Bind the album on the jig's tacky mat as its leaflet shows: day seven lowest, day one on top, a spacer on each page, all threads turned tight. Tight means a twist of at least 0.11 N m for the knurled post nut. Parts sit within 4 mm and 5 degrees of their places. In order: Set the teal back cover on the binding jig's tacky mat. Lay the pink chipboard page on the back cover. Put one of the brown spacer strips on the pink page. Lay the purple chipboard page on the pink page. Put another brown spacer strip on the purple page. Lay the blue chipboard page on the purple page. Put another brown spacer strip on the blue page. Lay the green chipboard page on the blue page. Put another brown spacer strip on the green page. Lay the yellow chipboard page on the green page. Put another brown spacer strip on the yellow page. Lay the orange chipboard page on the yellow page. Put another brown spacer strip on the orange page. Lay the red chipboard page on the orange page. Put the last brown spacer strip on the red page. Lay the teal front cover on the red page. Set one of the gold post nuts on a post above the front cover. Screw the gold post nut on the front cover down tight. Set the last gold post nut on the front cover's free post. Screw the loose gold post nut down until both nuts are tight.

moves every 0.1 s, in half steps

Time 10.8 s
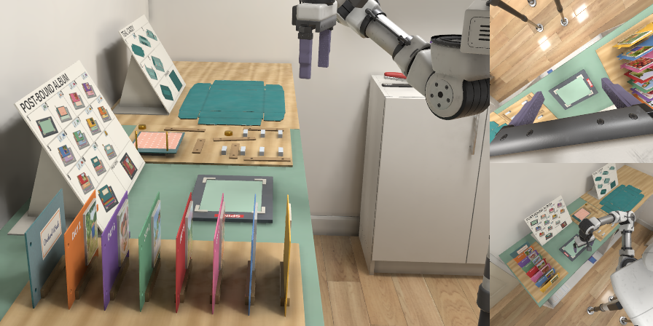C520 R535567565501600500461501408110e560541644

hold
R500494500
R500480500e500482500
R500466500e500466500
R500460500e500458500
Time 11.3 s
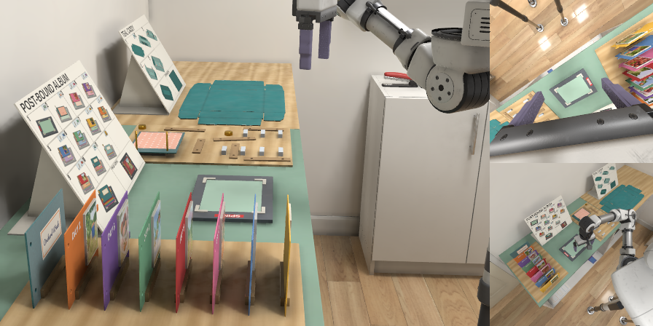C520 R535562565501600501461501408110e560537644

R500466500e499462502
R500478500e499476502
hold
hold
B501499500
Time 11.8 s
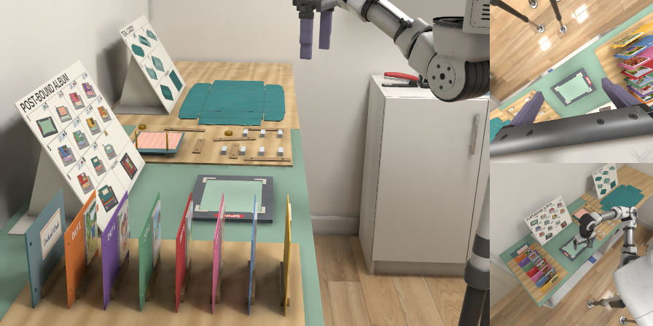C520 R535558565501600500461501408110e560532644

B508495503
B520488509
B533481514
B543475518
B547473520
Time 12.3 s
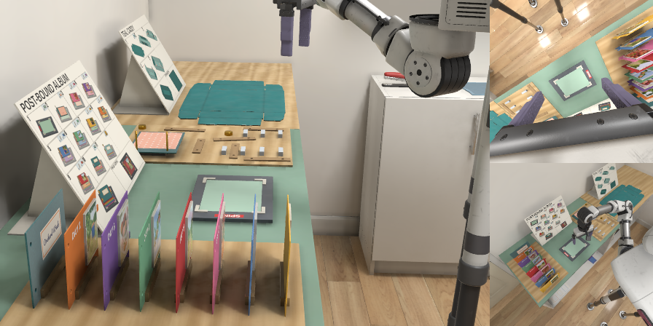C520 R524558573501600501466501406110e548532652

B545474519
B538478516
B527484512
B513492506
hold
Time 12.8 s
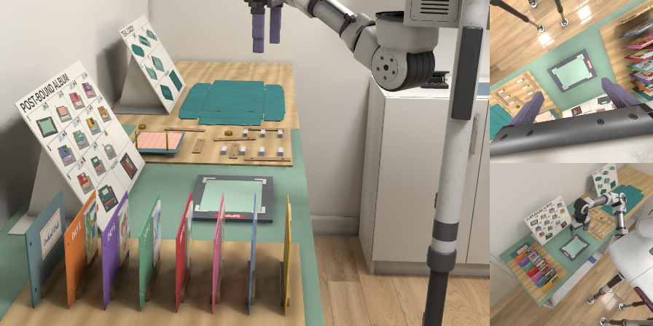C520 R513558581501600500470501405110e530532662

hold
hold
hold
hold
hold
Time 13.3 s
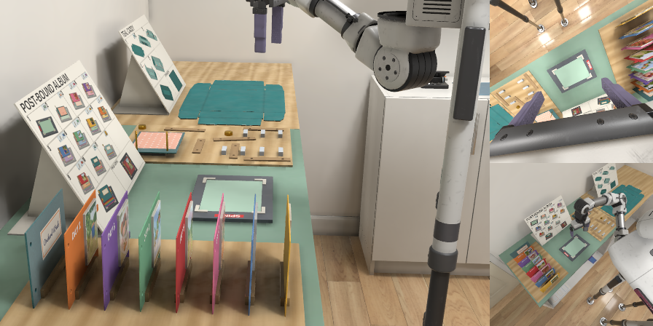C520 R513558580501600501470501405110e531532661

R489512503497506501500
R476526507492514502500
R459542512489522503500
R449552516486528504500
R442558524486532504500
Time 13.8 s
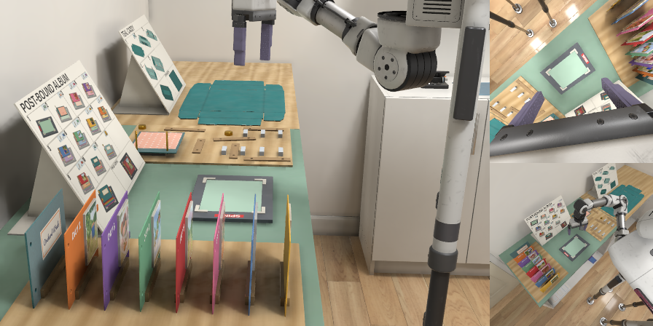C520 R504568583497600492453492412110e532538667

R436556532486534504500
R431550545492534502500
R428542559496534500500
R429532574501534498500
R430524581504534497500
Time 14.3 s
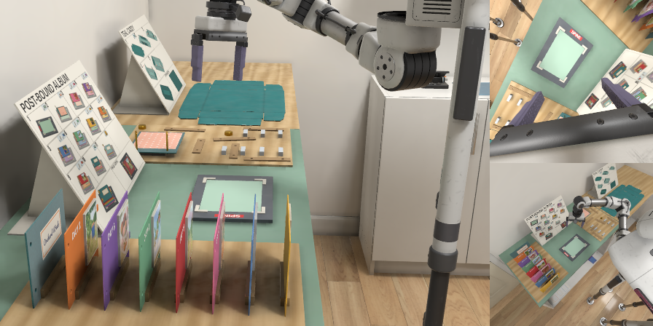C520 R486579598494599489428488432110e538548674

R435520584506532494500
R438518587506532492500
R438520587506532494500
R437524584505532496500
R438528583504532497500
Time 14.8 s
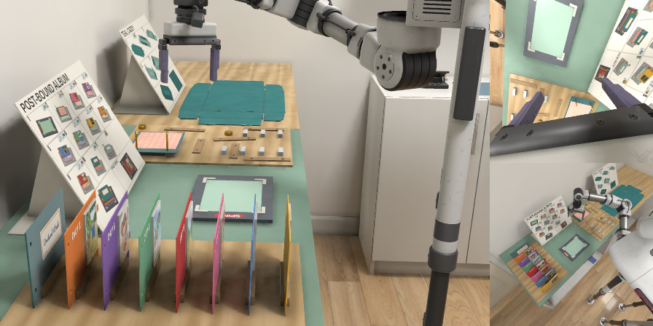C520 R469585621498600494410496456110e540549676

R437532580504534497500
R437534580503534499500
R436536579504532500500
R437534580504534500500
R441532582503534499500
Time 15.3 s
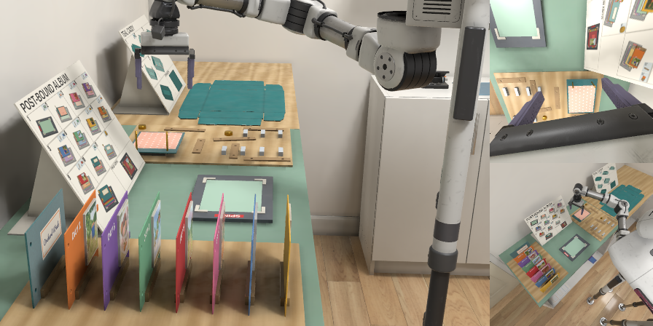C520 R452595643499600497401498486110e537552675

R446532585504534497500
R455536580505530498500
R472554549505518498500
R489572517
R497564501
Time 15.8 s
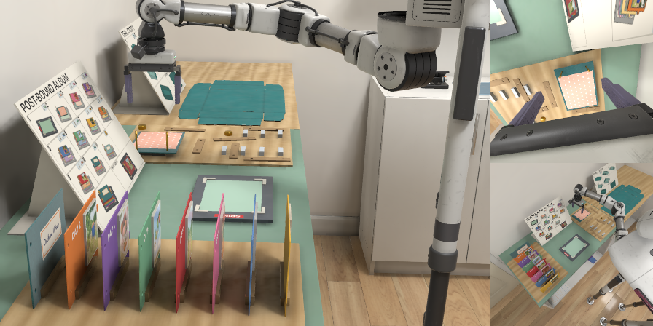C520 R445609656501600500400501504110e532558672

R499542497499500502500
R501520498
R500510500
R500504500
hold
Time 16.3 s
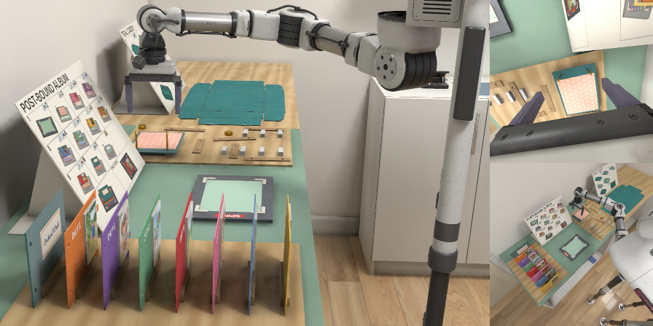C520 R445614656500600500400500504110e533561673

hold
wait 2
R493518496
R488538493500502500500
R488554493
R488558493
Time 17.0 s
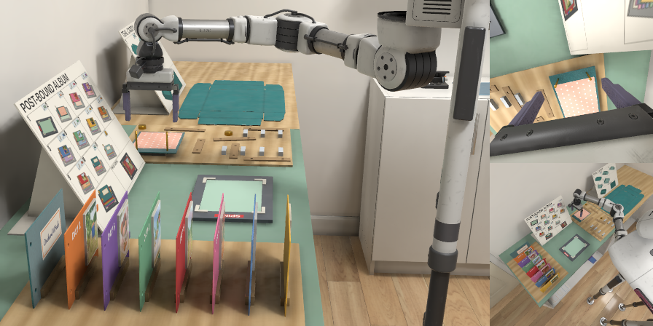C520 R443620655500600500400500505110e531564672

R493560496
R496556498
R500548500
R500534500
R500518500
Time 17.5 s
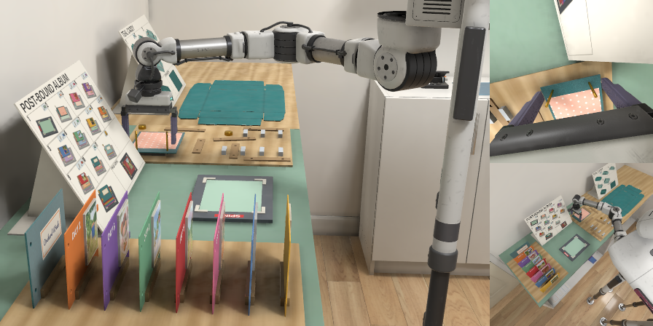C520 R442634655500600500400500505110e530571672

hold
R500500500
hold
R500496500
R500478500
R500456500
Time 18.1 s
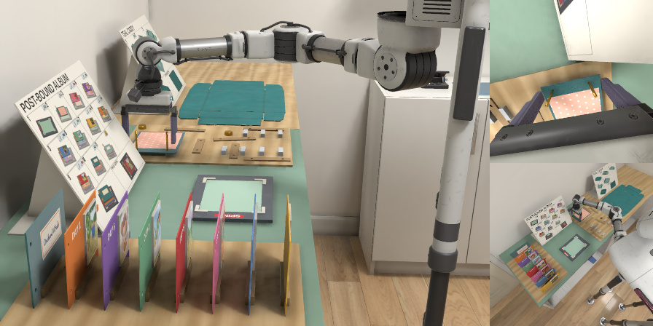C520 R442632655500600500400500505110e530570672

R502436501
R500426500
R500438500
R501458498
R500478500
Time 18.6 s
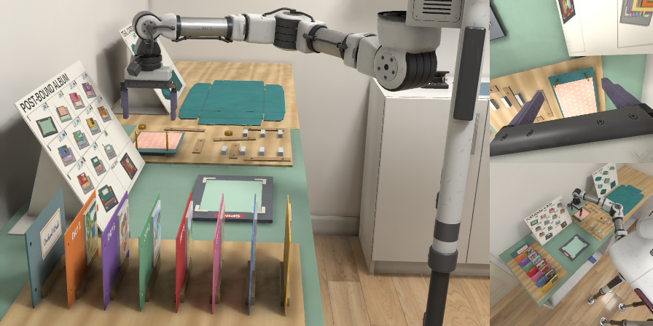C520 R442617655500600500400500505110e530562671

R500490500
hold
R500500500
hold
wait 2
R499516502
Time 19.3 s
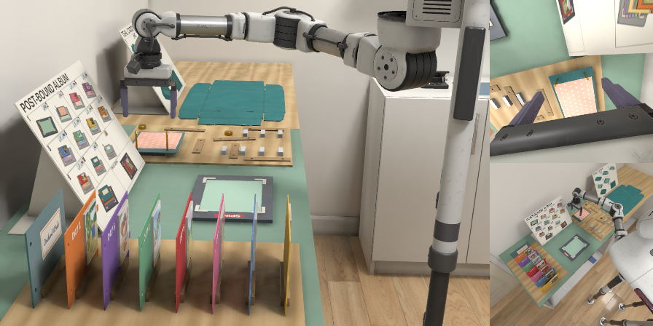C520 R442616655500600500400500505110e530562671

R498534504
R498546504
R499550502
R499552502
R499550502
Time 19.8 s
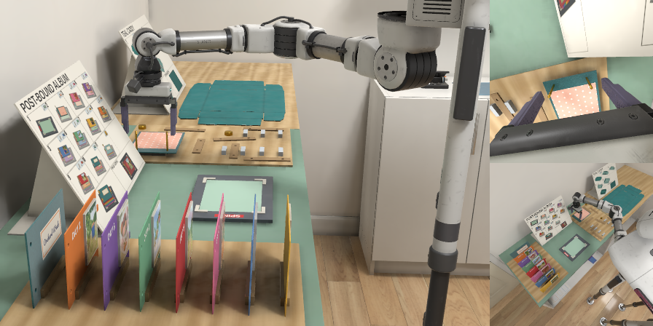C520 R442629655500600500400500505110e530567672

R500542500
R500530500
R500516500
hold
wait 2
R500500500500500500465
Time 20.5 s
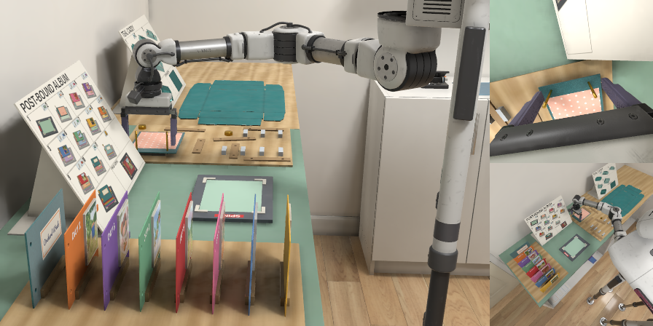C520 R441634655500600500400500505110e530571671

hold
hold
hold
hold
hold
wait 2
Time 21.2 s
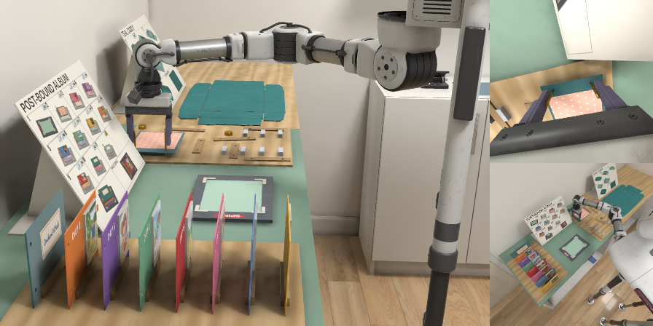C520 R441634655500600500400500505084e530571671

R501478498
R507456495
R537456481
R568474466
R584488452e558496540
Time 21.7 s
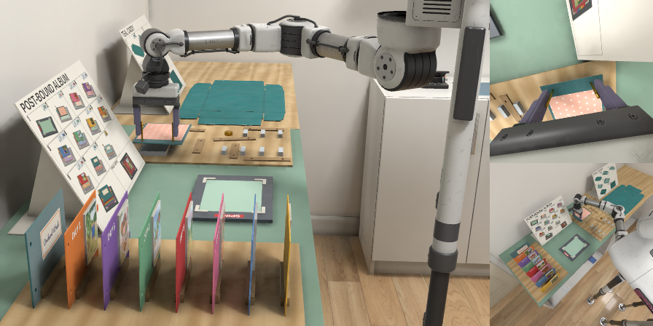C520 R449627651500600500400500505084e536567676

R588496440e552506534
R580500425e536504521
R568500414
R558504404499502497500
R547502398
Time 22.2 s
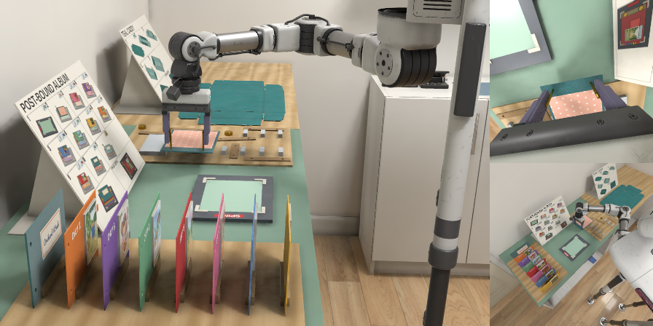C520 R469626631500600500400500505084e543567681

R542500395
R540500394
R541500397
R541500397
R541500397
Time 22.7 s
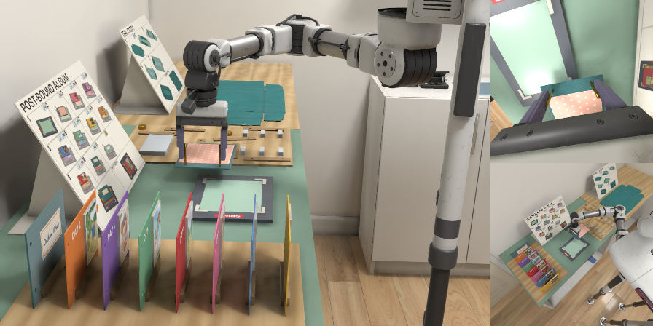C520 R480626603500600500400500506084e534566675

R542500395
R540500394
R538504398
R533518407
R530528418
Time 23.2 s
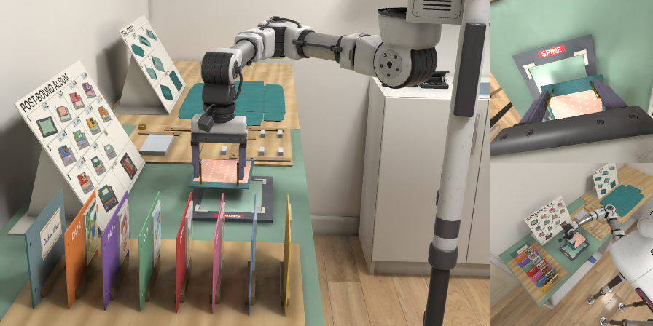C520 R490628576501600500400501506084e519566661

R520526441
R512520464499500502500
R506512480
R502506492
R499502497
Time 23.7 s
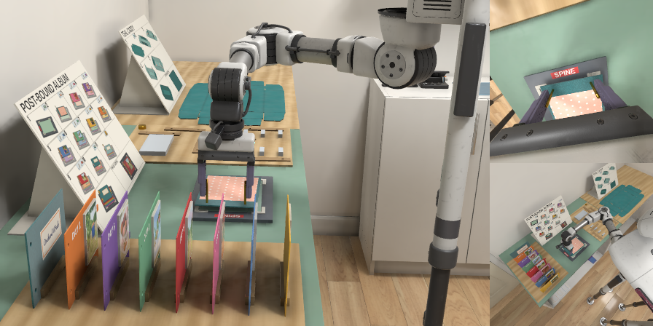C520 R493633567500600500400500506084e514569654

hold
hold
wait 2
R507502508501498498500
R513506514501494498500
R511506513
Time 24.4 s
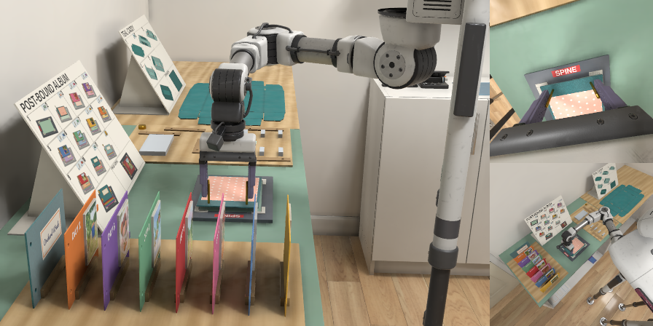C520 R495634568501600500400501504084e514569655

R507502508
R504500502
hold
R500500500500498500500
hold
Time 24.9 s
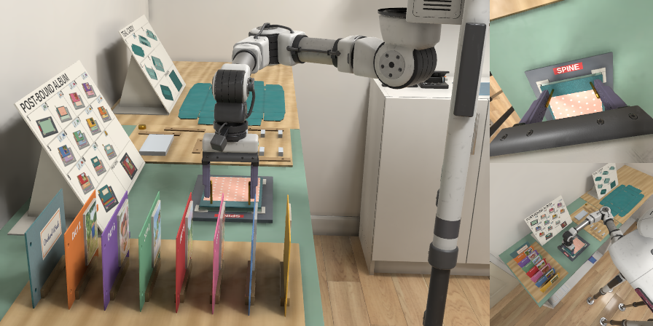C520 R495634569501600500400501502084e515569656

hold
hold
R500500500503500499500
R500504500502500496500
R498506499
R498506499
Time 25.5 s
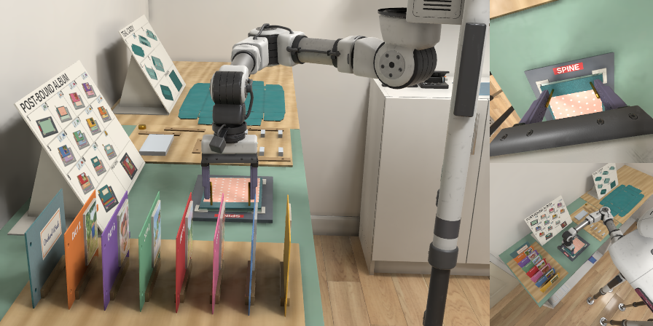C520 R495635569502600500400502502084e515570656

R500504500
R500506500
R500506500
R500504500
R500498500
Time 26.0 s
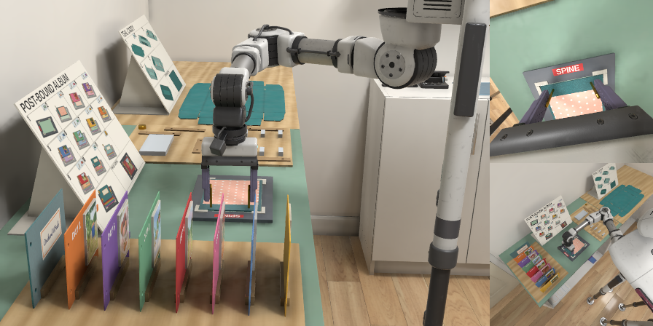C520 R495636569502600500400502502084e515570656

hold
hold
hold
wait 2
R500494500
R500490500
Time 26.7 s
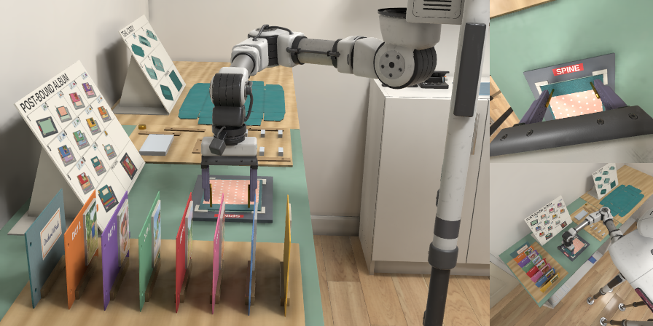C520 R495635569502600500400502502084e515570656

R500492500
R500496500
hold
hold
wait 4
R503500499502500501500
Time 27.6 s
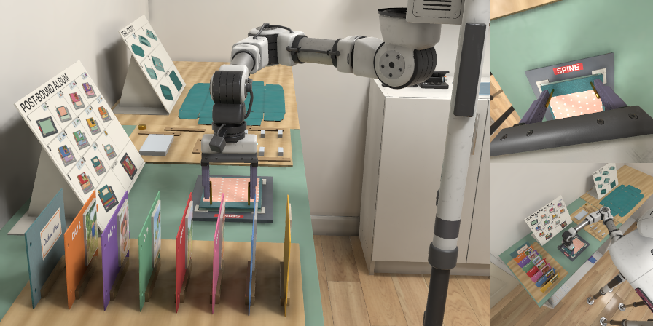C520 R495634569502600500400502502084e515569656

R503502499501500503500
R501504498
R500506500
R500506500
R500504500
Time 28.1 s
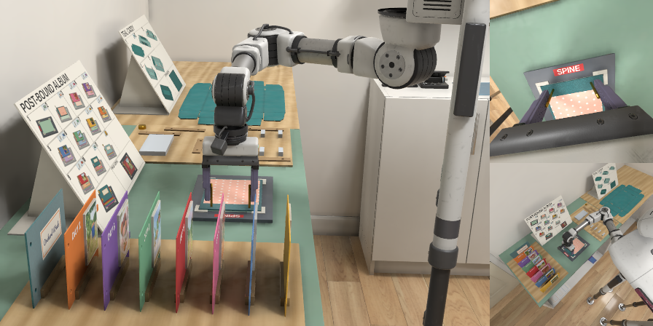C520 R496636568501600500400501502084e515570656

R500504500
R500504500
hold
R500504500
hold
R500500500
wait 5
R500500500500500500516
hold
hold
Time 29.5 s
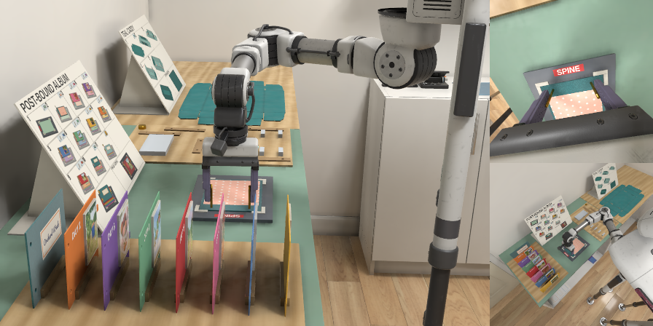C520 R496636568501600500400501502085e515570655

hold
hold
hold
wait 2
R501478498
R502452492
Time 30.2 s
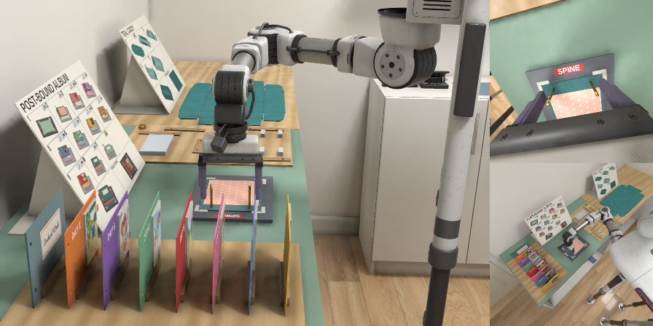C520 R496633568501600501400501502100e515569655

R506428476493500501500
R512418456484500501500
R520424436473500499500
R526434421466502500460
R528438413461502502460
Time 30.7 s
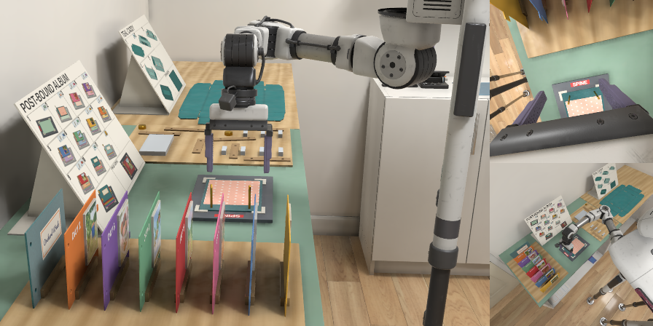C520 R500613553500598479400501503100e513565654

R529440411461500502460
R527446415462500500500
R526454417460500499460e491540484
R524462420459500501460e493546483
R523468422461502502470e492550480
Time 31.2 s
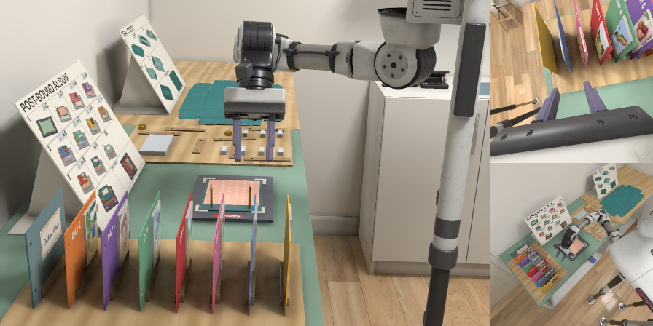C520 R507600530499584446400501503039e511573649

R524474425461502502500
R523480426461500502500
R522484433463500501500
R518486440468500501500
R514490456475502500500
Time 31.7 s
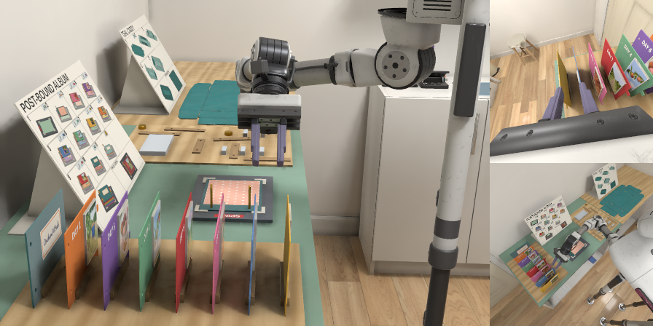C520 R513595512497562422400501504031e509587643

R510492472484502501500
R506496485490500502500
R501500494
R499500497
hold
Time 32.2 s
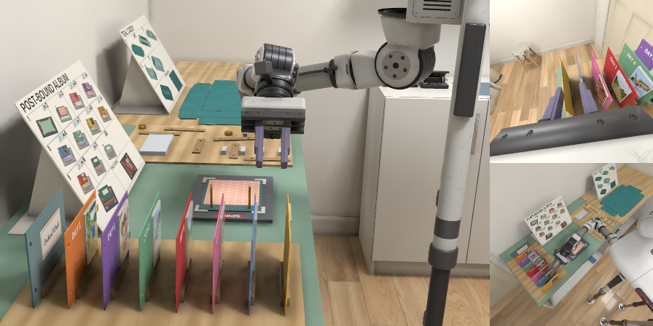C520 R514595509497558418400500504031e510591641

R500500500
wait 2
R485506490
R467514476
R448522461
R437526453
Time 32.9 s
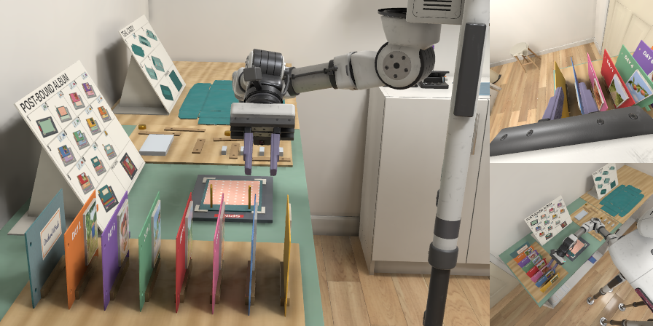C520 R507597504497558418400500504031e508592638

R431526450
R435528452499500502500
R451528460
R469530468
R485532474
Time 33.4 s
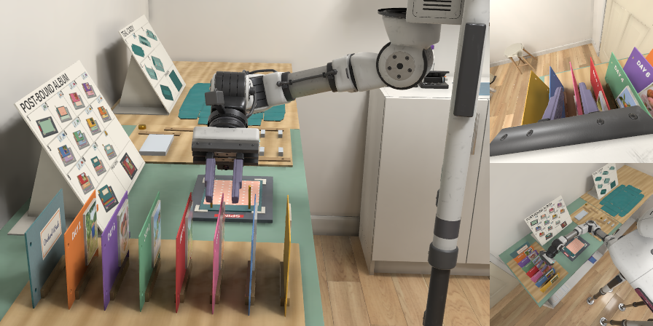C520 R493605493497557418400500504031e504594627

R494532477
R497532480
R499528484
R500516491
hold
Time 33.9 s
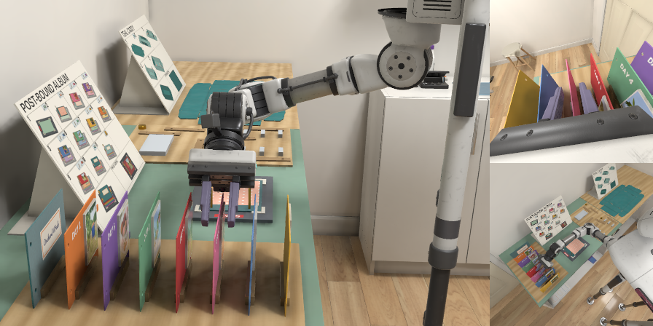C520 R492612488497557418400500504031e504597623

hold
hold
R500500500500500500469
hold
hold
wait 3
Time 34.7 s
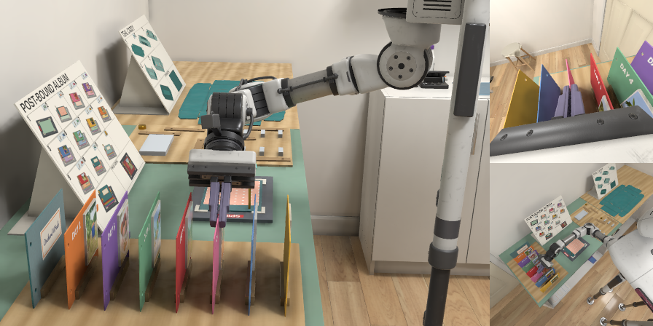C520 R492612488497557418400500504002e505597623

hold
hold
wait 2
R500478500
R500458504
R503452524
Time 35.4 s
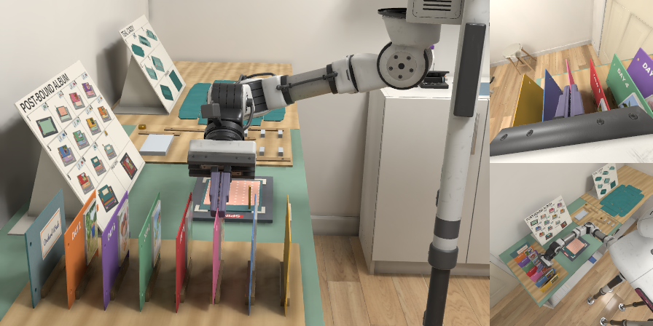C520 R492607489497557418400500504001e504595623

R503458549
R501464575
R501468593
R503472601
R504472604
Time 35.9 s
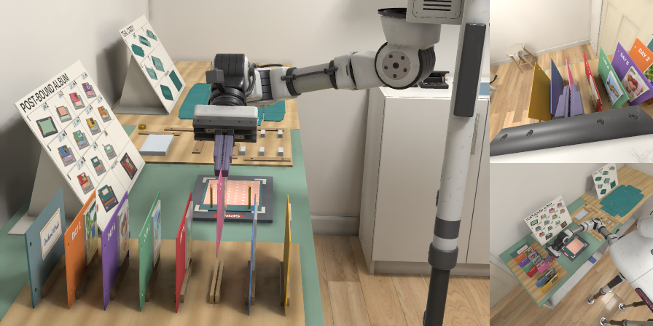C520 R493598511496557418400500504001e510592641

R504472604
R504472604501498498500
R502476603501500494500
R500484599500502487500e559518560
R495500583501502476500
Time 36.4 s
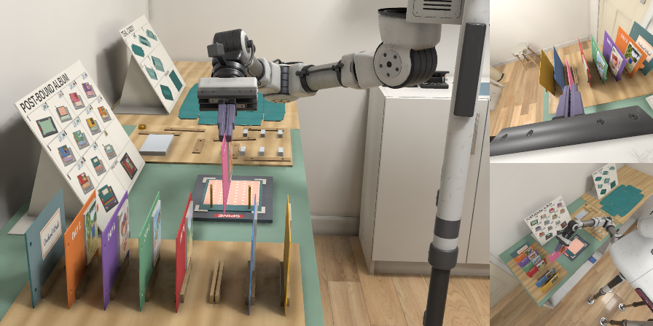C520 R494592538499557418400506505001e524594661

R491514563502502467500
R490520549502502462500
R490522545502502462500
R489522542504502463500
R489522542504502463500
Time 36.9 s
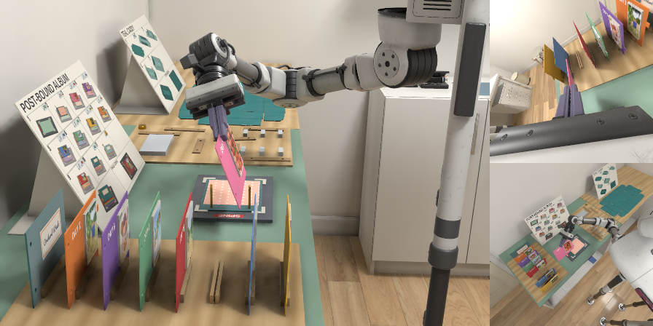C520 R491597551517556419408539508001e531598665

R489522542504502463500
R489522542502504462500
R490520540501504464500
R490520540503504465500
R489520542504502463500
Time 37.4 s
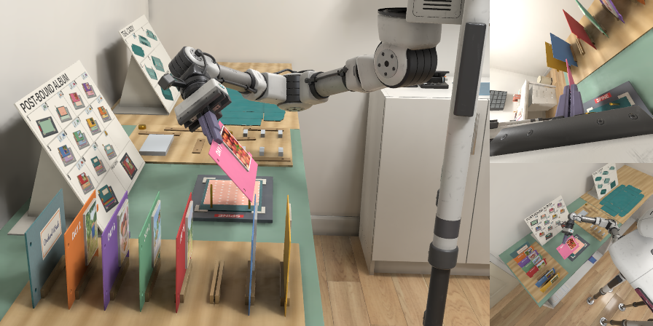C520 R488603562533549419427567511001e533601666

R489520542504502463500
R489518542503504465500
R489518542501504464500
R489518542502502462500
R488518539504502463500
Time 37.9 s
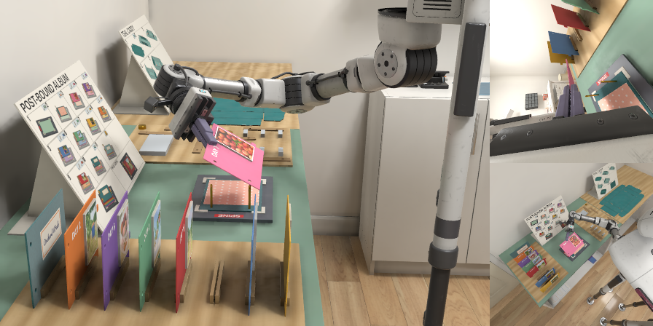C520 R485607574546537419454588514001e535602666

R488518539503502465500
R487520541501504464500
R488522539502504462500
R490526536504502463500
R493540521503502468500
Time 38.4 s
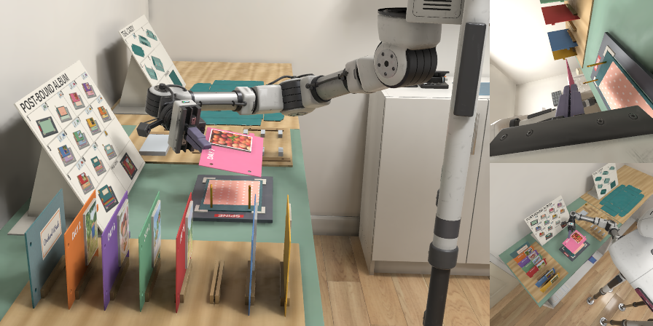C520 R482614584553522418486598517001e535604665

R497552510502502471500
R500546504501502478500
R499532502501502485500
R500518500
R501508498501500498500
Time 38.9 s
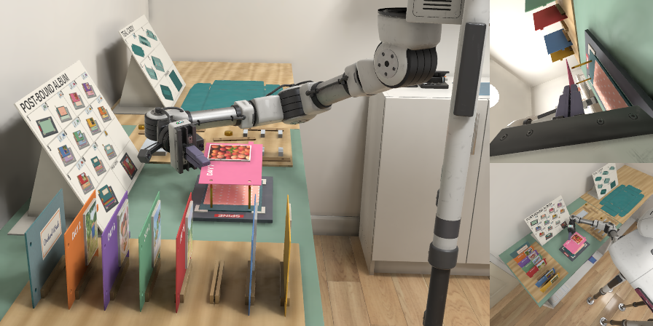C520 R482623585555514417501599517001e535608663

hold
hold
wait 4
R501502498
R502504496501500498500
R503504495
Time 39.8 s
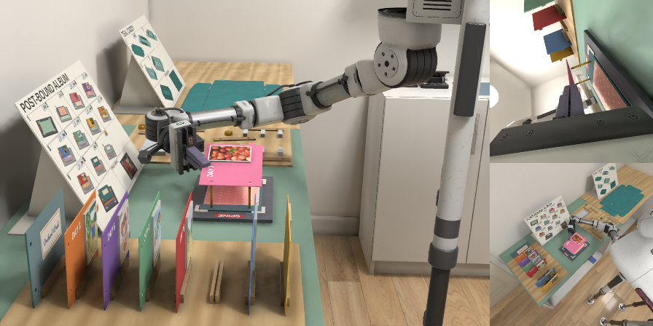C520 R482623584555514417501598518001e535609663

R501504494
R501508498
R500512500
R500512500
R500512500
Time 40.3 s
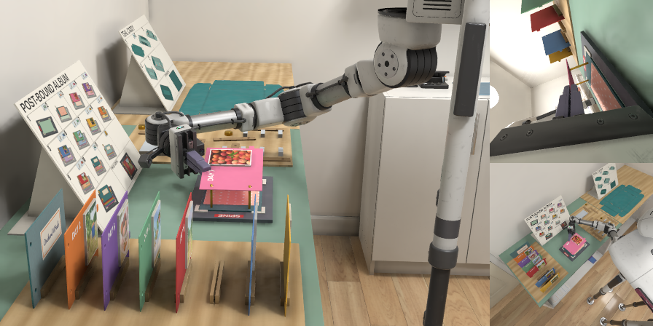C520 R482626583555514417502598518001e535610662

R500512500
R500510500
R500510500
R500512500
R500512500
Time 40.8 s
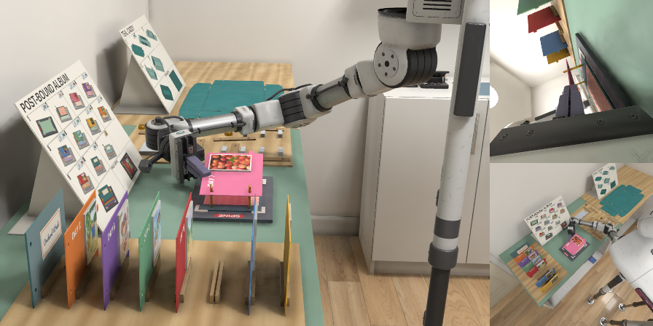C520 R482629583555514417502598518001e535611661

R500508500
R500504500
hold
hold
R500500500500500500540
R500500500500500500540
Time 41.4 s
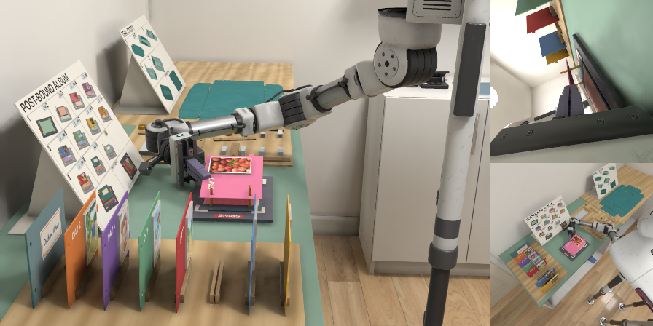C520 R482630583555514417502598518001e535611661

R500500500500500500540
R500500500500500500540
R500500500500500500538
hold
hold
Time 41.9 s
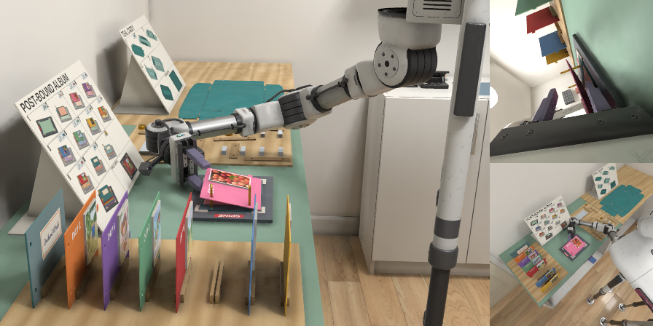C520 R482630583555514417502598518055e535611661

hold
hold
hold
R484498509500506500500
R470498518500512500500
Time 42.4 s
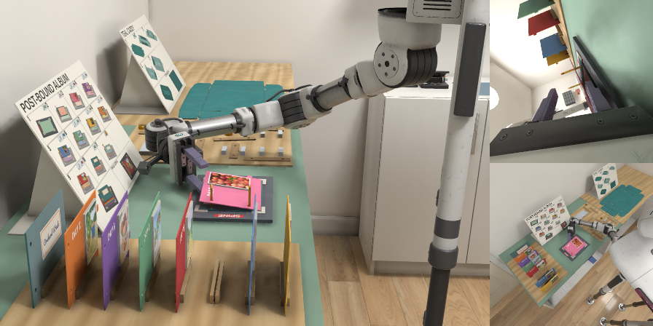C520 R480630585552514416502598518055e535611661

R463498523500514500500
R466494525502514501500
R480480533512510504500
R497468544521508507500
R518476548528508508500
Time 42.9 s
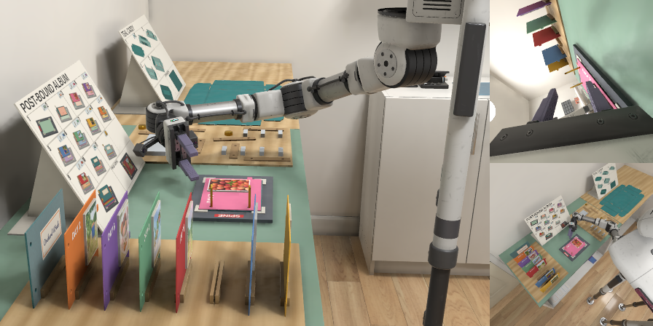C520 R475625594543525413501596528055e536606666

R533494549532508508476
R540504548534508509500
R544506550536508510500
R543506552536508510500
R543506552533506511500
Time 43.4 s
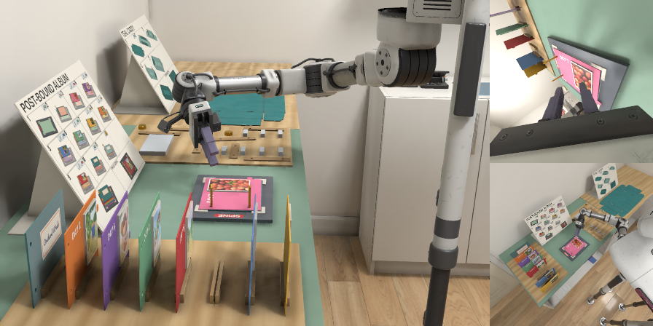C520 R486626607533555423496582557031e551595680

R541504551533506511500
R540504553536508510500
R537504554536508510500
R536502555534508509500
R535502557534508509500
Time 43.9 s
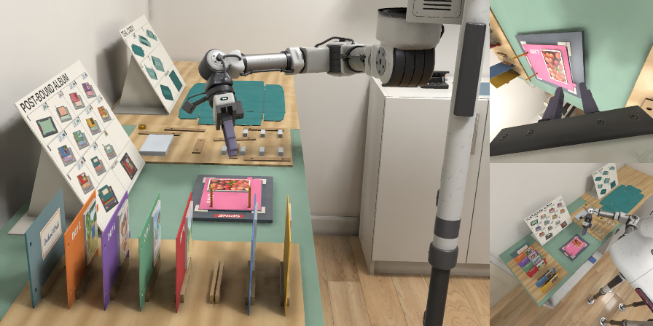C520 R497627621521579443495560580031e566582688

R534502556534508509500
R533502558534508509500
R532502560536508510500
R530500559536508510500
R530500559534506509500
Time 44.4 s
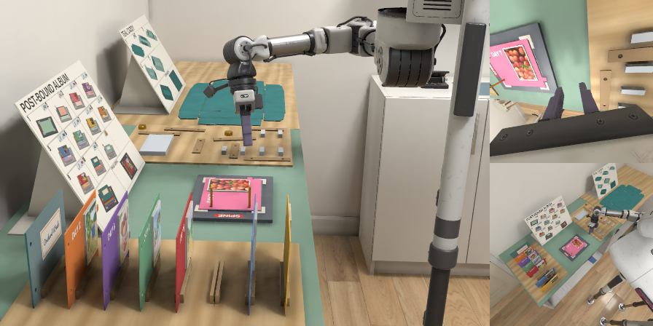C520 R506628637510595470498531595031e580569692

R532500560533506511500
R533506558533508511500
R537526549531508510500
R539544541526506507500
R531542528518504505500
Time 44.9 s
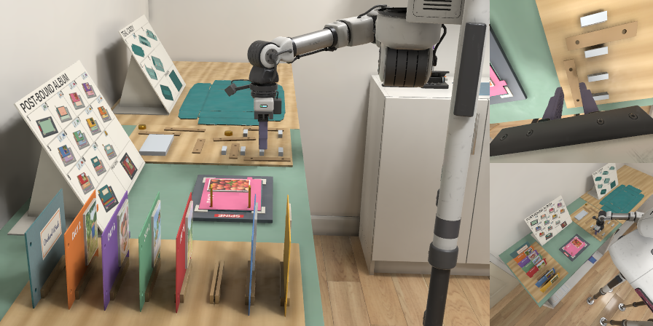C520 R515634650501600496502504600031e594561692

R521532516511502501500
R511518506506502501500
R505508503
hold
hold
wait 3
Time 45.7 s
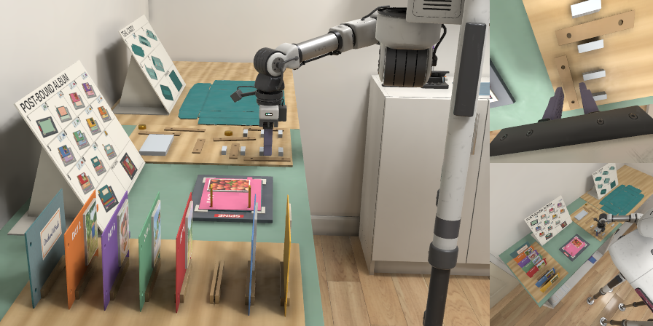C520 R518638651500600500503500600031e596561691

R501512494
R501522489
R500524491500498500500
R500520496
R498512499
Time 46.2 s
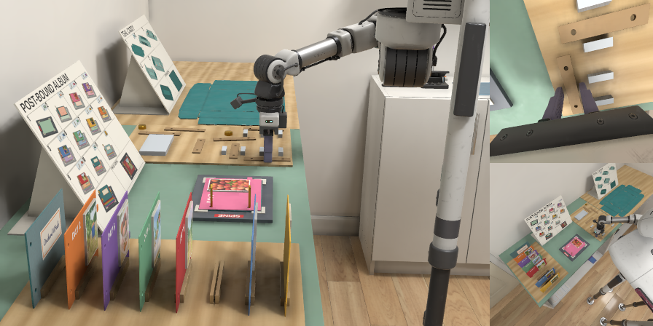C520 R518642650500600500503500600031e595564692

R500506500
hold
hold
R500506500500500500483
hold
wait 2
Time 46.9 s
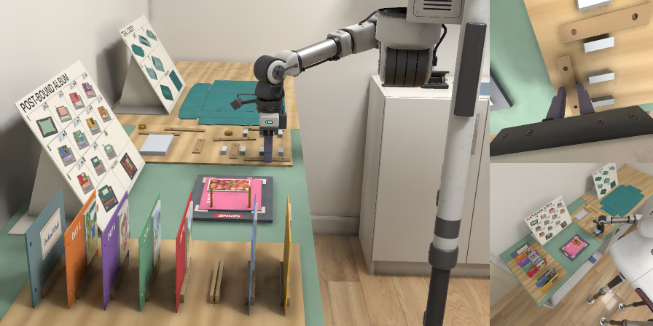C520 R518642650500600499503501600022e595564692

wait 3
R499506502502500501490
hold
hold
R499484502
R500462500
R498434492
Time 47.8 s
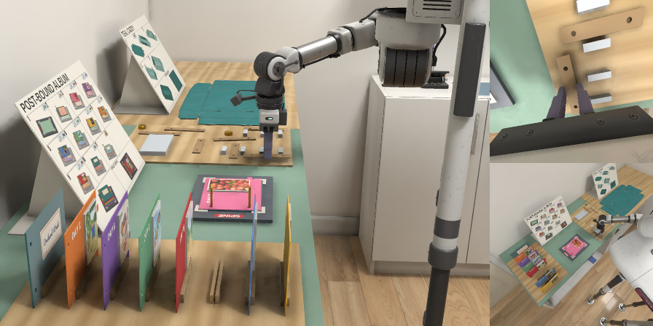C520 R518638650500600500502500600021e595561691

R491422482
R475436457498500499500
R458462430
R448482414e394496496
R448492409e391506492
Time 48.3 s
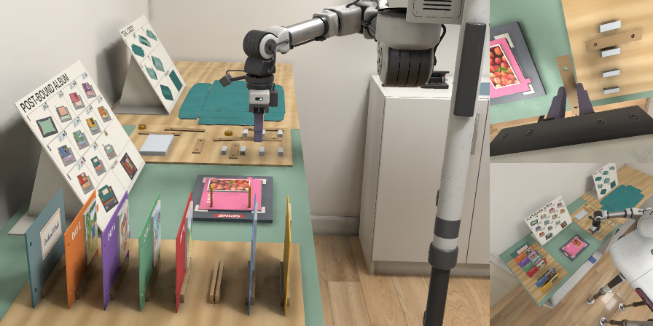C520 R510625636500600500503500600021e580555691

R451498409e388502481
R455500406499502502500e390496473
R464500402e393500466
R474498400
R484500397
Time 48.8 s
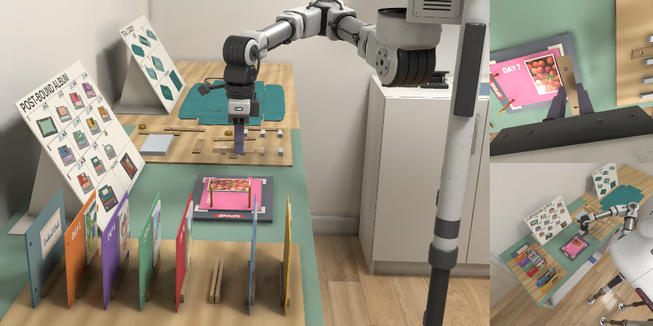C520 R499624611500600500503500600021e551555683

R492500396
R496500396
R498500397498502499500
R496504405
R494508418
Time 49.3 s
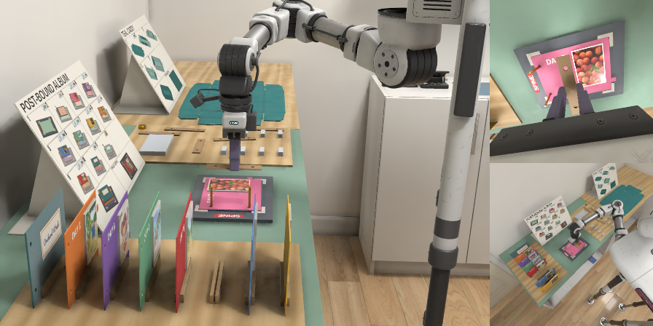C520 R497625584501600500504500600021e527554668

R493506440
R494504460
R498502478
R498502490
hold
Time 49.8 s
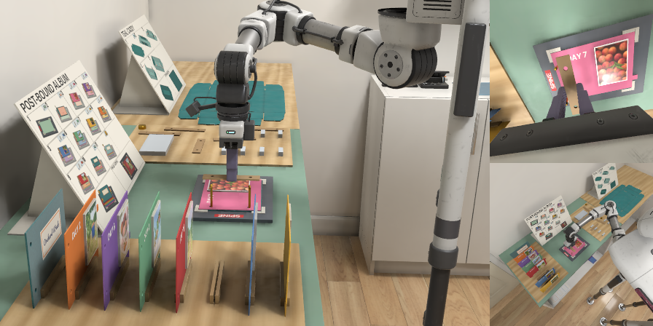C520 R496626574500600500504500600021e519555660

hold
hold
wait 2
R501500489
R501500478e484506483
R500502475501500503500e482510479
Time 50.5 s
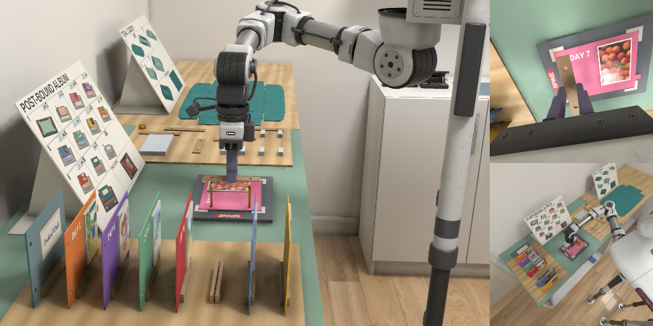C520 R496626572500600500504500600021e518555658

R499502481e488502485
R501502489
hold
hold
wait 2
R500504500
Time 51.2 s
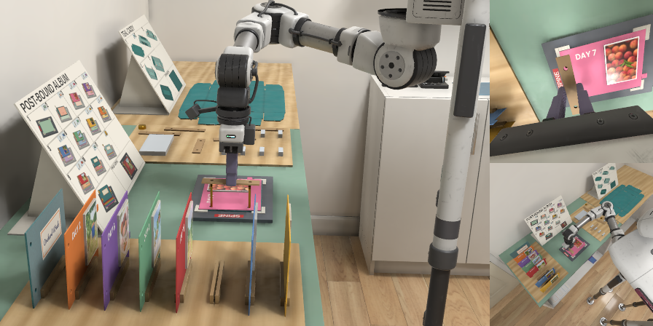C520 R496626569499600500504500600021e516555656

R500506500
R500510500
R500512500
R500512500
R500512500
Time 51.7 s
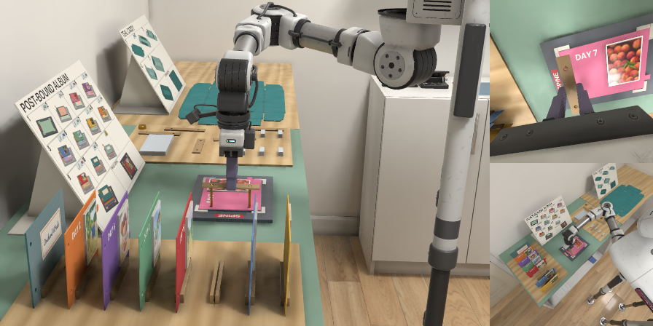C520 R496629569499600500504500600021e516557656

R500512500
R500512500
R500512500
R500512500
R500510500
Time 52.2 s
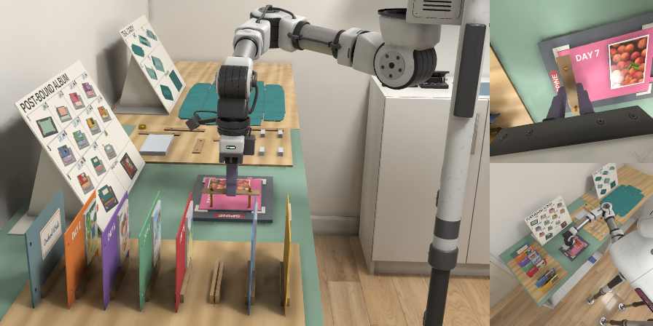C520 R496632569499600500504500600021e515558656

R500510500
R500512500
R499512502
R499512502
R500512500
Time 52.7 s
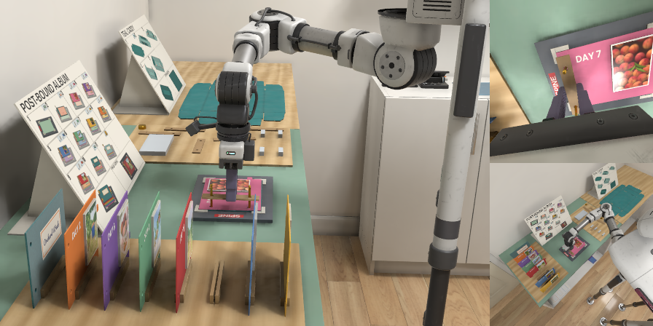C520 R496635569499600500504500600021e515560656

R500512500
R500512500
R500512500
R500512500
R500512500
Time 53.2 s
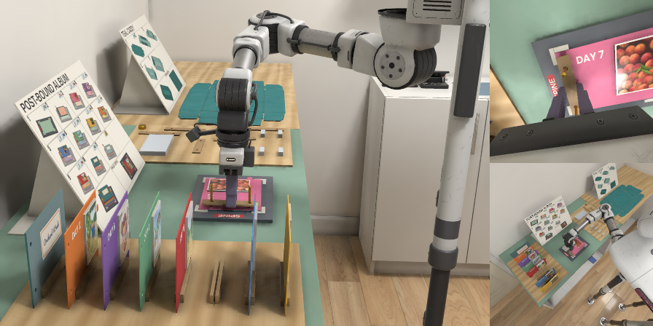C520 R496639569499600500504500600021e515562655

R500510500
hold
R500502500
hold
hold
R500500500500500500510
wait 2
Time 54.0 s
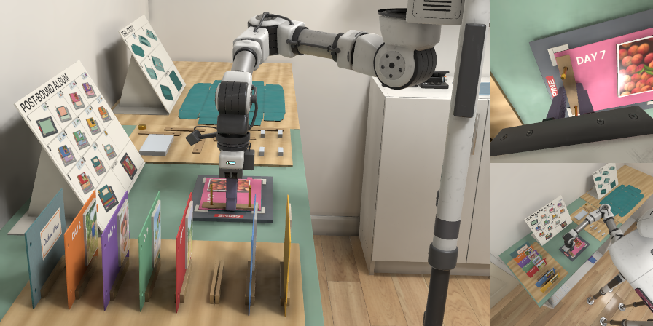C520 R496640569499600500504500600021e514562655

hold
hold
hold
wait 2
R500478500
R499452497
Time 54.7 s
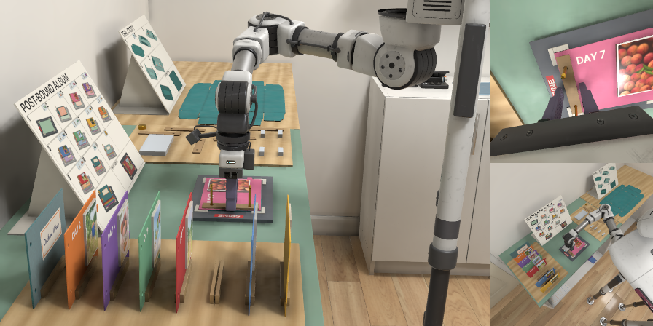C520 R496638569499600500504500600031e515561655

R497426489499498502500
R494414481495492504500
R487426468491482509500
R480448460488474514500
R477464454485470515500
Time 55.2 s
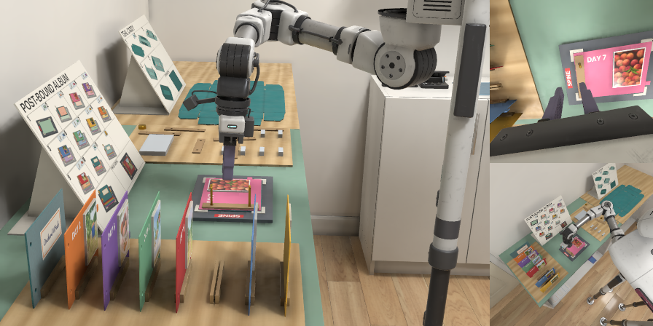C520 R493620563493600494492506600031e515553654

R477468454484468517500
R478466452484468517500
R478466452484470517500
R477466454484470517500
R477466454484468517500e494516494
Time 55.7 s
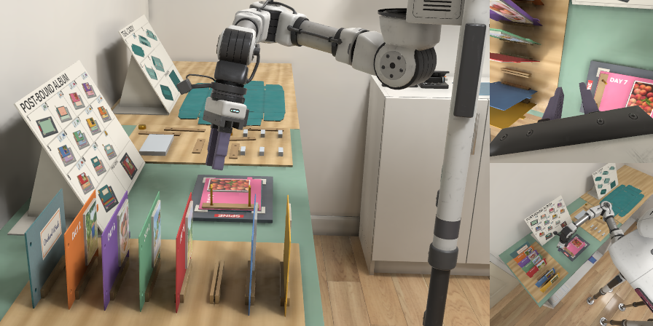C520 R487611550483596476463516591031e514555653

R479466455484468517500e494518494
R479468455484470517500e494518494
R479470455484470517500e494518494
R480474456484470517500e492526494
R482478457484470517500e492530494
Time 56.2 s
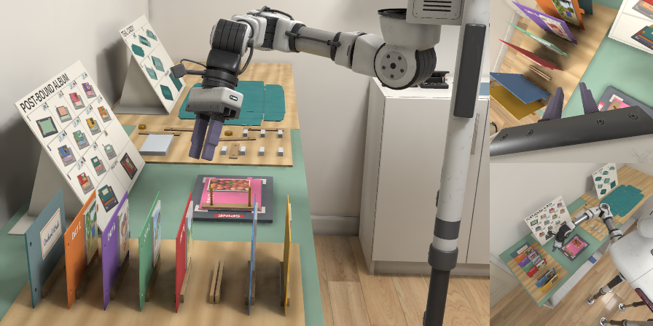C520 R481602538478588457435520574031e512560651

R482482457484470517500e494526494
R484486458484470517500e493532492
R485488460484468517500e493538492
R485490460484468517500e494534490
R487494461484470517500
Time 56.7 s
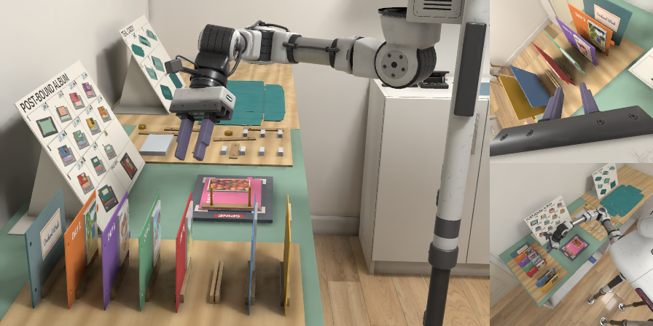C520 R477599527481577439414517549031e510569648

R485490460484470517500
R487492461484470517500
R487492461484470517500
R486492463484470517500
R487492464485472515500
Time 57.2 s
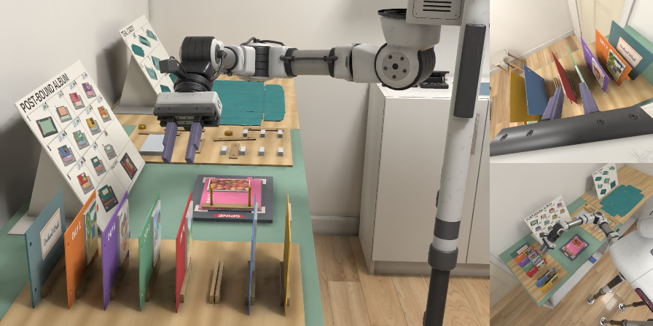C520 R473596516489565424403508521031e508578643

R490492468488474514500
R493494476490480511500
R496498486494488508500
R497498494495494504500
hold
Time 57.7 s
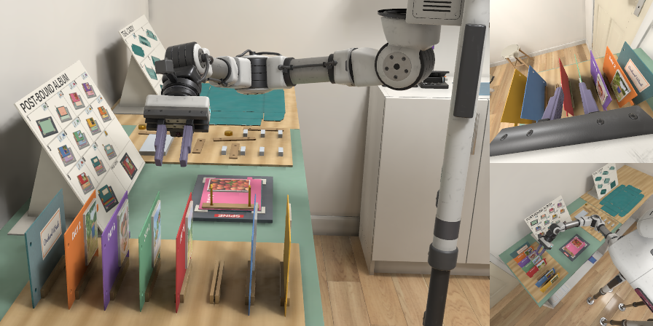C520 R471595511496558418400500505031e506584639

hold
R501500498
hold
hold
hold
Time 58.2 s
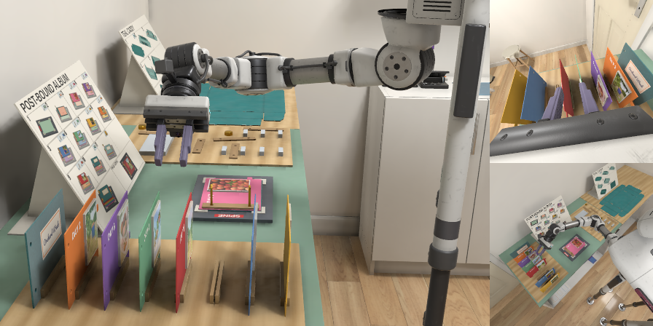C520 R471595510496557418400500505031e506584639

R485506490
R467512476
R450520462
R438524454
R433528451499498502500
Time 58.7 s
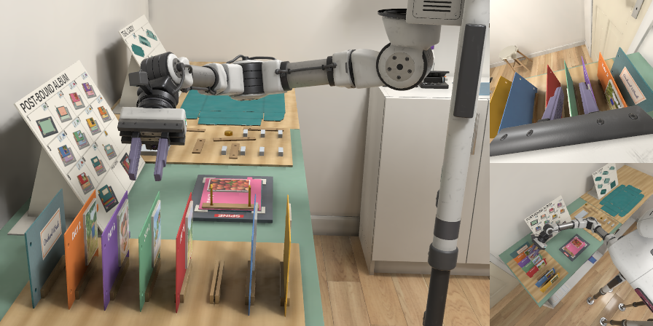C520 R460599502497557418400500504031e503585629

R438528451
R454528460
R471530469
R485532474
R494534477
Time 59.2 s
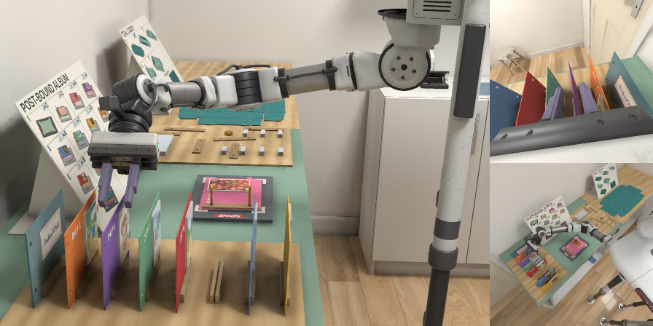C520 R450608492497557418400500503031e500588616

R497532480
R499526484
R500514491
hold
hold
R500500500
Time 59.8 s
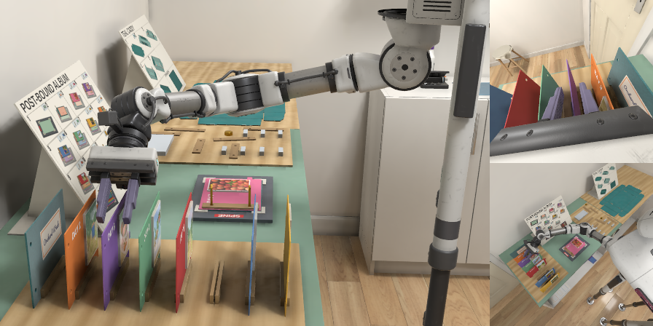C520 R450612489497557418400500504031e500590613

R500500500502500501469
hold
R500500500500500500500
hold
hold
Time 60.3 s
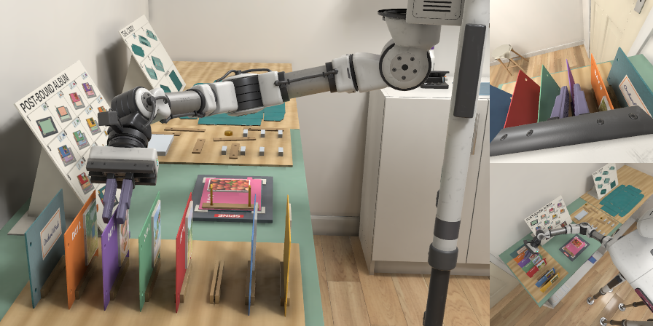C520 R450612489497557418400499504004e500590612

hold
hold
hold
R500478500
R500458504
R503452524
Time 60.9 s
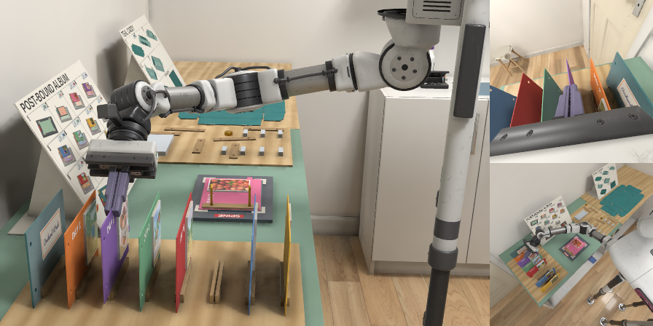C520 R450608490497558418400499504001e500587613

R502458548
R501464575
R502470594
R503470601
R505470602
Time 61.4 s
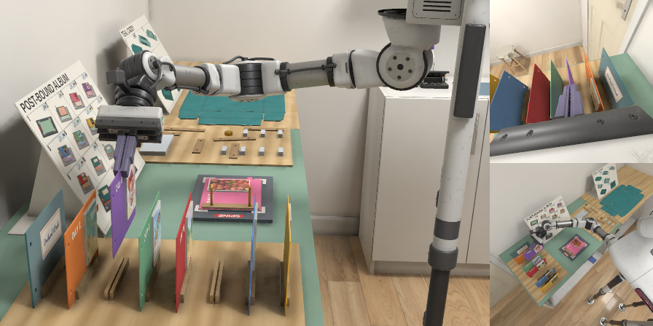C520 R451598510496557418400499504001e503585630

R505472602
R504472604501500498500
R507476603501500494500
R511484599500500487500
R519498580501500476500
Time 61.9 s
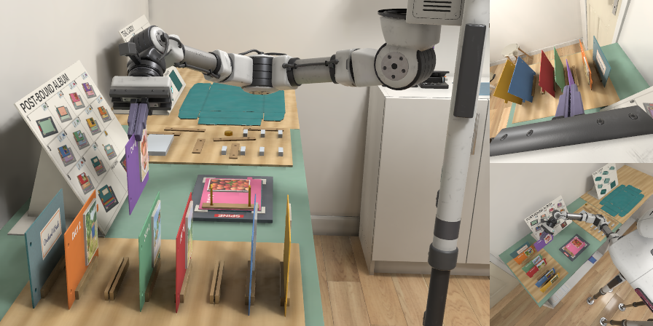C520 R453592537498558418400504504001e512585648

R525512561502502467500
R528522546502502462500
R528524542502502462500
R529522540502504462500
R529520540504504463500
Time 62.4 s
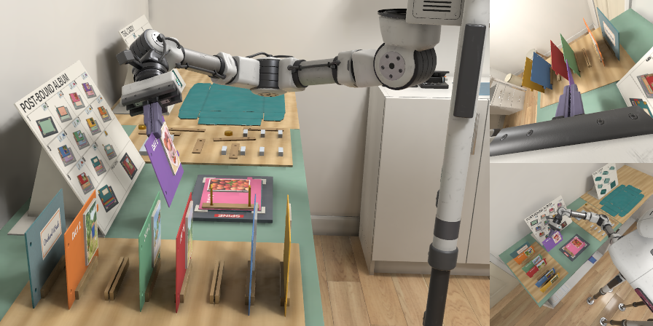C520 R460596551515556419407535507001e517589654

R527520539503502465500
R527520539501502464500
R527520539502502462500
R527520539502502462500
R527520539502504462500
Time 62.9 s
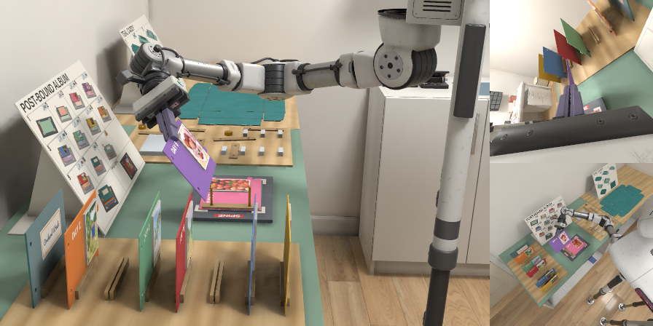C520 R467601562531550419424564510001e521592658

R527520539504504463500
R527518539503502465500
R527518539501502464500
R527518539502502462500
R527518539502502462500
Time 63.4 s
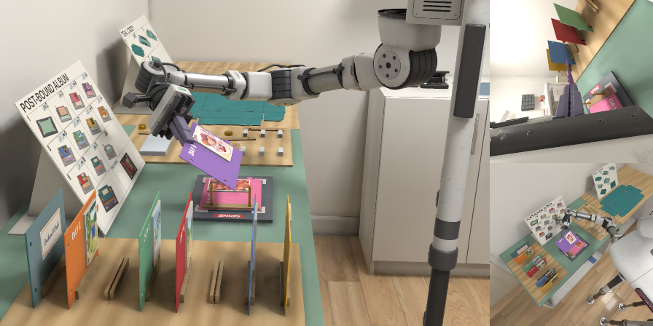C520 R475606572544538419451586514001e527597662

R527518539503504465500
R525520538503504465500
R523522537502502462500
R521526534502502462500
R515540524502502467500
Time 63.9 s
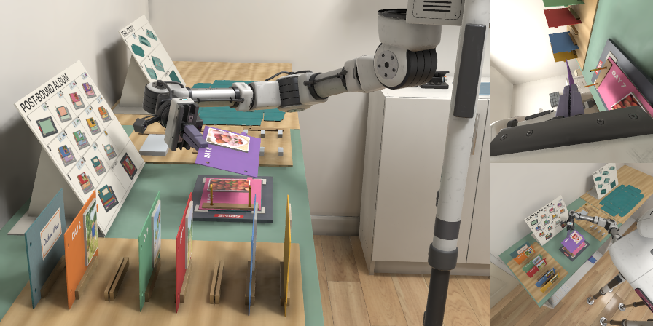C520 R481612582552523418483597516001e533602666

R508552511502502471500
R503546504501502478500
R500532500501502485500
R500518500502500492500
R500508500
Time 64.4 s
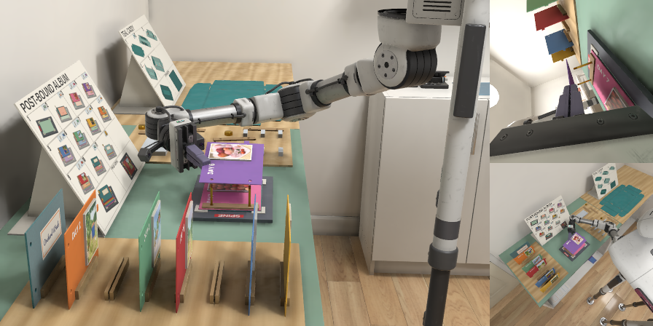C520 R482622584554514417501599517001e534607664

hold
hold
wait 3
R500502500
R500504500
R500506500
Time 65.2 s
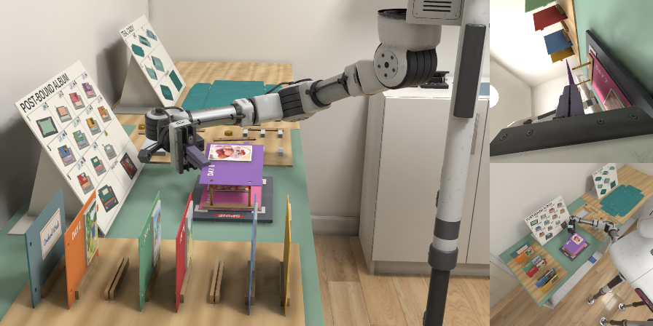C520 R482623583554514417501598517001e534607664

R500508500
R500510500
R500512500
R500512500
R500512500
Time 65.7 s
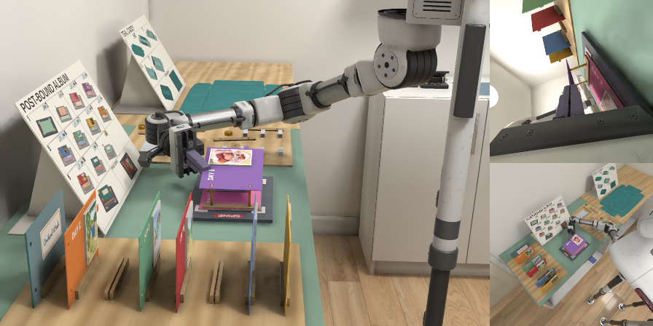C520 R482625583554514417501599517001e534608663

R500510500
R500510500
R500510500
R500512500
R500512500
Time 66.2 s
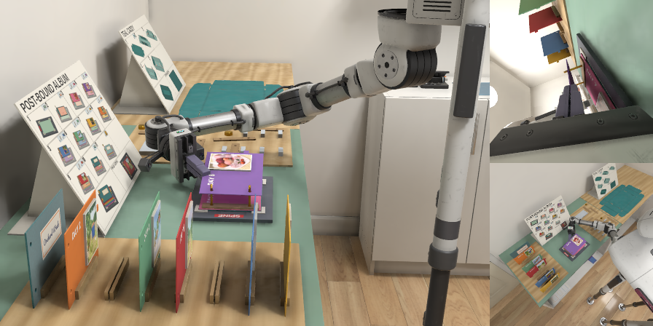C520 R482628584554514417501598517001e534609662

R500510500
R500508500
hold
hold
hold
R500498500500500500540
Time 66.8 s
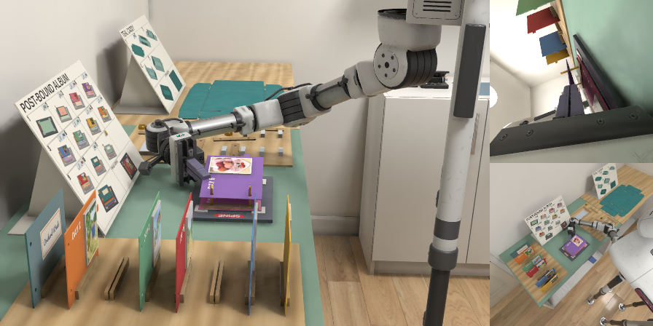C520 R482630583554514417501599517001e534610662

R500498500500500500540
R500500500500500500540
R500500500500500500540
R500500500500500500527
hold
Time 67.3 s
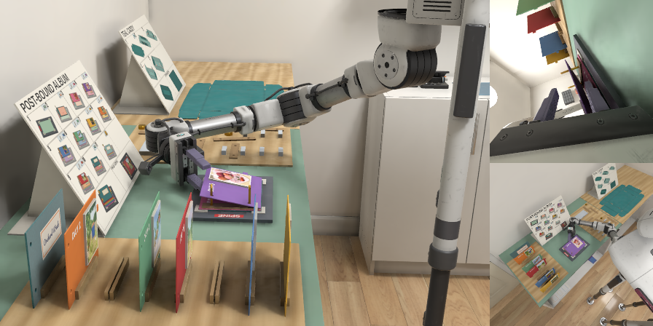C520 R482630583554514417501599517051e534610662

hold
hold
hold
hold
R486500509500506500500
R470500518500512500500
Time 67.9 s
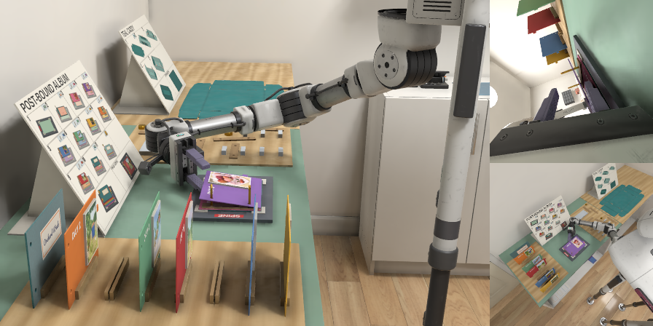C520 R481630584553514416501599517051e534610662

R463498523500514500500
R466494525501510503500
R479480532504502509500
R492470541509492516500
R501476550514484521500
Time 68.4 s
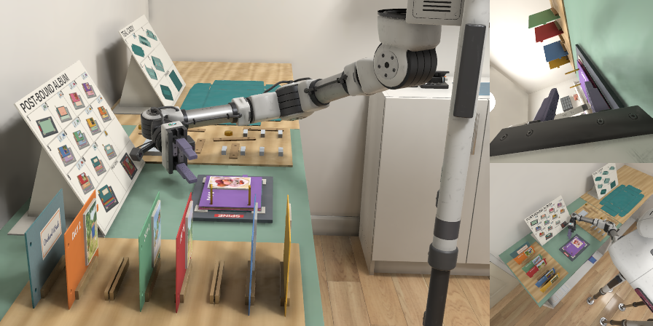C520 R474626592548520415495598520051e533605664

R503490558516482525480
R503500563515482526500
R503502563515480526500
R501504562515480526500e495442518
R501504562517480527500e497424523
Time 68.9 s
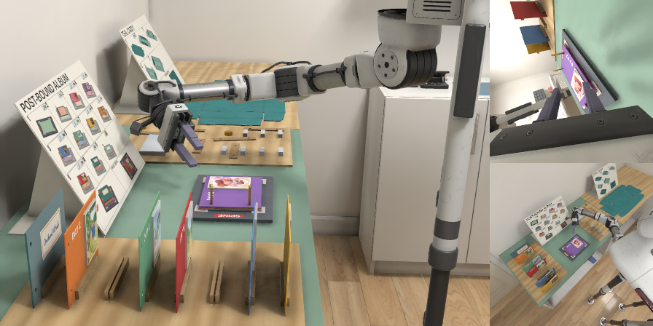C520 R475626609554544428468590531035e531593668

R501504562517480527500e504426522
R501504562515480526500e506434519
R500504564515480526500e509436518
R499504565517480527500e511448517
R498502564517482527500
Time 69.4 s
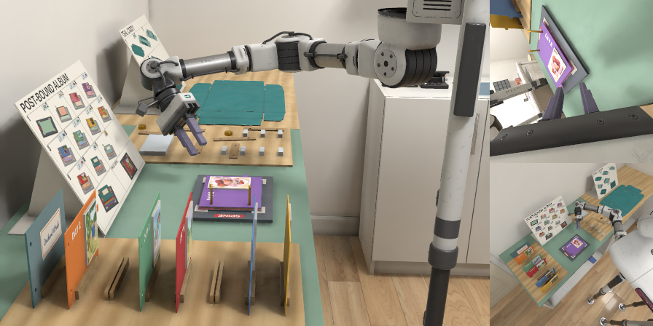C520 R475627626552567446441573535031e533576673

R499502563515482526500
R499502563515480526500
R498504564517480527500
R497502562517482527500
R497502562515482526500
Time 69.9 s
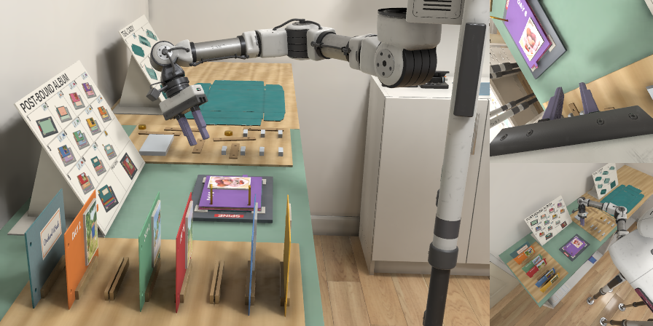C520 R475628643540585466420550532031e539568678

R496500563515480526500
R494500562515480526500
R494500562517482527500
R497500562515482526500
R496500563515482526500
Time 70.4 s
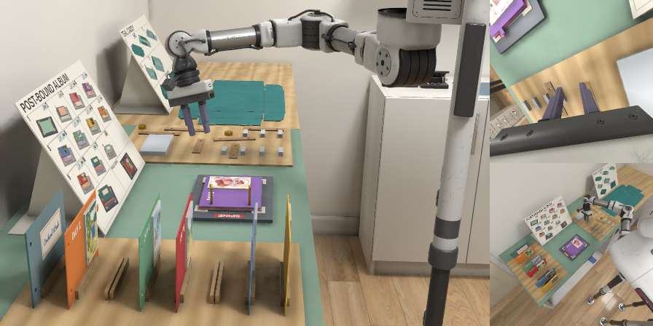C520 R474628659522596485406525522031e549564684

R494506562515482526500
R494526558515482524500
R495544552514484521500
R496544538509490516500
R498532526506494510500
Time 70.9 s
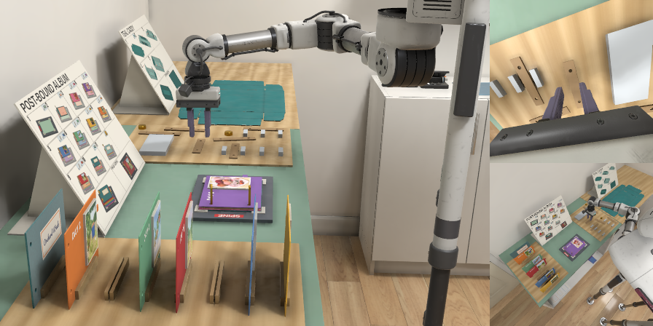C520 R472635674502600498400502509031e559565688

R500518513
R500510504502498501500
hold
hold
hold
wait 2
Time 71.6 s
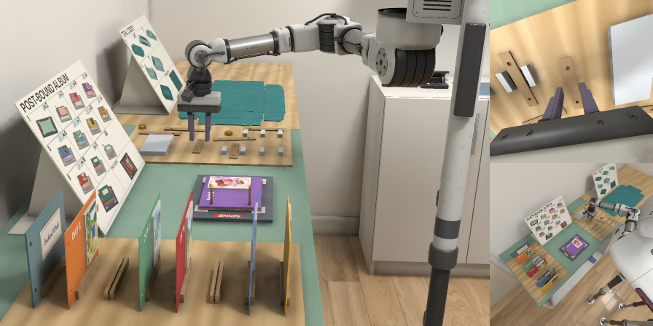C520 R472638675500600500400500508031e560567688

R498512504500498500500
R496522507
R497526505500498500500
R499522502
R500512500
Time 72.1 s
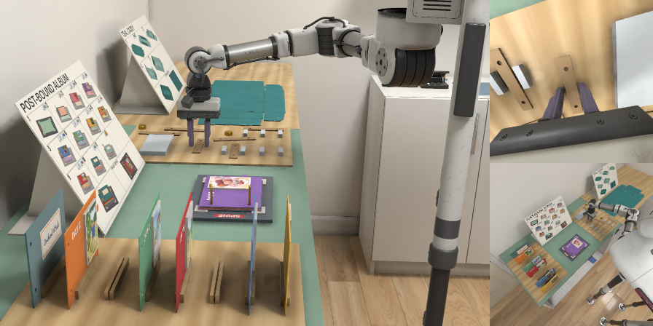C520 R472643676500600500400500506031e559569688

hold
hold
R500504500500500500482
hold
hold
hold
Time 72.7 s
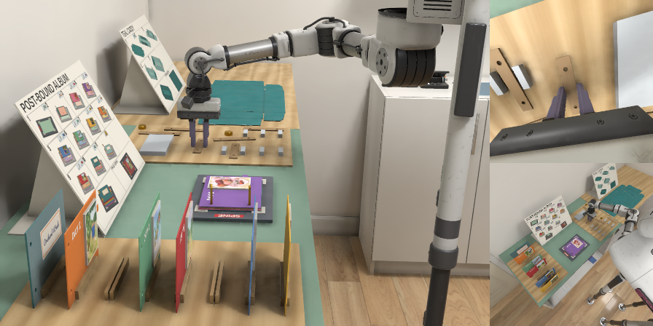C520 R472643676501600500400501506021e559569688

hold
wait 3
R500484500
R498460499
R501430494500502500500
R505416482500508500500
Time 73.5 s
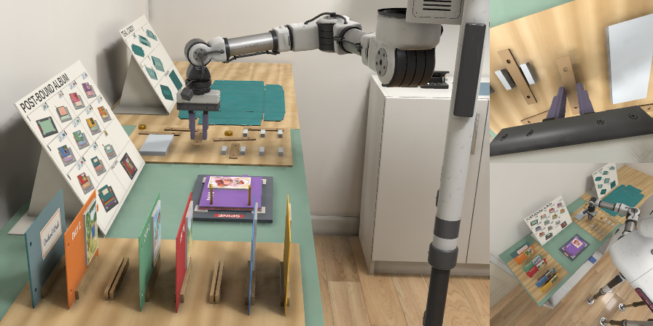C520 R472635676500600500400500507021e560565688

R511434458500520500500
R517464434498530499500
R519486422498534499500
R518496419500536500500
R518498419500536500500
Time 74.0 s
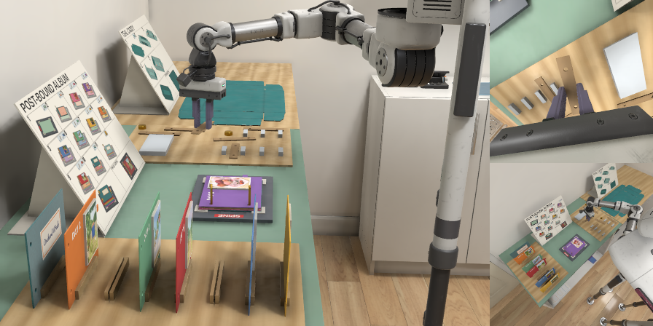C520 R476625659500600500405500532021e561558687

R520500420498538499500
R520500420497538501500
R518500419499536502500
R518498419500536500500
R519500417498536499500
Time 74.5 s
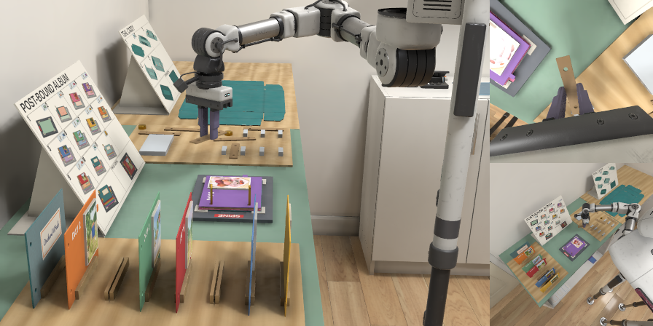C520 R481624638500600500422500562021e556555686

R519500417498538499500
R520500420500538500500
R520500420500536500500
R519500417497536501500e462502482
R519500417497538501500
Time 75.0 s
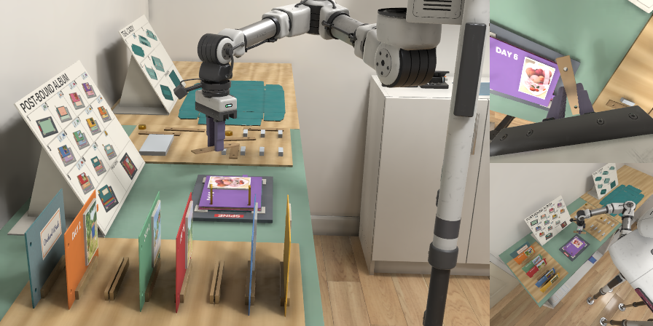C520 R486624616500600500447500585021e547554681

R519500417500538500500
R519500417500536500500
R519500417500536500500
R520502415498536499500
R521502414498536499500
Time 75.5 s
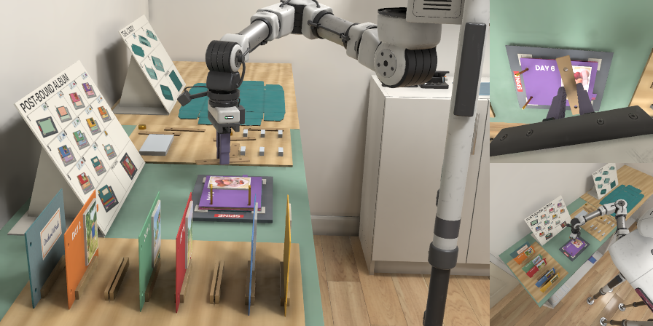C520 R491624593500600500479500598021e532552672

R521504414500534500500
R520506420499530502500
R515506438499522502500
R510504460498516499500
R505502478
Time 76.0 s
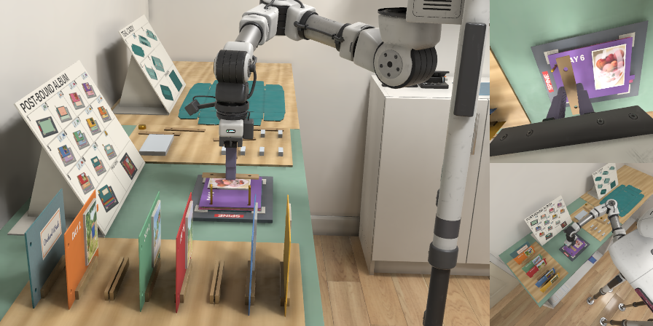C520 R496626575500600500503500600021e520551660

R503500490500504500500
hold
R500500500
hold
hold
hold
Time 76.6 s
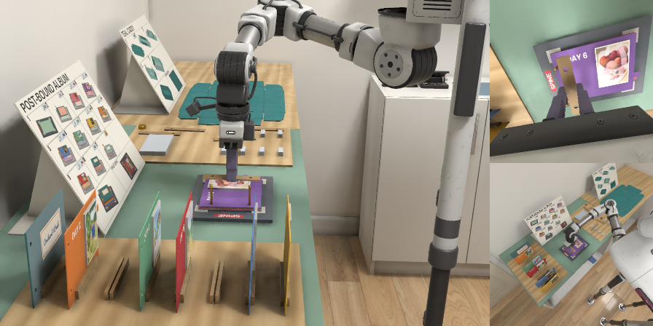C520 R496626574500600500504500600021e519551659

R499500488
R499500477498500499500
R499502477499500497500
R499502481
R499502488
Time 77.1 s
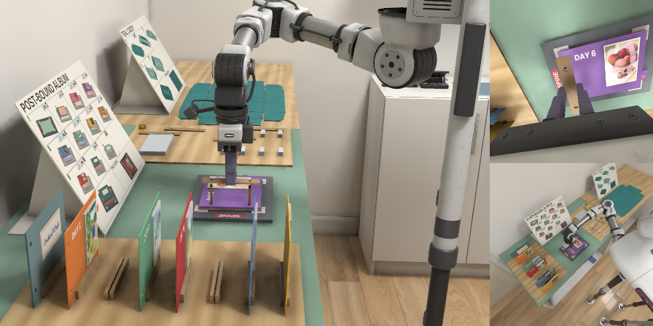C520 R496626569501600500504500600021e516551656

hold
hold
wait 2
R500504500
R500508500
R500510500
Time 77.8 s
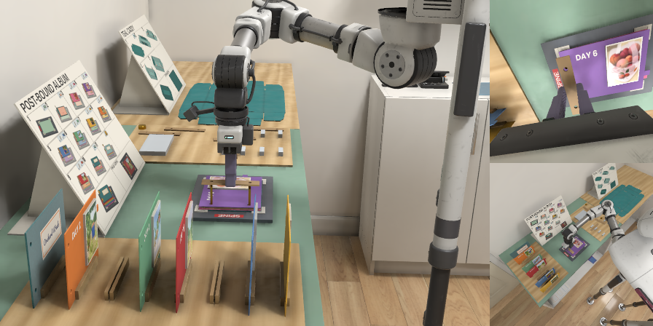C520 R496627569501600500504500600021e516552655

R499510502
R499512502
R500512500
R500512500
R500512500
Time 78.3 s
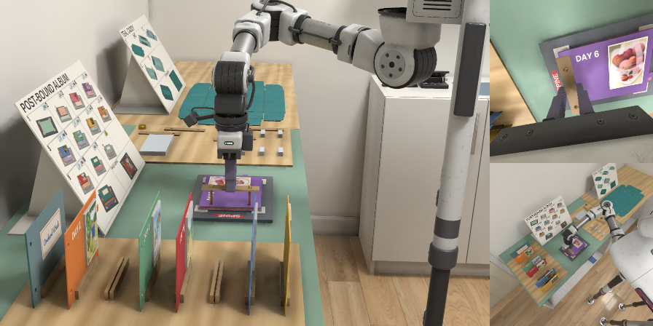C520 R496630569501600500504500600021e515553655

R500512500
R500510500
R500510500
R500512500
R500512500
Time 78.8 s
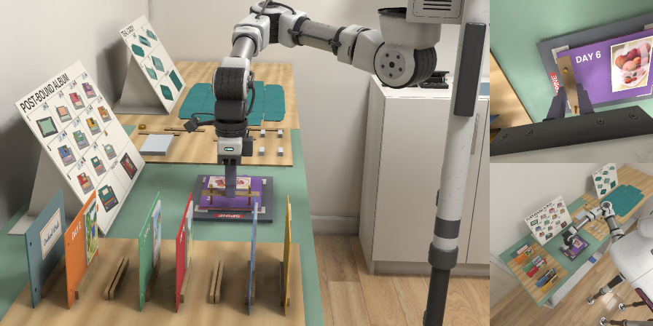C520 R496633569501600500504500600021e515555655

R500512500
R500512500
R500512500
R500512500
R500512500
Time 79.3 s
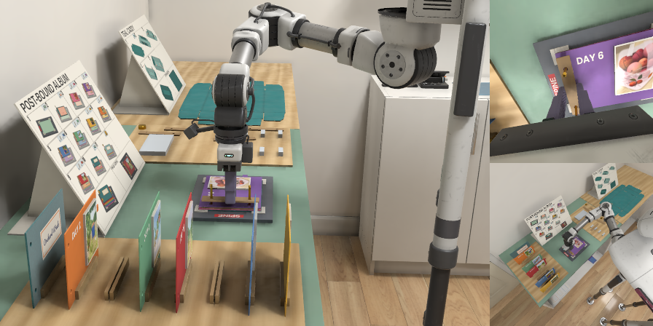C520 R496637569501600500504500600021e515557654

R500512500
R500510500
R500506500
hold
hold
R500500500500500500510
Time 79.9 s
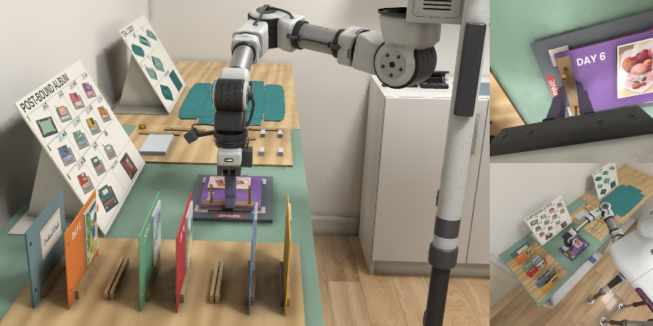C520 R496639569501600500504500600021e514558654

R500500500500500500509
hold
hold
hold
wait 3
R501480498e503496504
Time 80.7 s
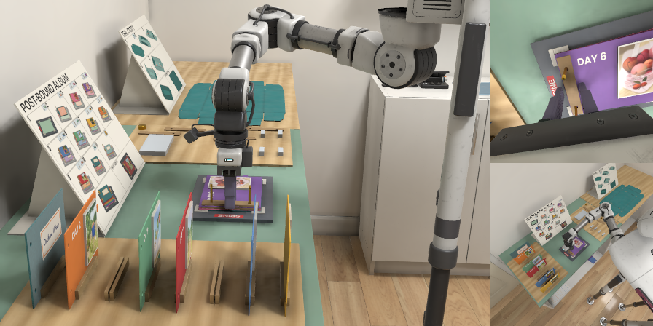C520 R496638569501600500504500600030e514558654

R500454496e504486502
R503430490499496502500e506466501
R507418479495490504500e505462498
R514434465492482507500
R520456454489474512500
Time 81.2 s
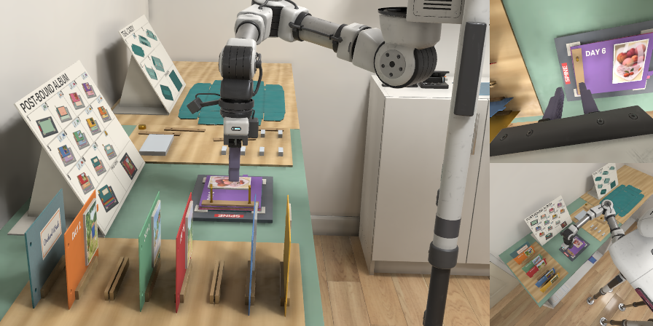C520 R498621563497600495494504600030e515551654

R523470449488470514500
R524470450485468515500
R524470450485468515500
R524470450486468513500
R523470449486468513500
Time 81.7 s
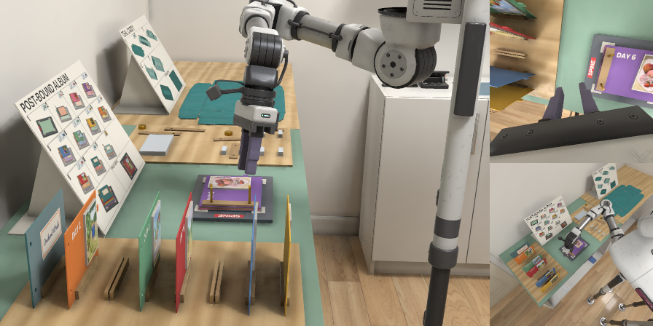C520 R504613550487597481464514592030e514550651

R524470450485468515500
R525470448485468515500
R524470450488470514500
R523472451488470514500
R523476451485468515500
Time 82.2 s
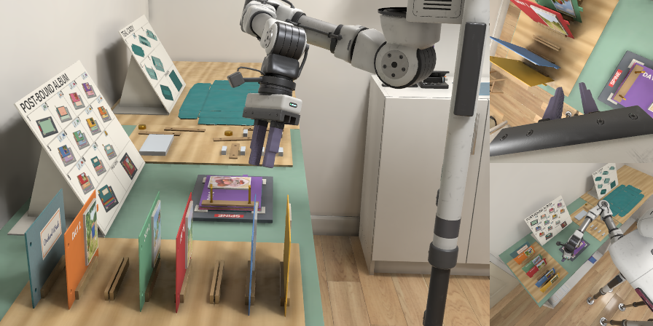C520 R510605536482592464437517576030e511550647

R525482452485468515500
R524484454485470515500
R520486454486470513500
R518490453486468513500
R518492453485468515500
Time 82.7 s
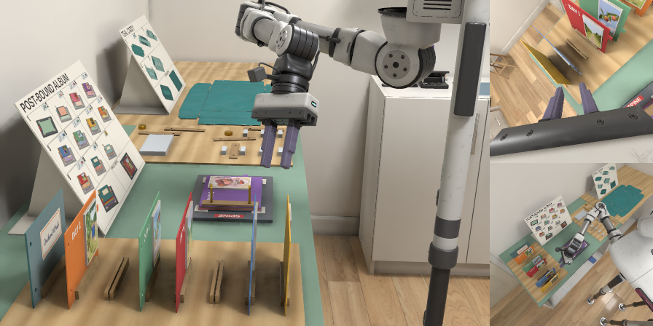C520 R516601523483584448416516552030e508553643

R520492454487468516500
R522492455487470516500
R522492458485470515500
R526492459486468513500
R528492460486468513500
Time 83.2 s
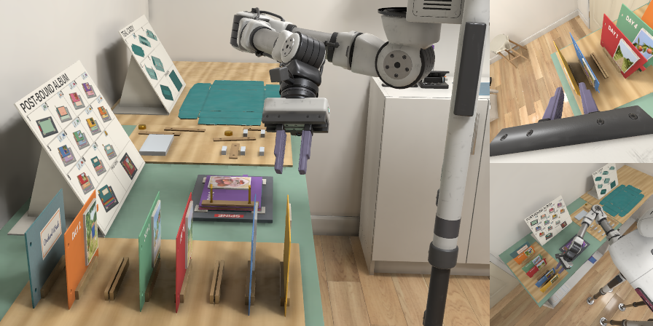C520 R522599512490574434403508523030e505558638

R526494464486472513500
R523494469489474512500
R517494477493480510500
R508496484494488506500
R505498491496494503500
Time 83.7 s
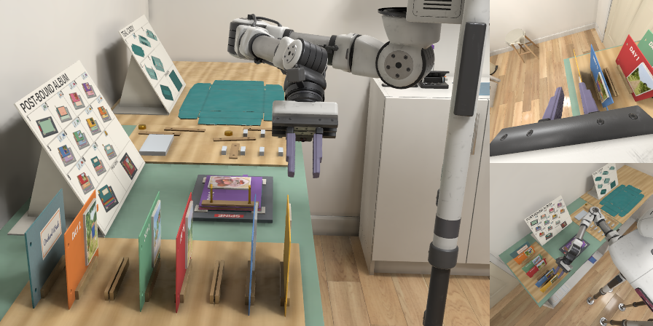C520 R527598505496568427400500505030e503562634

R502500496
R501500498
hold
hold
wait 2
R484504492497500501500
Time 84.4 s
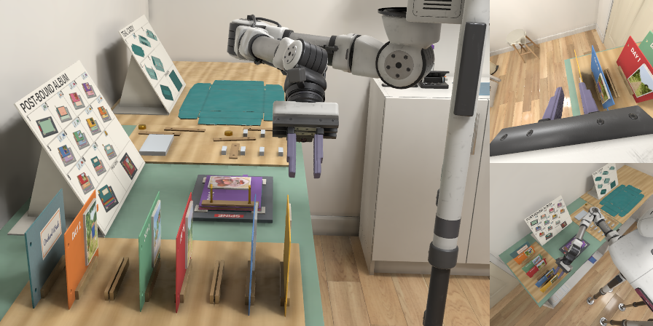C520 R527598505497568426400500505030e503562634

R466510482493500501500
R447514472491500500500
R435518465488498501500
R432520462487498502500
R437520465490500502500
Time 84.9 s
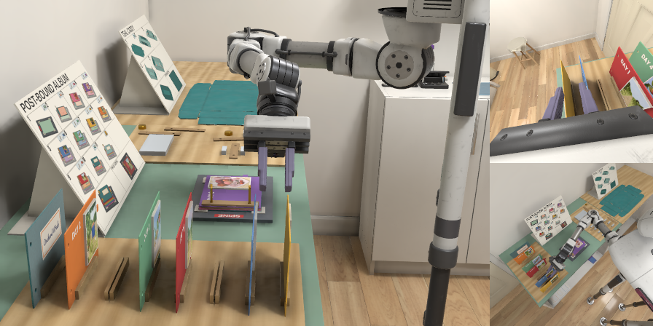C520 R513602497497561421400500504030e502570632

R452522470493500501500
R471526473495500502500
R487530477
R494532481
R499530481
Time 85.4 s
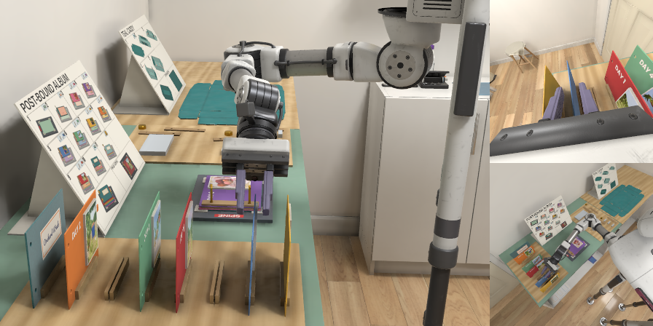C520 R506609490497558419400499504030e501576628

R499524484
R500514491
R501504498
R500500500
hold
R500500500498500499470
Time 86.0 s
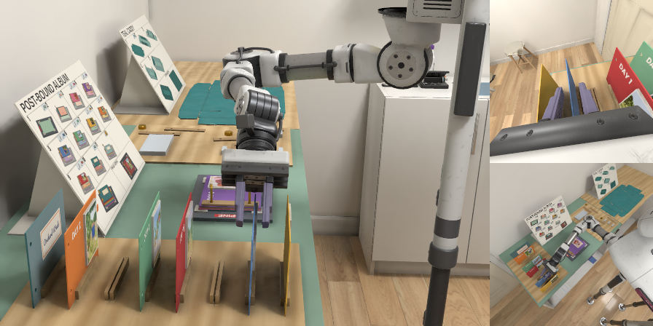C520 R506612488496558418400499504030e501579625

hold
hold
hold
hold
hold
hold
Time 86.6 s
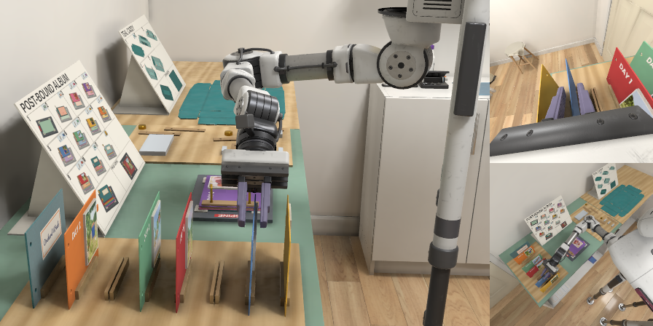C520 R506612488497557418400500504016e501579626

hold
hold
hold
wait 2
R500480500
R500458504
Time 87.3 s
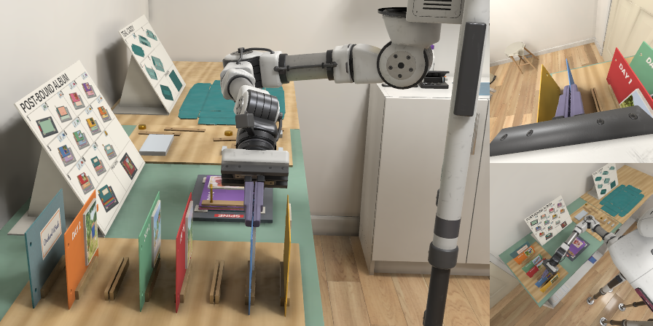C520 R506611488497557418400500504001e501578626

R501452523
R502456548
R501464575
R502468594e538474595
R503472601
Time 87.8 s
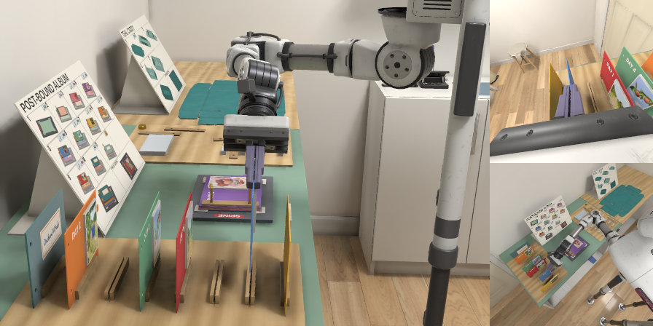C520 R506600503496557418400500504001e506571641

R504470604
R504470604
R502472603501500498500
R499476604501500494500
R495484599500500487500
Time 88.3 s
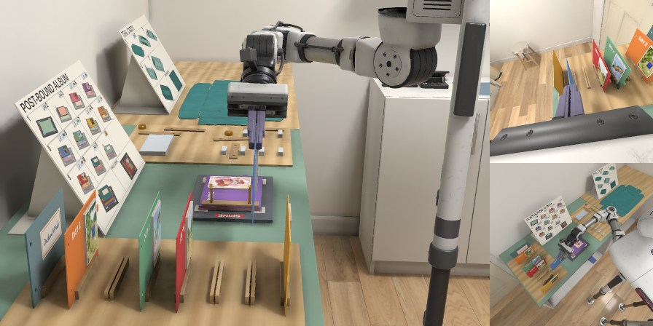C520 R507592531497557418400501504001e524570666

R488498582501500478500
R481512562502502467500
R477520549502504462500
R477522544502504462500
R478522542504502463500
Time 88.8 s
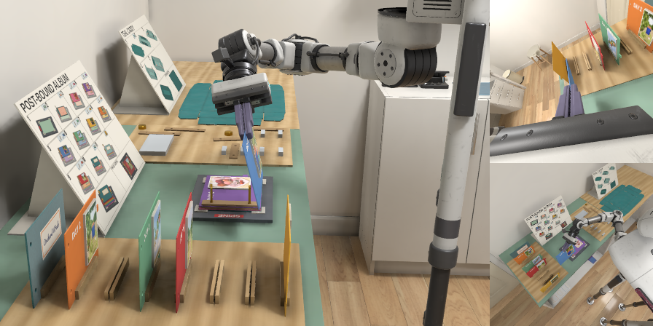C520 R503595548511557418404529507001e535580674

R478522542504502463500
R477522540501504464500
R477522540501504464500
R478520541504502463500
R478520541504502463500
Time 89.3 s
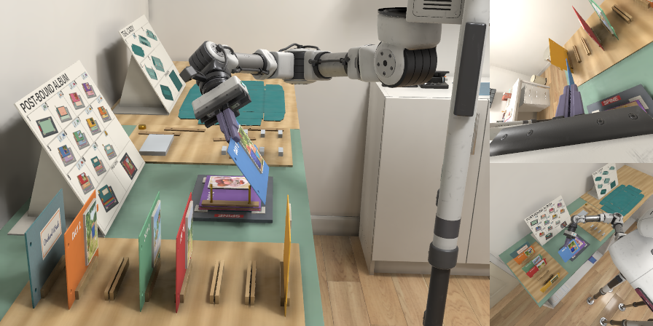C520 R497600559528551419420559510001e537586674

R477520540501504464500
R477520540501504464500
R477520540504504463500
R477518540504504463500
R477518540503502465500
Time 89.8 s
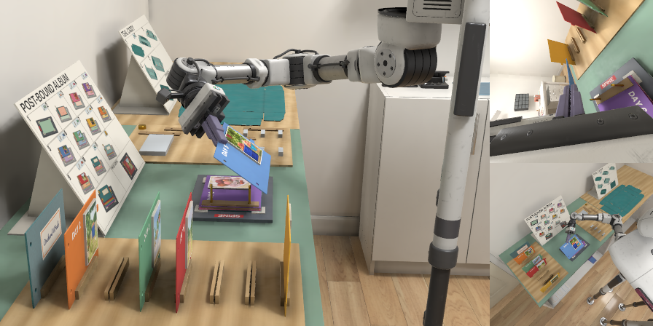C520 R490605570541541418445582513001e536589673

R477518540501502464500
R477518540502504462500
R477520540504504463500
R478522538503504465500
R480526534501504464500
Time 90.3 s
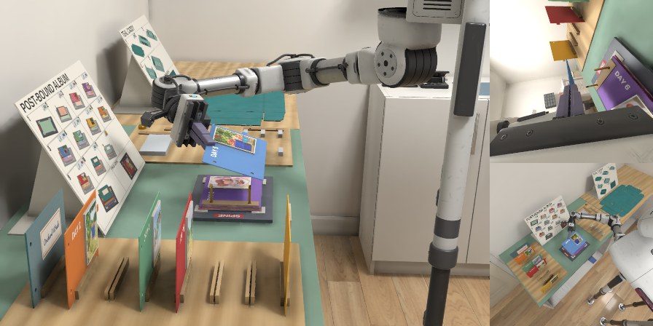C520 R484611580550526418476596516001e534591671

R486540522502502467500
R494552511502502470500
R498546504502502479500
R499532502500502487500
R500516500499500493500
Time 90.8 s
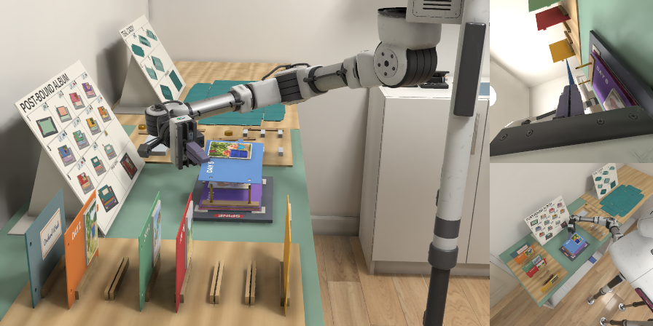C520 R482621584553514417500599517001e532597667

R500508500502500496500
hold
hold
hold
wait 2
R500502500
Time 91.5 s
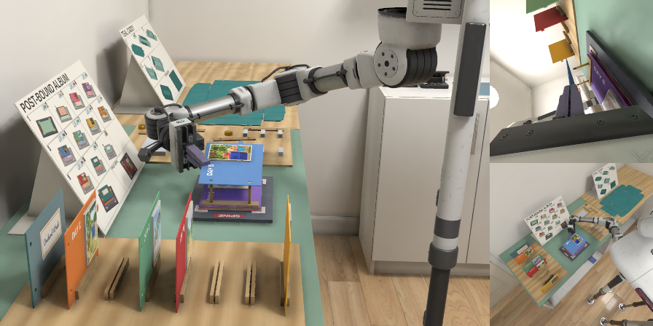C520 R482622584553514417501598518001e532597667

R501504503
R501506503
R502510501
R500512500
R500512500
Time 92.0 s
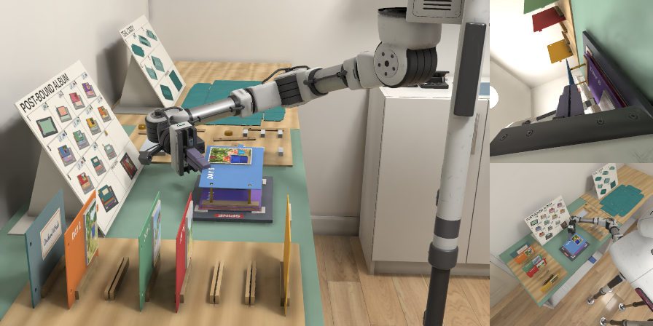C520 R482624584553514417501598517001e532598666

R500510500
R500510500
R500512500
R500512500
R500510500
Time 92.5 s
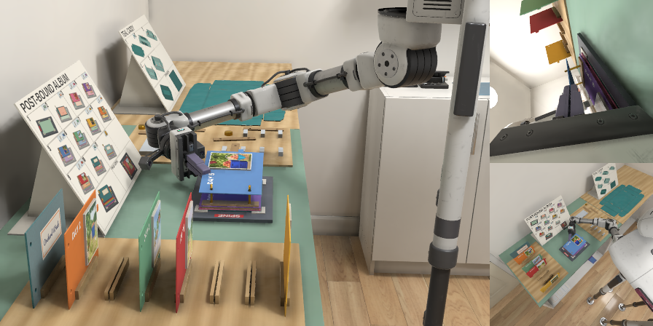C520 R482628584553514417501598517001e532600666

R500510500
R500510500
R500512500
R500510500
hold
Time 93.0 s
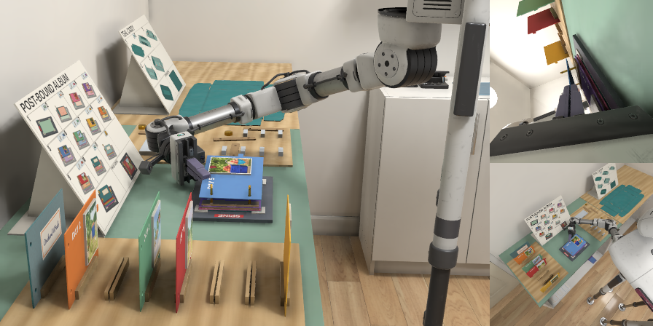C520 R482630584554514417501598517001e532601665

hold
hold
R500500500500500500537
hold
hold
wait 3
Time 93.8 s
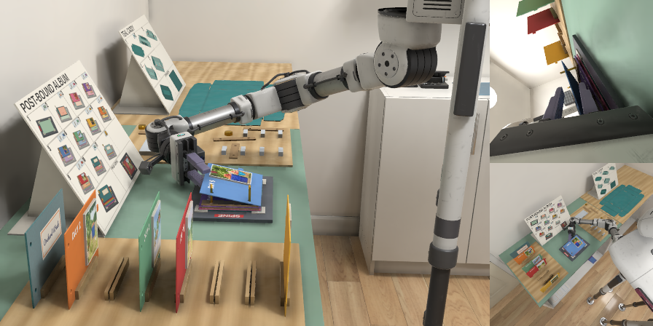C520 R482630584554514417501598517036e532601665

hold
hold
hold
hold
R484500509500506500500
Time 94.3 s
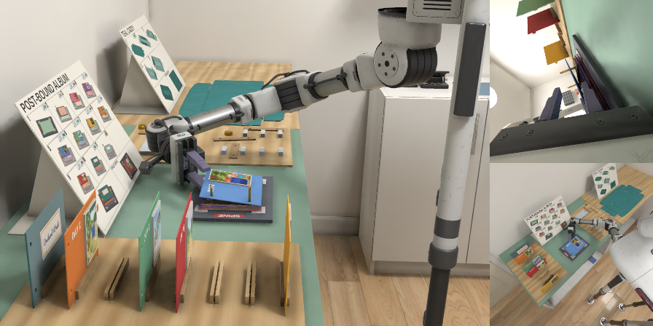C520 R482630584553514417501598517038e532601665

R468500517500512500500
R463496523500514500500
R465492527504514502500
R477478540512512504500
R486468556520508504492e511442535
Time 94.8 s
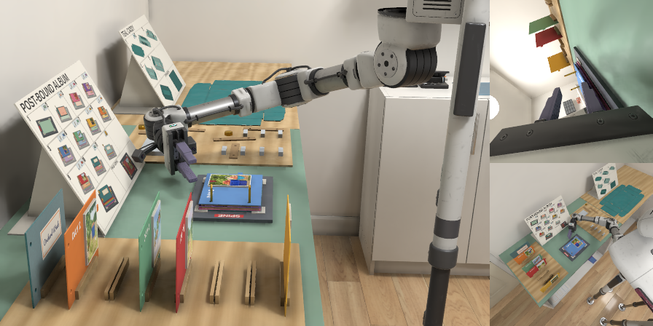C520 R474627593543520412502597523038e533598667

R489478580528508506500e515432540
R486494599534510509500
R485502610536510510500
R487504611536510508500
R487506611536508508500
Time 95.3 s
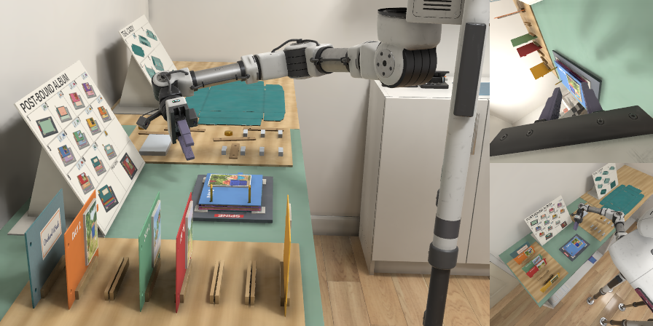C520 R470626620532550420499585552038e539582677

R486506612535508507500
R484504611534510509500
R484504611536510510500
R485504610536510508500
R487504611536510508500
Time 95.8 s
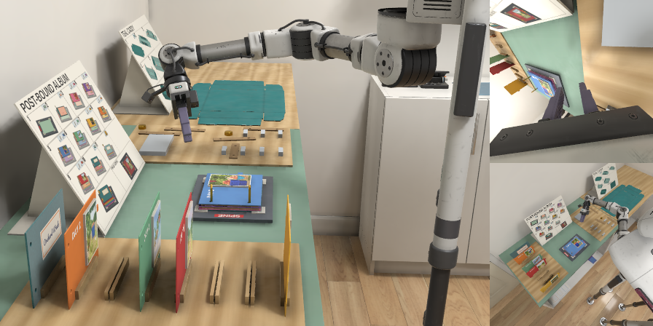C520 R466627650521575438499564577030e542570680

R487502611536510510500
R485502610536508510500
R486502608536508508500
R486502608536510508500
R486500608536510508500
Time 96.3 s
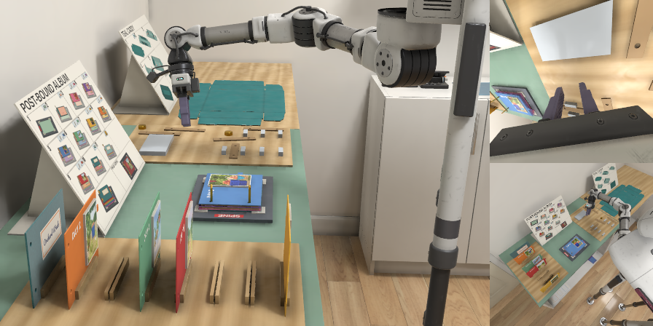C520 R463628680510593464502536593030e544561681

R487500611536510510500
R485504610534510509500
R486510608535510507500
R489528594530508507500
R492544579524506506500
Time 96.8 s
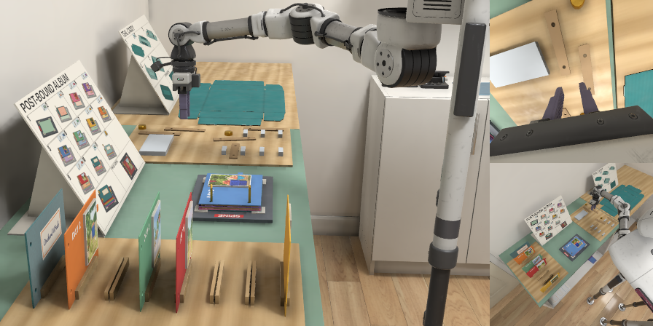C520 R460632707502600493509507599030e542559679

R493544555516504504500
R494532533512502504500
R497518514
R500508504
R499504502
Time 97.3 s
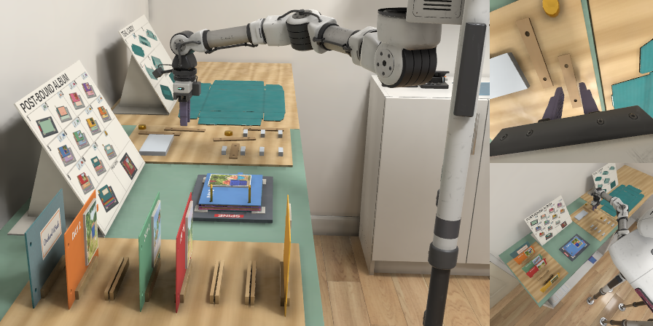C520 R459638714500600499510501599030e540563679

hold
hold
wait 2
R500510500
R500520500
R500524500501500498500
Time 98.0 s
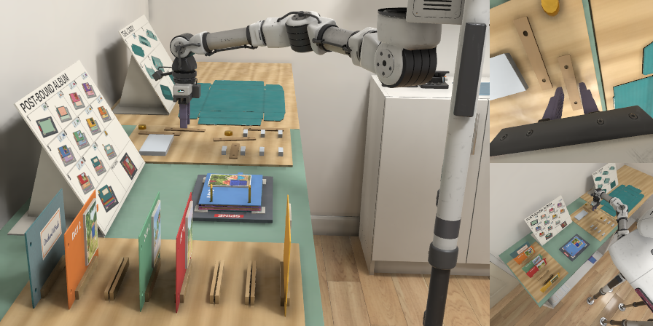C520 R459640714500600499510501599030e540564679

R500520500
R500514500
hold
hold
R500502500500500500483
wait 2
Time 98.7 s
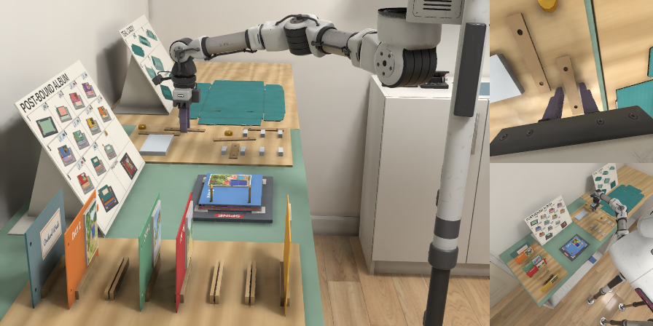C520 R459643714500600500510500599030e539566678

hold
hold
hold
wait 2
R500480500502500501490
R500454500
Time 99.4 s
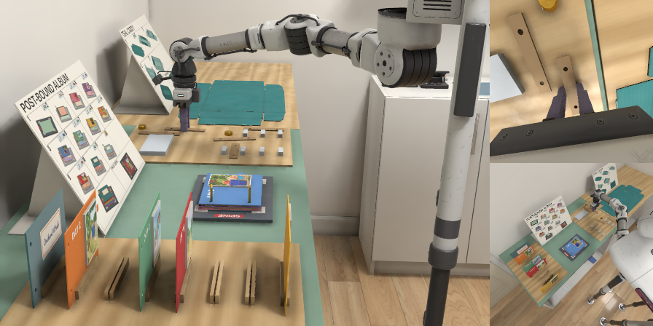C520 R459642714500600500510500599021e540565678

R503428490500500500500
R506418476498500499500e516442504
R513436446
R523464415
R528488400498498499500
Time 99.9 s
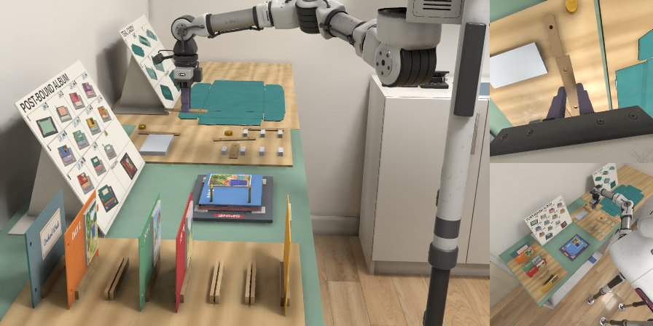C520 R462625703500600500510500599021e547550681

R528496395
R528500392
R528500392499498502500
R527500394
R527500394498498499500
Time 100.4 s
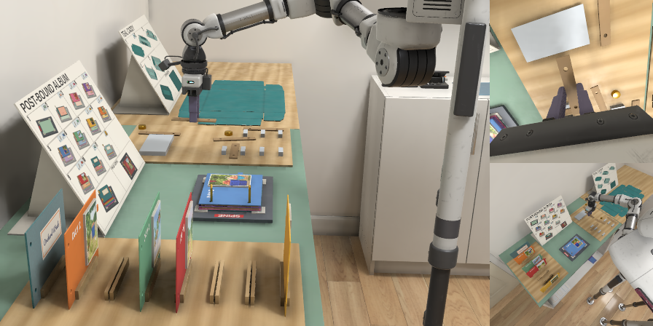C520 R469625675500600500509500600021e556541682

R527500394e506498501
R528500392e504502502
R528500395e496492495
R527500394500498500500e490502497
R528500392e484518501
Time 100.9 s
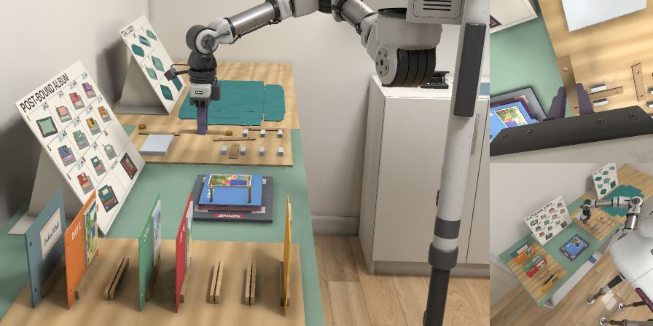C520 R477624646500600500508500600021e555539681

R527500394498498499500
R528500395
R528502395
R527500394500498500500
R527500394e451512477
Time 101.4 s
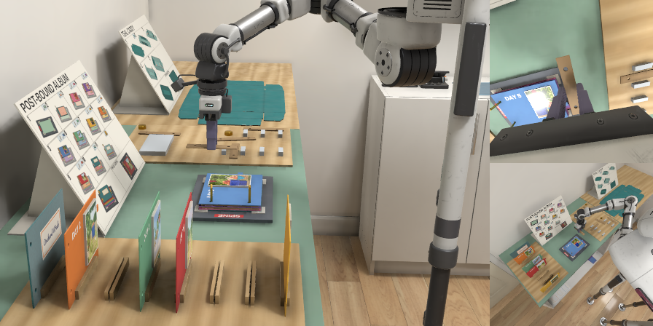C520 R484625618500600500506500600021e546539677

R529500393e448530479
R529502393497498501500e445522471
R528502395e439504457
R527504397e438500451
R526506403
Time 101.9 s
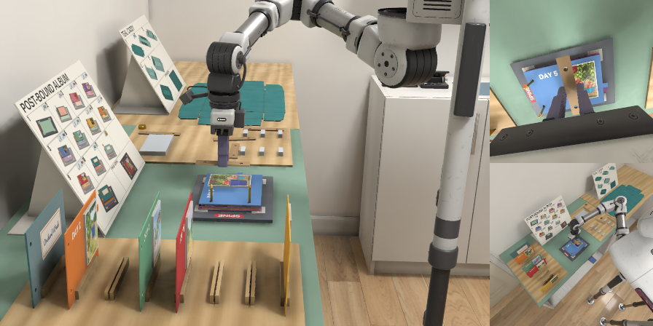C520 R492625590500600500505500600021e531542667

R524506411
R517504434
R511502458500498500500
R507502479
R503500490
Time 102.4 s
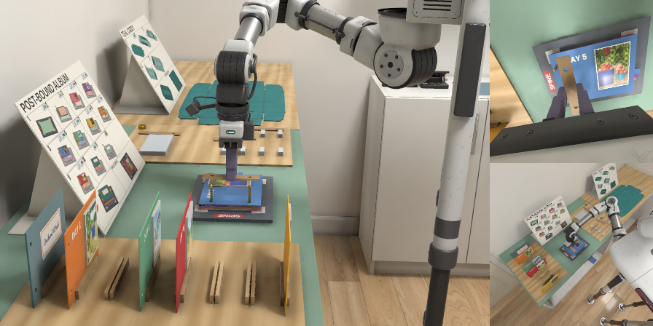C520 R496626574500600500504500600021e520542657

hold
hold
hold
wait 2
R499500488
R501502478498500499500
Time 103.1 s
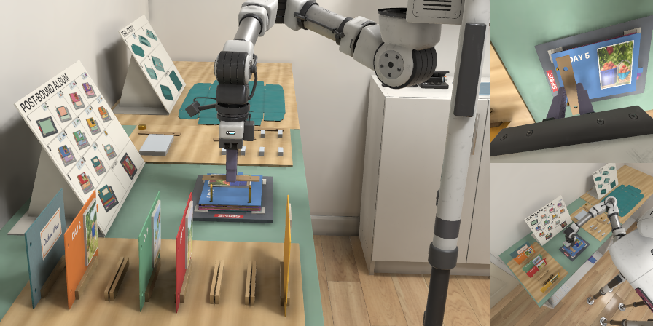C520 R496626573500600500504500600021e520542656

R499502477
R499502481
hold
R500500496
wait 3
R500502500
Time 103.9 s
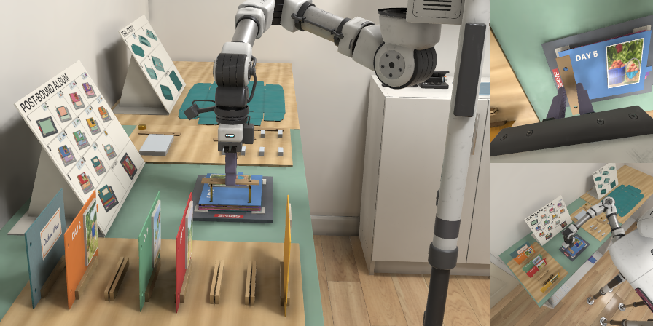C520 R496626569500600499504501600021e517543653

R500506500
R500508500
R500510500
R500512500
R500512500
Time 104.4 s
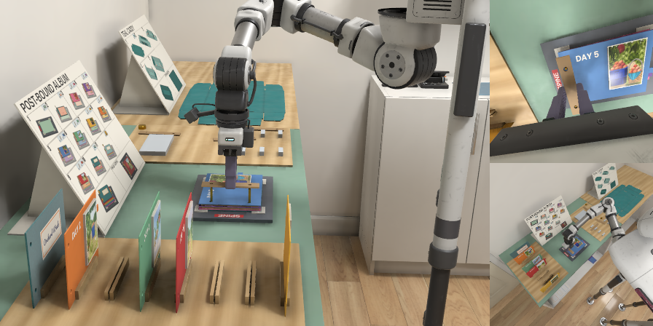C520 R496628569500600499504501600021e517544653

R500512500
R500512500
R500512500
R499510502
R499510502
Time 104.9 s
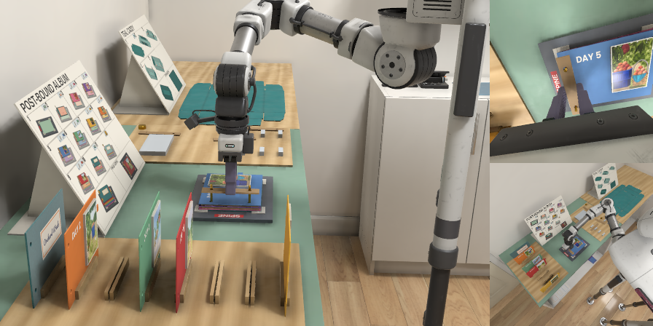C520 R496632569500600499504501600021e516546653

R500512500
R500512500
R500510500
R500510500
R500512500
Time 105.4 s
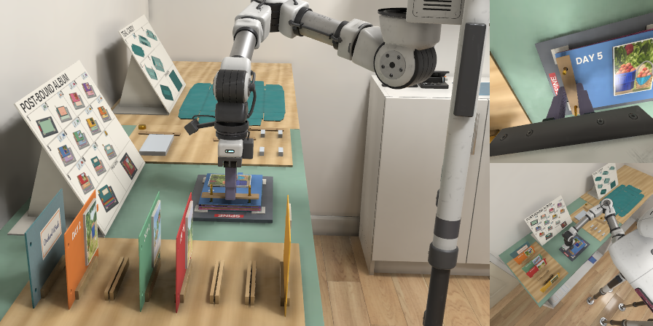C520 R496635569500600499504501600021e515547653

R500512500
R500512500
R500508500
R500504500
hold
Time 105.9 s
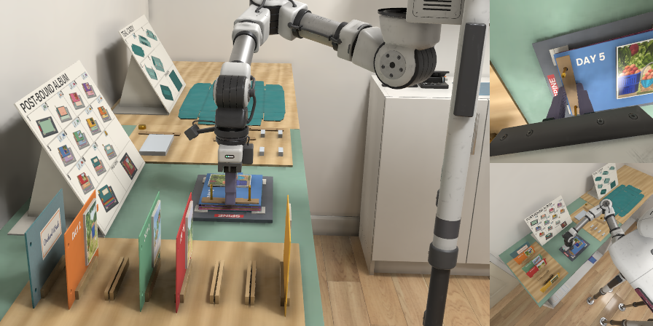C520 R496637569500600499504501600021e515549653

hold
R500500500500500500510
hold
hold
hold
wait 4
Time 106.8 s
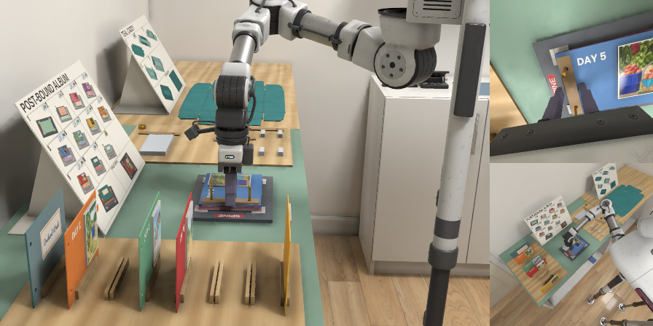C520 R496637569500600499504501600031e515549652

R499478497
R500454496
R499432486496494503500
R497424476494488506500
R493438467490480511500
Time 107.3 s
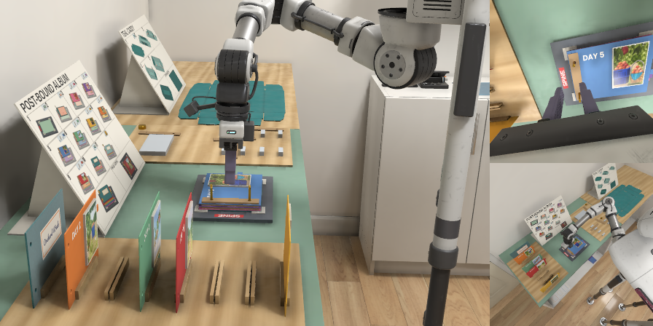C520 R495622566497600496498504600031e517542653

R490458459486474513500
R488466455485470515500
R489468453486470518500
R489468453484470517500
R488466455484470517500
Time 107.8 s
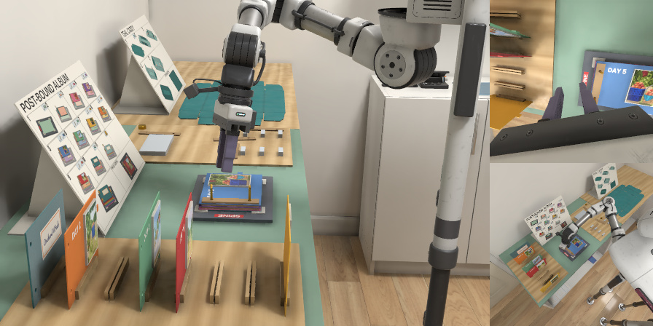C520 R492613553486597480470515594031e517542652

R488466455484470517500
R490466454484470517500
R492468455484470517500
R490468454484470517500
R490472454484470517500
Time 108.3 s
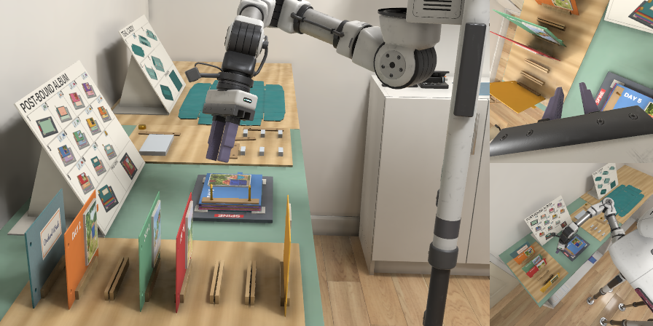C520 R489604541479590462442520579031e516545652

R492474455484470517500
R493478458484470517500
R492484460484470517500
R494488460484470517500
R494490460484470517500
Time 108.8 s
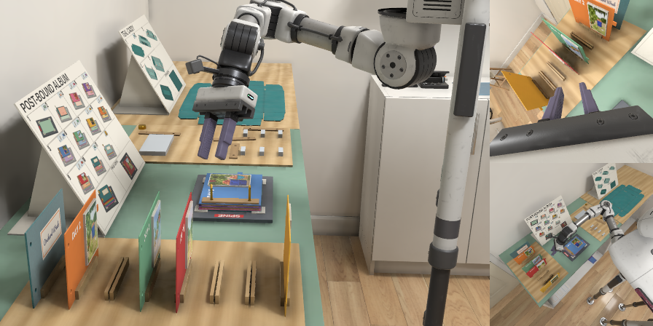C520 R487600530479580444420519556031e514552652

R494490460484470517500
R496492461484470517500
R496492461484470517500
R496492461484470517500
R496490461484470517500
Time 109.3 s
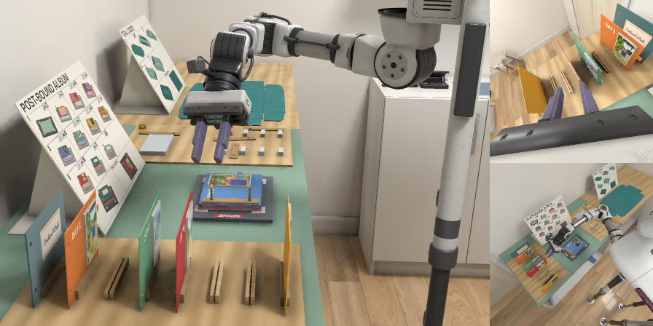C520 R486597519486568428405511529031e511562650

R497492462484470517500
R495492466487472516500
R496492469488476514500
R499494477490482511500
R499498486494488506500
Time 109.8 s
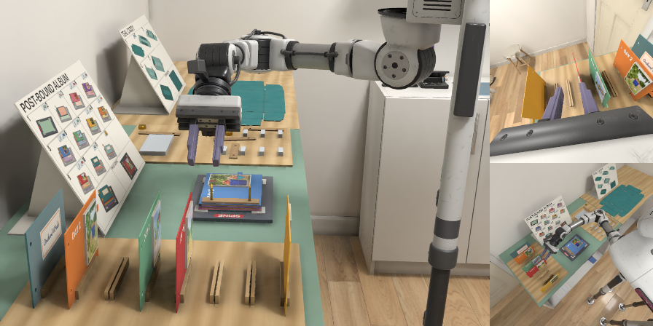C520 R485595511495558419400501507031e508572646

R499498493496494503500
hold
hold
R500500500500500500500
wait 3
R486506488
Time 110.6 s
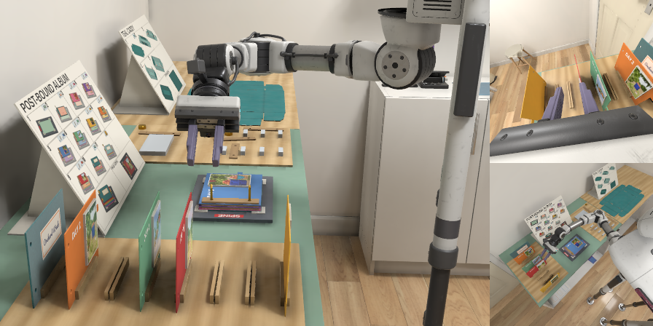C520 R485595510496557418400501505031e508574645

R468514474
R451522460500498500500
R438526454
R434528449
R439526449501500503500
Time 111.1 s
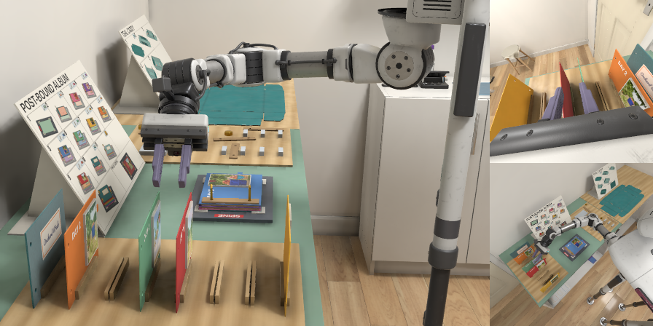C520 R470601499497558418400501504031e503578632

R454528458
R470530466
R485532474
R493532478
R497530480
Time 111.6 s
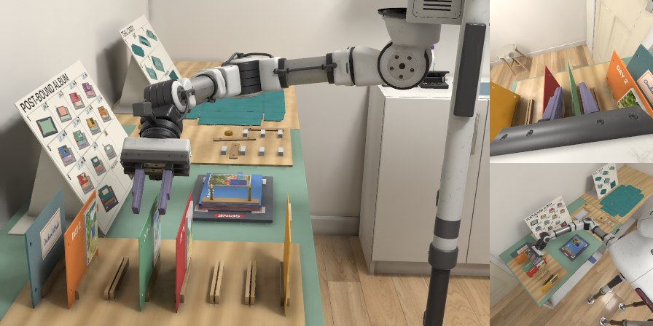C520 R464610491497558418400500504031e500582622

R499526484
R500516491
hold
hold
hold
R500500500500498500469
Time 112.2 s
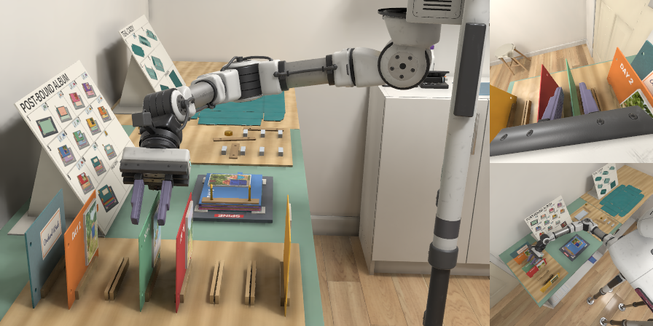C520 R464613489497558418400500504031e500583620

hold
R500500500500500500500
hold
hold
hold
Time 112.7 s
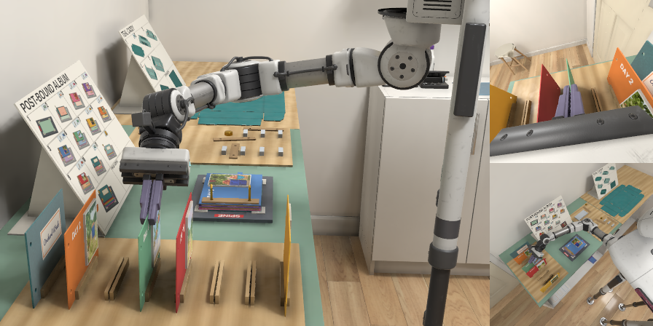C520 R464613489497558418400500503001e500583620

hold
hold
hold
hold
R500500500500500500529
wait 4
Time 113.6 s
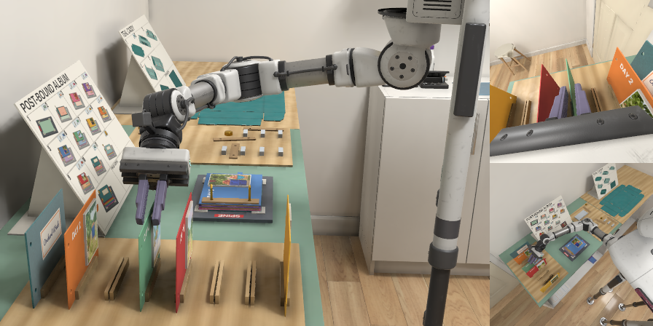C520 R464613489497558418400499504022e500583620

hold
hold
hold
R500490504
R501474514
R509460530
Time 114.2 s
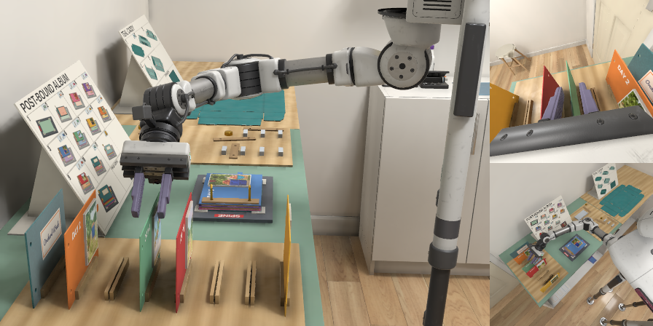C520 R464609491497558418400499504030e500582621

R522450543
R538450552
R559458556
R569468554499500497500
R564474550499502497500
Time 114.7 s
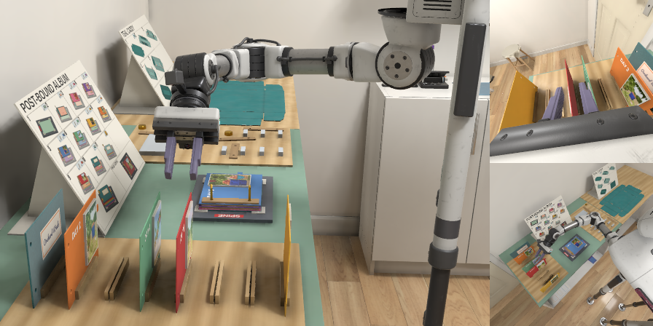C520 R478598505496557418400500504030e504576637

R552480539
R536488526
R521492516
R510496507
R505498503
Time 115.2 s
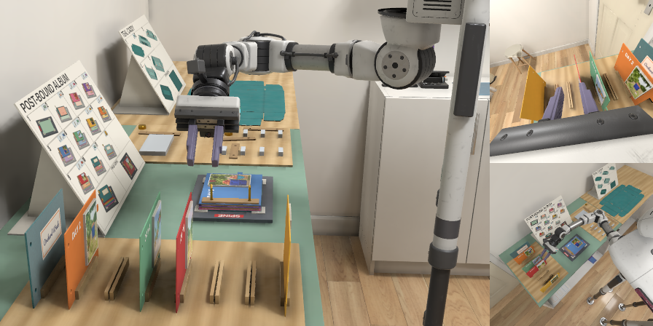C520 R485595510496557418400500505030e508573645

hold
hold
hold
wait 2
R486508488
R467514476
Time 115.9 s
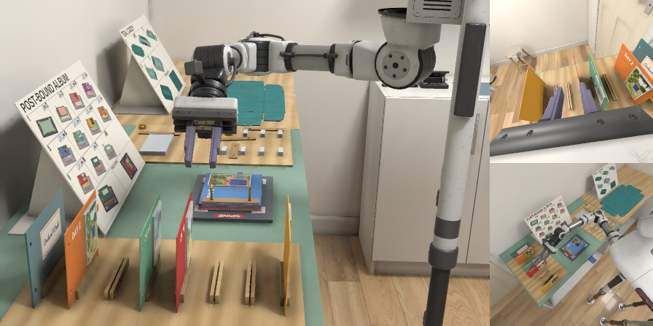C520 R483596509496557418400500505030e508573644

R451520460
R439526452499498502500
R435528448
R439528449
R454528458502500501500
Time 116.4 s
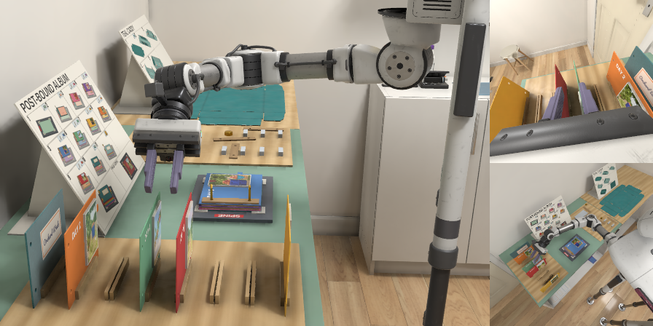C520 R467603496497557418400500503030e502578629

R472528467
R486530475
R493532478
R497532480
R499528484
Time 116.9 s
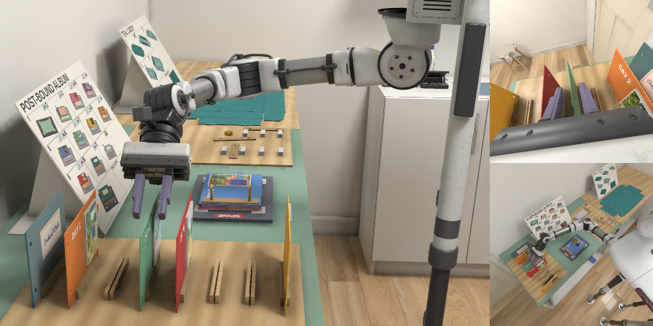C520 R464611490497558419400500503030e500582621

R500516491
hold
hold
R500498500500500500470
hold
R500500500
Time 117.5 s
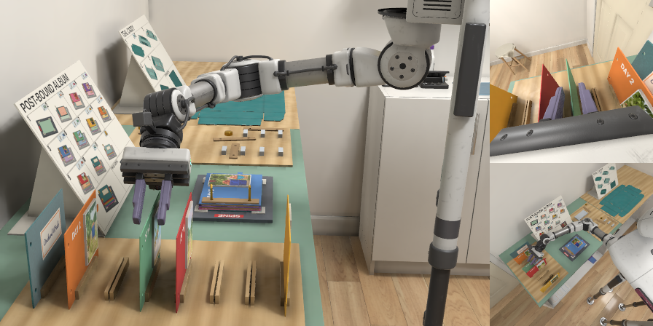C520 R464612489497558418400500503028e500583620

hold
hold
hold
hold
hold
R500480500
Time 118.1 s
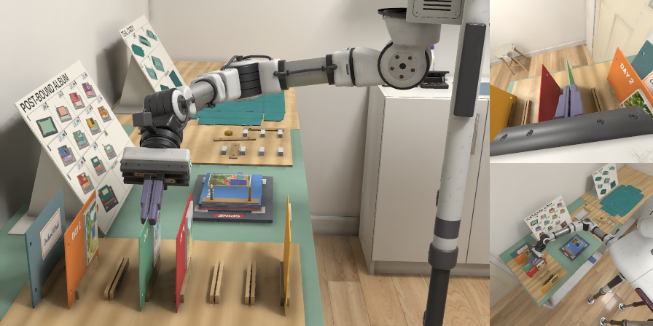C520 R464612489497558419400499504001e500583620

R500460504
R501450523
R503456549
R501464575
R502470594
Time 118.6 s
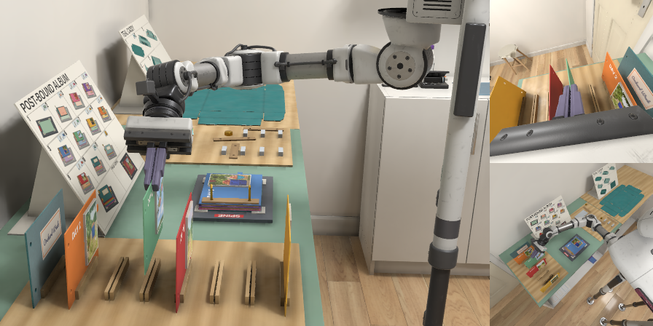C520 R465601501497558419400499504001e502578629

R502472603
R504472604
R503472601
R502474603
R506478605501500494500
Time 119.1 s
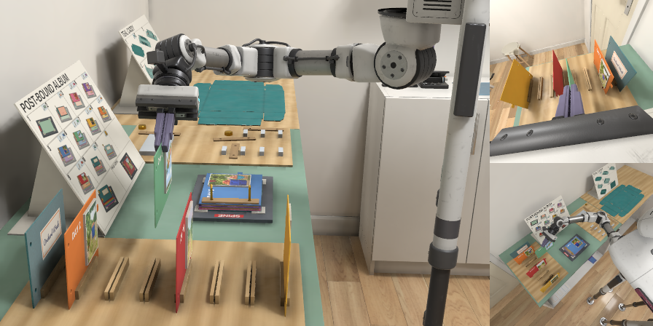C520 R466594529497558418400500504001e512579650

R509484602500500487500
R511498583501502476500
R514512559502502467500
R514520546504502463500
R514522541504502463500
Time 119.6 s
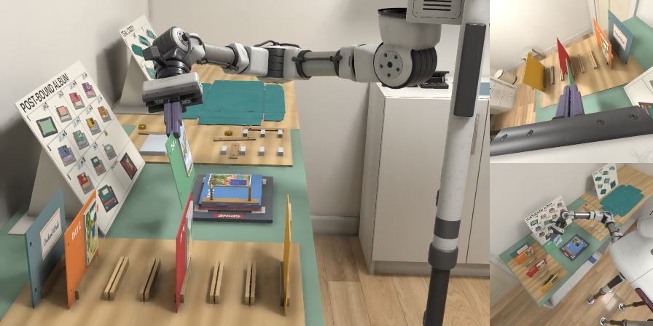C520 R469595548510558419403525506001e520582661

R515522540502502462500
R515522540502504462500
R515520540502504462500
R515520540504502463500
R515520540504502463500
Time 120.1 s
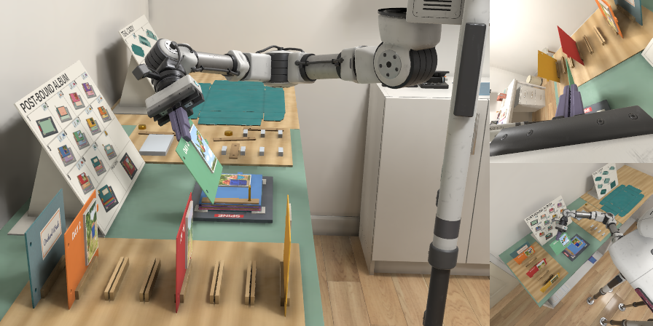C520 R473600558527553420418557509001e524585663

R513520539504502463500
R512518541501504464500
R514518541501504464500
R514518541504502463500
R513518539504502463500
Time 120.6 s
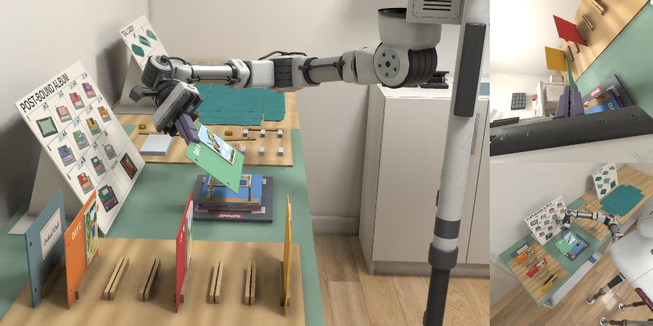C520 R477605569542543420442580513001e527589666

R513518539502502462500
R513518539501502464500
R513518539503502465500
R513518539504504463500
R512520538502504462500
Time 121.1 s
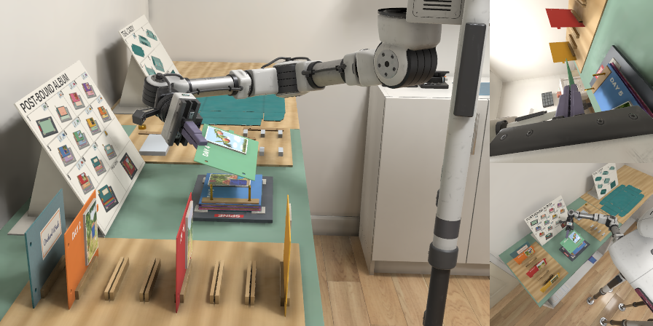C520 R481610580551528419473595515001e531592668

R512526533501502464500
R508540523502502467500
R503552511502502470500
R503546504502502479500
R500532500502500488500
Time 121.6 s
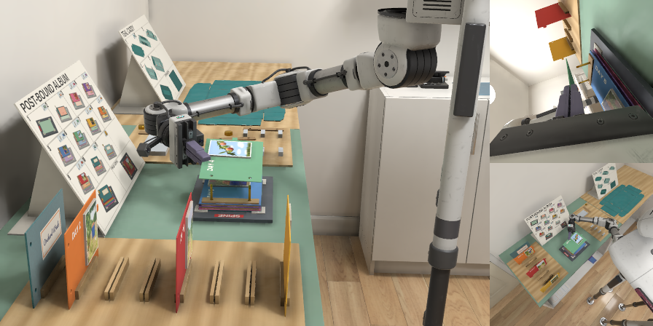C520 R482621584555515418499599517001e532599666

R500518500502500492500
hold
R500502500
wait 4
R500502500
R500504500500502500500
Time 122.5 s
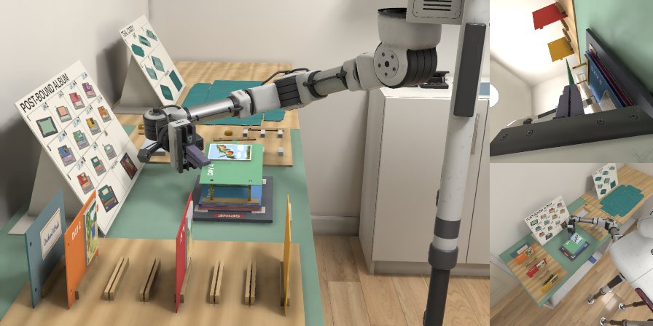C520 R482622584556514418501598518001e532600665

R500506500
R500508500
R500512500
R500512500
R500512500
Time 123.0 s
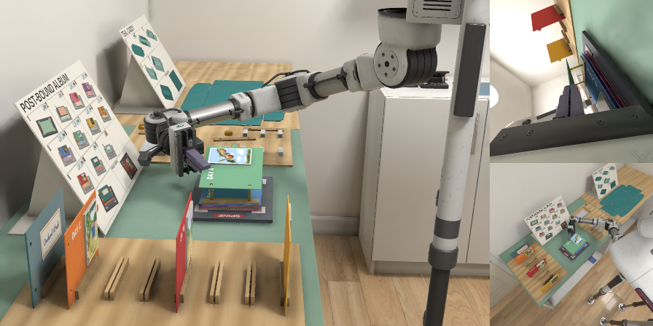C520 R482625584555514418501598517001e532601665

R500510500
R500510500
R500510500
R500512500
R500512500
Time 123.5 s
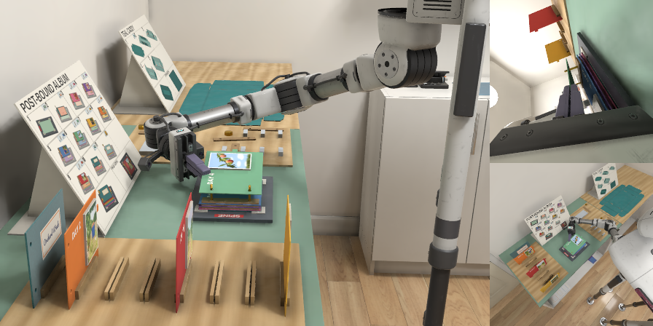C520 R482628584555514418501598517001e532602664

R500510500
R500510500
R500508500
hold
hold
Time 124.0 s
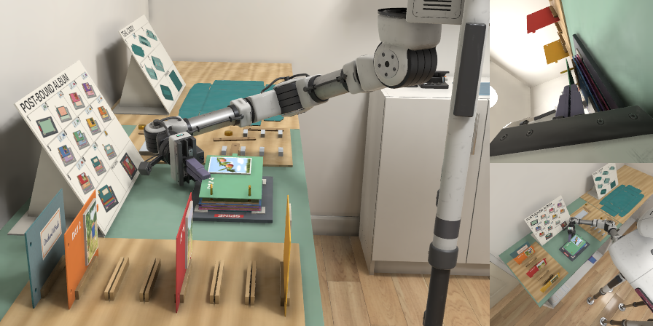C520 R482630584555514418501598517001e532603664

hold
R500500500500500500526
hold
hold
hold
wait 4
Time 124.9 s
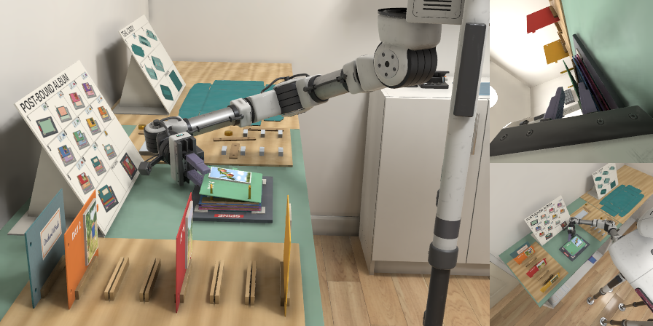C520 R482630584555514418501598517027e532603664

R486500509500506500500
R470500518500512500500
R463498523500514500500
R466494525502512501500
R480480534512510504500
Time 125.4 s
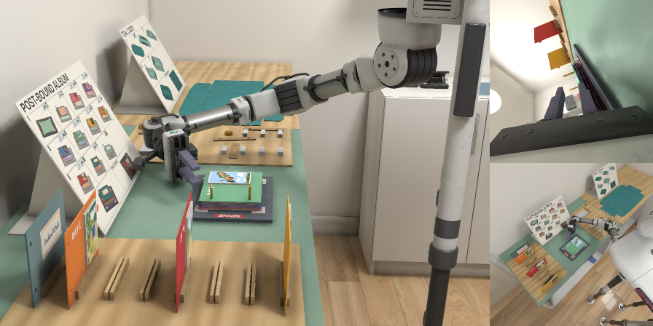C520 R475630588547514413503598518027e532603664

R494468549520506509500
R507476567526504511500
R518492582530506511503
R523504589535506512500e545440551
R524506592535504512500
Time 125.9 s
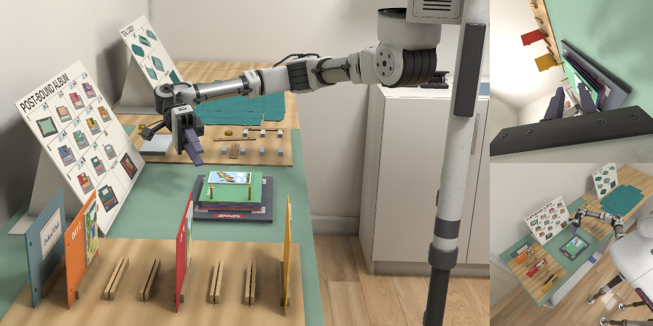C520 R478626607540540417495591542027e541589676

R522506591534504513500
R522506591534504513500
R523504594534504513500
R521504593534504513500
R521504593535504512500
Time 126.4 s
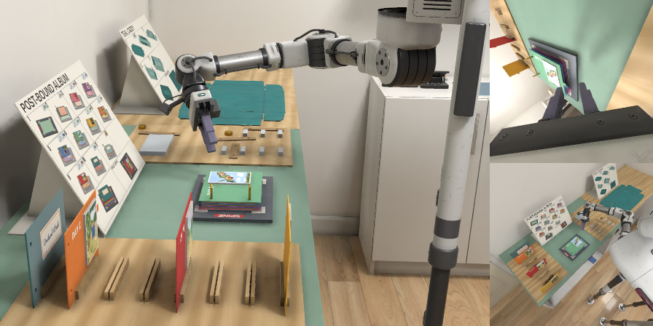C520 R484627631530568433488572568030e554575685

R522504591535504512500
R519502592534506513500
R519502592534506513500
R519502592535504512500
R518502591535504512500
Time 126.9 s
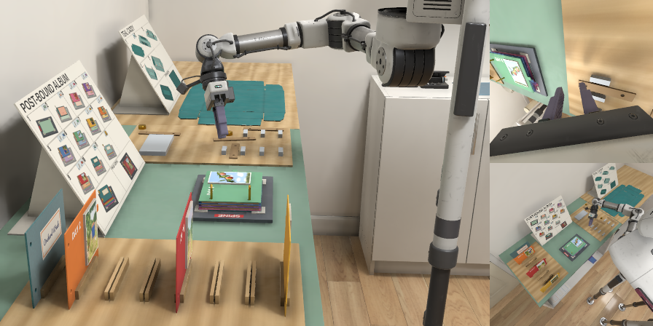C520 R489628656518588457485546588030e567563690

R518500591534504513500
R518500593534506513500
R518502593534506513500
R518508591532504512500
R518528582528504510500
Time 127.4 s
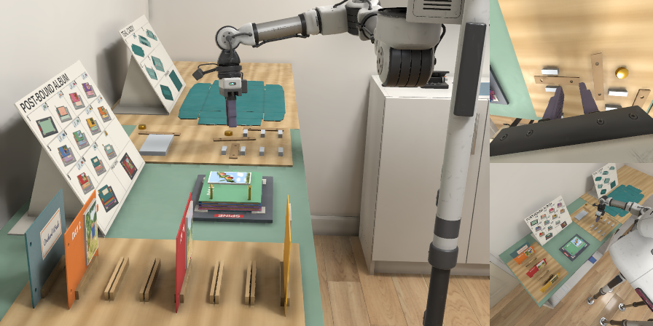C520 R494629681505599486485515598030e580554691

R515544569525504509500
R509542548518502505500
R505530530510502503500
R501518514
R502508505502500501500
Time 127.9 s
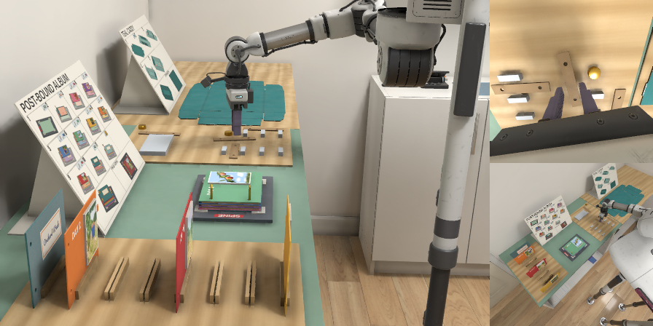C520 R497638693501600499487501599030e583556691

R501502503
hold
hold
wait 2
R499510497
R500520496
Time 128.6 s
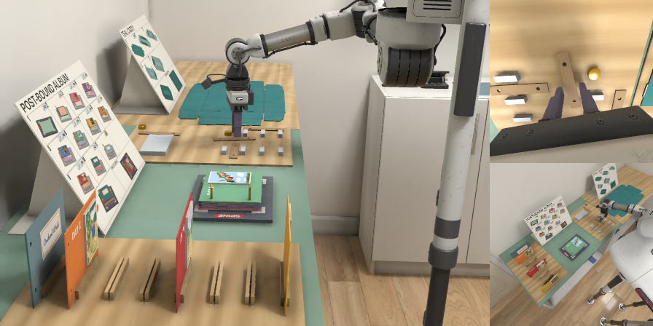C520 R497640693500600500487500599030e584556691

R499524497
R500520500
hold
R500504500
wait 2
R500504500502500501483
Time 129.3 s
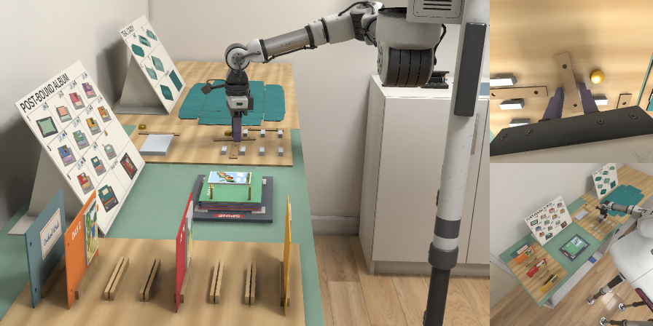C520 R497643692500600499487501599030e583558691

hold
hold
R501504503
hold
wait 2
R500504504500500500490
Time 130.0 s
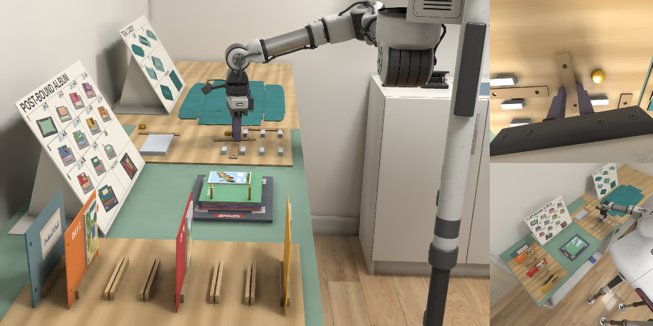C520 R497643692500600500487500599021e583558691

hold
R501504503
hold
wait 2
R501482503
R500458500
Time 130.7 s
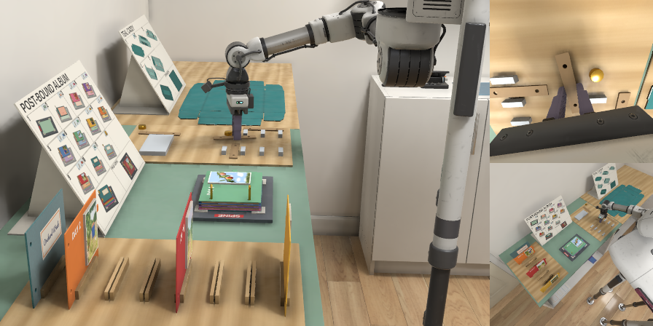C520 R497640692500600500487500599021e583558691

R500430491
R501420478
R499436445498502499500
R500464414498504499500
R500486398500506500500
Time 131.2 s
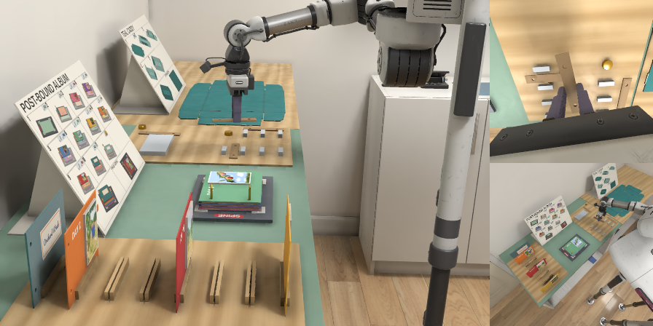C520 R497625679500600500489500599021e584548690

R500496394
R500498394500504500500
R500498394498506499500
R500500394
R500500394499504502500
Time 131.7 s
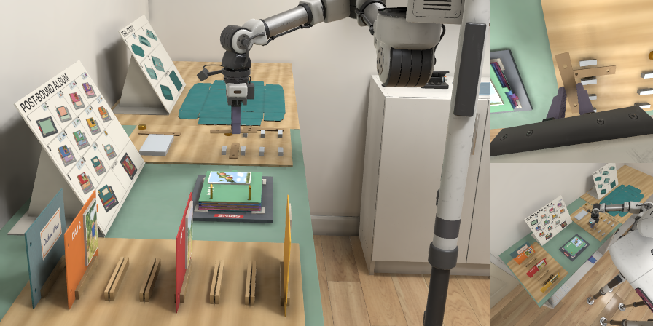C520 R497625650500600500493500600021e576543688

R498500393499504502500
R499500391498504499500
R501500392498506499500
R500500394
R500500394500504500500
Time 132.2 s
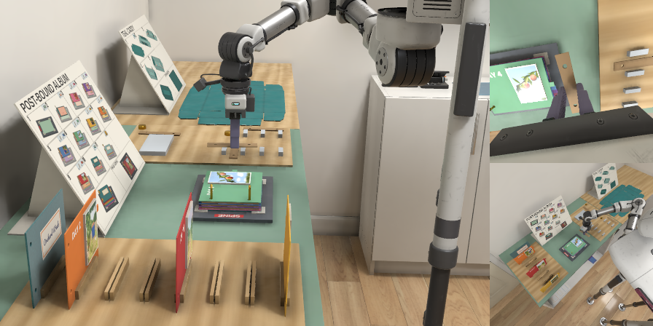C520 R497624621500600500498500600021e560541684

R501500392500504500500
R499500391498506499500
R498500393
R500500394499504502500
R502502394499504502500
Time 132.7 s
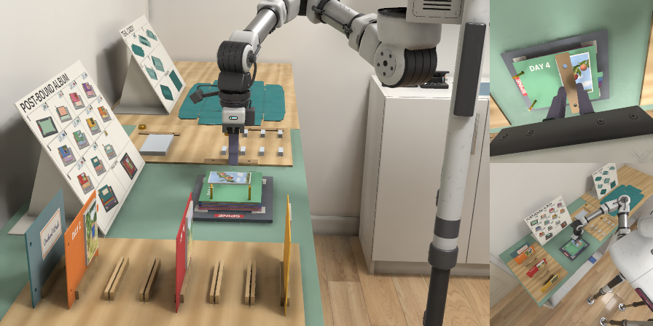C520 R497624593500600500502500600021e537539671

R502506402500504500500
R501506412498504499500
R502504436
R502502458
R501502478
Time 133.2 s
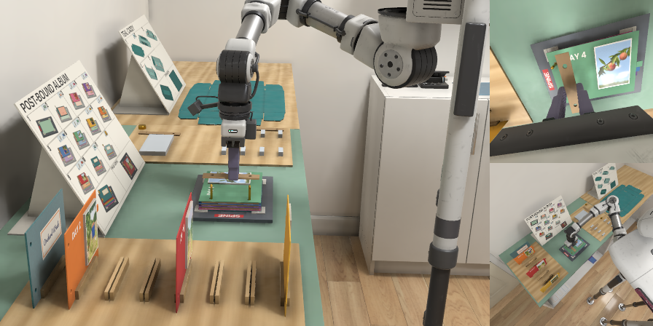C520 R497626575500600500504500600021e522540658

R500502491
R499500497
hold
R500500500
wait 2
R501500489
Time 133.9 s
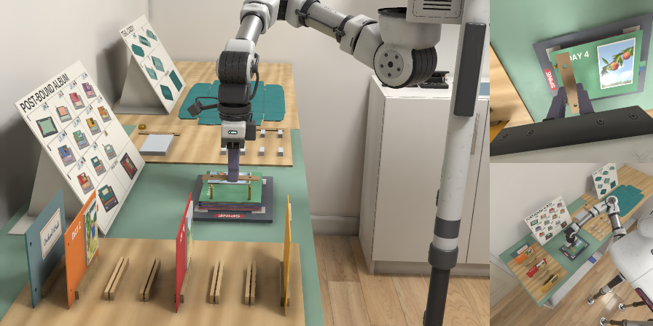C520 R497626574500600500504500600021e521540657

R501500478
R500502475498500499500
R500502479
hold
hold
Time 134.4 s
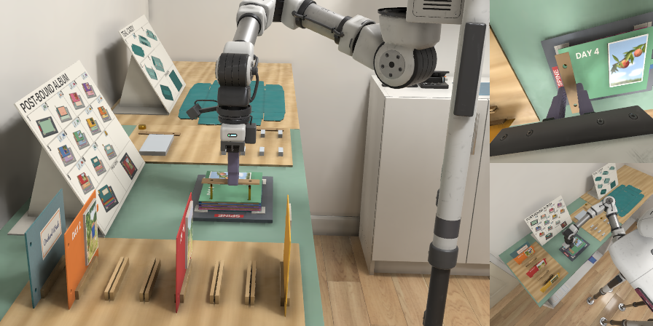C520 R497626569501600499504501600021e518541653

R500500500
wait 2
R500504500
R500506500
R500508500
R500510500
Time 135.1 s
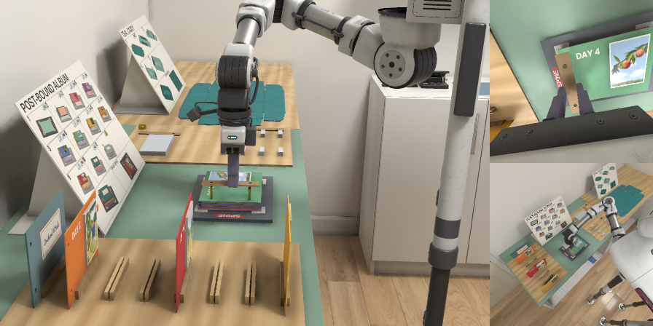C520 R497628569501600499504501600021e517542653

R500512500
R500510500
R500510500
R500510500
R500512500
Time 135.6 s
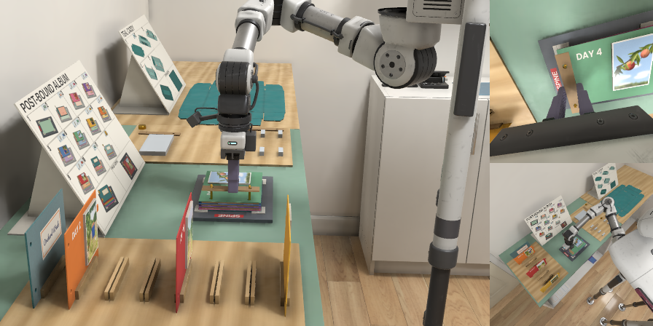C520 R497630569501600499504501600021e517543653

R500512500
R500512500
R500510500
R500510500
R500512500
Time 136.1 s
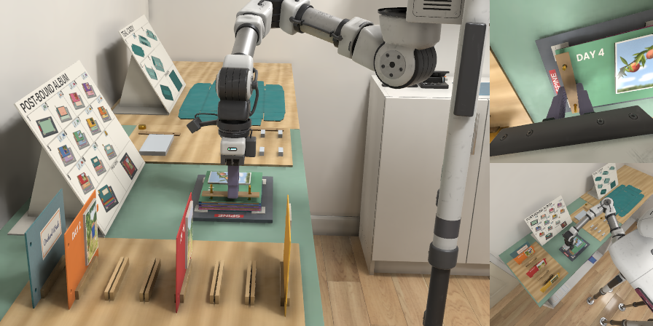C520 R497633569501600499504501600021e516545652

R500512500
R500510500
R500508500
hold
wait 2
R500500500500500500510
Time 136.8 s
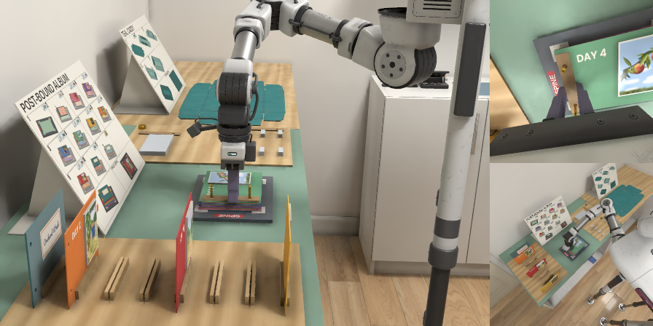C520 R497636569501600499504501600021e515546652

hold
hold
hold
hold
hold
R501478498
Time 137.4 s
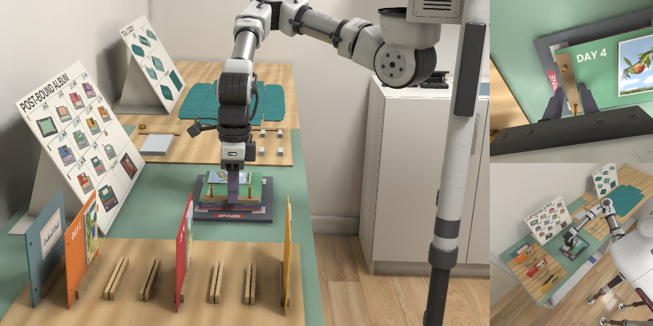C520 R497635569501600499504501600031e515546652

R501454494
R508438481498492504500
R517436468494484506500
R526448455491476509500
R533464445490470511500
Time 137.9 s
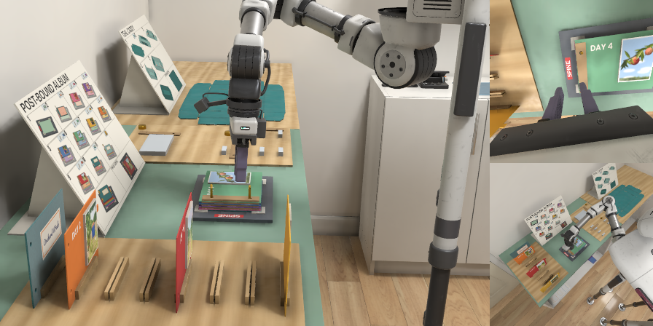C520 R501621561496600494490506599031e517539651

R535472442490466511500e487500482
R535474442489466512500
R537474443489466512500
R538472441489466512500
R536472440489466512500
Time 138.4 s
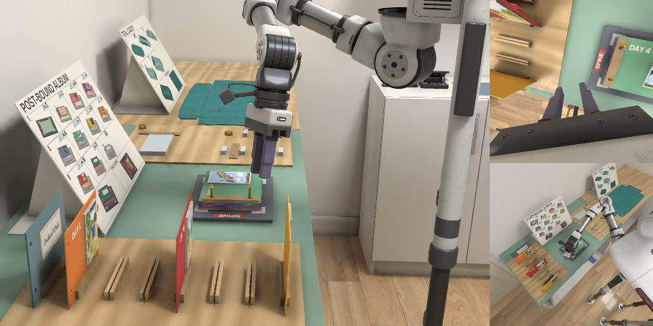C520 R511613546488598482459512590031e514538645

R537474443489466512500
R537476443489466512500
R537476443487466511500
R536480444487466511500
R535482446489466512500
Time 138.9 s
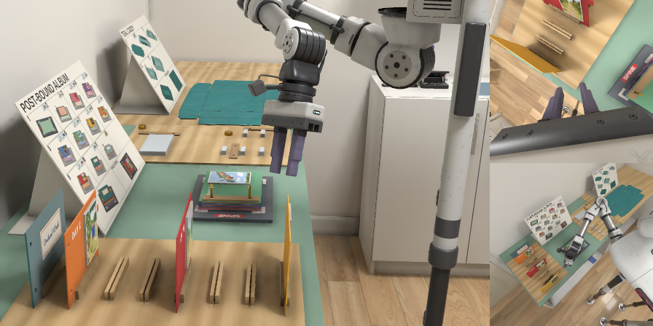C520 R521607530485593467431514571031e510537637

R533486447489466512500
R531488446489466512500
R530492448489466512500
R532492449489466512500
R533492450489466512500
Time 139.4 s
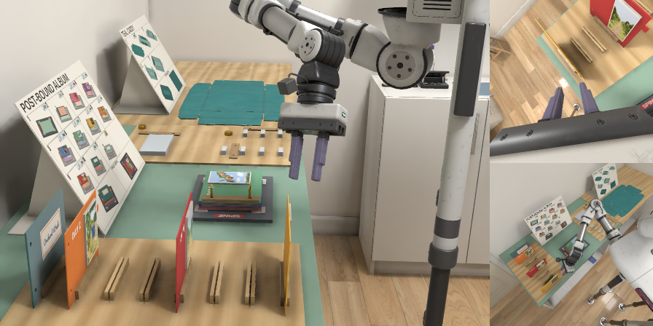C520 R529604516487588454411510544031e505539628

R534492452489466512500
R536492453489466512500
R536492453487466511500
R532494456490468511500
R529494463491472509500
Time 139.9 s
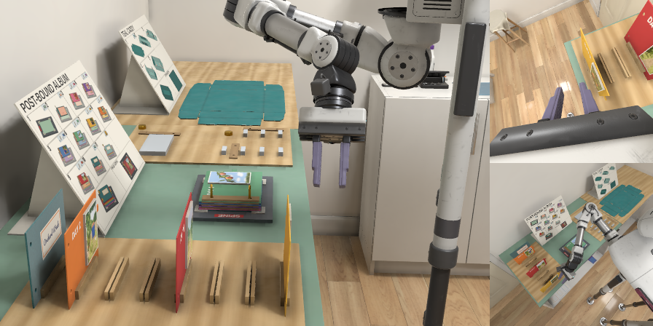C520 R538602504494582443401503514031e502541618

R522494471492478507500
R513496480494486506500
R506498489
R503500495499498502500
hold
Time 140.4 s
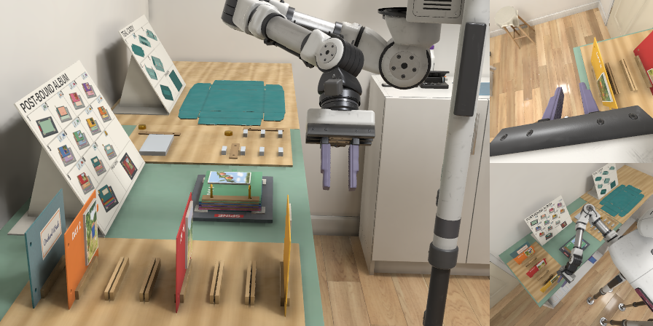C520 R541602500497579439400500505031e501542615

hold
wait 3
R484500496494500499500
R467502489487500500500
R447506485478500502500
R438506481474498502500
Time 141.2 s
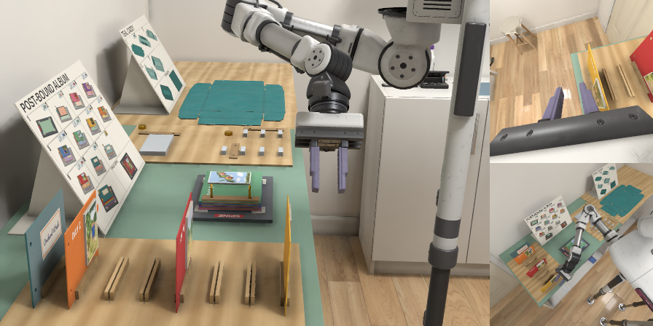C520 R534602498497574432400500505031e501548620

R434506479472498501500
R436508480474500502500
R450516478481500501500
R468522479487500500500
R484528478493500501500
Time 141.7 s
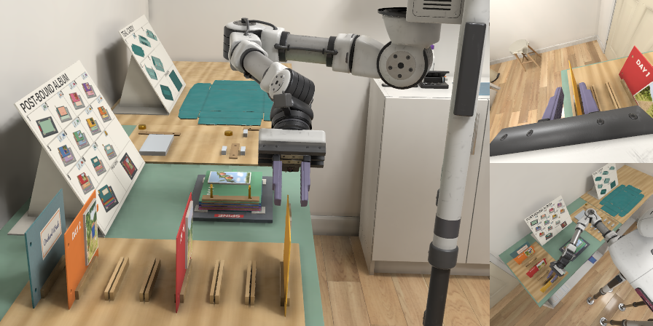C520 R520606492497558419400500504031e500564627

R492530480
R499530481
R499526484e496518482
R500516491e498510492
Re499502497
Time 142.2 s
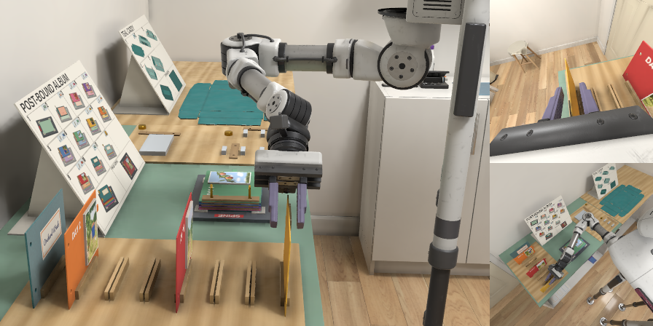C520 R519612488497558418400500504031e499570622

hold
hold
hold
hold
R500500500500500500469
hold
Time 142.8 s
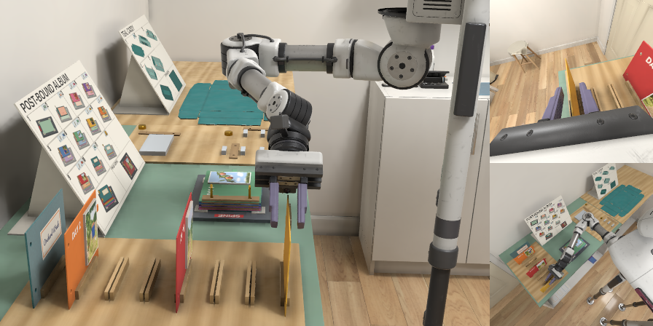C520 R520612488497558418400500504031e499570622

hold
hold
hold
hold
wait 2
R499478502
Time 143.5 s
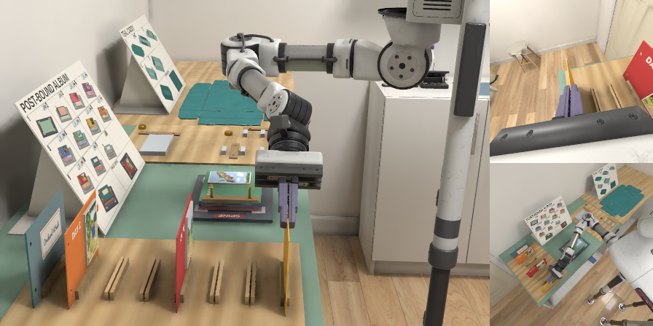C520 R520612488497558418400500504001e499570622

R500452504
R501428507e503436511
R502410510e508426511
R502398510e512420515
R501396512498500499500e517422518
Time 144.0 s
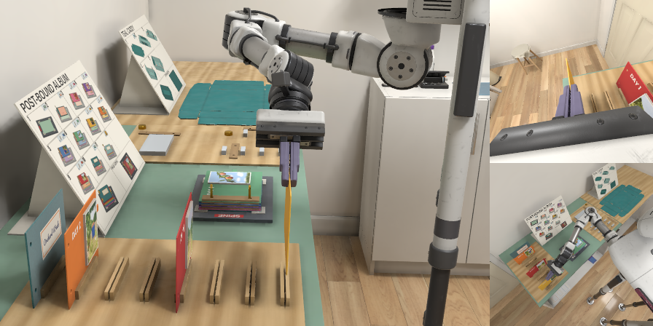C520 R519593490496558418400500504001e501554625

R496404525499500493500e522440532
R490416540501500485500e522468548
R481448558501502476500e521510563
R476478571502504467500
R472494578502504462500
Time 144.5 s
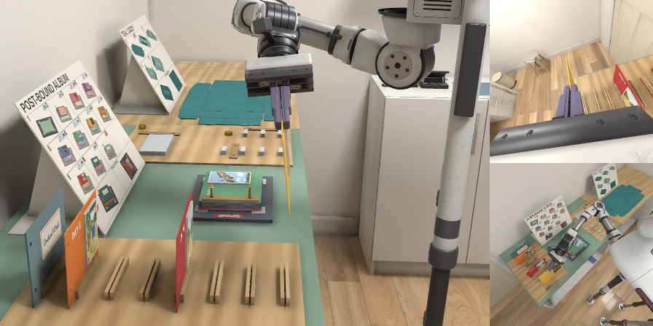C520 R516575502505558419402516506001e507550639

R474496579502502462500
R474500579502502462500
R471510580502504462500
R468524582502504462500
R465536583502502462500
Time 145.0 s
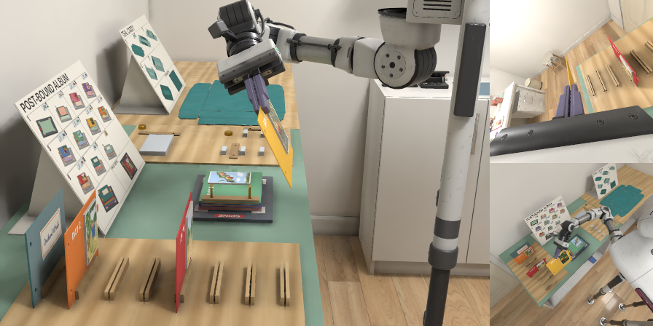C520 R509576524522554419413549509001e515569656

R463544582502502462500
R463552582504504463500
R463554582504504463500
R463552582503502465500
R463554582503502465500
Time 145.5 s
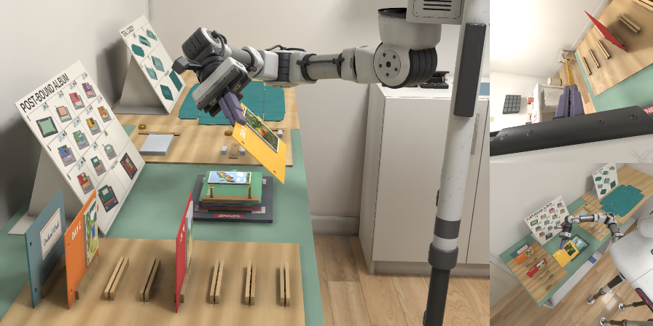C520 R499589546537545419434575512001e526587665

R463554582504504463500
R462552584504504463500
R462550584503502465500
R463550582503502465500
R464550581503504465500
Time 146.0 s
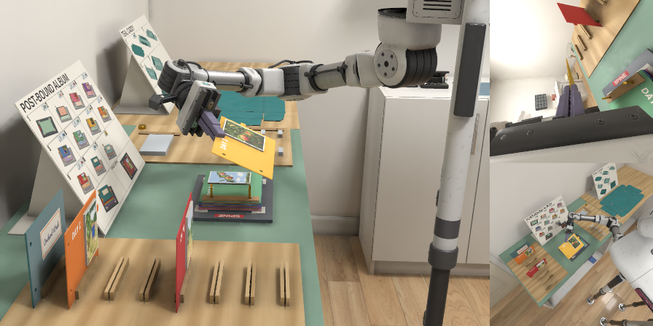C520 R489602569548532418463592515001e533595669

R464552576504504463500
R467554571503502465500
R477560547502502467500
R491562522502502470500
R499550506502502479500
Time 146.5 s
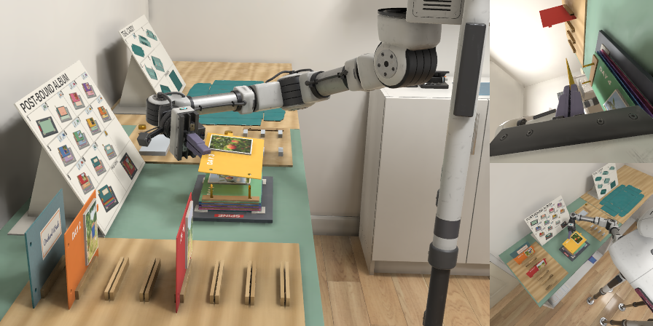C520 R482617584553517417494598517001e534601666

R500532500501502485500
R500516500
R500508500
R500504500501500498500
hold
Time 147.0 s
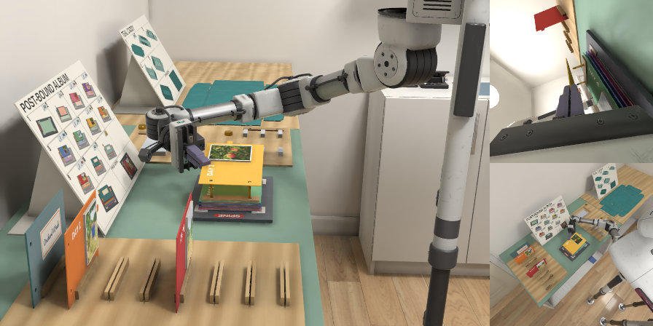C520 R482622584554514417502599517001e534604665

R501500498500500500500
hold
hold
hold
R499500502
R498504504500498500500
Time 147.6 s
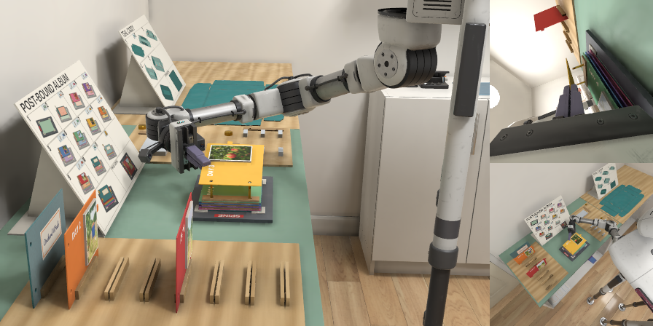C520 R482622584554514417501599517001e534604665

R499506502
R500510500
R500512500
R500510500
R500510500
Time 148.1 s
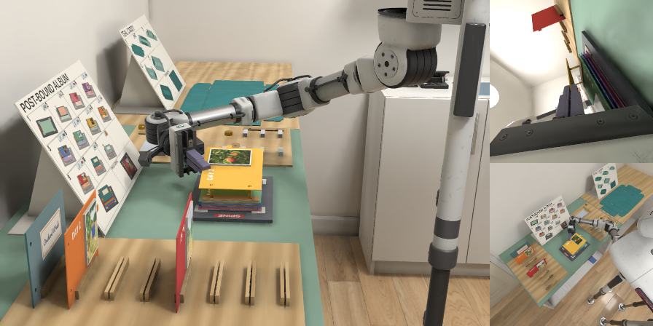C520 R482625584554514417501599517001e534605664

R500510500
R500510500
R500510500
R500512500
R500512500
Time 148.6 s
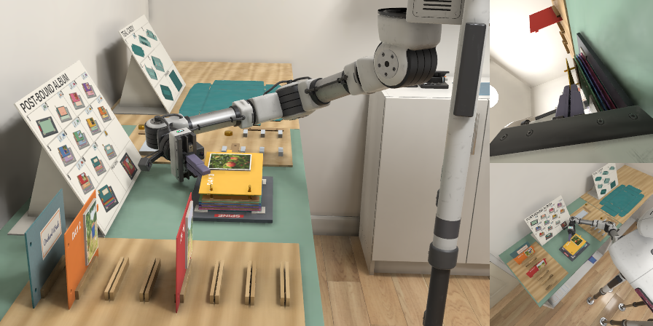C520 R482628584554514417501599517001e534606664

R500510500
R500510500
R500508500
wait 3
R500500500500500500514
hold
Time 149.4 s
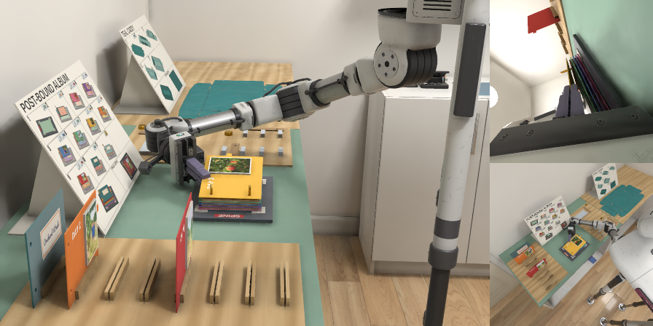C520 R482630584554514417501599517001e534607663

hold
hold
hold
hold
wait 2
R486500509500506500500
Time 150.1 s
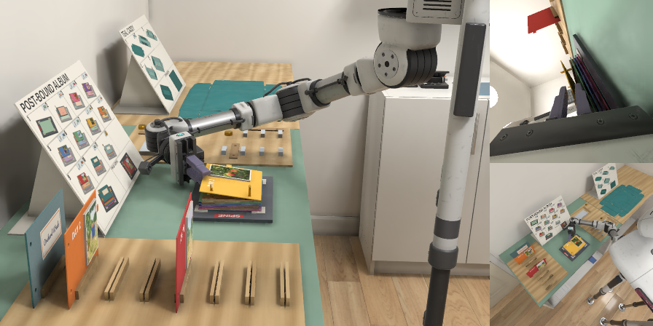C520 R482630584554514417501599517015e534607663

R470500518500512500500
R463498523500514500500
R465494524502514501500
R479480536512512504500
R495468552520508506500
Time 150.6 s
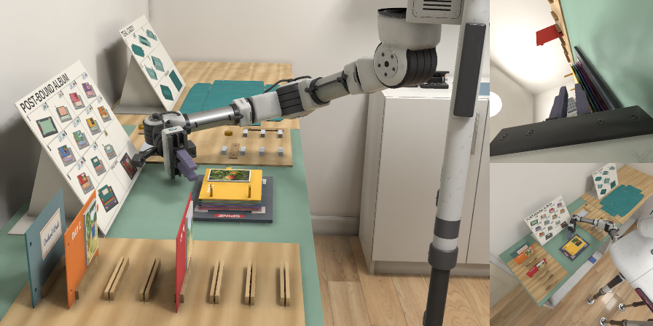C520 R474628591544517412502598520015e534604665

R515476574526506507500
R531494591530508507515
R537502601532508508500
R537504601531508510500e562446553
R537506601532506508500
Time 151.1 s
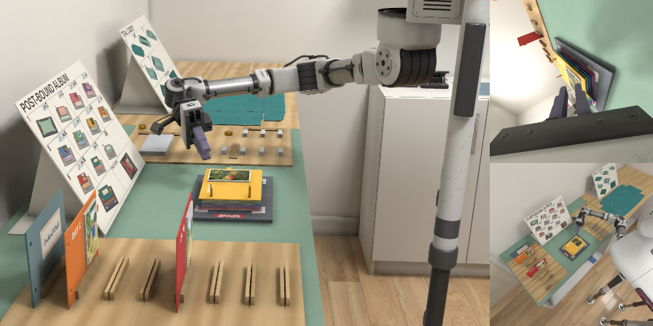C520 R482626614536543417498589546020e548591680

R539506602530506507500
R538504604530508507500
R536504603532508508500
R536504603532506508500
R536504603532506508500
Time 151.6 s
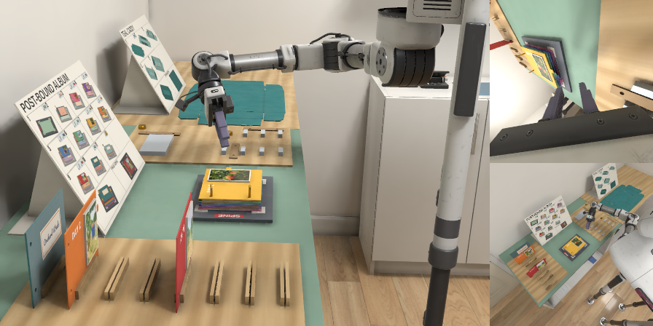C520 R492627642526568431496572570030e566578689

R535502605532508508500
R537502606534508509500
R537502606534508509500
R534502606534508509500
R534502606532508508500
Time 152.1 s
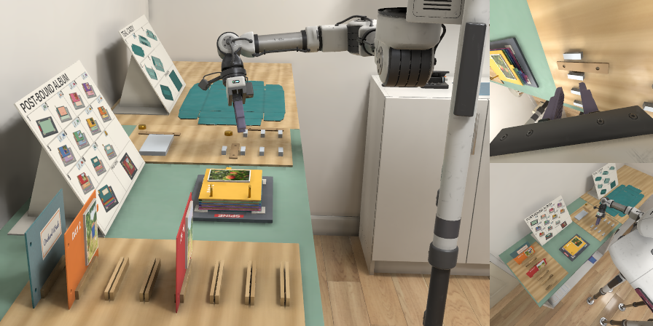C520 R502628670515587454497547588030e582567692

R534502606532508508500
R534500606534508509500
R534500606534508509500
R533506608534508509500
R532514605532508508500
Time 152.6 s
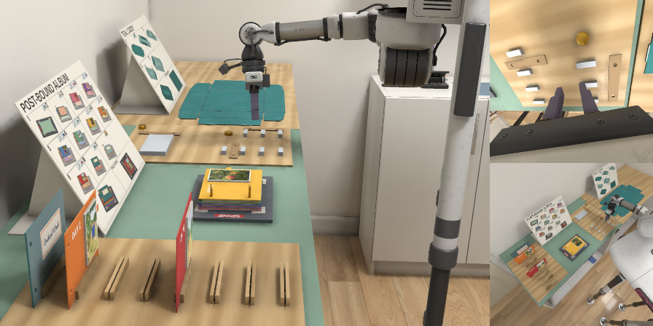C520 R511629699505598481502518598030e595560691

R529528590528506508500
R525542572521504507500
R517540550516504504500
R508528532
R503514515504500500500
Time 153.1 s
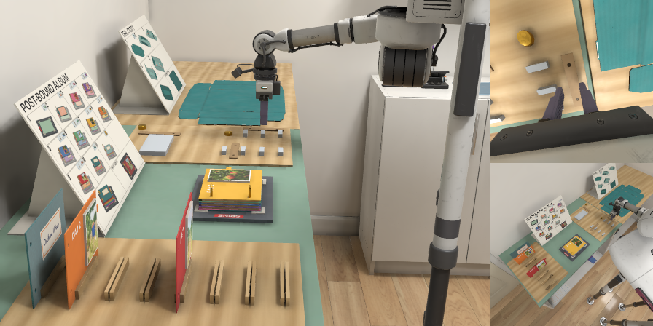C520 R517637716500600498506502600030e601562691

R502506508504500502500
hold
hold
hold
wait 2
R496510498
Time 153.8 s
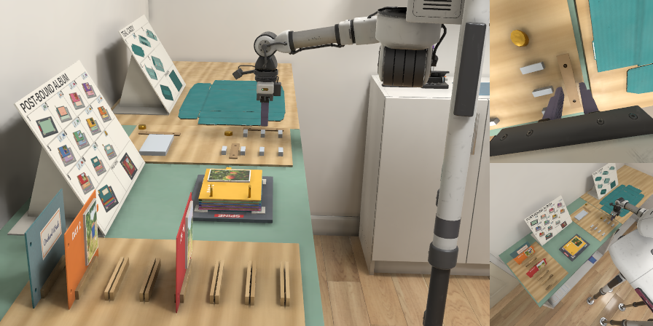C520 R517638717500600500506500600030e601562691

R495520497
R496524498
R498520499
R500510500
hold
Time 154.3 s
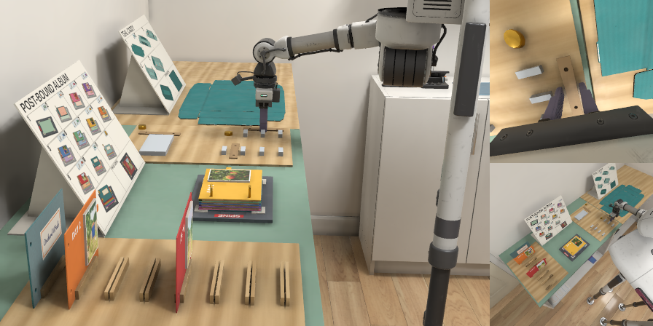C520 R516643717500600500506500600030e600564691

R500502500
hold
R500502500501500498483
hold
R500502500500500500500
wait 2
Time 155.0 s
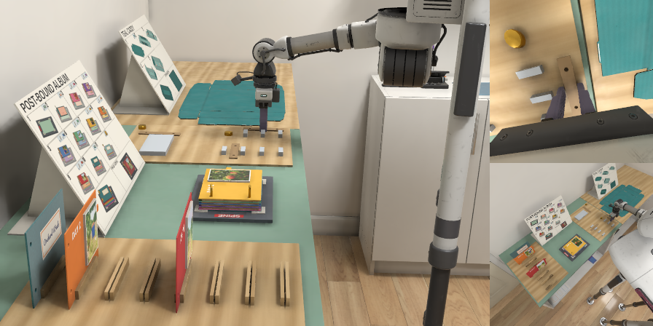C520 R516643717500600500506500600021e600564691

hold
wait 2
R501502503500500500490
R501490503
R500470500
R499442493
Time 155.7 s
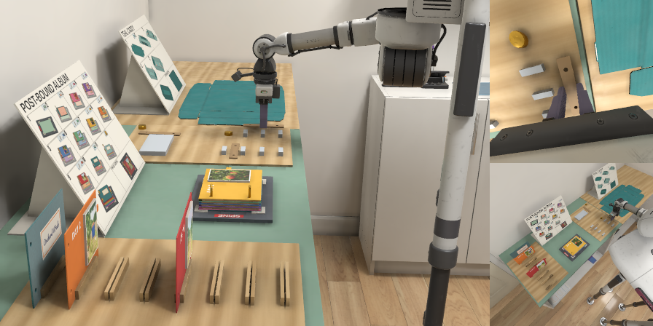C520 R516638717500600500506500600021e600563691

R498420483
R494426460
R489454426
R486480402
R484492394
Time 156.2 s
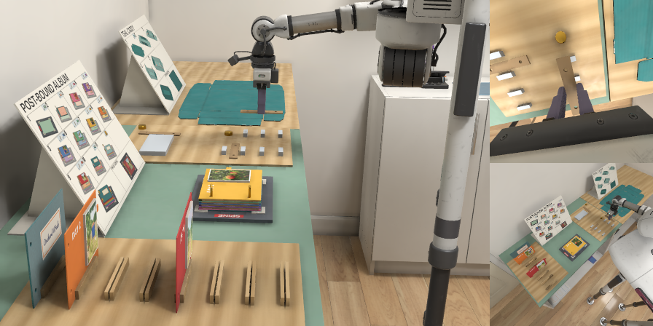C520 R514625700500600500506500600021e602553690

R485498392e493496501
R485500392
R485500392
R484498394
R483500391
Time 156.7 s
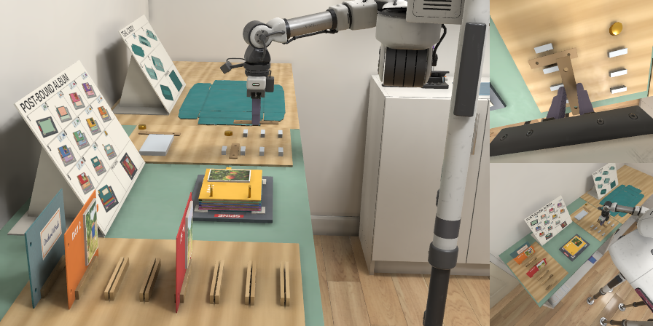C520 R510625671500600500506500600021e597551690

R483500391
R482500393497498501500
R482500393
R482500393
R482498393500500500500
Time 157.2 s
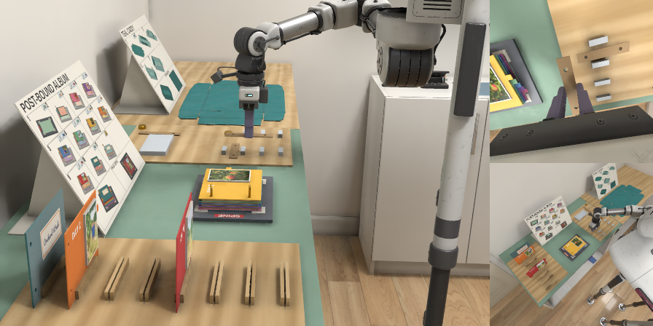C520 R505624642500600500505500600021e581549690

R480498392
R480500392e407504483
R480502392
R480502392
R482500393
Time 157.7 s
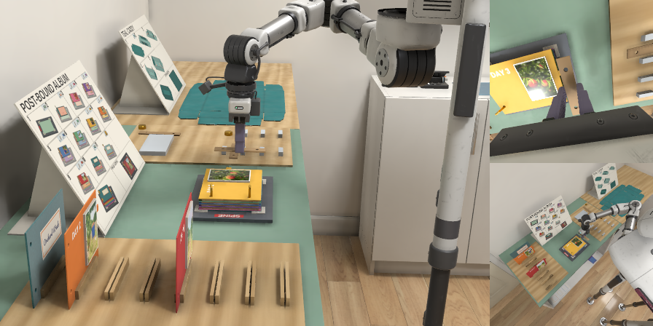C520 R500624613500600500505500600021e556548684

R482500393
R483500391
R487502391
R492504396
R497506403497498501500
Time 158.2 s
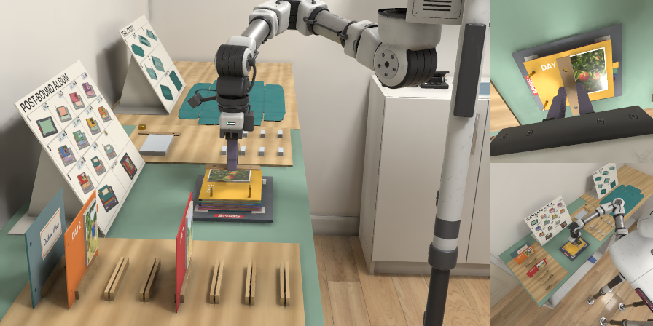C520 R496625585501600501505499600021e530548668

R499504420
R499504445
R499502468
R499500484e488510489
R498500495
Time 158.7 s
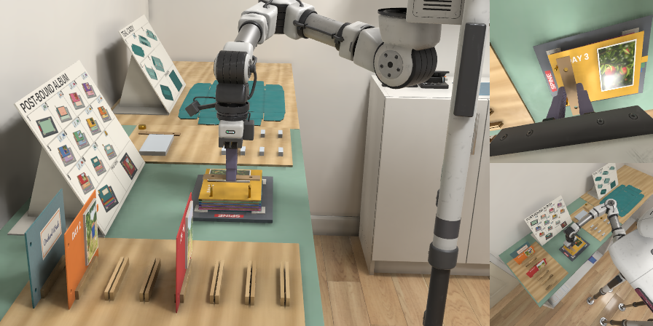C520 R496626574500600500504500600021e520550659

hold
hold
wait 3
R499500488
R499500477
R500502475
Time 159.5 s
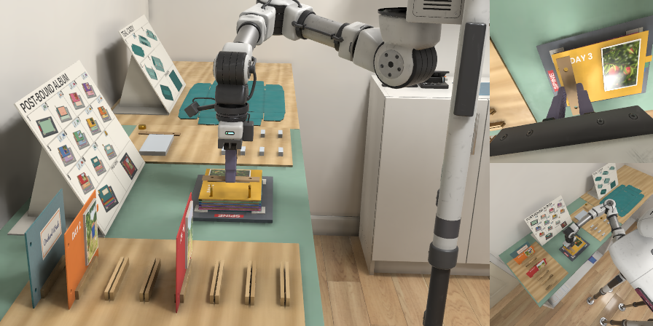C520 R496626572500600500504500600021e518550657

R500502479
hold
hold
hold
R500502500
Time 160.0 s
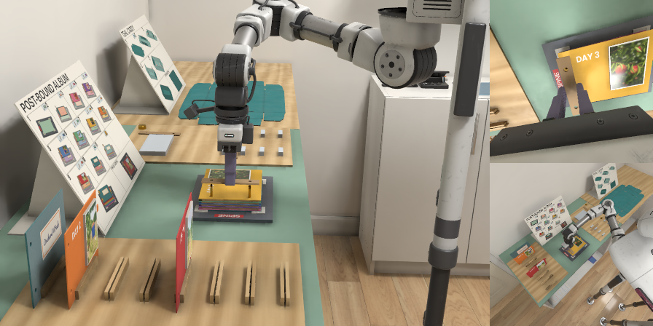C520 R496626569500600500504500600021e516550655

R500504500
R500508500
R500510500
R500510500
R501510498
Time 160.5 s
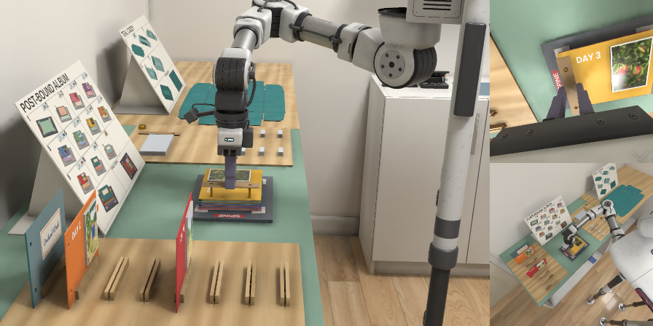C520 R496628569500600500504500600021e516551655

R501510498
R500510500
R499510502
R499514502
R500500500
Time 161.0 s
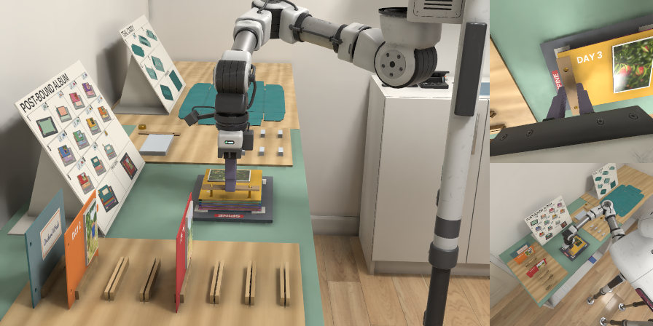C520 R496629569500600500504500600021e516552655

hold
hold
hold
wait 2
R499500502
R499502502
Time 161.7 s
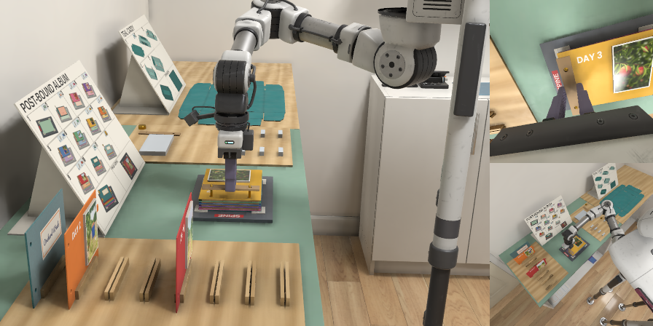C520 R496629569500600500504500600021e516552655

R497502501
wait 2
R501500498
hold
R503500499
R503502499
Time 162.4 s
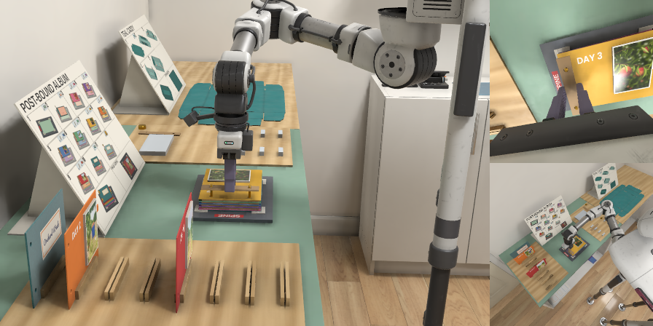C520 R496630569500600500504500600021e516552655

hold
R502500501
R501500503
hold
R497500501
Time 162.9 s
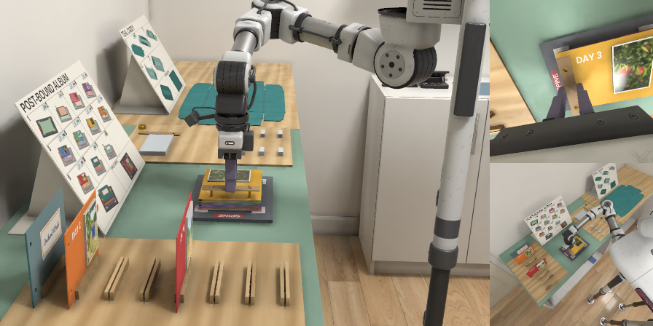C520 R496630569500600500504500600021e516552655

R497502501
R498506499
R500508500
R500510500
R500510500
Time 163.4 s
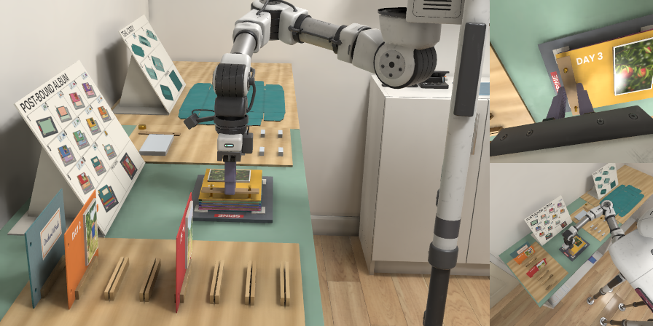C520 R496631569500600500504500600021e516553655

R501510498
R500510500
R500510500
R500508500
hold
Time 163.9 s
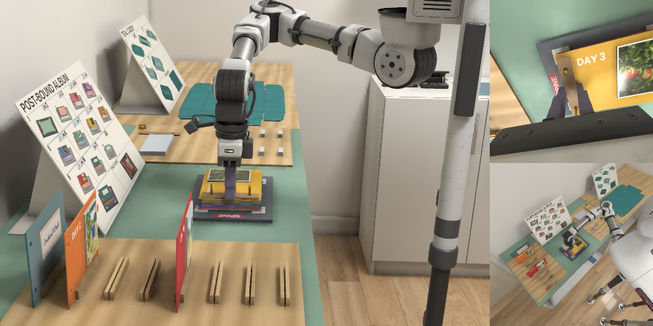C520 R496634569500600500504500600021e515554655

hold
R500500500500500500510
hold
hold
hold
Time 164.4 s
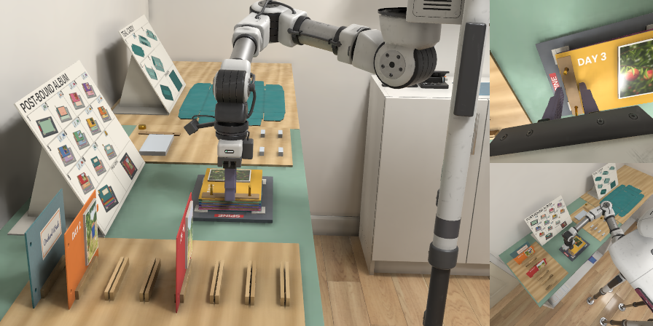C520 R496634569500600500504500600031e515554654

hold
hold
R499478497
R498456495
R492442485495492504500
R484440471494484508500
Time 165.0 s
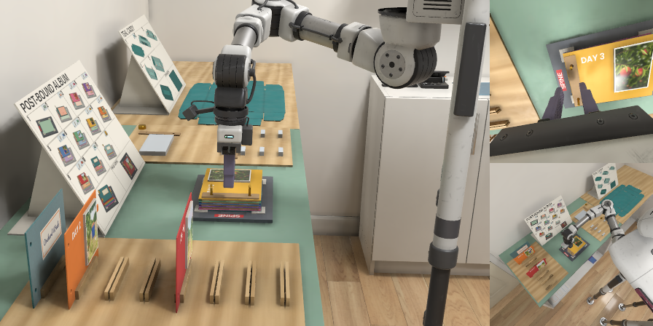C520 R494625567498600498500502600031e516550654

R475450462489478512500
R468462458485472515500
R466468457484470517500
R466468457484470517500
R466466457486470518500
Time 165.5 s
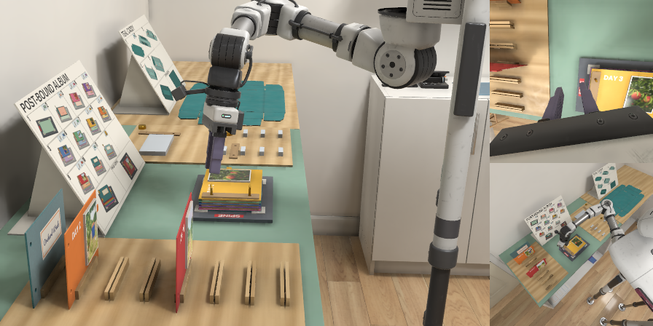C520 R486615556487598483474513596031e515550653

R467466455484470517500
R467468455484470517500
R469468456484470517500
R469468456484470517500
R468468458484472517500
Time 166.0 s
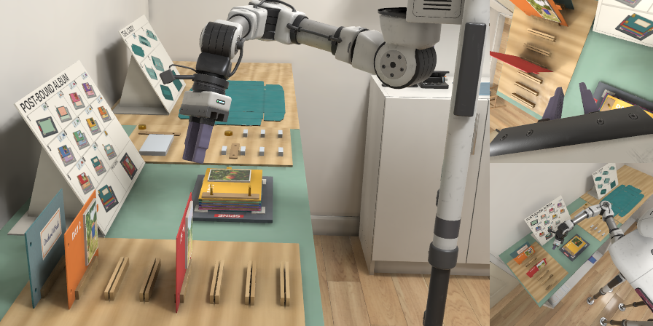C520 R477606544479591465446520582031e513553651

R470472459486472518500
R472476458486470518500
R472480458485470515500
R473484461485470515500
R475488462484470517500
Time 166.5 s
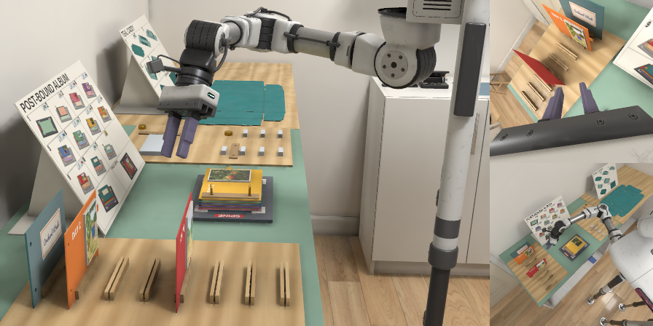C520 R469600533479582447423519561031e510559649

R475490462484470517500
R477492463484470517500
R477492463484470517500
R477492463484472517500
R477492463484472517500
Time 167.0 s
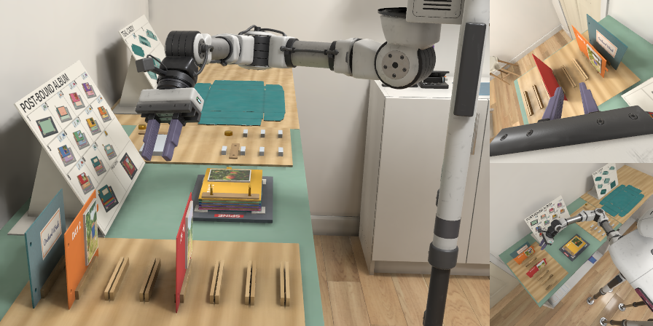C520 R463598523484570431407513535031e508570645

R478492465484470517500
R478492464484470517500
R479492466487472516500
R484492471488476514500
R488496480490482511500
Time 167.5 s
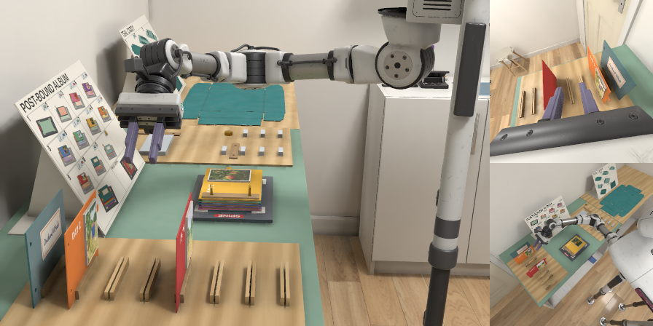C520 R457596514494559420400502509031e505580637

R491498486494488506500
R496498491498494504500
R498498495499498502500
hold
hold
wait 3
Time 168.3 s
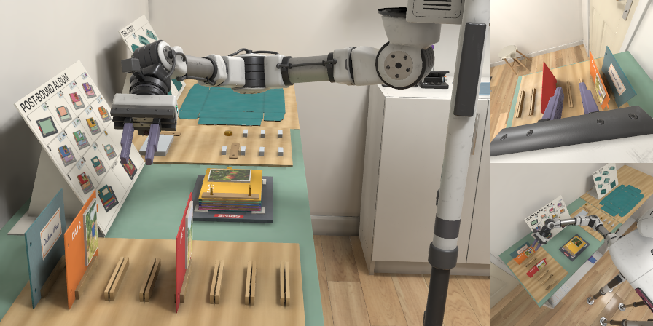C520 R457595512496558418400500505031e504582635

R485506490
R468512474
R452520459
R439524449
R435524448499498502500
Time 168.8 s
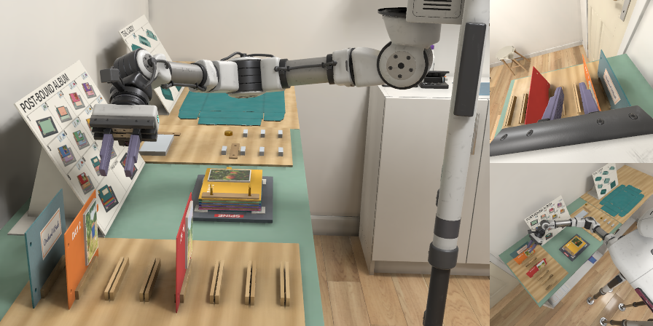C520 R447599504497558418400500505031e501583623

R439524448
R454528455
R470530466
R485530474
R493532476
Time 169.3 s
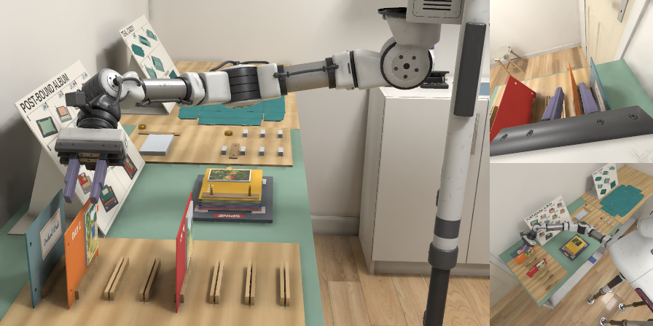C520 R436606494497557418400500503031e498584607

R497532480
R499528484
R500516491
hold
hold
R500500500500500500469
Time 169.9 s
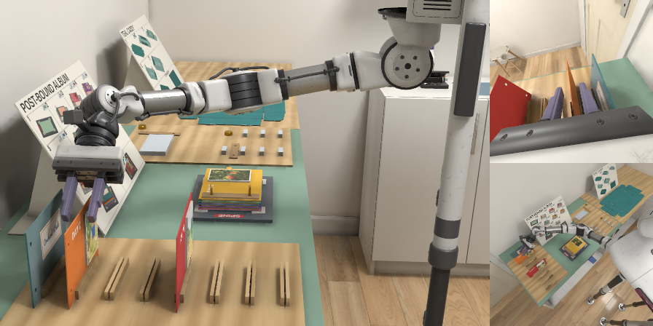C520 R436612490497557418400499504031e499586604

hold
hold
hold
hold
hold
hold
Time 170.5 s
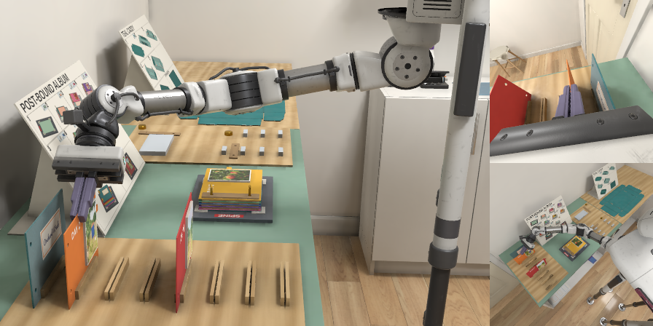C520 R436612490497557418400499504001e499586604

hold
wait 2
R500478500
R500458504
R502452526
R502458551
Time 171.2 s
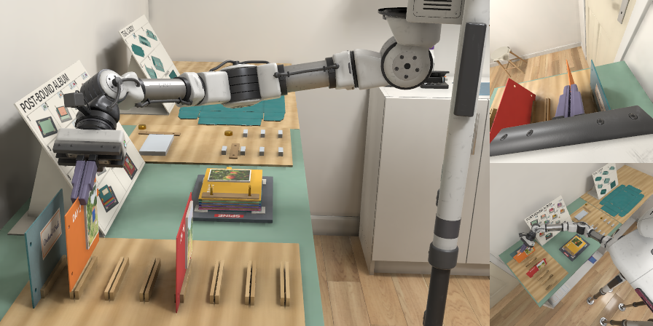C520 R436604494497557418400499504001e498583606

R500464577
R502470594
R503472601
R504472604
R502472603
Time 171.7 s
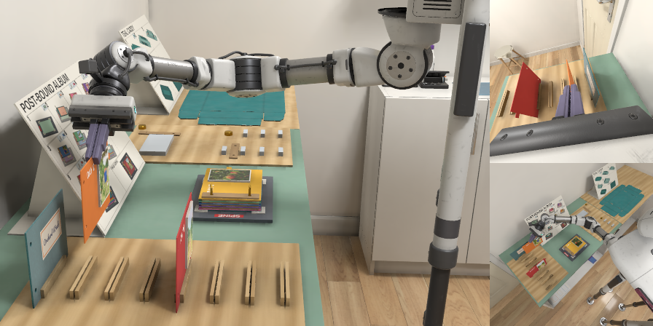C520 R437596519496557418400499504001e501582626

R503474601
R509478602501500494500
R517484600500500487500
R528498580501500476500
R537514558502502467500
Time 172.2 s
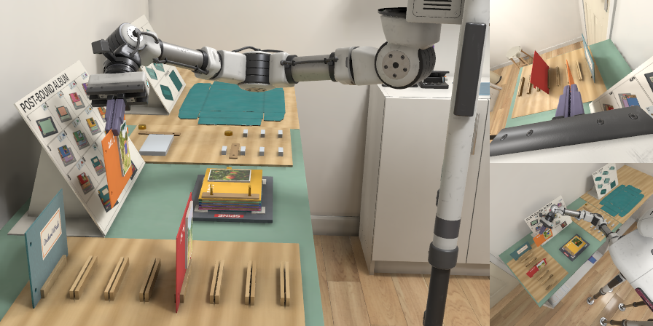C520 R442592544503558418401512505001e508583643

R540522544502502462500
R540522539502502462500
R538522538502502462500
R540522539502502462500
R540520539502502462500
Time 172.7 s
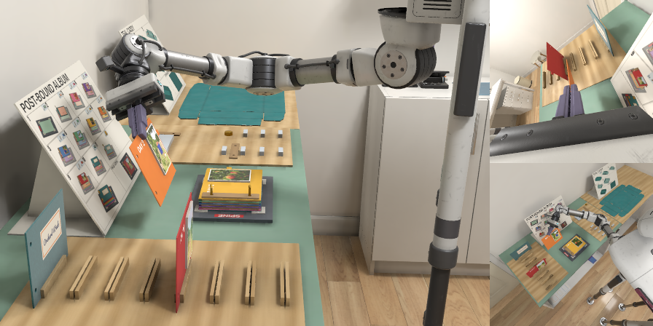C520 R453598555521554419411545508001e513587650

R538520538502502462500
R538520538504502463500
R539520541503502465500
R540518539501502464500
R538520538502502462500
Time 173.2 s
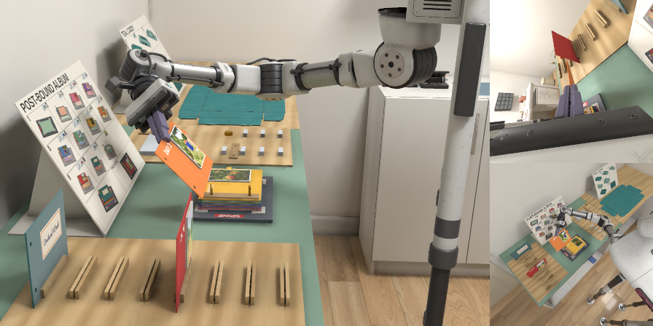C520 R463603565536546419431572510001e519591656

R538520540502502462500
R538518540501502464500
R538518538501502464500
R538518538504502463500
R538518538504502463500
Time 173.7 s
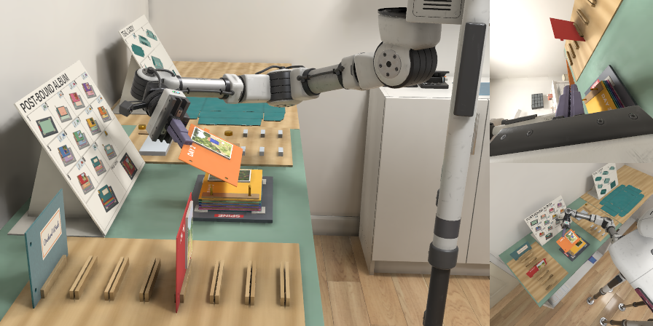C520 R474608576548533419460591513001e526597661

R538518540502502462500
R534522538502502462500
R530528534501502464500
R522540523502502467500
R512550511502502470500
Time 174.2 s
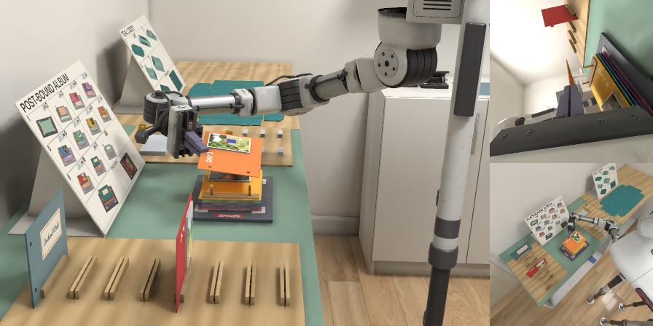C520 R481616584554517417492599515001e533603665

R505544503501500478500
R500532500500500487500
R500518500501500494500
R500508500502500496500
hold
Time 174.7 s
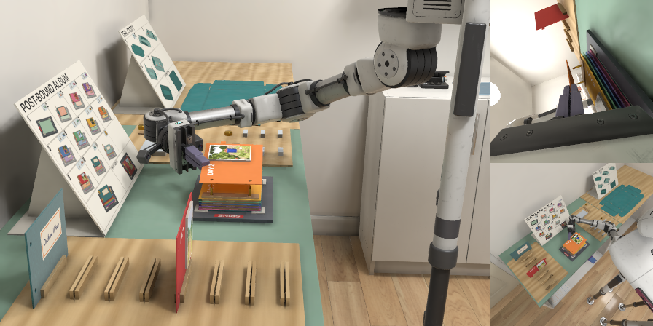C520 R482623584555512418501599516001e534607663

hold
R500500500
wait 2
R500502500500502500500
R501504498
R501506498500502500500
R498510499
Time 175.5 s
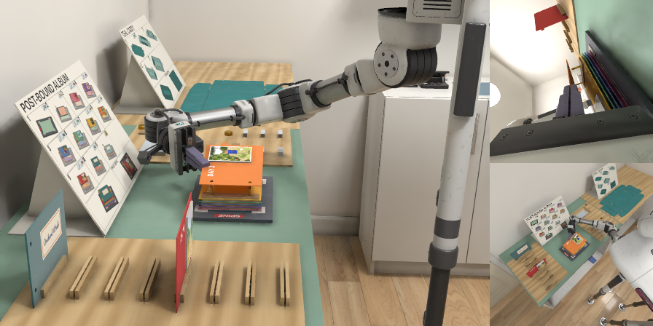C520 R482623584554512417501599516001e534608663

R500512500
R500512500
R500512500
R500512500
R500512500
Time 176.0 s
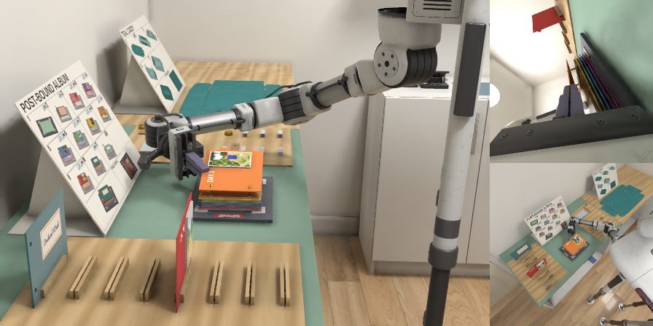C520 R482626584554512417501599516001e534609662

R500512500
R500512500
R500512500
R500510500
hold
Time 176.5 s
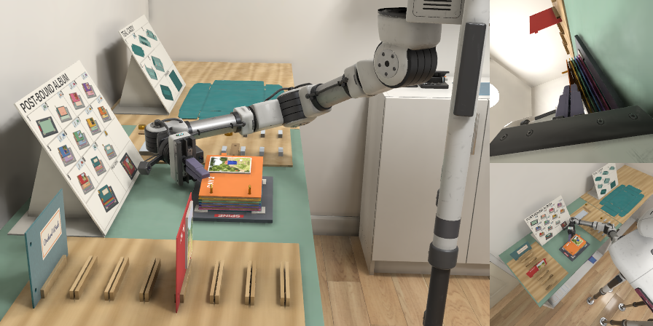C520 R482630584554512417501599516001e534610661

hold
hold
R500500500500500500510
R500500500500500500508
hold
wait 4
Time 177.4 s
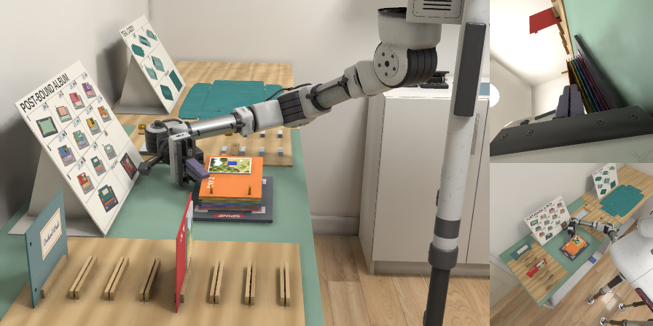C520 R482630584554512417501599516008e534610661

hold
hold
hold
R486500509500506500500
R471498516500512500500
R465496522502514501500
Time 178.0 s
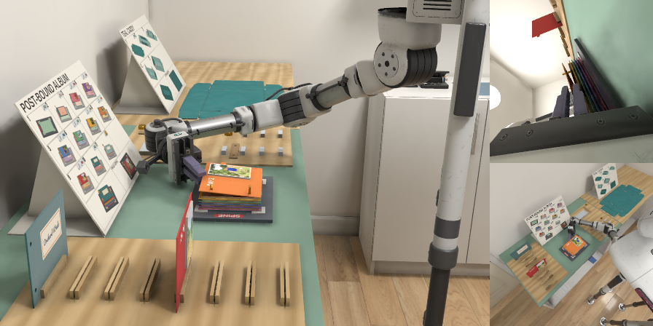C520 R479630586550512415502599516008e534610661

R468492526504514502500
R475480539512512504500
R484470555522510505522
R483480575530508507500
R477496590534510509500
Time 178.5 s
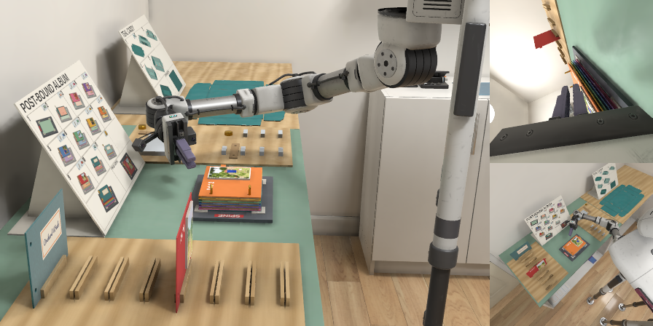C520 R472625598541527413500595530008e536601668

R472504596535510507500
R472506600535510507500
R472506600536510508500
R472504600536510510500
R473504599536508510500
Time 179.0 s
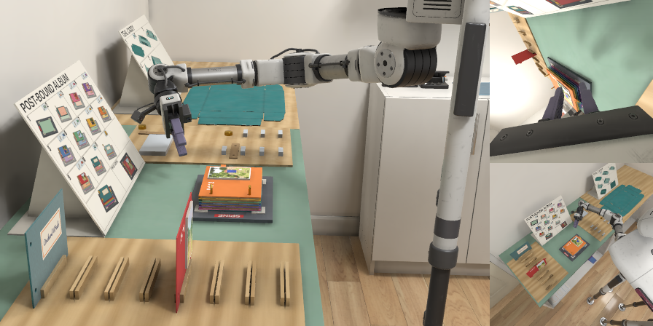C520 R465626625529557423498581559030e537586674

R472504600536508508500
R472504600536510508500
R474504600536510510500
R474504600536510510500
R474502600536510508500
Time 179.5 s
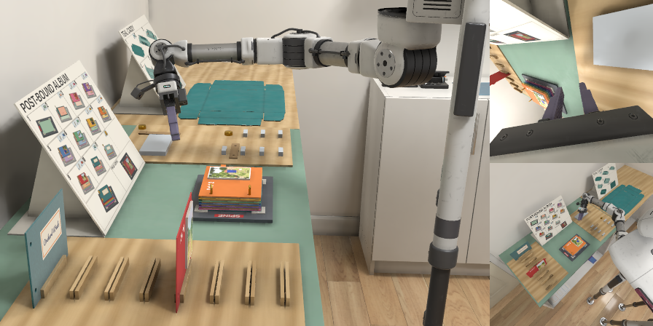C520 R458628652518581444499557582030e537574676

R473502599535510507500
R474502600535510507500
R474502600536510508500
R474500600537510511500
R475502598536510510500
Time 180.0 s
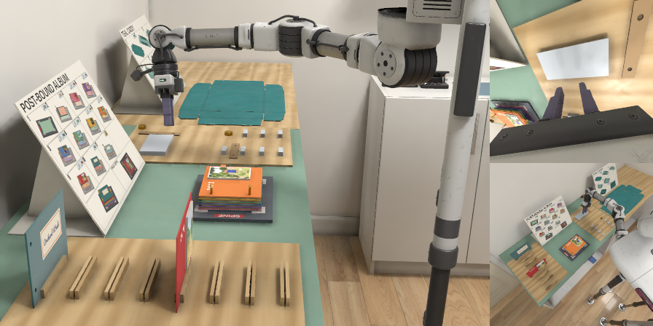C520 R451628679508596473504527596030e534566675

R475508598534510509500
R477528590532508508500
R480546576527506505500
R486544552519504503500
R491534529512502504500
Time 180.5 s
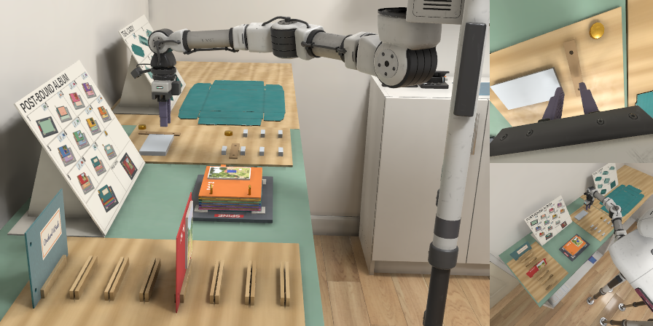C520 R446636701501600497510503599030e529567671

R494520515
R496510507
hold
hold
hold
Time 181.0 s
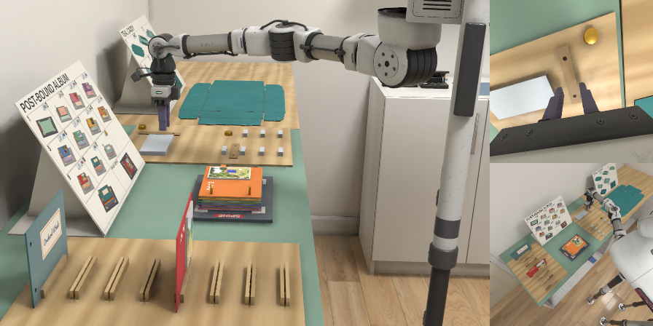C520 R445638703500600499510501599030e528569670

hold
hold
R502512501
R501522503
R501524503
R500520500
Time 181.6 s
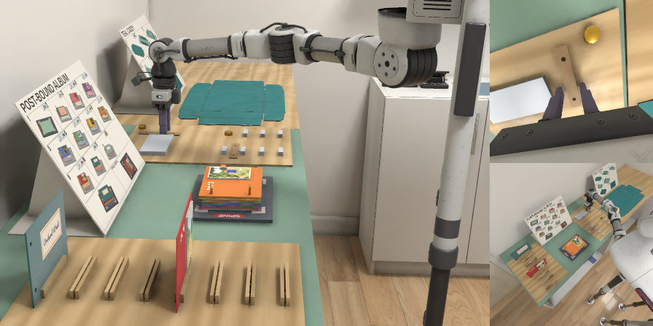C520 R445642703500600499510501599030e528571670

hold
R500504500
hold
hold
R500504500501500498483
hold
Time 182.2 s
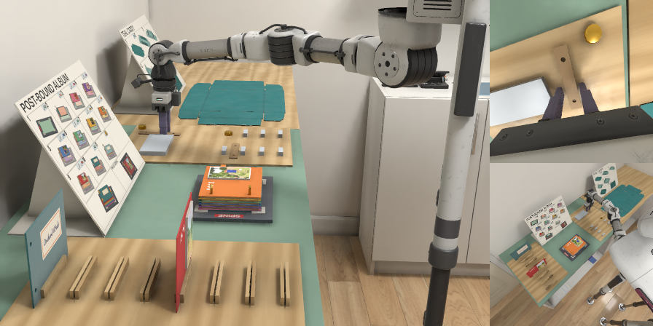C520 R445643703501600500510500599030e528571669

hold
hold
R501504503502500501500
hold
hold
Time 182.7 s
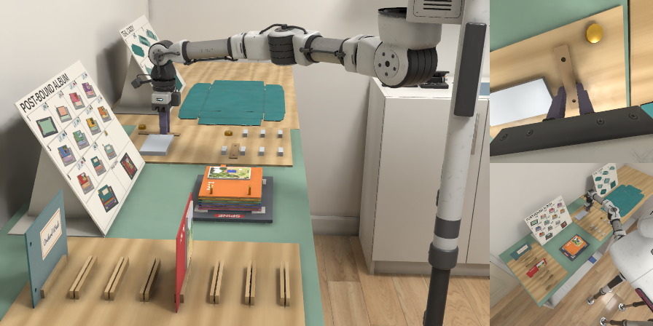C520 R445643703500600500510500599021e528571670

hold
R501482503500500500490
R500458500
R502430492
R509418480
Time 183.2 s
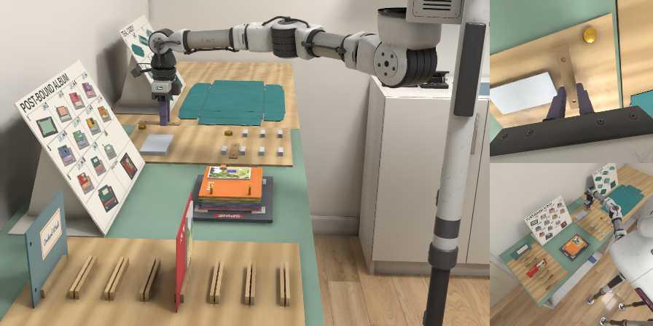C520 R446632702500600500510500599021e529567671

R519434451
R531462424
R540484408498498499500
R541494402498498499500
R542500400
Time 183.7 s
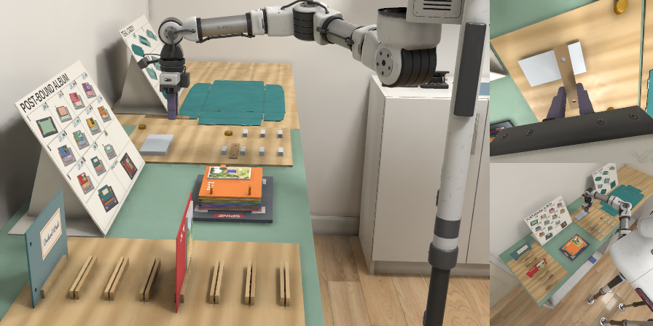C520 R455625680500600501509499600021e543557680

R541502402
R541500402498498499500
R542500400
R542500400
R539500401
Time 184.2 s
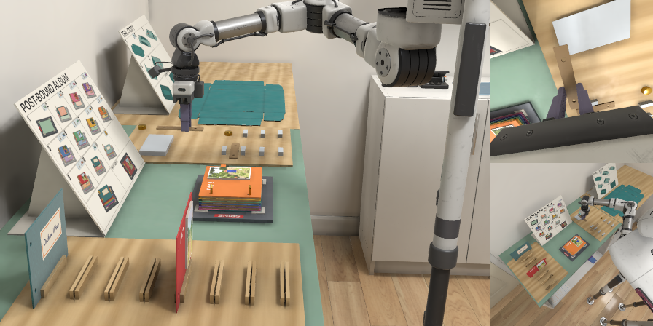C520 R466624654500600500509500600021e550552683

R541500402500498500500
R541500402
R541500402498498499500
R541500402
R541500402
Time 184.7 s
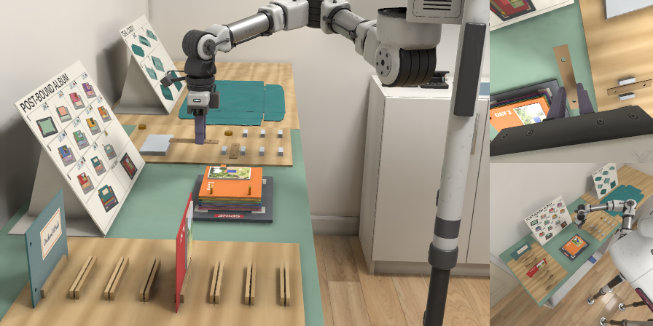C520 R477624628500600500507500600021e548549681

R541500402500498500500
R541500402
R541500402497498501500
R541502402
R541502402
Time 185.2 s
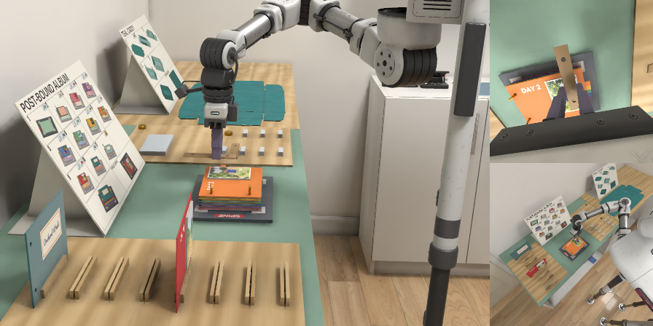C520 R488625601500600500506500600021e539546675

R541502402
R541504402500498500500
R539506410
R535506421
R525504441
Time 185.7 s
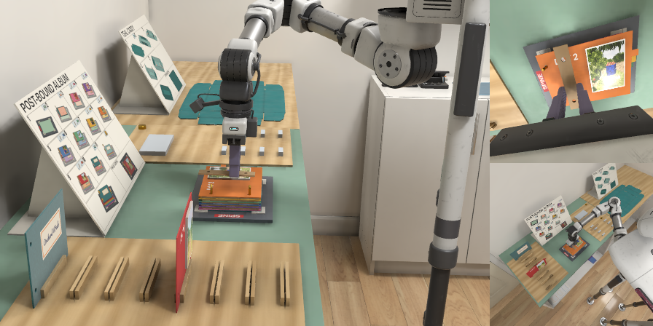C520 R498626578500600501505500600021e524545662

R516502461
R509502480
R505500491
R502500496498498499500
hold
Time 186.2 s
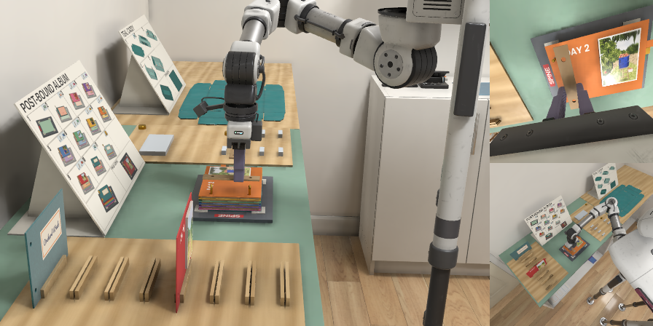C520 R500626574500600500504500600021e521545659

R499500502500500500500
hold
R500500500
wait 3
R499500488
R501500478
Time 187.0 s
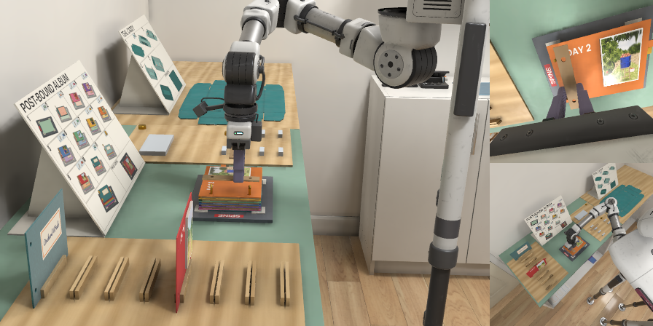C520 R500626572500600500505500600021e520545658

R500502475499498497500
R500502479
hold
hold
R500500500
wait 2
R500502500
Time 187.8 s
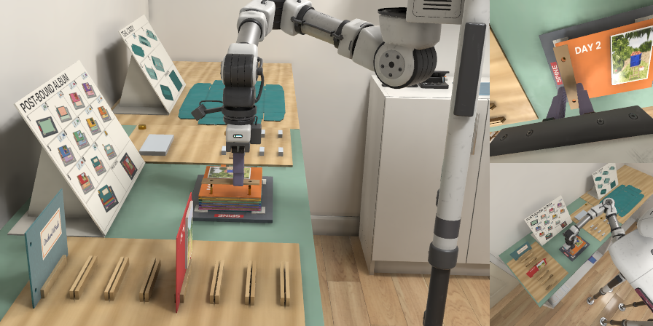C520 R500626569501600500504500600021e517546655

R500506500
R500508500
R500510500
R500510500
R500510500
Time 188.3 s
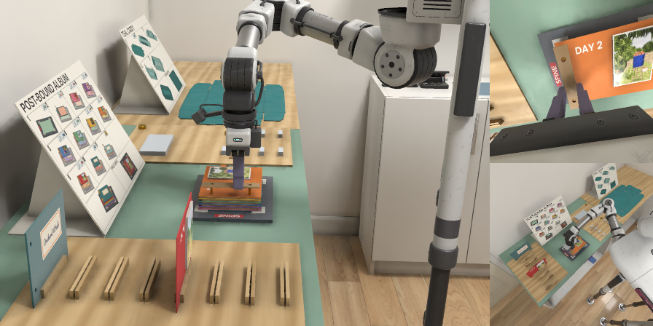C520 R500628569501600500504500600021e517547654

R500510500
R500510500
R500510500
R500510500
R500510500
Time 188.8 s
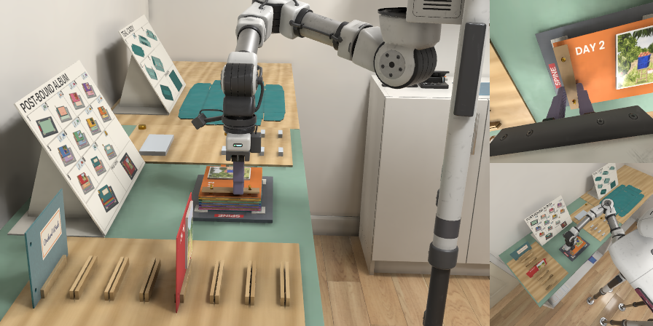C520 R500631569501600500504500600021e516548654

R500508500
R498506499
R500504500
R500502500
hold
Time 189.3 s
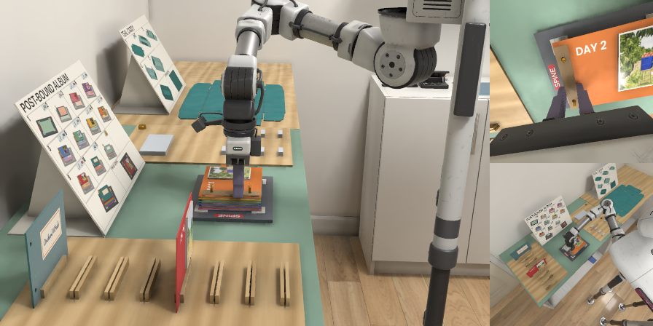C520 R500633569501600500504500600021e516549654

hold
R500500500500500500510
R500500500500500500509
hold
hold
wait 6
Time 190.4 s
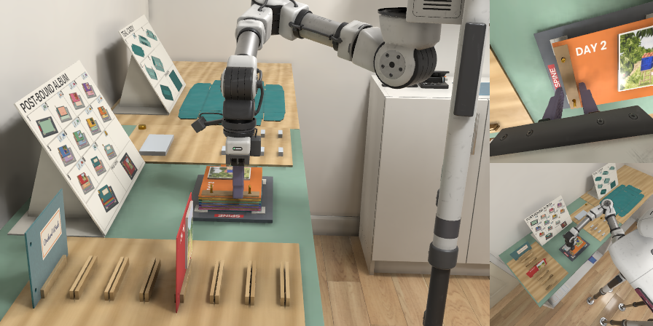C520 R500633569501600500504500600030e516549654

R501478498
R500456496
R498444483495492504500
R498444470491484509500
R498454461489476512500
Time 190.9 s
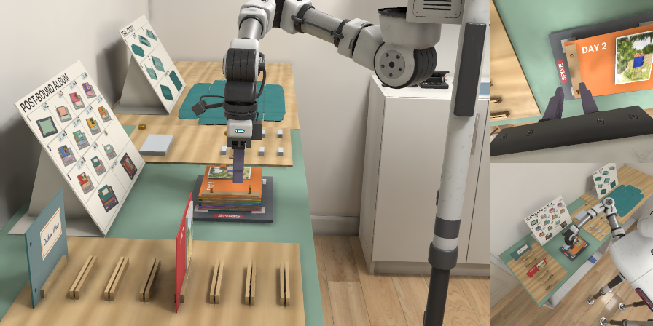C520 R500622565498600496498504600030e517544654

R497464455487472516500
R496468452484470517500
R497470453484470517500
R497470453484472517500
R497470453484472517500
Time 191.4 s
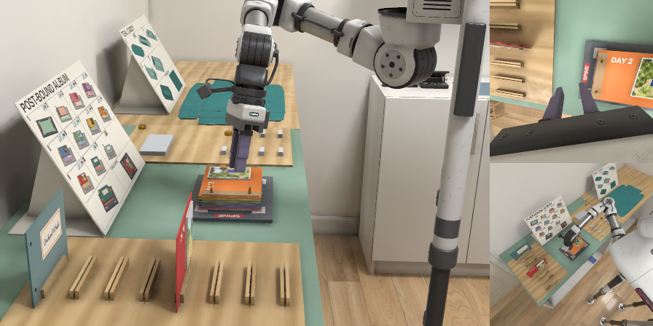C520 R499613553486597481470514594030e516544653

R497470453485470515500
R497468453485470515500
R498470456484470517500
R499470454484470517500
R498474456484470517500
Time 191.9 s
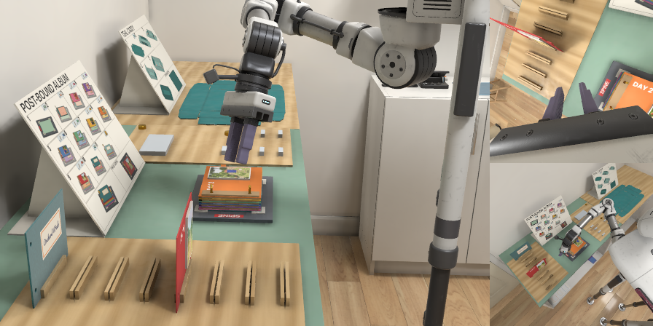C520 R498605541480591463443520580030e515546652

R498476456484472517500
R500482457484472517500
R500484457484470517500
R501488460484470517500
R500490462484470517500
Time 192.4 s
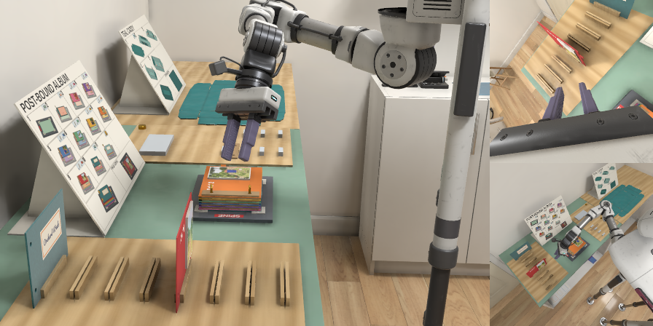C520 R498600529479581445421519558030e513553651

R500492462485470515500
R500492462485472515500
R503492461484472517500
R503492461484470517500
R502492462486470518500
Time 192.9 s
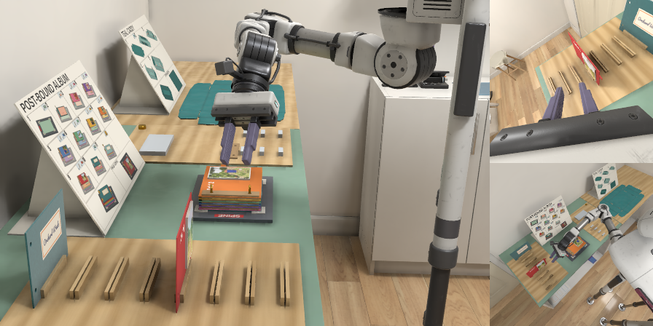C520 R498598518485569429406512531030e511561650

R502492462486472518500
R503492465485474515500
R502492470487476511500
R502494479491482509500
R501496485494488506500
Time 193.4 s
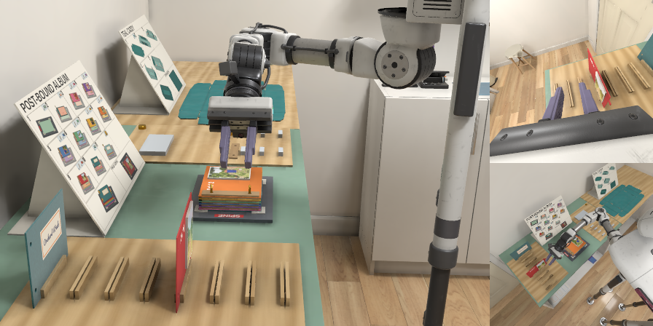C520 R499595510495559419400502508030e509569647

R502500492497494505500
R502500496499496502500
hold
R500500500498500499500
hold
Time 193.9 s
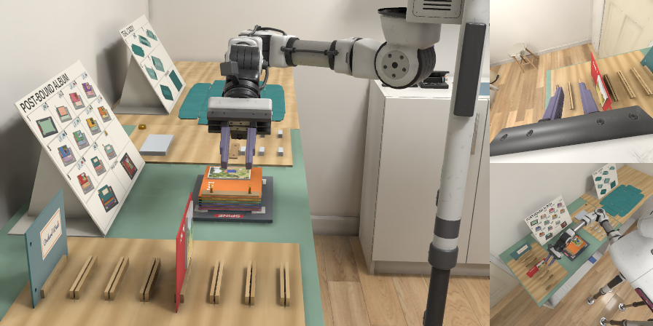C520 R499595509496557418400500505030e508570646

hold
hold
R483504489
R467510476
R449518464
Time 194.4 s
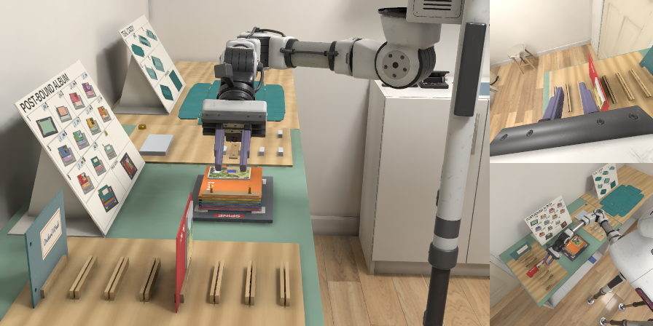C520 R496596506496557418400500505030e507571644

R437522456
R435524452501500503500
R438524454
R454524462
R470528471
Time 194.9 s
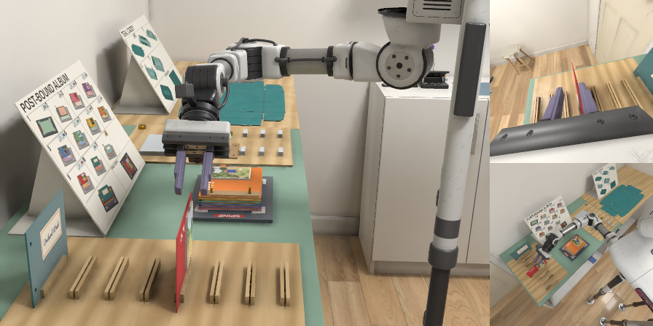C520 R480603495496558418400500504030e502575630

R485530476
R493532478
R499530481
R499526484
R500516491
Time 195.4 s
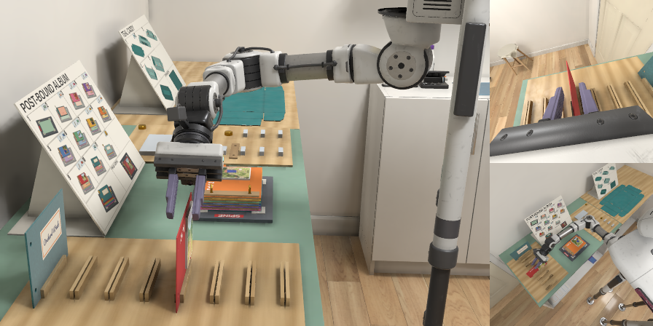C520 R478611489496558418400499504030e501579625

hold
R500500500
hold
R500500500500500500470
hold
hold
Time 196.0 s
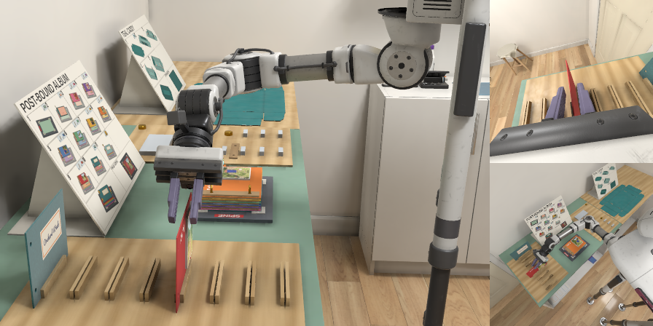C520 R478611489496558418400499505016e500579624

hold
hold
hold
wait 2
R500478500
R500458504
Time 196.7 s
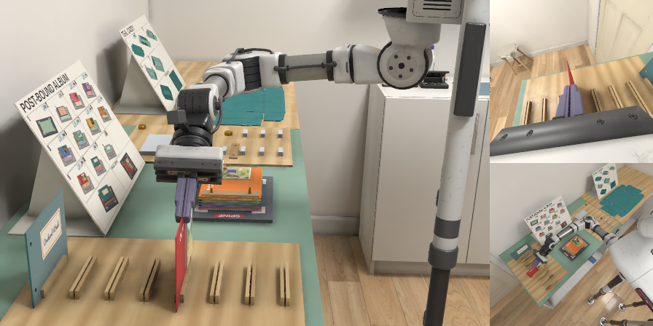C520 R478610489496558418400499504001e500579624

R501452523
R502458548
R501464575
R502470594
R505472602
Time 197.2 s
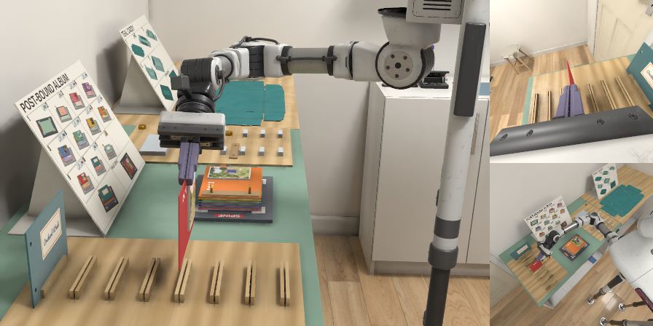C520 R478599504496557418400499505001e505575638

R505472602
R505472602
R504474604
R504478604501500494500
R503484601500500487500
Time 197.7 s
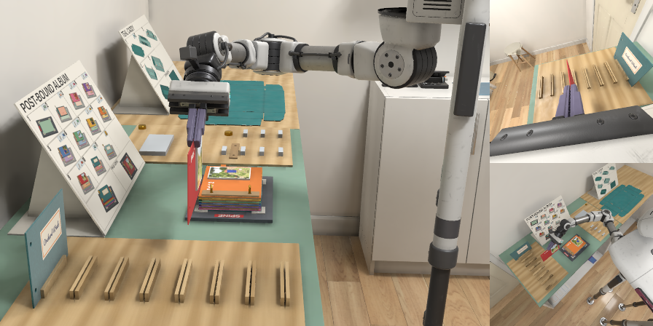C520 R480592531496558418400500505001e518576660

R502500582500500475500
R501514562500500466500
R503522547501500464500
R503524542501500464500
R504524540500500462500
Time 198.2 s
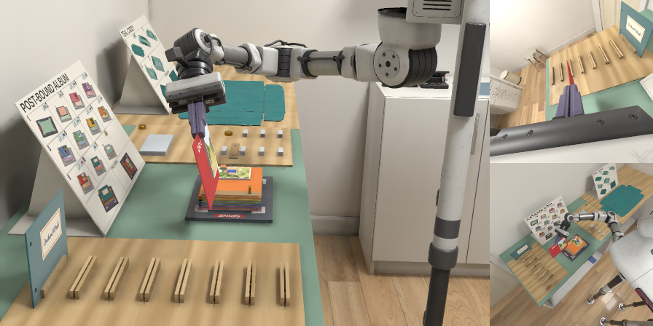C520 R481595548512556418404528505001e526583666

R504524540500502462500
R501524541501502464500
R501522541501500464500
R502522539499500463500
R502522539501502464500
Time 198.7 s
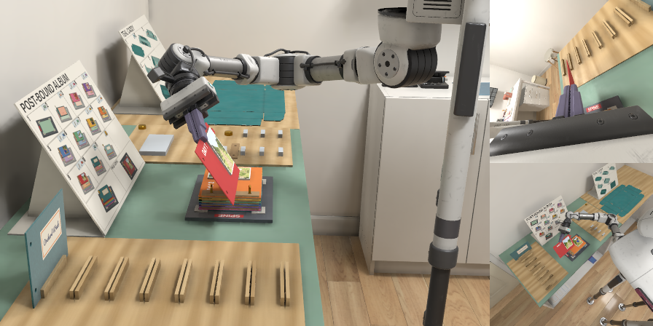C520 R481601559530549418420559506001e529588667

R501522541501502464500
R501520541502500462500
R501520541500500462500
R502520539499502463500
R502520539501502464500
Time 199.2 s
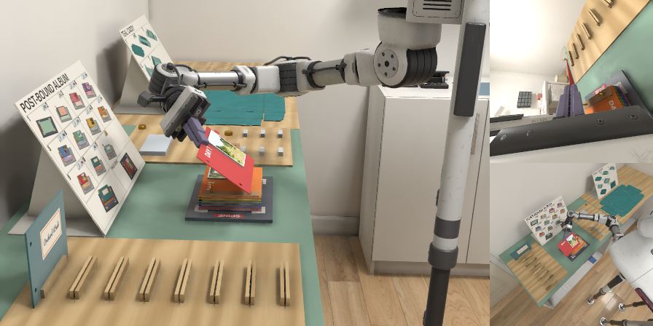C520 R482606570543536417445583507001e531593668

R500520538501500464500
R499520540501500464500
R499520540501502464500
R500522538499502463500
R500528534499500463500
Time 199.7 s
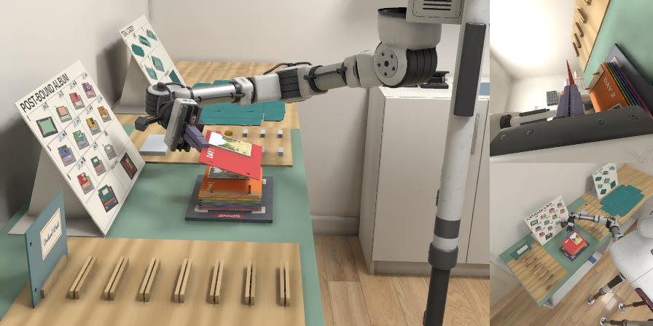C520 R481612581552519417476597507001e533597668

R499542522500500466500
R501552512502500471500
R501546503501500478500
R500532500501500485500
R501518498
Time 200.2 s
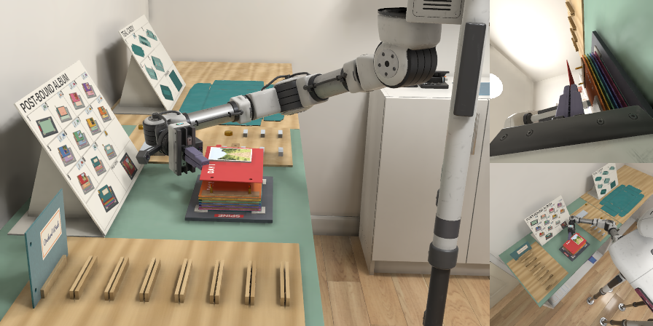C520 R481623584555506417500600507001e532603664

R500508500501500498500
hold
hold
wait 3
R500502500
R498504499500502500500
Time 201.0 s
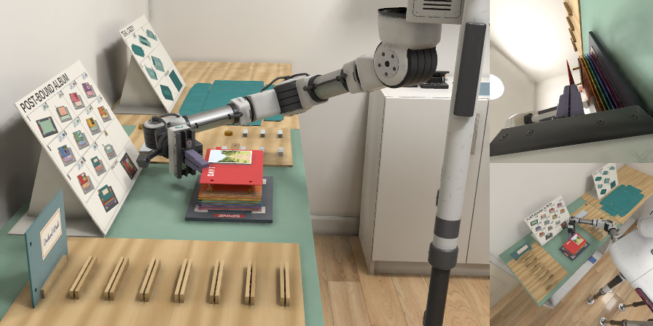C520 R481624584555506417500600508001e532603664

R498508499
R500510500
R500510500
R500510500
R500510500
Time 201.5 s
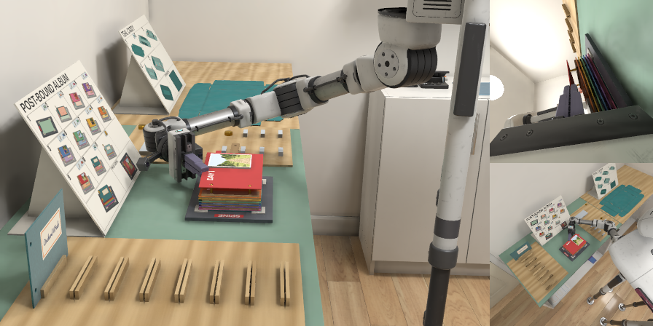C520 R481626584554506416500600508001e532604663

R500510500
R500508500
R500504500
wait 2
R500500500500500500510
R500500500500500500508
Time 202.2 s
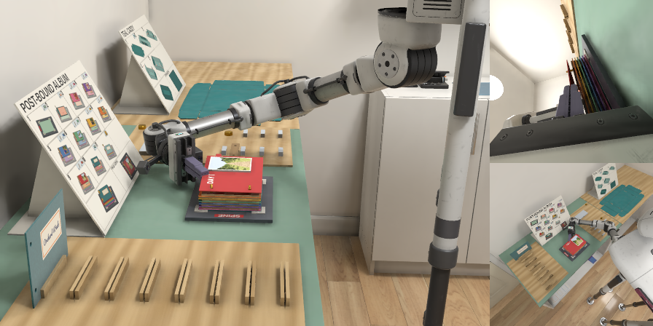C520 R481628584554506416500600508001e532605663

hold
hold
hold
hold
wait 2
R486500509500506500500
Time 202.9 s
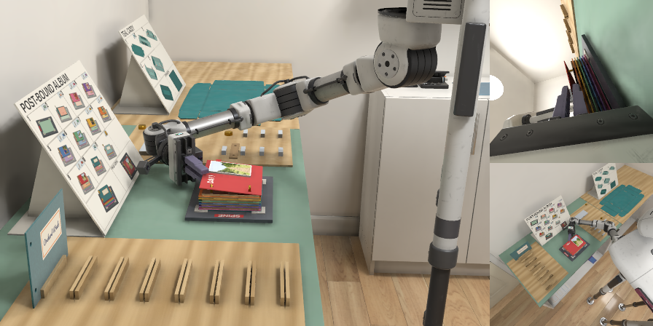C520 R481628584554506416501600508008e532605663

R474500515500512500500
R466498521502514501500
R469494524503510504500
R482484534506502510500
R498478542509492516523
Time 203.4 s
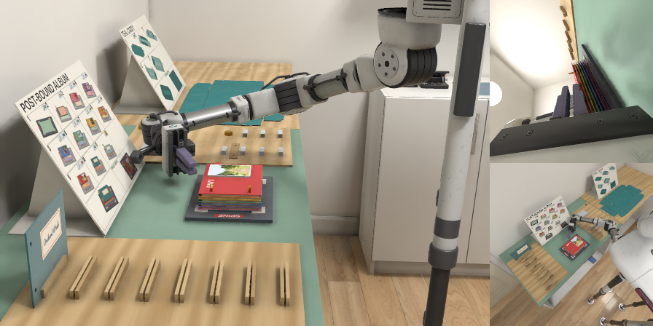C520 R474626591547512413496599511008e532603664

R511484551513484523500e496452520
R518496555515482526500e503452524
R521502559517482527500e510464523
R522506561517482527500e516468525
R522506561517482527500
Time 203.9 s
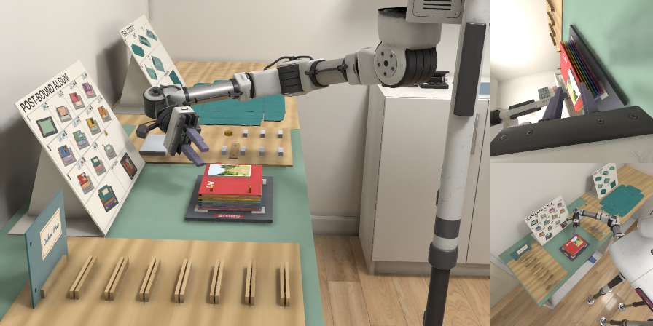C520 R480625607555536425470593523031e534592670

R522506561517480527500
R520504560517480527500
R520504560517482527500e524450528
R520504560517482527500e525438529
R519504562519482528500e531448528
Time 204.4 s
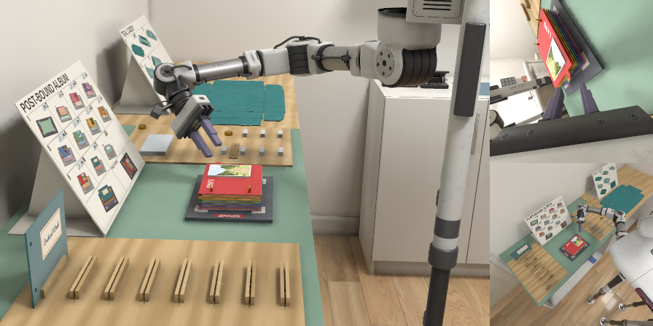C520 R485627623553561442443577529031e540580677

R517504561517482527500e534462525
R515504562517482527500
R515504562517480527500
R515502562517480527500
R515502562517482527500
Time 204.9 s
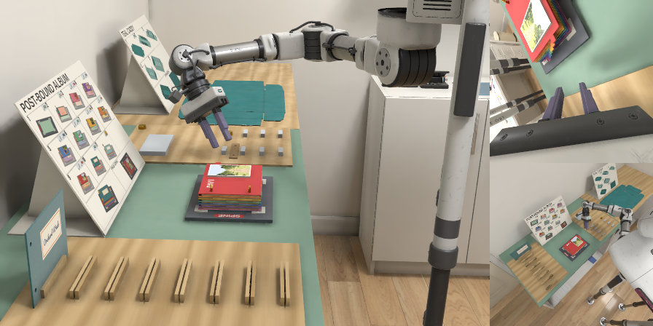C520 R490628640543582462421554528031e550571684

R513502561517482527500
R513502561517482527500
R513500561517482527500
R513500561517482527500
R511500560517482527500
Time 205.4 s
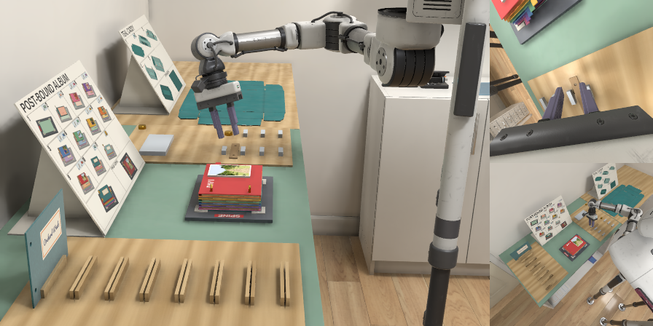C520 R493628656525595482406528519031e564566689

R511502560517482527500
R511508560517482527500
R512526558516484525500
R510544553514486521500
R506544540509490516500
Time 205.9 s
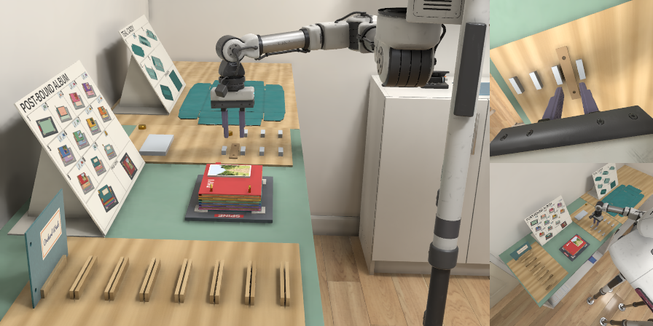C520 R496635671504600498400504507031e580566692

R505532525506494510500
R504518514504496505500
R502508505
R499504502
hold
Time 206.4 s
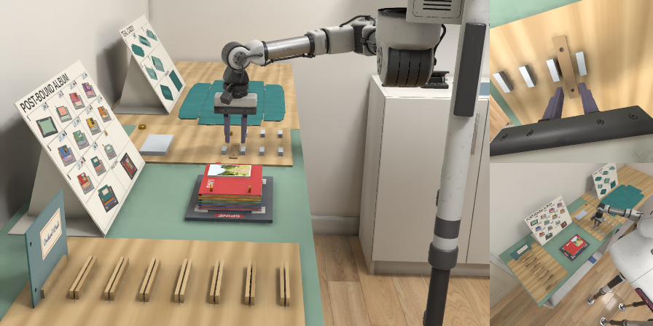C520 R496638674500600500400500505031e583568692

hold
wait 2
R500510500
R500518500499498502500
R500522500
R500520500
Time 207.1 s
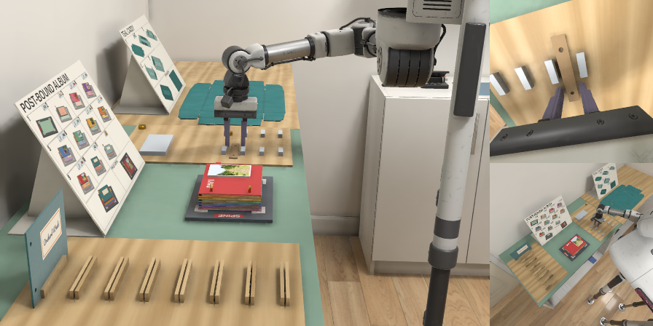C520 R496641674500600500400500504031e584570692

hold
R500504500
hold
hold
R500504500500500500482
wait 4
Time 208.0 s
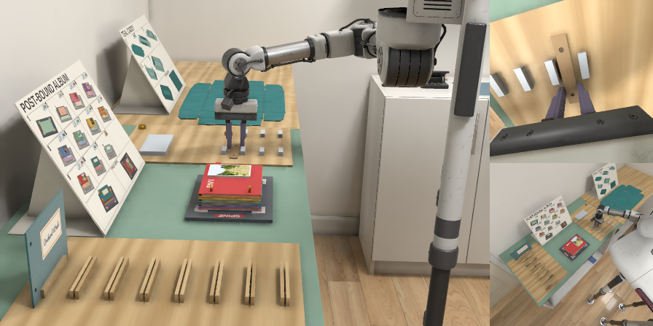C520 R497642674500600500400500504021e583570692

hold
hold
hold
R498482499
R498458499
R501430494500504500500
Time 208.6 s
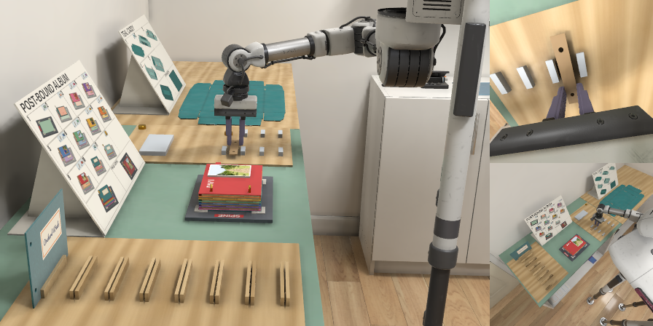C520 R496638674500600500400500504021e584568692

R503418481498508499500
R505436457498520499500
R505466435500530500500
R504488423500536500500e480498499
R505496421500538500500
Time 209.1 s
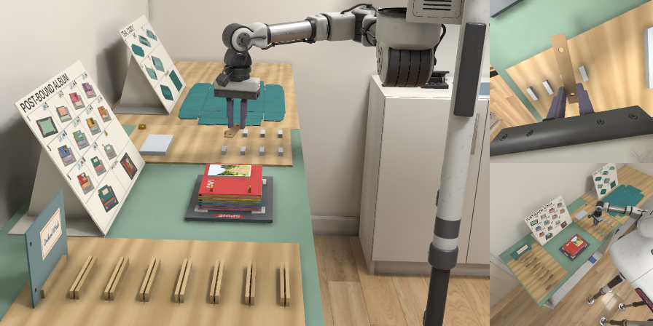C520 R497625661500600500403500525021e582561692

R505500421498538499500
R504500420498536499500
R504500420500536500500
R504498420499538502500
R504498420499538502500
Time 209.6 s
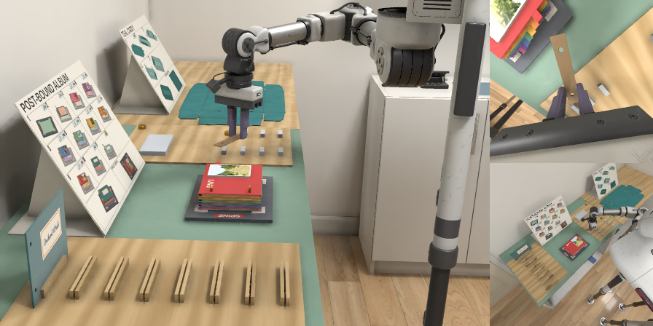C520 R499625640500600500417500556021e573560691

R504500420500536500500
R501500421498536499500
R499500420497538501500
R498500418499538502500
R498500418500538500500
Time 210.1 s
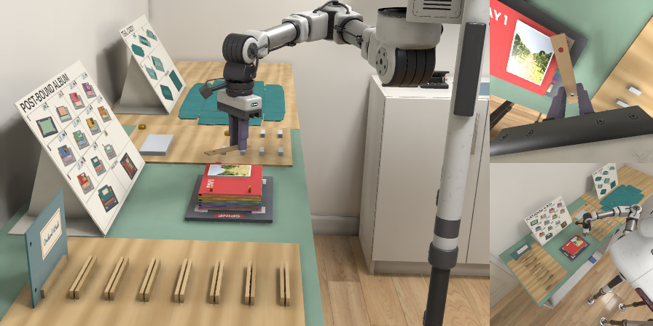C520 R499624618500600500441500581021e557558686

R496500418498538499500
R496500418498536499500
R496500418500536500500
R497500419500538500500e429502458
R501500417499538502500
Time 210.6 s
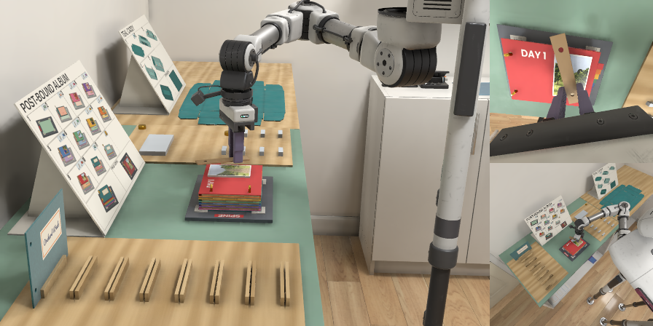C520 R498624597500600501472500596021e538557676

R506502415497536501500
R517504416498534499500
R525506423498532499500
R524506442500524500500
R518504462500514500500
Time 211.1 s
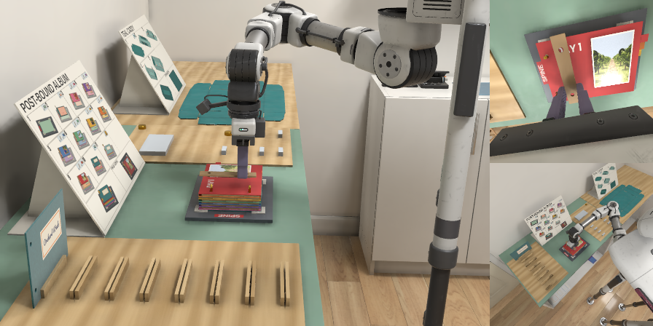C520 R502626576500600500501500600021e522556663

R509502480500508500500
R503502490
hold
hold
hold
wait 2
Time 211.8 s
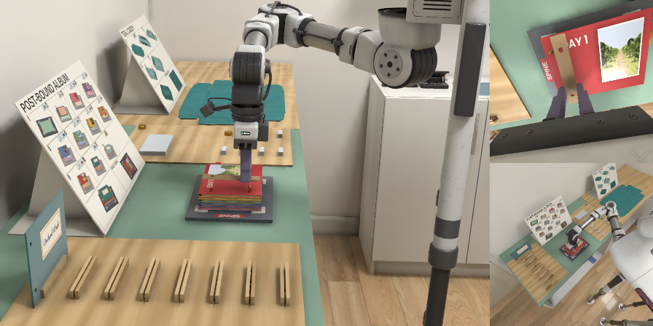C520 R503626574500600500505500600021e520556661

R501500489
R501500478501500498500
R500502475
R500502479501498498500
hold
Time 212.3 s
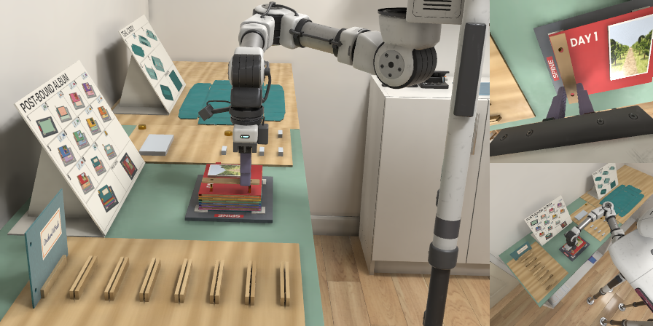C520 R503626569501600501504499600021e516557657

R499500497
hold
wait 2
R500502500
R500504500
R500508500
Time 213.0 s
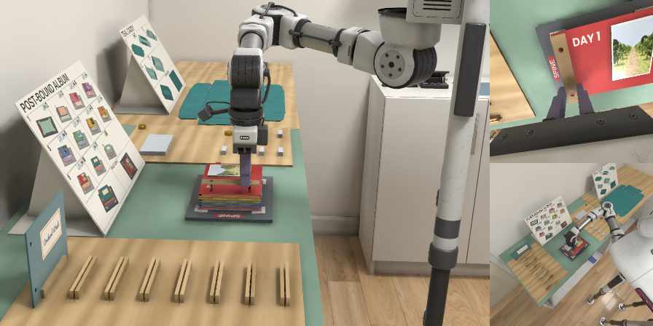C520 R503627569501600501504499600021e516557656

R500508500
R500508500
R500510500
R500510500
R500508500
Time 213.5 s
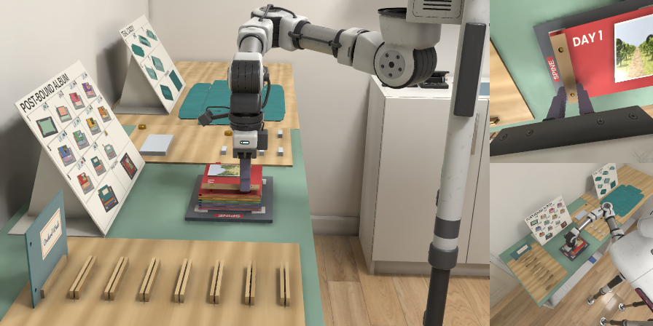C520 R503629569501600501504499600021e516558656

R500508500
R500510500
hold
R500504500
hold
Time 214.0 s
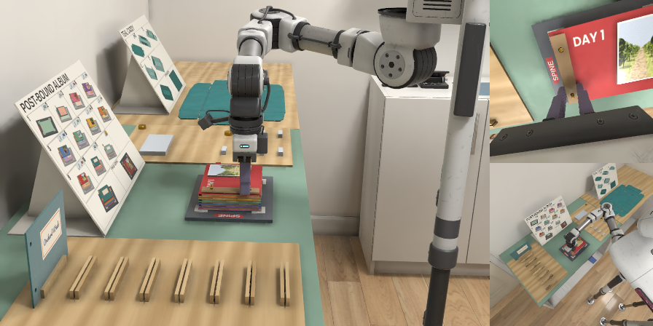C520 R503631569501600501504499600021e515559656

hold
hold
R500500500500500500510
R500500500500500500509
hold
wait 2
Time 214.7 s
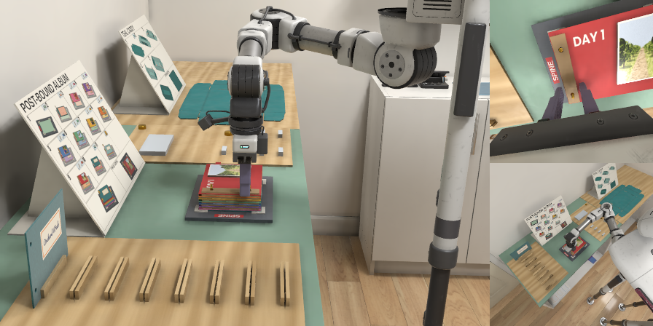C520 R503631569501600501504499600030e515559656

hold
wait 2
R501478498
R498456495
R486444484495492504500
R473444470491484509500e496488491
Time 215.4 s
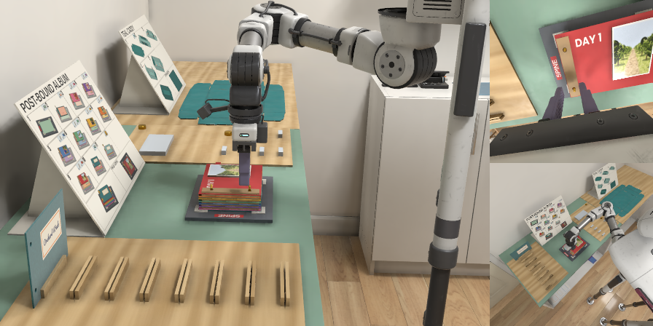C520 R502623567500600500501500600030e516555656

R462454462489478512500e492496489
R454466460485472515500e492506489
R450472458484470517500
R448472457484470517500
R451472456484470517500
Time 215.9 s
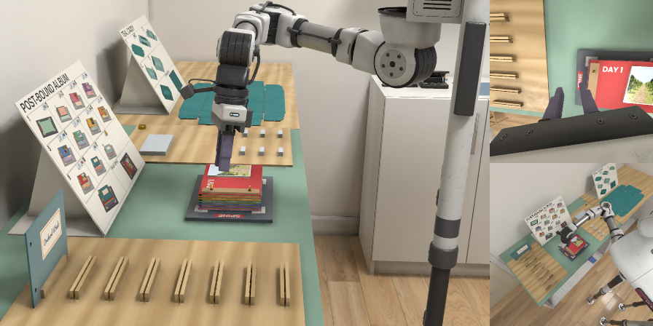C520 R490614556489598486476511596030e513556653

R451470456484470517500
R450470458484470517500
R451470456484470517500
R453470457484472517500
R453472457484472517500
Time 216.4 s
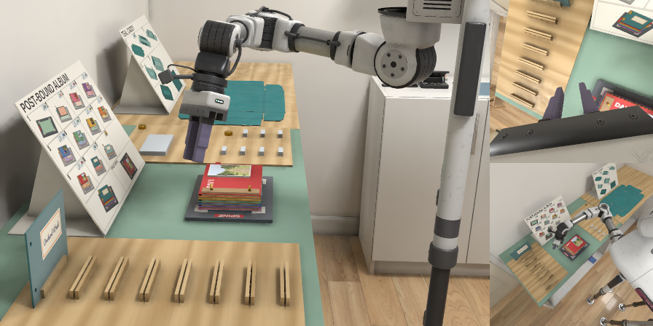C520 R477606544481593468448518584030e511559650

R454474458484470517500
R456478459484470517500
R457482461484472517500
R459486462484472517500
R462488462484470517500
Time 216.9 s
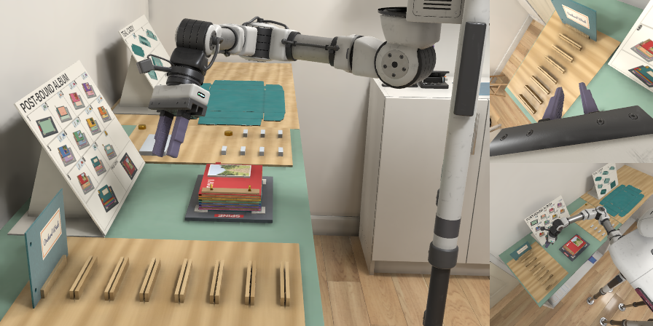C520 R465600533479583449425519563030e508566646

R462490462484470517500
R462492462484470517500
R463492462484470517500
R465492463484472517500
R465492463484472517500
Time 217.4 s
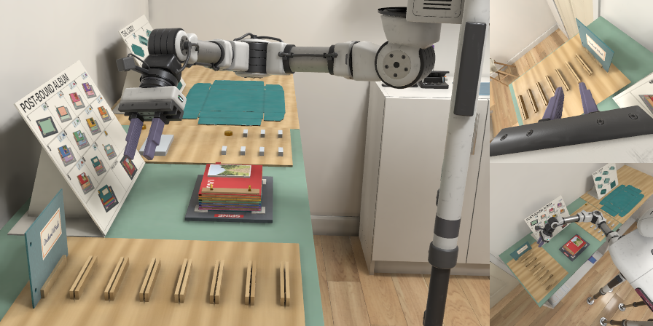C520 R454598523484572433408514537030e506575640

R465492463484470517500
R465492463484470517500
R468492467485472515500
R472492472488476514500
R480494478490482511500
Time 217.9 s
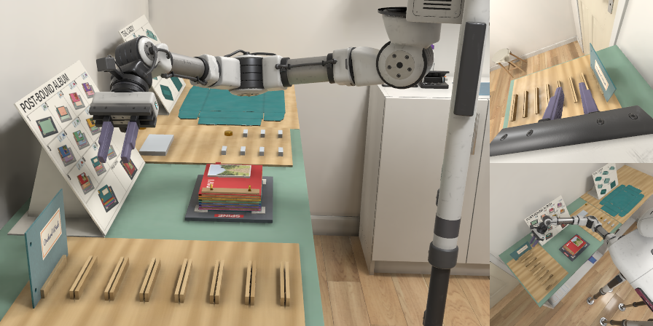C520 R446595514494560421401504511030e503583629

R487498486494488508500
R492498494495494504500
R495498497
R499500497
R501500498
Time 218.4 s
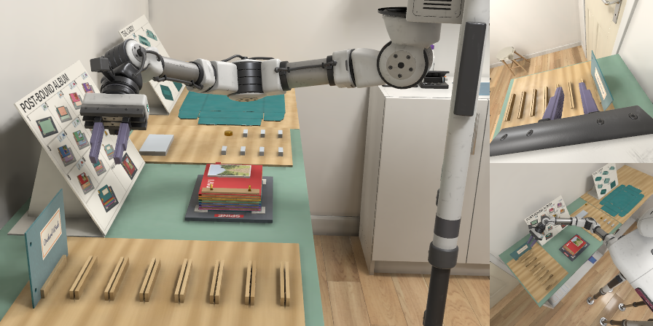C520 R443595512496557418400501505030e502584626

hold
hold
hold
R483506489
R466512475
R449518459
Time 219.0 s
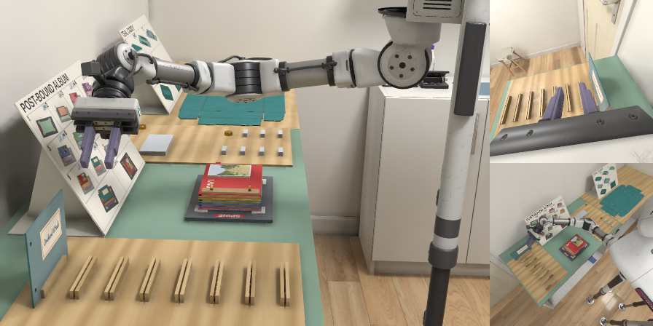C520 R439597508496557418400501505030e501584622

R438522451
R432526448500498500500
R436526450
R451526456
R469528465
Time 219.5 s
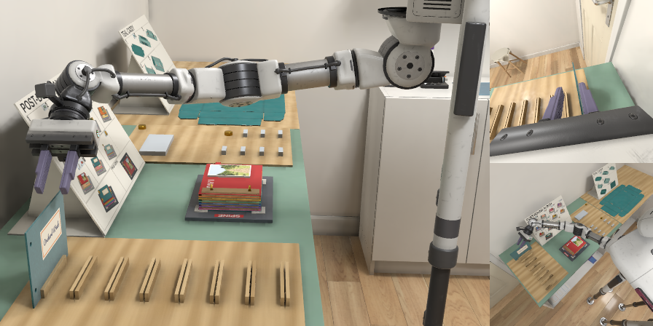C520 R423603496498557418400501503030e498580597

R483532473
R492534477
R497532480
R499528484
R498516490
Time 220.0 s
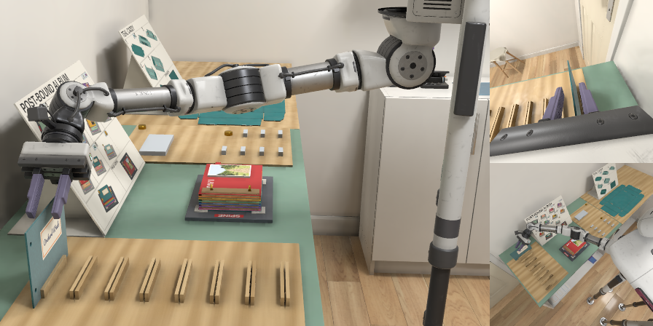C520 R421612490497557418400500504030e499581587

hold
R500500500
hold
R500500500500500500470
hold
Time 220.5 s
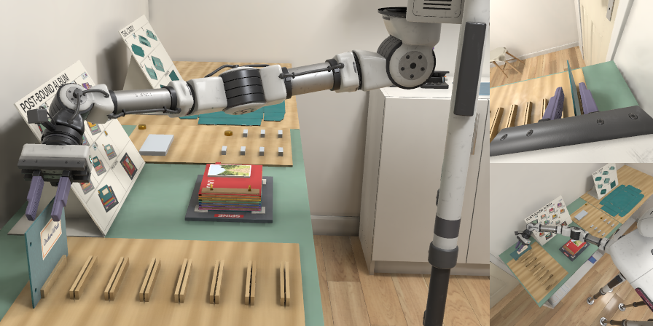C520 R421612490497557418400500504030e499581587

R500500500
hold
hold
hold
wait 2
R501478503
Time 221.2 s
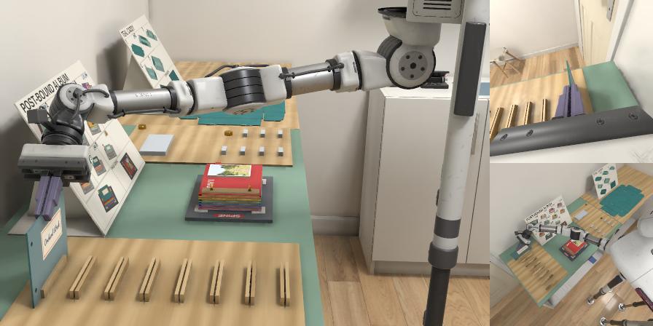C520 R421612490497557418400500504002e499581587

R500452504
R501424507
R502408510
R501396512
R502394513
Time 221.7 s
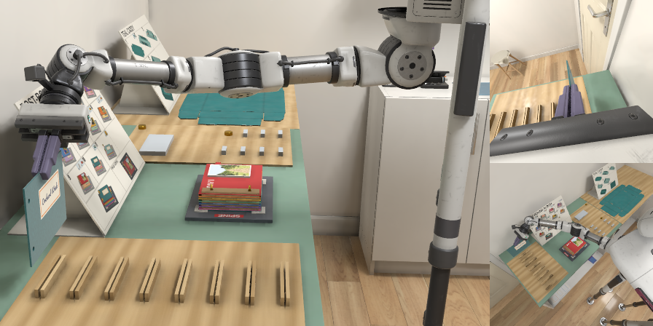C520 R421592492497557418400500504002e498572589

R517402523499500493500
R535418537500500487500
R558448553500502479500
R575476564500502470500
R583490573500500466500
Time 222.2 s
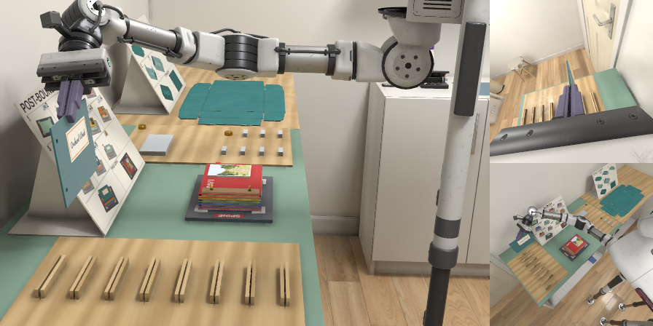C520 R433574504504558418401515506002e497567606

R583492573500500466500
R580500576501500464500
R575512580501502464500
R563528583502502462500e526552575
R551542583500500462500e527554564
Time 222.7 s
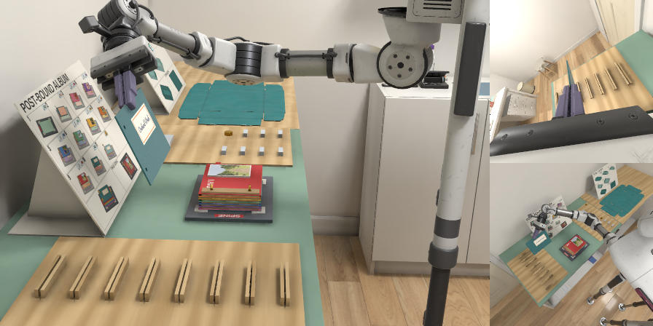C520 R453575524520554418411545508002e502577630

R543550582500500462500e531558557
R540552582500502462500e534554556
R537554583501502460500e536554551
R537554583503502461500
R537556583502500462500
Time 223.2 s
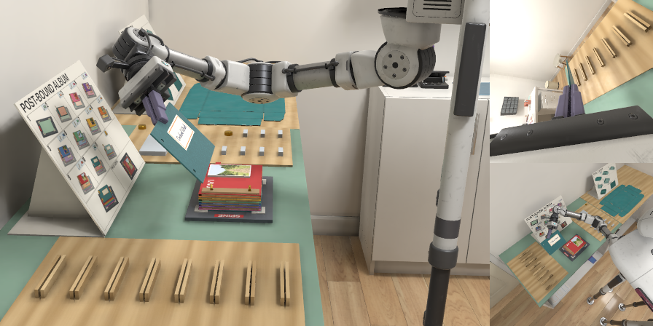C520 R464589546536545418433573510002e512591645

R536554582502500462500
R536554582500502462500
R536552582500502462500
R537552583502502462500
R536552582502502462500
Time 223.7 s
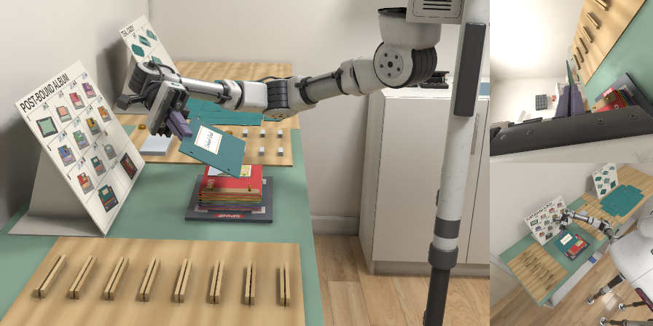C520 R474602569548530417462592512002e525604656

R533554579502502462500
R531556570502502462500
R521560550501502464500
R511562526501502469500
R504550509501500478500
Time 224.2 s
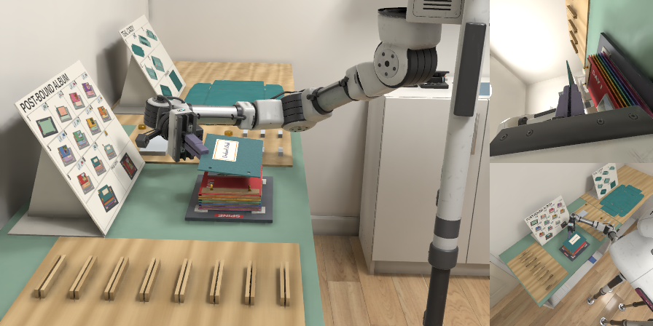C520 R481618584553514416494599513002e536613660

R502536501501500485500
R499520497
R498508499502500496500
R500502500
hold
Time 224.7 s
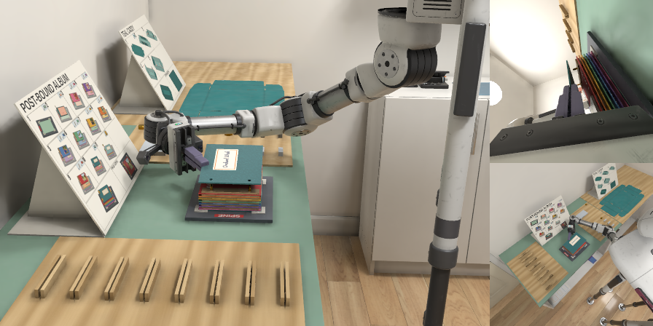C520 R481623584554511417502599514002e536615659

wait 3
R500500500
R499504497
R500508496
R501510498
R500510500
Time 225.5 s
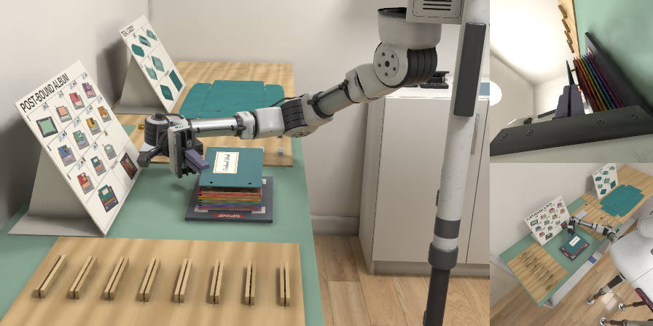C520 R481624583554511417501599514002e536616658

R500510500
R500510500
R500510500
R500508500
hold
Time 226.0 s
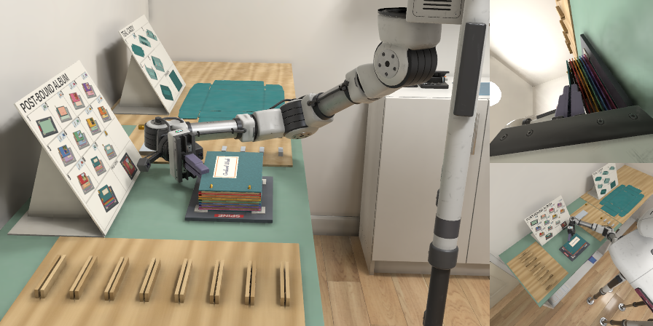C520 R481627583554511417501599514002e536616658

hold
hold
R500500500500500500510
R500500500500500500506
hold
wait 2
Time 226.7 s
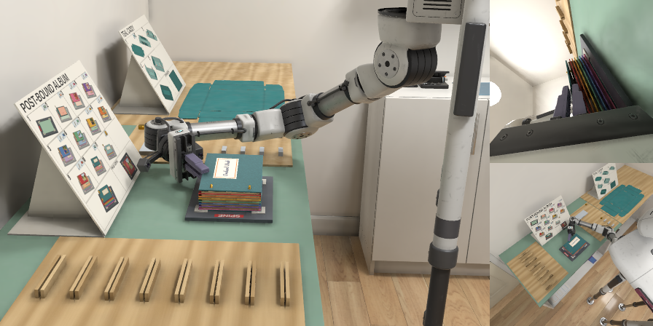C520 R481627583554511417501599514011e536616658

hold
hold
hold
R500500500500500500497
hold
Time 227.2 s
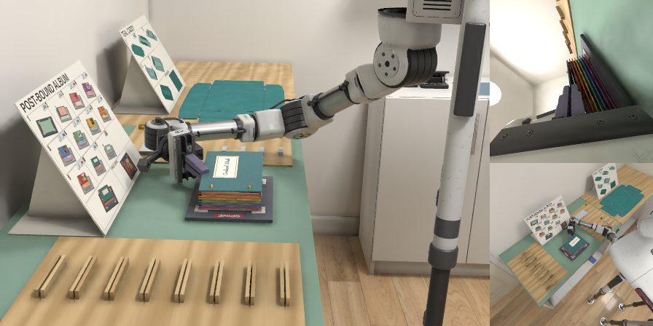C520 R481627583554511417501599514003e536616658

R500500500500500500505
hold
hold
R486500509500506500500
R471498516500512500500
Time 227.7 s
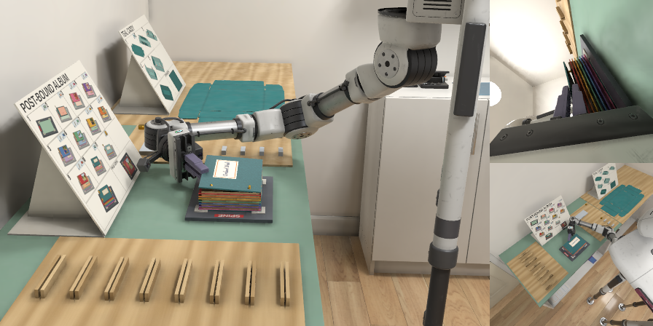C520 R480627584553511416502599514006e536616658

R465496522501514503500
R468490526503510504500
R482474534503498511500
R497462544506488519526
R509470557507480524500e487448525
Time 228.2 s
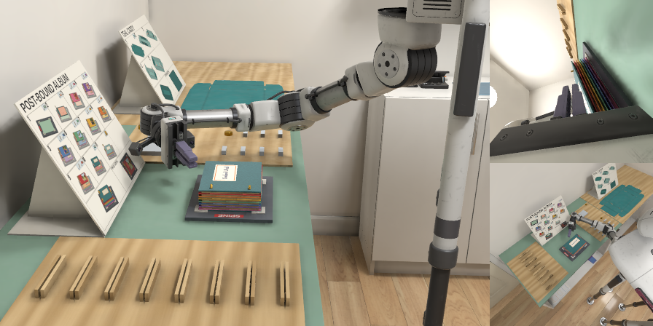C520 R474622592549517415494598516006e534611660

R515488567511478526500e489434533
R516498572510476528500e495426536
R517502575510476528500e497424535
R517504575512476529500e500422534
R515504574512476529500e506424531
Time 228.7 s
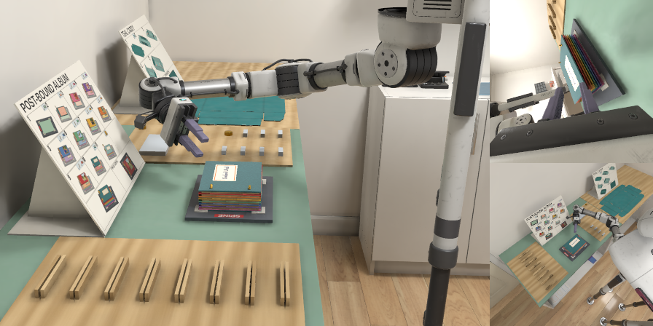C520 R479621611559539429465591521032e532592669

R515504574510476528500e508426527
R514504575510476528500e512424524
R513504577512476529500e513422523
R512504576512476529500e521422520
R512504576512476529500
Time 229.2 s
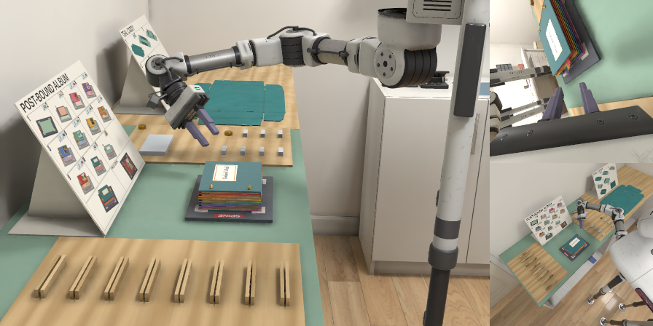C520 R483622632559561447438576519032e536571676

R512502576510476528500e524426515
R512506579510478528500e527422514
R512504581512478529500e535440516
R510504580512476529500
R510504580510476528500
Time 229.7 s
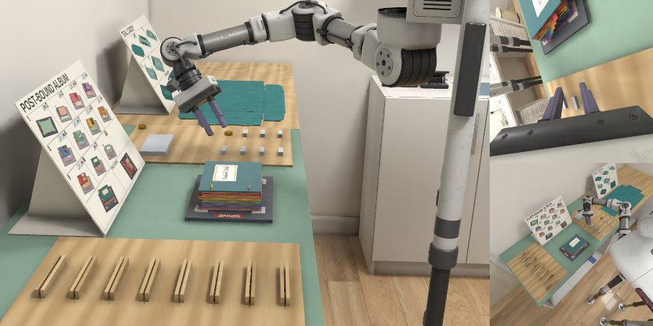C520 R486624653550580466417556510032e544556680

R510504580510476528500
R510504580510476528500
R508504579512476529500
R507504581512478529500
R507504581510478528500
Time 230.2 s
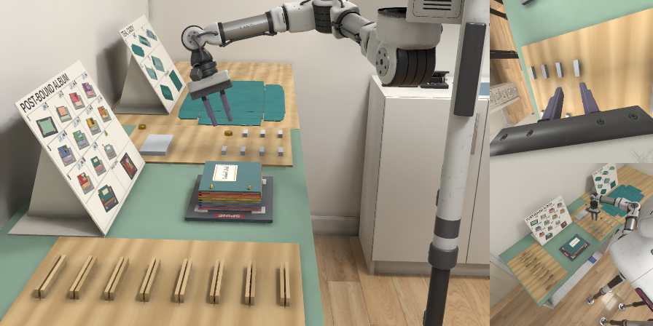C520 R489625675532593483405531494032e558552686

R507504581510476528500
R508506579510476528500
R508514579510478528500
R508534574511480526500
R507550565508482523500
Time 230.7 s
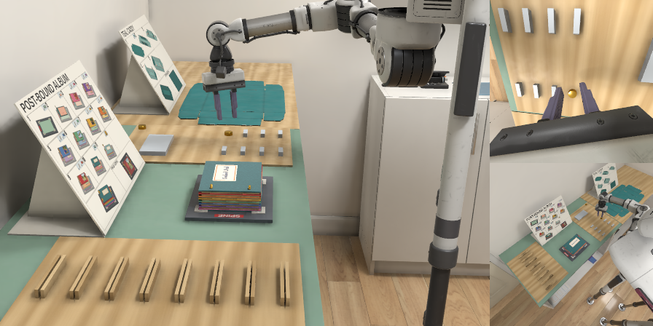C520 R491629696509600496403508476032e574554690

R504548548506488514500
R502534530504492509500
R501518516503496506500
R501508507
hold
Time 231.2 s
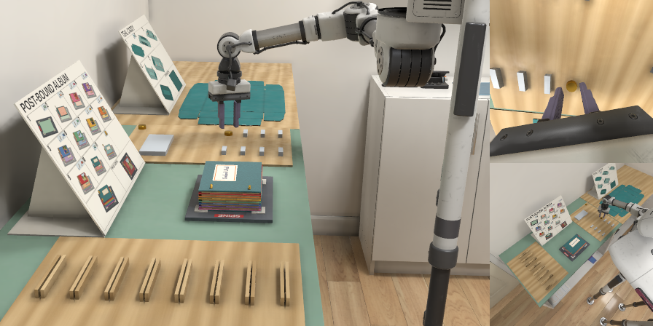C520 R491637703500600500405500469032e578559691

hold
hold
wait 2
R499510502
R498520504
R498524504
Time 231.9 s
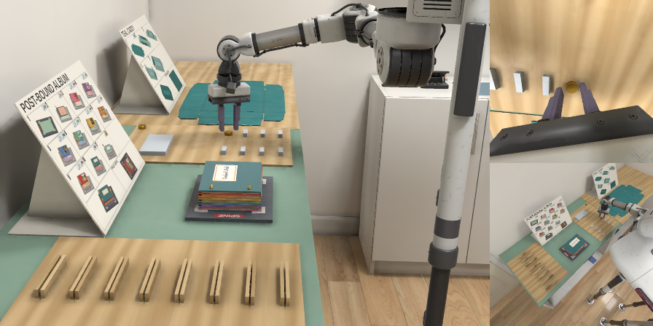C520 R491640704500600500405500469032e578560691

R499520502
R500512500
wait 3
R500500500500500500485
hold
hold
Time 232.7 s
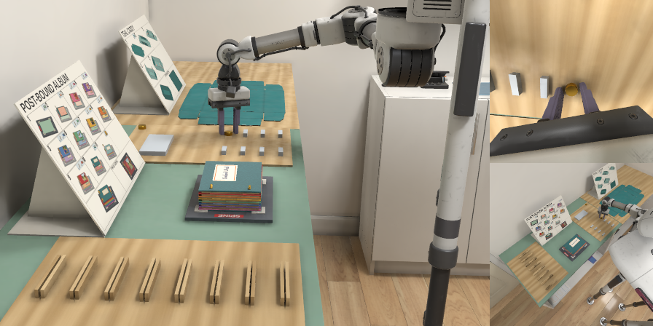C520 R491642704500600500405500469032e577561691

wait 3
R500500500500500500492
hold
hold
R500478500500498500500
R499452497500496500500
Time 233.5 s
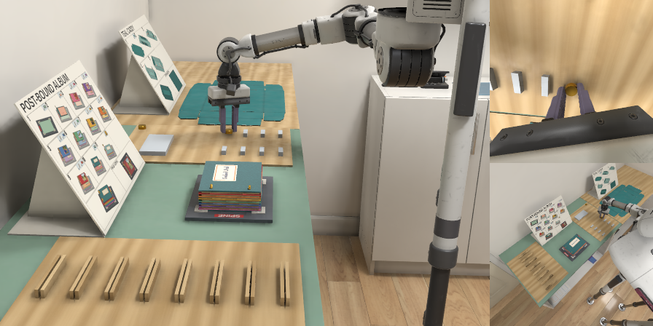C520 R491639704500600500405500468023e578561691

R498426495500492500500
R500412487500486500500
R498422456500478500500
R497446424500470500500
R496472405500464500500
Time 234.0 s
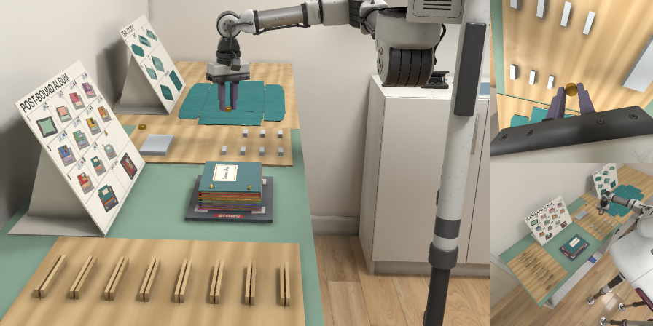C520 R491621692499600501413500450023e580550690

R496490396498462499500
R496498392498462499500
R495498389500462500500
R495498389500464500500
R494498391498464499500
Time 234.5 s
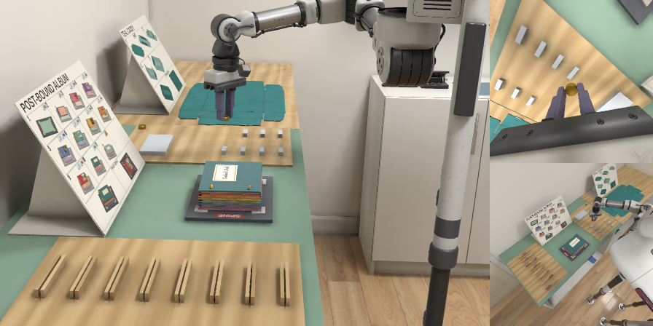C520 R489620663500600500436500423023e576548689

R495498393498462499500
R497498394500462500500
R497498394500462500500
R496498396500462500500
R495500398500464500500
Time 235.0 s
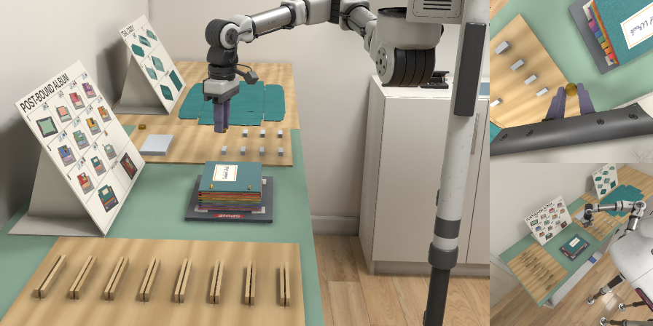C520 R488619635500600501467500406023e563547686

R495500398498464499500
R496500401498462499500
R496500401500462500500
R497500403500462500500
R497500403500462500500
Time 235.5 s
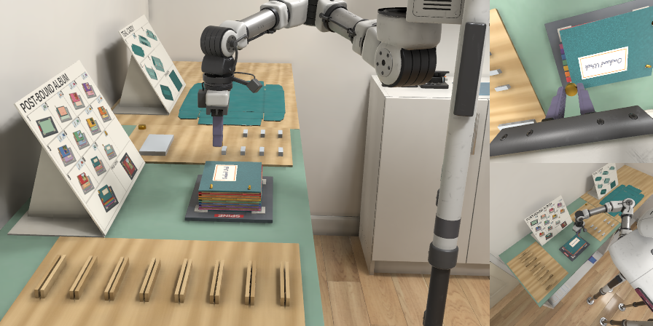C520 R487619608500600500501500400023e545547679

R497500403500464500500
R497500403500464500500
R495502402498462499500
R496504401498464499500
R494506404500468500500
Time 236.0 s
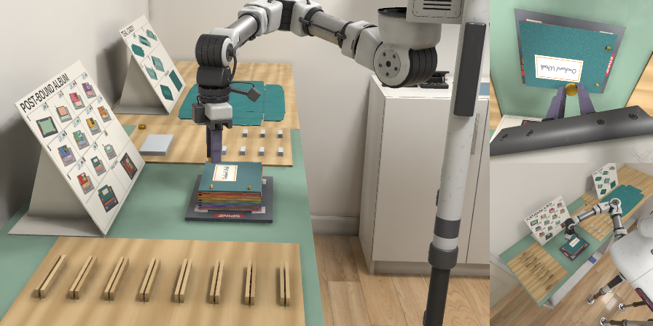C520 R486620582500600500535500406023e525549665

R490508411499472502500
R493508433499480502500
R493506458500488500500
R496504478500494500500
R498502490
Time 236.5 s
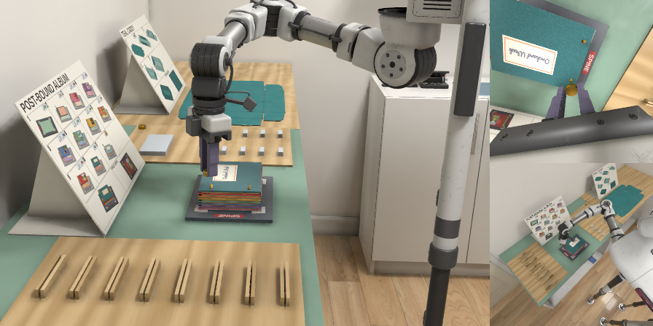C520 R484621569500600501547501412023e514550653

hold
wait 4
R502502501
R504504502499500497500
R505506503
R505508503
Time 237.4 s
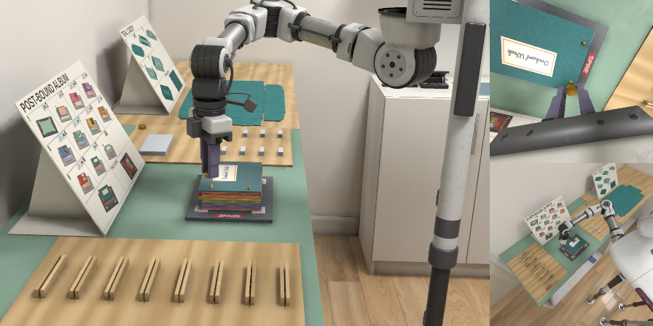C520 R485622569501600500547500412023e515551653

R505510503
R503512504
R501512503
R500510500
R500508500
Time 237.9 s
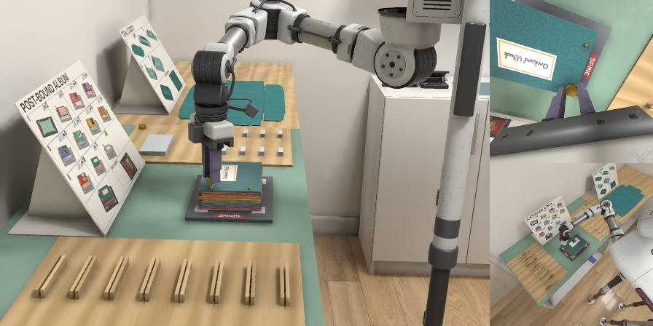C520 R486625570501600500547499412023e515552653

R500508500
R500508500
R498508499
R498508499
R500506500
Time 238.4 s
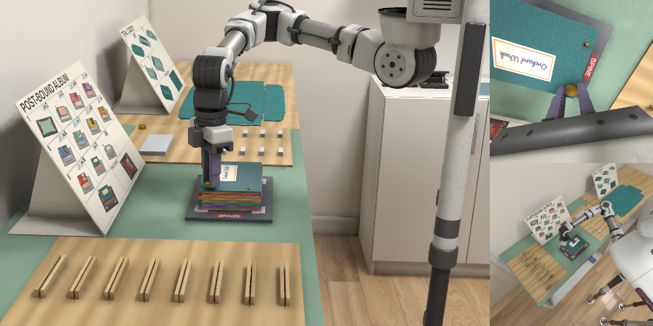C520 R486628570501600500547500412023e514553653

R500506500
R500506500
R500504500
hold
R500504500
hold
hold
R500502500
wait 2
R500502500500542500500
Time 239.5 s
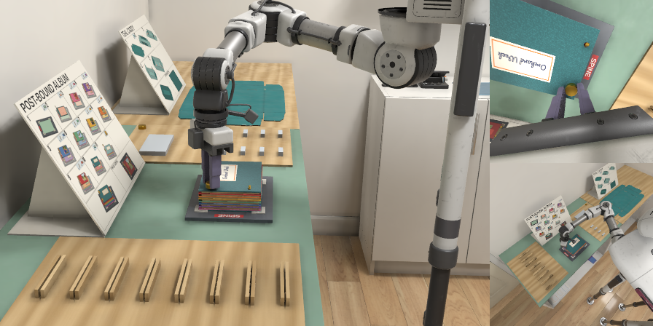C520 R486628570501600500547499412023e514554653

R500502500500586500500
R500502500500604500500
R500502500500604500500
R500502500500604500500
R500502500500604500500
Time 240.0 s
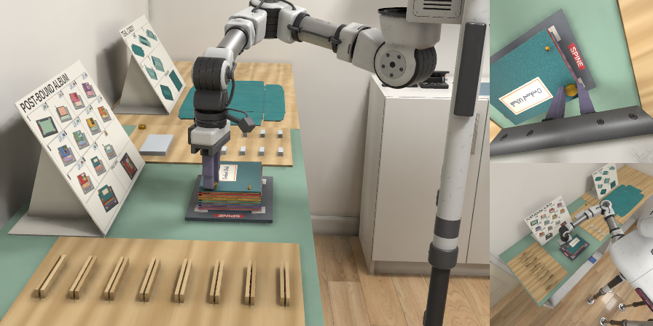C520 R486628570501600500462500408023e514551653

R500502500500604500500
R500502500500604500500
R500502500500604500500
R500502500500604500500
R500502500500604500500
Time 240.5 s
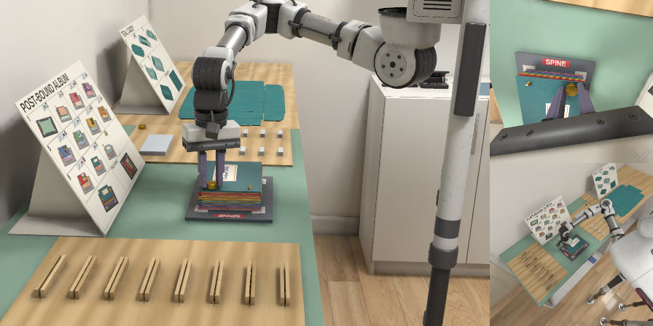C520 R486628570501600500402501479023e514548652

R500502500500604500500
R500502500500604500500
R501502498500604500500e502476492
R501502498500604500500
R501502498500604500500
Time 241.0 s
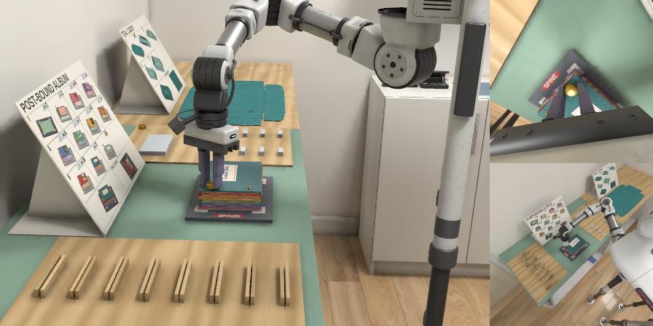C520 R486628570501600500427501568023e515542650

R500502500500604500500
R501502498500604500500e500490496
R501502498500604500500e497514505
R501502498500604500500
R501502498498604499500
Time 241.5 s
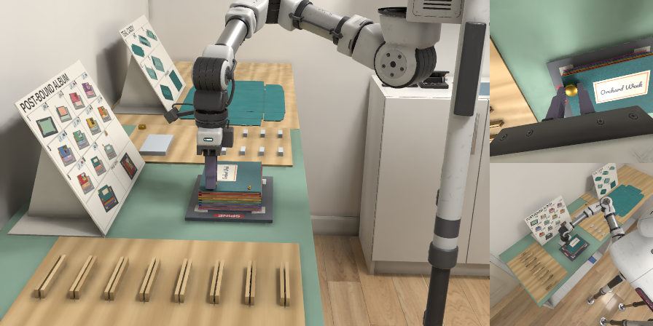C520 R486628570501600500515499599023e515541649

R501502498498604499500
R501502498500604500500e498512504
R501502498500604500500e497520505
R501502498500604500500
R501500498498596499500
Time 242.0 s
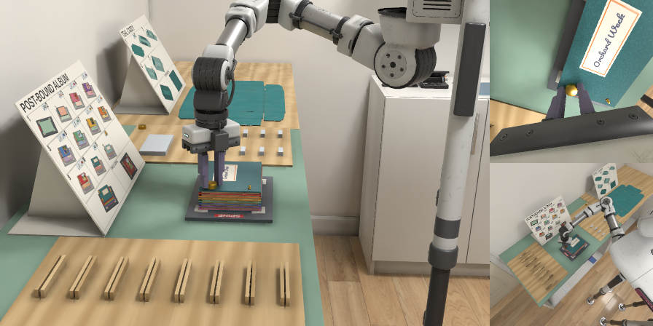C520 R486628570501600500590499544023e515541649

R501500498498560499500
R501500498500522500500
hold
hold
R501502498500500500510
R501502498500500500508
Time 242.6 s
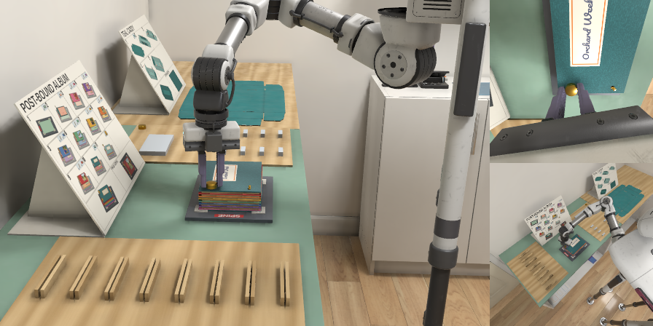C520 R486628570501600500598499518023e515539648

hold
hold
R497498501500490500500
R499498502500452500500
R500500500500412500500
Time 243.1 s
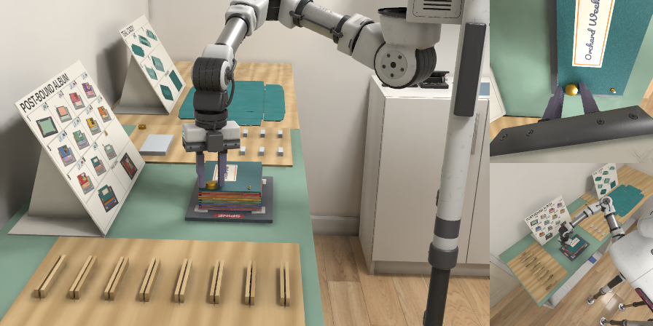C520 R486628570501600500595499532031e515540649

R500502500500392500500
R500500500500388500500
R500500500500388500500
R500500500500388500500
R500500500500388500500
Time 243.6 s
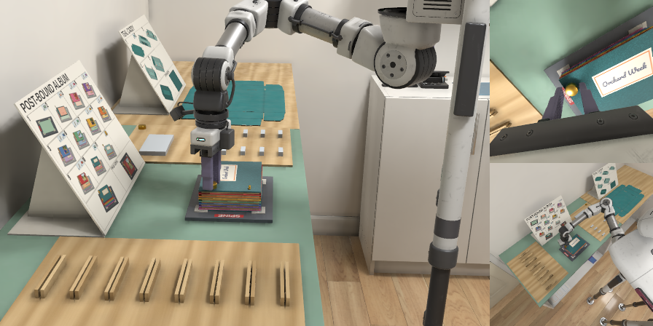C520 R486629569501600500522500598031e515545651

R499500502500388500500
R500500500500388500500e498526508
R500500500500388500500
R500500500500388500500
R500500500500388500500
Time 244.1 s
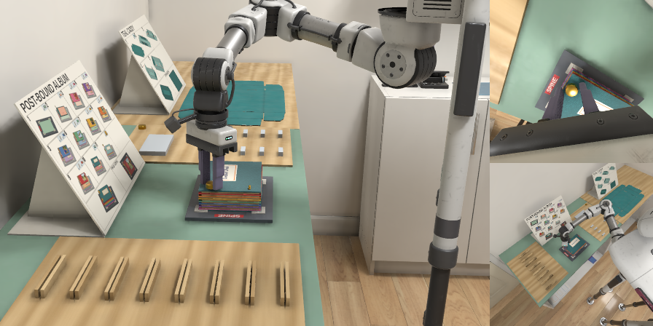C520 R486628569501600500427501568031e514550652

R500500500500388500500
R500500500500388500500
R500500500500388500500
R500502500500386500500
R500500500500386500500
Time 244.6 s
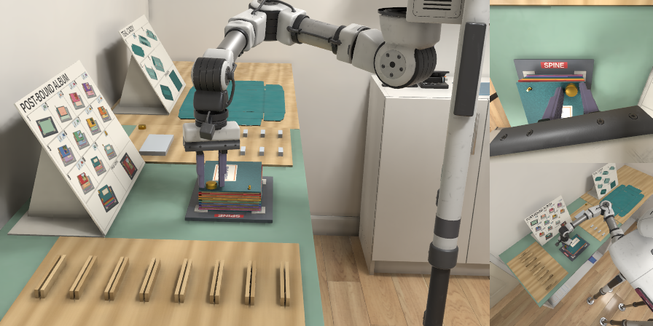C520 R486629569501600500404501471031e514553653

R500500500500388500500
R500500500500388500500
R500500500500388500500
R500500500500388500500
R500500500500388500500
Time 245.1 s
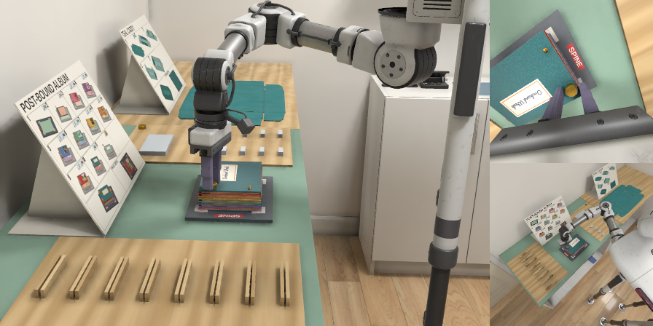C520 R486628569501600500477500403031e514556653

R500500500500388500500
R500500500500388500500
R500500500500388500500
R500500500500394500500
R500500500500434500500
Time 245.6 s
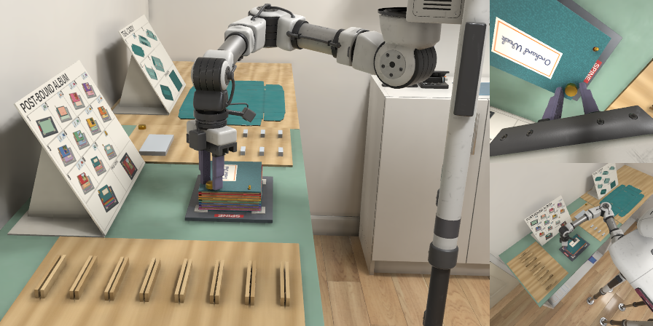C520 R486628569501600500571499429031e514557654

R500500500500476500500
hold
hold
R500500500500500500487
hold
hold
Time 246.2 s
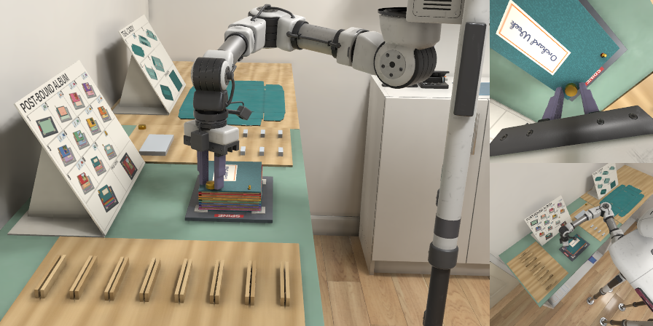C520 R486628569501600500578499438031e514558654

hold
hold
hold
R500500500500508500500
R500502500500546500493e501504503
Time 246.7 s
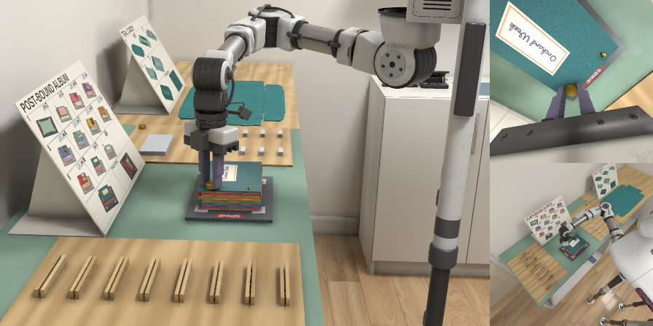C520 R486628570501600500574499433023e514558654

R500502500500588500504
R500502500500608500500
R500502500500612500500
R500502500500612500500
R500502500500612500500
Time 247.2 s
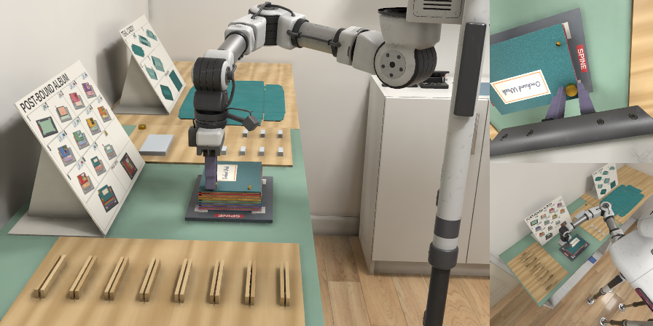C520 R486628570501600500484500401023e514556654

R500502500500614500500
R500502500500614500500
R500502500500612500500
R500502500500612500500
R500502500500612500500
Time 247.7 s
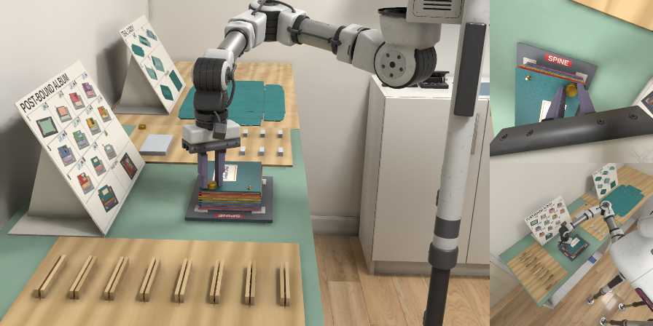C520 R486629570501600500407501465023e514553653

R500502500500612500500
R500502500500612500500
R500502500498612499500
R500502500498612499500e502496501
R500502500500614500500
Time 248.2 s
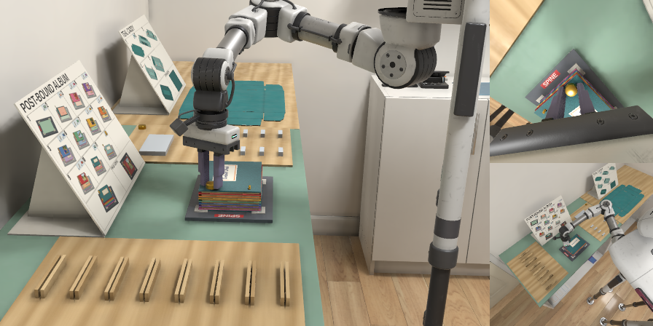C520 R486629570501600500422501563023e514551653

R500502500500614500500
R500502500500612500500
R500502500500612500500
R500502500500612500500
R500502500500612500500
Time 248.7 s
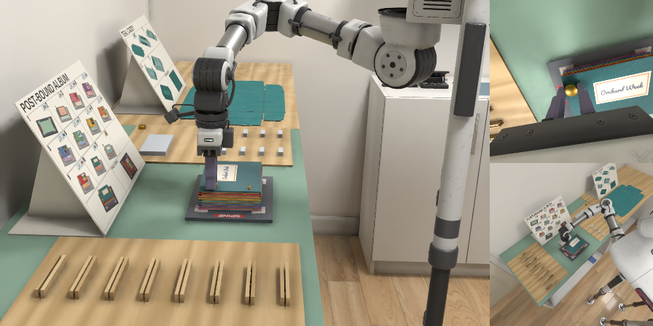C520 R486629570501600500515500599023e515547651

R500500500500612500500
R500500500500612500500
R500500500500612500500
R501500498498614499500
R500500500498606499500
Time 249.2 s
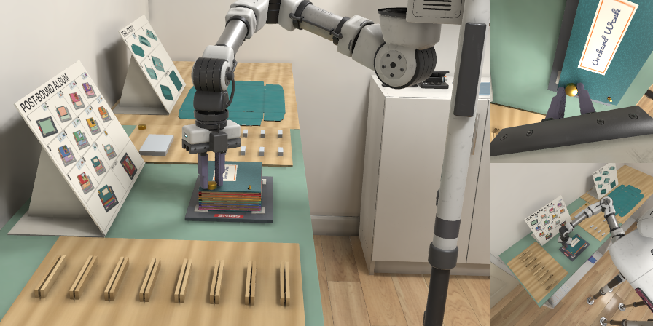C520 R486629570501600500593499537023e515541650

R500500500500566500500
hold
R500500500500504500500
hold
hold
R500500500500500500510
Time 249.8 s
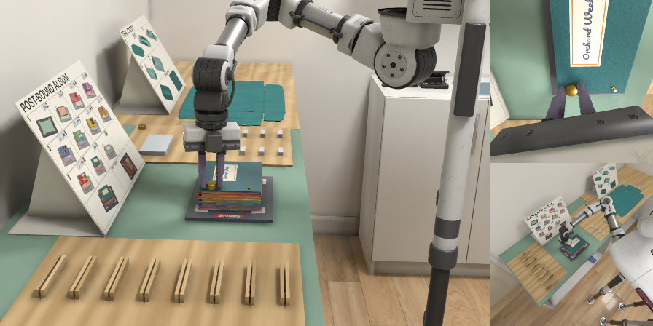C520 R486629570501600500598499518023e515540649

R500500500500500500508
hold
hold
R500500500500492500500e497510501
R500500500500454500500
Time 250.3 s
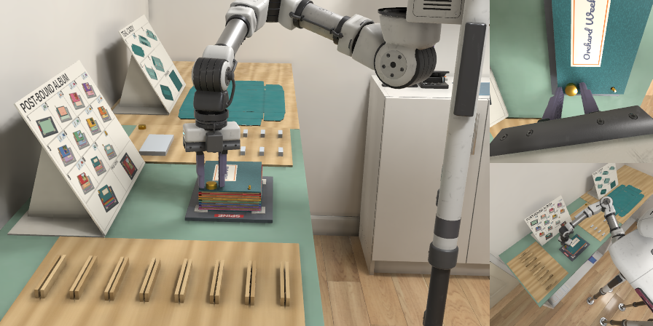C520 R486629570501600500597499524031e515541649

R500500500500412500500
R500500500500392500500
R500500500500388500500
R500502500500388500500
R500502500500388500500
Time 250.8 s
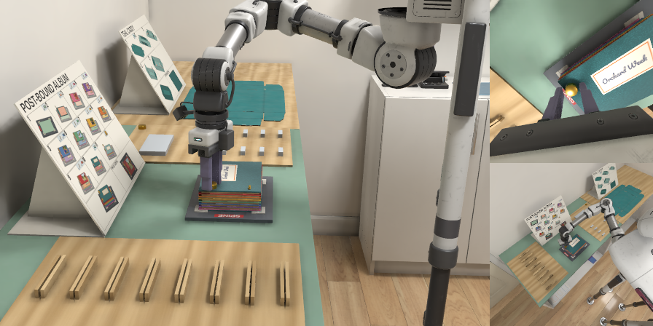C520 R486629570501600500532500595031e515545651

R500500500500388500500
R500500500500388500500
R500500500500388500500
R500500500500386500500
R500500500499386502500
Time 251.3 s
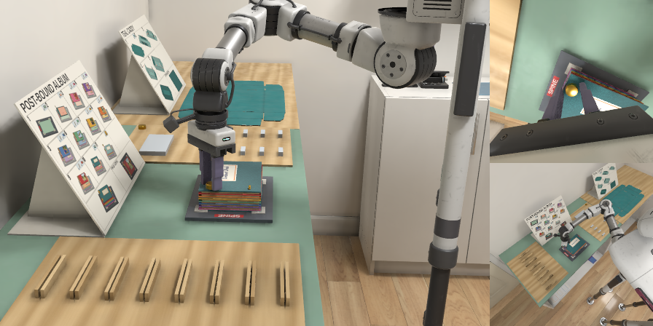C520 R486629569501600500434501575031e514549652

R500500500499388502500
R500500500500388500500
R500500500500388500500
R500500500500388500500e500516504
R500500500500388500500
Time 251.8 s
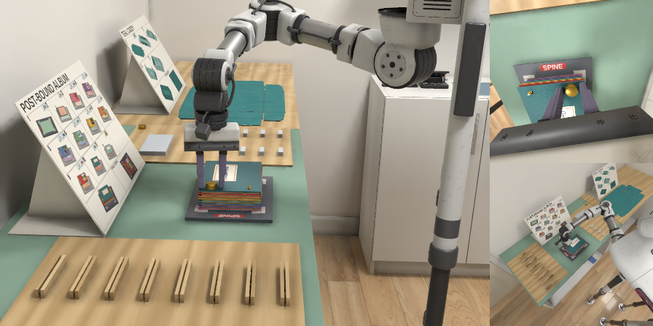C520 R486629570501600500402501481031e514553653

R500500500500388500500
R500500500500388500500
R500500500500388500500
R500500500500388500500
R500500500500388500500
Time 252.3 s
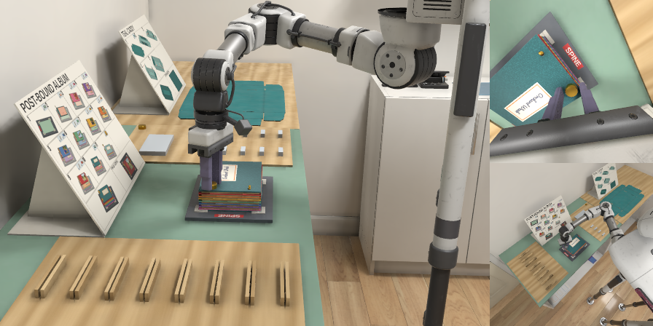C520 R486629570501600500466500406031e514556653

R500500500500386500500
R500500500500386500500
R500500500500388500500
R500500500500388500500
R500500500500396500500
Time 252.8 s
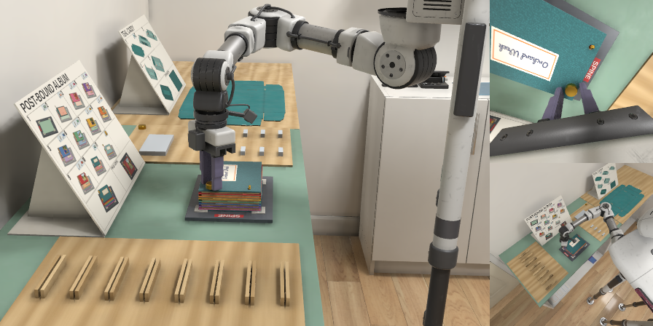C520 R486629570501600500564499423031e514558654

R500500500500434500500
hold
R500500500500496500500
hold
hold
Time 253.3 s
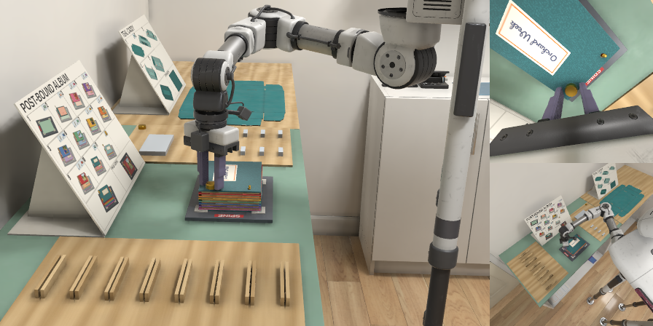C520 R486629570501600500578499438031e514558654

R500500500500502500487
hold
hold
hold
R500500500500506500500
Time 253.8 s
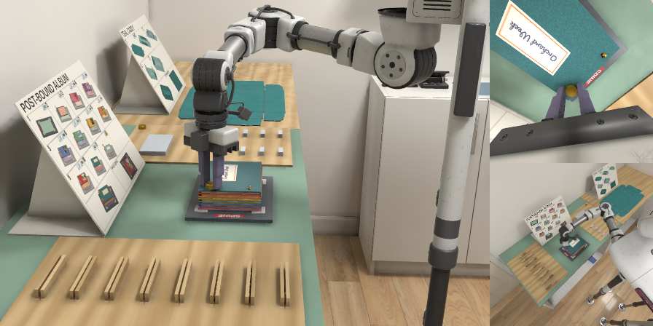C520 R486629570501600500577499437023e514558654

R500502500500546500493
R500502500500588500500e501502503
R500502500500608500504
R500502500500612500500
R500502500500612500500
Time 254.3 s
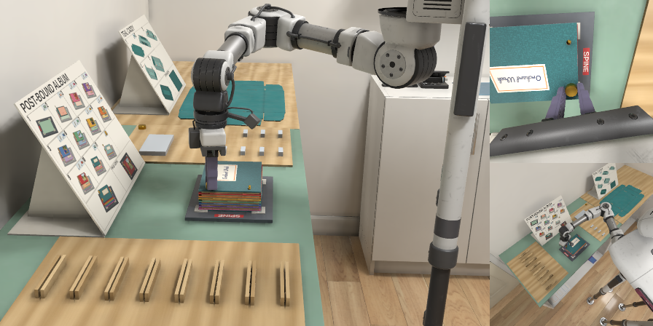C520 R486629570501600500504500400023e514557654

R500502500500612500500
R500502500500612500500
R500502500500612500500
R500502500500612500500
R500502500500612500500
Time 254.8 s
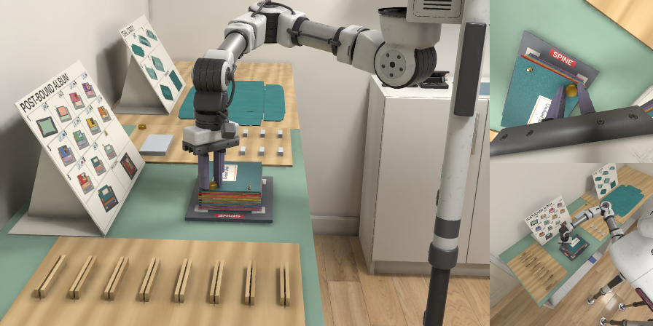C520 R486629570501600500416501446023e514555653

R500502500500612500500
R500502500500614500500
R500502500500614500500
R500502500500612500500
R500502500500612500500
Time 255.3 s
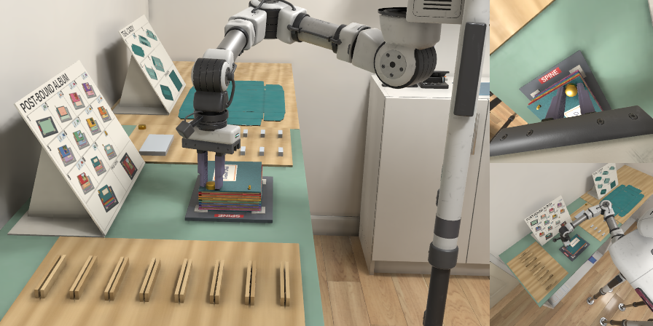C520 R486629570501600500411501545023e514552653

R500502500500612500500
R500502500500612500500
R500502500500612500500
R500502500500612500500e501492498
R500502500500614500500
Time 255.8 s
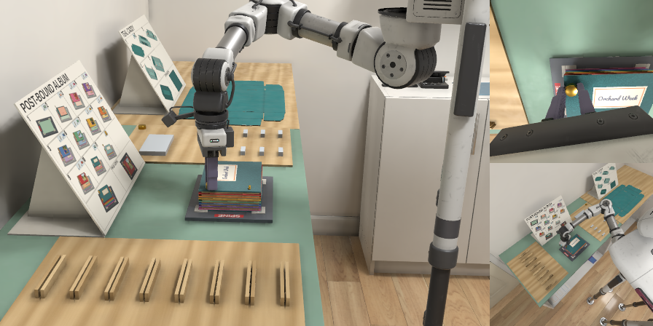C520 R486629570501600500494500600023e514548652

R500502500500614500500
R500500500500612500500
R501500498500612500500
R501500498500612500500
R501500498500612500500
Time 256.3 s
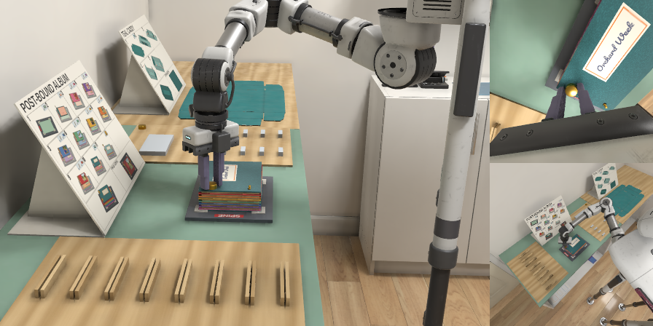C520 R486629570501600500583499555023e515544650

R501500498500604500500
R501500498500566500500
hold
R501500498497504501500
hold
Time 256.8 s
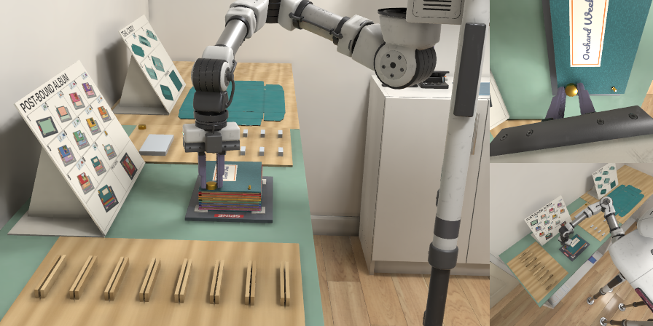C520 R486629570501600500598499518023e515541649

R501500498500500500500
hold
hold
R501500498500498500510
R501500498500498500508
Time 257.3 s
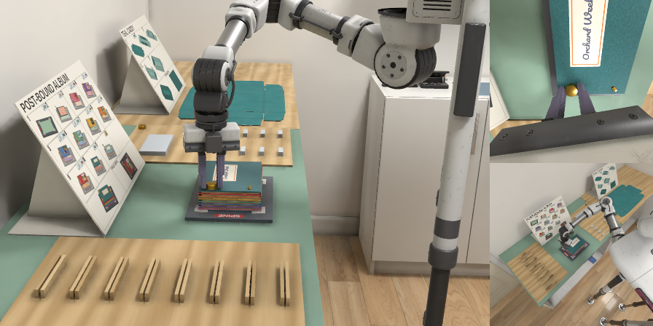C520 R486629570501600501598499518024e515541649

hold
hold
R499500502498492499500
R499500502498454499500
R500500500500412500500
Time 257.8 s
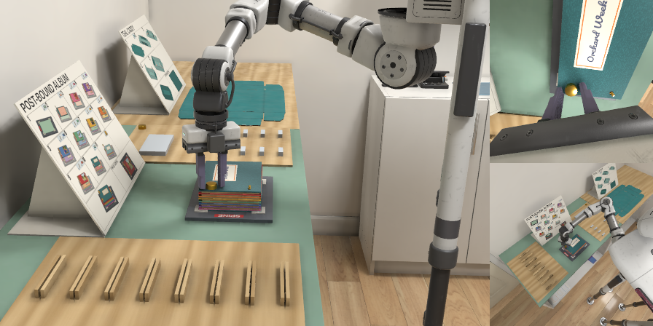C520 R486629570501600500592499540031e515542650

R500500500500392500500e496524507
R498500499500388500500
R498502499500388500500
R500500500499388502500
R500500500499388502500
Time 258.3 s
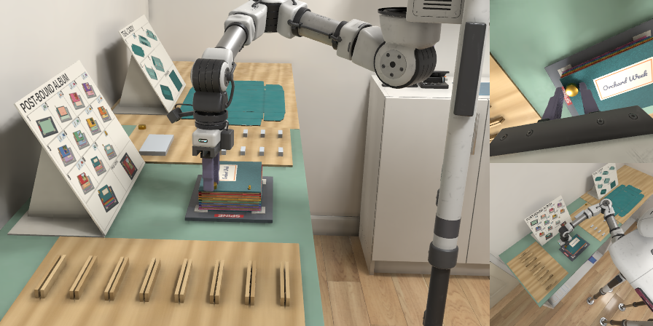C520 R486629569501600500512500599031e514547651

R499500502500386500500
R500500500500386500500
R502500501500388500500
R502500501500388500500
R500500500500388500500
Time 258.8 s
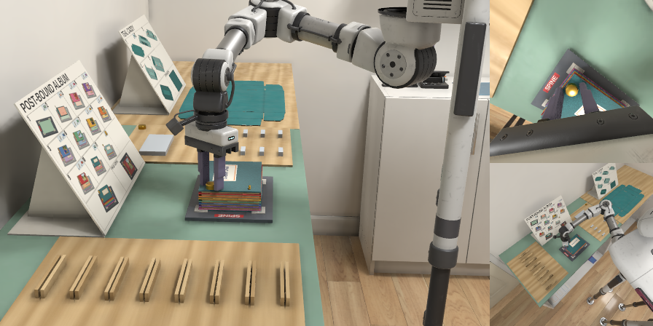C520 R486629570501600500420501560031e514551652

R498500499500388500500
R500500500500388500500
R500500500500388500500
R500500500500388500500
R500500500500388500500
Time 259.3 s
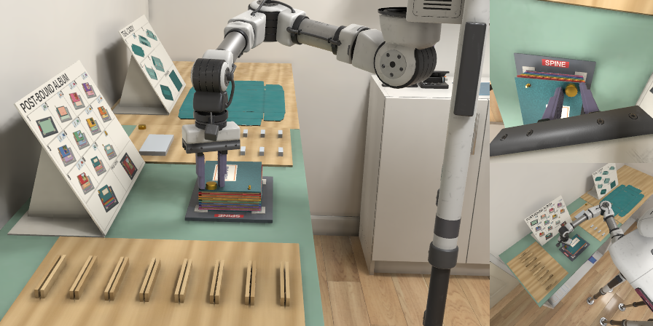C520 R486629569501600500408501461031e514553653

R500500500500388500500e500518504
R500500500500388500500
R500502500500388500500
R500500500500388500500
R500500500500386500500
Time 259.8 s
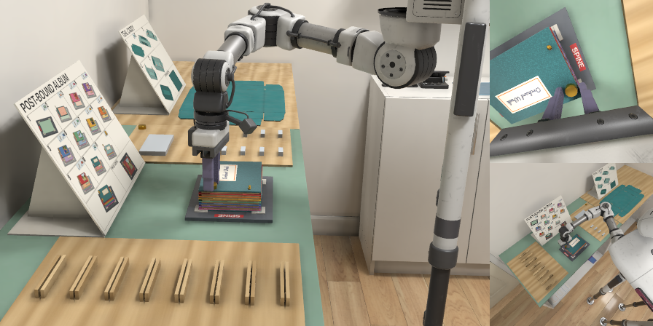C520 R486629569501600500487500401031e514557653

R500500500500386500500
R500500500500388500500
R500500500500388500500
R500500500500396500500
R500500500500434500500
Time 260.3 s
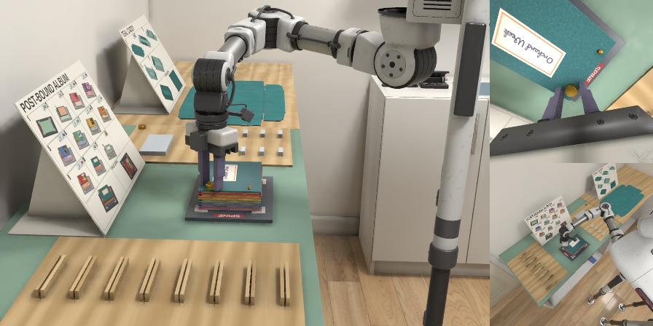C520 R486629569501600500575499434031e514558654

R500500500500476500500
hold
hold
R500500500500500500486
hold
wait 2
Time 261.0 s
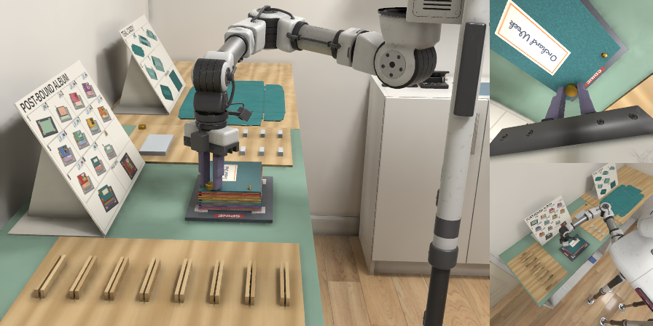C520 R486629570501600500578499437023e514558654

hold
hold
R500500500500526500493
R500500500500570500500
R500500500500600500504
R500500500500610500500
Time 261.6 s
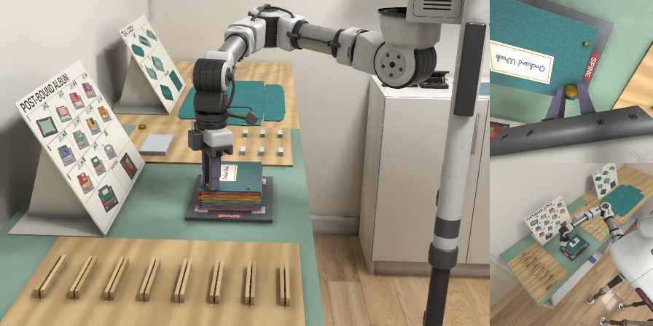C520 R486629570501600500535500406023e514557654

R500500500500612500500e500498500
R500500500500612500500
R500500500500612500500
R500500500500612500500
R500500500500612500500
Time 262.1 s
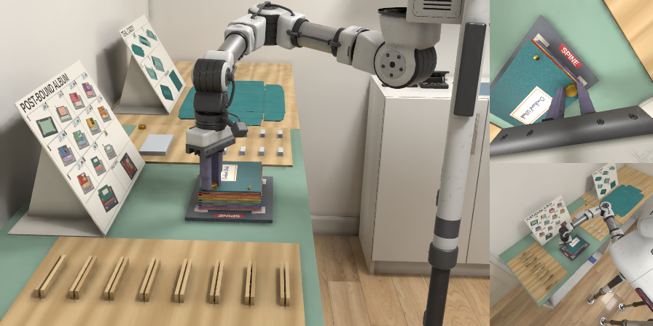C520 R486629570501600500437501422023e514556653

R500500500500612500500
R500500500498612499500
R500500500498614499500
R500500500500614500500
R500500500500612500500
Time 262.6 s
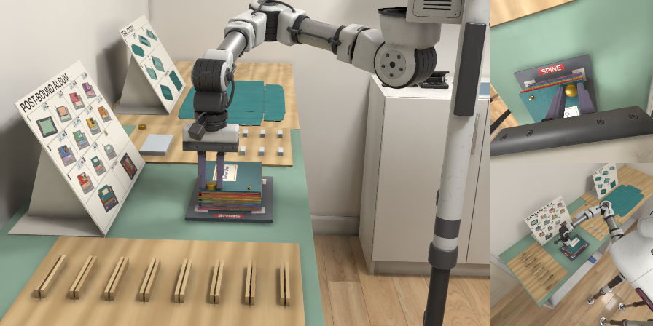C520 R486629570501600500401501516023e514553653

R500500500500612500500
R500500500500612500500
R500500500500612500500
R500500500500612500500
R500498500500612500500
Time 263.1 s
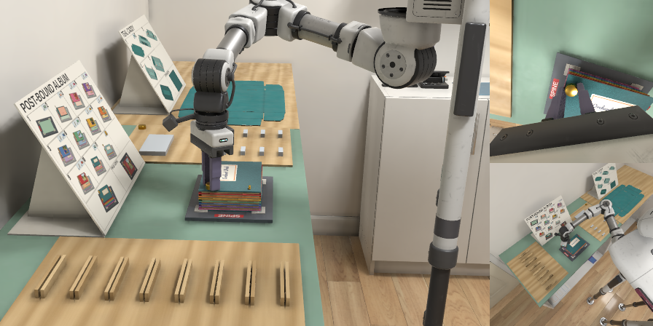C520 R486629570501600500463500593023e514550652

R500498500500612500500
R500498500500612500500e500490496
R500498500500612500500
R500498500500614500500
R501498498498614499500
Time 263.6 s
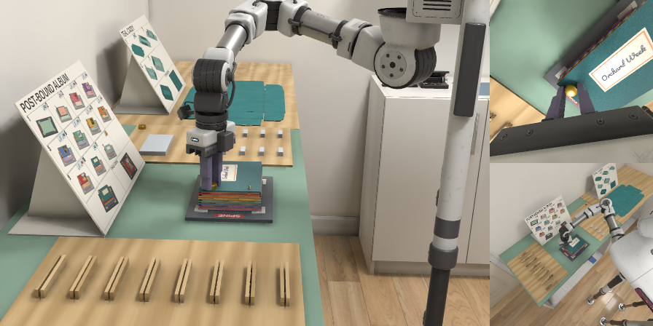C520 R486629570501600500562499578023e515546651

R501498498498612499500
R500498500500612500500
R500498500500588500500
R500498500500544500500
hold
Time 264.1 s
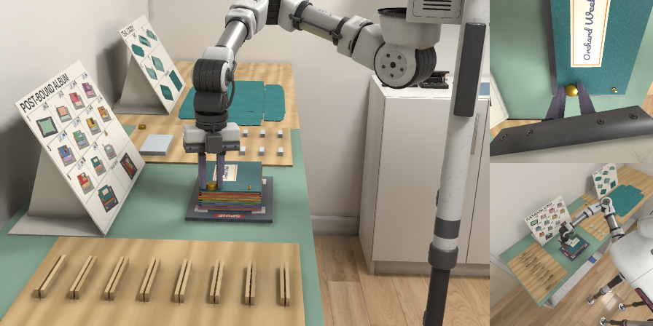C520 R486629570501600500598499519023e515542650

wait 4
R501496498
hold
hold
hold
R500498500500500500510
R500498500500500500508
hold
hold
hold
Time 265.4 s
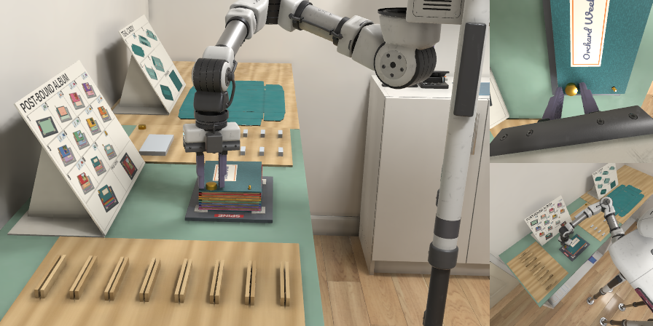C520 R486629569501600500598499519031e515542650

R500500500
R500500500500474500500
R500500500500430500500
R500500500501400498500
R499500502500390500500
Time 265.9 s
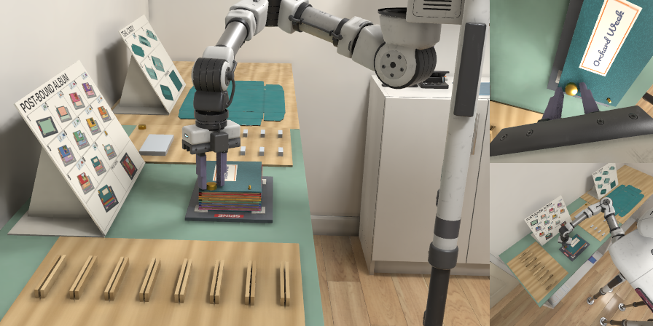C520 R486629570501600500581499559031e515544650

R500500500500388500500
R502500501500388500500
R500500500500388500500
R500502500500388500500e497524505
R500500500500388500500
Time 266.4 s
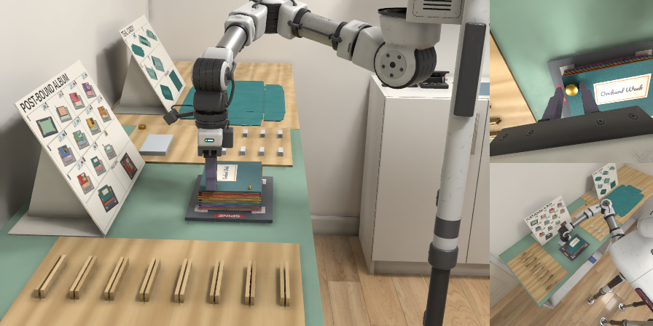C520 R486629569501600500490500600031e514549652

R500500500500388500500
R500500500500388500500
R500500500500386500500
R500500500500386500500
R500500500500388500500
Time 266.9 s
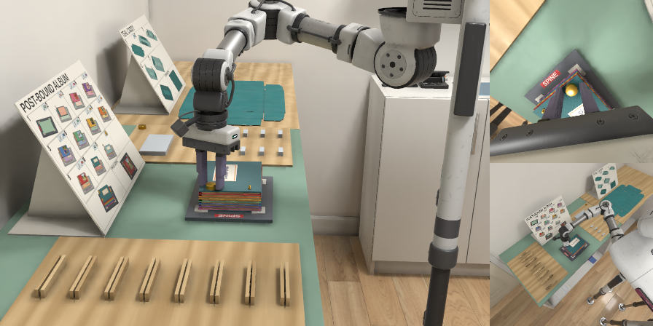C520 R486629569501600500409501541031e514552652

R500500500500388500500
R499500502500388500500
R500500500500388500500
R500500500500388500500
R500500500500388500500
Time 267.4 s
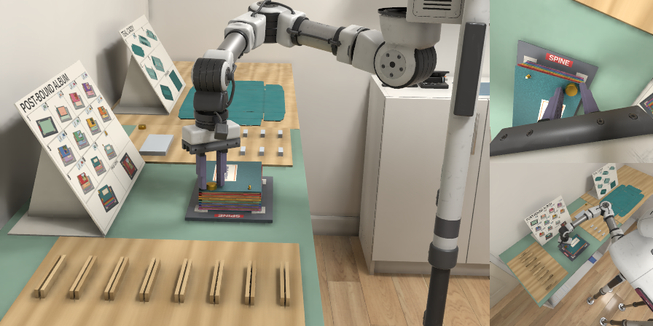C520 R486629570501600500418501443031e514555653

R500500500500388500500
R500500500500388500500
R500500500500388500500e498516499
R500500500500388500500
R500502500500388500500
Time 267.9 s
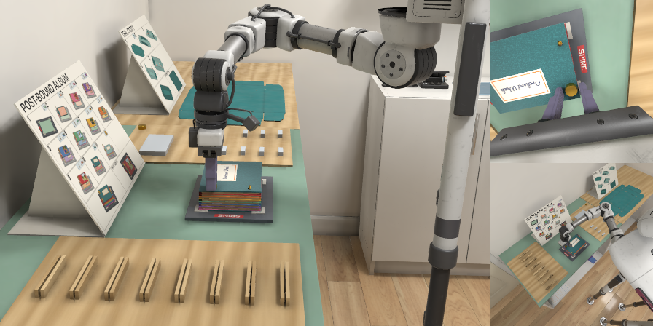C520 R486629569501600500508500400031e514558654

R500500500500386500500
R500500500500386500500
R500500500500412500500
R500500500500458500500
hold
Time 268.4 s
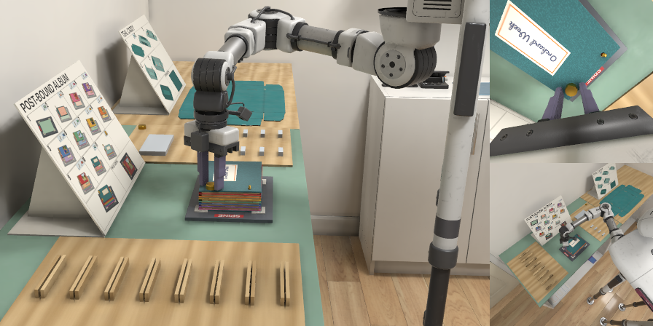C520 R486629570501600500578499438031e514559654

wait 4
R500502500
hold
hold
hold
R500500500500500500484
hold
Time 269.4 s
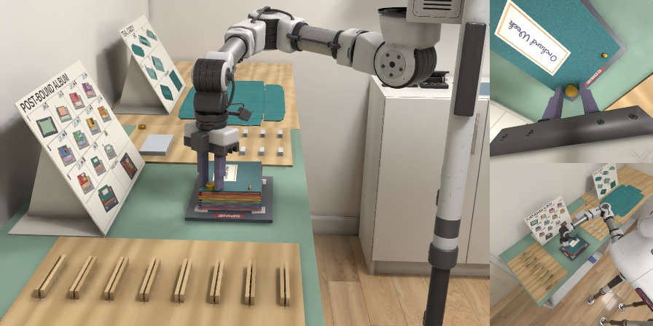C520 R486629569501600500578499437031e514559654

hold
hold
hold
hold
R500500500500516500500
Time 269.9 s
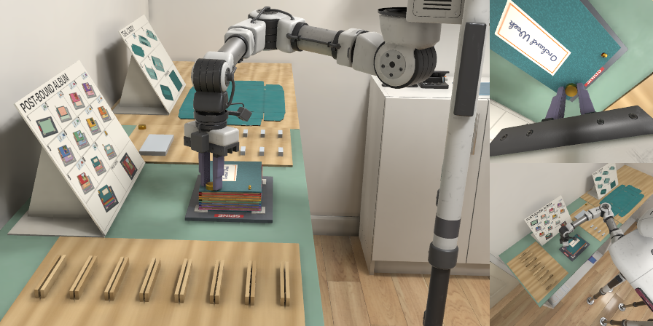C520 R486629570501600500577499436023e514559654

R500502500500544500500
R500502500500564500490
R500502500500572500500
R500502500501574498500
R500502500501572498500
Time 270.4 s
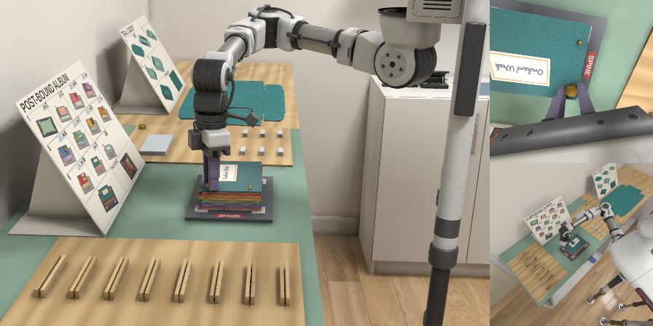C520 R486629570501600500527500404023e514558654

R500502500500572500500
R500502500500574500500
R500502500500574500500e500502500
R500502500500572500500
R500502500500572500500
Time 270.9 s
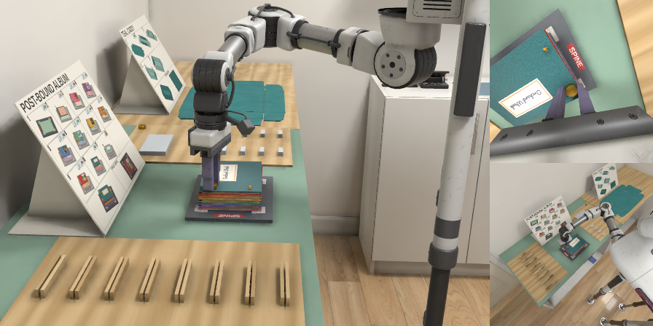C520 R486629570501600500461500408023e514557654

R500502500500574500500
R500502500500574500500
R500502500500572500500
R500502500500572500500
R500502500500572500500
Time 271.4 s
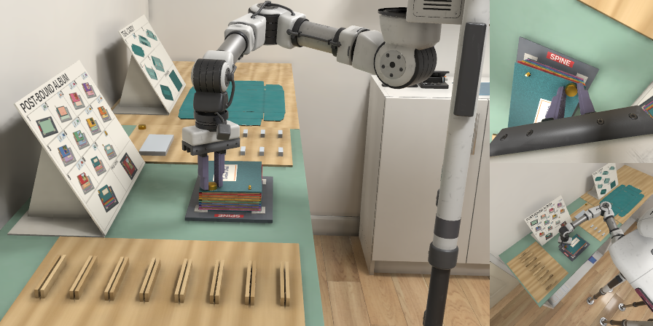C520 R486629570501600500412501452023e514556653

R500502500500574500500
R500502500500574500500
R500502500500572500500
R500500500500572500500
R500500500500562500500
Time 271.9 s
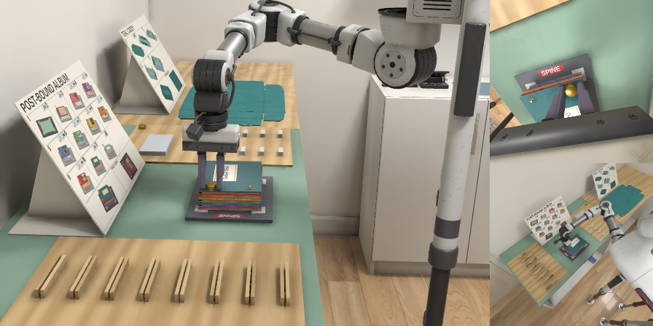C520 R486629570501600500401501517023e514554653

R500500500500544500500
R500500500500530500500
R500500500500526500500
R500500500500524500500
R500500500500524500500
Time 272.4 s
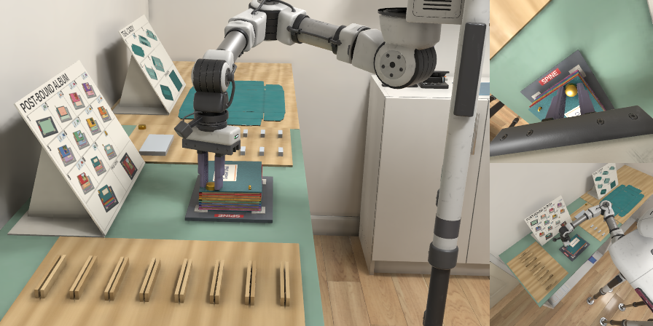C520 R486629570501600500410501543023e514553653

R500500500500524500500
R500500500500524500500
R500500500500524500500
R500500500500526500500
R500500500500526500500e498508499
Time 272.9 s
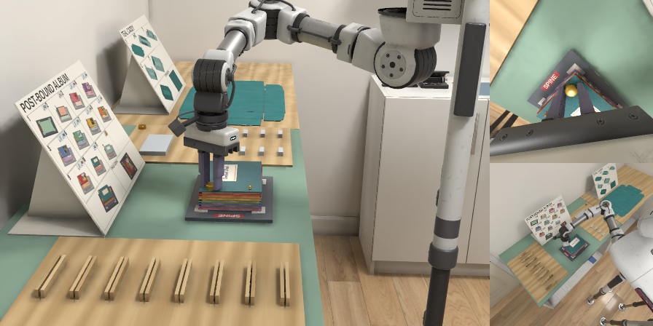C520 R486629570501600500422501562023e514552653

R500500500500524500500
R500500500500524500500
R500500500500524500500
R500500500500524500500
R500500500500524500500
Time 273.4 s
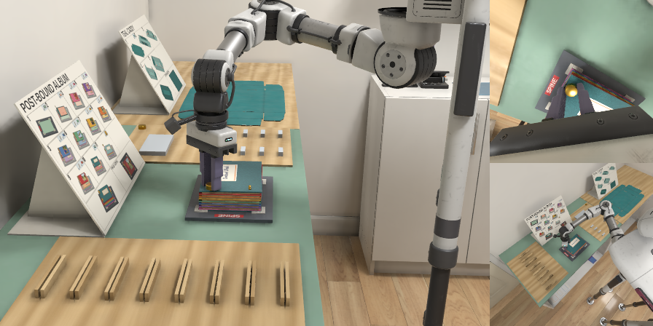C520 R486629570501600500437500578023e514553653

R500500500500526500500
R500500500500526500500
R500500500500524500500
R500500500500524500500
R500500500500524500500
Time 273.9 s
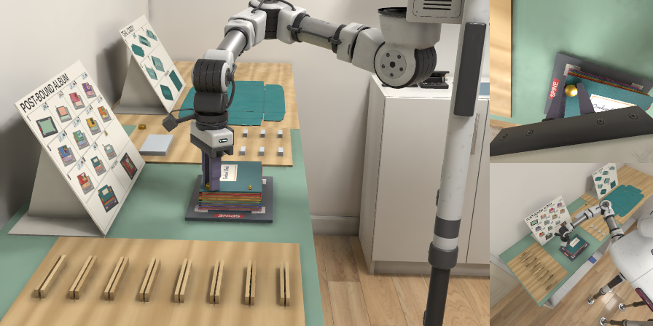C520 R486629570501600500456500590022e514552652

R500500500500524500500
R500500500500526500500
R500500500500526500500
R500500500500536500500
R500500500500554500500
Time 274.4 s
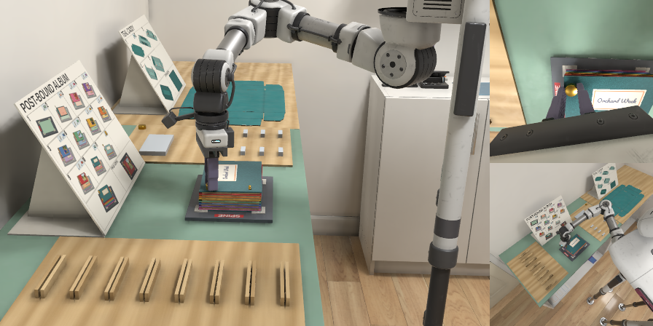C520 R486629570501600500484500599022e514551652

R500500500500568500500
R500500500500572500500
R500500500500574500500
R500500500500574500500
R500500500500562500500
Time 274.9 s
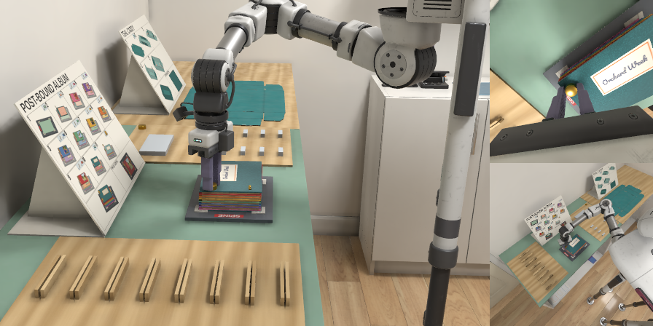C520 R486629570501600500547499588022e514548652

R500500500500544500500
R500500500500530500500
R500500500500526500500
R500500500500526500500
R500500500500526500500
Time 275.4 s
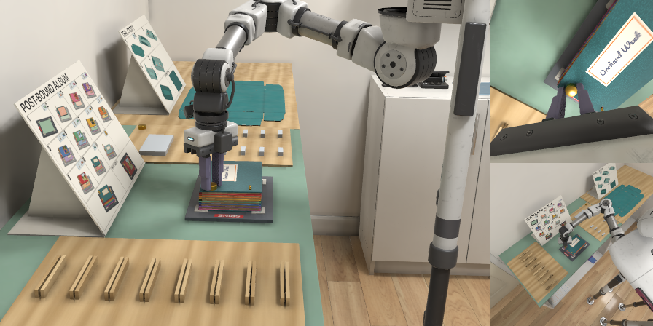C520 R486629570501600500569499572022e514547651

R500500500500524500500
R500500500500524500500
R500500500500526500500
R500500500500526500500
R500500500500524500500
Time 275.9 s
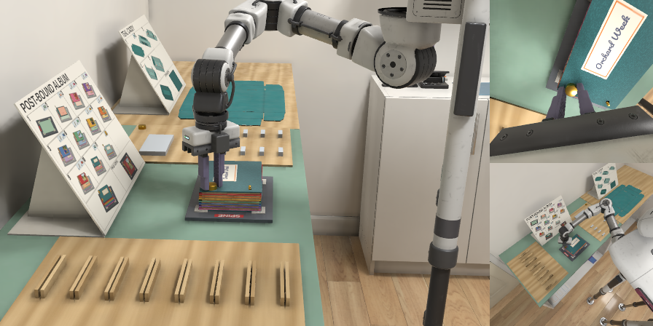C520 R486629570501600500584499555022e514546651

R500500500500526500500
R500500500500526500500
R500500500500500500500
hold
hold
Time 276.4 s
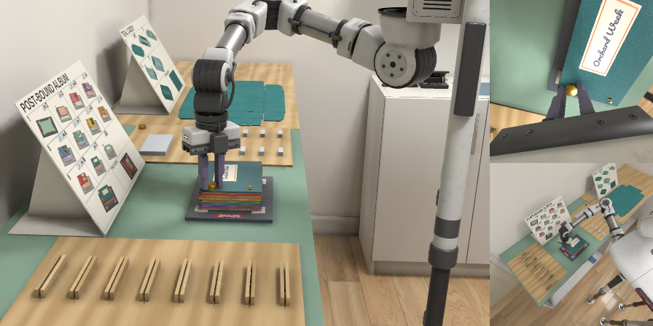C520 R486629570501600500587499549022e514545651

hold
hold
R500500500500500500510
hold
hold
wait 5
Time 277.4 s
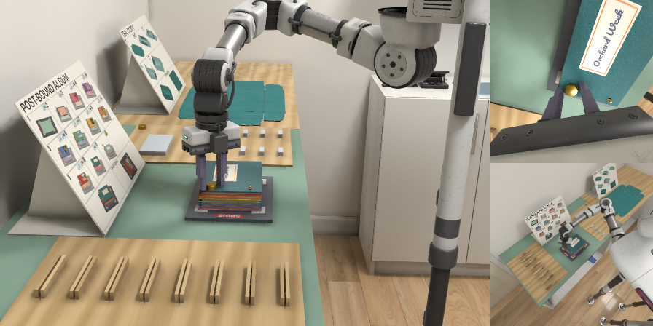C520 R486629570501600500587499549032e514545651

R500486500
R500472500
R500462500
R500460500
R500468500
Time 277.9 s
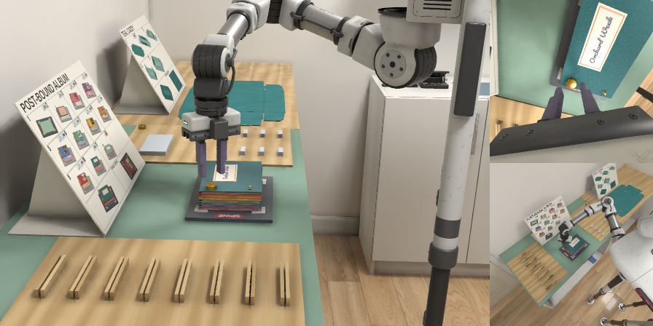C520 R486621570501600500587499549032e516542651

R500478500
R500488500
R500494500
hold
hold
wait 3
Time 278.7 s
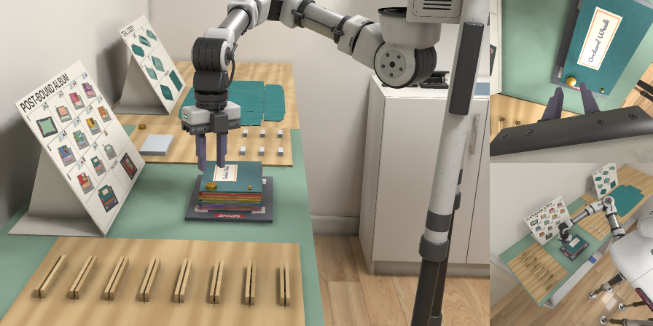C520 R486619570501600500587499549032e517540651

B502498500
B506491500
B513482500
B519474500
B523468500
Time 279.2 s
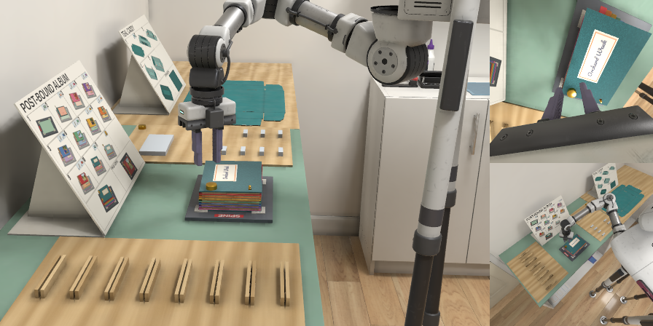C520 R482619579501600500587499549032e514540659

B525465500
B525465501
B523468501
B519474500
B513482500
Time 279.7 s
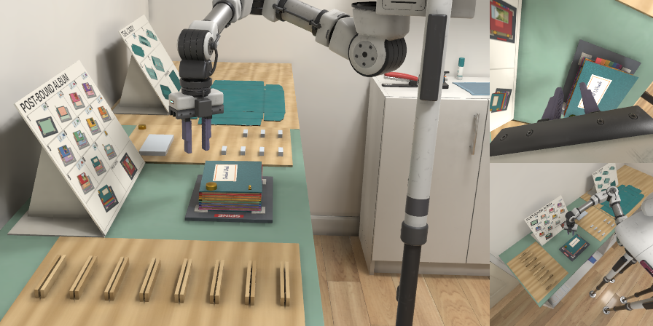C520 R476619599501600500587499549032e507540679

B506491500
hold
hold
hold
hold
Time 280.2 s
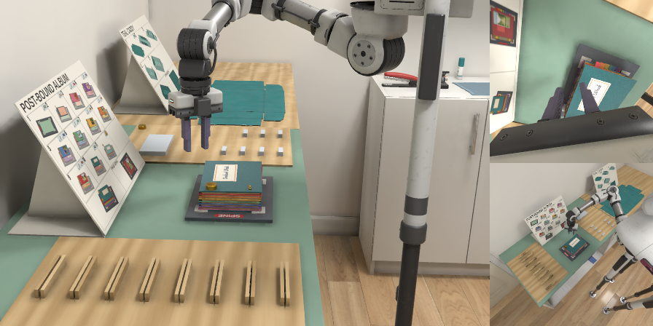C520 R476619600501600500587499549032e506540682

R500500500
hold
hold
hold
R496500512500492500500
R491500522500484500500
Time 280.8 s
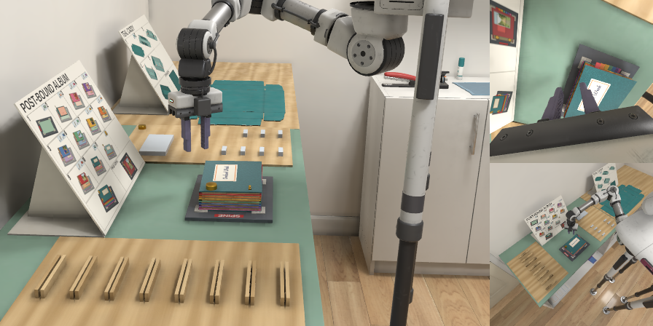C520 R475619601501600500586499551032e507540682

R487500534500476500500
R482500543500470500500
R479500548500466500500
R480500551500464500500
R480500551502462501500
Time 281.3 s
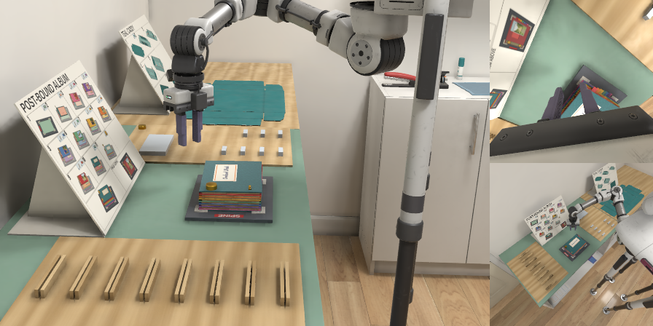C520 R471619612501600500569499573032e512543690

R478500550502462501500
R478500550500462500500
R479500552500464500500
R480500551500464500500
R478500550500462500500
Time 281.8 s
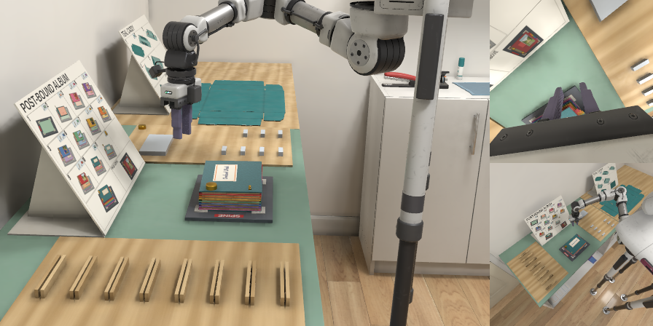C520 R465619626501600500540500592032e517545697

R478500550502462501500
R480500551502464501500
R480500551500464500500
R480500551500462500500
R480500551500462500500
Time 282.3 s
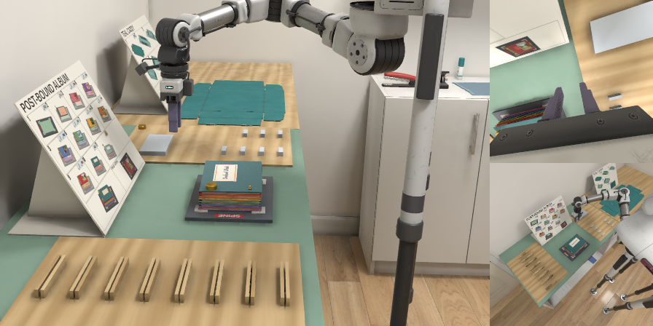C520 R460619639501600500506500600032e522548702

R478502550500462500500
R477502551500464500500
R479502552502464501500
R479502552502462501500
R479504552500462500500
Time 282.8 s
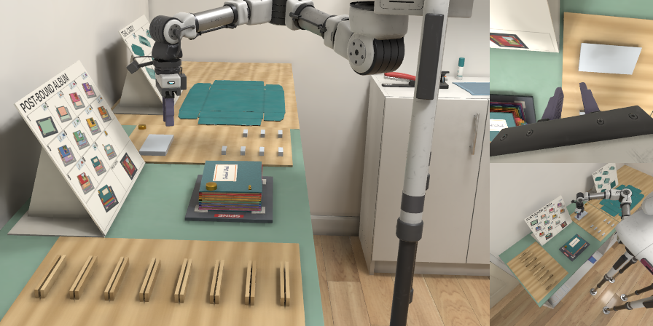C520 R454619653500600500471500596032e526551705

R476504553500464500500
R477506556500464500500
R477506556502462501500
R478506554502462501500
R478506554500462500500
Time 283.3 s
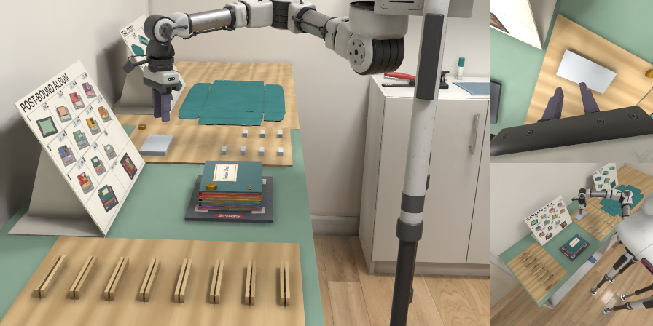C520 R448621667500600500440500580032e528554707

R477506556500462500500
R477506556502464501500
R477506556502464501500
R475508555500462500500
R475508555500462500500
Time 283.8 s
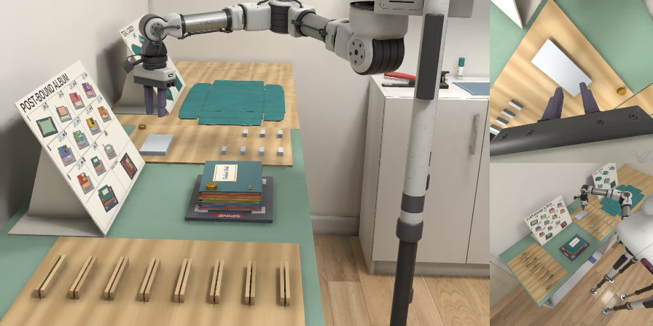C520 R442622683500600500416500555032e528557707

R478508554500462500500
R478506554502464501500
R477506556502464501500
R477506556502462501500
R477508556500462500500
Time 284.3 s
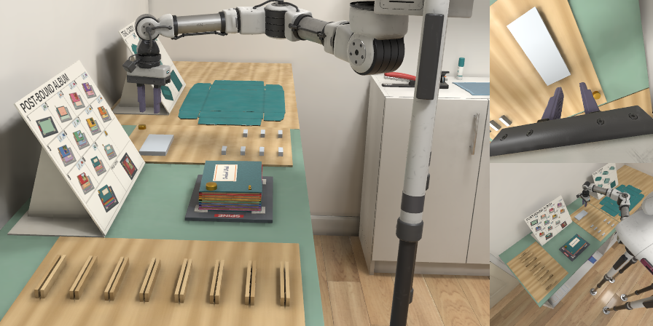C520 R435624697500600500403500523032e525560706

R477510556501462498500
R477520556503462499500
R477530551502464501500
R481540549500466500500
R482544543500470500500
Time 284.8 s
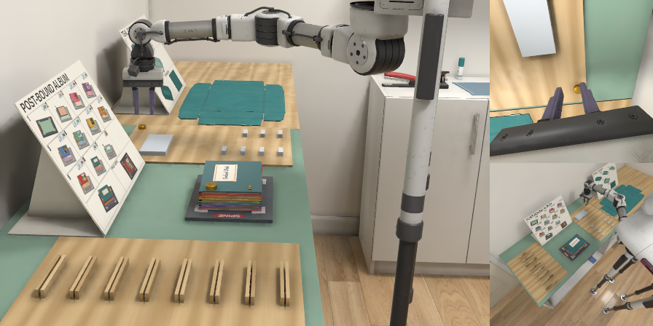C520 R430631712500600500401500489032e519566701

R488538532502476501500
R491524520502484501500
R494512511
R497506505500498500500
hold
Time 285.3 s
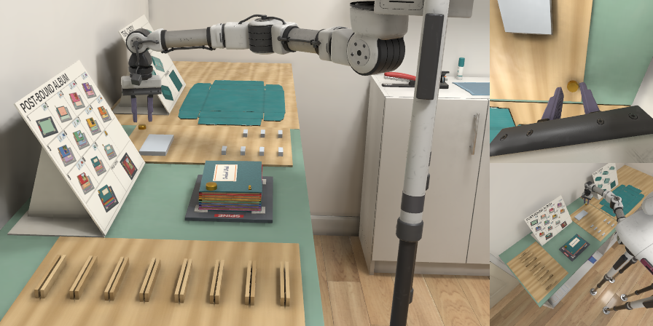C520 R427637717500600500403500477032e515570698

hold
hold
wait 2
R496510503
R495518504
R496524503
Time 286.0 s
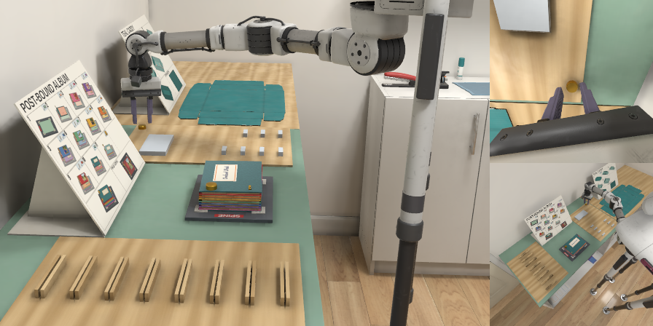C520 R427639717500600500403500477032e514571697

R499520502
R500512500
hold
hold
R500500500500498500485
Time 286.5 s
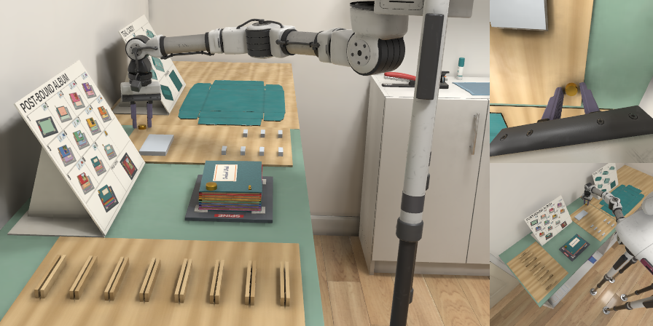C520 R427642718500600500403500477032e514572697

hold
hold
hold
hold
hold
R500500500500502500492
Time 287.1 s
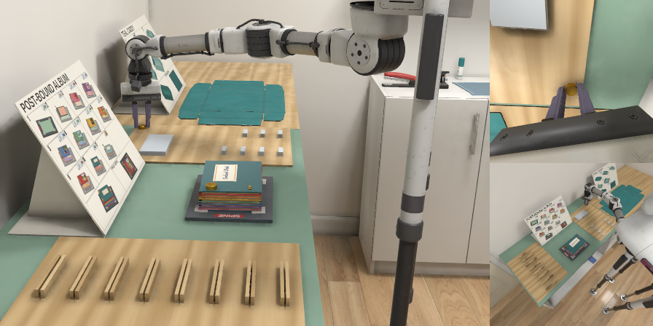C520 R427642718500600500403500476023e514572697

hold
hold
R500478500500496500500
R500452500500494500500
R501426498500490500500
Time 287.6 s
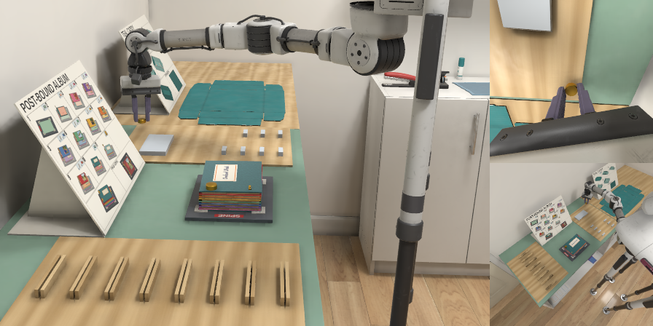C520 R427635718500600500403500474023e514570697

R506414489500486500500
R519424465500476500500
R533444438500468500500
R542470420500464500500
R547490412498462499500
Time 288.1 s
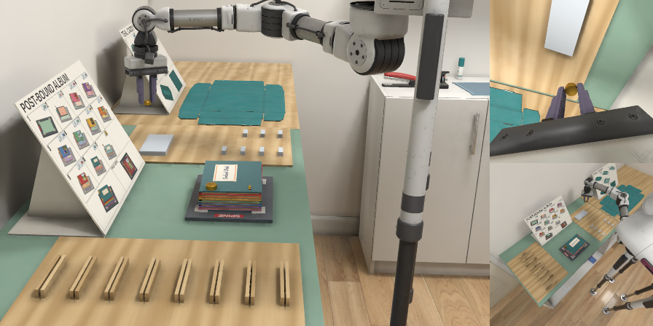C520 R434620704499600501414500450023e523559704

R548500410498462499500
R549500408499462497500
R549500408499462497500
R549500408500462500500
R549498408500462500500
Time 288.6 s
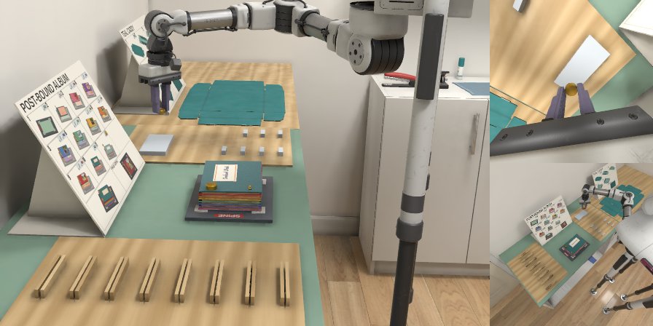C520 R447620679499600501437500423023e531557710

R547498407498462499500e507502504
R546500409498464499500e500504500
R548500410498464499500e495502497
R548498410498462499500e491500495
R548500410498462499500
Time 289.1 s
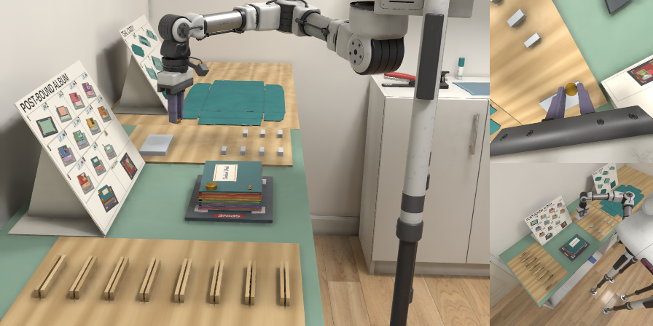C520 R460619655500600500467500406023e532557710

R546500413500462500500
R545500415500462500500
R545498415501464498500
R545498415501464498500
R542500416498462499500
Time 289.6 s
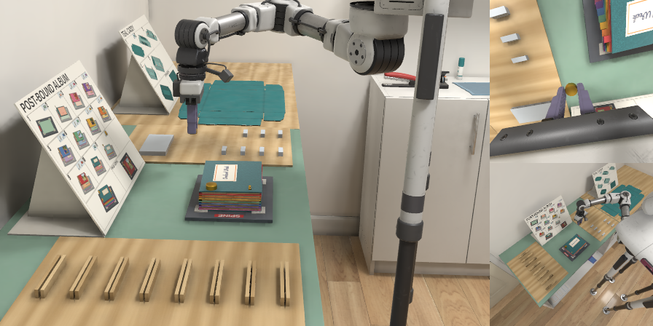C520 R472619632500600501501501400023e525556706

R543500419498462499500
R542500420500464500500
R542500420500464500500
R542502420498462499500
R543502419498462499500
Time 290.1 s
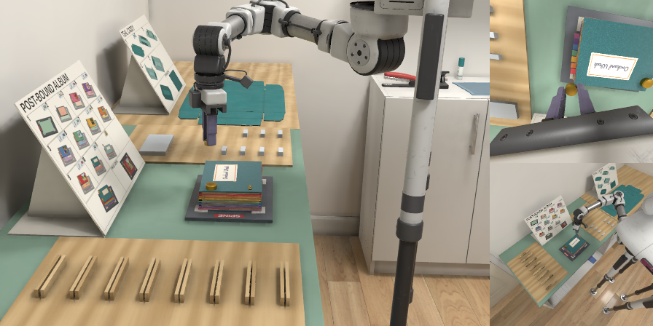C520 R483619611500600500536500407023e515556697

R542500420500464500500
R542500420500464500500
R542500420500462500500
R543500419500462500500
R545502415500464500500
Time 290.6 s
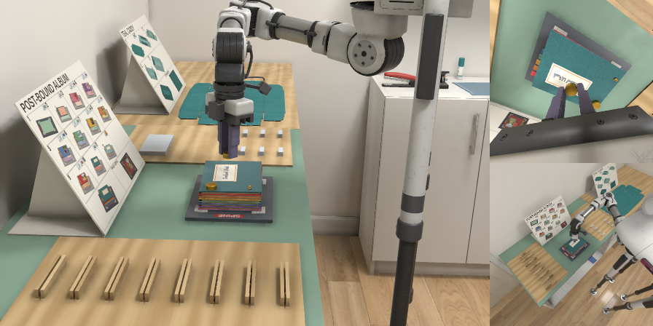C520 R495619589500600500566500424023e501556681

R544506412498464499500
R541508413498466499500
R536508419500472500500
R527506440500480500500
R518504462500488500500
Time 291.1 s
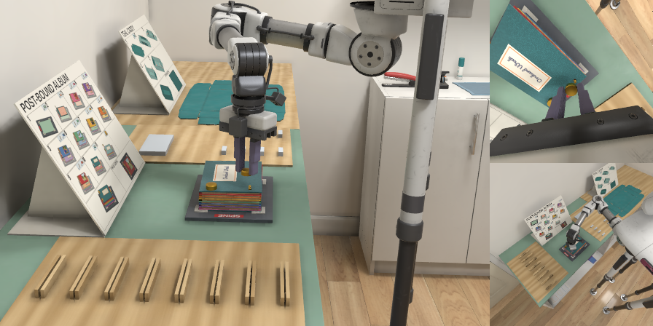C520 R504621569500600500582500443023e491556659

R509504480498494499500
R503502490
R502500496500498500500
hold
hold
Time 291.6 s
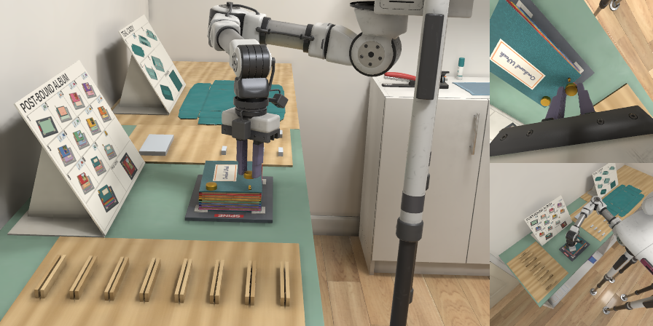C520 R505621567500600500584500446023e490557656

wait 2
R499502502
R500504504497500501500
R503508506
R502508508
R501508507e501514507
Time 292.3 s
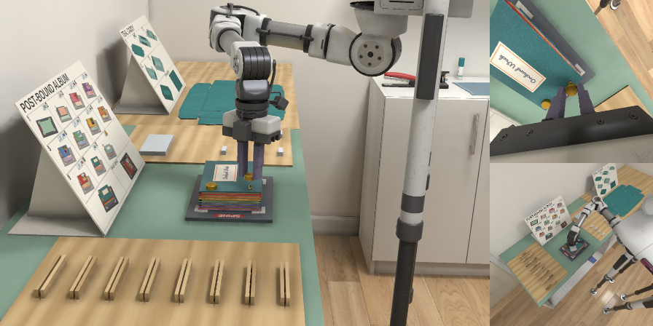C520 R505623569500600499584500446023e491558658

R500510504e500514504
R501512503
R500512500
R500510500
R500508500
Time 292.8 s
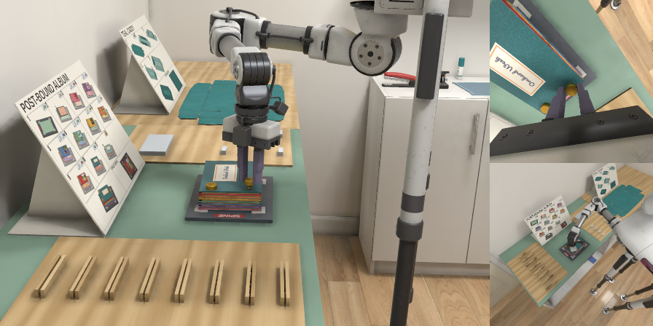C520 R505626569500600499584499446023e491560658

R500508500
R500508500
R500508500
R500506500
R500506500
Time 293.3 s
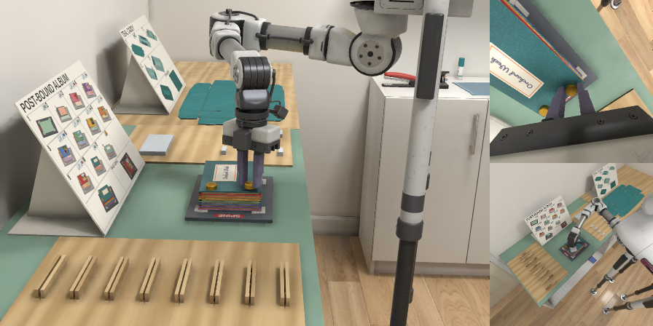C520 R505628569500600499584499446023e491561658

R500506500
R500506500
hold
R500500500
hold
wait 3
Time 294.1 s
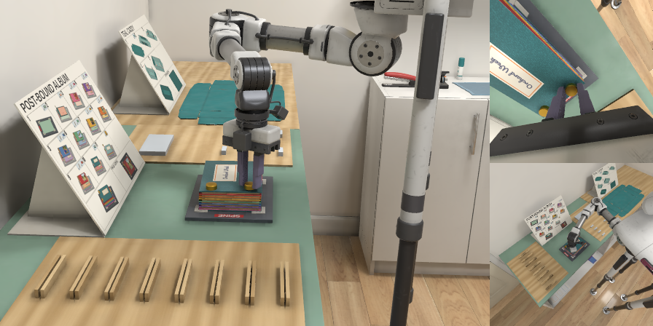C520 R505628569500600499584499446023e491561658

hold
R500500500500506500500
R500502500500542500500
R500502500498582499500
R500502500499600497500
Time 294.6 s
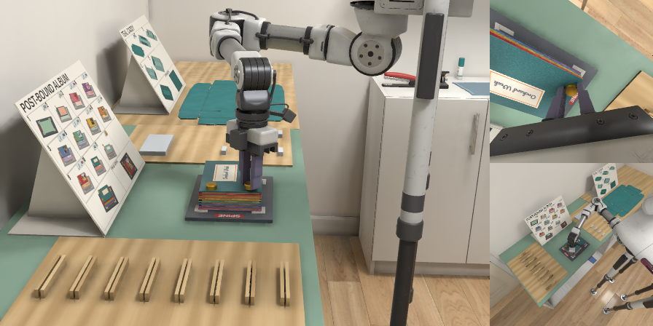C520 R505628569499600499556499417023e490561658

R500502500499604497500
R500502500499604497500
R500502500498604499500
R500502500498604499500e500506500
R499502502498604499500
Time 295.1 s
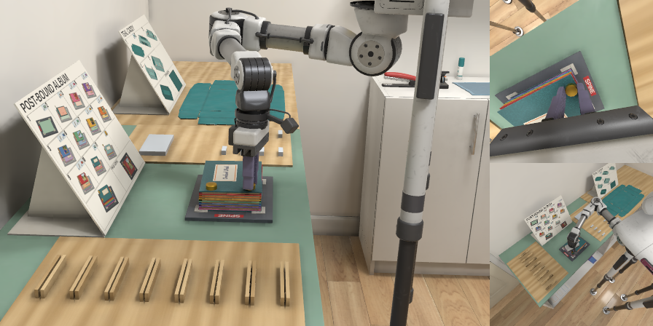C520 R505628569499600499464499407023e490560658

R499502502498604499500
R499502502498604499500
R499502502499604497500
R499502502499604497500
R499502502499604497500
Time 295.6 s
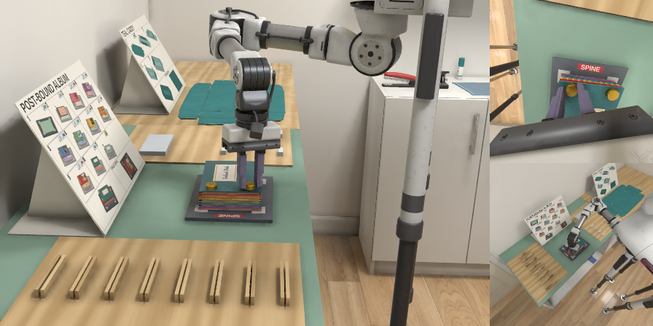C520 R505628569500600499403500476023e490560658

R499502502498604499500e501502503
R501502503499604497500
R501502503499604497500
R501502503501604498500
R502500501501604498500e498502499
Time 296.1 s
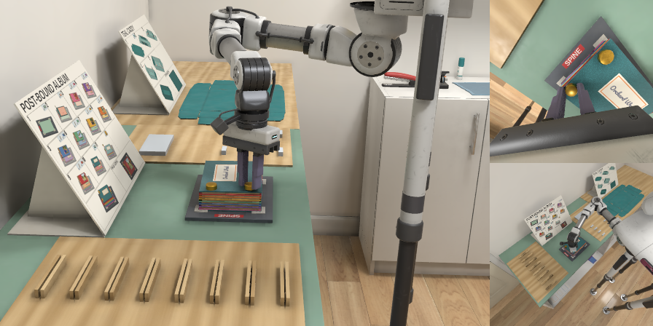C520 R505628569499600499425500566023e491560658

R502500501499604497500
R502500501499604497500
R502500501499604497500
R502500501499604497500
R502500501499604497500
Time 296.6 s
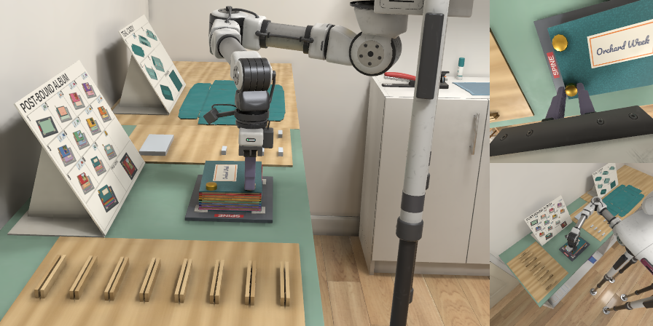C520 R505628569500600499512501599023e491559658

R502500501499604497500
R500500500498604499500e500502504
R500500500498598499500
R500500500498562499500
hold
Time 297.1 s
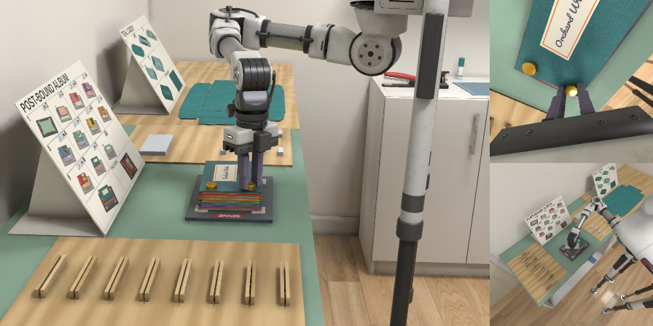C520 R505628569500600499577501564023e491559658

R500500500498504499500
hold
R500500500500500500510
R500500500500500500508
hold
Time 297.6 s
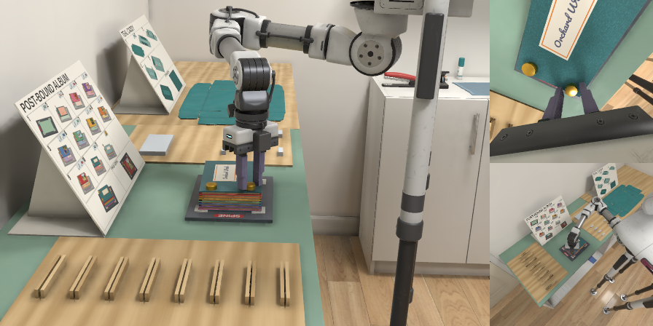C520 R505628569500600498577501563032e491559658

hold
R500500500502492501500
R500500500502454501500
R500500500502412501500
R500500500501392503500
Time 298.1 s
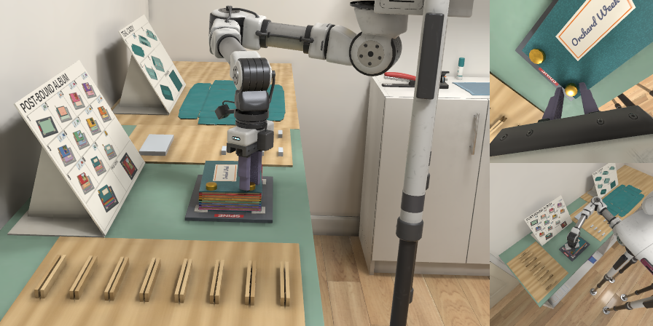C520 R505628569500600499543501590031e491559658

R500500500501388503500
R500500500502388501500e499508502
R500500500502388501500
R500500500499386502500
R500500500501386503500
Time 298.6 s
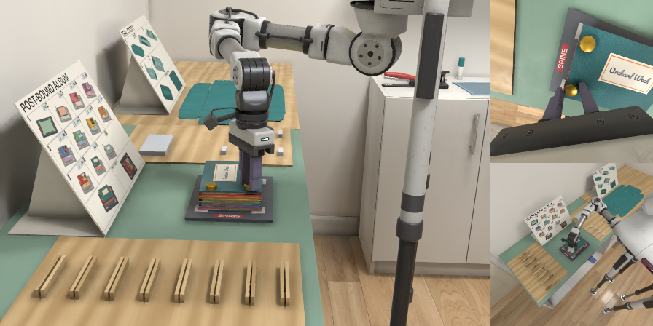C520 R505628569500600499444501583031e491560658

R500500500501388503500
R500500500502388501500
R500500500502388501500
R500500500501388503500e500508500
R500500500501388503500
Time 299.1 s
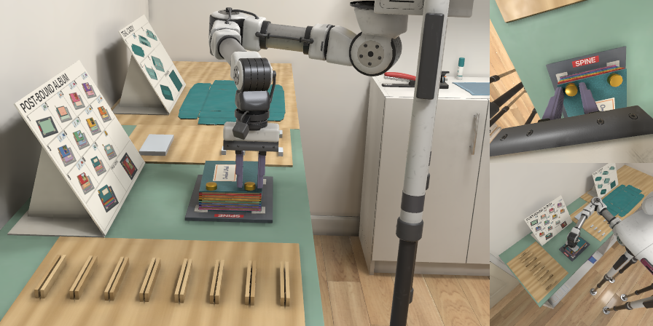C520 R505628569499600499400499493031e490560658

R500500500502388501500
R500500500502388501500
R500500500502388501500
R500500500501388503500
R500500500501388503500
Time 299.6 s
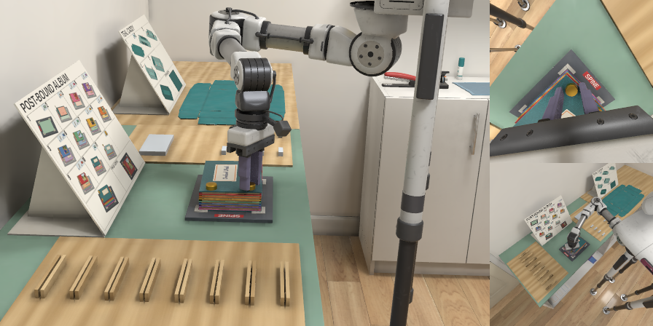C520 R505628569499600499455499411031e490560658

R500500500502386501500e499510502
R500500500502386501500
R500500500502388501500
R500500500501388503500
R500500500501388503500
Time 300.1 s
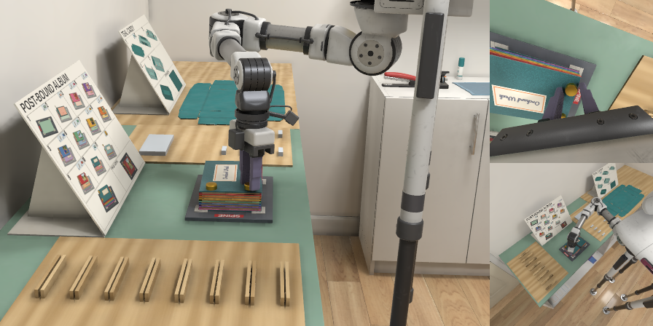C520 R505628569499600499555499417031e490561658

R500500500502388501500
R500500500502388501500
R500500500502396501500
R500500500502434501500
R500500500500476500500
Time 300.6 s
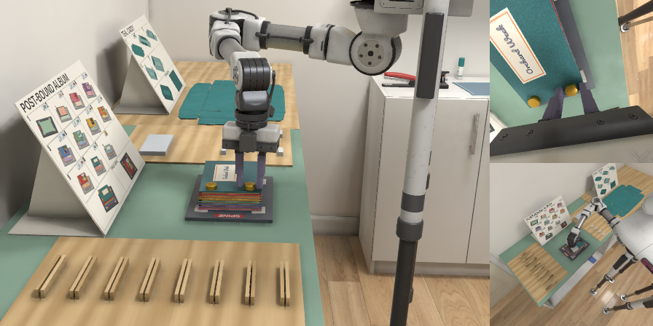C520 R505628569500600499598500483031e490560658

hold
hold
R500500500500500500487
hold
hold
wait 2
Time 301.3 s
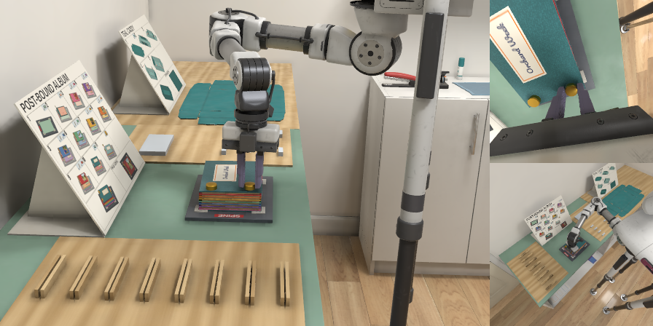C520 R505628569500600499599500483023e490561658

hold
R500500500500508500500e500506500
R500502500500546500494e499510502
R500502500498588499500
R500502500498608499500
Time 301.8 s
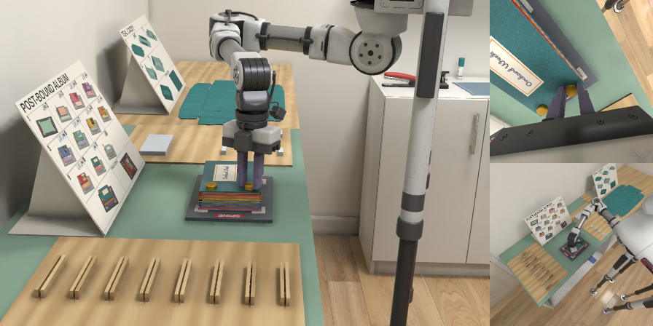C520 R505628569499600498582500443023e490562658

R500502500499612497500
R500502500499612497500
R500502500499612497500
R500502500498612499500
R500502500498612499500
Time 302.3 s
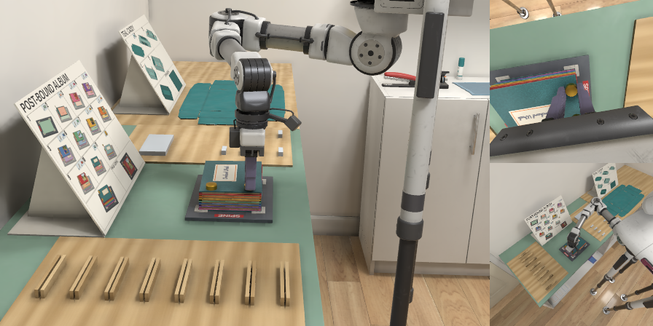C520 R505628569499600499493499400023e490561658

R500502500496612498500
R500502500497614496500
R499502502499614497500e500508504
R499502502499612497500
R499502502498612499500
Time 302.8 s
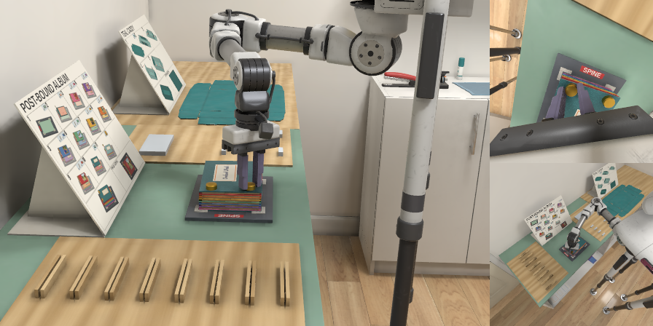C520 R505628569500600498410499456023e490561658

R499502502501612498500
R499502502501612498500
R499500502499612497500
R502500501498614499500
R502500501499614497500
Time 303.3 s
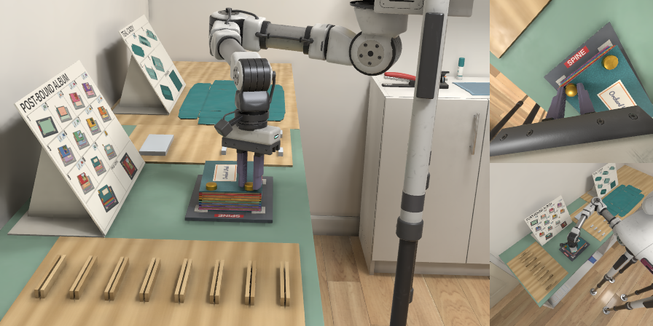C520 R505628569499600499417500556023e490561658

R502500501499612497500e500504500
R502500501499612497500
R502500501499612497500
R502500501499612497500
R500500500499612497500
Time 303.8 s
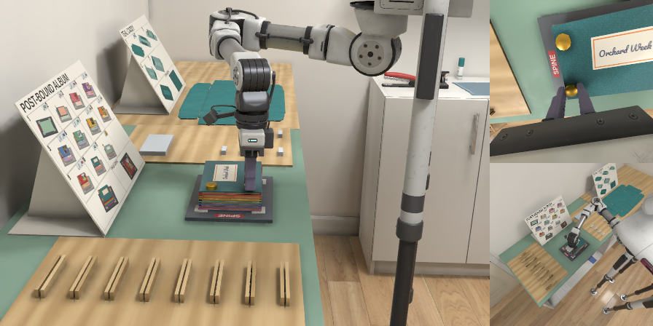C520 R505628569500600499506501600023e490560658

R500500500499612497500
R500500500498612499500e500502500
R500500500498606499500
R500500500498566499500
R500500500498524499500
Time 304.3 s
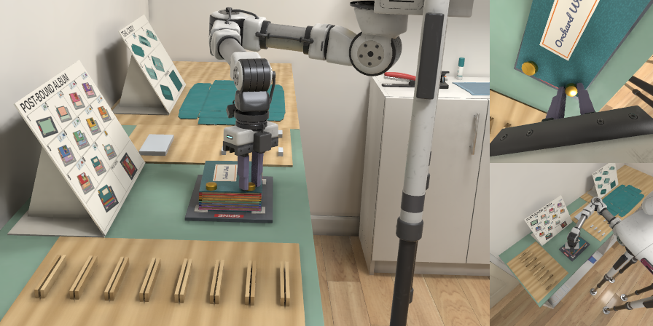C520 R505629569500600499577501564023e491560658

R500500500500504500500
hold
R500500500500500500510
R500500500500500500508
hold
hold
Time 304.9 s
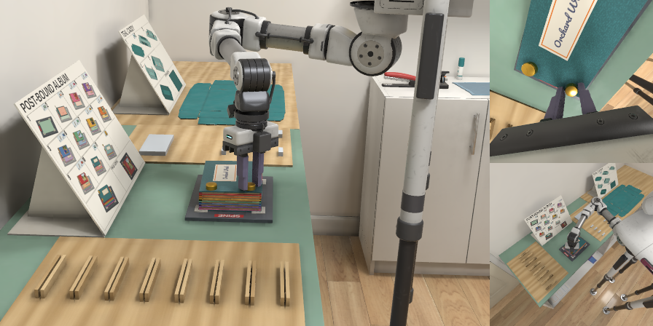C520 R505629569500600499577501564032e491560658

hold
hold
R500500500500492500500
R500500500500454500500
R500500500502412501500
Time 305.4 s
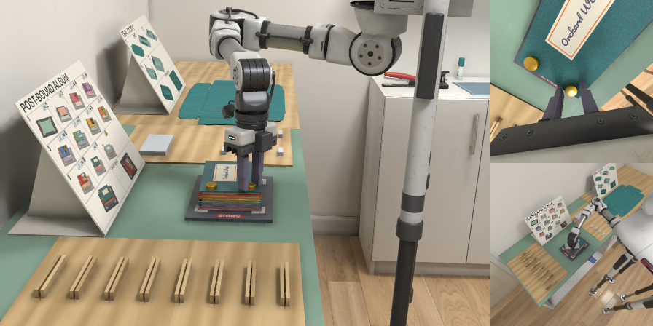C520 R505628569500600499561501580031e491560658

R500500500501392503500
R500500500501388503500e500504500
R500500500502388501500
R500500500502388501500
R500500500501388503500
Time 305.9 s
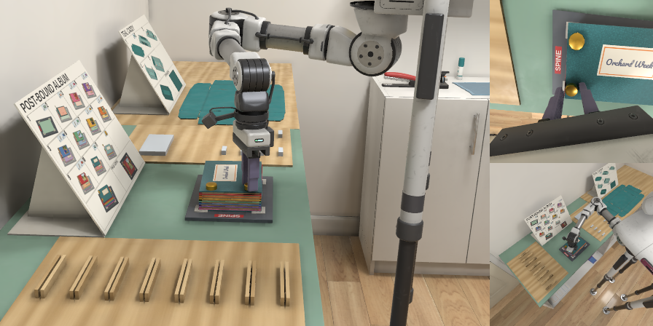C520 R505628569500600499462501593031e490560658

R500500500501388503500
R500500500501388503500
R500500500502386501500e499508502
R500500500502386501500
R500500500501388503500
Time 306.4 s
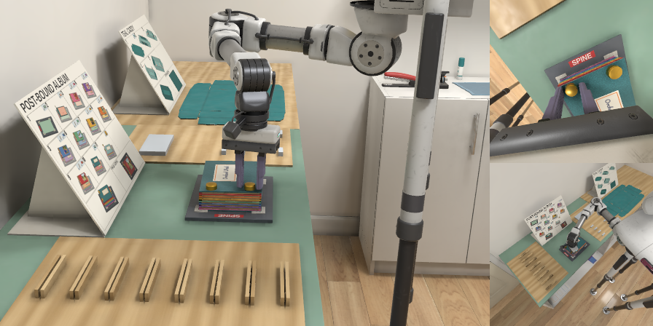C520 R505628569500600499401500514031e490561658

R500500500501388503500
R500500500502388501500
R500500500502388501500
R500500500502388501500
R500500500502388501500e499510502
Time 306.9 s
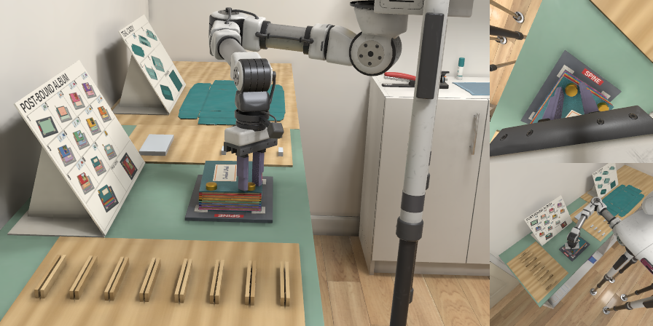C520 R505628569500600499438499422031e490560658

R500500500501388503500
R499500502499388502500
R500500500502388501500
R500500500502388501500
R500500500502386501500
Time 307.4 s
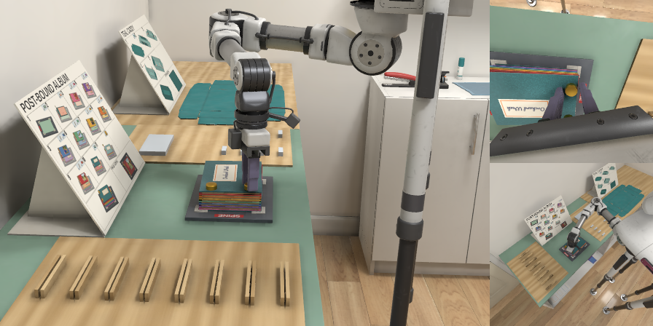C520 R505628569500600499536499407031e490561658

R500500500501388503500
R500500500501388503500e500506500
R500500500501388503500
R500500500502394501500
R500500500502434501500
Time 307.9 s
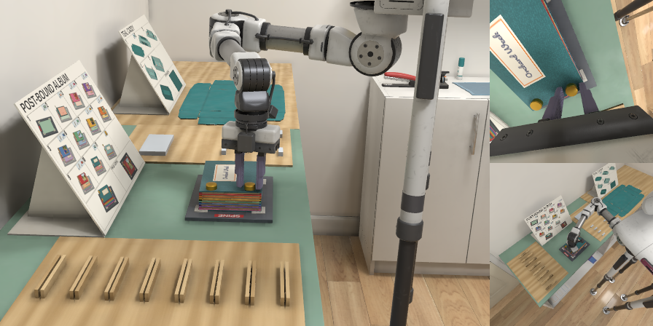C520 R505628569500600499598500479031e491561658

R500500500500476500500
R500500500
hold
R500500500500500500487
hold
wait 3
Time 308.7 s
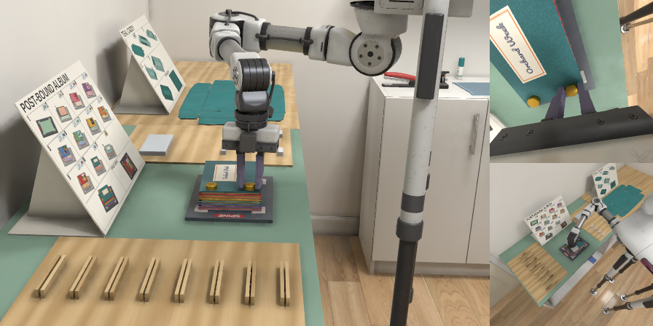C520 R505628569500600498599500483023e491562658

R500500500
R500500500500508500500
R500502500500546500494
R500502500500588500500
R500502500499608497500
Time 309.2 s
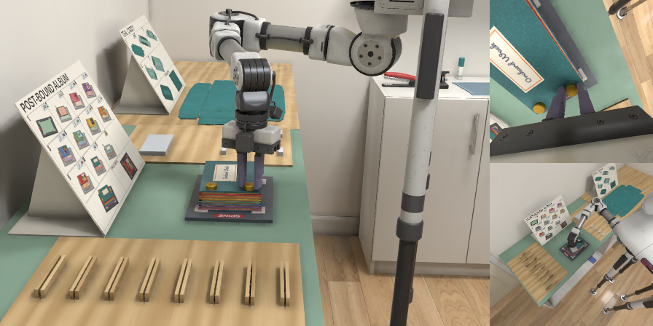C520 R505628569500600499588500452022e490561658

R500502500499612497500e500504500
R500502500498612499500
R500502500498612499500
R500502500499614497500
R500502500497614496500e500506504
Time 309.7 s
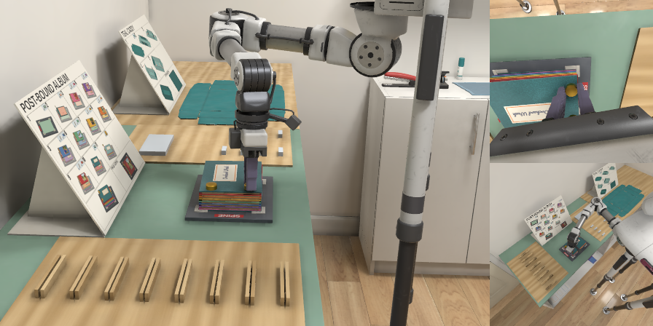C520 R505629569500600499503499400022e490561658

R500502500498612499500
R499502502498612499500
R499502502498612499500
R499502502499612497500
R499502502499612497500
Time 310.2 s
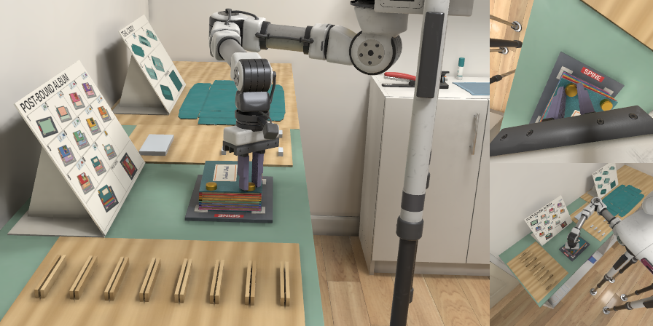C520 R505629569500600499415499447022e490561658

R499502502499614497500
R499500502499614497500e501504498
R499500502499612497500
R501500503499612497500
R502500501501612498500
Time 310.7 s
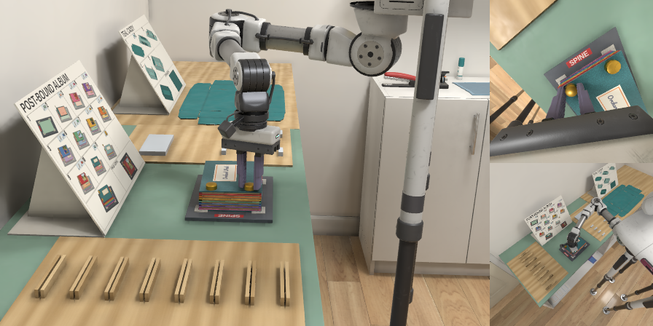C520 R505629569500600498412501547022e491561658

R502500501501612498500e498506499
R502500501499612497500
R502500501499614497500
R502500501499614497500
R502500501498612499500
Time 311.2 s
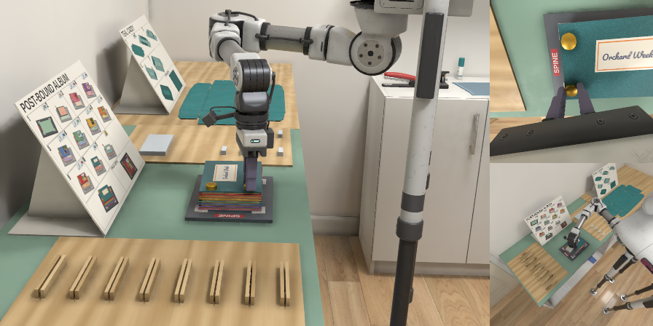C520 R505629569500600499496501600022e490562658

R502500501498612499500
R502500501499612497500
R500500500497604496500
R500500500498566499500
R500500500500524500500
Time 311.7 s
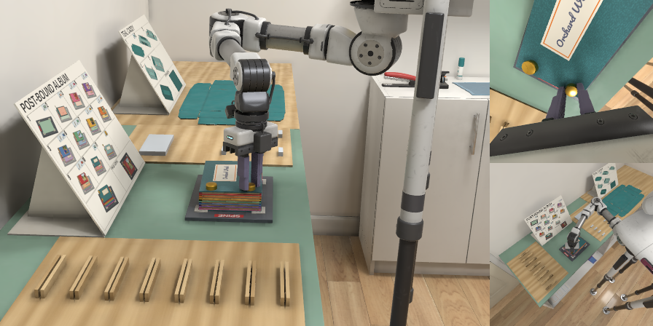C520 R505629569500600498576501565022e491561658

R500500500500504500500
hold
hold
R500500500500500500510
R500500500500500500509
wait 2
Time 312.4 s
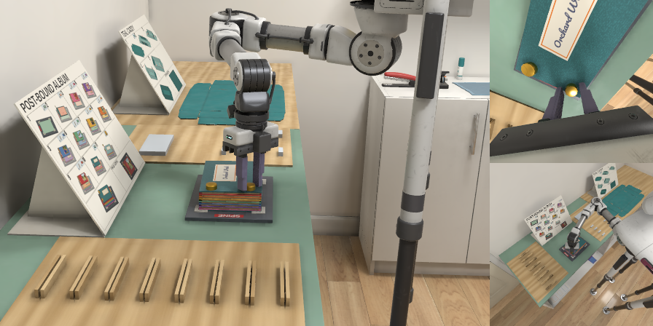C520 R505629569500600499577501564032e490561658

R500500500500492500500
R500500500500454500500
R500500500502412501500
R500500500501392503500e500506500
R500500500501388503500
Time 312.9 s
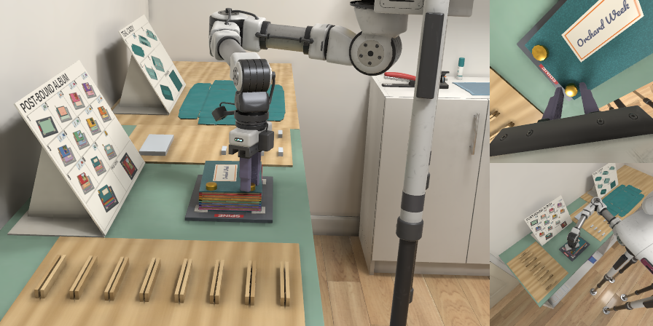C520 R505629569500600499534501594031e490561658

R500500500502388501500
R500500500502388501500
R500500500501388503500
R500500500501388503500
R500500500501388503500e500504500
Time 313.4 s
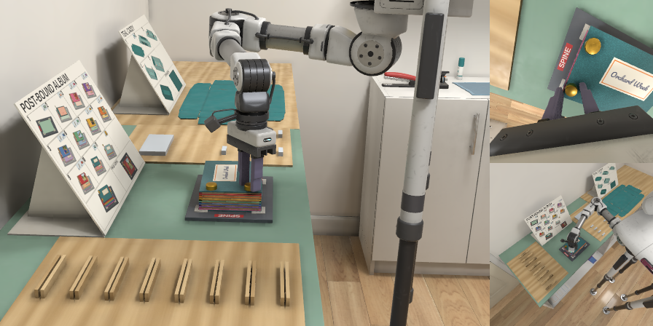C520 R505629569500600499436501577031e490561658

R500500500501386503500
R500500500502386501500
R500500500502388501500
R500500500501388503500
R499500502501388503500
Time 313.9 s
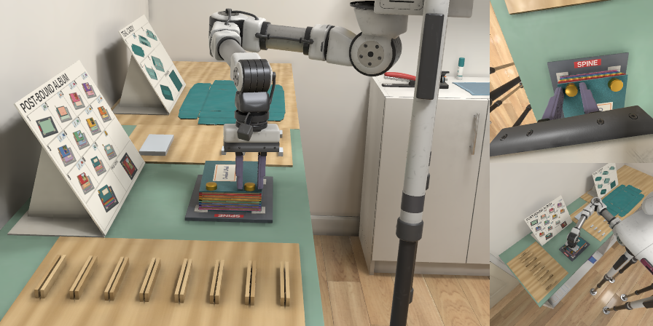C520 R505629569499600499402499483031e490561658

R500500500502388501500e499508502
R500500500502388501500
R500500500502388501500
R500500500501388503500
R500500500501388503500
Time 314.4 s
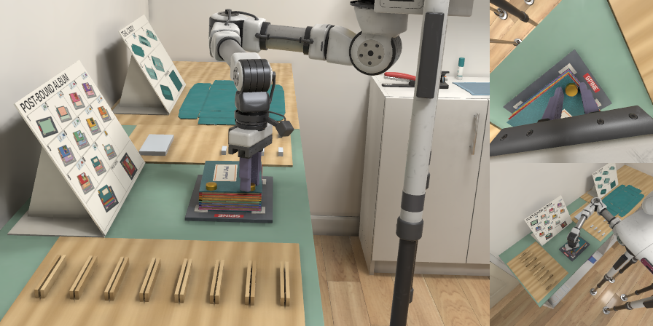C520 R505629569499600499465499406031e490561658

R500500500502388501500
R500500500502388501500e500506500
R500500500502386501500
R500500500501386503500
R500500500501388503500
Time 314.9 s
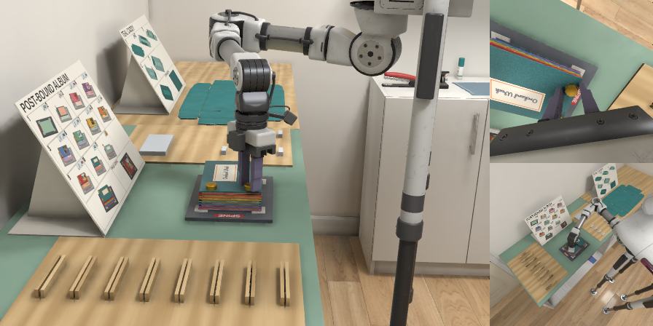C520 R505629569500600499564499423031e490561658

R500500500502388501500
R500500500502396501500
R500500500500434500500
R500500500500476500500
hold
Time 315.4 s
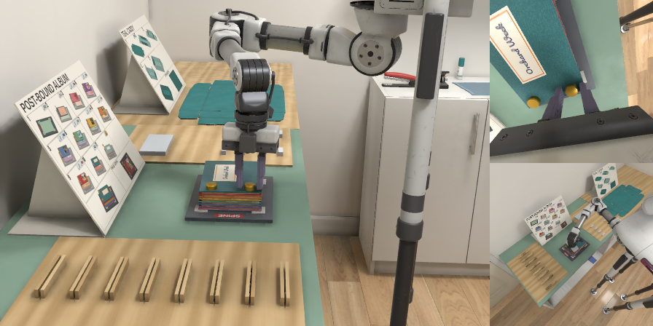C520 R505629569500600499599499483031e491561658

hold
R500500500500500500486
hold
hold
hold
hold
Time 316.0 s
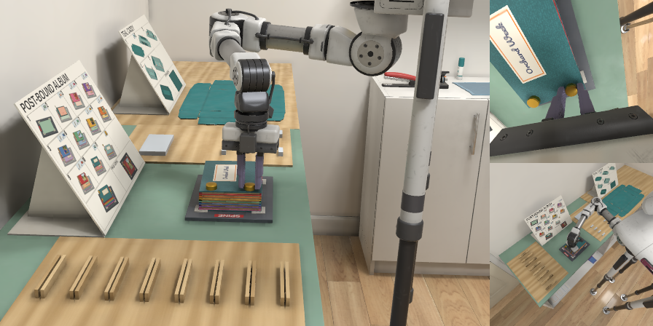C520 R505629569500600499599500483023e491561658

hold
R500500500500526500494
R500500500500570500500e499506502
R500500500498600499500
R500500500498610499500
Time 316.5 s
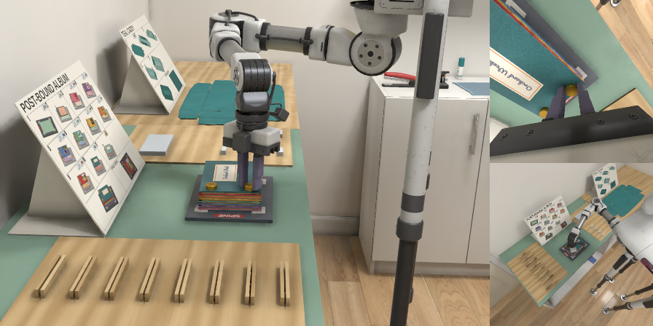C520 R505629569499600499576500435023e490562658

R500500500499612497500
R500500500499612497500
R500500500499612497500
R500500500496614498500
R500500500496614498500e502504505
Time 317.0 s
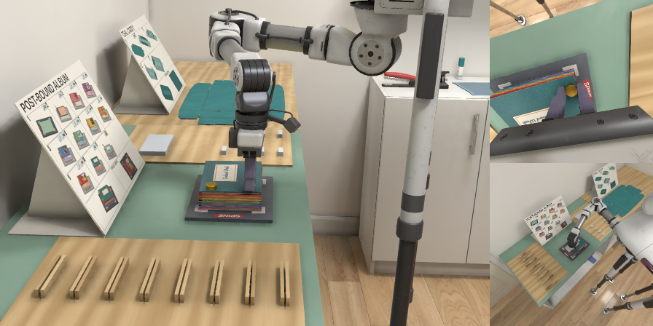C520 R505629569500600499482499402023e490561658

R500500500498612499500
R500500500499612497500
R500500500499612497500e499506502
R499500502498612499500
R499500502498612499500
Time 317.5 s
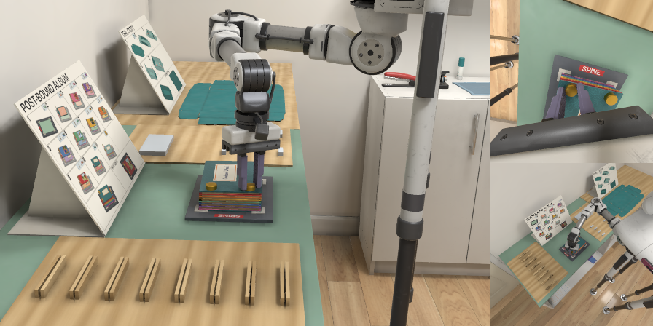C520 R505629569500600498406499466023e490562658

R499500502499612497500
R500500500499612497500
R500500500499614497500
R502500501499614497500
R502500501499612497500
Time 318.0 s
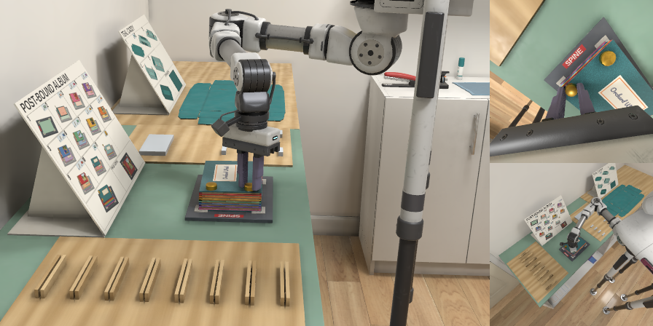C520 R505629569500600499423501564023e490561658

R502500501499612497500
R502500501499612497500
R502500501499612497500
R500500500499612497500e500506500
R500500500499612497500
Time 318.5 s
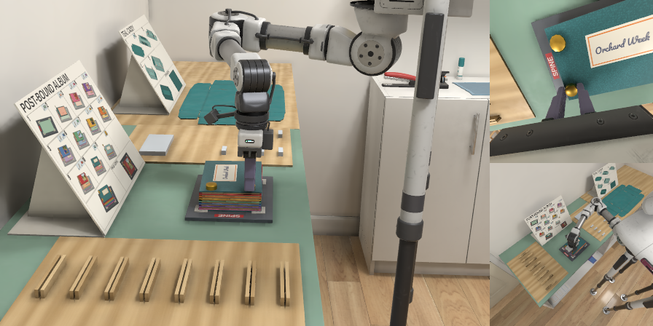C520 R505629569500600499516501599023e490561658

R500500500497612496500
R500500500498614499500
R500500500498588499500
R500500500500544500500
hold
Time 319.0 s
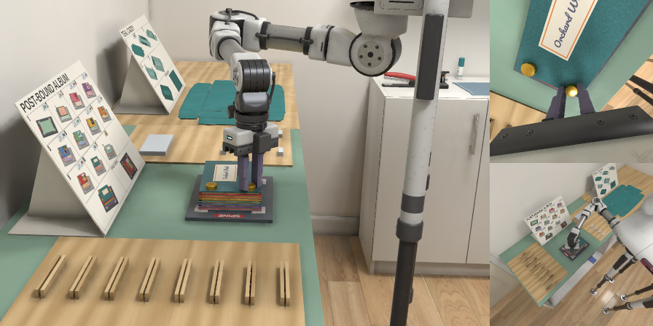C520 R505629569500600499577501563023e491561658

hold
hold
R500500500500500500510
R500500500500500500508
hold
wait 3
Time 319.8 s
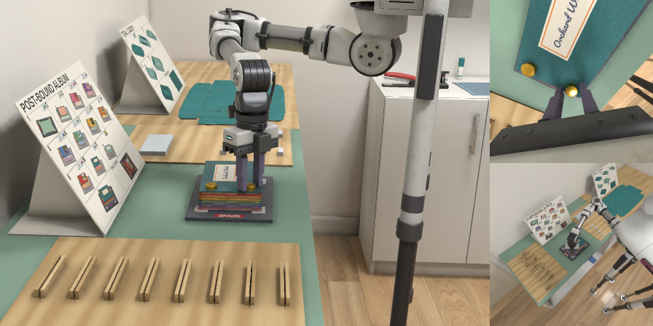C520 R505629569500600499577501563031e490561658

R500500500500474500500
R500500500500430500500
R500500500502400501500e499504502
R500500500501390503500
R500500500501388503500
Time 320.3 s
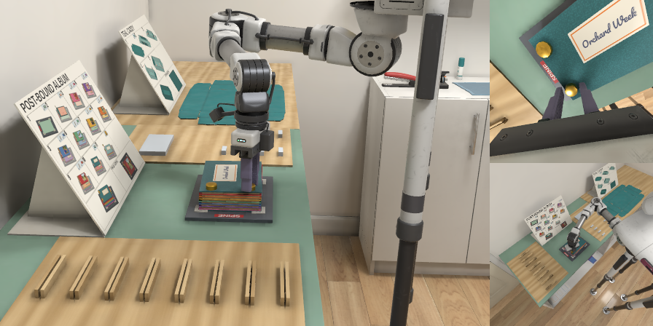C520 R505629569500600499524501597031e490561658

R500500500501386503500
R500500500502386501500e499506502
R500500500502388501500
R500500500501388503500
R500500500501388503500
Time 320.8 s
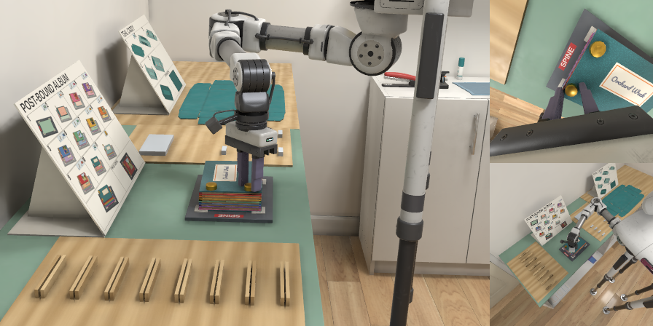C520 R505629569500600499428501569031e490561658

R500500500502388501500
R500500500502388501500
R500500500501388503500e500508504
R500500500501388503500
R500500500502388501500
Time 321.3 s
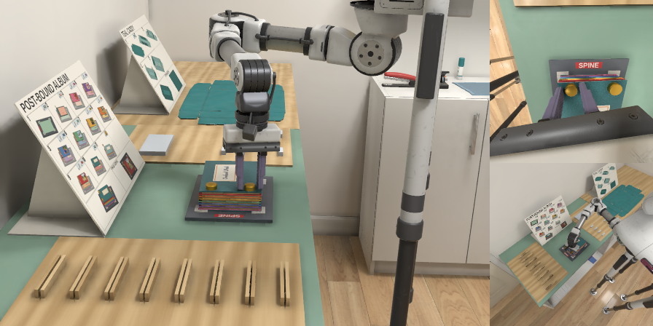C520 R505629569499600499404499473031e490562658

R500500500502388501500
R500500500502388501500
R500500500501386503500
R500500500501386503500
R500500500502388501500e500506500
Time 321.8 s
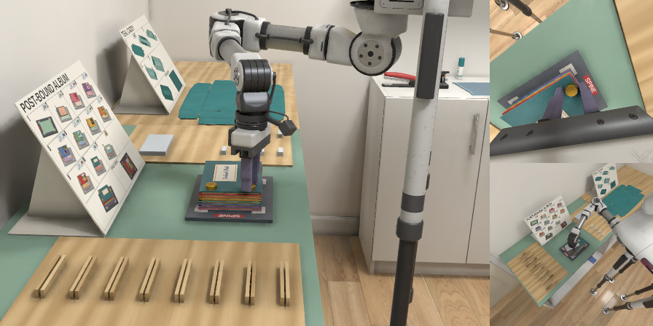C520 R505629569499600499475499403031e490561658

R500500500502388501500
R500500500502388501500
R500498500501388503500
R500500500501388503500
R500500500502388501500
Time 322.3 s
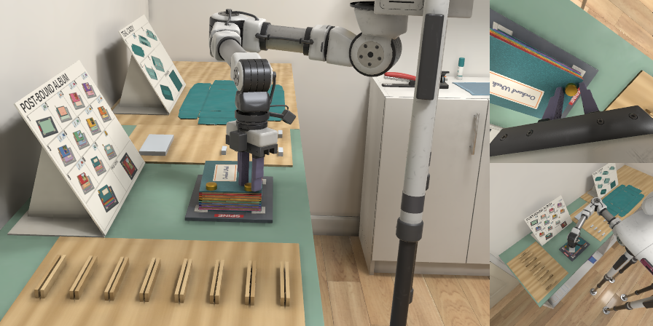C520 R505629569499600499571499430031e491561658

R500500500502388501500
R500500500502412501500
R500500500500456500500
R500500500
hold
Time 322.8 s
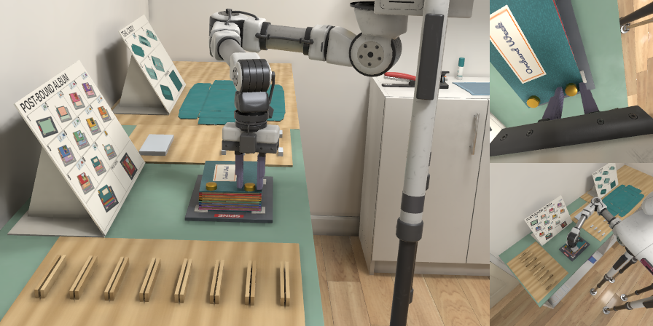C520 R505629569500600499599499483031e491561658

hold
R500500500499500502484
hold
hold
hold
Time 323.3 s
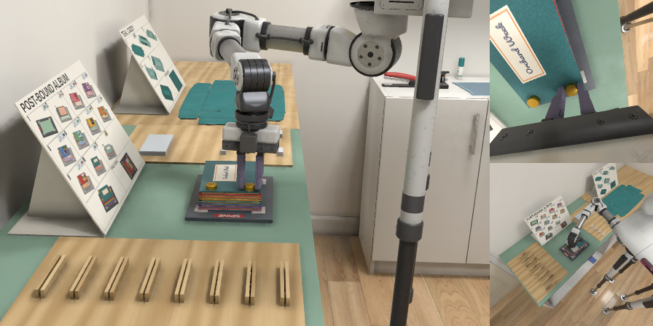C520 R505629569500600498599500483023e491561658

hold
hold
R500500500501516498500
R500502500501546498500e498508499
R500502500500566500500
R500502500498572499500
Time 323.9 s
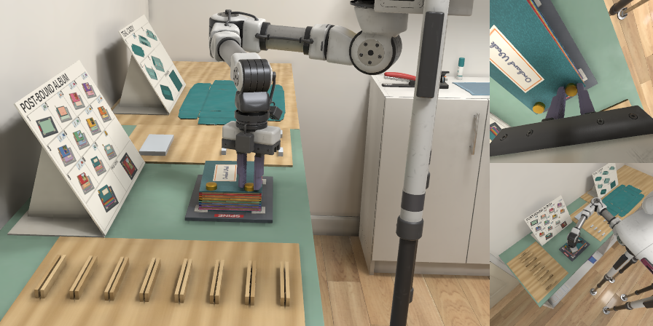C520 R505629569499600499590500456023e490562658

R500502500499572497500
R500502500499572497500
R500502500498574499500
R500502500498574499500
R500502500498572499500
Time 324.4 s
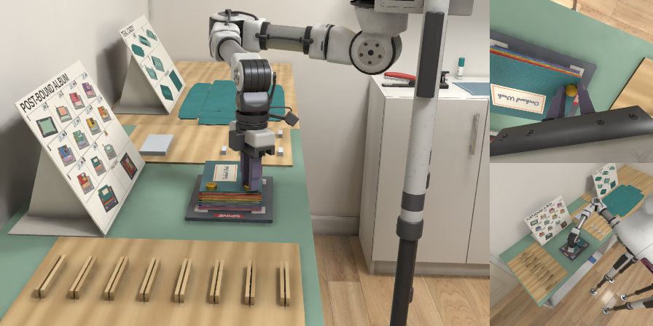C520 R505629569499600499542499409023e490561658

R500502500499572497500
R500502500499572497500
R500502500498574499500
R500502500498574499500
R500502500498572499500
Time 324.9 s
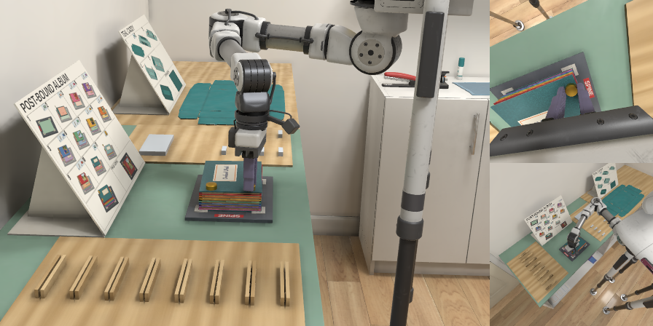C520 R505629569500600499476499403023e490561658

R500502500498572499500
R500502500498572499500
R500502500498572499500e501506503
R500502500498574499500
R500502500499574497500
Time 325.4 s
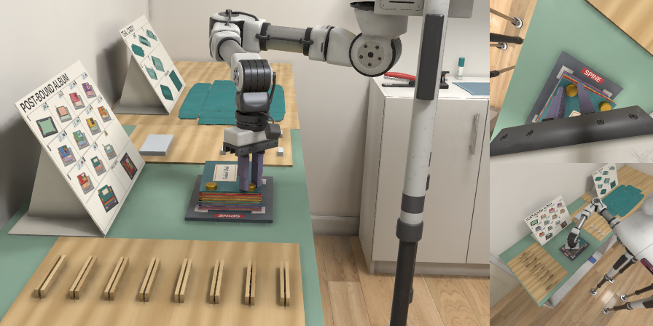C520 R505629569499600499421499439023e490562658

R500502500499572497500
R499500502501572498500
R499500502500574500500e499506502
R500500500498574499500
R500500500498572499500
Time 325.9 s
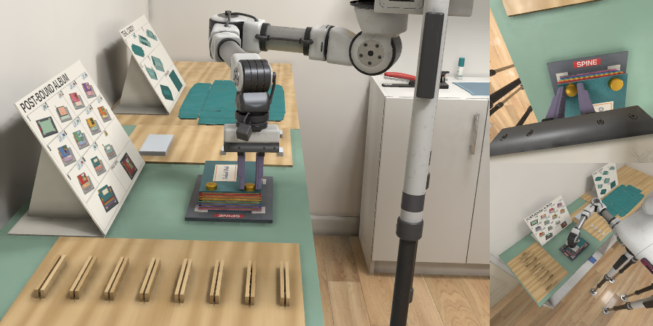C520 R505629569499600499400499503023e490562658

R500500500499572497500
R500500500499574497500
R500500500499574497500
R500500500499572497500
R500500500499572497500
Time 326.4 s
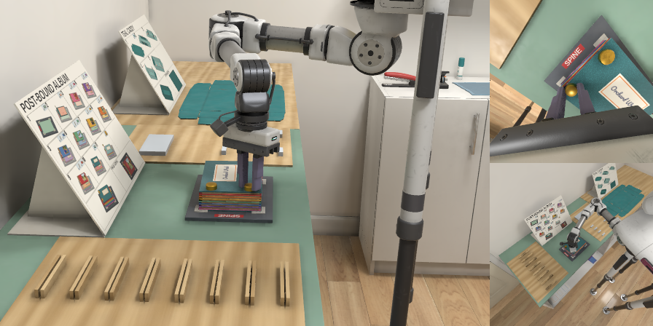C520 R505629569500600499423501564023e490562658

R502500501498574499500
R502500501500564500500
R502500501500544500500
R500500500499528497500
R500500500499524497500
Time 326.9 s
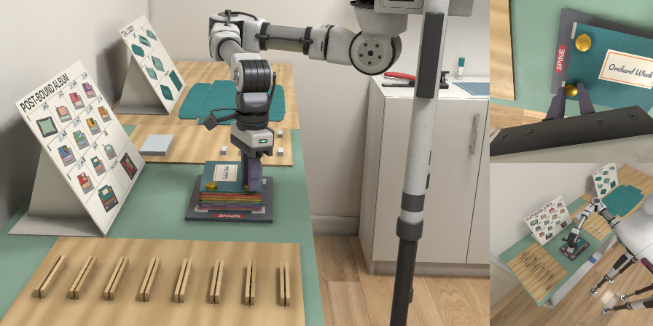C520 R505629569500600499463501593023e490562658

R500500500500524500500
R500500500500524500500
R502500501500526500500
R502500501500526500500
R502500501500524500500
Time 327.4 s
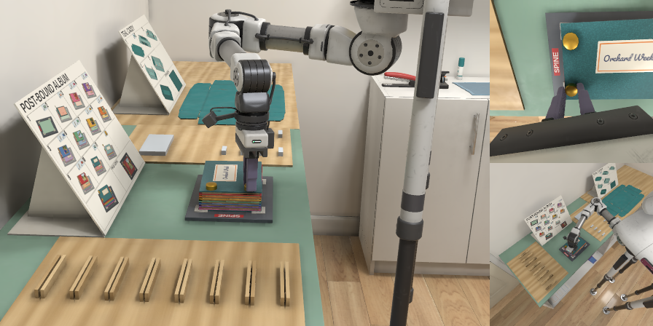C520 R505629569499600499485501599023e490561658

R500500500498524499500
R500500500498524499500
R500500500500526500500
R500500500500526500500
R500500500501524498500
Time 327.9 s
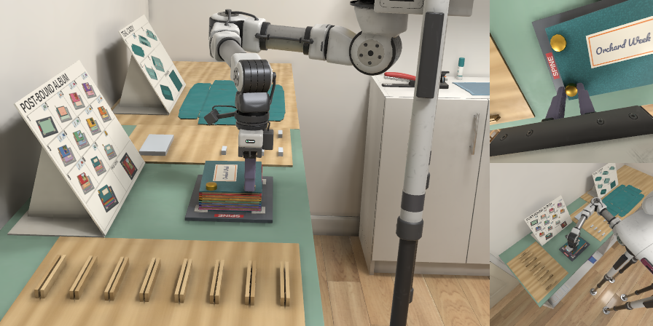C520 R505629569499600499507501600023e490561658

R500500500499524497500
R500500500500526500500
R500500500500526500500
R500500500500524500500
R500500500498524499500
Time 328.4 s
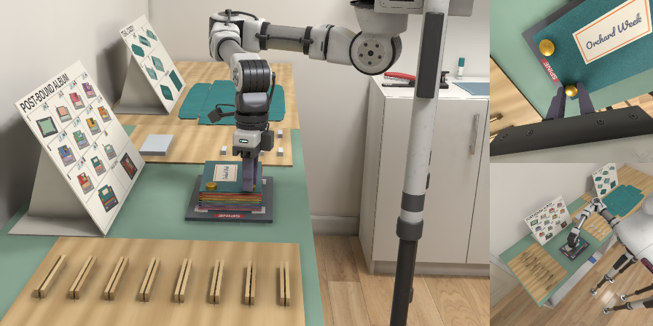C520 R505629569500600499529501596023e490561658

R500500500500526500500
R500500500500526500500
R500500500500526500500
R500500500498526499500e501510503
R500500500500524500500
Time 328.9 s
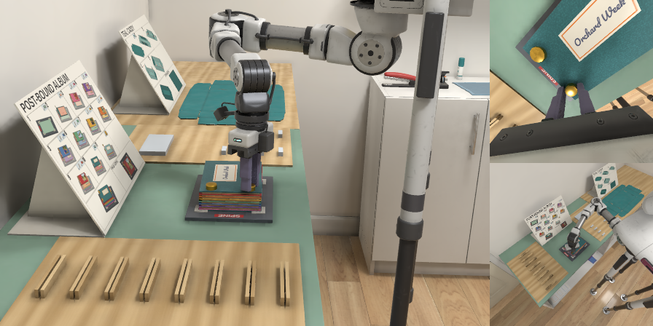C520 R505629569500600499550501587023e490562658

R500500500500524500500
R500500500500526500500
R500500500498526499500
R499500502500524500500
R499500502500524500500
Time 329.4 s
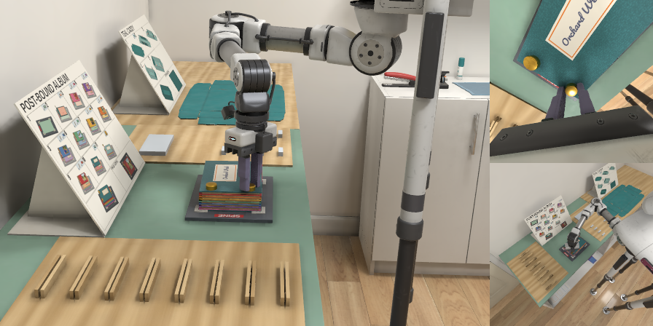C520 R505629569500600498568501573023e490562658

R500500500501524498500
R500500500501520498500
R500500500500510500500
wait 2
R500500500500500500510
R500500500500500500508
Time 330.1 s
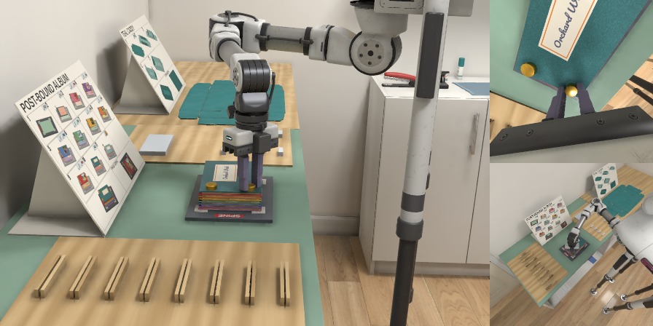C520 R505629569500600499577501564023e490562658

hold
hold
hold
hold
R500500500500474500500
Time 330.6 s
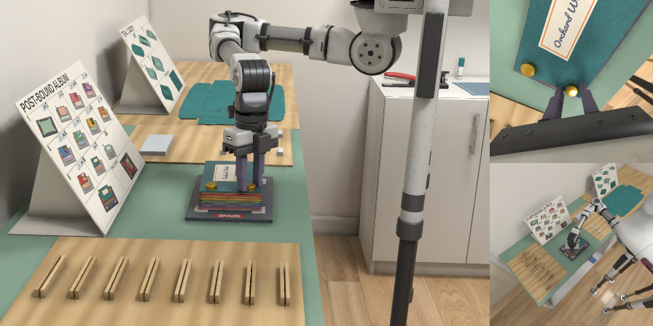C520 R505629569500600499576501565031e490562658

R500500500499430502500
R500500500501400503500
R500500500502390501500
R500500500502388501500
R500500500501388503500e500508500
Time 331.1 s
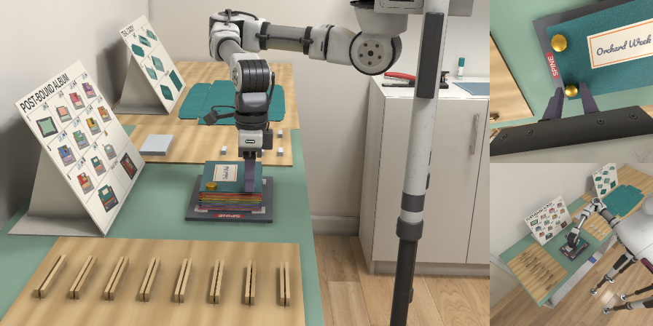C520 R505629569500600499493501600031e490561658

R502500501501388503500
R500500500502388501500
R500500500501388503500
R500500500501388503500
R500500500502386501500
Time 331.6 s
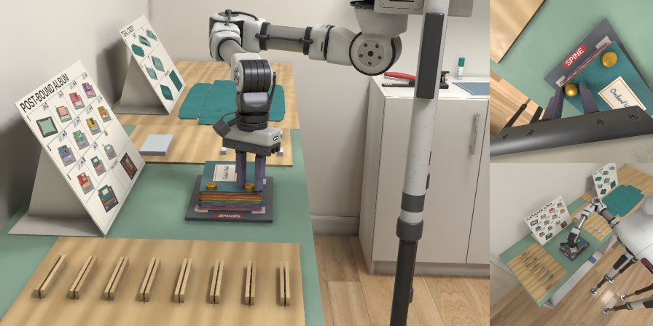C520 R505629569499600499410500544031e490562658

R500500500502386501500
R500500500502388501500e500506500
R500500500501388503500
R500500500499388502500
R500500500502388501500
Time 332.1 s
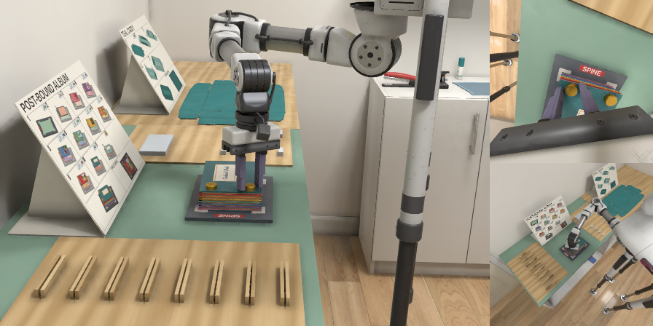C520 R505629569500600499417499445031e491562658

R500500500502388501500
R500500500501388503500
R500500500501388503500
R500500500502388501500
R500500500502388501500
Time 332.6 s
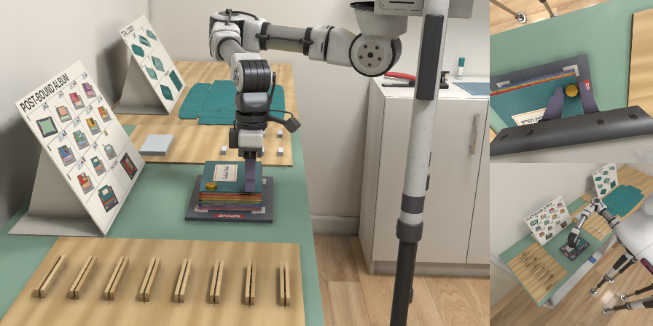C520 R505629569500600499506499400031e490561658

R500500500501388503500
R500500500501386503500e500504500
R500500500502386501500
R500500500502388501500
R500500500501388503500
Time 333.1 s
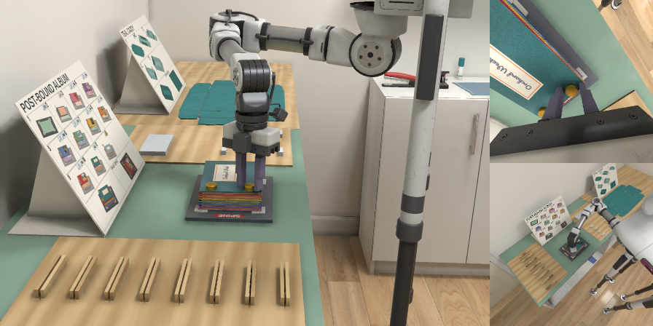C520 R505629569500600499589499455031e491561658

R500500500501412503500
R500500500502458501500
R500500500500490500500
hold
R500500500500500500500
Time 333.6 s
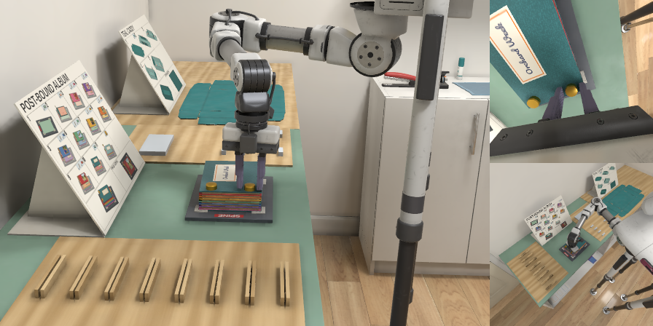C520 R505629569500600498599500483031e491561658

hold
R500500500500500500484
hold
hold
hold
hold
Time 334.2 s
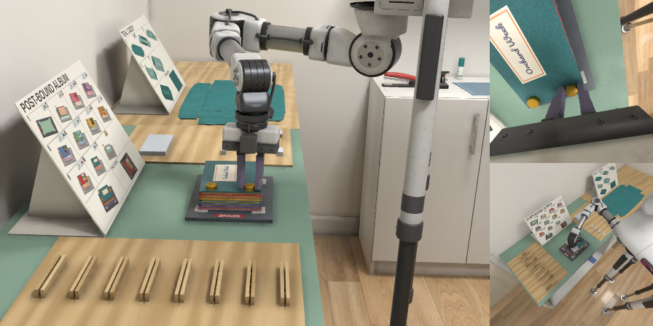C520 R505629569500600499599500483023e491561658

hold
R500500500500516500500
R500500500500546500500
R500500500499566497490e500504500
R500500500499572497500
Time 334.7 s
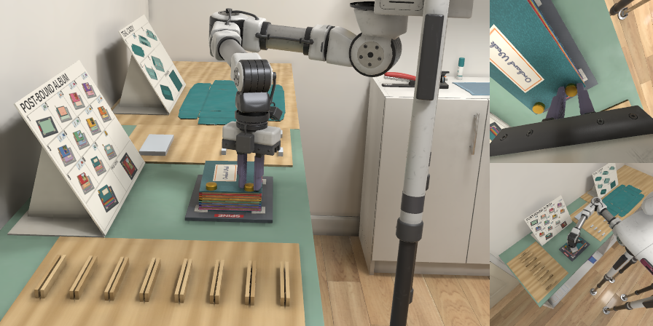C520 R505629569500600499590500456022e490561658

R500500500498564499500
R500500500500544500500
R500500500500530500500
R500500500500526500500
R500500500500496500500
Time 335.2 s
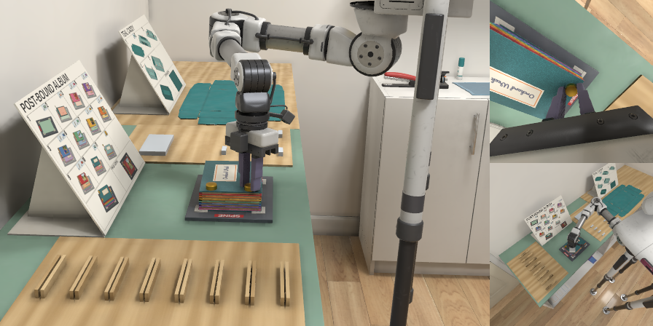C520 R505629569499600499566500425022e490561658

R500500500500486500500
hold
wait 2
R500500500500500500510
hold
hold
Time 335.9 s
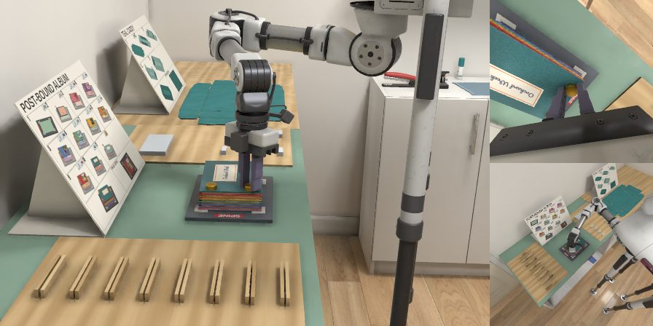C520 R505629569499600499570500429027e490561658

hold
hold
hold
R500500500500500500483
hold
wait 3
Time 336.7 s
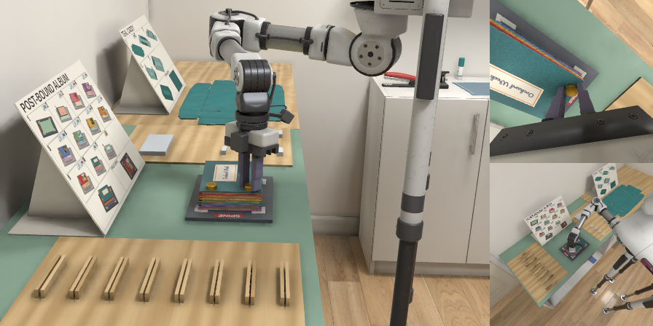C520 R505629569499600499570500429023e490561658

hold
hold
R500500500500504500500
R500500500500508500490
R500500500500510500500
R500500500500510500500
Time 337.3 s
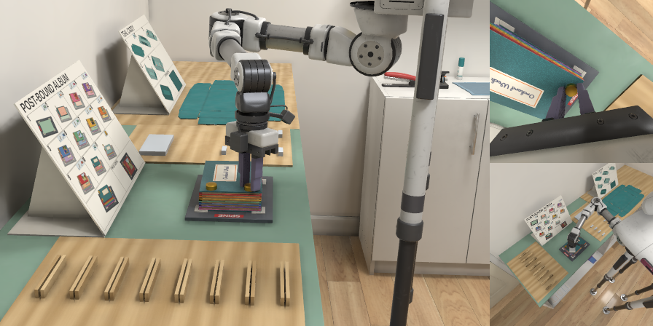C520 R505629569499600499567500426022e490561658

R500500500500496500500
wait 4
R500500500500500500510
hold
hold
hold
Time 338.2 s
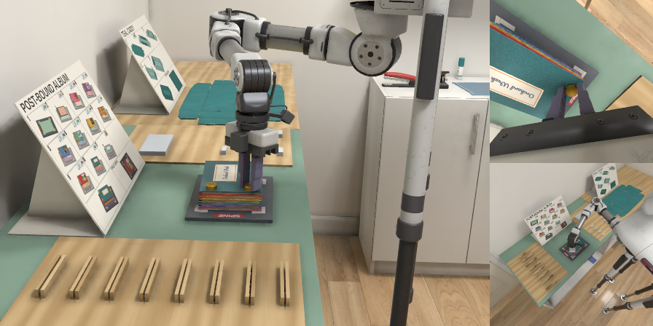C520 R505629569499600499569500427023e490561658

hold
hold
R500490500
R497470501
R477464501
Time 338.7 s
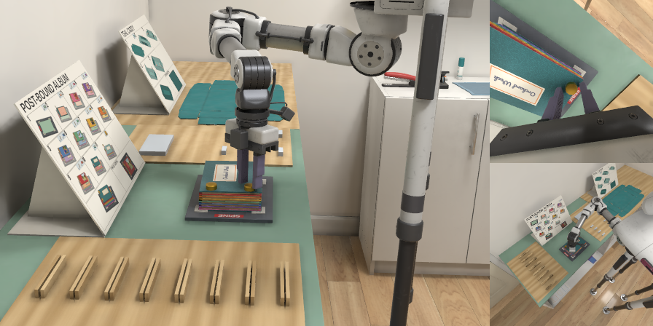C520 R505626569499600499569500427032e491559658

R443476501
R421490504
R421498504
R437506503
R461516502
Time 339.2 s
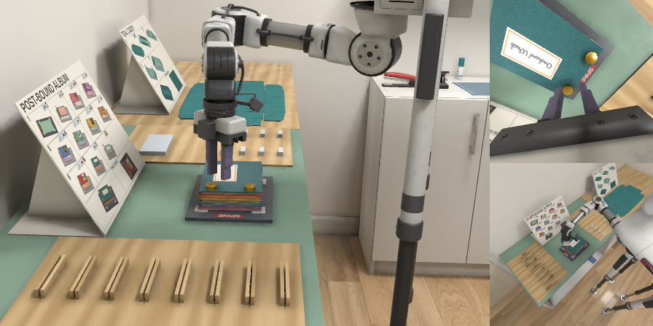C520 R488623570500600499569499427032e491559660

R479524500
R493530501
R499524502
hold
hold
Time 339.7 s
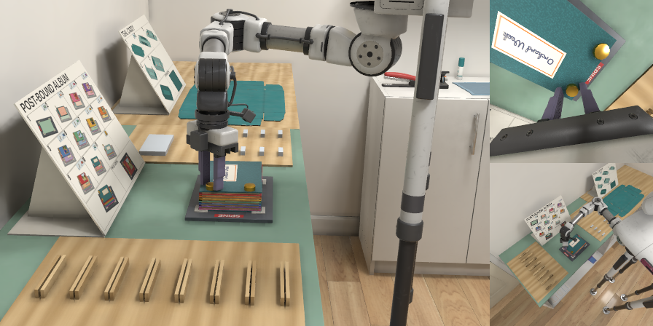C520 R485629570500600499569499427032e491561660

hold
R500500500500500500483
hold
hold
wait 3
R498500499500502500500
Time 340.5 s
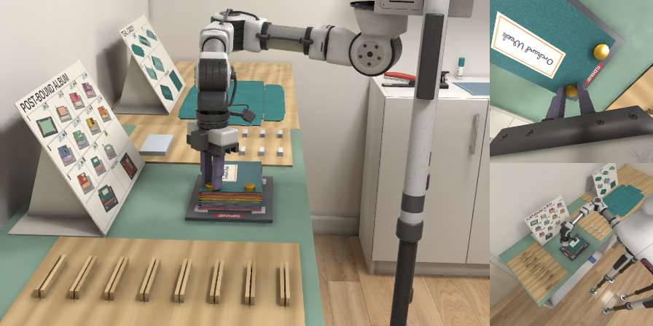C520 R486629570500600499569499427023e491561660

R498500499500506500500
R498500499500510500490
R497500501500510500500
R499500502500508500500
R499500502500506500500
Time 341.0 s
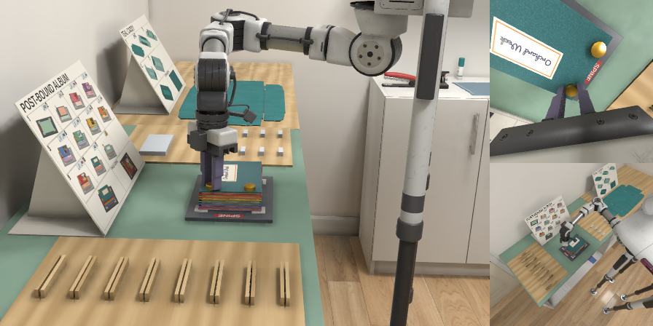C520 R486629570500600499564499423023e491561660

R499500502500504500500
R499500502502504501500
R499500502502504501500
R497500501500504500500
R497500501499506502500
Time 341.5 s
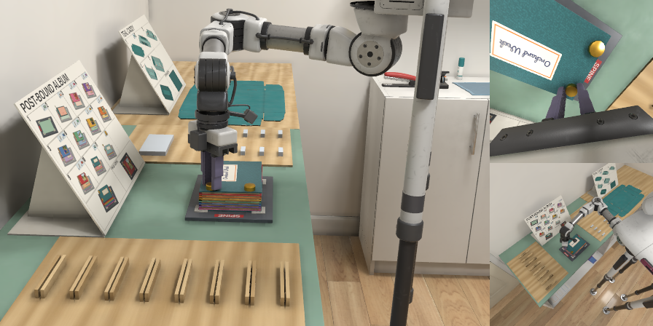C520 R486629570500600499561499421023e491561660

R497500501499508502500
R499500502500508500500
R499500502500510500500
R499500502500510500500
hold
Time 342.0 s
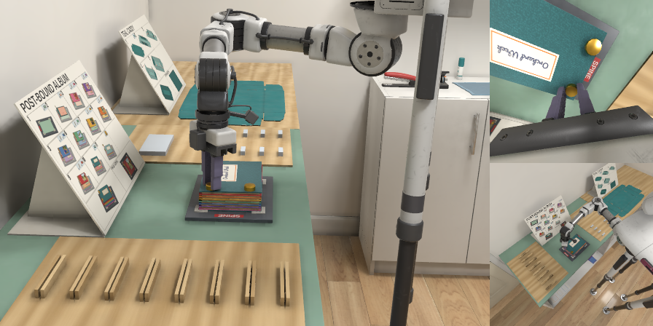C520 R486629570500600498555499417022e491561660

R497500501502504501500
R497500501502504501500
R497500501500504500500
R497500501500504500500
R497500501500506500500
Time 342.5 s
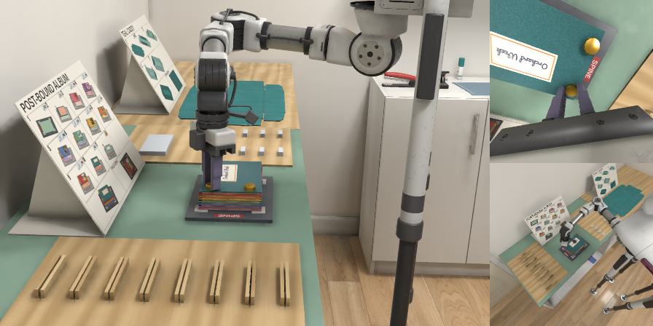C520 R486629570500600499553499415022e491561660

R499500502500508500500
R499500502500510500500
R499500502502510501500
R497500501502508501500
R497500501500506500500
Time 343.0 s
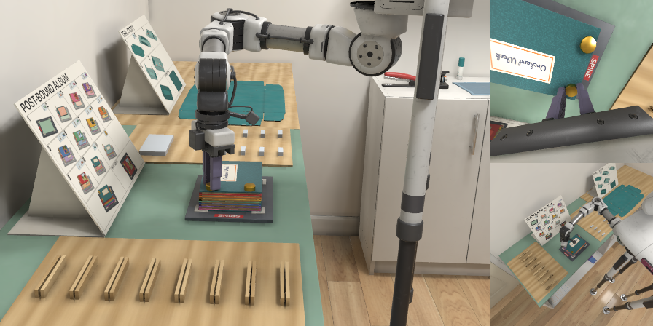C520 R486629570500600499547499412022e491561660

R497500501499506502500
hold
R499500502500504500500
R499500502500504500500
R499500502500506500500
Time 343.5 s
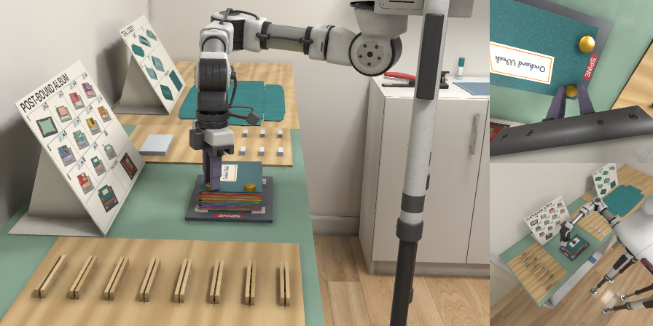C520 R486629570500600499544499410022e491561660

hold
R497500501500504500500
R497500501500504500500
R497500501500504500500
R499500502500504500500
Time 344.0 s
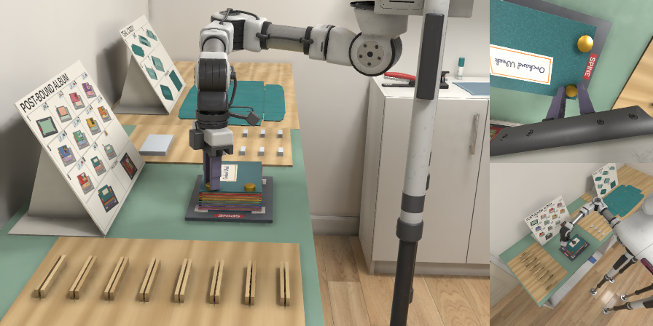C520 R486629570500600499541499409022e491561660

R499500502500506500500
hold
R497500501500504500500
R497500501500504500500
hold
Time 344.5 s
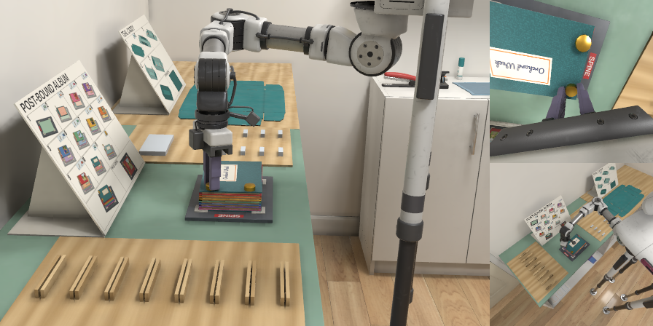C520 R486629570500600499538499408022e491561660

R499500502501504503500
R499500502501508503500
R499500502500510500500
R499500502500510500500
R497500501500510500500
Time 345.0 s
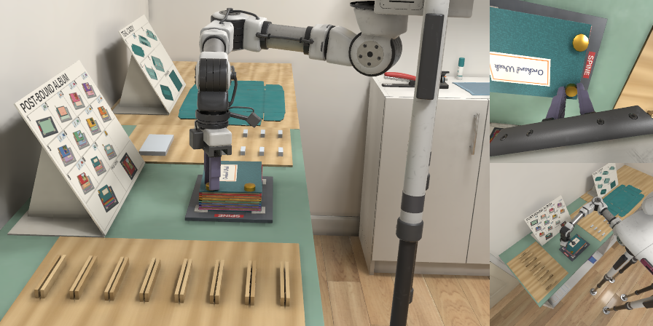C520 R486629570499600499533499406022e491561660

R497500501500508500500
R499500502500508500500
hold
R500500500500498500500
hold
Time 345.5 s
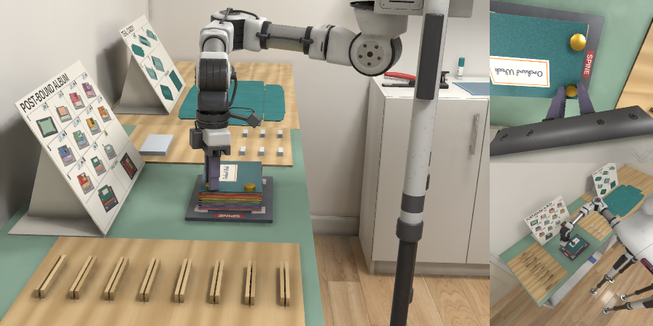C520 R486629570499600499530499404022e491561660

hold
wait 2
R500500500500504500500
R500500500500508500500
R500500500500510500500
R500500500500510500500
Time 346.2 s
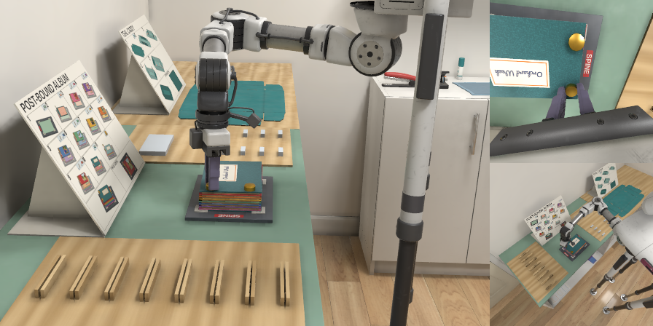C520 R486629570499600499526499404022e491561660

R500500500500510500500
R500500500500510500500
hold
hold
R500500500500502500510
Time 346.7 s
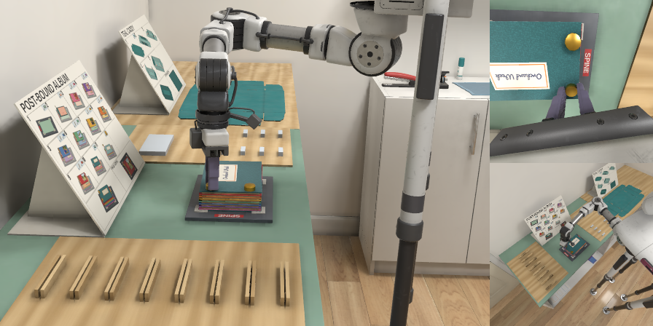C520 R486629570499600499521499402022e491561660

hold
hold
hold
R500498500
R500480500
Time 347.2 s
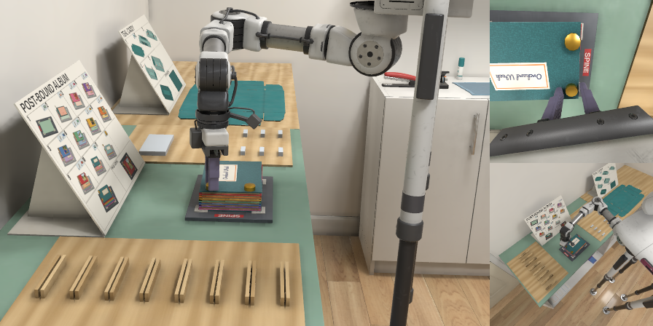C520 R486628570499600499520499402032e491561660

R499460502
R501438507
R501422514
R503416533
R503420549
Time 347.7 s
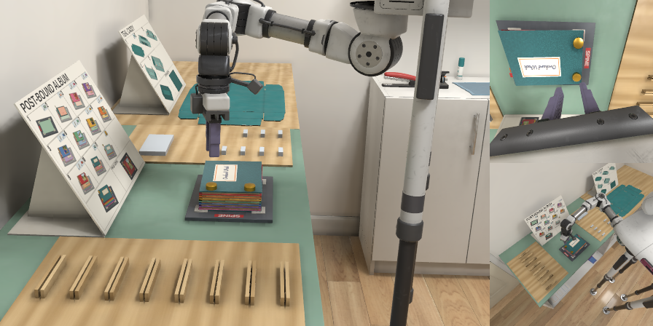C520 R486610575499600499520499402032e494552664

R501428553
R503438547501500498540
R502454535501500498540
R501468523500500500540
R501484512500500500540
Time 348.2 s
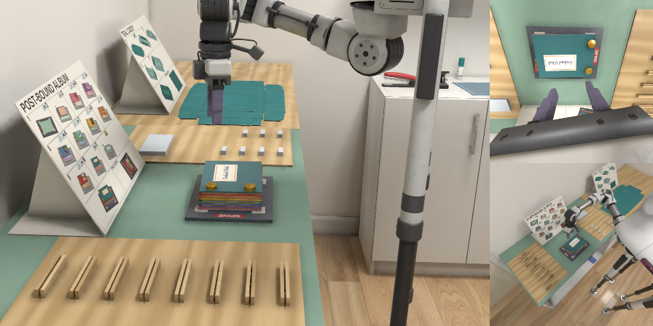C520 R486597585499600499520499402060e500545674

R501496503500500500540
R500502500500500500540
R500502500500500500530
hold
hold
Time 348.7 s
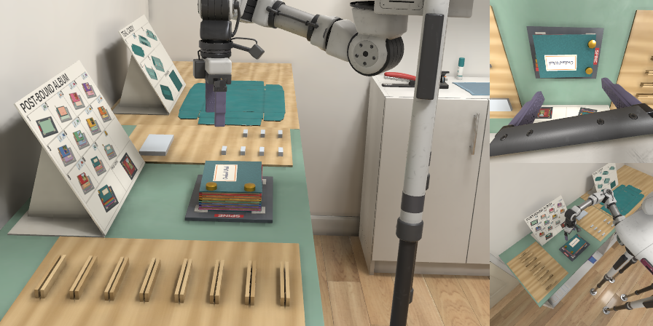C520 R486597585499600498520499402110e500545674

hold
hold
hold
hold
hold
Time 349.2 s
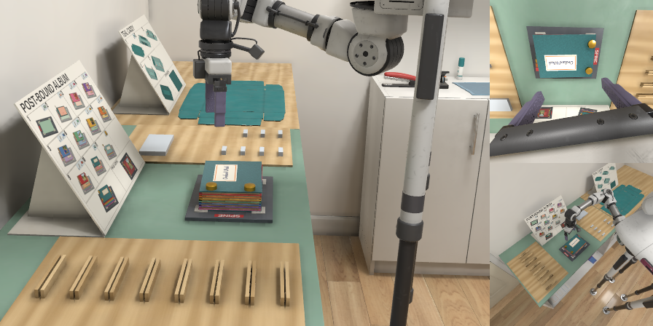C520 R486597585499600498520499402110e500545674

hold
hold
hold
hold
hold
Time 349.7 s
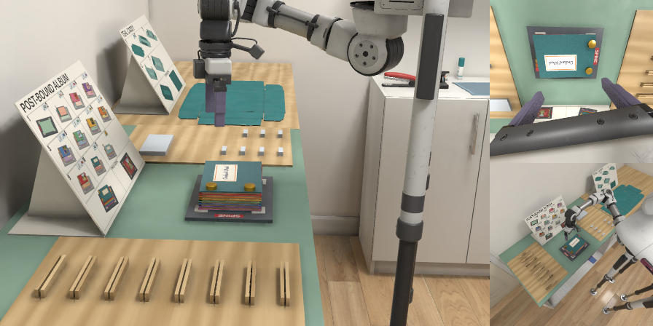C520 R486597585499600498520499402110e500545674

done
